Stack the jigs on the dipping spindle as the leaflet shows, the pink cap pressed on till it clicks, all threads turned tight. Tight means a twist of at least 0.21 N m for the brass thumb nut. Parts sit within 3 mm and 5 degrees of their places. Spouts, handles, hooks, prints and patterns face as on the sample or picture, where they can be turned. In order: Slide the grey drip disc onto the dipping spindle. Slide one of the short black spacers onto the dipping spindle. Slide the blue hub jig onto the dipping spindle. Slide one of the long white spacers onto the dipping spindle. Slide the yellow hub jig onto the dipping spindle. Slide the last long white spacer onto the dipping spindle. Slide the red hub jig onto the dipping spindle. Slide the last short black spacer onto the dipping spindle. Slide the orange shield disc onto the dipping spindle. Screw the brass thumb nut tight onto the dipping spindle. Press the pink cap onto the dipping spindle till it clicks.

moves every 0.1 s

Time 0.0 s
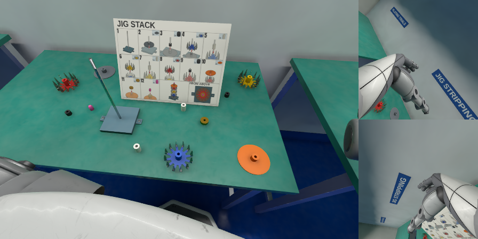C554 R559511378402487516513523596103t509490633i525612635m507613635r489613631e616582294 L378506330559502581581504441104t509510633i525388635m507387635r489387631e363595270

R501499498 L501499498
R501498499 L501498498
R501494499e499495501 L501494499e500495500
R500489498e499490500 L501489499e501490500
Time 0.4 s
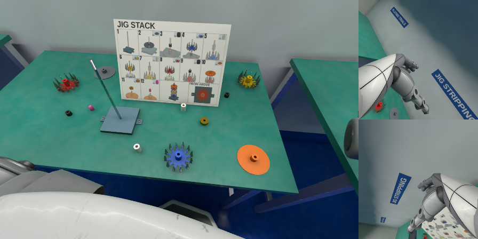C554 R559510378402487516513523596103t509490633i525612635m507613635r489613631e616582294 L378506330559502581581504441104t509510633i525388635m507387635r489387631e362596270

R500484498e499485500 L501484498e501485501
R501480498e499481500 L501480497e500481501
R501476498e500478501 L501475498e499477501
R501472499e500474502 L500471499e497473501
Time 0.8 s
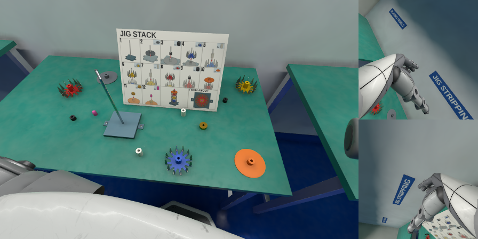C554 R558510378402487516513523596103t509490633i525612635m507613635r489613631e616582295 L378505330559502581581504441104t509510633i525388635m507387635r489387631e362596270

R501475499e500476501 L500475499e499476501
R501477498e500478501 L501477498e500478500
R501478498e499479500 L501477498e500479500
R501477498e499479501 L501477498e500479500
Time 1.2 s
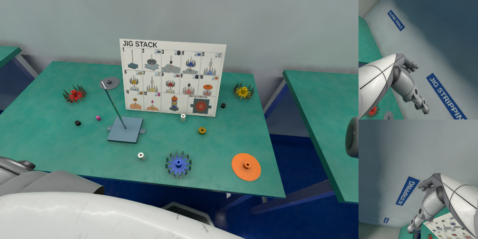C554 R559509378402487516513523596103t509490633i525612635m507613635r489613631e617581295 L378504330559502581581504441104t509510633i525388635m507387635r489387631e362595270

R501479498e499480500 L501479498e501481501
R500479498e499480500 L501479498e501480501
R500478499e499478501 L501477499e500478501
R501478499e499479501 L501478499e500479500
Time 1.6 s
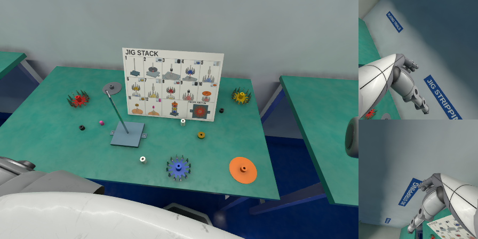C554 R558509378402487516513524596103t509490633i525612635m507613635r489613631e617580295 L378504330559502581581504441104t509510633i525388635m507387635r489387631e362593270

R501478498e500479500 L500478498e500479500
R501479498e500480500 L500479498e501480500
R501478498e499480500 L501478498e501480501
R501478498e499479500 L501478498e501479501
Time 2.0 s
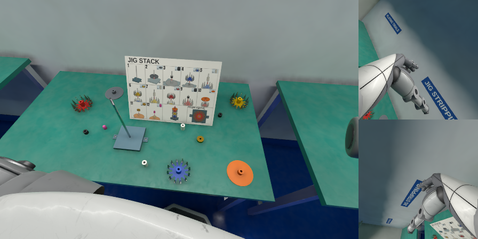C554 R559509378402487516513523596103t509490633i525612635m507613635r489613631e617582295 L378504330559502581581504441104t509510633i525388635m507387635r489387631e362595270

R501477498e499478501 L501476498e500478500
R501478498e499479500 L501477498e500479500
R501477498e499478501 L501476498e500478501
R501478499e499478501 L501477498e500479501
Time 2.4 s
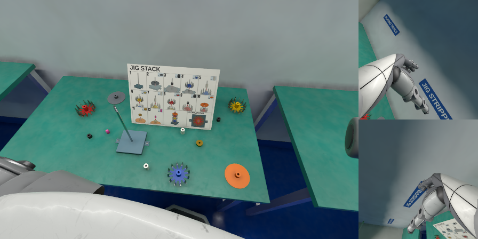C554 R559509377402487516513523596103t509490633i525612635m507613635r489613631e617582295 L378504330559502581581504441104t509510633i525388635m507387635r489387631e362595270

R501478499e499479501 L501478498e500480500
R501479498e499480500 L501480498e501481500
R501480498e499481500 L501480498e502482500
R501483498e499483499 L501483498e503485500
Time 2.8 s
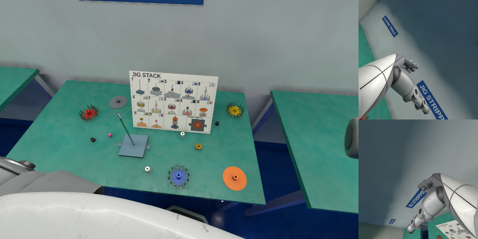C554 R559510378402487516513523596103t509490633i525612635m507613635r489613631e616582295 L378505330559502581581504441104t509510633i525388635m507387635r489387631e362595270

R501488498e499488499 L501488498e503490500
R500494498 L501493498
hold
hold
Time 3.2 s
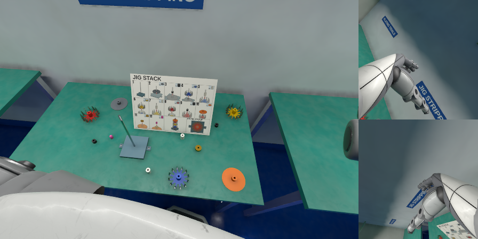C554 R558511378402487517513524596103t509490633i525612635m507613635r489613631e616582294 L378506330559502581581504441104t509510633i525388635m507387635r489387631e363595270

hold
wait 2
Li499500500m500507500r500502500
Li496500500m499528494r499521500
Li493500500m499553474r499555485
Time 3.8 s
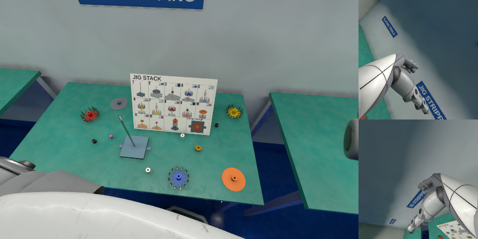C554 R558511377402487517513523596103t509490633i525612635m507613635r489613631e616582294 L378506330559502581581504441100t509510633i523387635m506400634r488394632e362595270

Li493500500m500553452r500561458
Lm501530459r501540444
Lm501509479r502513460
Lm501502492
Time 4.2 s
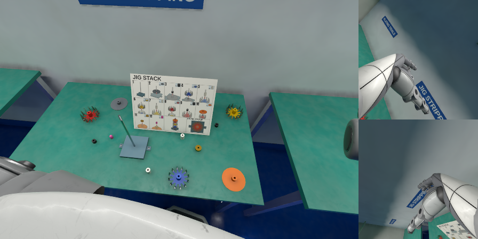C554 R558511377402487516513523596103t509490633i525612635m507613635r489613631e616582294 L378506330559502581581504441074t509510633i516388634m506452586r489457576e362595270

Lm500501494r501500495
Lr500500498
L501501501500501501500t501495501i500508502
L502506504498502502500t502491501i500512502
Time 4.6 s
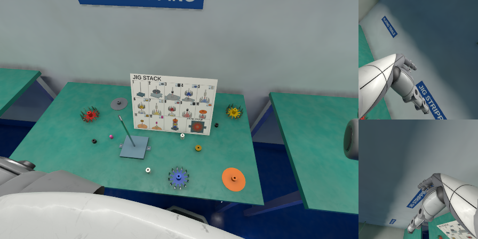C554 R558511378402487516513523596103t509490633i525612635m507613635r489613631e616582294 L378506330559502581581504441071t509509633i516390635m506453580r489457571e363595270

L503514510496503502500t502489501i500513501
L504523517495505504500t502490500i500511500
L506532523493506505500t502491500i500509500
L507538528492507506500t502491500i500509500
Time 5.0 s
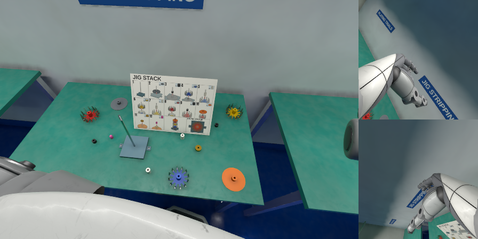C554 R558511378402487517513523596103t509490633i525612635m507613635r489613631e616582294 L380516338564512576576503435049t511495634i516406636m506453580r489457571e365600269

L507542530492507507500t502490500i500510500
L506543531493507507500t502490500i500510500
L506544531493506506500t502491500i500510500
L506544530494505506500t502492500i500506500
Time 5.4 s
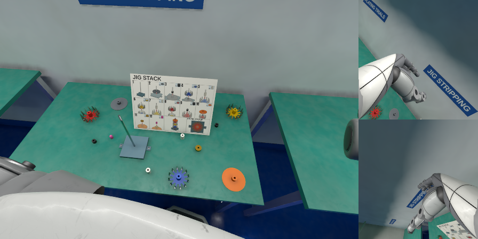C554 R558511377402487517513524596103t509490633i525612635m507613635r489613631e616582294 L382536351570526567568502427030t513483634i517419636m506453580r489457571e370608267

L506545529494504506500t501492500i499506500
L507545528495504506500t500500499i500507499e514516503
L506546527495503505500t501486497i502520495m500500498r500500498e516517504
L506547527496503505500t500499500i500500499m500500501r500500501
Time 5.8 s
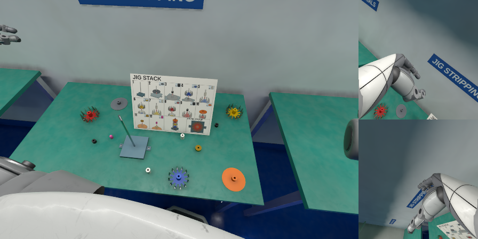C554 R558511377402487517513524596103t509490633i525612635m507613635r489613631e616582294 L385557364571537559563502423016t514475633i517431634m507453579r489457571e376615267

L507547525496502505500i499495501m500500501r500500501
L507548524496501505500t500503501i499490502
L507548523496501505500
L508548522497501504500
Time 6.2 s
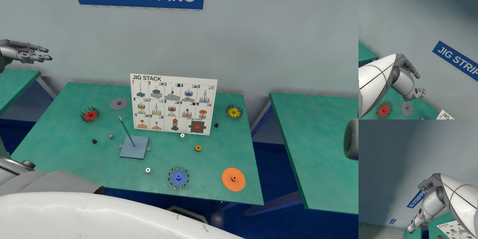C554 R558511377402487517513524596103t509490633i525612635m507613635r489613631e616582294 L387576374571544555561502421019t514474634i517426635m507453580r489457572e382621267

L508549521497501504500
L508550520497501504500
L508550519497500504500
L508550518497500504500
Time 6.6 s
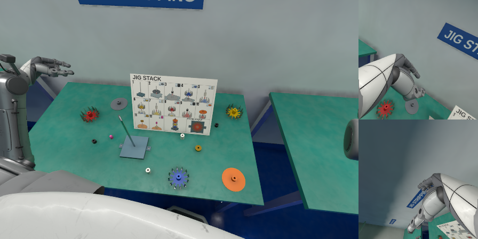C554 R558511377402487517513524596103t509490633i525612635m507613635r489613631e616582294 L390601384569552551559501419019t515474634i517425635m507453580r489457572e390627267

L509550517497500504500e521514506
L509550517497500504500
L509551517498499504500
L509551517498499503500
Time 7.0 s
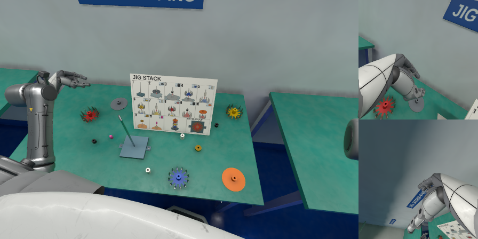C554 R558511377402487517513524596103t509490633i525612635m507613635r489613631e616582294 L394623392566557548559501419019t515474634i517425635m507453580r489457572e398632269

R501499498 L509551516497499503500
L509551516497499504500
L509552515498499504500
L510551515498499503500
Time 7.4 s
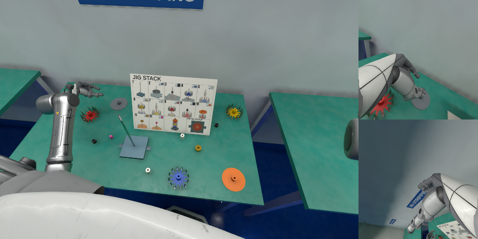C554 R558511377402487517513524596103t509490633i525612635m507613635r489613631e616582294 L397646400563562546559501419019t515474634i517425635m507453580r489457572e405636273

L509548514498499503500
L509543513498499503500
L507536510
L507529508499499501500
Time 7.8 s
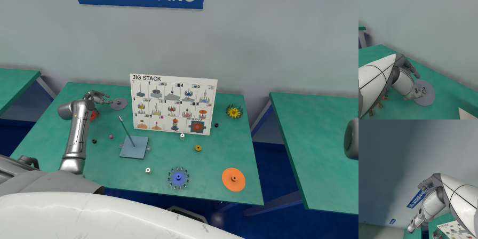C554 R558511377402487517513524596103t509490633i525612635m507613635r489613631e616581294 L401666406561565545559500419019t515474634i517425635m507453580r489457572e411637278

L505522505
L504514503
L502506501500500501500
L501501500
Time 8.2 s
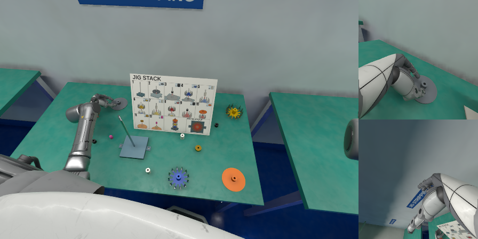C554 R558511377402487517513524596103t509490633i525612635m507613635r489613631e616582294 L403673408560566544559500419019t515474634i517425635m507453580r489457572e413637280

L500499499
hold
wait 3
L501497498
hold
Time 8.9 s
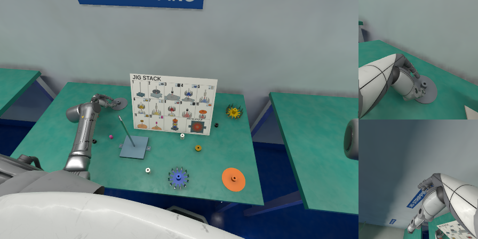C554 R558511377402487516513523596103t509490633i525612635m507613635r489613631e616582294 L403673408560566544559500419019t515474634i517425635m507453580r489457572e413637280

hold
hold
L502502502
L504506506
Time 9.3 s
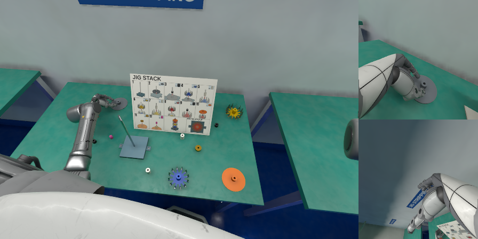C554 R558511377402487516513523596103t509490633i525612635m507613635r489613631e616582294 L403674408560566544559500419019t515474634i517425635m507453580r489457572e413637280

L506510509
L508510510
L508509507
L506506504
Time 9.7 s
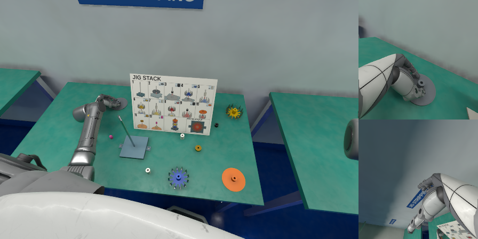C554 R558511377402487517513524596103t509490633i525612635m507613635r489613631e616582294 L406679412560566544559500419019t515474634i517425635m507453580r489457572e415637285

L504502501
hold
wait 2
Lt500497500i499503500
Lt501496500i500504500
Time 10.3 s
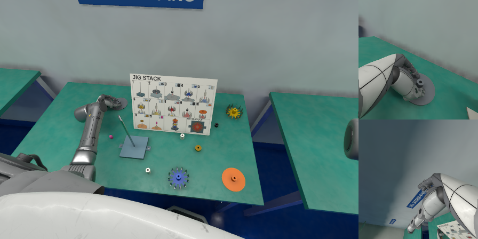C554 R558511377402487517513523596103t509490633i525612635m507613635r489613631e616582294 L407679413560566544559500419018t515473634i516425635m507453580r489457572e416637285

Li500505500
Lt500497500i500505500
Lt500497500i500505500
Li500505500
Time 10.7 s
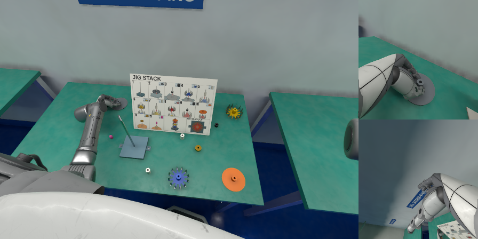C554 R558511377402487516513523596103t509490633i525612635m507613635r489613631e616582294 L407679413560566544559500419010t515469634i517431636m507453580r489457572e416637285

Lt500497500i500505500
Lt500499500i500502499
Lt500495499i501506498m500500498r500500498
Lt501490497i502509497m500500496r500500497
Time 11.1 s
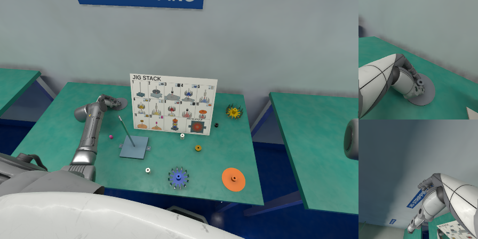C554 R558511377402487516513523596103t509490633i525612635m507613635r489613631e616582294 L407679413560566544559500419009t515468634i517433635m507453580r489457571e416637285

L500496499t501490497r500500497
L501490499t501490497i501510497m500500497r500500497
L502481497t501491498m500500497r500500497
L505472494500502500500t500491498m500500497r500500497
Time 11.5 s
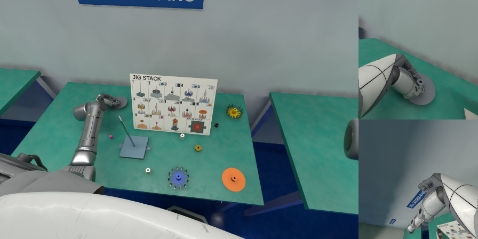C554 R558511377402487516513524596103t509490633i525612635m507613635r489613631e616582294 L407675412560566544559500420007t516467634i517434635m507453575r489457567e416637284

L508463491500505500500t501491498m500500497r500500497
L512455488500507500500t501490497m500500497r500499497
L515453484500508500500t501490497m500500497r500499497
L518453482500509500500t501490497m500500497
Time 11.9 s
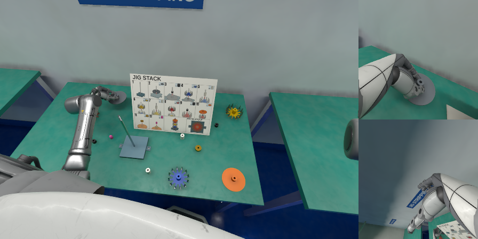C554 R558511377402487516513523596103t509490633i525612635m507613635r489613631e616582294 L412658408563567539553500415007t516467634i517434635m507453572r489456563e412637280

L518457482500509500500t501490498m500500497r500499498e489496495
L518462484500508499500t501490498m500499497
L516468486500506499500t501490498r500499499
L513475488500505499500t501490497r500498499
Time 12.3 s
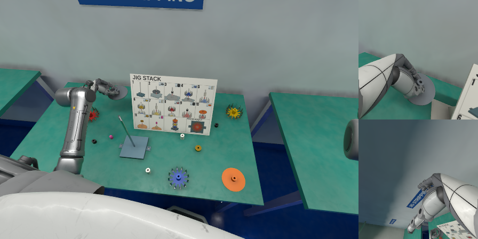C554 R558511377402487516513523596103t509490633i525612635m507613635r489613631e616582294 L419643401567567533544500410008t516467634i517434635m507452568r489455561e408636277

L510480490500504500500t501490497
L507486493t501490497
L504492496t501490497
L502496498500501499500t501490497
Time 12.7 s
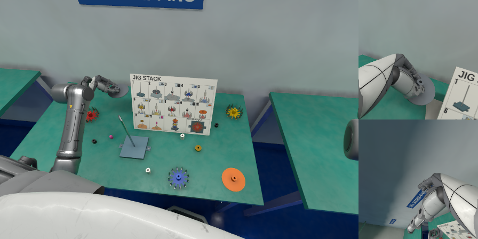C554 R558511377402487516513523596103t509490633i525612635m507613635r489613631e616582294 L422637398568567530541500409008t516467634i517434635m507452568r489453560e407636277

Lt500490497
L500499499t500490498
Lt500490498
Lt500490497 B498498505
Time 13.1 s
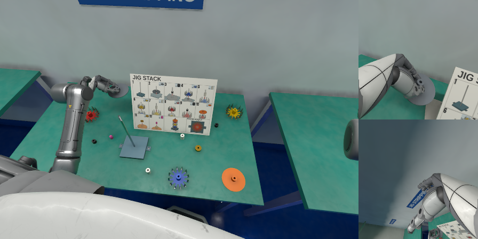C554 R558511377402487516513523596103t509490633i525612635m507613635r489613631e616582294 L422637398568567530540500408008t516467634i517434635m507452568r489453560e407635277

Lt500490497 B492493519
Lt500490497 B485486537
Lt500490497 B480480550
Lt500490497 B479479553
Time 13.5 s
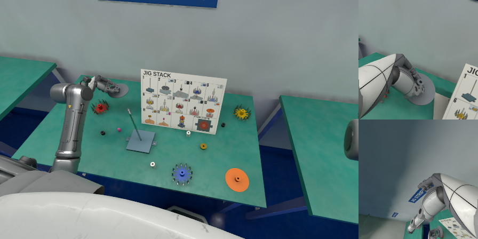C554 R558511377402487516513524596103t509490633i525612635m507613635r489613631e617582293 L422637397568567530540500408008t516467634i517434635m507452568r489453560e407635275

Lt500490497 B481482545
Lt500490498 B488489529
Lt500490498
Lt500490497
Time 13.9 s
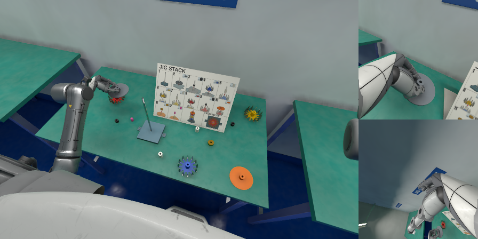C554 R558511378402487516513523596103t509490633i525612635m507613635r489613631e616582296 L422636399568566530540500408008t516467634i517434635m507452568r489453560e407636279

Lt500490497
Lt500490497
Lt500490497
R501497494 Lt500490497
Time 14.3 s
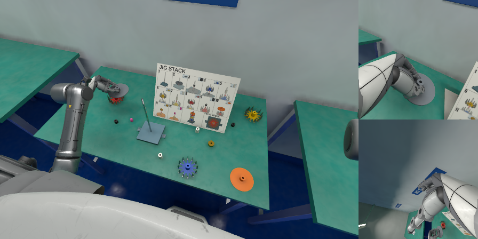C554 R558511377402487516513524596103t509490633i525612635m507613635r489613631e616582294 L422637398568567530540500408008t516467634i517434635m507452568r489453560e407635276

Lt500490497
Lt500490497
Lt500490497
Lt500490498
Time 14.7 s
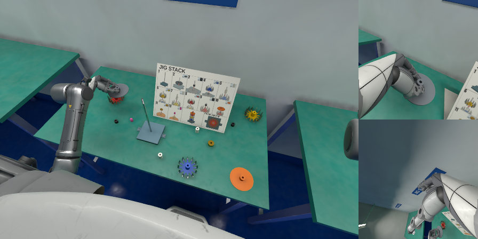C554 R558511377402487517513524596103t509490633i525612635m507613635r489613631e616582294 L422637398568567530540500408008t516467634i517434635m507452568r489453560e407635276

L501496497t500490498
L502491496500501500500t500490497
L505485495500502500500t500490497
L508477492500503500500t500490497
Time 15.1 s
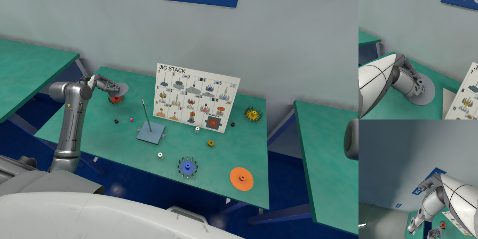C554 R558511377402487516513523596103t509490633i525612635m507613635r489613631e616582294 L423634397569567529539500408008t516467634i517434635m507452568r489453560e406635277

L513470487500504500500t500490497
L518464481499507500500t500490497
L523463477499509500500t500490497
L528465474499510499500t500490497
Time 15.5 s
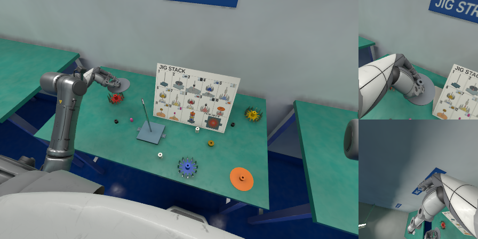C554 R558511377402487516513523596103t509490633i525612635m507613635r489613631e616582294 L430620390571567522531499405008t516467634i517434635m507452568r489453560e401632278

L532469472499512499500t500490497
L534474470499513500500t500490498
L535480468499513499500t500490498
L536485468499513499500t500490497
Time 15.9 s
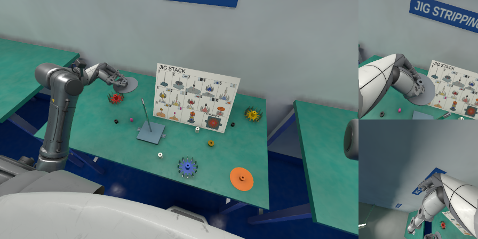C554 R558511377402487516513523596103t509490633i525612635m507613635r489613631e616582294 L444609377574567509515498401008t516467634i517434635m507452568r489453560e398631278

L535490469499513499500t500490497e502501501
L532496472500513500500t500490497e505503500
L528500476500511500500t500490497
L523503481499508499500t500490497
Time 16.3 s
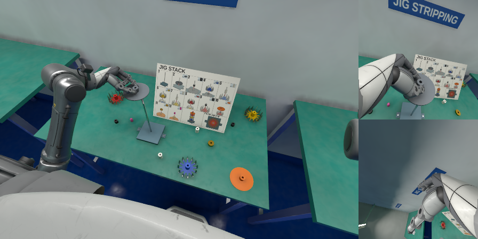C554 R558511377402487516513523596103t509490633i525612635m507613635r489613631e616582294 L458607365574567496497498400008t516467634i517434635m507452568r489453560e399631277

L516505486499506499500t500490497
L510506491500504500500t500490497
L505505495500502500500t500490497
L502503497t500490498
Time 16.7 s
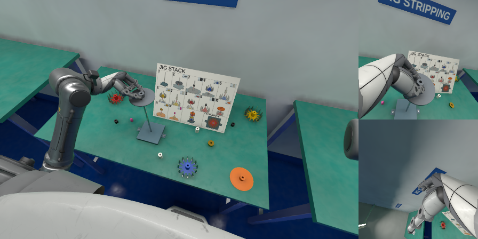C554 R558511377402487516513523596103t509490633i525612635m507613635r489613631e616582294 L463610361574567492491497400008t516467633i517434635m507452568r489453560e400633275

Lt500490498
Lt500490497
Lt500490497
L499499499t500490497
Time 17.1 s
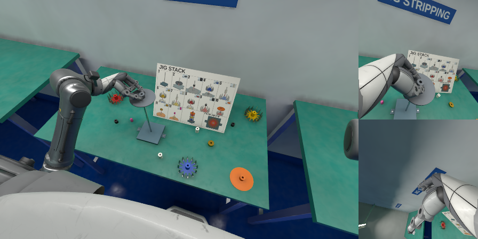C554 R558511377402487516513523596103t509490633i525612635m507613635r489613631e616582294 L463610361574567491491497400008t516467634i517434635m507452568r489453560e400633275

L498501500t500490497
L497502501t500490497
L497502501t500490497
L498502500t500490497
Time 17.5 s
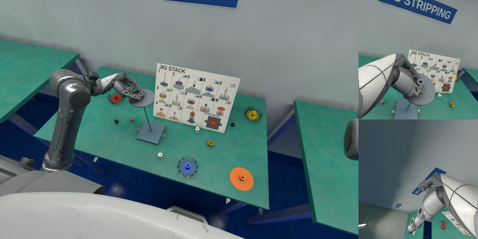C554 R558511377402487517513523596103t509490633i525612635m507613635r489613631e616582294 L462611362574566491491497400008t516467634i517434635m507452568r489453560e400633274

L499503499t500490497
L500504499t500490498
L500505499t500490498
L500505499t500490497
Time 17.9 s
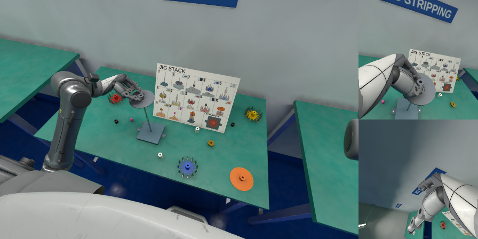C554 R558511377402487516513523596103t509490633i525612635m507613635r489613631e616582294 L462613362574566491491497400008t516467634i517434635m507452568r489453560e400633273

Lt500490497
Lt500490497
Lt500490497
Lt500490497
L500501499t500490497
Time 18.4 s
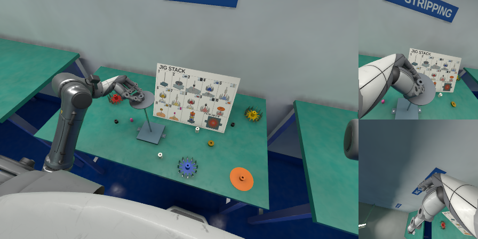C554 R558511377402487516513523596103t509490633i525612635m507613635r489613631e616582294 L462614362574566491491497400008t516467634i517434635m507452568r489453560e400633272

L500505498t500491498
L500509498t500490498
L501512499t500490497
L500512499t500490497
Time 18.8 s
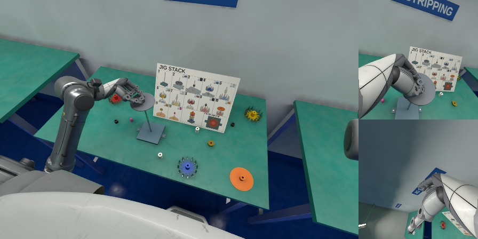C554 R558511377402487516513523596103t509490633i525612635m507613635r489613631e616582294 L462618362574566491491497400008t516467634i517434635m507452568r489453560e401634270

L500510499t500490497
L500507499t500490497
L500504498t500490497
Lt500490497
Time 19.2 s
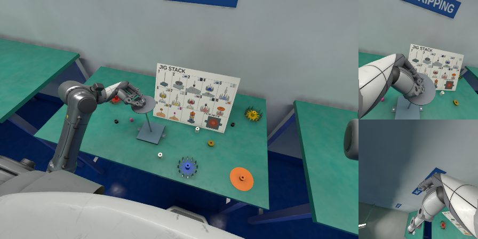C554 R558511377402487517513523596103t509490633i525612635m507613635r489613631e616582294 L462622362574566491491497400008t516466634i517434635m507452568r489453560e402635268

Lt499491498
Lt499491498
L500501499t499491498
L500506499t499490497
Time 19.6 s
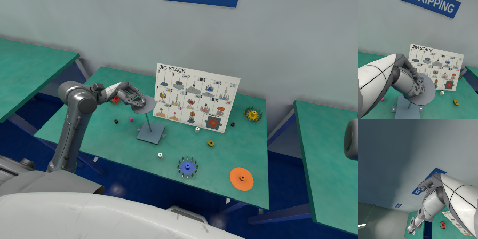C554 R558511377402487516513523596103t509490633i525612635m507613635r489613631e616582294 L462622362574567491491497400008t516467634i517434635m507452568r489453560e402635268

L500514498t499490497
L500523498t499490497
L500532499t499491497e512508487
L500540499t499491498
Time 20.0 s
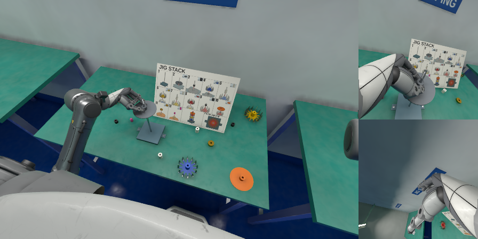C554 R558511377402487516513523596103t509490633i525612635m507613635r489613631e616582294 L462631362574566491491497400008t516466634i517434635m507452568r489453560e405637263

L500544499t499491498
L500545499t499491497
L500546499t499490497
L501545499t499490497
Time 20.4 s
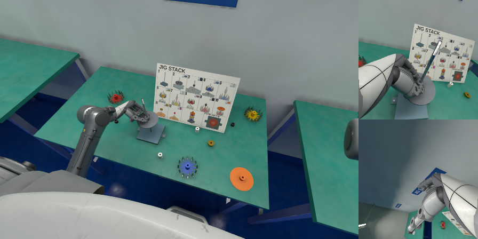C554 R558511377402487517513523596103t509490633i525612635m507613635r489613631e616582294 L462651362574566491491497400008t516466634i517434635m507452568r489453560e409639256

L500543498t499491498e512504493
L500539498t499491498e511504495
L500535499t499491497e509503498
L500528499t499491497
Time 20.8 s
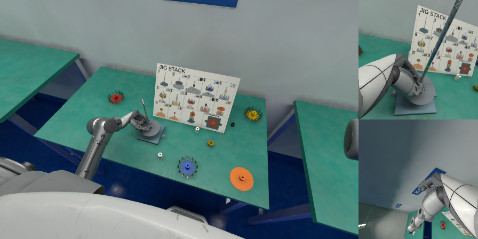C554 R558511377402487517513524596103t509490633i525612635m507613635r489613631e616582294 L462669362574566491491497400008t516466634i517434635m507452568r489453560e413641253

L500521499t499491497
L500514499t499491498
L500508499t499491498
Lt499491498
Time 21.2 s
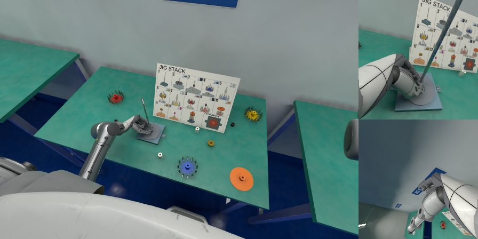C554 R558511377402487517513523596103t509490633i525612635m507613635r489613631e616582294 L462676362574566491491497400008t516467634i517434635m507452568r489453560e414641253

Lt499490497
Lt499490497
Lt499490497
Lt499490497
Ri498500500m499486499r500495501 Lt499490497
Ri495500500m498458489r499471498 Lt499490497
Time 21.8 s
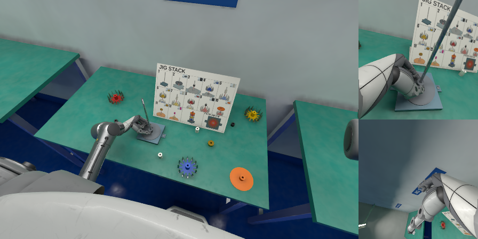C554 R558511377402487516513523596101t509490633i524612635m506602635r489609632e616582294 L462676362574567491491497400008t516467634i517434635m507452568r489453560e414641253

Ri493500500m500441463r499437474 Lt499490497
Ri494500499m501455449r500441447 Lt499490497
Rm502481461r505469450 Lt499490497
Rr501493473 Lt499490497
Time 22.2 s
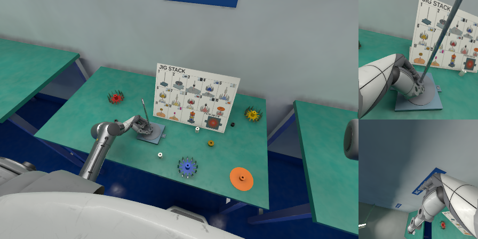C554 R558511377402487516513524596072t509490633i517608635m506548585r489543583e616582294 L462676362574567491491497400008t516467634i517434635m507452568r489453560e414641253

Rr500498491 Lt499490497
Rr500500494 Lt499490497
R501501498t501505501i499500500m500500499r500501496 Lt499494499i501506499
R502507498500501498500t501508501i499497500 Lt500499500i500501500
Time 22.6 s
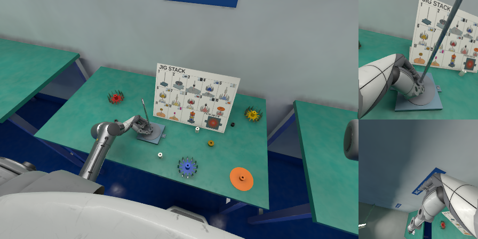C554 R559512377402488517513523596067t509493634i516607636m506547580r489543572e616582294 L462676362574567491491497400008t516467634i517434636m507452568r489453560e414641253

R503514498501502496500t502510500i500494499 Lt500501500i500499500
R504524497501504493500t502510500i501491500 L500499498
R506534497501505491500t501510500i500491500 Lt500501500i500499500
R508542496500505488500t502510500i500490500
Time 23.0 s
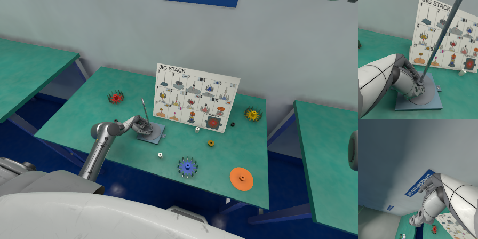C554 R561524377403498523522520595049t511506634i516595636m506547580r489543572e619586289 L462676362574567491491497400011t515468634i517432636m507452568r489453560e414641253

R508547496500506486500t502510500i500490500e509518480 L498497498t500504500i500496500
R507550496500506486500t502510500i500490500 L494493499t499505500i499493499m500500502r500502504
R505550496499505486500t502510500i500490500 L489489501m500501508r500501505
R504550496499503485500t501509500i500490500 L485486502i500497500m500500508r500501506
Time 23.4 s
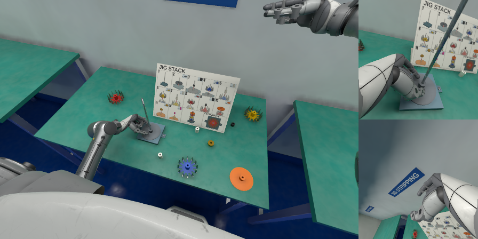C554 R564547376407518530533515593029t513519634i516582636m507547580r489543572e624594280 L459673362574567491491497400018t515473634i516425635m507453573r489454564e412641253

R505550496499502485500t501508500i500495499 L483484501m500500503r500501506
R505550496498502487500t501506500i500495499e504515482 L484482501m500500502
R505550495498502488500t500504499i501490498m500500499r500501499e501516482 L487476502m500500502r500502504
R505551495498502489500t500498500i500501500m500500501r500501500e501516481 L492464503
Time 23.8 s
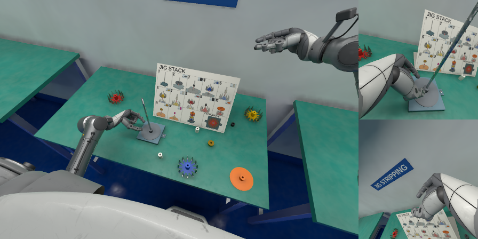C554 R566570375413536533538510592017t515526634i517573634m507547579r489544571e626600271 L452664363574567491491497400019t515473634i516424635m507453576r489456571e406638254

R507550495499502491500t500500501i499500501m500500501e501516480 L495454503m500500502
R508551495499501492500t501512498i501490498m500500499r500500499e500517480 L495447502m500500502
R508550495499501492500t500501500i500501500m500500499r500499500e498516481 L495444501m500500502
R508551495498502493500t500498500i500503500m500500501e497516481 L493443501m500500502
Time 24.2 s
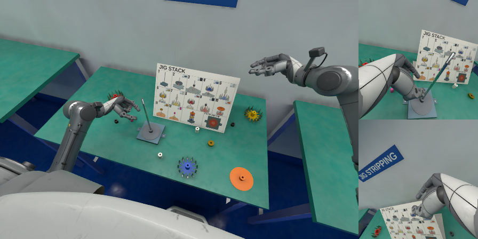C554 R569592374419547534541507591014t515530634i517572635m507547579r489543571e626608262 L450641364574567492492497400019t515474634i517425635m507453579r489457571e400635259

R508551495498502493500i499505501m500500501r500500501e496516481 L490443500
R508551495499502494500 L489444499m500500501
R508551495499502494500 L488446498500500499500
R509551496499502494500 L488452498e483486518
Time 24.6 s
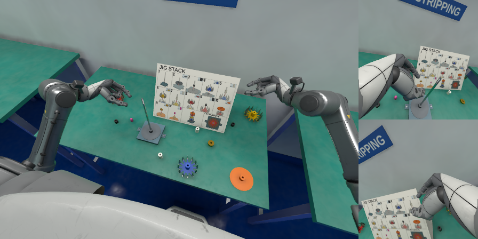C554 R573615372424555535544504589018t515527634i517575635m507547580r489543572e625614253 L445618364574567492492497400019t515474634i517425635m507453580r489457571e391629266

R509551495499502495500 L489458498500499500500
R509551495499502495500e491514487 L491466498
R509551496499502495500e490513489 L492474498
R509551496499502495500e490512491 L495481498
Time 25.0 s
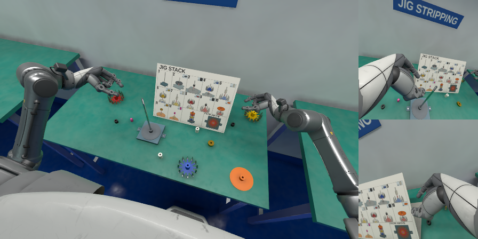C554 R577638371429561536547502588018t515527634i517575635m507547580r489544572e621620247 L441605364574567493493497400019t515474634i517425635m507453580r489457571e385623271

R508551496499502495500e490511492 L497488499
R507551496499502495500e489511494 L499495499
R507548497499502496500e489510497
R506544497499502496500e490508499
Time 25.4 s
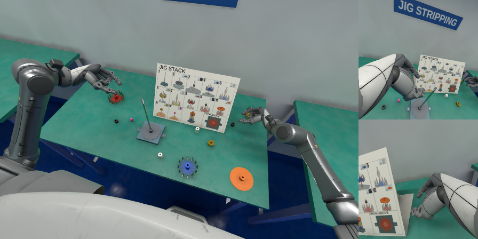C554 R581659370434566536549501587018t515527634i517575635m507547580r489544572e617624244 L441603364574567493493497400019t515474634i517425635m507453580r489457571e384622272

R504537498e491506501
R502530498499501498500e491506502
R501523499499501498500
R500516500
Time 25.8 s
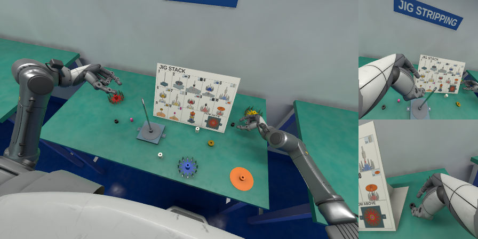C554 R582672370436568536550500587018t515527634i517575635m507547580r489544572e614627244 L441603364574567492493497400019t515474634i517425635m507453580r489457571e384622272

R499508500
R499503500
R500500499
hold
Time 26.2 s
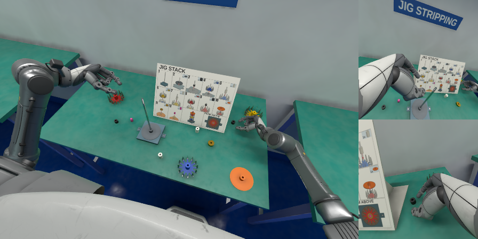C554 R581674370437568536550500587018t515527634i517575635m507547580r489544572e613627245 L441603364574567492493497400019t515474634i517425635m507453580r489457571e384622272

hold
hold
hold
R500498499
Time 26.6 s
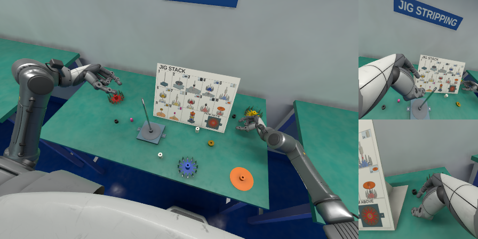C554 R581674370437568536550500587018t515527634i517575635m507547580r489544572e613627245 L441603364574567492493497400019t515474634i517425635m507453580r489457571e384622272

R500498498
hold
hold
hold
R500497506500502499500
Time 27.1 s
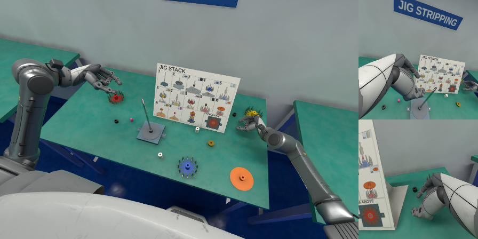C554 R581673370437568536550500587018t515527634i517575635m507547580r489544572e613627244 L441603364574567492493497400019t515474634i517425635m507453580r489457571e384622272

R500495513500503498500
R499490523498505497500
R500483530497508496500
R503471534497511495500e481499530
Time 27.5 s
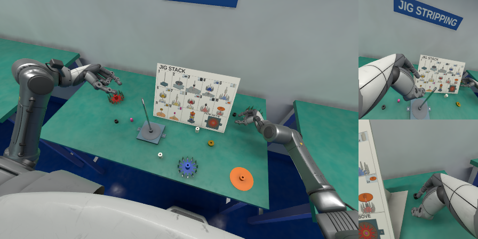C554 R581670379442571539557500583018t515527634i517575635m507547580r489544572e609627252 L441603364574567493493497400019t515474634i517425635m507453580r489457571e384622272

R506462533496513494500
R508460526496513495500
R508463518496513495500
R506472510496513496500e499489520
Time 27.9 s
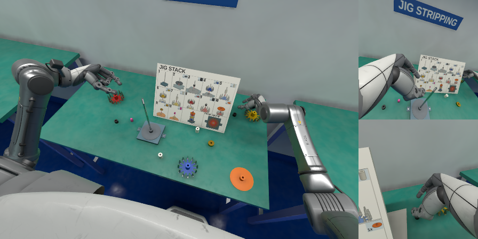C554 R585655391455577545571500571018t515527634i517575635m507547580r489544572e604625263 L441603364574567492493497400019t515474634i517425635m507453580r489457571e384622272

R500484504497512496500e529468521
R497501497497512497500e552443527
R499517490496513497500e548432533
R500529486495512498500e527440535
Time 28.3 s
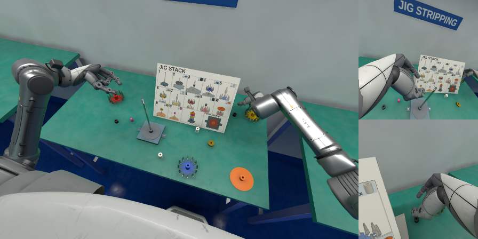C554 R584654391468581549583499556018t515527634i517575635m507547580r489544572e619605274 L441603364574567493493497400019t515474634i517425635m507453580r489457571e384622272

R498536485495511498500e507455534
R497534488496508499500e494473528
R497527493498505499500e489486522
R497519497e489493515
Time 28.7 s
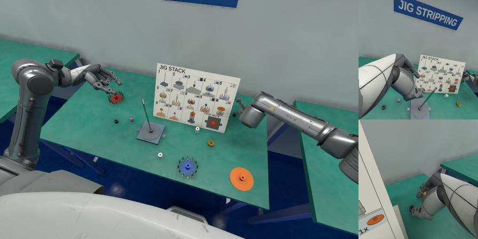C554 R583669387475583550589499545018t515527634i517575635m507547580r489544572e620593285 L441603364574567493493497400019t515474634i517425635m507453580r489457571e384622272

R499512499499501500500e491497510
R500506499
R499501499499500500500
R500499499
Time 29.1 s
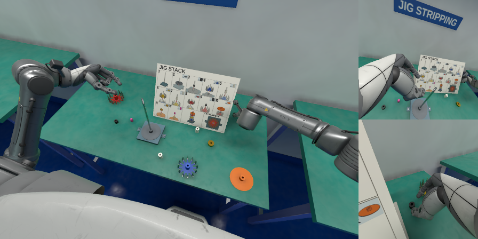C554 R583673387476584549590500545018t515527634i517575635m507547580r489544572e617592287 L441603364574567492493497400019t515474634i517425635m507453580r489457571e384622272

hold
hold
hold
R500504501
R500509504
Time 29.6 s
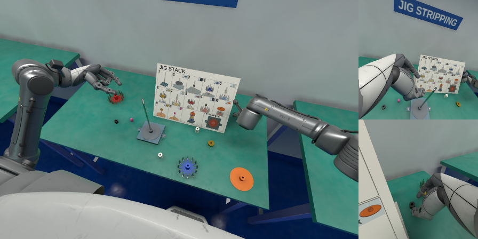C554 R583673388476584549590500545018t515527634i517575635m507547580r489544572e617593288 L441603364574567492493497400019t515474634i517425635m507453580r489457571e384622272

R499513507e487503510
R498514508e485501512
R498511506
R498507503
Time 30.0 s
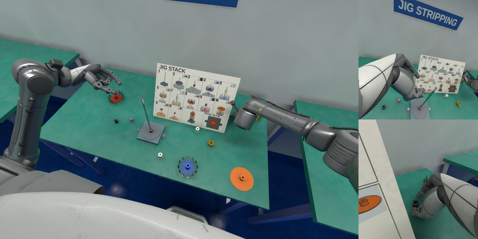C554 R582679391476584549589500545018t515527634i517575635m507547580r489544572e612593291 L441603364574567492493497400019t515474634i517425635m507453580r489457571e384622272

R500503501
hold
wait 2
Rt501503500i500498500
Rt501504500i500497500
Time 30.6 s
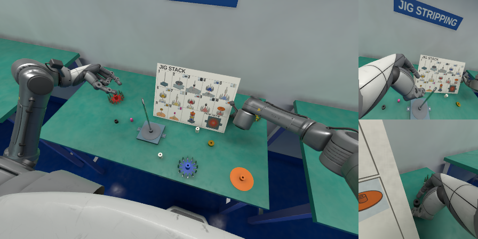C554 R582680392476584549590500545017t515527634i517575635m507547580r489544572e611594291 L441603364574567492493497400019t515474634i517425635m507453580r489457571e384622272

Rt501504500i500497500
Rt501503500i500496500
Rt500503500
Ri500496500
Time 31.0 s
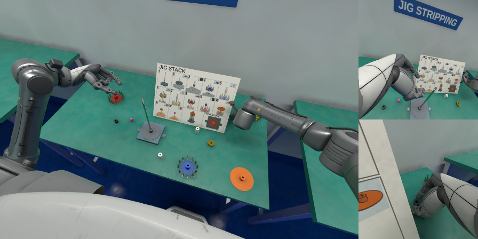C554 R582680392476584549590500545010t516532634i517570635m507547580r489544572e611594291 L441603364574567492493497400019t515474634i517425635m507453580r489457571e384622272

Rt501503500i500496500
Ri500496500
Rt500503500i500496500
Rt500499500i500499500
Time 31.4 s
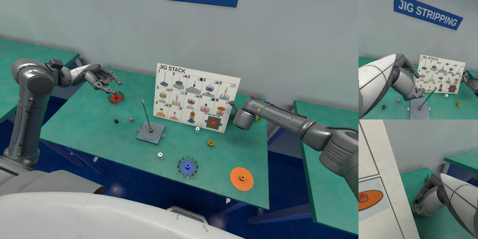C554 R582680392476584549589500545006t516534634i517567636m507547580r489544572e611594291 L441603364574567492493497400019t515474634i517425635m507453580r489457571e384622272

Rt500504499i500496499m500500499r500500499
Rt501508497i501492497m500500496r500500497
R501496498t501509498r500500497
R500490497t500509498i501492498m500500497r500500497
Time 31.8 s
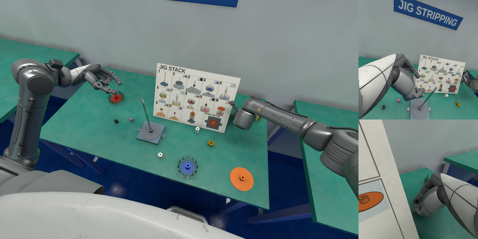C554 R582679391476584549589500545005t516535634i517565635m507547577r489544569e611594291 L441603364574567492493497400019t515474634i517425635m507453580r489457571e384622272

R500481495500498500500t500509498m500500497r500500497
R499471490500495500500t500508498m500500497r500500497
R497462483500492500500t500508498m500500497r500500497
R495457476500488500500t500508498m500500497r500501497
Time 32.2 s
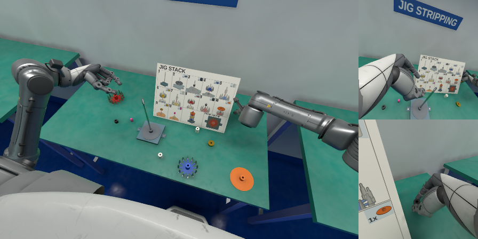C554 R581668387473584547586499550005t516535634i517565635m507547573r489544565e619587289 L441603364574567492493497400019t515474634i517425635m507453580r489457571e384622272

R491456470500485500500
R486457468500482501500t500508498m500500497r500501497
R480460468499481501500t500508498m500500497
R473463470499481501500t500508498r500501498
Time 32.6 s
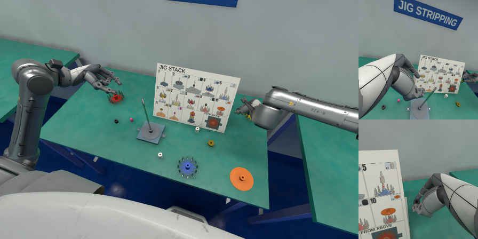C554 R573648373462584538570499572005t516535634i517565635m507548569r489545561e632574282 L441603364574567492493497400019t515474634i517425635m507453580r489457571e384622272

R465468474500482500500t500508498m500501498
R458473481500483500500t500508498r500502499
R452478487499485501500t500508498e491485516
R448482493499487501500t500508498
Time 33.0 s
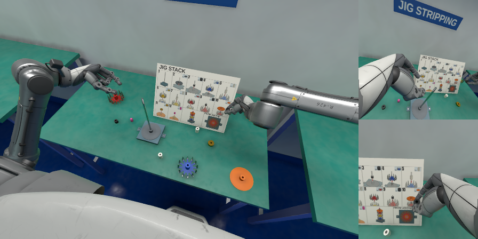C554 R554638366454584528551500586005t516535634i517565635m507549568r489547560e633566284 L441603364574567492493497400019t515474634i517425635m507453580r489457571e384622272

R447485498500488501500t500508498 L500499499
R447487500500489500500t500508498
R447488501500490500500t500508498
R447487502500491501500t500508498
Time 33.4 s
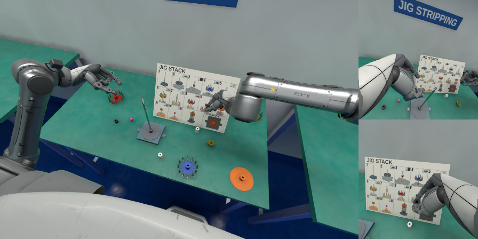C554 R531633366450584520537500593005t516535634i517565635m507549568r489547560e623565294 L441603364574567492493497400019t515474634i517425635m507453580r489457571e384622272

R447486501500491501500t500508498
R447484501500490500500t500508498
R448482499500490500500t500508498e467490524
R449481499500490500500t500508498e468487522
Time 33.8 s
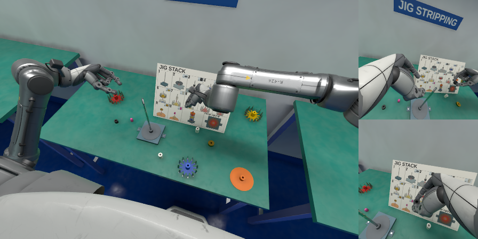C554 R508626366448584513524500597005t516535634i517565635m507549568r489547560e610562305 L441603364574567492493497400019t515474634i517425635m507453580r489457571e384622272

R450479498500489501500t500508497e467487520
R450478497500488501500t500508497e467487518
R451477496501488501500t500508498e465484517
R451476495501488500500t500508498e466484515
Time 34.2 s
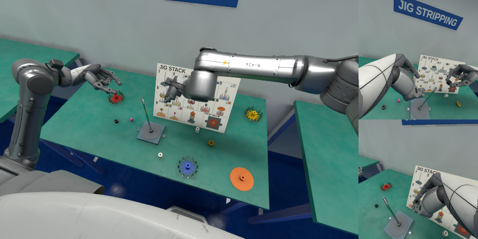C554 R486617364446584503507500600005t516535634i517565635m507549568r489547560e595556313 L441603364574567492493497400019t515474634i517425635m507453580r489457571e384622272

R454478494500488500500t500508498
R459481494500489501500t500508498
R466485495500490501500t500508498
R472490496500492501500t499508498
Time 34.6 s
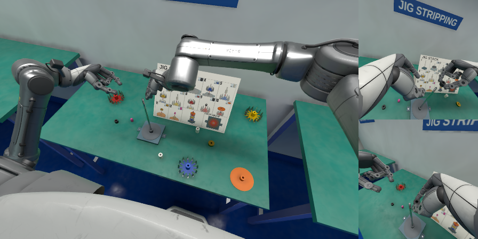C554 R469610362447584494491501600005t516535634i517565635m507549568r489547560e583551317 L441603364574567492493497400019t515474634i517425635m507453580r489457571e385622272

R480496496500494501500t499508498
R488502496t499508498
R495503498501498500500t499508498
R499501498t499508498
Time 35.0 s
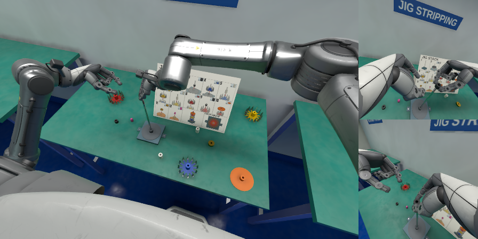C554 R464611362447584492486500599005t516535634i517565635m507549568r489547560e578551318 L441603364574567492493497400019t515474634i517425635m507453580r489457571e385622272

Rt499508498
Rt499508498
Rt499508498
Rt499508498
Rt499508497
Rt499508497
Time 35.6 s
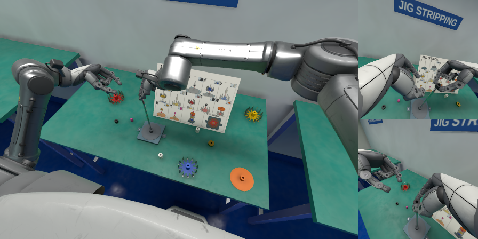C554 R464611361447584492486500599005t516535634i517565635m507549568r489547560e578551318 L441603364574567492493497400019t515474634i517425635m507453580r489457571e384622272

R501500498t499508498
Rt499508498
Rt499508498
Rt499508498
Rt499508498
R501500499t499508498
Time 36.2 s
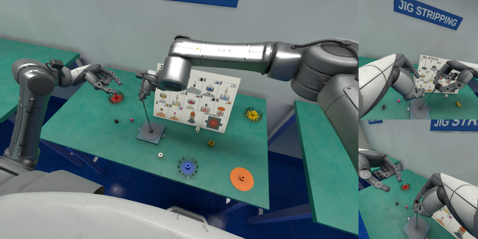C554 R464611361447584492486500599005t516535634i517565635m507549568r489547560e578551318 L441603364574567492493497400019t515474634i517425635m507453580r489457571e384622272

R502502500t499508498
R502504499t499508498
R501505499t499508498
R501505498t499508498
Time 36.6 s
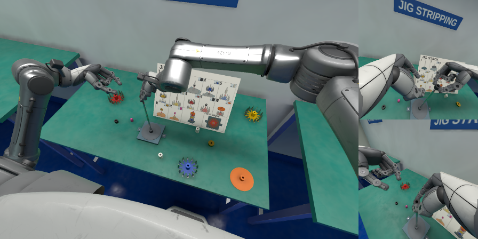C554 R465613362447584492486500599005t516535634i517565635m507549568r489547560e578552318 L441603364574567492493497400019t515474634i517425635m507453580r489457571e384622272

R501504498t499508498
Rt499508498
R500500499t499508497
Rt499508497
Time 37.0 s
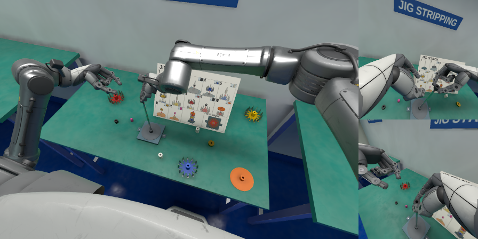C554 R464615362447584492486500599005t516535634i517565635m507549568r489547560e578553318 L441603364574567492493497400019t515474634i517425635m507453580r489457571e384622272

R501499498t499508498
R501499498t499508498
R501503498t499508498
R501508498t499508498
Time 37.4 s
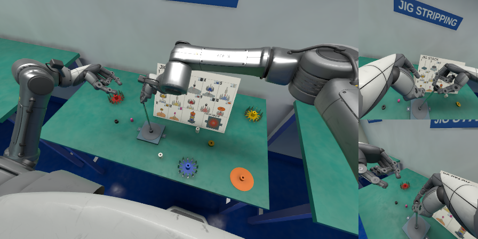C554 R465616362447584492486500599005t516535634i517565635m507549568r489547560e578554318 L441603364574567492493497400019t515474634i517425635m507453580r489457571e384622272

R501512498t499508498
R501513498t499508498
R501511498t499508498
R500508498t499508498
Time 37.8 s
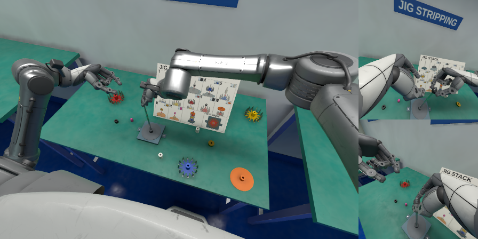C554 R465621362447584492486500599005t516535634i517565635m507549568r489547560e577557318 L441603364574567492493497400019t515474634i517425635m507453580r489457571e384622272

R501505498t499508498
Rt499508498
Rt498508498
Rt498508498
R501501499t498508498
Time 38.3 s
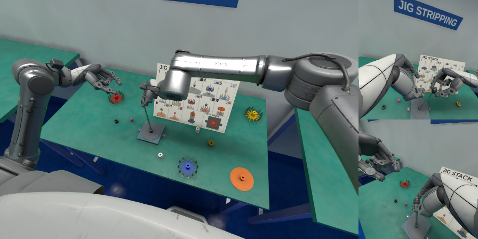C554 R465621362447584492486500599005t516535634i517565635m507549568r489547560e577558318 L441603364574567492493497400019t515474634i517425635m507453580r489457571e384622272

R500500500t498508498
Rt498508497
R501499498t498508497
R502498496t498508497
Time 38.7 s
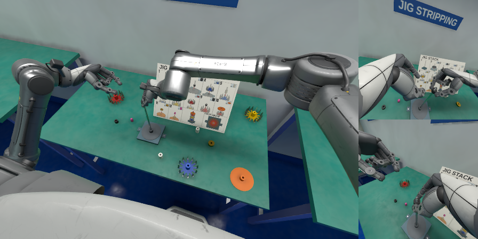C554 R465622362447584492486500599005t516535634i517565635m507549568r489547560e577558318 L441603364574567492493497400019t515474634i517425635m507453580r489457571e385622272

R501498496t498508498
R499499498t498507498i502491497
R501499499t498507498
R503499499t498507498
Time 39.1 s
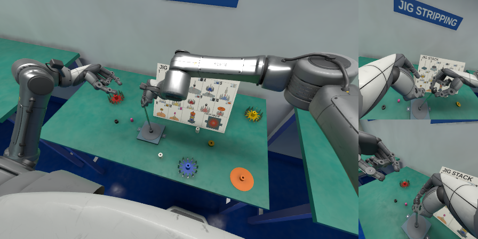C554 R465622362447584492486500599005t516535634i518565635m507549568r489547560e577558318 L441603363574567492493497400019t515474634i517425635m507453580r489457571e385622272

Rt498508498
R500499498t498508498
Rt498508498
R501500498t498508498
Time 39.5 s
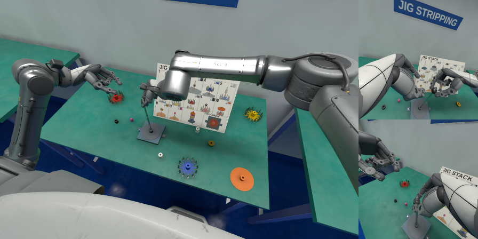C554 R465622362447584492486500599005t516535634i518565635m507549568r489547560e577558318 L441603363574567492493497400019t515474634i517425635m507453580r489457571e384622272

Rt498508498
Rt498508498
Rt499508498
Rt499508498
R501500499t499508498
R501505499t499508498
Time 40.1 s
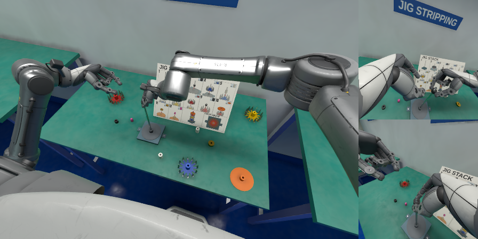C554 R465622362447584492486500599005t516535634i518565635m507549568r489547560e577558318 L441603364574567492493497400019t515474634i517425635m507453580r489457571e385622272

R500512498t499508498
R500524498t499508498
R501534499t499508498
R501542498t499508498
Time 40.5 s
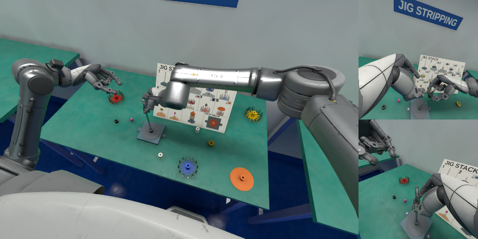C554 R465634362447584492486500599005t516535634i518565635m507549568r489547560e576565317 L441603364574567492493497400019t515474634i517425635m507453580r489457571e384622272

R501546498t499508498
R501548498t499508498
R501548498t499508498
R501545499t499508498
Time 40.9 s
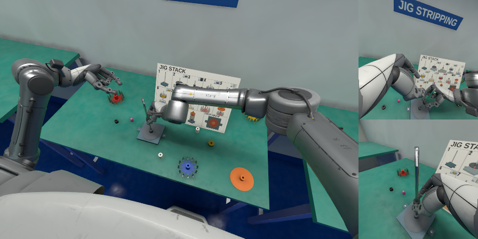C554 R465655362447584492485500599005t516535634i518565635m507549568r489547560e572578314 L441603363574567492493497400019t515474634i517425635m507453580r489457571e384622272

R501541499t499508498
R501534498t499508498
R501526498t499508498
R501518498t499508498
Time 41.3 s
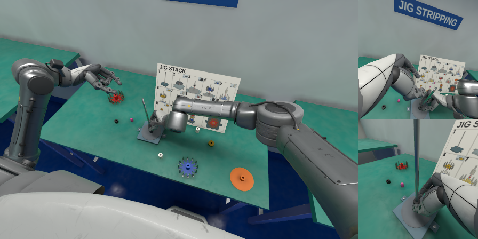C554 R465669361447584492485500599005t516536634i518566635m507549568r489547560e568587310 L441603363574567492493497400019t515474634i517425635m507453580r489457571e385622272

R501511499t499508498
R501505499t499508498
Rt499508497
Rt499508497
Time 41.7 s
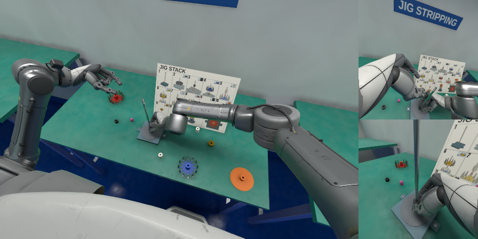C554 R465672362447584492486500599005t516535634i518566635m507549568r489547560e566589310 L441603364574567492493497400019t515474634i517425635m507453580r489457571e385622272

Rt499508498
Rt499506498i500494498
Rt500502500i500498500
Rt500499500i500501500
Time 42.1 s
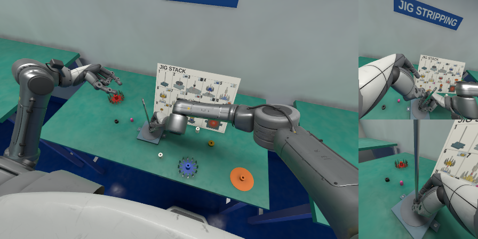C554 R465672362447584492486500599006t516535634i517566636m507549568r489547560e566589310 L441603364574567492493497400019t515474634i517425635m507453580r489457571e385622272

hold
R500498498t500499500i500501500
Ri500501500
R501498498t500497500i500503500
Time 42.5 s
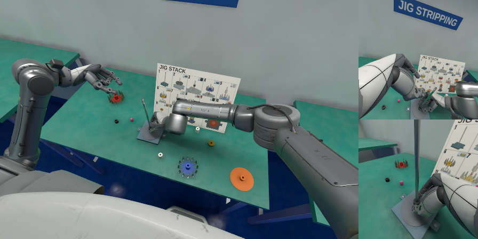C554 R465671362447584492486500599008t516533634i517568636m507549568r489547560e566589310 L441603364574567492493497400019t515474634i517425635m507453580r489457571e385622272

R504494499t499496500i500504500
R507489500m500498503r500498504
R511484500i499502500m500499506r500497507
R513482499t500499500m500501508r500497507
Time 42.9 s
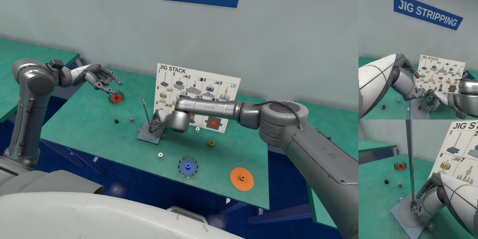C554 R468667362447584493486500599013t515530634i517572636m507547572r489544566e570587310 L441603364574567492493497400019t515474634i517425635m507453580r489457571e385622272

R514483499m500500506r500499506
R515487497500499500500t500499500m500500506
R521491489500495499500r500500503
R527494480500491498500
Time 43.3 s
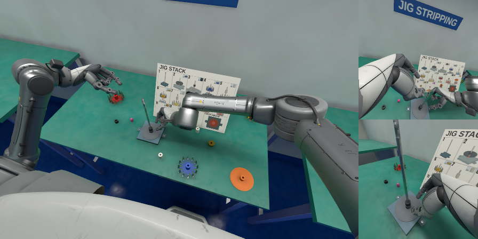C554 R476662359448585490482500598014t515529634i516572636m507547579r489544571e578582311 L441603364574567492493497400019t515474634i517425635m507453580r489457571e385622272

R531500471500488498500
R532505463500486497500
R533508459501487496500
R533509459501489495500
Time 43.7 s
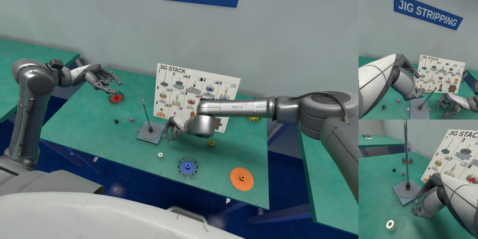C554 R490664345455588483465499593015t515529634i516572636m507547580r489544571e592577310 L441603364574567492493497400019t515474634i517425635m507453580r489457571e384622272

R534507459501492495500
R535503459501495496500
R536498459501497497500
R534494461501498497500
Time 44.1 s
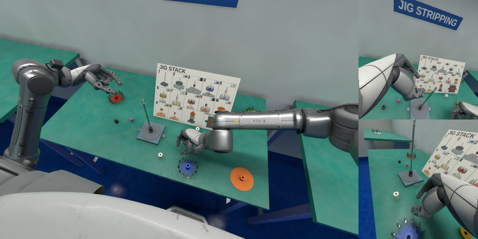C554 R505665328461590483459499591015t515529634i516572636m507547580r489544571e608578302 L441603364574567492493497400019t515474634i517425635m507453580r489457571e384622272

R530495464501498497500
R525498468
R519503474500499498500
R513507481
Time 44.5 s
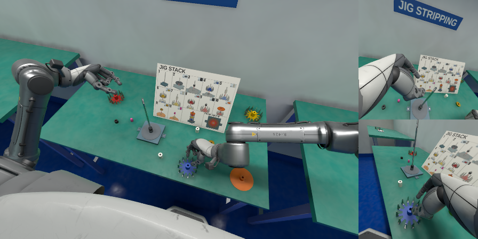C554 R514665317464592484458499591015t515529634i516572636m507547580r489544571e620579293 L441603364574567492493497400019t515474634i517425635m507453580r489457571e384622272

R506509488500500499500
R502508494
R500505497
hold
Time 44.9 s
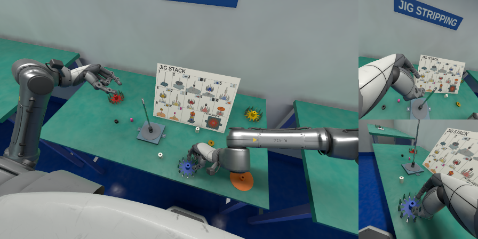C554 R515668315464592484458500591015t515529634i516572636m507547580r489544571e621582290 L441603364574567492493497400019t515474634i517425635m507453580r489457571e384622272

hold
hold
R499504499500503500500
R496509500500507500500
R494513499500508500500
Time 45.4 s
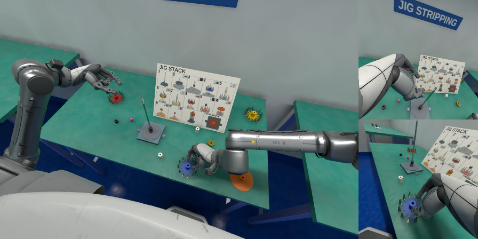C554 R514670315464592485462500593015t515529634i516572636m507547580r489544571e621586288 L441603364574567492493497400019t515474634i517425635m507453580r489457571e384622272

R494515499500506500500
R495513498
R497509498501501500500
R499504498501501500500
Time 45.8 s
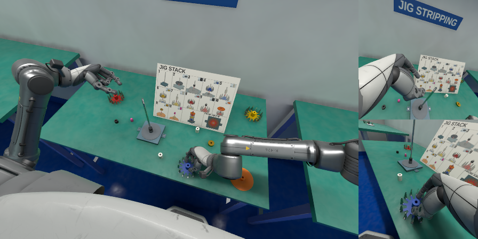C554 R512676315463592487467500594015t515529634i516572636m507547580r489544571e618594285 L441603364574567492493497400019t515474634i517425635m507453580r489457571e384622272

hold
R500499499
hold
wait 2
Rt501503500i500496500
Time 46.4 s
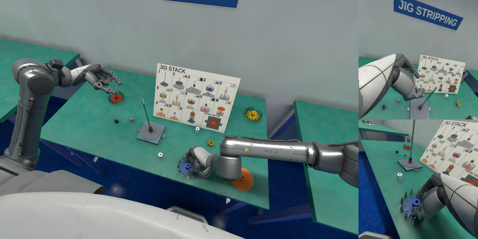C554 R512676315463592487468500595014t515529634i516572636m507547580r489544571e618595285 L441603364574567492493497400019t515474634i517425635m507453580r489457571e384622272

Rt501505500i500495500
Ri500495500
Rt500504500i500494500
Rt500499500i501494500
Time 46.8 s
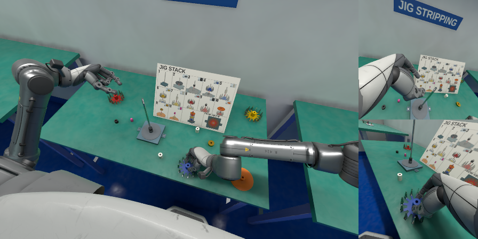C554 R512676315463592488468500595008t516533634i516567636m507547580r489544571e618595285 L441603364574567492493497400019t515474634i517425635m507453580r489457571e384622272

Rt500502499i500497499
Rt500507498i501494497m500500499r500500498
Rt501512497i501491497m500500496r500500497
R500496499t501512497i502491497r500500497
R500490499t501511497i502490497m500500497r500500497
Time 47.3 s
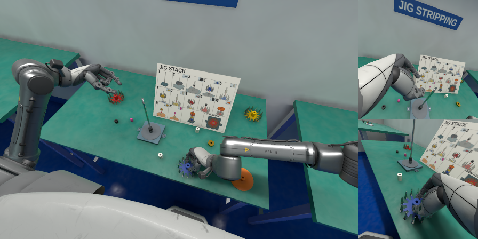C554 R512676315463592487468500595006t516534634i517566635m507548577r489544569e618594285 L441603364574567492493497400019t515474634i517425635m507453580r489457571e384622272

R498481501t501510498m500500497r500500497
R495472505t501510497m500500497r500500497
R489465511500501500500
R481461518t501510497i501490497m500500497r500501497
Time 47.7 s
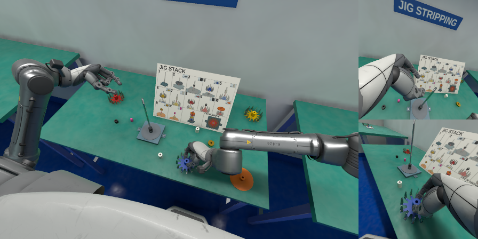C554 R509665318463592488469500595006t516534634i517565635m507548573r489544565e618589289 L441603364574567492493497400019t515474634i517425635m507453580r489457571e384622272

R477458521500502500500
R479455520500503500500t501510498m500500497r500501497
R483452517500504500500t501510498m500500497
R487450515501505500500
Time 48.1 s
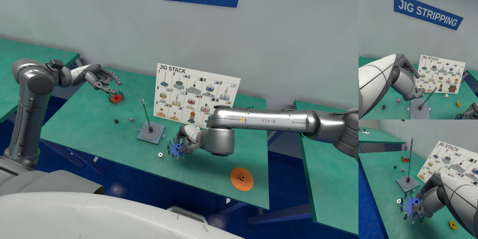C554 R500646326463592489473500596006t516534634i517565635m507548570r489545562e611578299 L441603364574567492493497400019t515474634i517425635m507453580r489457571e384622272

R487450514501505500500t501510497m500501498r500501499
R486450515500505500500
R483452518500505500500
R479455520501505500500
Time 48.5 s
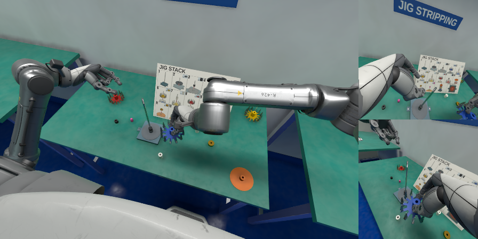C554 R494625334462592493480500598007t516534634i517565635m507549568r489546561e605566307 L441603364574567492493497400019t515474634i517425635m507453580r489457571e384622272

R476459523501505501500
R472464526500504501500
R469471529500504500500
R467476531501505500500
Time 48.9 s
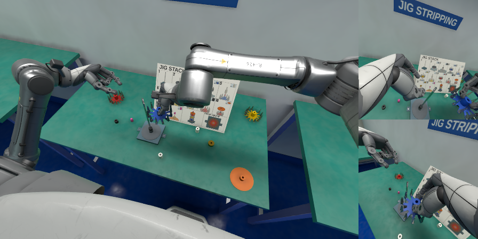C554 R482610345461592495487500599007t516534634i517565635m507549568r489546561e592557314 L441603364574567492493497400019t515474634i517425635m507453580r489457571e384622272

R467482530501504500500
R470488527501503500500
R475494523501503501500e469503506
R480500518
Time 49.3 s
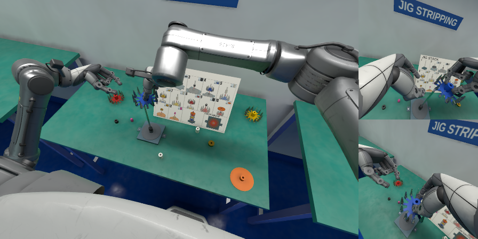C554 R469605357461592497492500600007t516534634i517565635m507549568r489546561e577554318 L441603364574567492493497400019t515474634i517425635m507453580r489457571e385622272

R487505513501502501500
R493507507
R498506502
R501502499501500500500
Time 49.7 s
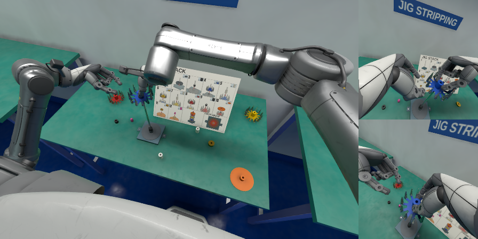C554 R464607361461592498493499600007t516534634i517565635m507549568r489546561e572556319 L441603363574567492493497400019t515474634i517425635m507453580r489457571e385622272

hold
R501499498
hold
R501500499
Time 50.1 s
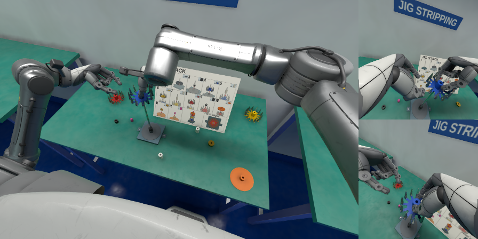C554 R464607362461592498493499600007t516534634i517565635m507549568r489546561e572556319 L441603364574567492493497400019t515474634i517425635m507453580r489457571e385622272

R501501499
R502503499
R501504499
R501505499
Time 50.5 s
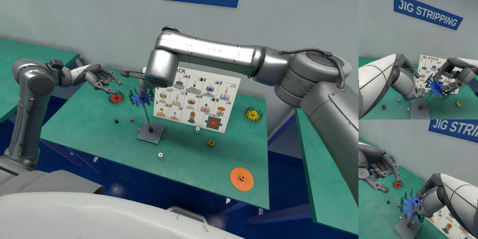C554 R464609362461592498493499600007t516534634i517565635m507549568r489546561e572557319 L441603364574567492493497400019t515474634i517425635m507453580r489457571e384622272

R501505498
R501503498
hold
hold
hold
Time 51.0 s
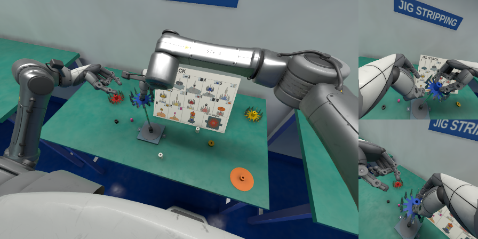C554 R465611362461592498493499600007t516534634i517565635m507549568r489546561e572558319 L441603364574567492493497400019t515474634i517425635m507453580r489457571e385622272

R500504499
R500509499
R501512499
R502512499
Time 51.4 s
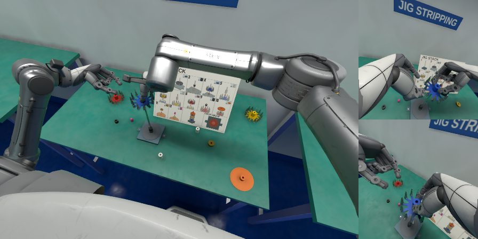C554 R464614362461592498493499600007t516534634i517565635m507549568r489546561e572560318 L441603364574567492493497400019t515474634i517425635m507453580r489457571e385622272

R501510498
R501508498
hold
hold
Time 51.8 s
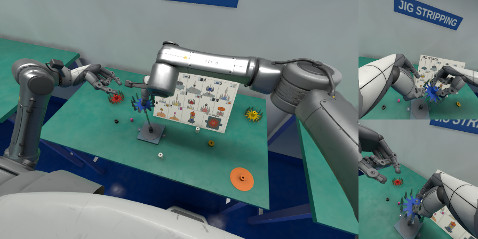C554 R465618362461592498493499600007t516534634i517565635m507549568r489546561e571562318 L441603364574567492493497400019t515474634i517425635m507453580r489457571e385622272

hold
R501505498
R501512498
R501522499
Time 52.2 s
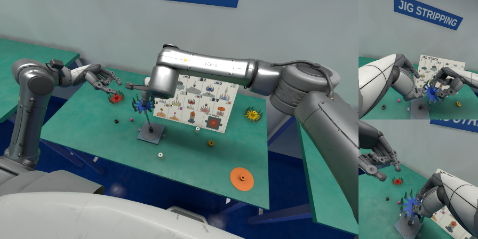C554 R465621362461592498493499600007t516534634i517566635m507549568r489546561e571564318 L441603364574567492493497400019t515474634i517425635m507453580r489457571e385622272

R501530499
R500538498
R500543498e494529493
R501545498e493531492
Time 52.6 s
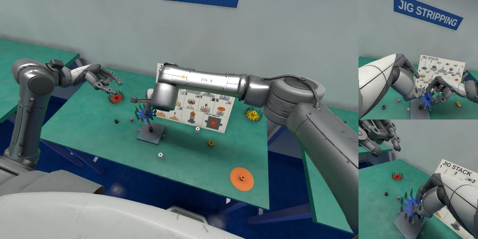C554 R464637362461592498493499600007t516534634i517566635m507549568r489546561e569573316 L441603364574567492493497400019t515474634i517425635m507453580r489457571e385622272

R501545498e492529491
R501541499
R501538498
R501530498
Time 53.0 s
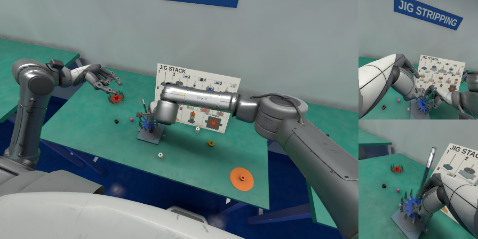C554 R464656362461592498493499600007t516534634i517566635m507549568r489546561e566584312 L441603364574567492493497400019t515474634i517425635m507453580r489457571e385622272

R501523499
R501516499
R501510498
hold
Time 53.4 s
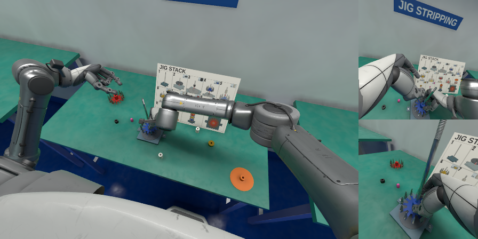C554 R465664362461592498493499600007t516534634i517566635m507549568r489546561e565588310 L441603364574567492493497400019t515474634i517425635m507453580r489457571e385622272

R501500499
R501500499
hold
Rt501507498i501492498r500501500
Rt500502499i500497499r500501500
Rt500499500i500501500r500499500
Rr500499500
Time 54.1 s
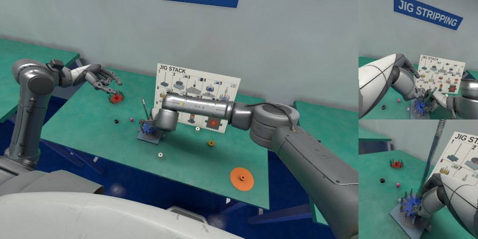C554 R465664362461592498493499600009t516533634i517567636m507549568r489546561e565589310 L441603364574567492493497400019t515474634i517425635m507453580r489457571e385622272

Ri500501500
Rt500499500i500501500
R501497498t500497500i500503500
R503492498
R506487499i500503500m500500502r500499502
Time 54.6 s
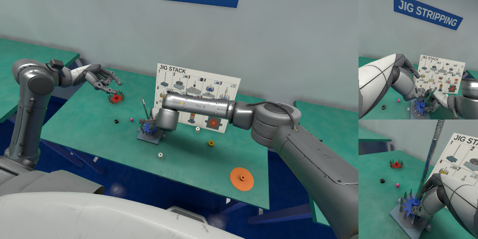C554 R465662362461592499493499600013t515530634i517570636m507549568r489546561e565588310 L441603364574567492493497400019t515474634i517425635m507453580r489457571e385622272

R508481499m500498507r500499506
R510478499m499498508r500499506
R511480499m499499507r500499506
R512484496m500500505r500499505
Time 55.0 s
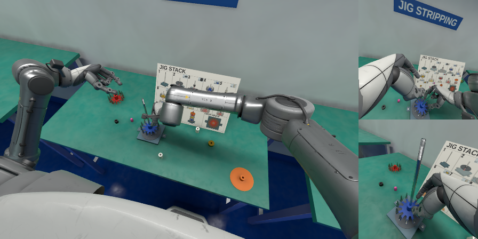C554 R470654362461592499493499600013t515530634i517572636m507547577r489544568e571583312 L441603364574567492493497400019t515474634i517425635m507453580r489457571e385622272

R517489490500497502500i499500500m500500502
R522495481499494505500m500500502
R525505470498492508500m500500502r500500501
R525515461498491511500
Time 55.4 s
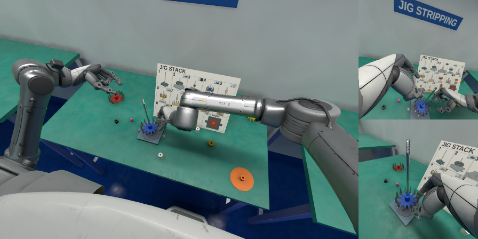C554 R478654352454588494485499599013t515530634i516572636m507546579r489543571e584583309 L441603364574567492493497400019t515474634i517425635m507453580r489457571e385622272

R523524457497493514500e543533470
R521528457496496516500e539539463
R517525459496498515500e532535463
R513520462497498513500
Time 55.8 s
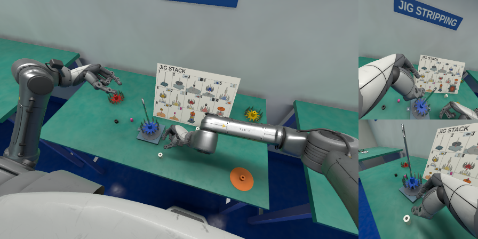C554 R485664335437576487479500598013t515530634i516572636m507547580r489543571e601598295 L441603364574567492493497400019t515474634i517425635m507453580r489457571e384622272

R507518470498498509500e514525472
R502518480498499506500e505523478
R499515489e498517486
R497511495e496511493
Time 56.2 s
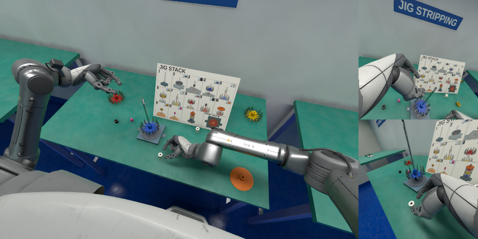C554 R486671328431571485478500598013t515530634i516572636m507547580r489543571e605608285 L441603364574567492493497400019t515474634i517425635m507453580r489457571e384622272

R498505498e497505498
Re499501500
hold
hold
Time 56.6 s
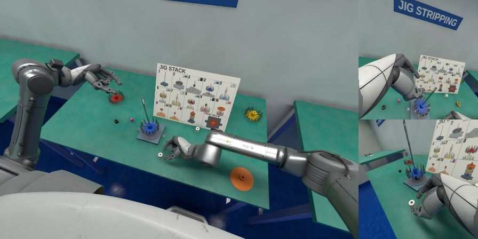C554 R486672328432571485478500598013t515530634i516572636m507547580r489543571e604609284 L441603364574567492493497400019t515474634i517425635m507453580r489457571e384622272

R497503500t500498501i500501500
R493506501500499501500t499497501i500503500e491507499
R490509500t499497500e488512496
R490510499e487512496
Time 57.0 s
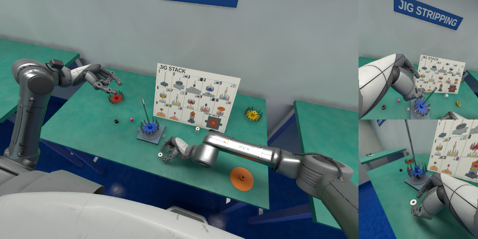C554 R482675328431571484477500597018t515526634i516575636m507547580r489543571e601612283 L441603364574567492493497400019t515474634i517425635m507453580r489457571e384622272

R491509498e489508498
R494506498e492505500
R497503498e496503500
Re498501501
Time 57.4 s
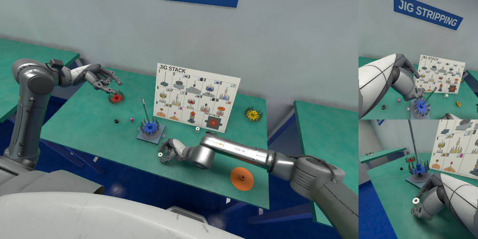C554 R480678328431571484477500597019t515526634i516575636m507547580r489543571e598615282 L441603364574567492493497400019t515474634i517425635m507453580r489457571e384622272

hold
hold
Rt501504500i500495500
R501499499t501506500i500494500
Ri500493500
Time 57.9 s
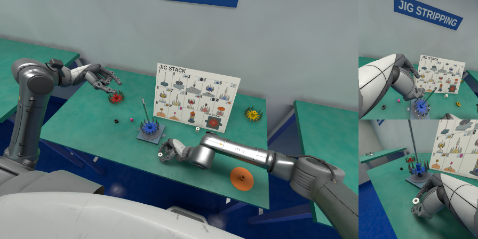C554 R480677328431571484477500597012t515530634i516570636m507547580r489543571e598615282 L441603364574567492493497400019t515474634i517425635m507453580r489457571e384622272

R501499499t501504500i501493500
Rt501504500i501493500
Rt501504500i501493499
Rt500502499i500495498
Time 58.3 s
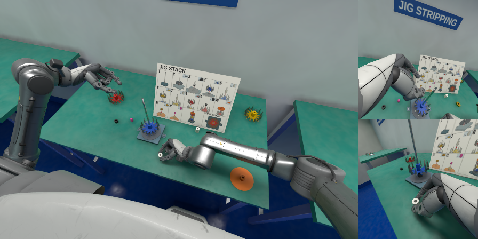C554 R480677328431571484477500597007t515532635i517565636m507547580r489543571e598615282 L441603364574567492493497400019t515474634i517425635m507453580r489457571e384622272

Rt501507498i501492497m500500498r500500498
Rt501510497i502491497m500500496r500500497
Rt501510497r500500497
Rt501510497m500500497r500500497
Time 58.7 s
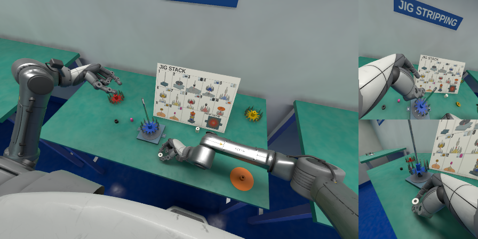C554 R480677328431571484477500597006t516533634i518564636m507547576r489543568e598615282 L441603364574567492493497400019t515474634i517425635m507453580r489457571e384622272

Rt501509498i501491497m500500497r500500497
R500496499t501509498m500500497r500500497
R500490499t501509498m500500497r500501497
R500481501t501509498m500500497r500501497
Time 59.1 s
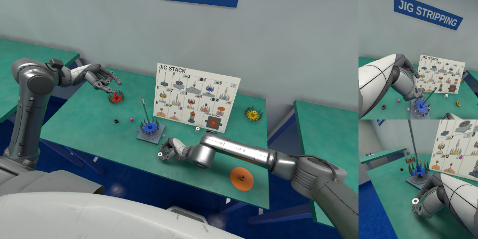C554 R480675328431571484477500597006t516533634i518564635m507547573r489544564e598614282 L441603364574567492493497400019t515474634i517425635m507453580r489457571e384622272

R500471504
R499462509m500500497r500501497
R497456514
R496451518
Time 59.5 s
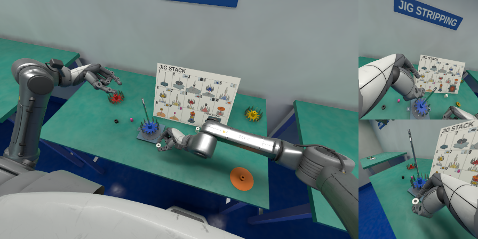C554 R479658333431571484477500597006t516533634i518564635m507547569r489545561e600608288 L441603364574567492493497400019t515474634i517425635m507453580r489457571e384622272

R496450520500501500500m500501498r500501499
R498451522
R500451522
R503452521500501500500
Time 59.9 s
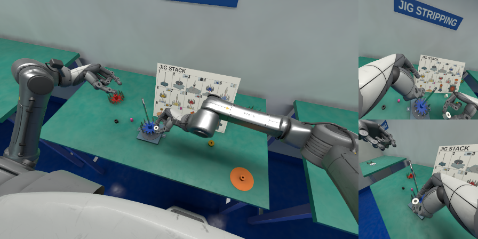C554 R478637343431571485479500598007t516533634i518564635m507548568r489546560e601595297 L441603364574567492493497400019t515474634i517425635m507453580r489457571e384622272

R507454518499502500500
R506457515499503500500
R502461513
R493464514500502500500
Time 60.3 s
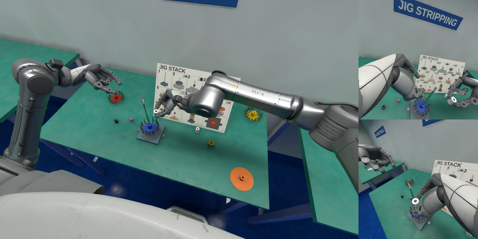C554 R479620350431571486482501598007t516533634i518564635m507548568r489546560e602582303 L441603364574567492493497400019t515474634i517425635m507453580r489457571e384622272

R482466517
R475470518500501501500
R475475518
R478483515500501500500
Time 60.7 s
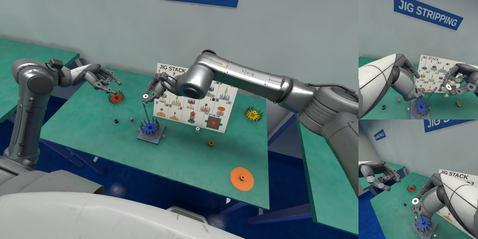C554 R469608358431571487483502599007t516533634i518564635m507548568r489546560e593574310 L441603364574567492493497400019t515474634i517425635m507453580r489457571e384622272

R482490512
R487497508
R494502504
R498504501
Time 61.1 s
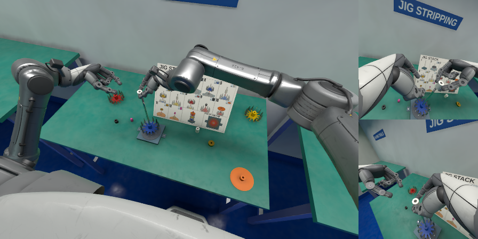C554 R464608361431571487484502599007t516533634i518564635m507548568r489546560e586572313 L441603364574567492493497400019t515474634i517425635m507453580r489457571e384622272

hold
hold
hold
R502501499
R504504500
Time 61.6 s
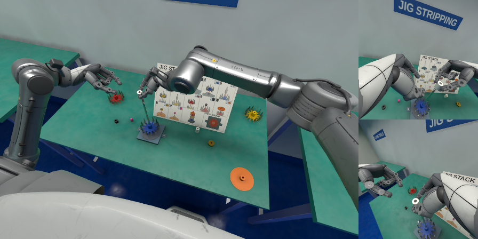C554 R464609362431571487484502599007t516533634i518564635m507548568r489546560e586573313 L441603364574567492493497400019t515474634i517425635m507453580r489457571e384622272

R504505500
R502505499t502510498m500501500
R501505499
R500505499
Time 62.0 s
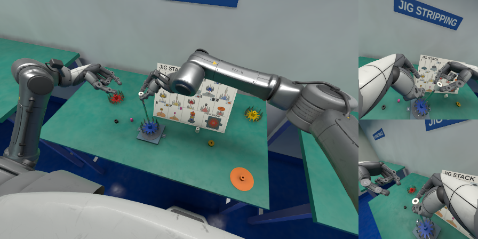C554 R465611362431571487484502599007t516533634i518564636m507549568r489546560e586574312 L441603364574567492493497400019t515474634i517425635m507453580r489457571e384622272

hold
hold
hold
R501499498
R501500498
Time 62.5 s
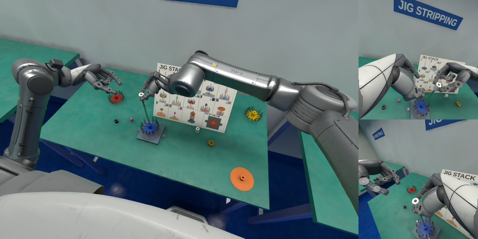C554 R465612362431571487484502599007t516533634i518564636m507549568r489546560e586575312 L441603364574567492493497400019t515474634i517425635m507453580r489457571e384622272

R501504498
R501508498
R500511498
R500512498
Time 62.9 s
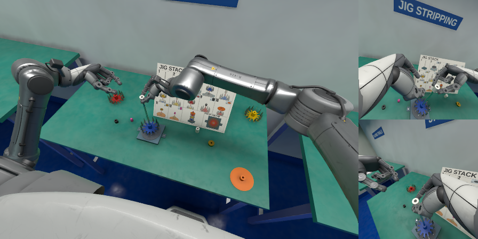C554 R465616362431571487484502599007t516533634i518564636m507549568r489546560e586577312 L441603364574567492493497400019t515474634i517425635m507453580r489457571e384622272

R501511498
R501508499
R501504499
Rt503509497
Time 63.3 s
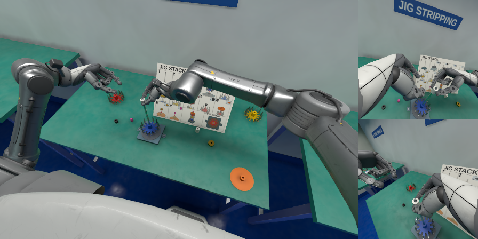C554 R465620362431571487484502599007t516534634i518564636m507549568r489546560e585579311 L441603364574567492493497400019t515474634i517425635m507453580r489457571e384622272

hold
Rt503509497i501491497
R501500498t503509498
R500505498t503509498
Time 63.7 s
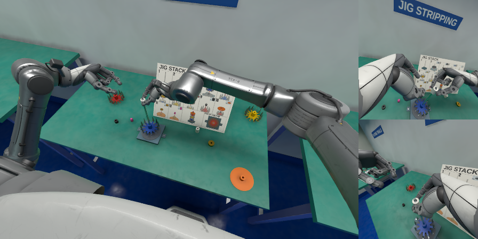C554 R465620362431571487484502599007t516534634i517565636m507549568r489546560e585579311 L441603364574567492493497400019t515474634i517425635m507453580r489457571e384622272

R500512498t503509498
R501523498t503509498
R501532499t503509498
R501540499t503509498
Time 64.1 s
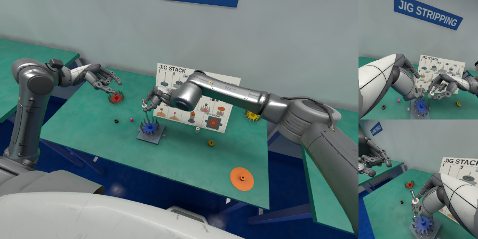C554 R465632362431571487484502599007t516534634i517565636m507549568r489546560e584584309 L441603364574567492493497400019t515474634i517425635m507453580r489457571e384622272

R501545498t503509498
R501544498500500500500t503509498
R501539499t503509498
R500532498t503509498
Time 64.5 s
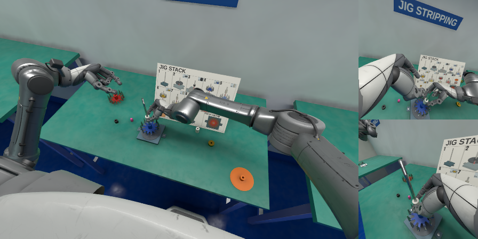C554 R465650362431571487483502599007t516534634i517565636m507549568r489546560e580592306 L441603364574567492493497400019t515474634i517425635m507453580r489457571e384622272

R501525498t503509498
R501518498t503509498
R501511499t503509498
R501504499t503508498
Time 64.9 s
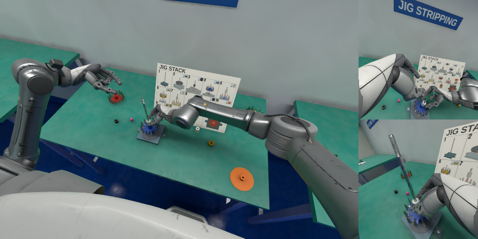C554 R465657362431571487484502599006t516534634i517565636m507549568r489546560e578596305 L441603364574567492493497400019t515474634i517425635m507453580r489457571e384622272

Rt503509497
Rt503509498
Rt503509498
Rt502506498i500493498
Rt501502499i500498499
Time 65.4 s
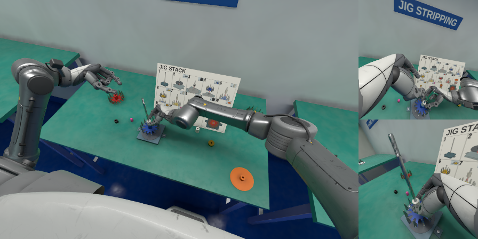C554 R465657362431571487484502599007t516534634i517565636m507549568r489546560e578596305 L441603364574567492493497400019t515474634i517425635m507453580r489457571e384622272

Rt500500499i500501500
Rt500499500
Ri500501500
R500498497t500499500i500501500
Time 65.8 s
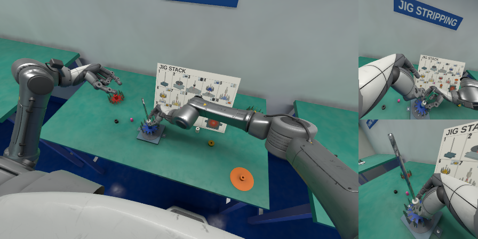C554 R465657362431571487484502599009t516532634i517567636m507549568r489546560e578596305 L441603364574567492493497400019t515474634i517425635m507453580r489457571e384622272

R501498497t500497500i500503500
R505494498t500496500i500504500
R510489500t500498500i500504500m500499502r500499502
R514485501i500503500m500499506r500499505
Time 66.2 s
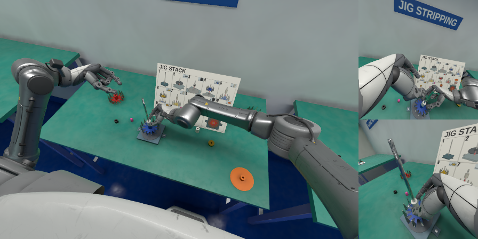C554 R467655362431571487484502599014t515529634i517571636m507549568r489546561e580595305 L441603364574567492493497400019t515474634i517425635m507453580r489457571e384622272

R516484501i499502500m500499506r500499506
R519486501t500500501m499500507r500499506
R523490501500501500500m499500502r500499505
R532494502500503499500m500500502r500499504
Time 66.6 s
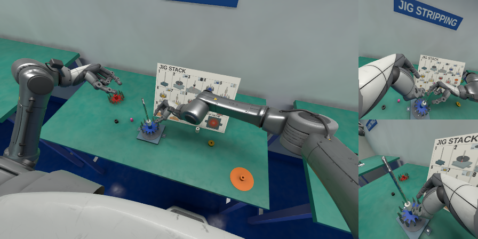C554 R475650364431571488485502599015t515529634i516573636m507548576r489544568e588591305 L441603364574567492493497400019t515474634i517425635m507453580r489457571e384622272

R542496503500505498500m500500502r500499503
R550499503500507497500
R554501502501508497500m500500502
R555502501501508496500m500500502
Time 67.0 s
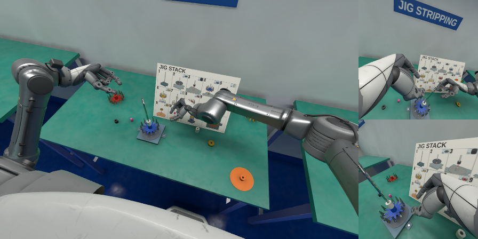C554 R496650366433574495495502600015t515529634i516573636m507547578r489543571e603590299 L441603364574567492493497400019t515474634i517425635m507453580r489457571e384622272

R554503500500508496500m500500502
R554503498500508496500m500500502
R555503496500508495500
R554503493500507495500
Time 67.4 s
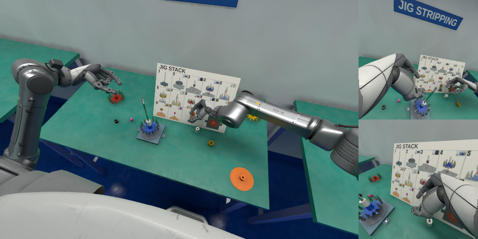C554 R519652366437578503507501600014t515529634i516573636m507547580r489543571e617590289 L441603364574567492493497400019t515474634i517425635m507453580r489457571e384622272

R554502490500507495500
R554503488499507494500
R554502488499506494500
R553501492499506494500
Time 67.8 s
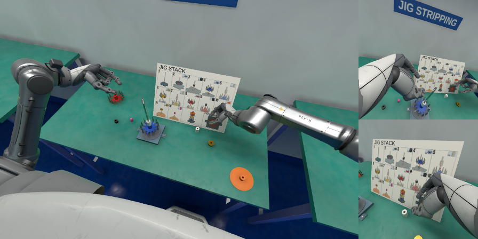C554 R543653363445583509517501599014t515529634i516573636m507547580r489543571e630586278 L441603364574567492493497400019t515474634i517425635m507453580r489457571e384622272

R554502496499506494500
R553503502499507495500
R553504508499507495500
R552505514499508496500
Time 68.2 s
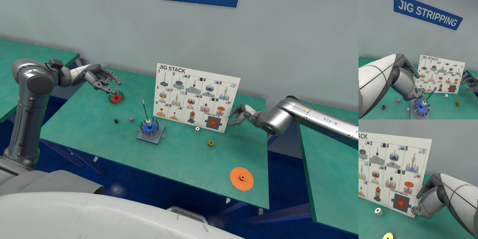C554 R566655364452587513527501596014t515529634i516573636m507547580r489543571e637580272 L441603364574567493493497400019t515474634i517425635m507453580r489457571e384622272

R551505519499508496500
R550506521499508496500
R548506523499508496500
R546508524499508497500
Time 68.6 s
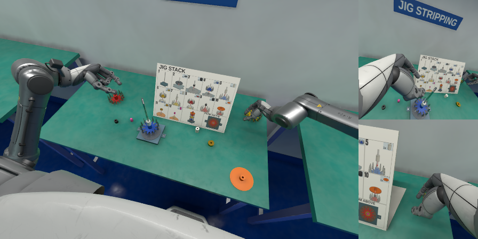C554 R587658373459590516538501592014t515529634i516573636m507547580r489543571e638576273 L441603364574567493493497400019t515474634i517425635m507453580r489457571e384622272

R545509525499508497500
R541510524500508497500
R534511521500507497500
R526512517500505497500
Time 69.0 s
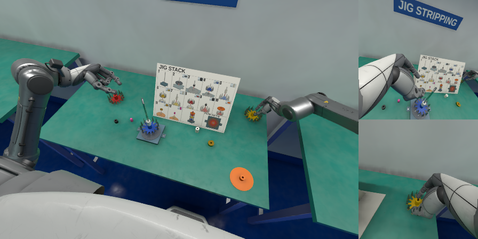C554 R605663384464591519548501588014t515529634i516573636m507547580r489543571e634577278 L441603364574567493493497400019t515474634i517425635m507453580r489457571e384622272

R518512513500504498500
R510511508500503499500
R504509504
R500505501
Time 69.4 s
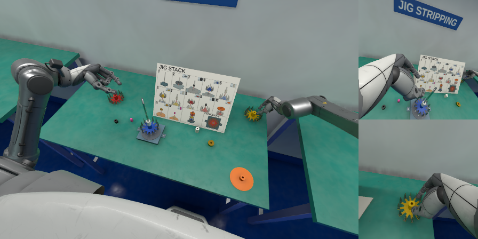C554 R610667389466592520551500586014t515529634i516573636m507547580r489543571e630581281 L441603364574567493493497400019t515474634i517425635m507453580r489457571e384622272

hold
hold
hold
hold
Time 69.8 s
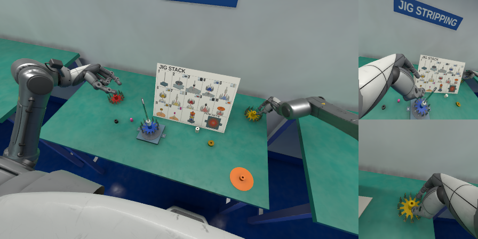C554 R610668389466592520551500586014t515529634i516573636m507547580r489543571e630581281 L441603364574567492493497400019t515474634i517425635m507453580r489457571e384622272

hold
R499499499
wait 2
R499498498
hold
R499500499
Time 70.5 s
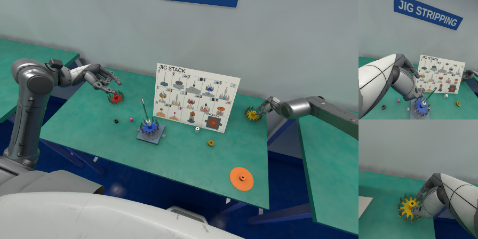C554 R610668389466592520551500586014t515529634i516573636m507547580r489543571e630581281 L441603364574567492493497400019t515474634i517425635m507453580r489457571e384622272

R499504501500499500500
R498508503
R497512504500499500500
R496514504500498500500
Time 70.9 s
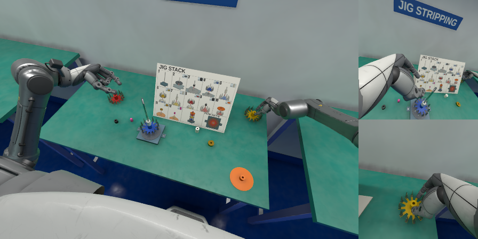C554 R610671390466592519550500587014t515529634i516573636m507547580r489543571e627585283 L441603364574567492493497400019t515474634i517425635m507453580r489457571e384622272

R496512502
R497508501
R498504500
hold
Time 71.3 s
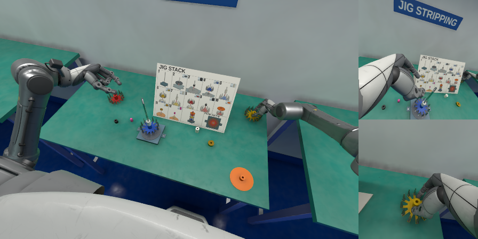C554 R608676392466592519549501587014t515529634i516573636m507547580r489543571e623589284 L441603364574567492493497400019t515474634i517425635m507453580r489457571e384622272

hold
hold
Rt501504500i500496500
Rt501506500i500494500
Ri500494500
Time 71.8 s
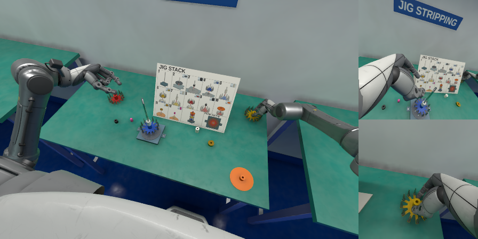C554 R608676392466592519549500587010t516532635i516570636m507547580r489543571e623589284 L441603364574567492493497400019t515474634i517425635m507453580r489457571e384622272

Ri501494500
Rt500503499i500496499
Rt501508498i501492498m500500498r500500498
Rt501512496i502489496m500500496r500500497
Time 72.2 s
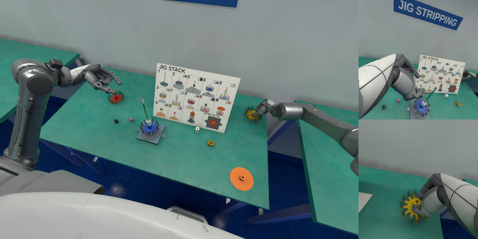C554 R608676392466592519549500587007t516533635i516567636m507547580r489543571e623589284 L441603364574567492493497400019t515474634i517425635m507453580r489457571e384622272

Rt501512496r500500497
R499495497t501512497i502489497m500500497r500500497
R498489497t501512497m500500497r500500497
R495480493501498500500t501512497m500500497r500500497
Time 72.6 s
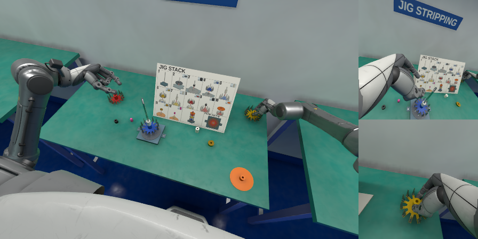C554 R608674391466592519549500587006t516535634i517567636m507547575r489543567e624587284 L441603364574567492493497400019t515474634i517425635m507453580r489457571e384622272

R490471487500495500500t501511497i501488496m500500497r500501497
R482465479500492500500t501511497m500500497r500501497
R474464472500489500500
R468465467500487500500t501511497m500500497r500501498
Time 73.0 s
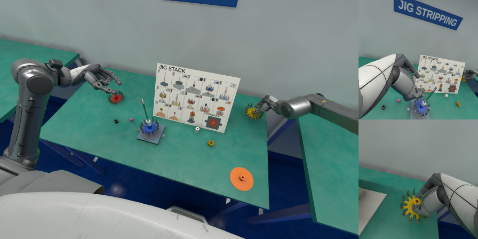C554 R601661384464592517540499592006t516535634i517567636m507548571r489544563e634576279 L441603364574567492493497400019t515474634i517425635m507453580r489457571e384622272

R465468465499486500500
R463470464499486501500t501512497m500501497r500501498
R460472465499485501500
R458474467499485501500
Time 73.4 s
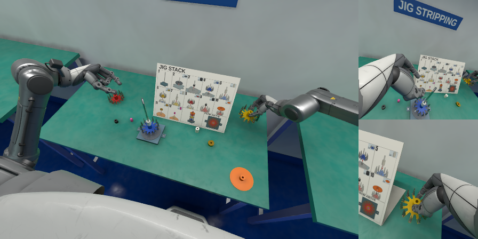C554 R586649370462592509521499598007t516534634i517566636m507549568r489545561e641567272 L441603364574567492493497400019t515474634i517425635m507453580r489457571e384622272

R455475471499486501500
R451476480499488501500
R448478490499490500500
R446480498499492500500
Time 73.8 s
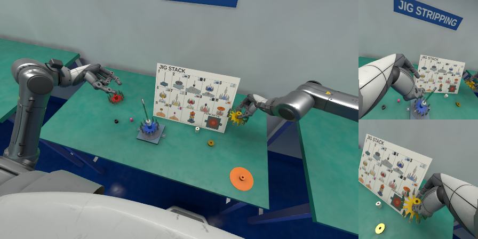C554 R566639361461592502504499600007t516534634i517566636m507549568r489546560e640563275 L441603364574567492493497400019t515474634i517425635m507453580r489457571e384622272

R445480503500494500500
R446480505500495501500
R446480504500495501500
R447480503500495500500
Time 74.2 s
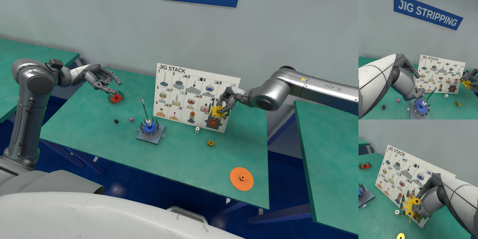C554 R543631363461592499496500600007t516534634i517566636m507549568r489546560e631563287 L441603364574567492493497400019t515474634i517425635m507453580r489457571e384622272

R447479501501495500500
R447479500501495500500
R447479499500495500500
R447479499500495501500
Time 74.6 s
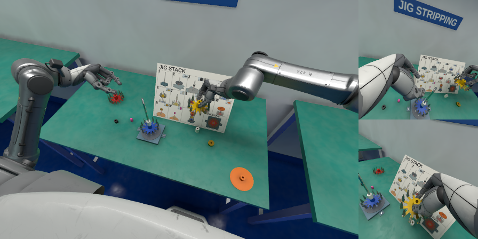C554 R520623363461592496488499599007t516534634i517566636m507549568r489546560e618561299 L441603364574567492493497400019t515474634i517425635m507453580r489457571e384622272

R447479499501494501500
R448480498501494500500
R448480498500495500500
R448481497500495500500
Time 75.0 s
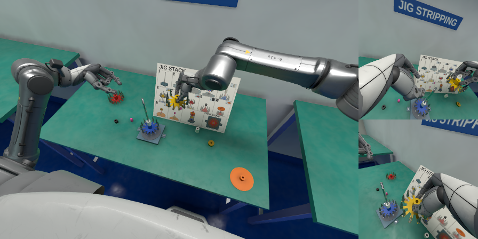C554 R500615363462592493481499598007t516534634i517566636m507549568r489546560e602558310 L441603364574567492493497400019t515474634i517425635m507453580r489457571e384622272

R447481497501494501500
R450483497501494501500
R454485497500495500500
R461489497500496500500
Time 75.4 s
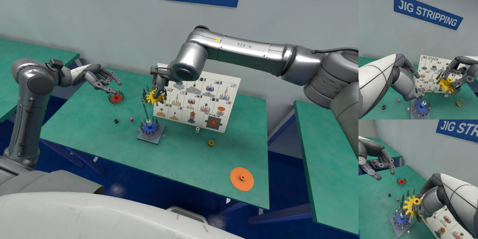C554 R475608362462592489472500596007t516534634i517566636m507549568r489546560e585554316 L441603364574567492493497400019t515474634i517425635m507453580r489457571e384622272

R468493497501497501500
R478497497501498501500
R487501498
R494503498
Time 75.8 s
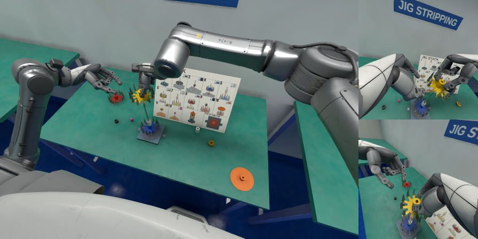C554 R465606362463592488468499595007t516534634i517566636m507549568r489546560e576554318 L441603364574567492493497400019t515474634i517425635m507453580r489457571e385622272

hold
hold
hold
hold
R501499498500499500500
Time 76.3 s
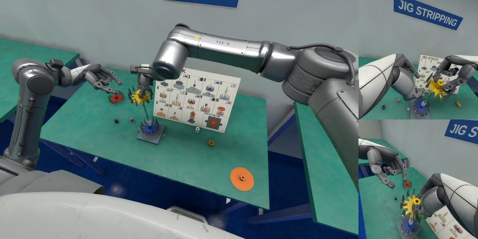C554 R464607361462592489469499595007t516534634i517566636m507549568r489546560e575554318 L441603364574567492493497400019t515474634i517425635m507453580r489457571e384622272

hold
R502499499
hold
hold
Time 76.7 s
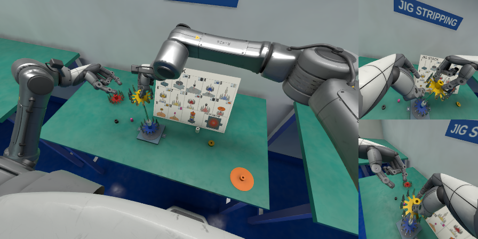C554 R464607362462592488468499595007t516534634i517566636m507549568r489546560e575554318 L441603364574567492493497400019t515474634i517425635m507453580r489457571e384622272

hold
R501499498500502500500
R501500498500504500500
R501501498500504500500
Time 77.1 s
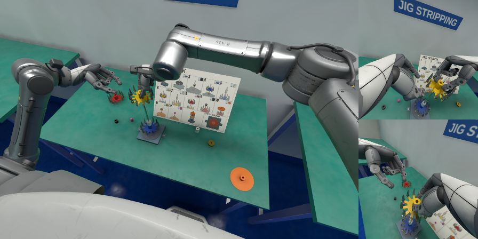C554 R464608361462592489471499596007t516534634i517566636m507549568r489546560e575554318 L441603364574567492493497400019t515474634i517425635m507453580r489457571e384622272

R501501498501503500500
R501502498501502500500
R501504499
R501506499
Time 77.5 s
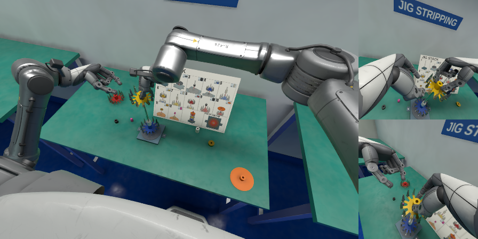C554 R464609362462592491474499596007t516534634i517566636m507549568r489546560e575555318 L441603364574567492493497400019t515474634i517425635m507453580r489457571e384622272

R501505498
R500502498
hold
hold
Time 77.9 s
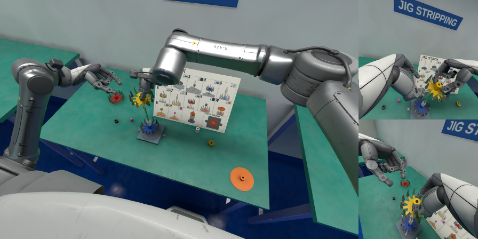C554 R464611362462592491474499596007t516534634i517566636m507549568r489546560e575556318 L441603364574567492493497400019t515474634i517425635m507453580r489457571e384622272

hold
R501503498
R501508498
R501512499
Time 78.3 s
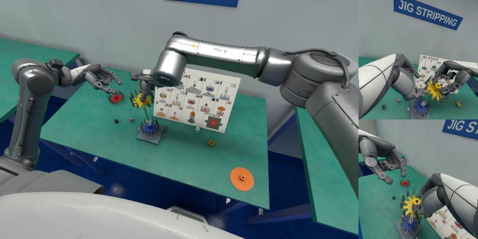C554 R464613362462592491473498596007t516534634i517566636m507549568r489546560e575557318 L441603364574567492493497400019t515474634i517425635m507453580r489457571e384622272

R501513499
R501511498
R501508498
R501504498
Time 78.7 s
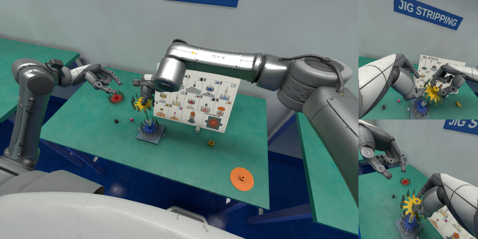C554 R464618361462592491474499596006t516535634i517567636m507549568r489546560e574560318 L441603363574567492493497400019t515474634i517425635m507453580r489457571e384622272

hold
hold
R501504499
R501510499
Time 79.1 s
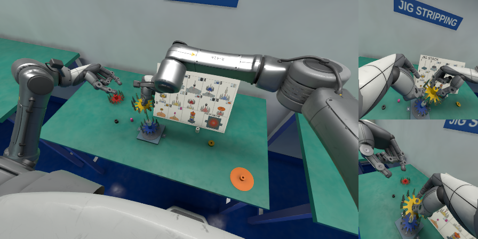C554 R464620362462592491473499596006t516535634i517567636m507549568r489546560e574560318 L441603364574567492493497400019t515474634i517425635m507453580r489457571e384622272

R501518498
R501525498
R501532499
R501537499
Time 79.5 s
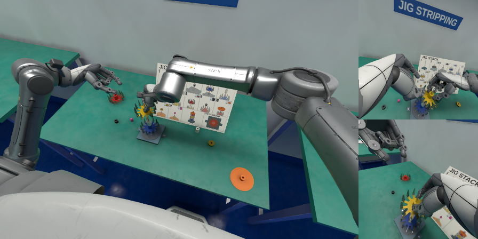C554 R465632362462592491473499596006t516535634i517567636m507549568r489546560e573567317 L441603364574567492493497400019t515474634i517425635m507453580r489457571e384622272

R500535498e494526494
R501531498
R501525498
R501520499
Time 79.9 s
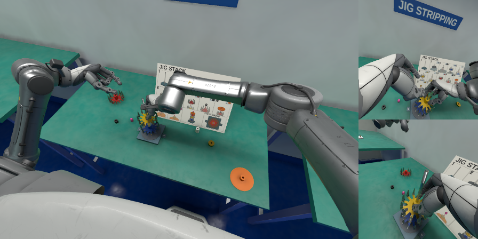C554 R465645361462592491473499596006t516535634i516567636m507549568r489546560e571576315 L441603363574567492493497400019t515474634i517425635m507453580r489457571e384622272

R501513499
R501508499
R501503498
hold
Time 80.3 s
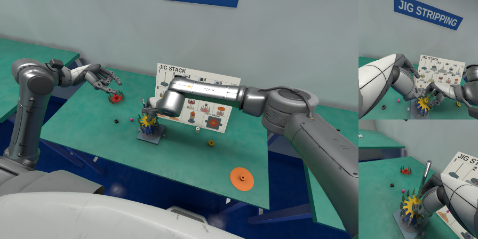C554 R465648362462592491473498596006t516535634i516567636m507549568r489546560e570578314 L441603364574567492493497400019t515474634i517425635m507453580r489457571e384622272

hold
Rt501508498i502491498r500501500
Rt500503499i500497499
Rt500499500i499500500r500499500
Ri499500500r500499500
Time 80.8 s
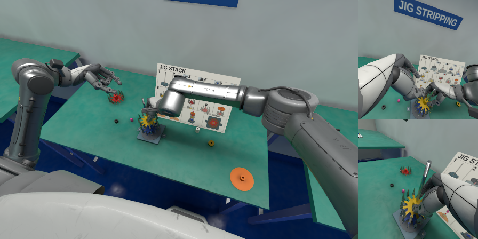C554 R465648362462592491474499596008t516534634i516568636m507549568r489546560e570578314 L441603364574567492493497400019t515474634i517425635m507453580r489457571e384622272

Rt500499500i500501500
R501498498t500499500
R503493499t500497500i500503500
R505486500t500496500i500504500
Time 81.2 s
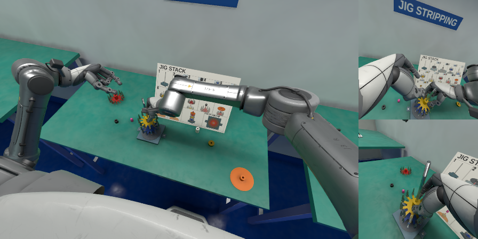C554 R465647362462592491474498596011t516532634i516570636m507549568r489545560e571578314 L441603364574567492493497400019t515474634i517425635m507453580r489457571e385622272

R508480500i500502500m500500502r500499503
R511478501t500499500m500497505r500499506
R511481501m500499505r500499508
R512485503m499500508r500499506 L502499499
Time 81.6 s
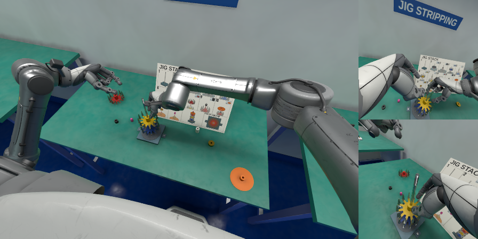C554 R469639363462592491474498596013t515530634i516572636m507546572r489544566e576573315 L441603364574567492493497400019t515474634i517425635m507453580r489457571e384622272

R519486505499501501500m499500506r500499504 L507498501500499500500
R530484508499503502500m500500505r500500502 L513496503500497500500
R541482510499504503500 L525495507501494500500
R549481512499505503500i500499499m500501502r500500501 L536494510501492500500
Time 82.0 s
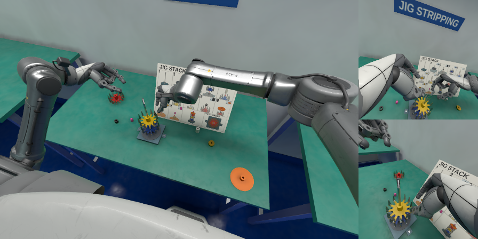C554 R481633366459591492477499597013t515530634i516572636m507547579r489543571e587568314 L447602366575566496497497400019t515474634i517425635m507453580r489457571e388623275

R553481512499505503500 L546494512501490500500e531514527
R553482511499505503500 L552496513500487501500e540517530
R553482510499506504500 L554499512500486501500e548518529
R553482508500506504500 L555502509501485500500e554519524
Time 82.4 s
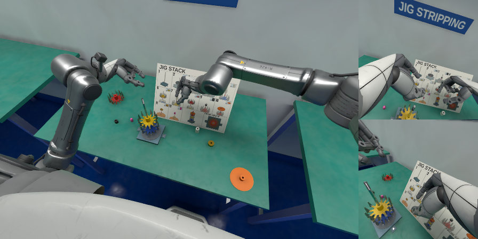C554 R502625372454589494486499599013t515530634i517571635m507547580r489543571e604564308 L467601372574567509515497401019t515474634i517425635m507453580r489457571e403630287

R554483506500506504500 L555509505501484500500
R554483505500506504500 L554516501501483501500
R555484505499506503500 L550524496501484501500
R555484504499507503500 L546531492501485501500
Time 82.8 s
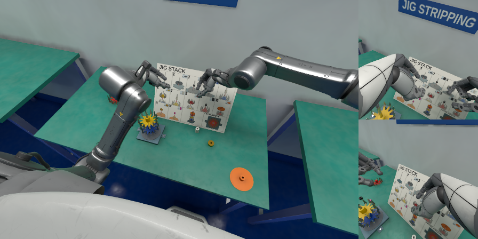C554 R525618376449586499495499600013t515530634i517571635m507547580r489543571e620560298 L489608374569567527538498407019t515474634i517425635m507453580r489457571e427639289

R554485501500507504500 L539538489501486501500e533514474
R554486500500507504500 L533542486501488500500e513509475
R554486499500507504500 L528546484501490500500e498506479
R554486498500507503500 L524548483501493500500e500506477
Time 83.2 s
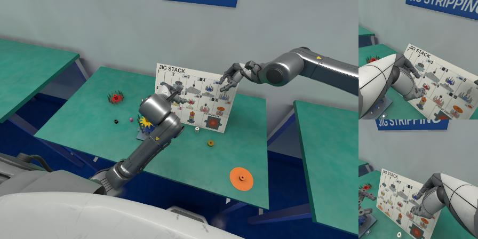C554 R549612377445583504506499600013t515530634i517571635m507547580r489543571e633558286 L504626370563567539554499416019t515474634i517425635m507453580r489457571e435643278

R554487497500507503500 L520549483500495500500e498504479
R554487496501507504500 L518550483500496500500e495502483
R554488493501507504500 L516550484500496500500e496502485
R553489492501507504500 L515550485500497500500e494500493
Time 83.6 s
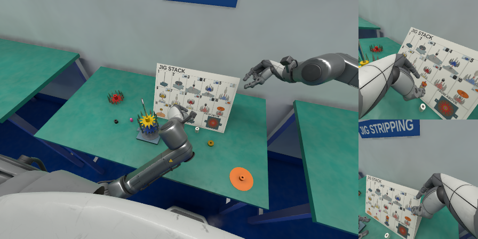C554 R569607376441580510515499599013t515530634i517571635m507547580r489543571e643557272 L512645364559567544559500420019t515474634i517425635m507453580r489457571e434645269

R548490492500506503500 L513546486e496500496
R541491492500506502500 L510542489500499500500e501501494
R533493492501505502500 L507534493
R526494493501504502500 L506526496
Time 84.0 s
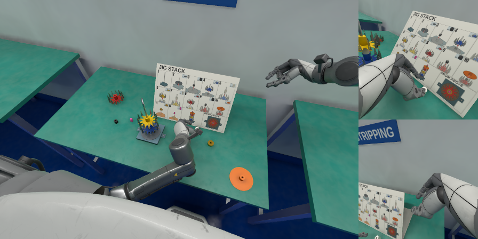C554 R591603373439578517525499597013t515530634i517571635m507547580r489543571e649557260 L518666359558567546562500421019t515474634i517425635m507453580r489457571e434645266

R518496495 L504518498e502500504
R511497497500502501500 L502512500e499499510
R505498498 L500505501e499499508
L499501500
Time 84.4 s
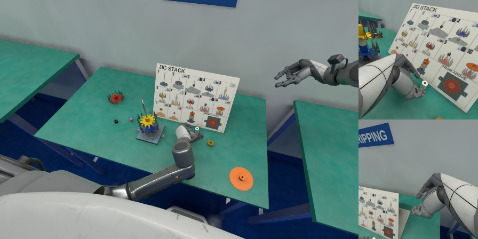C554 R597602372438576519528499596013t515530634i517571635m507547580r489543571e650557256 L520672359558567546562500421019t515474634i517425635m507453580r489457571e433645268

hold
hold
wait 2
R497499500
R496499500 L498500500
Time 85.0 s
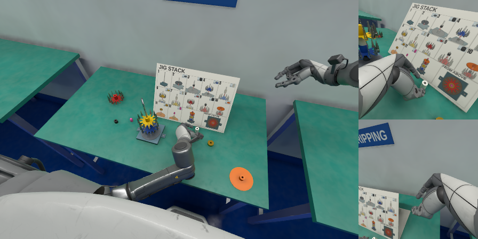C554 R597602372438576519528499596013t515530634i517571635m507547580r489543571e650557256 L520672359558567545562500421019t515474634i517425635m507453580r489457571e433645268

R496499500
hold
L499499500
hold
L500500500
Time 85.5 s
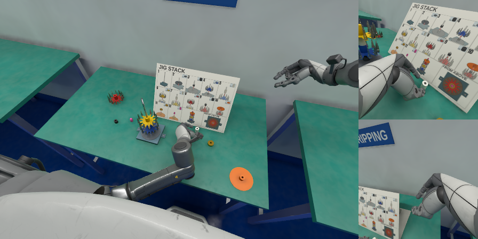C554 R596602372438576519528499596013t515530634i517571635m507547580r489543571e650557257 L520672359558567545562500421019t515474634i517425635m507453580r489457571e433645268

L501503503
L503506507
L505509509
L507509509
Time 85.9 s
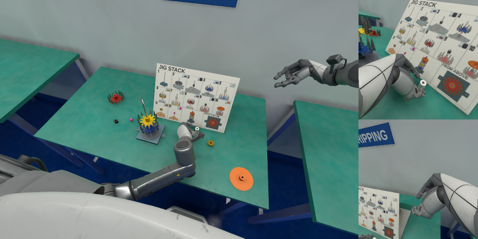C554 R597602372438576519528499596013t515530634i517571635m507547580r489543571e650557257 L522675362558567545562500421019t515474634i517425635m507453580r489457571e435645270

L506508507
L504505504
L501502501
hold
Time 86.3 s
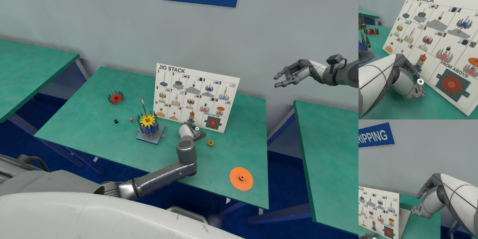C554 R596602372438576519528499596013t515530634i517571635m507547580r489543571e650557257 L523678364558567545562500421019t515474634i517425635m507453580r489457571e438645271

hold
Lt500501500
Lt501497500i500504500
Li500505500
Lt501496500i500505500
Lt501497501i500505500
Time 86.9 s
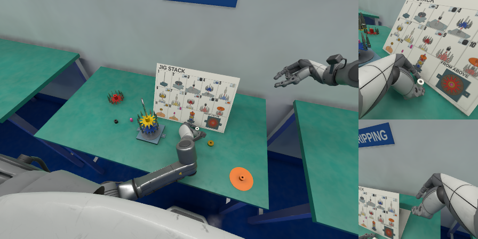C554 R596602372438576519528499596013t515530634i517571635m507547580r489543571e650557257 L523677364558567545562500421013t515470634i517429635m507453580r489457571e438645271

Li500505500
Lt500497500i500505500
Lt501495500i500505500
Lt501495500i501506500
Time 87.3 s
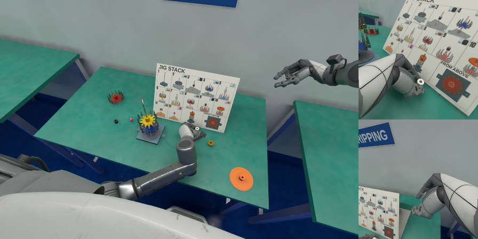C554 R596602372438576519528499596013t515530634i517571635m507547580r489543571e650557257 L523677364558567545562500421008t516468635i517434636m507453580r489457571e438645271

Lt500497499i500504499
Lt500493497i501507497m500500498r500499498
Lt501490496i502509496m500500496r500500497
Lt501490497r500500497
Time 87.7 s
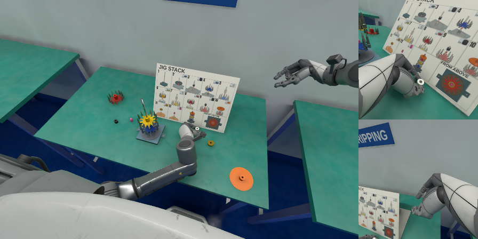C554 R596602372438576519528499596013t515530634i517571635m507547580r489543571e650557257 L523677364558567545562500421006t516467634i517436635m507453578r489456569e438645271

L499495500t501490498i501509498m500500497r500500497
L498489500t501490498m500500497r500500497e499499505
L496478500500502500500t501490498m500500497r500500497e494498507
L491468500500504500500t501490498m500500497r500500497e487497508
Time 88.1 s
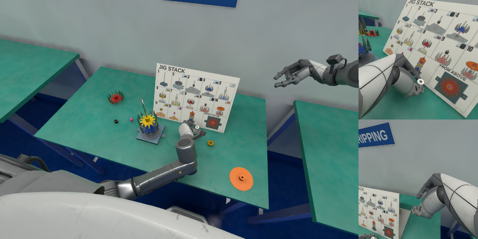C554 R596602372438576519528499596013t515530634i517571635m507547580r489543571e650557257 L523673364559567545561500421006t516466634i517436636m507453574r489457565e436645272

L484459501500508500500e476495511
L477453503500512500500t501490498m500500497r500499497e464490517
L472451505500515500500e453484525
L470450505499518500500t501490497m500500497e447476531
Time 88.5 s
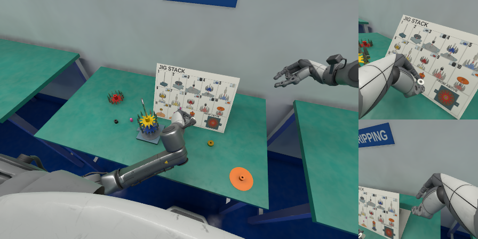C554 R596602372438576519528499596013t515530634i517571635m507547580r489543571e650557257 L515654365565568535547500412006t516466635i517436636m507452570r489456562e421641279

L472449506499519499500t501490497m500499498r500499499e446469535
L475447507499518499500e449463538
L474448506500516500500e451458536
L471451503500513500500t501491497m500500499r499499499e451454529
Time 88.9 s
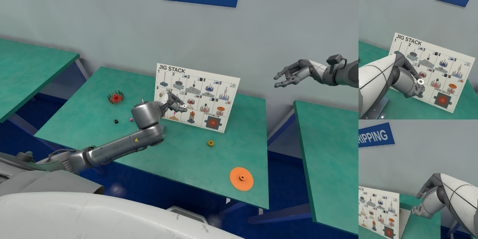C554 R597602372438576519528499596013t515530634i517571635m507547580r489543571e650557256 L504632367572568516523499403006t516466634i517436636m507451568r489455561e399626293

L465456500499510500500
L458460497499508500500
L454467495499506499500
L451471494500505499500
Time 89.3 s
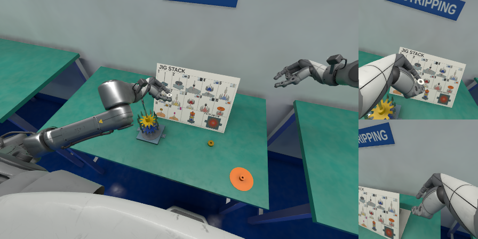C554 R597602372438576519528499596013t515530634i517571635m507547580r489543571e650557256 L487615365573568506511498401006t516466634i517436636m507451568r488454560e377605295

L453476493500504500500
L457482493500503500500e461444478
L463488494500502500500t501490498i502510497e471451479
L469494495499502500500t501490498e479463480
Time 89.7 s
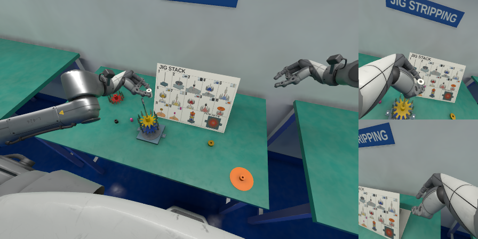C554 R597602372438576519528499596013t515530634i517571635m507547580r489543571e650557257 L469607363574568503506498400006t516466634i517436636m507451568r488454560e360582285

L479500496t501490498e488479485
L488505497500501500500
L494505499
hold
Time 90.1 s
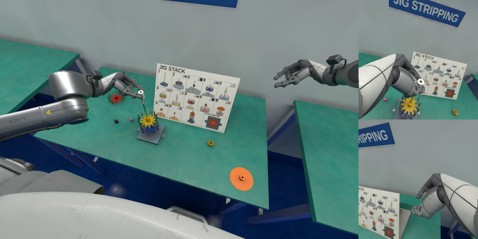C554 R597602372438576519528499596013t515530634i517571635m507547580r489543571e650557257 L462609362574567501504497400006t516466635i517436636m507451568r488454560e357576280

hold
hold
hold
L501499498
hold
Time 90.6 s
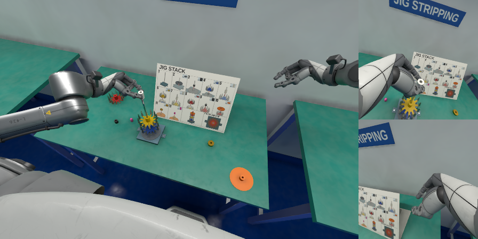C554 R597602372438576519528499596013t515530634i517571635m507547580r489543571e650557257 L463609362574568501504497400006t516466635i517436636m507451568r488454560e357576280

L501499498
hold
hold
L499499499
L498500500
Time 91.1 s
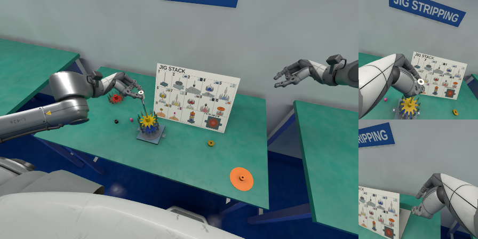C554 R597602372438576519528499596013t515530634i517571635m507547580r489543571e650557257 L463609362574568501504497400006t516466635i517436636m507451568r488454560e357576279

L497502500
L497504499
L499505499
L500505499
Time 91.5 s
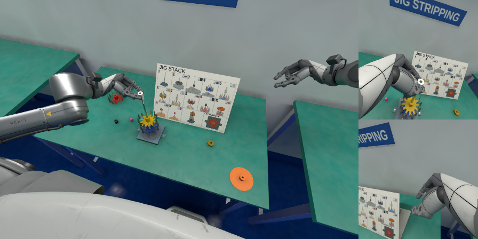C554 R597602372438576519528499596013t515530634i517571635m507547580r489543571e650557257 L462611362574568501504497400006t516466635i517436636m507451568r488454560e357577279

L500505499
hold
hold
hold
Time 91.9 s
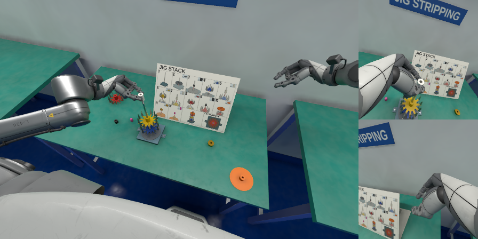C554 R597602372438576519528499596013t515530634i517571635m507547580r489543571e650557257 L462612362574568501504497400006t516466635i517436636m507451568r488454560e357579278

L500504498
L500509498
L500512499
L500513499
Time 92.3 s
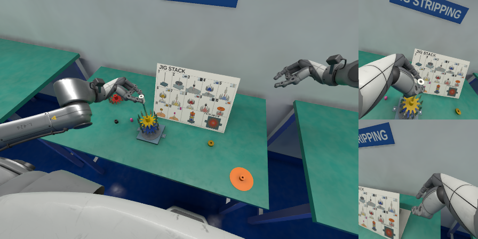C554 R597602372438576519528499596013t515530634i517571635m507547580r489543571e650557256 L462616362574567501504497400006t516466635i518436636m507451568r488454560e358582278

L500511498
L500508498
L500505499
hold
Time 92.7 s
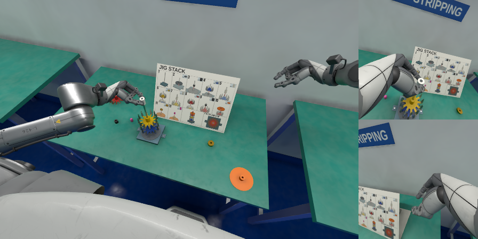C554 R597602372438576519528499596013t515530634i517571635m507547580r489543571e650557257 L462619362574567501504497400006t516466634i518436636m507451568r488454560e359585277

hold
hold
L500501499
L500500500
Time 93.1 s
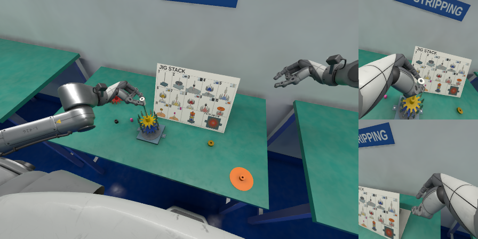C554 R597602372438576519528499596013t515530634i517571635m507547580r489543571e650557257 L462620362574568501504497400006t516466634i518436636m507451568r488454560e359585277

L500499499
L498498497
hold
L499499499
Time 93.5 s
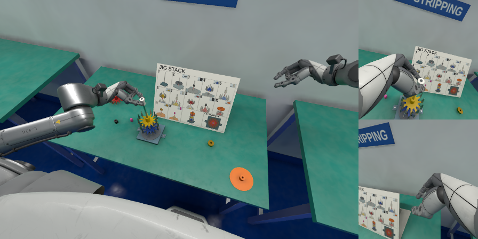C554 R597602372438576519528499596013t515530634i517571635m507547580r489543571e650557256 L462619362574568501504497400006t516466634i518436636m507451568r488454560e359585276

L500499499
L502499498
L501499498
L499500499
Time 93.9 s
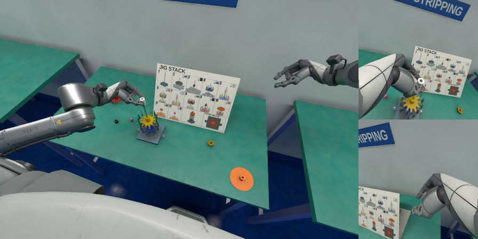C554 R597602372438576519528499596013t515530634i517571635m507547580r489543571e650557256 L462619362574568501504497400006t516466634i518436636m507451568r488454560e359585276

hold
hold
hold
L500504499
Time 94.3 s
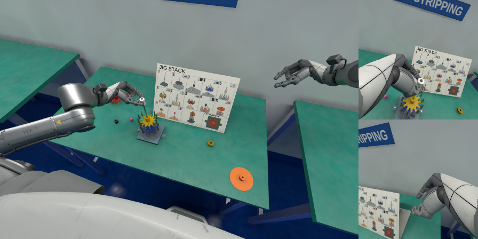C554 R597602372438576519528499596013t515530634i517571635m507547580r489543571e650557256 L462620362574568501504497400006t516466634i518436636m507451568r488454560e359585276

L500511499
L500519499
L500526498
L500530499
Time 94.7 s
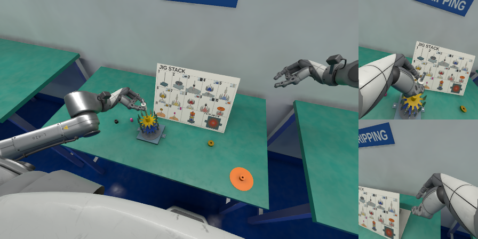C554 R597602372438576519528499596013t515530634i517571635m507547580r489543571e650557257 L462629362574568501504497400006t516466634i517436636m507451568r488454560e361591275

L499531499
L499526499
L500521498
L500514499
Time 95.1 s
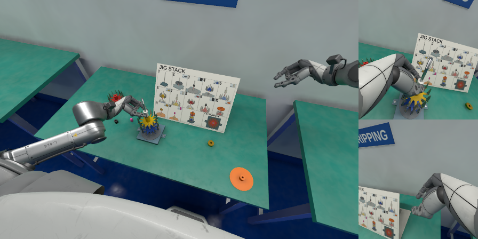C554 R597602372438576519528499596013t515530634i517571635m507547580r489543571e650557257 L462640362574567501504497400006t516466634i517436636m507451568r488454560e364599272

L499509499
L499505499
hold
hold
Lt503492497
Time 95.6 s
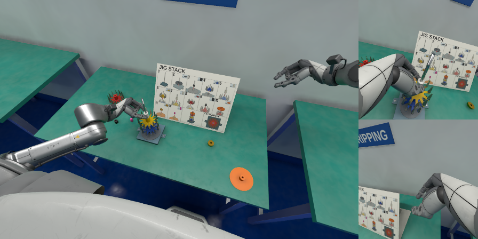C554 R597602372438576519528499596013t515530634i517571635m507547580r489543571e650557257 L462642362574568501504497400006t516466634i517436636m507451568r488454560e365600271

Lt503492497
Lt503492498
Lt501496499i500505498
L500498499500499500500t500500501i500499500
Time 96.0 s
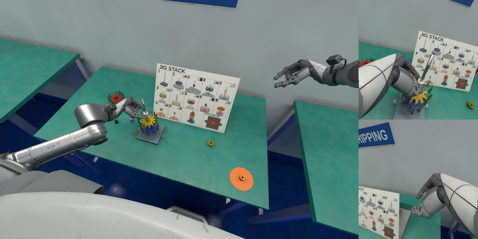C554 R597602372438576519528499596013t515530634i517571635m507547580r489543571e650557256 L462642362574568501504497400006t516466634i517436636m507451568r488454560e365600271

L500498498
L499498498500500500500t500500499i500499500
L499499498t500501499i500499500
L500499498
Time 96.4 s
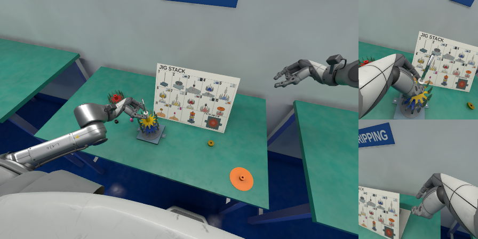C554 R597602372438576519528499596013t515530634i517571635m507547580r489543571e650557257 L462642362574568501505497400009t516467634i517433636m507451568r488454560e365600271

L498497498t499505500i499495499m500500501r500500501
L493493498t499505500i499492499m500500502r500502505e493488503
L487488498t499503500i499494499m499501508r501501506
L484485499i500498500m499500506r501501506
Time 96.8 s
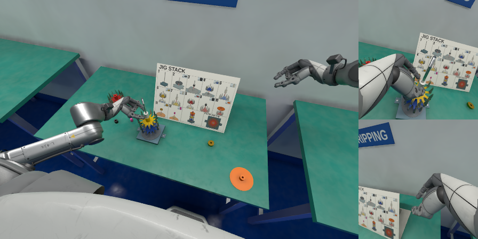C554 R597602372438576519528499596013t515530634i517571635m507547580r489543571e650557257 L459639361574568501505497400017t515472634i516426635m507452571r489455565e362596270

L482486501t500499500i500501500m500501504r500501506
L479490504500499501500m500500502
L475497512500497502500m500500502r500501503
L472505522500495504500m500500502
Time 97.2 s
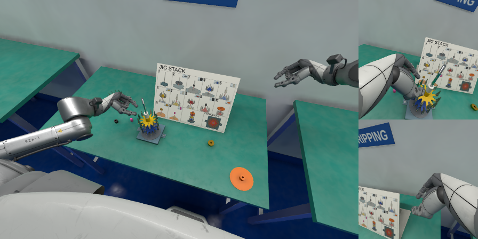C554 R597602372438576519528499596013t515530634i517571635m507547580r489543571e650557257 L450635364573569503507497400016t515471634i516427635m507453576r489457571e358586270

L470513531500493506500m500500502
L470518537500492507500m500500502
L470521538500491508500m500500502
L469522538500490509500m500500502
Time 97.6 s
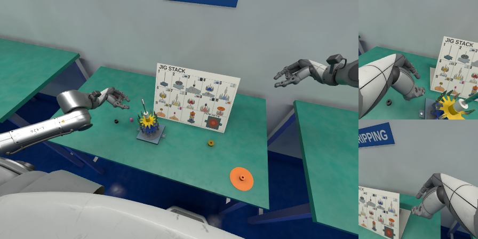C554 R597602372438576519528499596013t515530634i517571635m507547580r489543571e650557257 L436643379565575510518498402015t515471634i516427635m507453578r489457571e360588276

L468522536499491510500m500500502
L467521535499492510500e510505524
L465519535498493510500e510500527
L463516536498495510500e510497529
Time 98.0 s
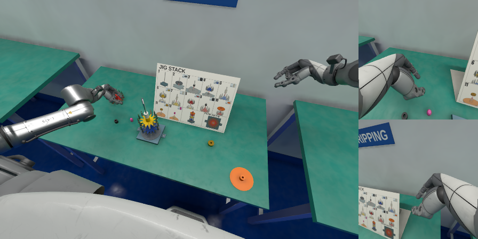C554 R597602372438576519528499596013t515530634i517571635m507547580r489543571e650557256 L421653395553583515529498404015t515471634i516427635m507453580r489457571e364590286

L463513537499497510500e511495531
L464512538499498509500
L467512536499498508500
L471513533499499507500
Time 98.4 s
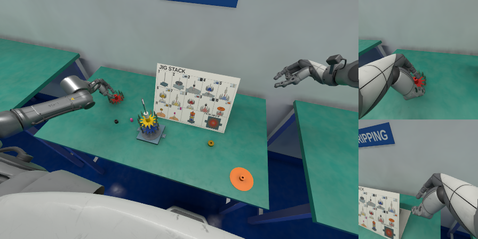C554 R597602372438577519528499596013t515530634i517571635m507547580r489543571e651557256 L405659411542589514532500405015t515471634i516427635m507453580r489457571e369587298

L478514527499500505500
L485515520499500504500
L492514512500499503500
L497511506
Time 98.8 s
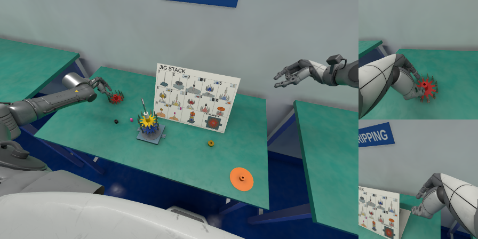C554 R597602372438577519528499596013t515530634i517571635m507547580r489543571e650557256 L398666421538592513532500405015t515471634i516427635m507453580r489457571e375588308

L501508501
L501503500500500501500
hold
hold
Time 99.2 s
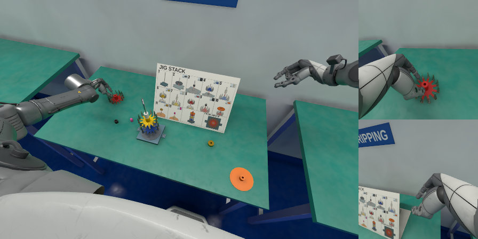C554 R597602372438576519528499596013t515530634i517571635m507547580r489543571e651557256 L398668422537592513532500405015t515471634i516427635m507453580r489457571e377589309

L501499498
L502501499500499500500
L503505500500498500500
L505510502501497500500
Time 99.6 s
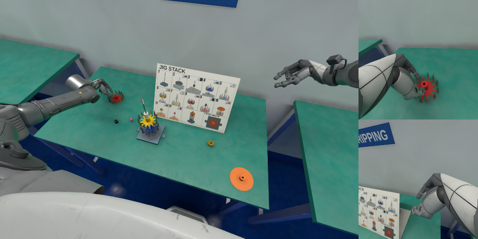C554 R597602372438576519528499596013t515530634i517571635m507547580r489543571e651557256 L398670422537592513534500406015t515471634i516427635m507453580r489457571e378591309

L506513503501497500500
L506513502500497500500
L505509501
L503506500
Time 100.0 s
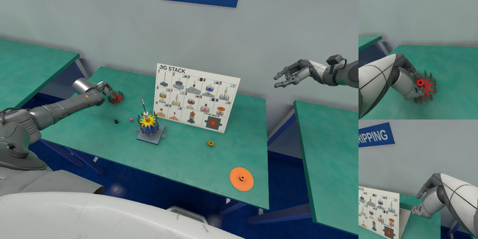C554 R597602372438576519528499596013t515530634i517571635m507547580r489543571e650557256 L400675423536592515537500407015t515471634i516427635m507453580r489457571e382597310

hold
hold
hold
Lt501497500i500502500
Lt501496500i500504500
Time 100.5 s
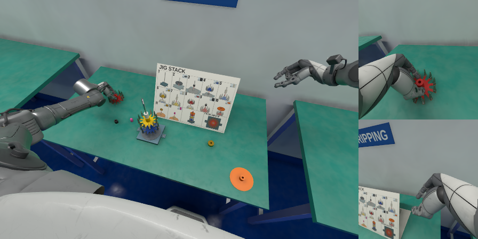C554 R597602372438576519528499596013t515530634i517571635m507547580r489543571e650557256 L401676424536592515537500407014t515470634i517427635m507453580r489457571e382597310

Lt501496500i500504500
Lt501497500i500504500
Lt500497500i500504500
Lt500502500i500504500
Lt500498499i500502499
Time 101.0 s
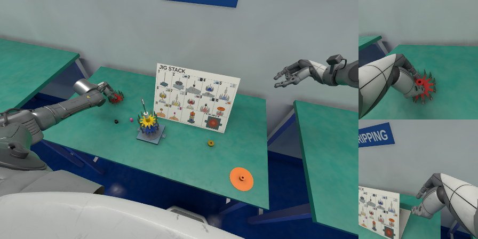C554 R597602372438576519528499596013t515530634i517571635m507547580r489543571e650557256 L401676424536592515537500407009t516467634i517432636m507453580r489457571e382597310

Lt501493498i501506498m500500498r500499498
Lt501488497i501509497m500500496r500500497
Lt501490498r500500497
L501495498t500491498m500500497r500500497
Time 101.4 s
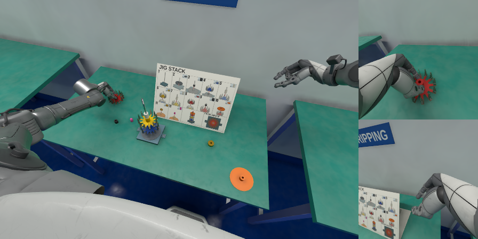C554 R597602372438576519528499596013t515530634i517571635m507547580r489543571e650557256 L401676424536592515537500407007t516466634i517433635m507453576r489457568e382597310

L501489498t500491498m500500497r500500497
L504480496t500491497m500500497r500500497
L509472492t500491497m500500497r500499497
L517466487t500491497m500500497r500499497
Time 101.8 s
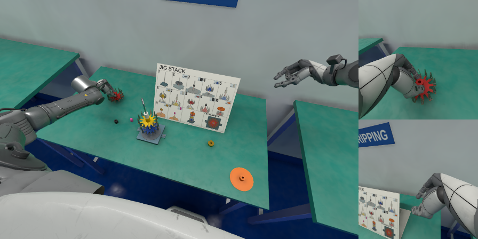C554 R597602372438576519528499596013t515530634i517571635m507547580r489543571e651557256 L402669422536592515538500407006t516465634i517433635m507453573r489456565e379595307

L527464480500501500500t500491498m500500497r500499497e483487488
L533463477500503500500t500491498m500500497r500499497e484484490
L535461477500505500500t500491498m500499497e486482494
L532458480500507499500t500491497r500499499e488477499
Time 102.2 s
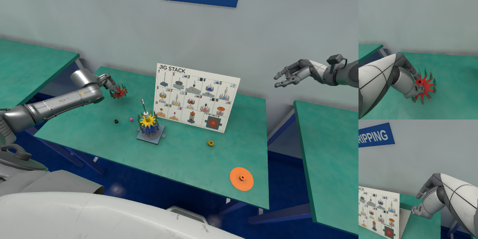C554 R597602372438576519528499596013t515530634i517571635m507547580r489543571e651557256 L415653414536592514535501406007t516466634i517433635m507452569r489455561e371588302

L528455484500510499500t500491497r500499499e488469502
L524453484500512500500t500491497
L523453481499514500500t500491498
L524455477499516499500t500491498
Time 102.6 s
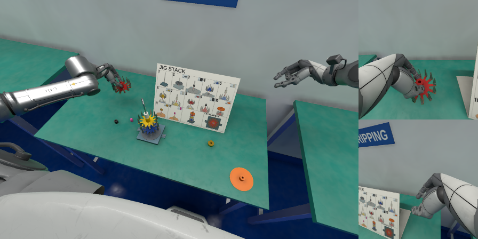C554 R597602372438576519528499596013t515530634i517571635m507547580r489543571e650557256 L426634407537592509519502402007t516465634i517433635m507452568r489454560e365574301

L526458473500518499500t500491498
L528463469500519499500t500491497
L529467466499519500500t500491497
L530471463499519500500t500491497
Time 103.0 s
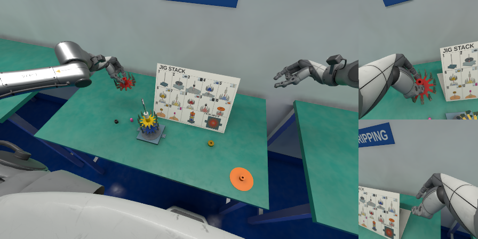C554 R597602372438576519528499596013t515530634i517571635m507547580r489543571e650557256 L438619394538592499493502400007t516465634i517433635m507452568r489454560e362557300

L531474461499520499500t500491498
L531476461500520499500t500491498i502509497
L531479460500519499500t500491498
L530483461499518499500t500491498
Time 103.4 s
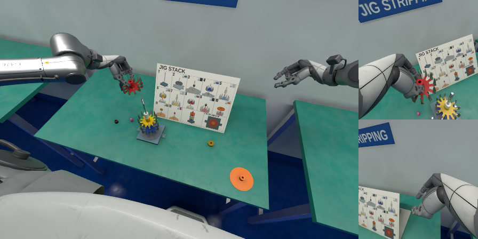C554 R597602372438576519528499596013t515530634i517571635m507547580r489543571e650557256 L451609377536592488466502406007t516466634i517433635m507452568r489454560e361545298

L527486465499517499500t500491498
L523491470499514499500t500490497
L519496475500511499500t500490497
L514501482500508500500t500490497
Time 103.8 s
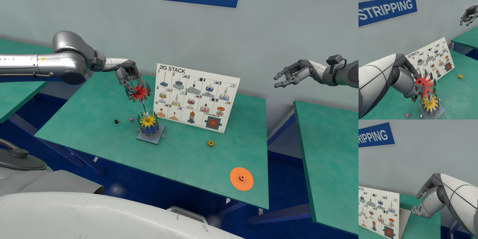C554 R597602372438576519528499596013t515530634i517571635m507547580r489543571e650557256 L461606364534592481447502415007t516465634i517433635m507452568r489454560e361542299

L508504489500505500500t500491498
L503504494t500491498
L501502497499501499500t500491498
Lt500491497
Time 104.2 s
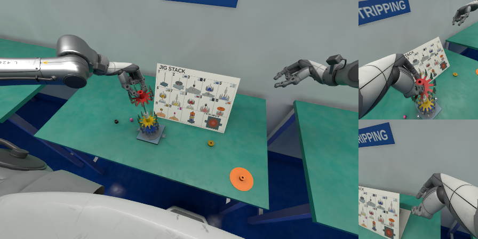C554 R597602372438576519528499596013t515530634i517571635m507547580r489543571e650557256 L463607361533592479444501417007t516466634i517433635m507452568r489454560e361544300

Lt500491497
Lt500491497
L499499500501499500500t500491498
L498500500501497500500t500491498
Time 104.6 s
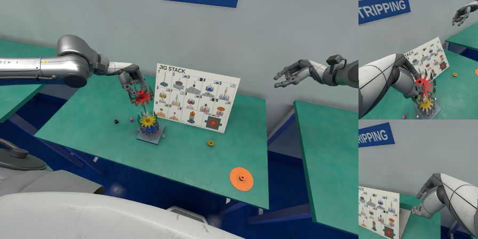C554 R597602372438576519528499596013t515530634i517571635m507547580r489543571e650557256 L463607362533592479444501417007t516466634i517433635m507452568r489454560e361544300

L498501500500496500500t500491498
L498501500500496500500t500490497
L499502500t500490497
L500504499500499500500t501490497
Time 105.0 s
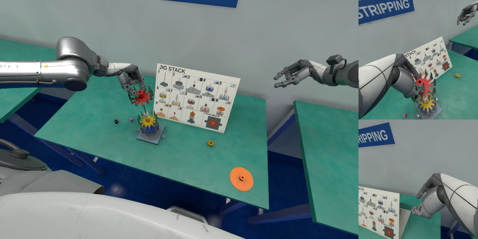C554 R597602372438576519528499596013t515530634i517571635m507547580r489543571e650557256 L462608362534592481448502415007t516465634i517433635m507452568r489454560e361545299

L500505499t500491497
L500505498
L499505498
hold
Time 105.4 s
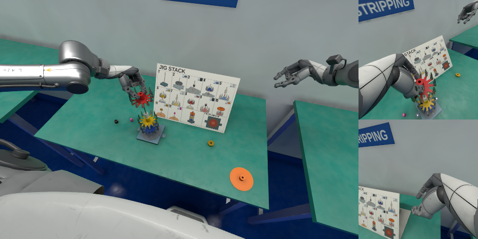C554 R597602372438576519528499596013t515530634i517571635m507547580r489543571e650557256 L462611362534592481448501415007t516465634i517433635m507452568r489454560e361547299

L500499499
hold
hold
L500503499
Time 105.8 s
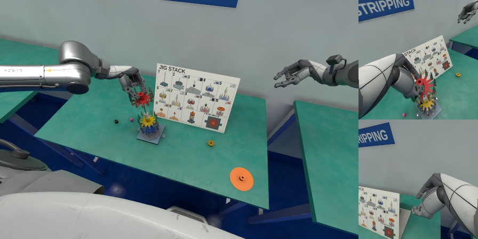C554 R597602372438576519528499596013t515530634i517571635m507547580r489543571e650557256 L462611362534592481448501415007t516465634i517433635m507452568r489454560e361547299

L500508499
L500512498
L500513498
L500511498
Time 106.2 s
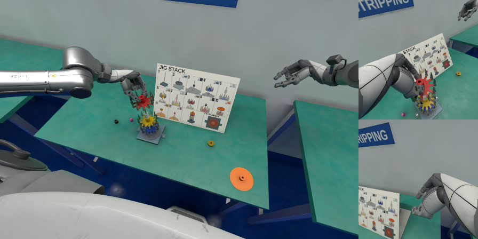C554 R597602372438576519528499596013t515530634i517571635m507547580r489543571e650557256 L462616362534592481448501415007t516465634i517433635m507452568r489454560e361551299

L500508499
L500504499
hold
hold
hold
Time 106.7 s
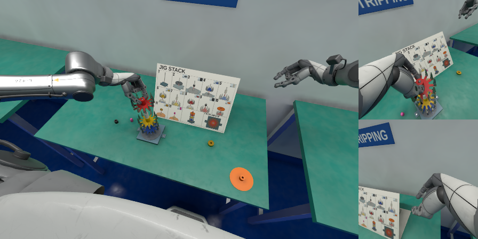C554 R597602372438576519528499596013t515530634i517571635m507547580r489543571e650557256 L462618362534592481448501415007t516465634i517433635m507452568r489454560e361553299

L500504499
L500510498e502509503
L500518498500499500500e502516502
L500523499
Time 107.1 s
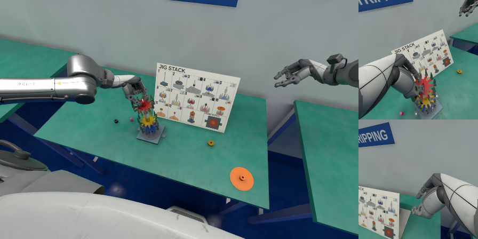C554 R597601372438576519528499596013t515530634i517571635m507547580r489543571e650557256 L462622362534592481449501414007t516465634i517433635m507452568r489454560e361556300

L500524499500499500500
L500521498501498500500
L500514498
L500509498
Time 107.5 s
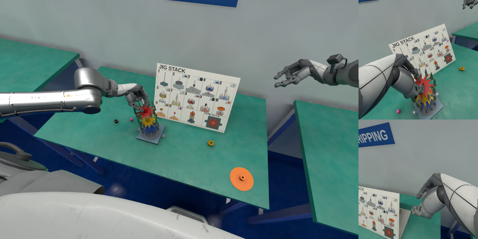C554 R597601372438576519528499596013t515530634i517571635m507547580r489543571e650557256 L463631362535592482450502413007t516465634i517433635m507452568r489454560e362565298

hold
hold
hold
L500499499t501495499i500504499
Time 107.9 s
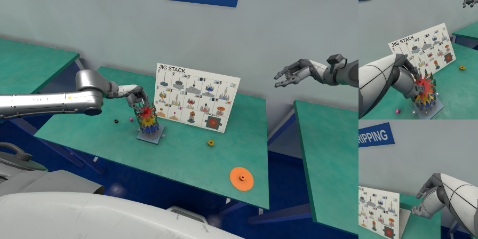C554 R597602372438576519528499596013t515530634i517571635m507547580r489543571e650557256 L463632362535592482450502413007t516465634i517433635m507452568r489454560e362566298

Lt500501500i500501500
Li500499500
hold
Lt500501500i500499500
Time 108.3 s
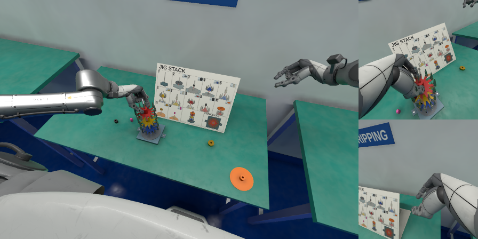C554 R597601372438576519528499596013t515530634i517571635m507547580r489543571e650557256 L463632362535592482450502413009t516467634i517431635m507452568r489454560e362566298

L499498499
L498493500
L496487501
L494482502t500501500m500501503r500501503
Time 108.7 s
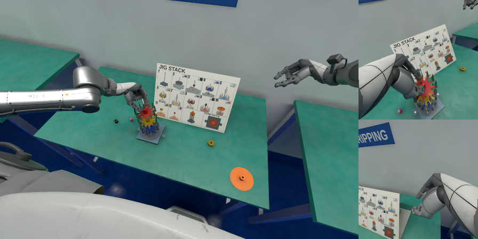C554 R597601372438576519528499596013t515530634i517571635m507547580r489543571e650557256 L461629363535592482450502413010t516468634i517431635m507452568r489454560e361563298

L492479503t500502500i500499500m500501506r500502506
L491481504i499498500m500500506r500502508
L490485504499499500500m499500508r500501506
L484492507499497499500r500501505
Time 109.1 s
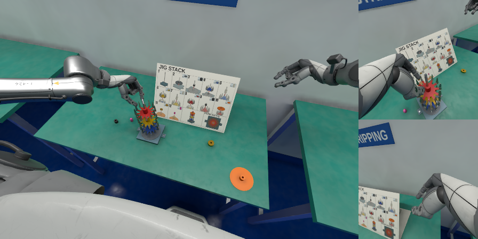C554 R597602372438576519528499596013t515530634i517571635m507547580r489543571e650557256 L457622365535592482451501413013t515470634i516429635m507453577r489456569e360553298

L478499510499495498500m500501504
L472512512498490497500m500500502
L468525513498486496500
L467535512498485495500
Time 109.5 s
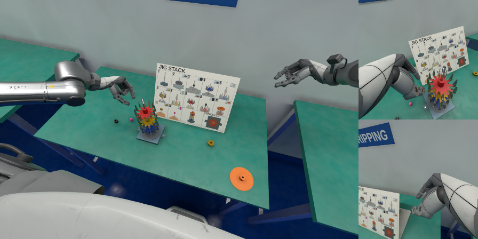C554 R597601372438576519528499596013t515530634i517571635m507547580r489543571e650557256 L445629371542589485466501406012t515470634i516429635m507453580r489457571e358552294

L468540510498484494500
L468541508499483494500
L467542505499483494500
L464540503500482495500
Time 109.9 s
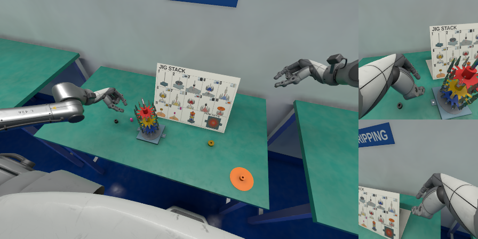C554 R597601372438576519528499596013t515530634i517571635m507547580r489543571e651557256 L431647375553585494489500401012t515470634i516429635m507453580r489457571e357568285

L462537501500482495500
L459533499500482496500
L459530499501482496500
L464528499501484497500
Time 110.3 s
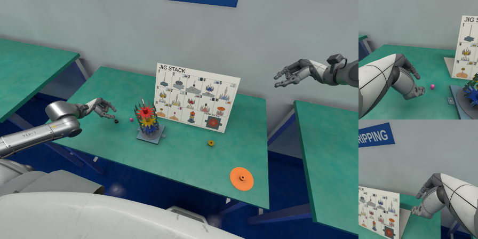C554 R597601372438576519528499596013t515530634i517571635m507547580r489543571e651557257 L414660376558581509515500401012t515470634i516429635m507453580r489457571e358585271

L470526499501487497500
L479524500501490498500
L487521500500493499500
L495515501500496500500
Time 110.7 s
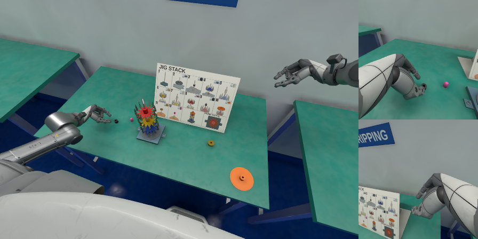C554 R597601372438576519528499596013t515530634i517571635m507547580r489543571e651557257 L406670376559579516527500404012t515470634i516429635m507453580r489457571e362596264

L500510500
L501504499501499500500
L500500499
hold
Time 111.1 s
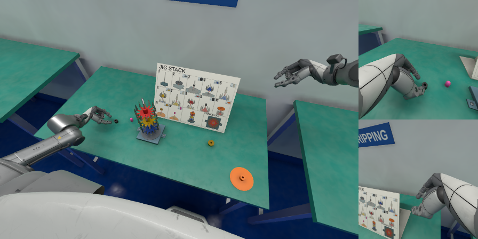C554 R597601372438576519528499596013t515530634i517571635m507547580r489543571e650557257 L406672376559579518528500404012t515470634i516429635m507453580r489457571e364600264

hold
L503504502t500503500i500497500
L506508504t499504500i500496500
L508511504
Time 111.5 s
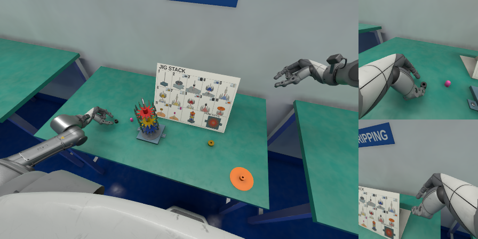C554 R597602372438576519528499596013t515530634i517571635m507547580r489543571e650557257 L408675378559579518528500404017t515473634i517426635m507453580r489457571e365602265

L510512504
L509511502
L506507501
L503504500
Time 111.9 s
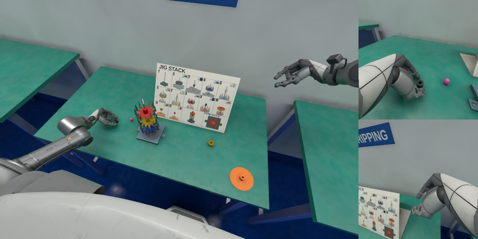C554 R597602372438576519528499596013t515530634i517571635m507547580r489543571e650557257 L411679379559579518528500404018t515473634i517425635m507453580r489457571e369607266

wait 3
Lt500498500i499502500
Lt501496500i500504500
L499499499
Lt500497500i500504500
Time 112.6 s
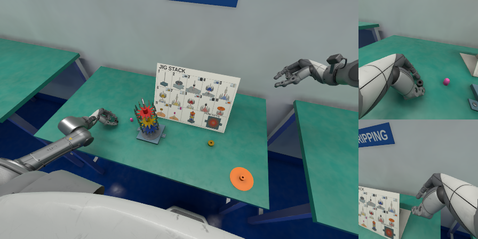C554 R597602372438576519528499596013t515530634i517571635m507547580r489543571e650557257 L411680379559579518528500404013t515470634i517428635m507453580r489457571e369607266

Lt500498500i500504500
Lt500498500i500504500
Lt500497500i500504500
Li500504500
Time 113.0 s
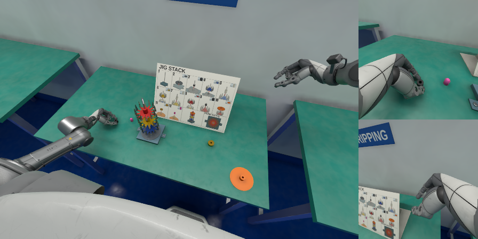C554 R597602372438576519528499596013t515530634i517571635m507547580r489543571e650557257 L411680379559579518528500404008t516467634i517433635m507453580r489457571e369607266

Lt500497500i500505500
Lt500499500i500502499
Lt500495499i501506498m500500498r500500499
Lt500491497i501508497m500500496r500500497
Lt500491498
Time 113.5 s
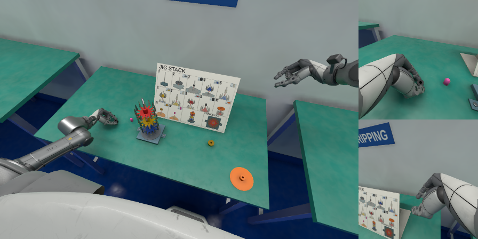C554 R597602372438576519528499596013t515530634i517571635m507547580r489543571e650557257 L411680379559579518528500404007t516467634i517435635m507453578r489457570e369607266

Lt500491498i501508498m500500497r500500497
L501495499t500491498m500500497r500500497
L501489499t500491498m500500497r500500497
L503481498t500491498m500500497r500499497
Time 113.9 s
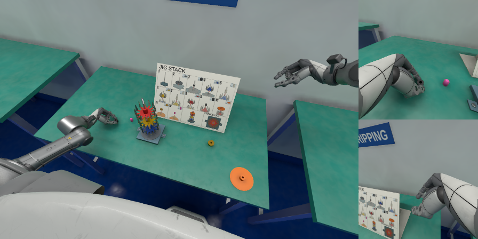C554 R597602372438576519528499596013t515530634i517571635m507547580r489543571e650557257 L411678379559579518528500404006t516466634i517435635m507453574r489457565e369606266

L508472497
L516464495t500491497m500500497r500499497
L525459493499501500500
L531458493t500492497m500500497r500499498
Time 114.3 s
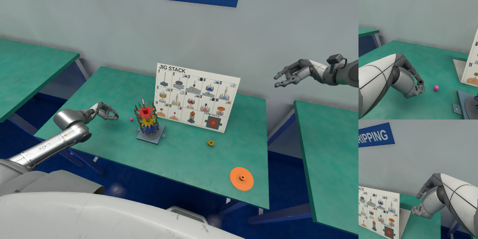C554 R597601372438576519528499596013t515530634i517571635m507547580r489543571e651557257 L417664378559579517528500404006t516466634i517435635m507452571r489455562e366604263

L534458493500502500500e497493504
L534458493500503500500t500492498m500499498r500499499
L532456494500504500500
L529454494499505499500
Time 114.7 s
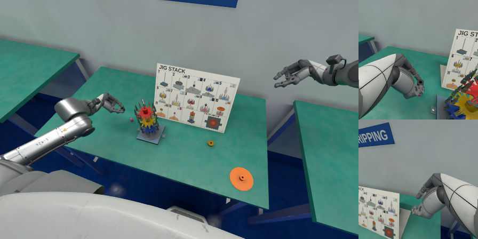C554 R597602372438576519528499596013t515530634i517571635m507547580r489543571e650557257 L431646375559580515525500403007t516466634i517435635m507452568r489454561e364601265

L526452495499506499500
L526452493500507499500
L527454490500509500500
L529458487500511500500e490466523
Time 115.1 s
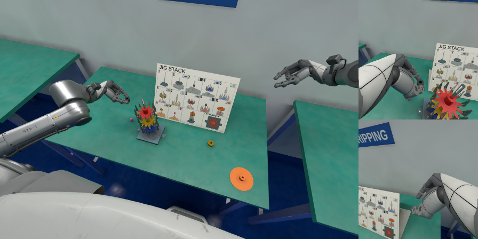C554 R597602372438576519528499596013t515530634i517571635m507547580r489543571e650557257 L443626372560579509515499401007t516466634i517435635m507451568r489454561e360590273

L531461485500511499500e493467524
L531467485499510499500e497474523
L529473485499510500500
L524481487500509500500
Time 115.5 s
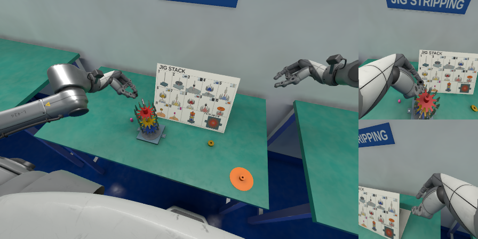C554 R597602372438576519528499596013t515530634i517571635m507547580r489543571e650557257 L456612366561579499500499400007t516466634i517435635m507451568r489454561e358578281

L520488488500507500500
L515496491500505499500
L508502495500503499500
L503504497500502499500
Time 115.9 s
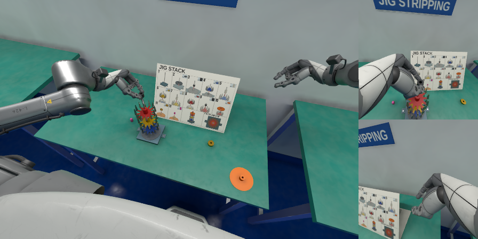C554 R597602372438576519528499596013t515530634i517571635m507547580r489543571e650557256 L463610362561579495493499400007t516466634i517435635m507451568r489454561e359578285

hold
hold
L500499499
hold
L499501499
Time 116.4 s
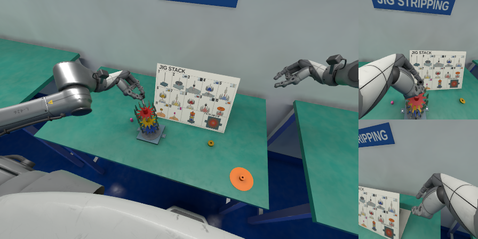C554 R597602372438576519528499596013t515530634i517571635m507547580r489543571e650557256 L463611362561579494492499400007t516466634i517435635m507451568r489454561e359578285

L497503500
L496505500
L498505499
L500505499
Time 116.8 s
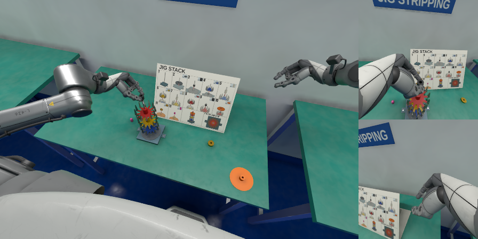C554 R597602372438576519528499596013t515530634i517571635m507547580r489543571e650557257 L462613362561579494492499400007t516466634i517435635m507451568r489454561e359579284

L500505499
L500504499
Lt500492498r500499500
Lt500492498
Lt500492498
Lt500492498
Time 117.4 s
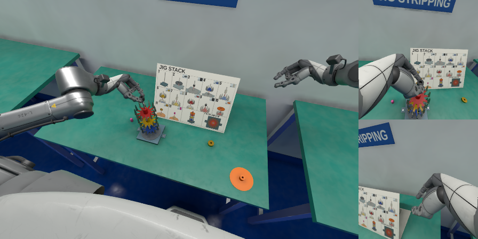C554 R597602372438576519528499596013t515530634i517571635m507547580r489543571e650557256 L462615362561579494492499400007t516466634i517435635m507451568r489453561e359581283

L500502498t500492498
L500506498t500492498
L500510499t500492498
L500512499t500492498
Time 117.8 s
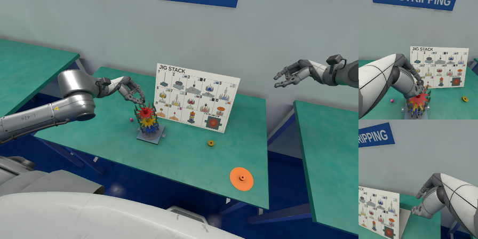C554 R597602372438576519528499596013t515530634i517571635m507547580r489543571e650557256 L462618362561579494492499400007t516466634i517435635m507451568r489453561e360583283

L499512499t500492498
L499510498t500492498
L500507498t500492498
Lt500492498
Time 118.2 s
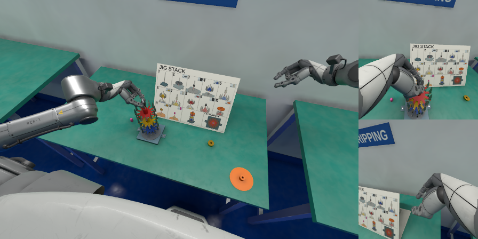C554 R597602372438576519528499596013t515530634i517571635m507547580r489543571e650557256 L462622362561579494492499400007t516466634i517435635m507451568r489453561e361586281

Lt500492498
Lt500492498
Lt500492498
L500501499t500492498
L500505499t500492498
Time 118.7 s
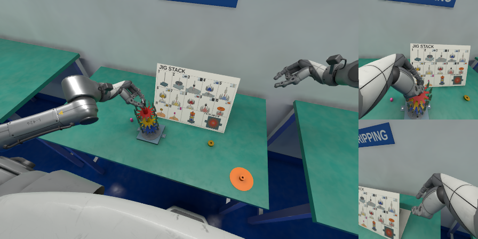C554 R597602372438576519528499596013t515530634i517571635m507547580r489543571e650557256 L462622362561579494492499400007t516466634i517435635m507451568r489453561e361587281

L500509499t500492498
L500512499t500492498
L500512498t500492498
L500509498t500492498
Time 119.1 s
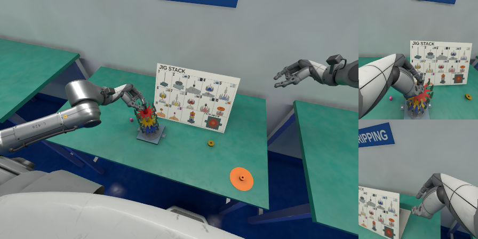C554 R597602372438576519528499596013t515530634i517571635m507547580r489543571e650557256 L462627362561579494492499400007t516466634i517435635m507451568r489453561e362590280

L500505499t500492498
Lt500492498
Lt500492498
Lt500492498
Lt500492498
Lt500496499i501504499
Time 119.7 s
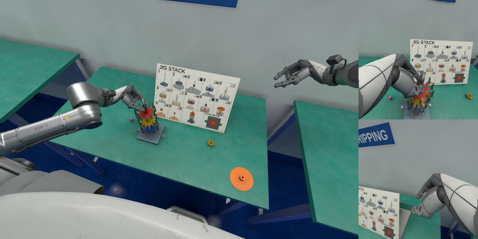C554 R597602372438576519528499596013t515530634i517571635m507547580r489543571e650557256 L462629362561579494492499400007t516466634i517435635m507451568r489453561e363591280

Lt500499500i500499500
Lt500501500
hold
L499499498t500501500i500499500
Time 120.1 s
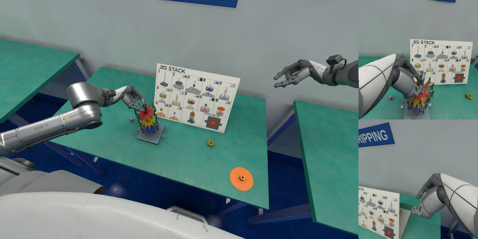C554 R597602372438576519528499596013t515530634i517571635m507547580r489543571e650557257 L462629362561579494492499400009t516467634i517433636m507451568r489453561e363591280

Lt500501500
L498496499t499505500i499495500m500500501
L494491499t499506500i499492500m500499504r500502505
L490486500i499494500m500502507r500503507
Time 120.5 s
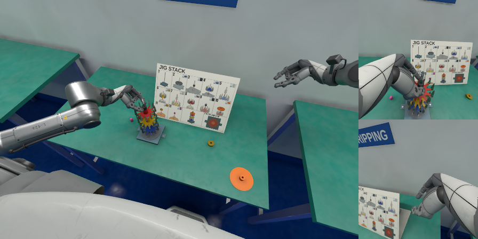C554 R597602372438576519528499596013t515530634i517571635m507547580r489543571e650557256 L461627362561579494492499400016t515472634i516428636m507451570r489454562e361589279

L487483500i500497500m500501504r500503507
L488482500m500502505r500501505
L493483499500501500500m500502504r500500503
L504484498500503500500m500501504r500500502
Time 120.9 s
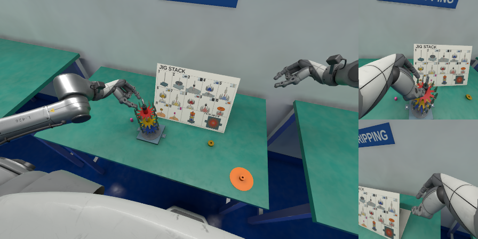C554 R597602372438576519528499596013t515530634i517571635m507547580r489543571e650557257 L456621362561579494492499400018t515474634i516424636m507454576r489457569e358579279

L518483497500505500500
L533484494500507499500m500499502r500500501
L545485492500509499500
L551489489500509498500
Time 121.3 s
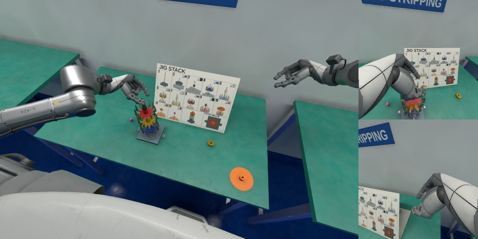C554 R597602372438576519528499596013t515530634i517571635m507547580r489543571e650557257 L469614360561578488482499402018t515474634i516424636m507454579r489457571e361580289

L554494486500509498500m499499501
L553502484500509498500
L551510482500508498500
L547519479500507498500
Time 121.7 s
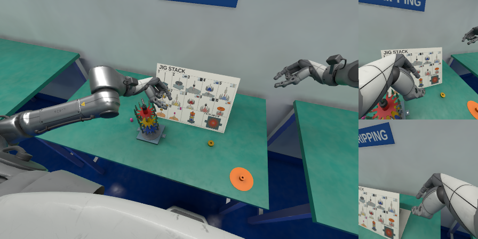C554 R597602372438576519528499596013t515530634i517571635m507547580r489543571e650557256 L492615354561577480469499405019t515474634i516424636m506453580r489457571e374595301

L542526476500506498500
L536532474500505498500
L532536474499504498500e528538490
L530539473e527537485
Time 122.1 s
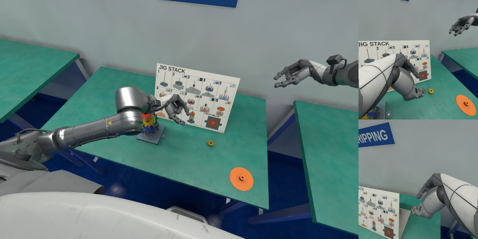C554 R597602372438576519528499596013t515530634i517571635m507547580r489543571e650557256 L508628344561575474462499408019t515474634i516424636m506453580r489457571e387612300

L529540472500502499500e528537479
L530538472500502498500e529535476
L531537471
L532535471500501499500
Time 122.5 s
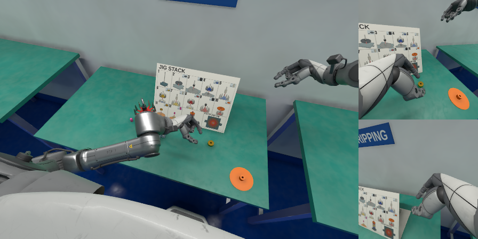C554 R597602372438576519528499596013t515530634i517571635m507547580r489543571e650557256 L522645332561574472460499409019t515474634i516424636m506453580r489457571e400627290

L535531471500501499500
L537528471499500498500
L539525471
L541523471500500499500e540519475
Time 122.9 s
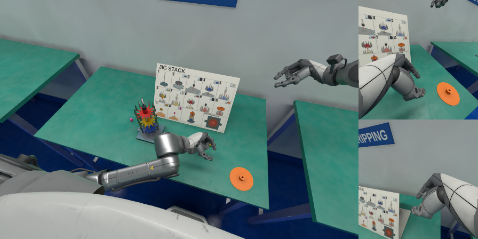C554 R597602372438576519528499596013t515530634i517571635m507547580r489543571e650557257 L538658320563573471459499409019t515474634i516424636m506453580r489457571e415639278

L542520471500500499500e541516477
L540519473e539513477
L536518476500499499500e536511478
L531515481e530507481
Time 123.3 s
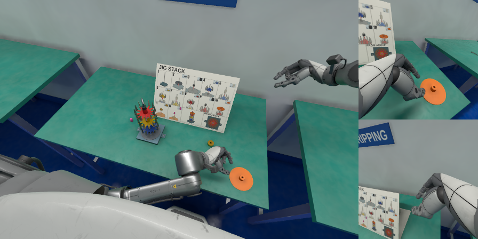C554 R596602372438576519528499596013t515530634i517571635m507547580r489543571e650557257 L556666309563572471459500409019t515474634i516424636m506453580r489457571e432645268

L524514485500500499500
L516512489
L509510494
L504506497
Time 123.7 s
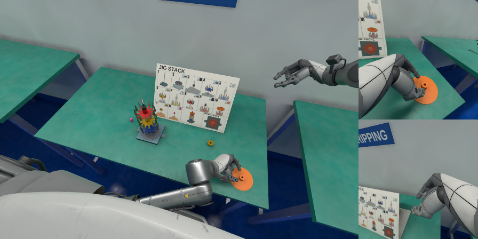C554 R596602372438576519528499596013t515530634i517571635m507547580r489543571e650557257 L564672304564572471459500409019t515474634i516424636m506453580r489457571e439646263

hold
hold
L498499500
hold
hold
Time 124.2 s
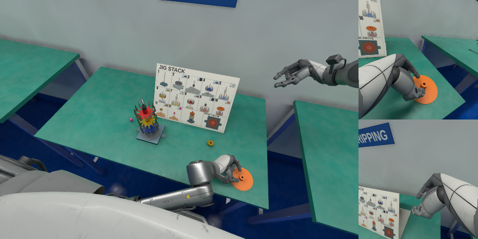C554 R596602372438576519528499596013t515530634i517571635m507547580r489543571e650557257 L564673304564571471459500409019t515474634i516424636m506453580r489457571e440646262

hold
L498499500
L498499501
hold
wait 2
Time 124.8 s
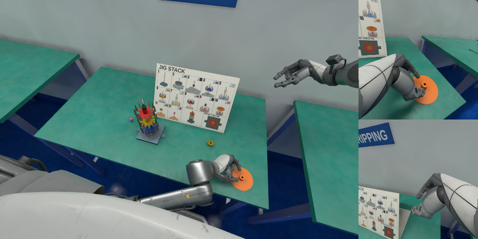C554 R596602372438576519528499596013t515530634i517571635m507547580r489543571e650557257 L564673304564571471459500409019t515474634i516424636m506453580r489457571e440646263

L503503499500500499500
L507507499
L509511498
L510512497
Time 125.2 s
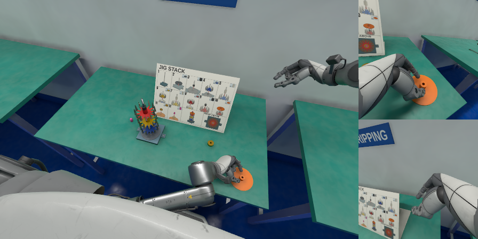C554 R596602372438576519528499596013t515530634i517571635m507547580r489543571e650557257 L567676304564571471459500409019t515474634i516424636m506453580r489457571e442647262

L509509496
L505507497
L502503498
hold
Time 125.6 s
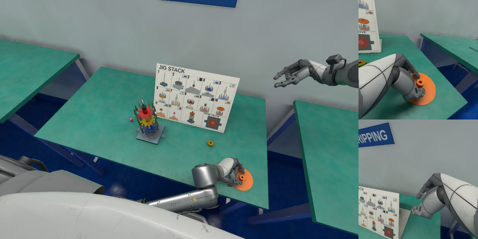C554 R596602372438576519528499596013t515530634i517571635m507547580r489543571e650557257 L570679303564571471459500409019t515474634i516424636m506453580r489457571e445647260

hold
hold
Lt500497500i500505499
Lt501496500i500507499
hold
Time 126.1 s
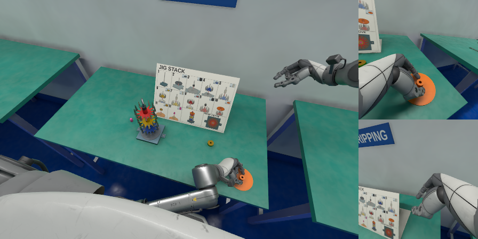C554 R596602372438576519528499596013t515530634i517571635m507547580r489543571e650557257 L570679303564571471459500409013t515471634i516429635m506453580r489457571e445647260

Lt501497500i500504500
Lt500497500i500503500
Lt500497500i500503500
Lt500497500i500504500
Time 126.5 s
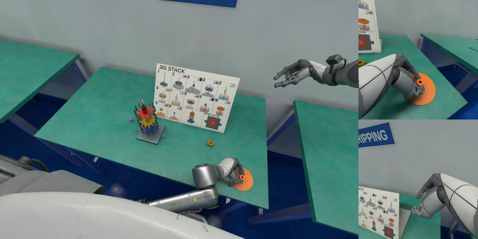C554 R596602372438576519528499596013t515530634i517571635m507547580r489543571e650557257 L570679303564571471459500409009t516468634i517432635m506453580r489457571e445647260

Lt500496500
Lt500498499i500502499
Lt500494498i501505498m500500498r500500498
Lt501490497i502509497m500500496r500500497
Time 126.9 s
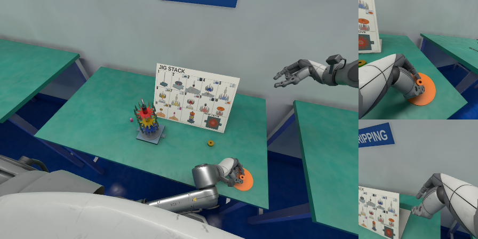C554 R596602372438576519528499596013t515530634i517571635m507547580r489543571e650557257 L570679303564571471459500409007t516467634i517434635m506453579r489457570e445647260

Lt500490498r500500497
L499496500t501491498m500500497r500500497
L498490500t500491498m500500497r500500497
L494481503500499500500t500491497m500500497r500500497
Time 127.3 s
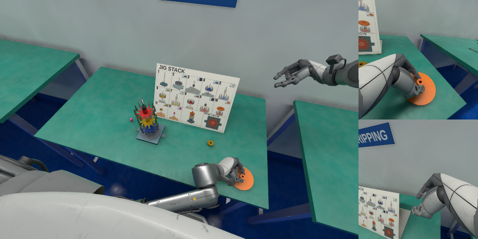C554 R596602372438576519528499596013t515530634i517571635m507547580r489543571e650557257 L570677303564571471459500409007t516466634i518434635m507453575r489457566e445647260

L487473508500498500500t500491497m500500497r500499497e490499512
L479468515500498500500t501491498m500500497r500499497e484499517
L471466522500497500500e479497520
L466466526499496500500t501491498m500500497r500499497
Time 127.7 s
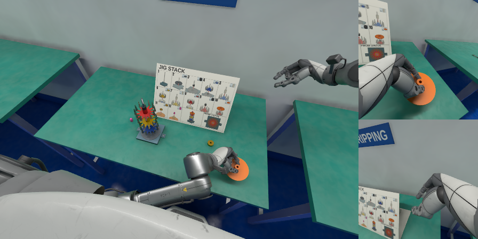C554 R596602372438576519528499596013t515530634i517571635m507547580r489543571e650557257 L560663311566571474463500407006t516466634i518434635m507452571r489455563e438646266

L463468528500496500500
L462470529500497500500t501491497m500499497r500499498
L462471530500497500500
L462472531500496500500e472489525
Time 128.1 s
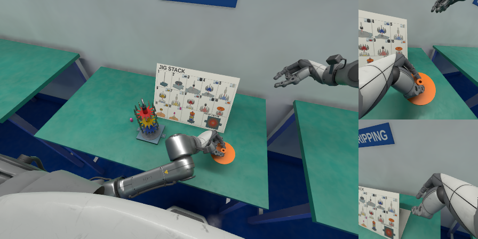C554 R596602372438576519528499596013t515530634i517571635m507547580r489543571e650557257 L544651324567571477468499405007t516466634i518434635m507452568r489454560e427643274

L463471531500496500500
L464468530500497500500
L465467528499498500500
L464465526
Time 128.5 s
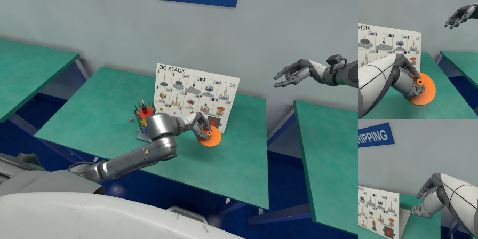C554 R597602372438576519528499596013t515530634i517571635m507547580r489543571e650557257 L529637336568571480472499404007t516466634i518434635m507451568r489454560e415637284

L462465524500499500500
L460467522e463472524
L457470520
L454472519
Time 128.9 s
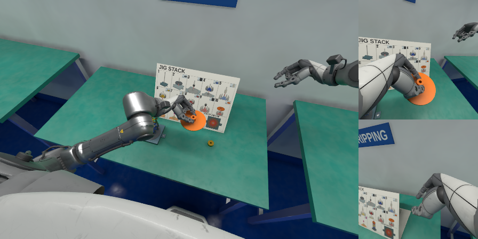C554 R597602372438576519528499596013t515530634i517571635m507547580r489543571e650557256 L511624346568571480473499404007t516466634i518434635m507451568r489454560e399625293

L452475518499500500500
L452477516499499500500
L451479516
L450481515
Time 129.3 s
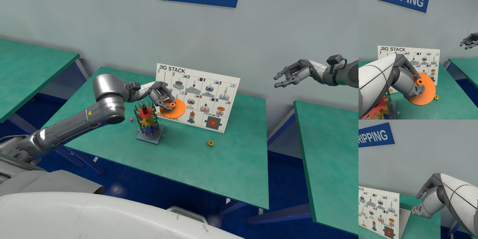C554 R597602372438576519528499596013t515530634i517571635m507547580r489543571e650557256 L491614353568571480474498403007t516466634i518434635m507451568r489454560e380609293

L449483515500499500500
L452485514
L456488513
L463493511
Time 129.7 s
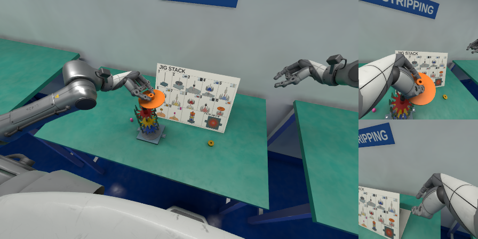C554 R597602372438576519528499596013t515530634i517571635m507547580r489543571e650557256 L471609359568570481475498403007t516466634i518434635m507451568r489454560e364589287

L470497509500499500500
L478501506
L487505502
L494505500500500501500
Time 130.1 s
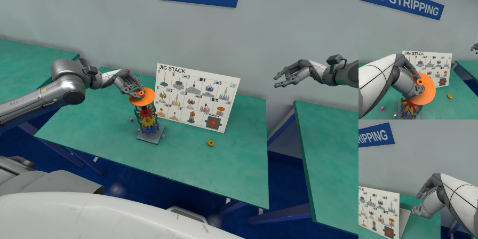C554 R597602372438576519528499596013t515530634i517571635m507547580r489543571e650557256 L463610362568570481476498403007t516466634i518434635m507451568r489454560e359581283

L498503499
hold
L500499499
hold
L500500499
L499503499
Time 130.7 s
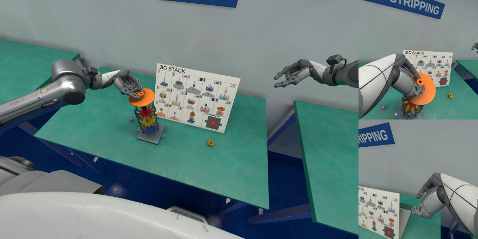C554 R597602372438576519528499596013t515530634i517571635m507547580r489543571e650557256 L462610362568571481475498403007t516466634i518434635m507451568r489454560e359581283

L499505499
L499505499
L500505499
L500505499
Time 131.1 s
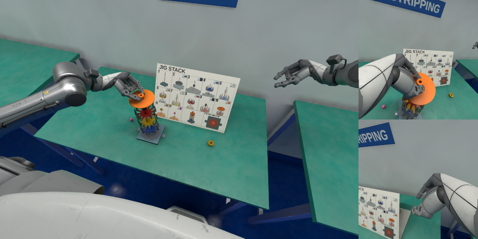C554 R597602372438576519528499596013t515530634i517571635m507547580r489543571e650557256 L462613362568571481475497403007t516466634i518434635m507451568r489454560e360582282

L500504499
hold
hold
hold
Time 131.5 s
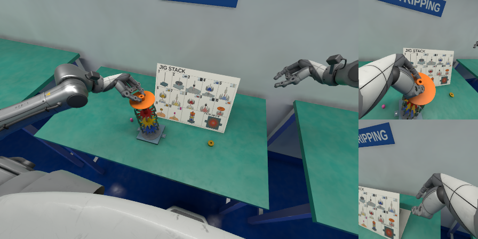C554 R597602372438576519528499596013t515530634i517571635m507547580r489543571e650557256 L462614362568571481475497403007t516466634i518434635m507451568r489454560e360583282

hold
hold
L501499498
hold
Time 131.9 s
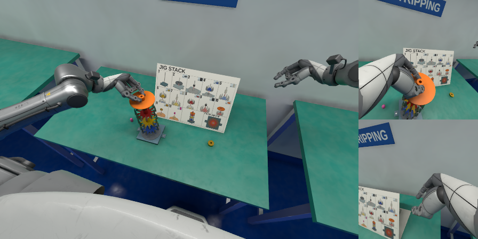C554 R597602372438576519528499596013t515530634i517571635m507547580r489543571e650557256 L462614362568571481475498403007t516466634i518434635m507451568r489454560e360583282

hold
L500499498
hold
hold
L500503498
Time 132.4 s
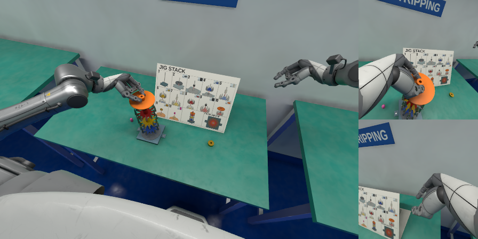C554 R597602372438576519528499596013t515530634i517571635m507547580r489543571e650557256 L462614362568571481475498403007t516465633i518434635m507451568r489454560e360583282

L500508498
L500512498
L500513498t502492498i500510497r500499500
L500511498
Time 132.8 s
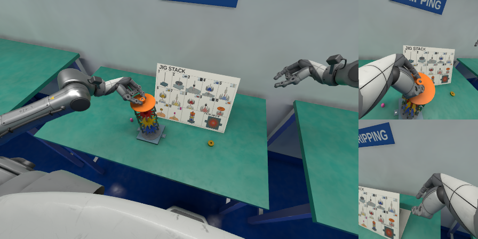C554 R597602372438576519528499596013t515530634i517571635m507547580r489543571e650557256 L462619362568571481475497403007t516465633i517433635m507451568r489454560e361586281

L500508498
L500505498
hold
hold
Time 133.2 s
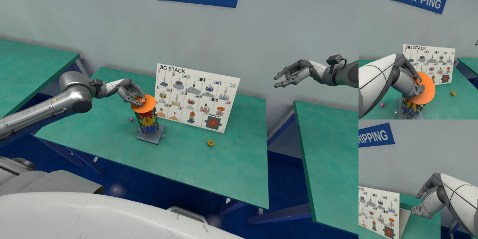C554 R597602372438576519528499596013t515530634i517571635m507547580r489543571e650557257 L462620362568571481475498403006t516465633i517433635m507452568r489453560e361587281

L501502499
L501500500
L500499498
L498498497
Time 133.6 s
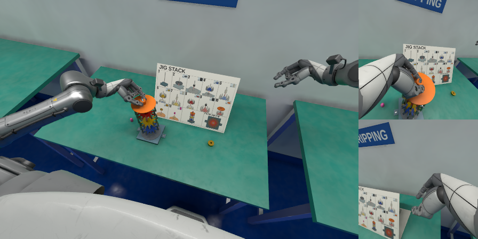C554 R597602372438576519528499596013t515530634i517571635m507547580r489543571e650557256 L462620362568571481475497403007t516465633i517433635m507452568r489453560e361587281

L498498498
L499499499
L501499498
L502499497
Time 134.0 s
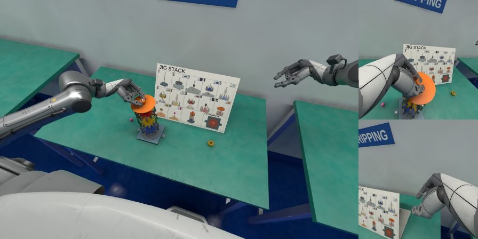C554 R597602372438576519528499596013t515530634i517571635m507547580r489543571e650557256 L462620362568571481476498403007t516465633i517433635m507452568r489453560e361587281

L501500498
L500501499
L500501499
L500501498
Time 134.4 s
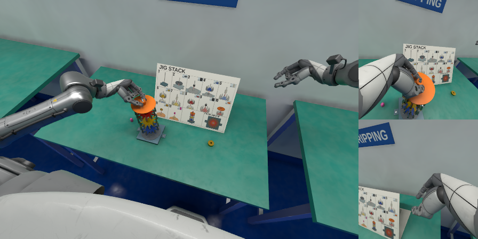C554 R597602372438576519528499596013t515530634i517571635m507547580r489543571e650557256 L462621362568571481475498403006t516465633i517433635m507452568r489453560e361588281

L500501498
hold
hold
hold
L500502498
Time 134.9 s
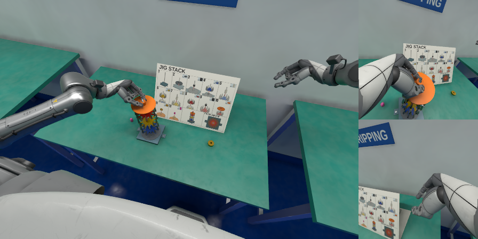C554 R597602372438576519528499596013t515530634i517571635m507547580r489543571e650557256 L462621362568571481476498403006t516465633i517433635m507452568r489453560e361588280

L500505498
L501506498
L501505498
hold
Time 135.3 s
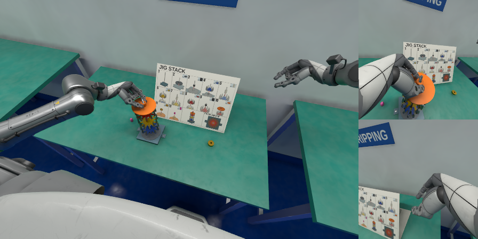C554 R597602372438576519528499596013t515530634i517571635m507547580r489543571e650557256 L462624362568571481476497403006t516465633i517433635m507452568r489453560e362589280

hold
hold
Lt501497500i501505499
Lt500501500i500501500
Li500499500
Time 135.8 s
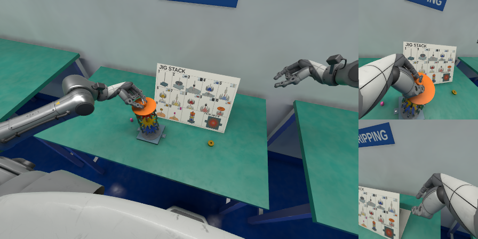C554 R597602372438576519528499596013t515530634i517571635m507547580r489543571e650557256 L462624362568571481476497403008t516466634i516432635m507452568r489453560e362589280

hold
Lt500501500i500500499
L500498499i500499500
L496495500t499505500i500495500m500500501
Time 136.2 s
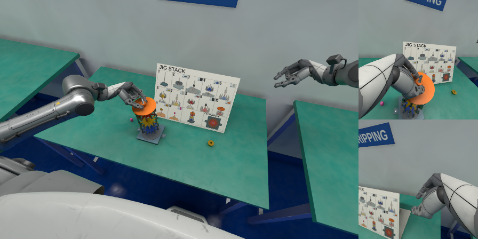C554 R597602372438576519528499596013t515530634i517571635m507547580r489543571e650557256 L462624362568571481475497403010t516467634i516430635m507452568r489453560e362589280

L491490502t499509500i500491500m500500502r500502505
L487486503t498510500i500491500m500501507r500503507
L485484503t499507500i500494500m500500506r500503507
L489486502t499504500m500500507r500501506
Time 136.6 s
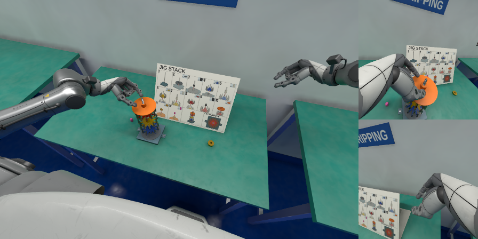C554 R597602372438576519528499596013t515530634i517571635m507547580r489543571e650557256 L457618363568571481476498403025t514478634i516420635m507452574r489457568e359582280

L496488501500501501500m500501506
L508489499501501502500
L520490497502502504500r500500501
L534492494502503506500
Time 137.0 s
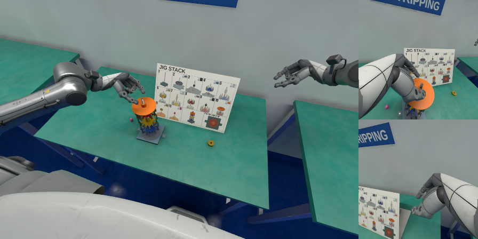C554 R597602372438576519528499596013t515530634i517571635m507547580r489543571e650557257 L462614363564574481473498404026t514479634i516420635m507453580r489457571e359580283

L544494492502504507500
L551497491503504507500
L554501490503504507500
L554506489503505508500
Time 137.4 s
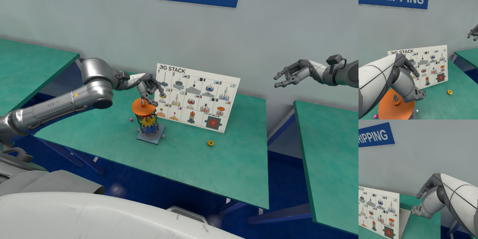C554 R597602372438576519528499596013t515530634i517571635m507547580r489543571e650557256 L483615359555581480468498405026t514479634i516420635m507453580r489457571e371592298

L552511488504506509500
L549518488505506510500
L545526489505507510500
L539535490505507510500
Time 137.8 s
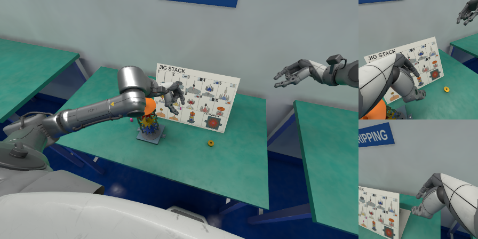C554 R597602372438576519528499596013t515530634i517571635m507547580r489543571e650557256 L503625355540590481459499409026t514479634i516420635m507453580r489457571e389604312

L532541490506508510500
L528544490506508511500
L527545490507508511500
L530543489507509510500
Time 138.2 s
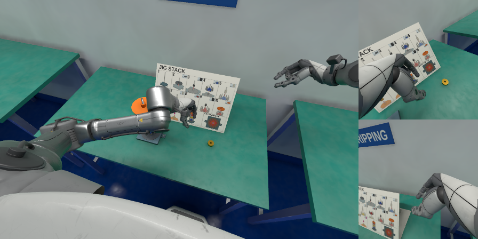C554 R597602372438576519528499596013t515530634i517571635m507547580r489543571e650557256 L515644352522596486448499414026t514479634i516419635m507453580r489457571e405614315

L533540488507510510500
L537535487508510510500
L539531486508510509500
L537527486507509507500
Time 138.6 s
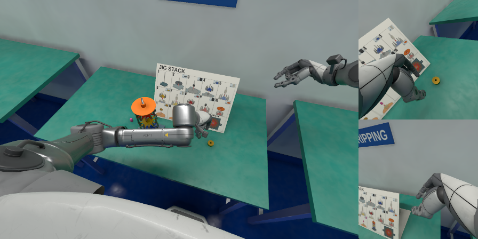C554 R596602372438576519528499596013t515530634i517571635m507547580r489543571e650557256 L531660347506600494436499423026t514479634i516419635m507453580r489457571e422621317

L531523488506507506500e534507504
L523520491505505504500
L515519494503504502500
L508514496
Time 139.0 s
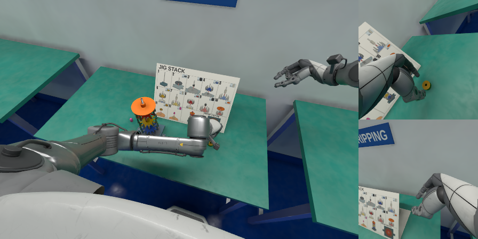C554 R596602372438576519528499596013t515530634i517571635m507547580r489543571e650557256 L539668344500600499431500428026t514479634i516419635m507453580r489457571e433624317

L503509498501501500500
L500505499
hold
hold
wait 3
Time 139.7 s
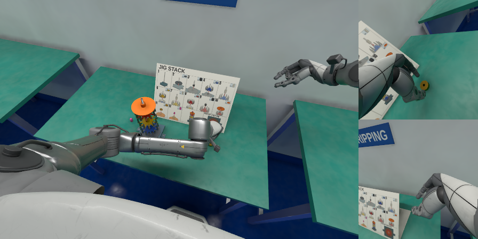C554 R596602372438576519528499596013t515530634i517571635m507547580r489543571e650557256 L541670344500600500430500428026t514479634i516420635m507453580r489457571e434625316

L498499500
hold
hold
hold
L499505501
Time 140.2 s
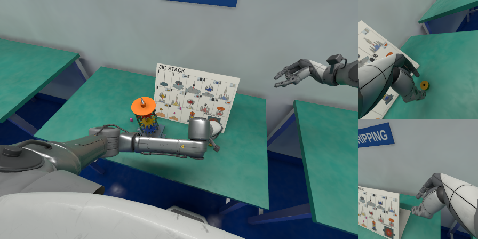C554 R596602372438576519528499596013t515530634i517571635m507547580r489543571e650557256 L540670344500600500430500428026t514479634i516419635m507453580r489457571e434625316

L500511502
L501515502
L501517501
L499515501
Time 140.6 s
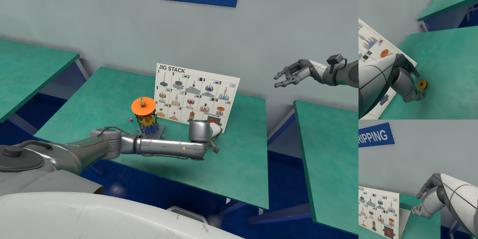C554 R596602372438576519528499596013t515530634i517571635m507547580r489543571e650557256 L541677345500600500430500428026t514479634i516419635m507453580r489457571e435626315

L499510500
L499504500
hold
hold
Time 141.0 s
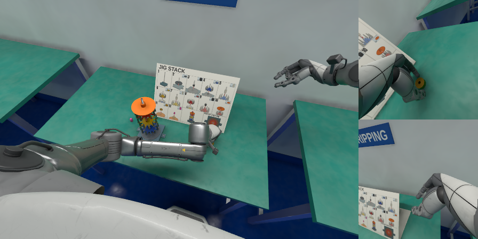C554 R596602372438576519528499596013t515530634i517571635m507547580r489543571e650557256 L541680345500600500430500428026t514479634i516420635m507453580r489457571e435627314

L499499499
Lt500499500i500501500
Lt501496500i500504500
L500499499
Li500504500
Lt501497500i500504500
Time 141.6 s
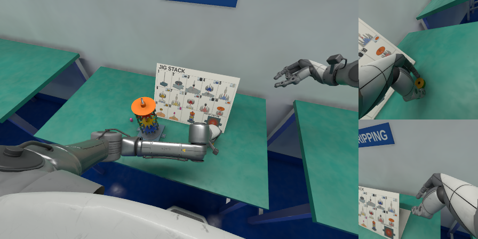C554 R596602372438576519528499596013t515530634i517571635m507547580r489543571e650557256 L541680345500600500430500428020t514475634i517424635m507453580r489457571e435627313

Li499504500
Lt500497500i499504500
Li500504500
Lt500497500i500505500
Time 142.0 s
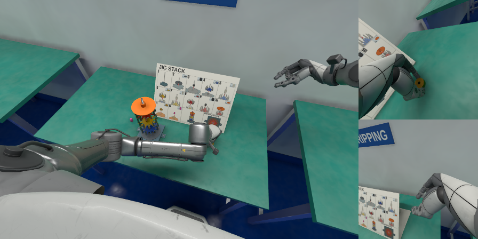C554 R596602372438576519528499596013t515530634i517571635m507547580r489543571e650557256 L541680345500600500430500428016t515473634i516428635m507453580r489457571e436627313

Lt500502500i501505500
Lt500498500i500503499
Lt500493499i501506498m500500498r500500498
Lt501488497i501509497m500500496r500500497
Lt501489498r500500497
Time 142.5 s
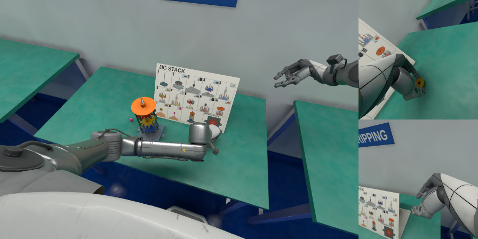C554 R596602372438576519528499596013t515530634i517571635m507547580r489543571e650557256 L541680345500600500430500428014t515472634i517430635m507453578r489457569e435627313

Lt501489498i501510498m500500497r500500497
Lt500490498m500500497r500500497
L499498499t500490498m500500497r500500497
L499493500t501490498m500500497r500499497
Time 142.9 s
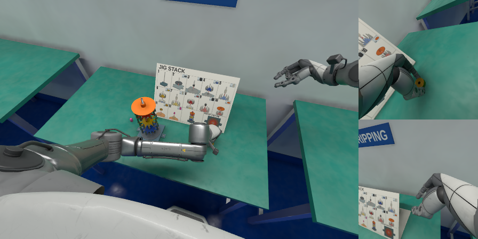C554 R596602372438576519528499596013t515530634i517571635m507547580r489543571e650557256 L541679345500600500430500428014t515471634i516430636m507453573r489457565e436627313

L498485501t501490498m500500497r500499497e500493509
L496475506e498488514
L494466511500499500500t501490498m500500497r500499498e497486517
L491458517500497500500t501490498m500499498r500499498e496484519
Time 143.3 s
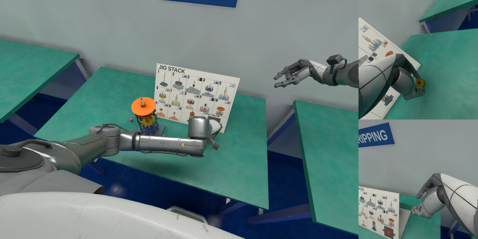C554 R596602372438576519528499596013t515530634i517571635m507547580r489543571e650557256 L540670348500600500431500428014t515471634i516430636m507453570r489455562e434623318

L488453521500494500500t501490498m500499498e496483519
L485451521500490500500t501490498m500499499r500498499e498483518
L484451519500488500500t501490498m500499499
L486454515500488501500t501490498
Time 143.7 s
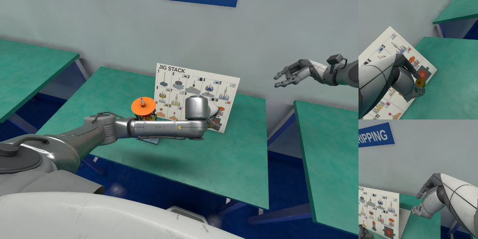C554 R596602372438576519528499596013t515530634i517571635m507547580r489543571e650557256 L535652355501600500439501421014t515471634i516430636m507452568r489454560e432616325

L488459511500489501500t501490498
L490466509500490500500t501490498
L491473507500492500500t501490498
L494481504500495501500t501490498
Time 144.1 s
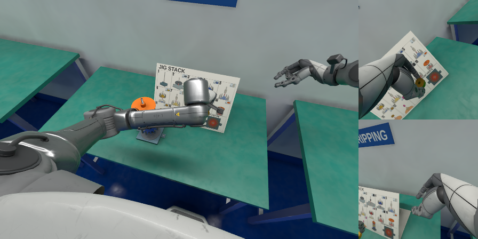C554 R596602372438576519528499596013t515530634i517571635m507547580r489543571e650557256 L530635361501600500453501412015t515471634i516430636m507451568r489453560e434613329

L496487502500497501500t501490498
L497494500500498500500t501490497
L498497500500499500500t501490497
Lt500490498
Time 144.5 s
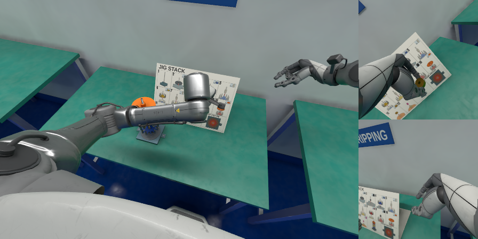C554 R596602372438576519528499596013t515530634i517571635m507547580r489543571e650557256 L529632361500600500456500410014t515471634i516430636m507451568r489453560e435612330

L499499499t500491498
Lt500490498
Lt500490498
Lt500490498 B498501505
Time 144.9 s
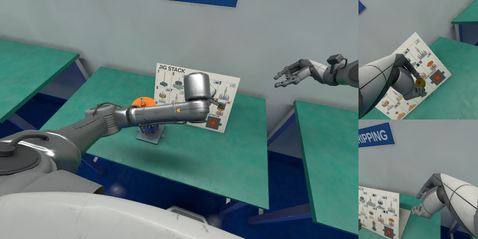C554 R596602372438576519528499596013t515530634i517571635m507547580r489543571e650557256 L530632361500600500456500410015t515471634i516430636m507451568r489453560e435612330

Lt500490498 B491503518
Lt500490498 B481506536
Lt500490498 B473508551
Lt500490498 B469509558
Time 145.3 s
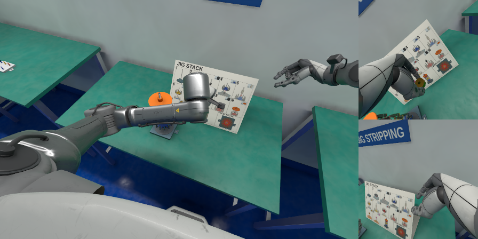C554 R596602371438576519528499596013t515530634i517571635m507547580r489543571e649556255 L529632361499600500456500410015t515471634i516430636m507451568r489453560e433612329

Lt500490498 B470508557
Lt500490497 B475507549
Lt500490497 B483505534
Lt500490498 B492502516
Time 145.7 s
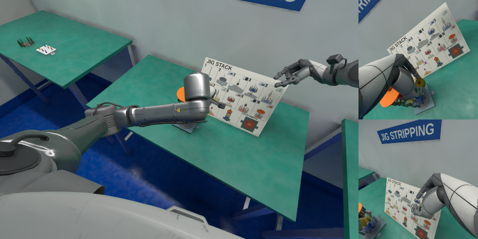C554 R597601372439577519528499596013t515530634i517571635m507547580r489543571e651557257 L530632362500600500455500410014t515471634i516430636m507451568r489453560e437612331

Lt500490498
Lt500490498
Lt500490498
Lt500490498
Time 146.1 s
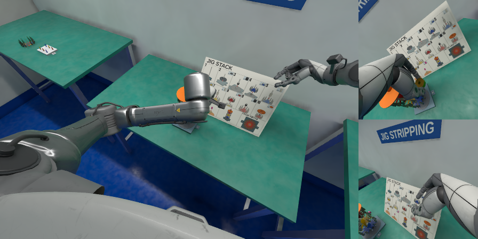C554 R596602372438576519528499596013t515530634i517571635m507547580r489543571e649557256 L529632361500600500456500410015t515471634i516430636m507451568r489453560e434612329

Lt500490498
Lt500490498
Lt500490498
Lt500490498
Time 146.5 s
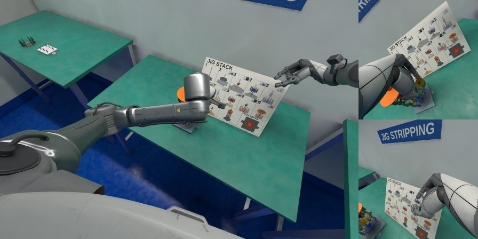C554 R597602372438576519528499596013t515530634i517571635m507547580r489543571e650557256 L530632361500600500456500410015t515471634i516430636m507451568r489453560e435612330

Lt500490497
L499498499t500490497
L500494500t500490498
L502488501t500490498
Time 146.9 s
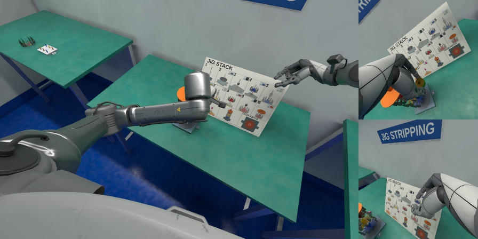C554 R596602372438576519528499596013t515530634i517571635m507547580r489543571e650557256 L530631362500600500456500410015t515471634i516430636m507451568r489453560e435612330

L503480504t500490498
L501472508500498500500t500490498
L494467513500495500500t500490498
L485464518500491500500t500490498
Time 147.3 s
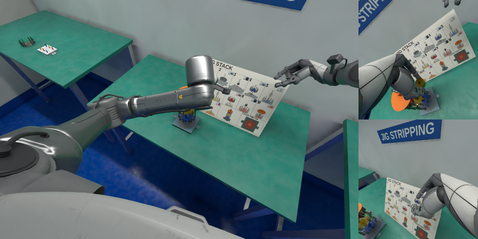C554 R596602372438576519528499596013t515530634i517571635m507547580r489543571e650557256 L529619366500600500460500408015t515471634i516430636m507451568r489453560e438607334

L476468521500488500500t500490498
L471473522500487500500t500490498e492485509
L470481520500487500500t500490497e488489506
L471488517501488501500t500490497
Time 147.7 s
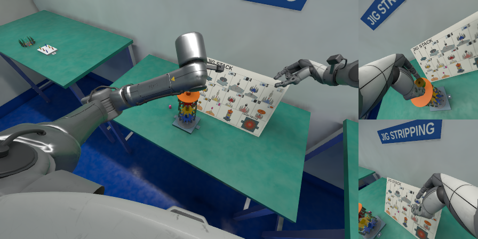C554 R596602372438576519528499596013t515530634i517571635m507547580r489543571e650557256 L518609375500600500478500402014t515471634i516430636m507451568r489453560e436602338

L475496514501490501500t500490498
L481500511500492500500t499490498
L488504506500495500500t499490498
L493505502t499490498
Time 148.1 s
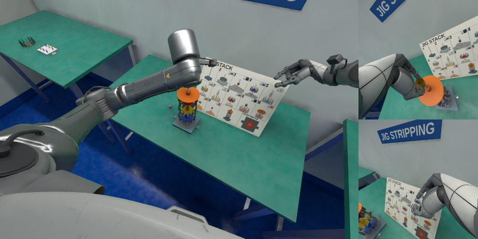C554 R596602372438576519528499596013t515530634i517571635m507547580r489543571e650557256 L511610379500600500488500401015t515471634i516430636m507451568r489453560e432602337

L496503500t499490498
Lt499490498
Lt499490497
Lt499490497
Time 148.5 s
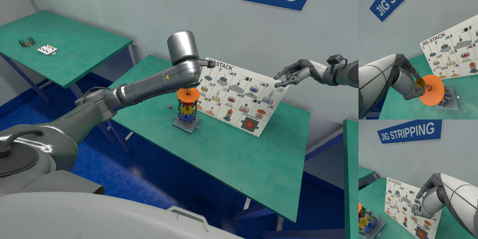C554 R596602372438576519528499596013t515530634i517571635m507547580r489543571e650557256 L511610379500600500488500401015t515471634i516430636m507451568r489453560e431602337

L499500499t499490498
L500502499t499490498
L500503500t499490498
L500504500t499490498
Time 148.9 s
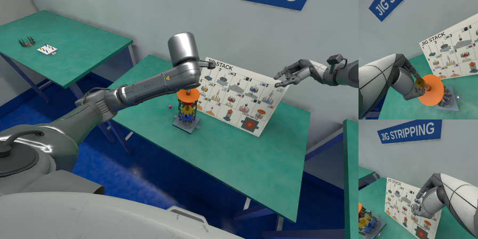C554 R596602372438576519528499596013t515530634i517571635m507547580r489543571e650557256 L511612380500600500488500401015t515471634i516430636m507451568r489453560e431602336

L499505499t499490498
L499505499t499490498
L499505499t499490497
Lt499490497
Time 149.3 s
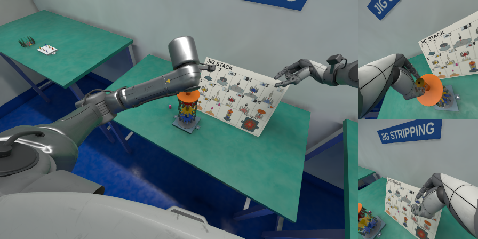C554 R596602372438576519528499596013t515530634i517571635m507547580r489543571e650557256 L511614380500600500488500401014t515471634i516430636m507451568r489453560e431604335

Lt499490498
Lt499490498i502511497
Lt499490498
L498500499t499490498
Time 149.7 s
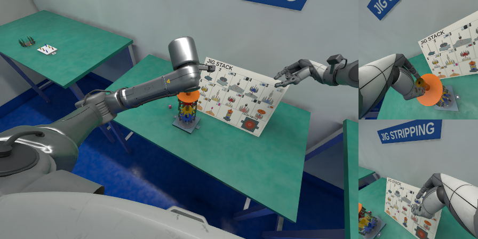C554 R596602372438576519528499596013t515530634i517571635m507547580r489543571e650557256 L511614380500600500488500401015t515471634i517430636m507451568r489453560e431604335

L498502499t499490497
L498505499t499490497i501510497
L499507499t499490497
L499507499t499491498
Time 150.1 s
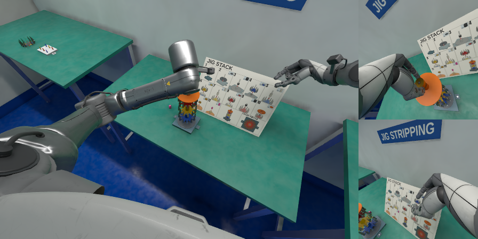C554 R596602372438576519528499596013t515530634i517571635m507547580r489543571e650557256 L511617380500600500488500401014t515471634i516430635m507451568r489453560e430605334

L498506499t499491498
L498505499t499491498
L498503499t499491498
Lt499491498
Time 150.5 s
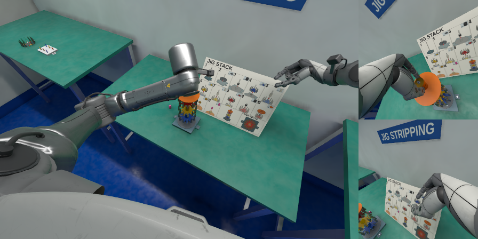C554 R596602372438576519528499596013t515530634i517571635m507547580r489543571e650557256 L511618380500600501488501401014t515471634i516430635m507451568r489453560e430606334

Lt499491498
Lt499491498
L498502499500501500500t499489498i502513497
L498501499500510500500t500484496i503517495
L498501499499522500500t500483495i503518494e478491501
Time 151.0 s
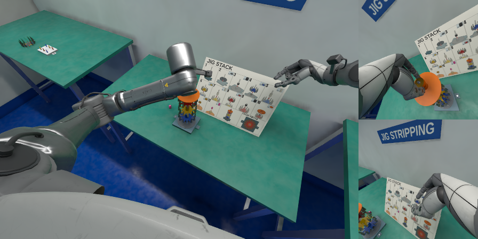C554 R596602372438576519528499596013t515530634i517571635m507547580r489543571e650557256 L511618380500600501478501403014t515471634i517430635m507451568r489453560e428605334

L498501499499536500500t500482495i503518494
L498500499500545500500t500482495
L498500499500540499500t500482495
L498500499499530498500t500482495
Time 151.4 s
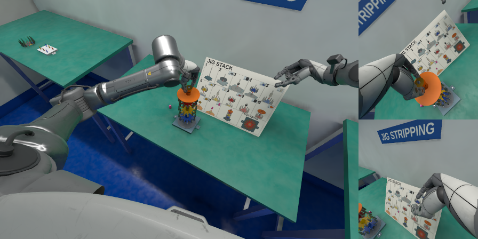C554 R597602372438576519528499596013t515530634i517571635m507547580r489543571e650557256 L511618380499600501429500429014t515471634i517430635m507451568r489453560e415598334

L499499499499517499500t500482495
Lt500482495
Lt500482495
Lt500482495
L498500499t500486496i502514496
Lt500495499i501505499
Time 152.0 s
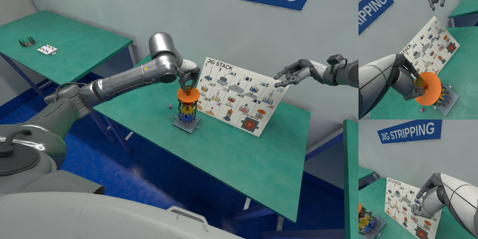C554 R596602372438576519528499596013t515530634i517571635m507547580r489543571e650557256 L511618380500600500423500437014t515471634i517430635m507451568r489453560e412596335

Lt500501500i500499500
hold
Lt500501500
Lt500501500i500500499
Lt499503500i500498500
Lt499507500i500492500m500501504r500501503
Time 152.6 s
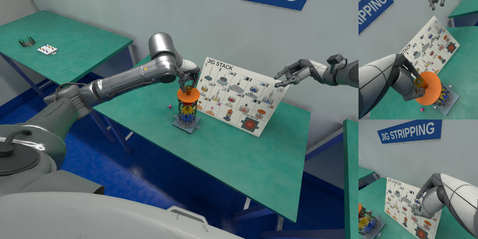C554 R596602372438576519528499596013t515530634i517571635m507547580r489543571e650557256 L511618380500600500423500437019t515474634i517426635m507451568r489453560e412596334

Lt498509500i499488500m500501506r500503507
Lt498511500i499488500m500500506r500503507
Lt499509500i500492500m500500507r500502506
Lt499505500i500496500m500500506r500501504
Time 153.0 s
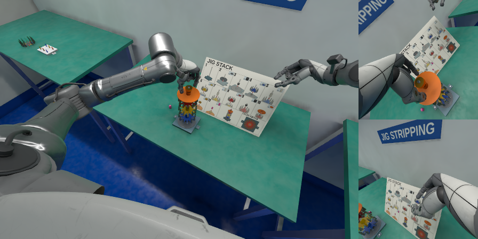C554 R597602372438576519528499596013t515530634i517571635m507547580r489543571e650557256 L511618380500600500423500437037t513486634i516413635m507452577r489457569e412596334

Lm500501504r500500503
Lm500501502
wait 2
L498499499
L496499499
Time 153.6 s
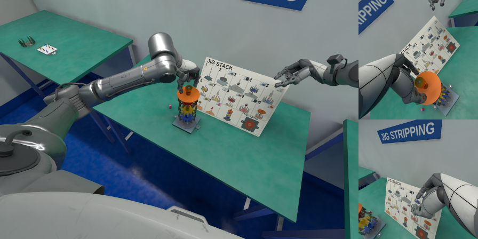C554 R597602372438576519528499596013t515530634i517571635m507547580r489543571e650557256 L511618380500600500423500437038t512487634i516412635m507453580r489456571e412596334

L493498498
L492498498
L491498498
L490497498
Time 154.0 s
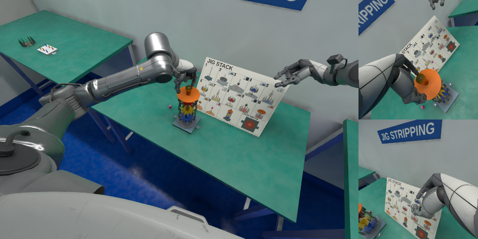C554 R597602372438576519528499596013t515530634i517571635m507547580r489543571e650557256 L508618379500600500423500437038t512487634i516412635m507453580r489456571e410595333

L490497498
hold
hold
hold
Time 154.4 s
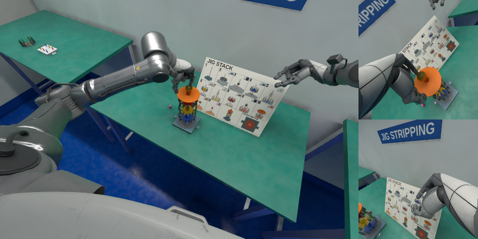C554 R597602372438576519528499596013t515530634i517571635m507547580r489543571e650557256 L506617379500600500423500437038t512487634i516412635m507453580r489456571e408595333

L499499491
L499499481
L500500476
L499500475
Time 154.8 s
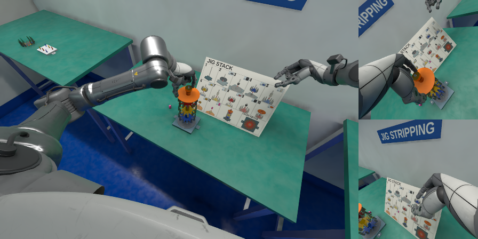C554 R596602371438576519528499596013t515530634i517571635m507547580r489543571e650557255 L506617372500600500423500437044t512487634i516400634m507453580r489456571e406596331

L492500477i502514501
L484500482i500516501
L484500492i500510500
L490500501i499501500
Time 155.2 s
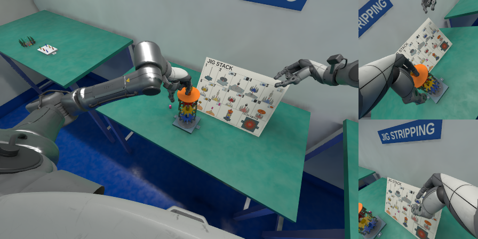C554 R597601372438576519528499596013t515530634i517571635m507547580r489543571e651557256 L502618367500600500423500437036t512487634i517417635m507453580r489456571e402597328

L495499511i499496500
L499499517
L499499520i500497500
L499500521i499492500
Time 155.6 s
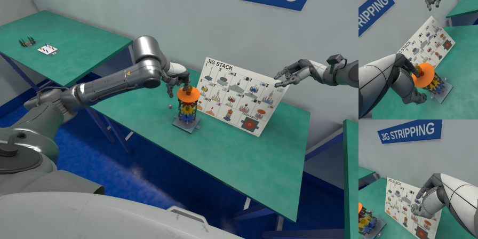C554 R597601372438576519528499596013t515530634i517571635m507547580r489543571e650557257 L500617374500600500422500437033t512487634i517423635m507453580r489456571e402595330

L506500520i499486500
L515501517i499484500
L516501507i500487500
L510499497i500496500
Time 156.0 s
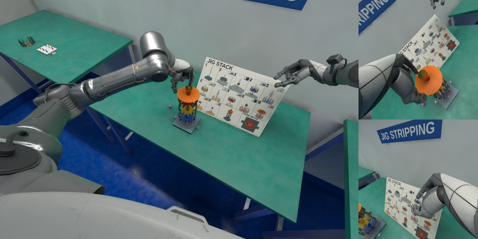C554 R596602372438576519528499596013t515530634i517571635m507547580r489543571e650557256 L505618379500600499423499437041t512487634i516406635m507453580r489456571e406594332

L504498486i500503500
L500498480i500505500
L499499478i500505500
L499500478i501510501
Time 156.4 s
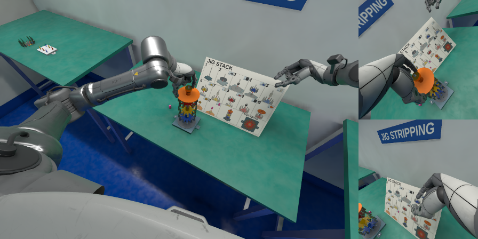C554 R596602371438576519528499596013t515530634i517571635m507547580r489543571e650556256 L506618372500600500423500437044t512487634i516400634m507453580r489456571e406596331

L492500479i501515501
L484500482i500516501
L483499491i500511500
L489500500i500501500
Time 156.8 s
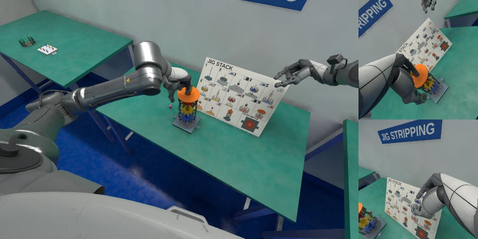C554 R597601372438576519528499596013t515530634i517571635m507547580r489543571e651557256 L502618367500600500423500437036t512487634i517417635m507453580r489456571e402597328

L495500511i500496500
L499500518i500495500
L499499520i500496500
L499499521
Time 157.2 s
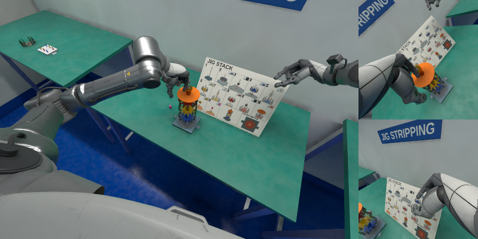C554 R597602372438576519528499596013t515530634i517571635m507547580r489543571e650557257 L500618374500600500423500437033t512487634i517422635m507453580r489456571e402595329

L507500520i498486500
L515500516i499485500
L515500507i500488500
L510499497i500497500
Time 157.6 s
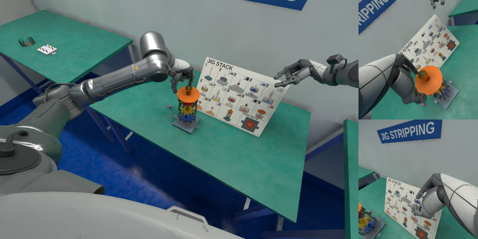C554 R596602372438576519528499596013t515530634i517571635m507547580r489543571e650557256 L505618379500600499423499437041t512487634i516406635m507453580r489456571e406594332

L504498487i500503500
L500499480i500505500
L499500478
L499500477i502510501
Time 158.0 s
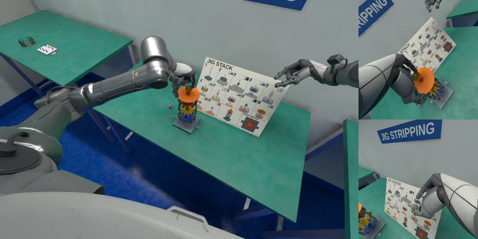C554 R596602371438576519528499596013t515530634i517571635m507547580r489543571e650557256 L506618372500600500423500437044t512487634i516400634m507453580r489456571e406596331

L492500478i502515501
L484500482i500516501
L484499491i499510500
L489500500i499500500
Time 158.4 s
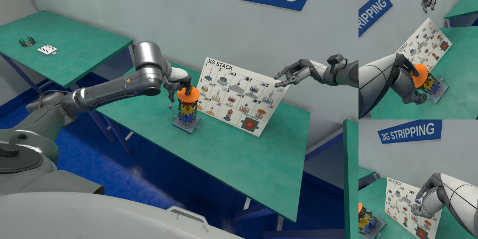C554 R597601372438576519528499596013t515530634i517571635m507547580r489543571e651557256 L502618367500600500423500437036t512487634i516417636m507453580r489456571e402597328

L495500511i500495500
L499500518
L499499521
L499499522i499492500
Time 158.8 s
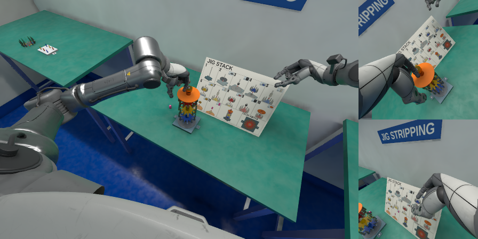C554 R597602372438576519528499596013t515530634i517571635m507547580r489543571e650557257 L500618374500600500422500437033t512487634i518423635m507453580r489456571e402595330

L506500520i498486500
L514501516i498484500
L515501507i499487500
L511499497i500496500
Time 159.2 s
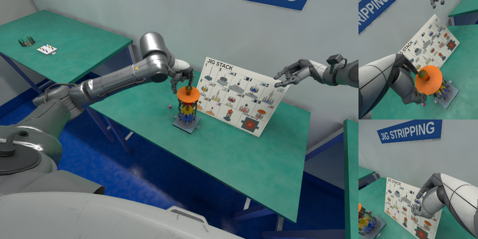C554 R596602372438576519528499596013t515530634i517571635m507547580r489543571e650557256 L505618379500600499423499437041t512487634i515406635m507453580r489456571e406594332

L504498487i501503500
L500498480i501505500
L499499478
L499500477i501510501
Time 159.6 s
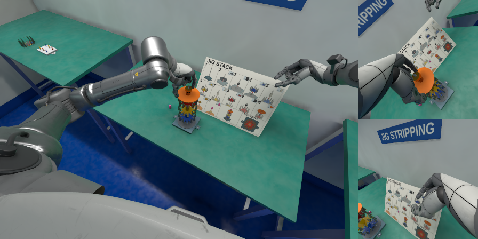C554 R596602371438576519528499596013t515530634i517571635m507547580r489543571e650557256 L506618372500600500423500437044t512487634i516400634m507453580r489456571e406596331

L492500478i501515501
L484500482i500516501
L484499492i500510500
L490500501i499500500
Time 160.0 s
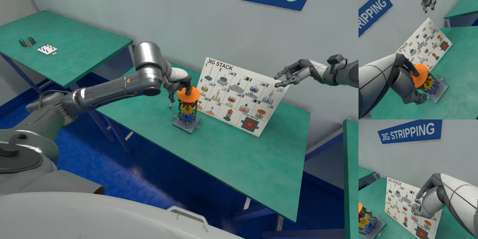C554 R597601372438576519528499596013t515530634i517571635m507547580r489543571e651557256 L502618367500600500423500437036t512487634i517417636m507453580r489456571e402597328

L495500511i499495500
L498500517
L499499520i500497500
L499499522i499491500
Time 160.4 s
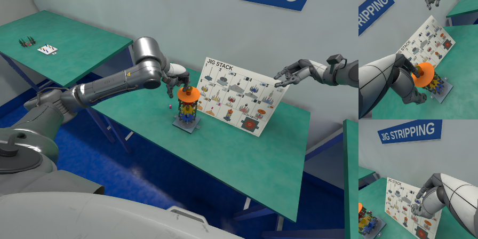C554 R597602372438576519528499596013t515530634i517571635m507547580r489543571e650557257 L500618374500600500423500437033t512487634i517422635m507453580r489456571e402595329

L507500520i499486500
L515500516i500485500
L515500506i500489500
L509498498i500498500
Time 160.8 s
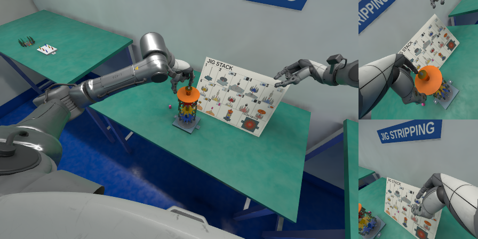C554 R596602372438576519528499596013t515530634i517571635m507547580r489543571e650557256 L505618379500600499423499437041t512487634i516406635m507453580r489456571e406594332

L503498496i500504500
hold
Li500503500
hold
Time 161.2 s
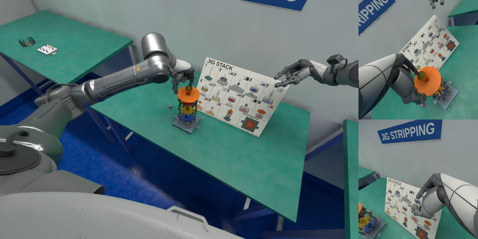C554 R597602372438576519528499596013t515530634i517571635m507547580r489543571e650557256 L506618379500600500423500437039t512487634i516410635m507453580r489456571e408595333

Li500501500
hold
L500499494
L500499485
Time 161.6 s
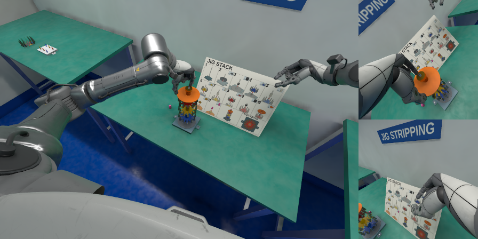C554 R597602372438576519528499596013t515530634i517571635m507547580r489543571e650557256 L506618378500600500423500437040t512487634i515409635m507453580r489456571e407595332

L500500479
L500500476
L496500476i502512501
L487500478i501516501
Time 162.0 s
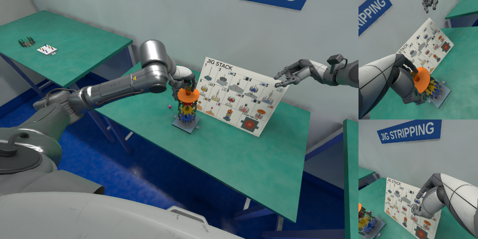C554 R596602371438576519528499596013t515530634i517571635m507547580r489543571e649557256 L505618369500600500422500437040t512487634i517408635m507453580r489456571e405597330

L483499487i500514500
L487500497i500505500
L493500506i500498500
L497500515i499495500
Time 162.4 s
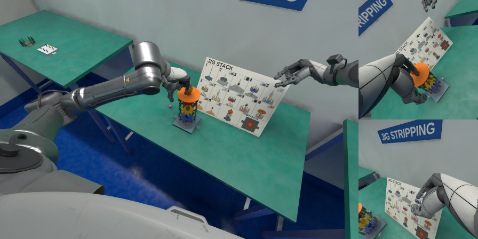C554 R597602372438576519528499596013t515530634i517571635m507547580r489543571e650557256 L501619369500600500423500437037t512487634i517415635m507453580r489456571e401597328

L499499519
L498499521
L503500521i499489501
L511501519i499485501
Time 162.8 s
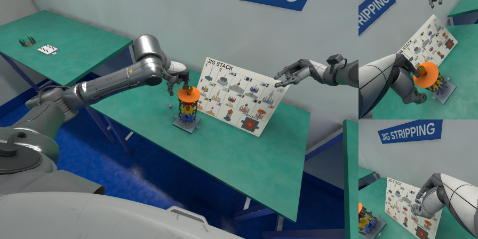C554 R597601372438576519528499596013t515530634i517571635m507547580r489543571e651557257 L502618378500600500423500437035t512487634i516418635m507453580r489456571e403595330

L516501512i499484501
L513499502i500490500
L507497496i500501500
Li501505500
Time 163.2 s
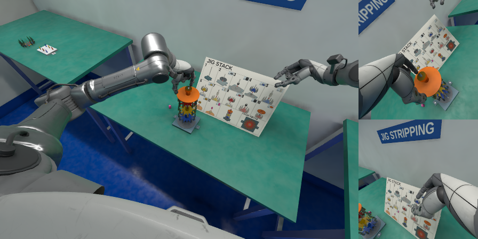C554 R596602371438576519528499596013t515530634i517571635m507547580r489543571e650557256 L506618379500600500423500437041t512487634i516407636m507453580r489456571e407595332

Li501505500
Li500503500
hold
hold
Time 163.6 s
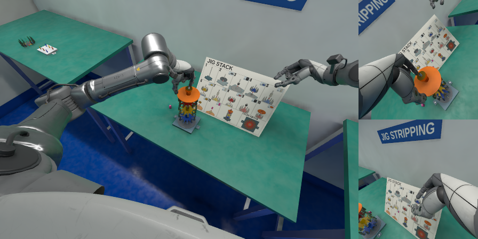C554 R597602372438576519528499596013t515530634i517571635m507547580r489543571e650557256 L506618379500600500423500437039t512487634i516411636m507453580r489456571e407595332

hold
L500499498
hold
L499500499
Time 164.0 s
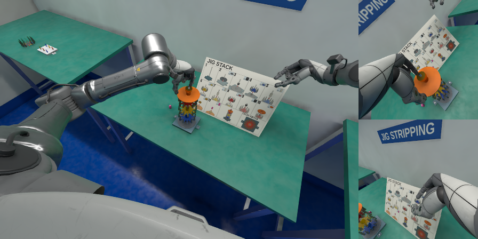C554 R597602372438576519528499596013t515530634i517571635m507547580r489543571e650557256 L506618379500600500423500437039t512487634i516411636m507453580r489456571e408595332

hold
hold
L500499490
L500499481
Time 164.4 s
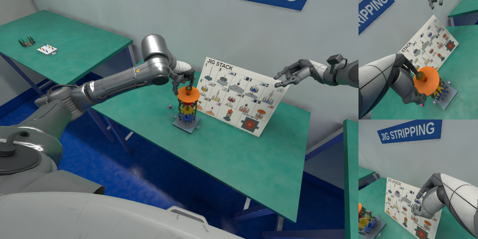C554 R597602372438576519528499596013t515530634i517571635m507547580r489543571e650557256 L506619377500600500423500437041t512487634i515407635m507453580r489456571e407595332

L501499476
L499499476i502508500
L492499477i502514500
L484499482i500514500
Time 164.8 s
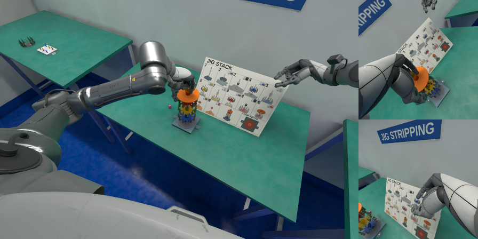C554 R596602371438576519528499596013t515530634i517571635m507547580r489543571e650557256 L504618368500600500423500437038t512487634i517412635m507453580r489456571e405598330

L485499492i500509500
L490500500i499499500
Li499496500
hold
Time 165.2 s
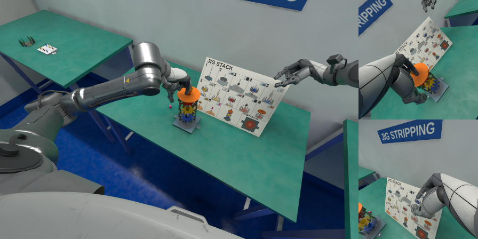C554 R597602372438576519528499596013t515530634i517571635m507547580r489543571e650557256 L501619367500600500423500437038t512487634i516413635m507453580r489456571e401597327

L500499499i500498500
hold
L498499500
L498499508
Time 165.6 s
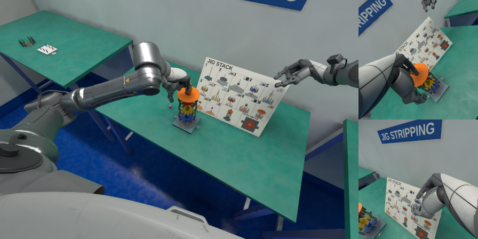C554 R597602372438576519528499596013t515530634i517571635m507547580r489543571e650557256 L501619368500600500423500437038t512487634i516412635m507453580r489456571e401597328

L499500516
L499499520
L499500522i499492501
L507501521i499487501
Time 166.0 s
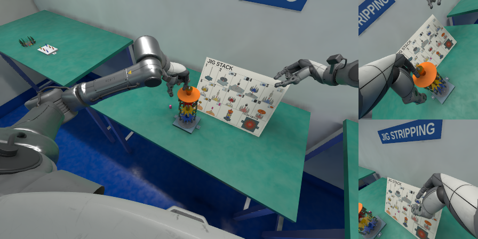C554 R597601372438576519528499596013t515530634i517571635m507547580r489543571e651557257 L501618377500600500423500437034t512487634i516421635m507453580r489456571e403595330

L515501517i499484501
L516500507i500486500
L510498498i500496500
L503498495i500503500
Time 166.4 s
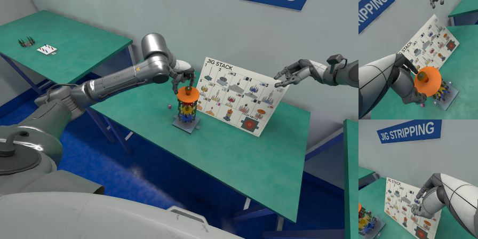C554 R596602371438576519528499596013t515530634i517571635m507547580r489543571e650557256 L506619379500600500423500437041t512487634i516406635m507453580r489456571e407595332

Li500505500
Li500504500
hold
hold
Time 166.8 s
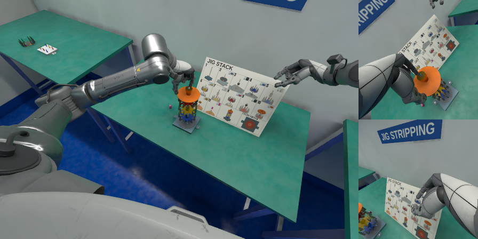C554 R597602372438576519528499596013t515530634i517571635m507547580r489543571e650557256 L506619379500600500423500437039t512487634i516411636m507453580r489456571e408595332

hold
L500499490
L500499481
L500499477i501502500
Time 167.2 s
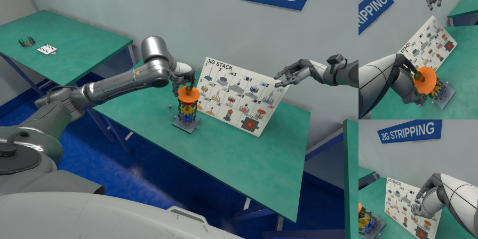C554 R596602371438576519528499596013t515530634i517571635m507547580r489543571e650557256 L506619374500600500423500437043t512487634i515402635m507453580r489456571e407596331

L499499476i502509500
L492499477i502514500
L484499482i500514500
L484499492i500508500
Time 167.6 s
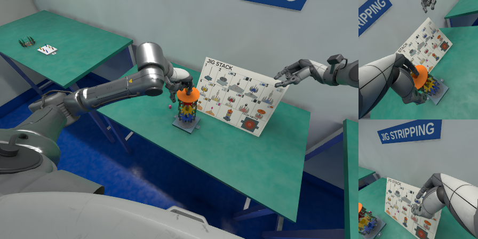C554 R597601372438576519528499596013t515530634i517571635m507547580r489543571e650557256 L503619367500600500423500437037t512487634i517415635m507453580r489456571e403598329

L490501500i499499500
L496500502i499496500
hold
Li500498500
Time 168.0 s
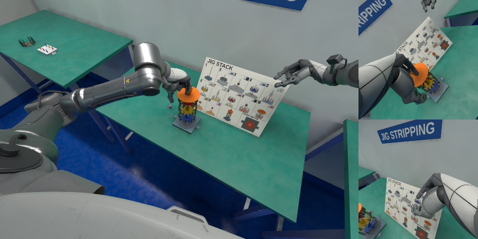C554 R597602372438576519528499596013t515530634i517571635m507547580r489543571e650557256 L501619367500600500423500437038t512487634i516412635m507453580r489456571e401597327

hold
L499499501
L499499508
L499499516
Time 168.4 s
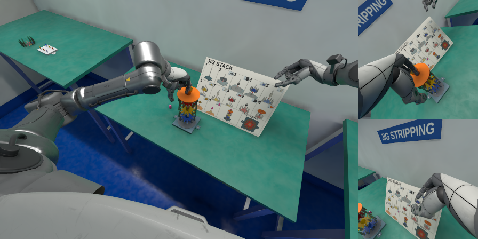C554 R597602372438576519528499596013t515530634i517571635m507547580r489543571e650557256 L501619369500600500422500437037t512487634i517415635m507453580r489456571e401597328

L498499521
L499500523i499492501
L506500521i498486501
L513501518i497481501
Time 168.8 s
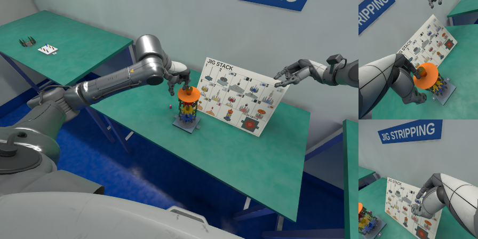C554 R597601372438576519528499596013t515530634i517571635m507547580r489543571e651557257 L502619378500600499422500437029t512487634i518431633m507453580r489456571e404595331

L515501510i497474501
L513500502i496466502
Li498470500
L507501497i499467499
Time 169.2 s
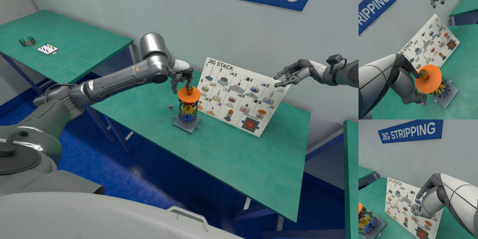C554 R597602372438577519528499596013t515530634i517571635m507547580r489543571e651557257 L505618380500600500423500436032t512487634i516424634m507453580r489456571e408595332

Li500465499
Li501464498
Li501462497
L502500500i501503500
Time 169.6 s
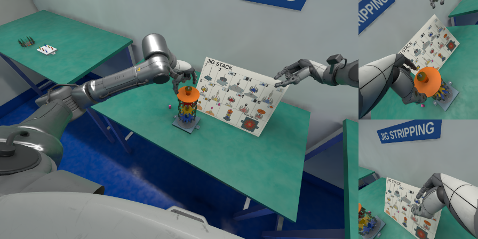C554 R596602372438576519528499596013t515530634i517571635m507547580r489543571e649557256 L506619379500600500423500437050t512487634i516388633m507453580r489456571e407595332

L494498500i500520502
L485498499i500521502
L477499497
L487499499
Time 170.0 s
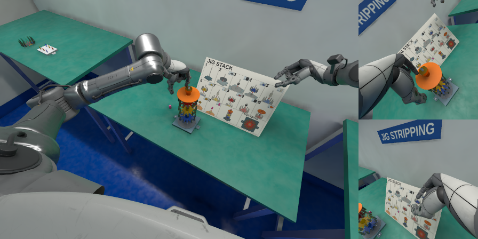C554 R597601372438576519528499596013t515530634i517571635m507547580r489543571e650557256 L500619379500600500423500437039t512487634i516410635m507453580r489456571e403594331

L508500503
L520500504
L516500501
L508498498
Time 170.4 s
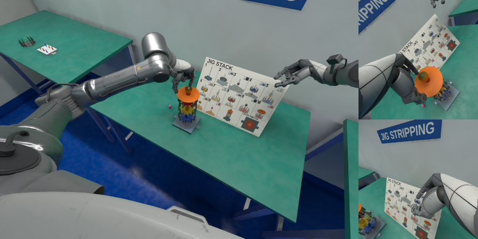C554 R596602372438576519528499596013t515530634i517571635m507547580r489543571e650557256 L506619380500600500423500437039t512487634i516411635m507453580r489456571e407595332

hold
hold
hold
hold
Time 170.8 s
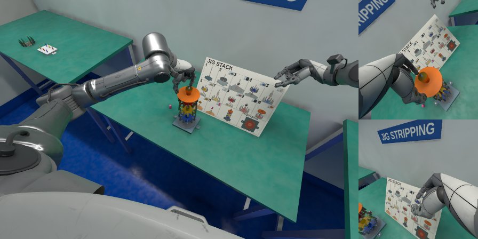C554 R597602372438576519528499596013t515530634i517571635m507547580r489543571e650557256 L506619380500600500423500437039t512487634i516411635m507453580r489456571e408595333

hold
L505500498i500503500
L510500497t501496500i500506500
L511500497t501493500i500509500
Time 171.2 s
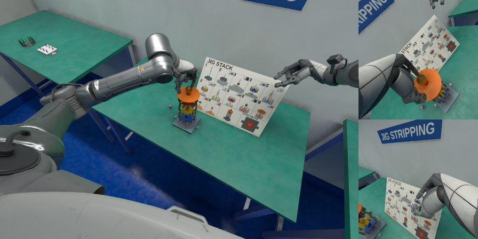C554 R597602372438576519528499596013t515530634i517571635m507547580r489543571e650557256 L509619380500600500422500437034t513485634i516415635m507453580r489456571e410596333

L510500497501499500500t501491500i500505500
L506499498501493500500t501493500i500504500
L502499499500485499500t499501500i500503500
L499500499500476500500t500496499i501510499m500500498r500500498
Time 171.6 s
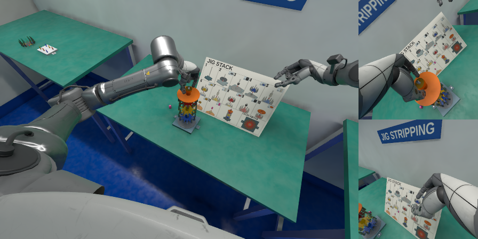C554 R597602372438576519528499596013t515530634i517571635m507547580r489543571e650557256 L511619380500600500433500426026t514479634i516422635m507453580r489456571e414598334

L499500499500469500500t500501500i500501500m499500500r500500501
L499499499500466500500t500499500i500501500r500500501
L499499499500467501500t500499501i499496501
L500499499501473501500e526506503
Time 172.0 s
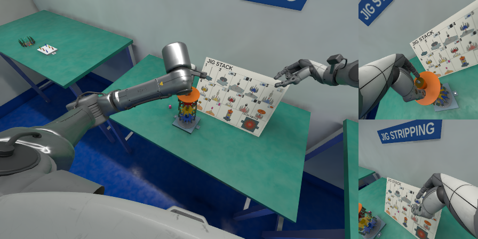C554 R597602372438576519528499596013t515530634i517571635m507547580r489543571e650557256 L511619379500600500475500403023t514477634i516422636m506453580r489456572e424604333

L500499499501480501500t500499500i500499500
L498499499500489501500
hold
hold
hold
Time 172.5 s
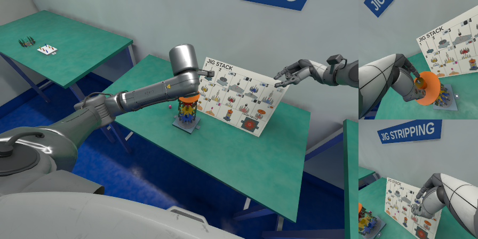C554 R596602372438576519528499596013t515530634i517571635m507547580r489543571e650557256 L511619379500600500488500401023t514477634i517422635m506453580r489456572e429605334

hold
Lt500499500i499501500
Lt501496500i500504500
hold
Lt501496500i500505500
Lt501496500i500505500
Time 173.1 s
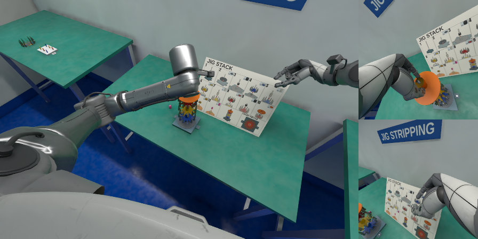C554 R596602372438576519528499596013t515530634i517571635m507547580r489543571e650557256 L511619379499600500488500401017t515473634i517426635m506454580r489456572e429605334

Li500505500
Lt501497500i499500500
Lt500494499i500508498r500500499
Lt502479494i503522493m501499498r500500497
Lt503467487i506535485m501500496
L499499499500501499500t504464484i507537483r500500497
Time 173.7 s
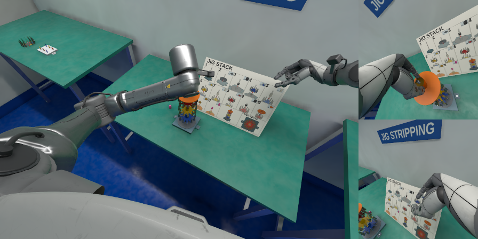C554 R596602372438576519528499596013t515530634i517571635m507547580r489543571e650557256 L511619379499600500488500401011t515469634i517429635m507453577r489456569e429605334

L499499499500508499500t504463484i507538482m500500497r500500497
L500499499500516500500t504463484m500500497r500500497
L499499499500526500500t504463484m500500497r500500497
L499499499500532500500t504464484m500500497r500499497
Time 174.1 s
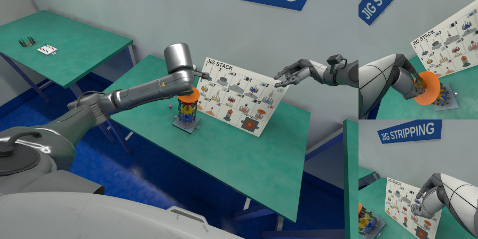C554 R597602372438576519528499596013t515530634i517571635m507547580r489543571e650557256 L511619379499600500466500406011t516468634i516429635m507453573r489456565e423603334

L499499500500529499500t504464484m500500497r500499497
L499499500500522499500t503464484m500500497r500499497
L499499500500513499500t503463484m500499497
Lt503463484r500499498
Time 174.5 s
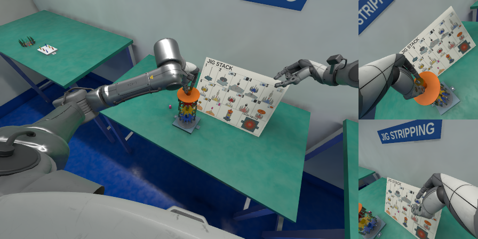C554 R597602372438576519528499596013t515530634i517571635m507547580r489543571e650557256 L511619379500600500439500421011t515469634i516429635m507453569r489455561e416600334

Lt503463484
Lt503463484m500499499r500499499
Lt502471489i505530488
Lt501490497i502511497
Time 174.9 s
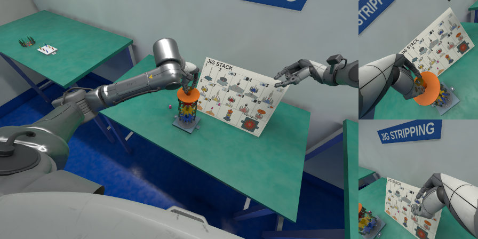C554 R597602372438576519528499596013t515530634i517571635m507547580r489543571e650557256 L512619379500600500438500421009t515468634i527434635m507451568r489454560e416600334

L499499500t500501500i496499500m500501501r500501500
Li491494500
hold
Lt500500499i498499500
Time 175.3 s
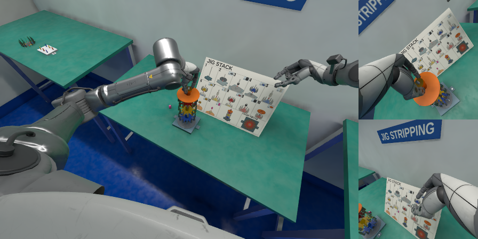C554 R596602372438576519528499596013t515530634i517571635m507547580r489543571e650557256 L512619379500600500438500422016t515472634i518427635m507452569r489455560e416599334

Lt500501499i498497500
Lt499506500i498493500m500500503r500501504
Lt499507500i499494500m500500506r500501506
Lt499504500i500498500m499501508r500502507
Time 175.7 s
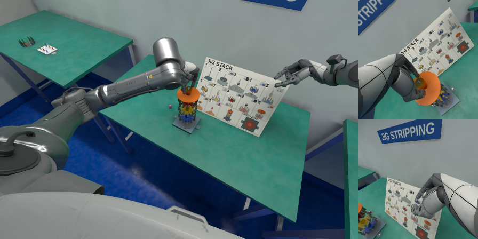C554 R597602372438576519528499596013t515530634i517571635m507547580r489543571e650557256 L511619379500600500438500422025t514478634i516421635m507453573r489456565e416599334

Lm499500506r500501506
Lt500499500m500500505r500500505
hold
Lm500500502
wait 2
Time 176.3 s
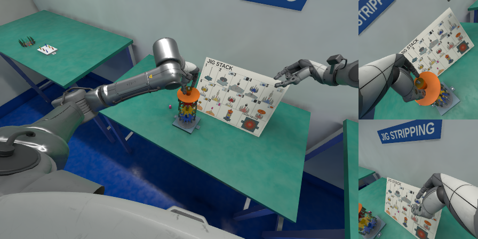C554 R597602372438576519528499596013t515530634i517571635m507547580r489543571e650557256 L511619379500600500438500422024t514477634i516421635m507453580r489456571e416599334

Lt500498500i500504500
Lt500496500i500505500
Li500505500
Lt500497501i500505500
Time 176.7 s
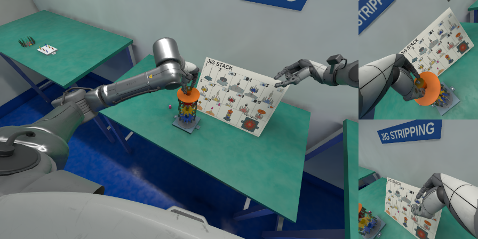C554 R597602372438576519528499596013t515530634i517571635m507547580r489543571e650557256 L511619379500600500438500422018t515474634i516426635m507453580r489456571e416599334

Lt500497501i500505500
Lt500496500i500505500
Lt501494500i500501500
Lt501485496i502515496m500500499r500500499
Lt503470489i505530488m500500497r500500497
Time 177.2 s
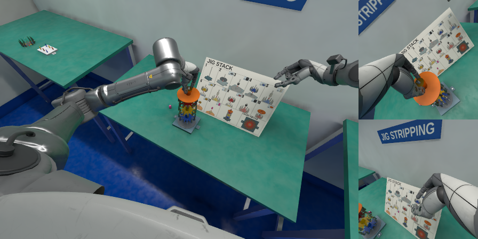C554 R597602372438576519528499596013t515530634i517571635m507547580r489543571e650557256 L511619379500600500438500422013t515470634i516429636m507453579r489456570e416599334

Lt505459481i508541479m500500496
L499499499500504500500t504460482i508540480r500500497
L499499499500512500500t505460482i508540480m500500497r500500497
L500499499500521500500t504460482i508541480m500500497r500500497
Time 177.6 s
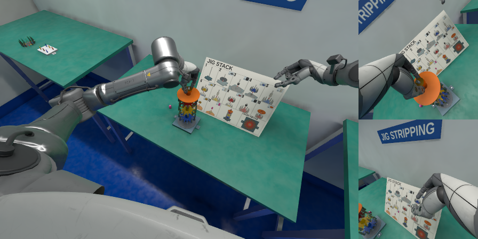C554 R597602372438576519528499596013t515530634i517571635m507547580r489543571e650557256 L511619379500600500430500429012t515469634i516429635m507453575r489456566e414598334

L500499499500529500500t504460482i508541480m500500497r500500497
L500499499500530499500t504460482m500500497r500499497
L500499499500525499500t504460482m500500497r500499497
L498499502500516500500t504460482m500500497r500499497
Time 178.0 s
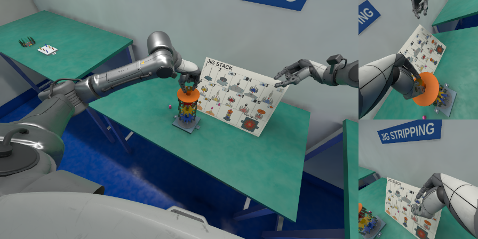C554 R597602372438576519528499596013t515530634i517571635m507547580r489543571e650557257 L512619379500600500408500460011t515469634i517431635m507453571r489455562e410592336

L498499503500508500500t504460481m500499497r500499498
Lt504460481r500499499
Lt504460481r500498499
Lt504460482m500499499
Lt501479493i503521492r499500500
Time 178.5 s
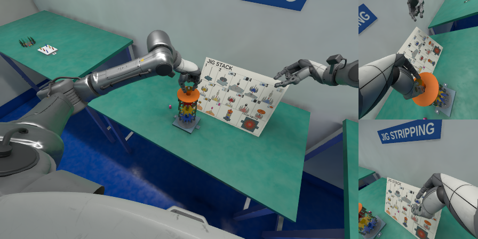C554 R597602372438576519528499596013t515530634i517571635m507547580r489543571e650557257 L512619379500600500407500463011t515469634i517431635m507451568r489453560e410591337

Lt500500499i500501500m500500501r500501501
Lt500501500i500499500m500501501
hold
Lt500498500i500499500
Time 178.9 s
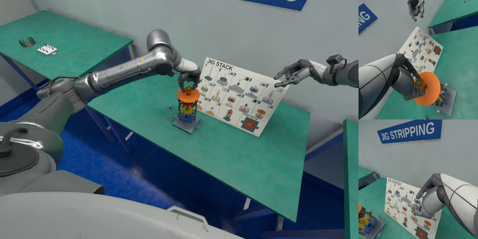C554 R597602372438576519528499596013t515530634i517571635m507547580r489543571e650557256 L512619379500600500407500464016t515473634i516429635m507452569r489454561e410591336

hold
Lt500502499i501496499r500501500
Lt499506499i500492499m500501505r500502505
Li500492500m500501508r500501506
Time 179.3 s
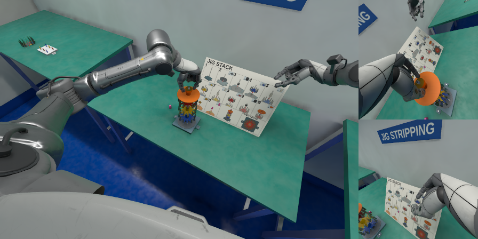C554 R597602372438576519528499596013t515530634i517571635m507547580r489543571e650557256 L511619379500600500407500464022t514476634i517423635m507453572r489456564e410591336

Lt499503501i499497501m500501508r500501506
Lt500500501m500500506r500501505
Li500502500r500501504
Lt500499500
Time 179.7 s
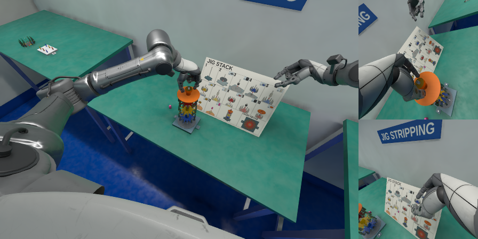C554 R597602372438576519528499596013t515530634i517571635m507547580r489543571e650557256 L511619379500600500407500464024t514478634i516421636m507453579r489457570e410591336

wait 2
Lt501496500i500503500m499500501
Lt501494500i500504500
Li500504500
Lt501495500i500505500
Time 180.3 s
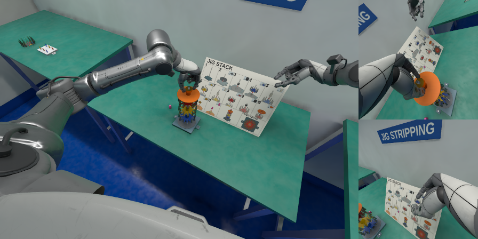C554 R597602372438576519528499596013t515530634i517571635m507547580r489543571e650557256 L511619379500600500407500464017t515473634i517425635m506454580r489457571e410591336

Lt500500499
Li500505500
Lt500498500i499501500
Lt502483497i502514496m500500498r500500499
Lt503469490i504528489m500500496r500500497
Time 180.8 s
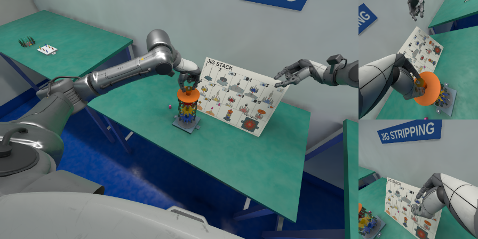C554 R597602372438576519528499596013t515530634i517571635m507547580r489543571e650557256 L511619379500600500407500464013t515471634i517430635m506453579r489457570e410591336

Lt504461484i506536483
Lt505462483m500500497r500500497
Lt504461483i507536483m500500497r500500497
L500499499500502500500t504462484m500500497r500500497
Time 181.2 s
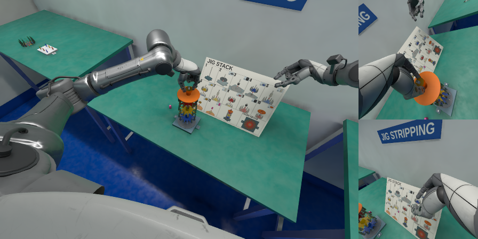C554 R597602372438576519528499596013t515530634i517571635m507547580r489543571e650557256 L511619379500600500407500464012t515469634i517430635m507453574r489457566e410591336

L500499499500507500500t504462484m500500497r500499497
L500499499500513500500t504462484m500500497r500499497
L500499499500519500500t504462483m500500497r500499497
L500499499500520500500t504462483m500500497
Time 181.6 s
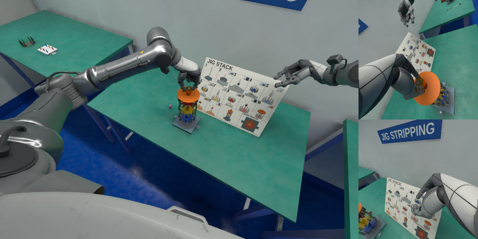C554 R597602372438576519528499596013t515530634i517571635m507547580r489543571e650557256 L511619379500600500401500485011t515469634i516430635m507453570r489456562e410588338

L500499499500516499500t504462484m500499498r500499498
L500498499500511499500t504462484m500499498
Lt504462484m500499499r500498499
Lt504463484m500499499
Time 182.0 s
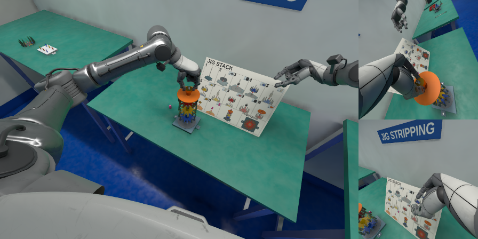C554 R597602372438576519528499596013t515530634i517571635m507547580r489543571e650557256 L511619379501600500400501497012t515469634i516430635m507451568r489453560e411586339

Lt504462484
Lt503462484
Lt503462484
Lt503462484
Lt501480494i503520494
Lt500499500i500501500
Lt500501500i500499500
hold
Lt500499500i500499500
Lt500500499
Lt499503499i500496500m500500501
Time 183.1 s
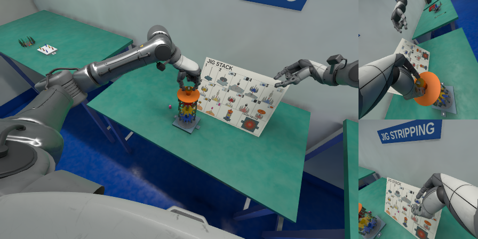C554 R597602372438576519528499596013t515530634i517571635m507547580r489543571e650557256 L511619379501600500400501497017t515473634i516428635m507451568r489453560e411586339

Lt499506499i500494500m500500502r500502505
Lm500502508r500503507
Lt499502500i500498500m500502508r500503507
Lm500501508r500501505
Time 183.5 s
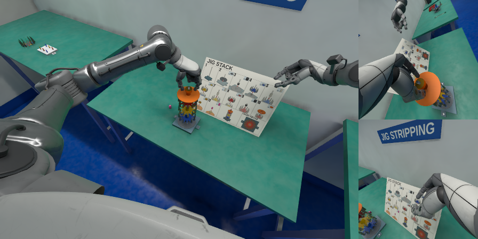C554 R596602372438576519528499596013t515530634i517571635m507547580r489543571e650557256 L511619379501600500400501498024t514478633i516422635m507453575r489456567e411586339

Lt500499501r500500504
hold
Lm500499502
hold
hold
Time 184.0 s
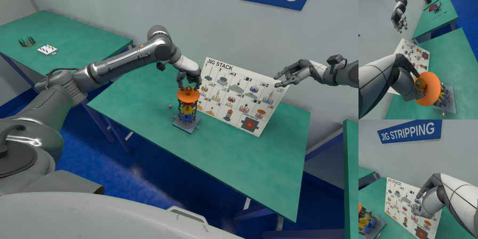C554 R597602372438576519528499596013t515530634i517571635m507547580r489543571e650557256 L511619379501600500400501498024t514477634i516422635m507453580r489456571e411586339

L499493499i500499500
L499485499
L499478499
L499475499
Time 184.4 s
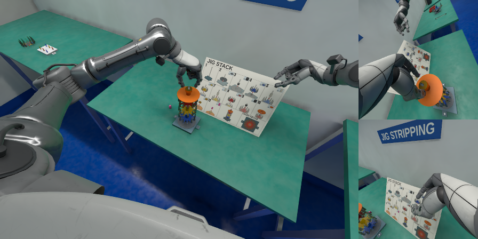C554 R597602372438576519528499596013t515530634i517571635m507547580r489543571e650557256 L511613379501600500400501498024t514477634i516421635m507453580r489456571e411583340

L499479500i500501500
L498487503499498500500
L495498509497494500500
L492507516495491500500
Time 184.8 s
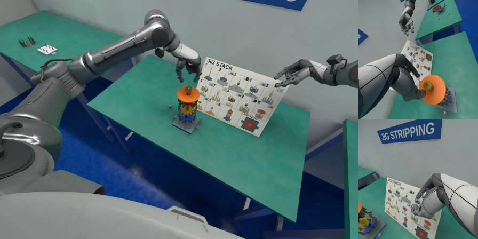C554 R597602372438576519528499596013t515530634i517571635m507547580r489543571e650557256 L510609382500600497400500492024t514477634i516421636m507453580r489456571e411580341

L489518521494488499500
L487526525493485499500
L486532526492484498500
L486535525491483497500
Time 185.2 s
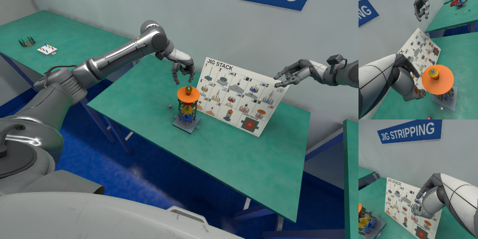C554 R597602372438576519528499596013t515530634i517571635m507547580r489543571e650557256 L505621392505599486404500471024t514477634i516421636m507453580r489456571e411584340

L486538523491483497500
L486540520492483497500
L486543516492483496500
L486544512491484494500
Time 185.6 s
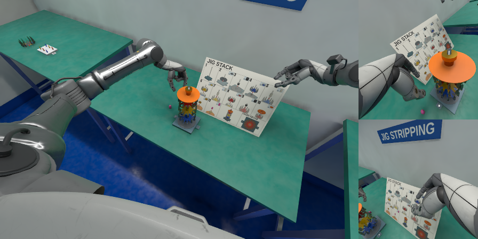C554 R597602371438576519528499596013t515530634i517571635m507547580r489543571e650557256 L500639400515595474415500448024t514477634i516421636m507453580r489456571e412592336

L485544509491485493500e502520489
L484544506491485493500
L482541504491485492500
L480536504491486491500
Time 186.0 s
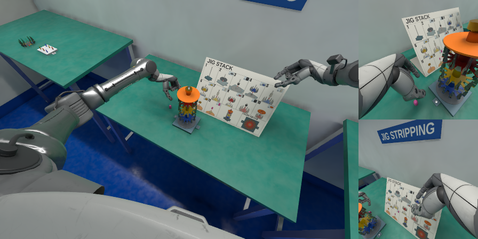C554 R597602371438576519528499596013t515530634i517571635m507547580r489543571e650557256 L494656403533588466428500431024t514477634i516421636m507453580r489456571e412601330

L477530505491486490500
L475524507492487490500
L476518508493488491500
L478515507494490492500
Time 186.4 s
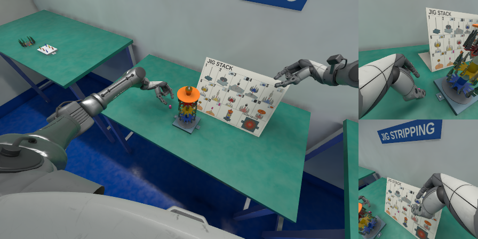C554 R597602372438576519528499596013t515530634i517571635m507547580r489543571e650557256 L485666406551578463442500419024t514477634i516421636m507453580r489456571e411607326

L483514506495492493500
L488515503496494494500
L495513500
L500510498500499499500
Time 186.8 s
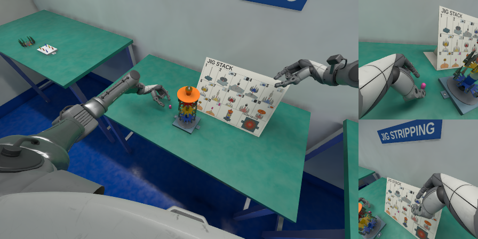C554 R597602372438576519528499596013t515530634i517571635m507547580r489543571e650557256 L481672408559572464448500415024t514477634i516421636m507453580r489456571e414610325

L501504499
hold
hold
hold
Lt501496500i500504500
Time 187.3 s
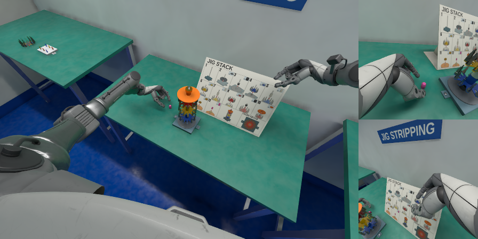C554 R597602372438576519528499596013t515530634i517571635m507547580r489543571e650557256 L481673408559572464448500415024t514477634i516421636m507453580r489456571e415610325

Lt500495499i500505499
Lt502482496i502516496m500500497r500500498
Lt500498500i500502500m500501500r500500501
Lt500493499i501507499m500500499r500500499
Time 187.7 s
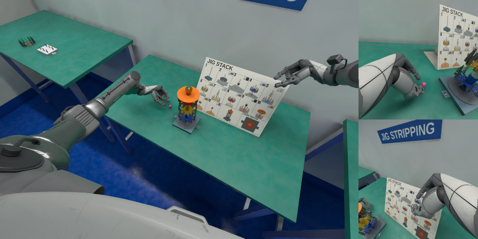C554 R597602372438576519528499596013t515530634i517571635m507547580r489543571e650557256 L481673408559572464448500415009t516467633i517430634m507453579r489457571e415610325

Lt499507502i499494502m500500502r500500501
Lt499505501
Lm500500501
hold
hold
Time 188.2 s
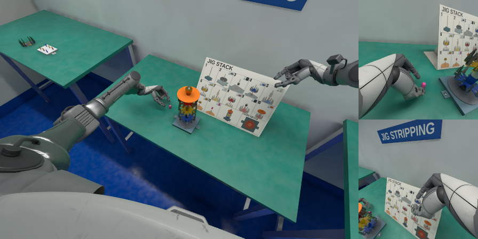C554 R597602372438576519528499596013t515530634i517571635m507547580r489543571e650557256 L481673408559572464448500415016t515472634i517427636m507453580r489456571e415610325

L503503498
L506507498
L509510497
L509511497
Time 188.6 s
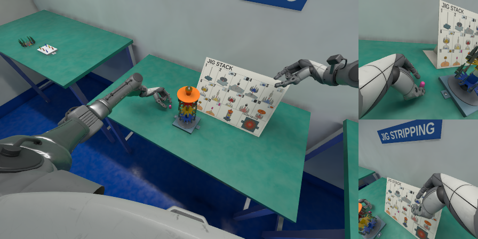C554 R597602372438576519528499596013t515530634i517571635m507547580r489543571e650557256 L484677407559572464448500415016t515472634i517427636m507453580r489456571e418611325

L508509496
L506505496
L502502497
hold
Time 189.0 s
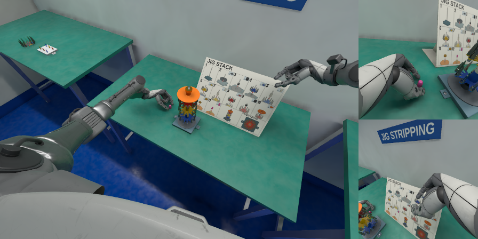C554 R597602372438576519528499596013t515530634i517571635m507547580r489543571e650557256 L486679407559572464448500415016t515472634i517427636m507453580r489456571e420612325

L500499498
hold
Lt500497500i499502500
Lt501494500i500505500
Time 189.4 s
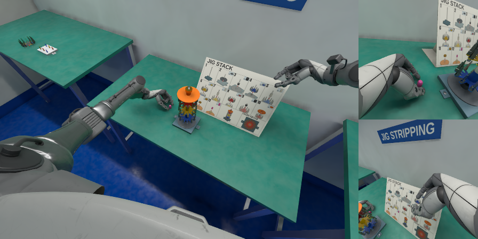C554 R597602372438576519528499596013t515530634i517571635m507547580r489543571e650557256 L486679406559572464448500415014t515470634i516427636m507453580r489456571e420613325

Li500505500
L500499498t501495500i501506500
L500498498t501496500i501506500
L501492498t500496500i500506500
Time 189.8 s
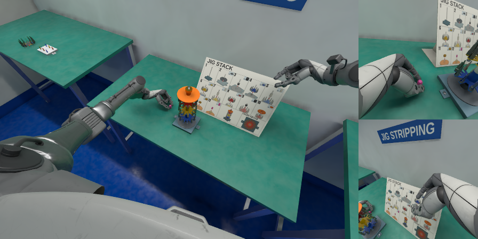C554 R597602372438576519528499596013t515530634i517571635m507547580r489543571e650557256 L486679406559572464448500415005t516465634i517434636m507453580r489456571e420613325

L501485498t500498500
L501474497t501493498i501507498m500500499r500500499
L503464495t501485495i502514494m500500497r500500497e478490499
L508455491t502480493i504519492m500500496
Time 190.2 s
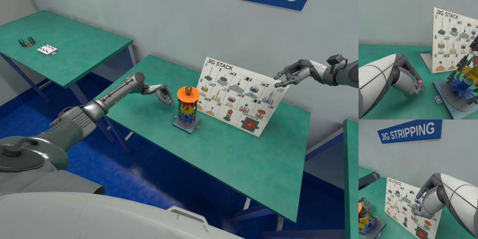C554 R597602371438576519528499596013t515530634i517571635m507547580r489543571e650557256 L488667405559572464448500415002t516463634i517437635m507453578r489456569e413610323

L511449487499500500500t501481493r500500497
L513446485t502480493i503519493m500500497r500500497
L513447485t502481493m500500497r500500497
L511447487499501500500t502481493m500500497r500500497
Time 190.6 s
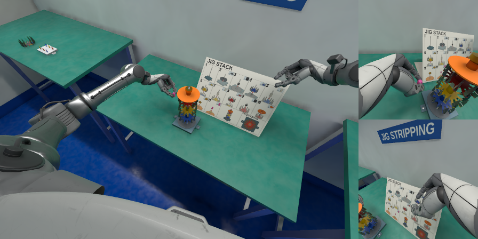C554 R597602372438576519528499596013t515530634i517571635m507547580r489543571e650557256 L493645399559573464448499414001t516462634i518436635m507453574r489456565e402604322

L510446488t502481493m500500497r500499497
L510446487t502481493i503520492m500500497r500499497
L512449485499502499500t502481493m500500497r500499497
L517453480t502481493m500500497r500499498
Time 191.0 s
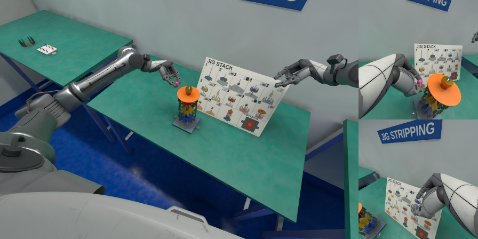C554 R597602372438576519528499596013t515530634i517571635m507547580r489543571e650557256 L498622394558572462447499415001t516462634i518436636m507453570r489455561e397597324

L521458475499502500500t502481493m500499497
L522467474t502481493r500498499
L520475476t502481493m500499499
L517484479t502481493
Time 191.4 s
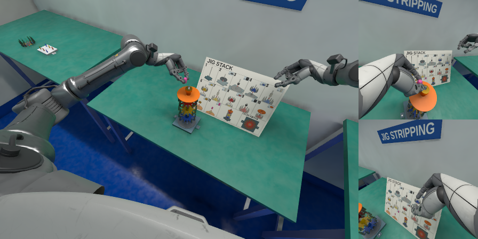C554 R597602372438576519528499596013t515530634i517571635m507547580r489543571e650557256 L507609383557572461446498416002t516462634i518436636m507452568r489453560e396593326

L514492483t502481493
L509500489499501500500t502481493
L504505494t502481493
L501504497500501499500t502481493
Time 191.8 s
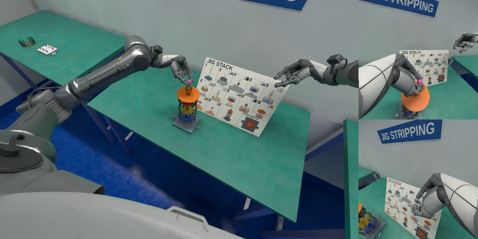C554 R597602372438576519528499596013t515530634i517571635m507547580r489543571e650557256 L511610380557572460445497416002t516462634i518436636m507452568r489453560e398595327

Lt502481493
Lt502481493
L500499499t502481493
L500500499t502481493
L499502500t502481493
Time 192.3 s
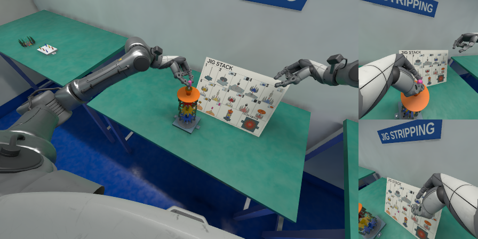C554 R597602372438576519528499596013t515530634i517571635m507547580r489543571e650557256 L511610380557572460445498417002t516462634i518436636m507452568r489453560e398595326

L498504500t502481493
L498504499t502481493
L499504499t502481493
L500505499t502481493
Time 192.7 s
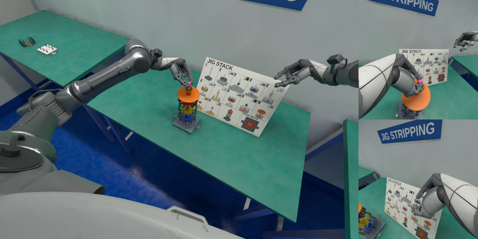C554 R597602372438576519528499596013t515530634i517571635m507547580r489543571e650557256 L511612380557572460445498417002t516462634i518436636m507452568r489453560e398596326

L500505499t502481493
Lt502481493
hold
hold
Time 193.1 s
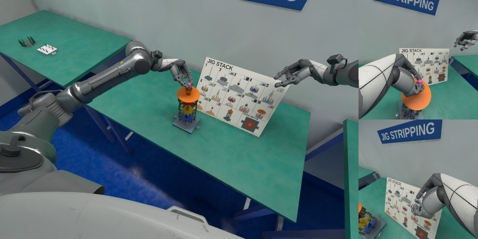C554 R597602372438576519528499596013t515530634i517571635m507547580r489543571e650557256 L511614380557572460445498417002t516462634i518436636m507452568r489453560e398597325

Lt504471487i505530485m500500501r500501501
L499500498t506460479i508540477
L499503498t506460478i508540476
L499505499t506460479r500500499
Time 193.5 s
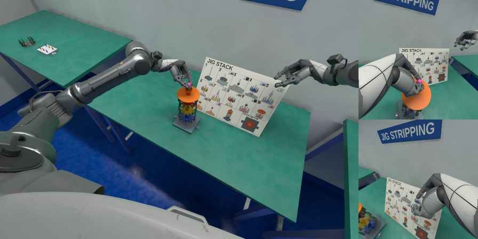C554 R597602372438576519528499596013t515530634i517571635m507547580r489543571e650557256 L511614380557572460445498417001t517461633i517436635m507452568r489454561e398597325

L499508499t506461479i509541476m500500499
L499510499t506461479
L499513499t506461479i509541475
L499514499t505461479i508541476
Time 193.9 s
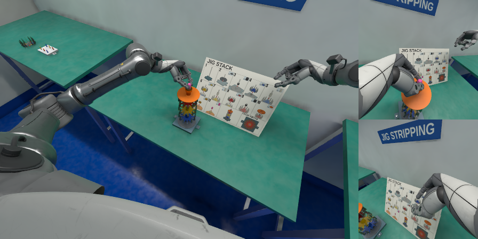C554 R597602372438576519528499596013t515530634i517571635m507547580r489543571e650557257 L511615381558571461445499417000t517460633i517436635m507452568r489454560e398598326

L499514499t505461479
Lt505461479
Lt505461479
Lt505461479
Lt505463480i507540477
L499509499t504466483i506537480
L499506499t504467484i506535481
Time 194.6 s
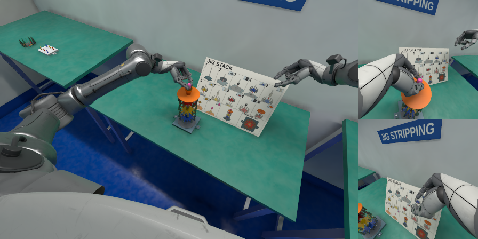C554 R597602372438576519528499596013t515530634i517571635m507547580r489543571e650557258 L511616381558571461445499417000t517460633i518436635m507452568r489454560e398598326

L499502499t504469485i506534483
L499499499t503470486i505533484
L499498499t503470486i505532484
L499496499500500501500t503470487
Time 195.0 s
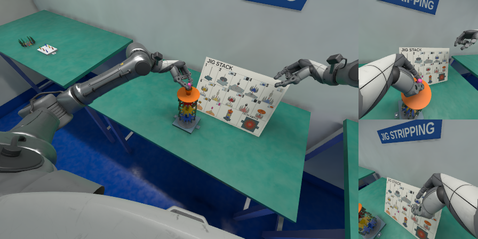C554 R597602372438576519528499596013t515530634i517571635m507547580r489543571e650557256 L511615380557572460445498417001t517461633i518436635m507452567r489454560e398597325

Lt503471487i505531485
Lt503471487
Lt503470487
Lt503471487i505530486
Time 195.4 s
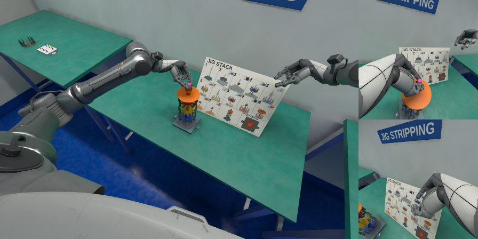C554 R597602371438576519528499596013t515530634i517571635m507547580r489543571e650556256 L511615379557572460445497417001t517461634i517437635m507452567r489454560e398597325

Lt502477491i504523490
Lt501492498i501508498
L499498499500499500500t500501500i499500500
Li499500500
L499499498500500500500t500500499i500500499
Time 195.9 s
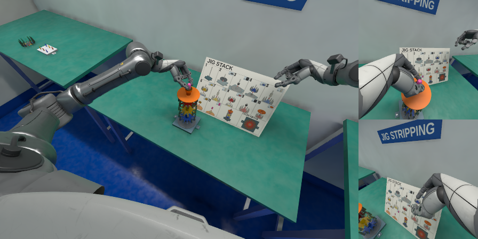C554 R597601372438576519528499596013t515530634i517571635m507547580r489543571e650556256 L511615380557572461446498416004t516464634i517434636m507452567r489454560e398597325

Lt500500499i500500499
Lt500502500i500498499
Lt499507500i499494499m500501503r500501503
L499498500t498510501i499489500m500501504r500502506
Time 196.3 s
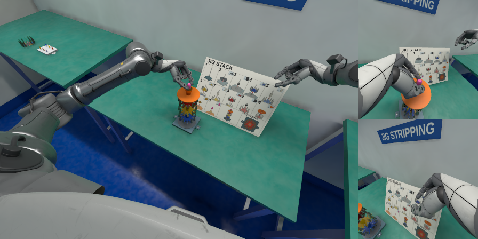C554 R597602372438576519528499596013t515530634i517571635m507547580r489543571e650557256 L511615380557572461445497416011t516468634i517429635m507452569r489455562e398597325

L496494501t498511500i499489500m500501508r500502508
L493490503t498511500i500490500m500501508r500501506
L490487505t499509500i500493500m499500507r500501505
L488485507r500500503
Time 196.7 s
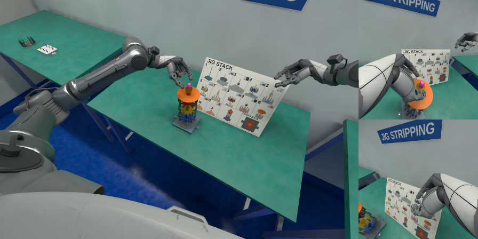C554 R597602372438576519528499596013t515530634i517571635m507547580r489543571e650557256 L507610382557572461445497416029t513481634i516417635m507453579r489457570e396595326

L488486508
L488489508m500500501
L484490511500497500500
L479490515500495500500
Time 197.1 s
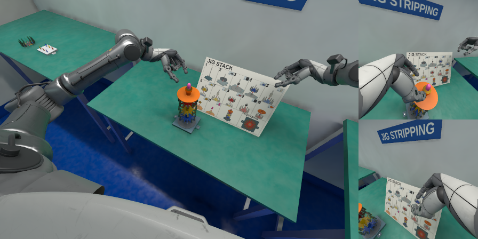C554 R597602372438576519528499596013t515530634i517571635m507547580r489543571e650557256 L501606386558572462448497415031t513482634i516416635m506453580r489456571e394591326

L475491516500495500500
L474490516500496500500
L477491514
L482492511500499500500
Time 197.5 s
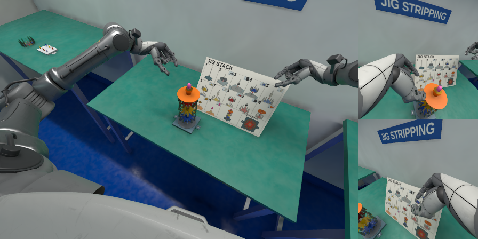C554 R597602372438576519528499596013t515530634i517571635m507547580r489543571e650557256 L491602393560572465452497412032t513482634i516416635m506453580r489456571e390587325

L487494508
L492495504
L496497501
hold
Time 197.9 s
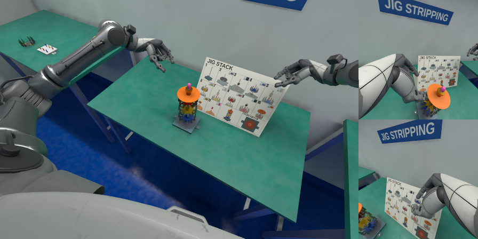C554 R597602372438576519528499596013t515530634i517571635m507547580r489543571e650557256 L488601395560572465452497412032t513482634i516416635m506453580r489456571e389585325

hold
hold
hold
hold
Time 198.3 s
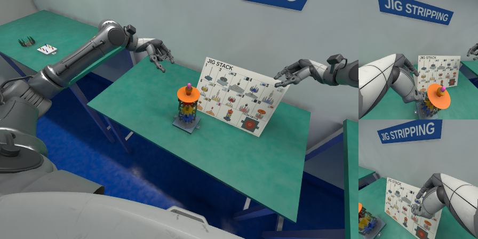C554 R597602372438576519528499596013t515530634i517571635m507547580r489543571e650557256 L488601395560572465452497412032t513482634i516416635m506453580r489456571e388585325

hold
hold
hold
hold
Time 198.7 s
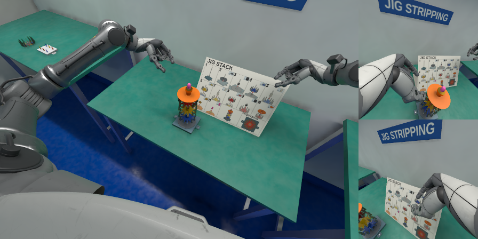C554 R597602372438576519528499596013t515530634i517571635m507547580r489543571e650557256 L488601395560572465452497412032t513482634i516416635m506453580r489456571e389585325

done
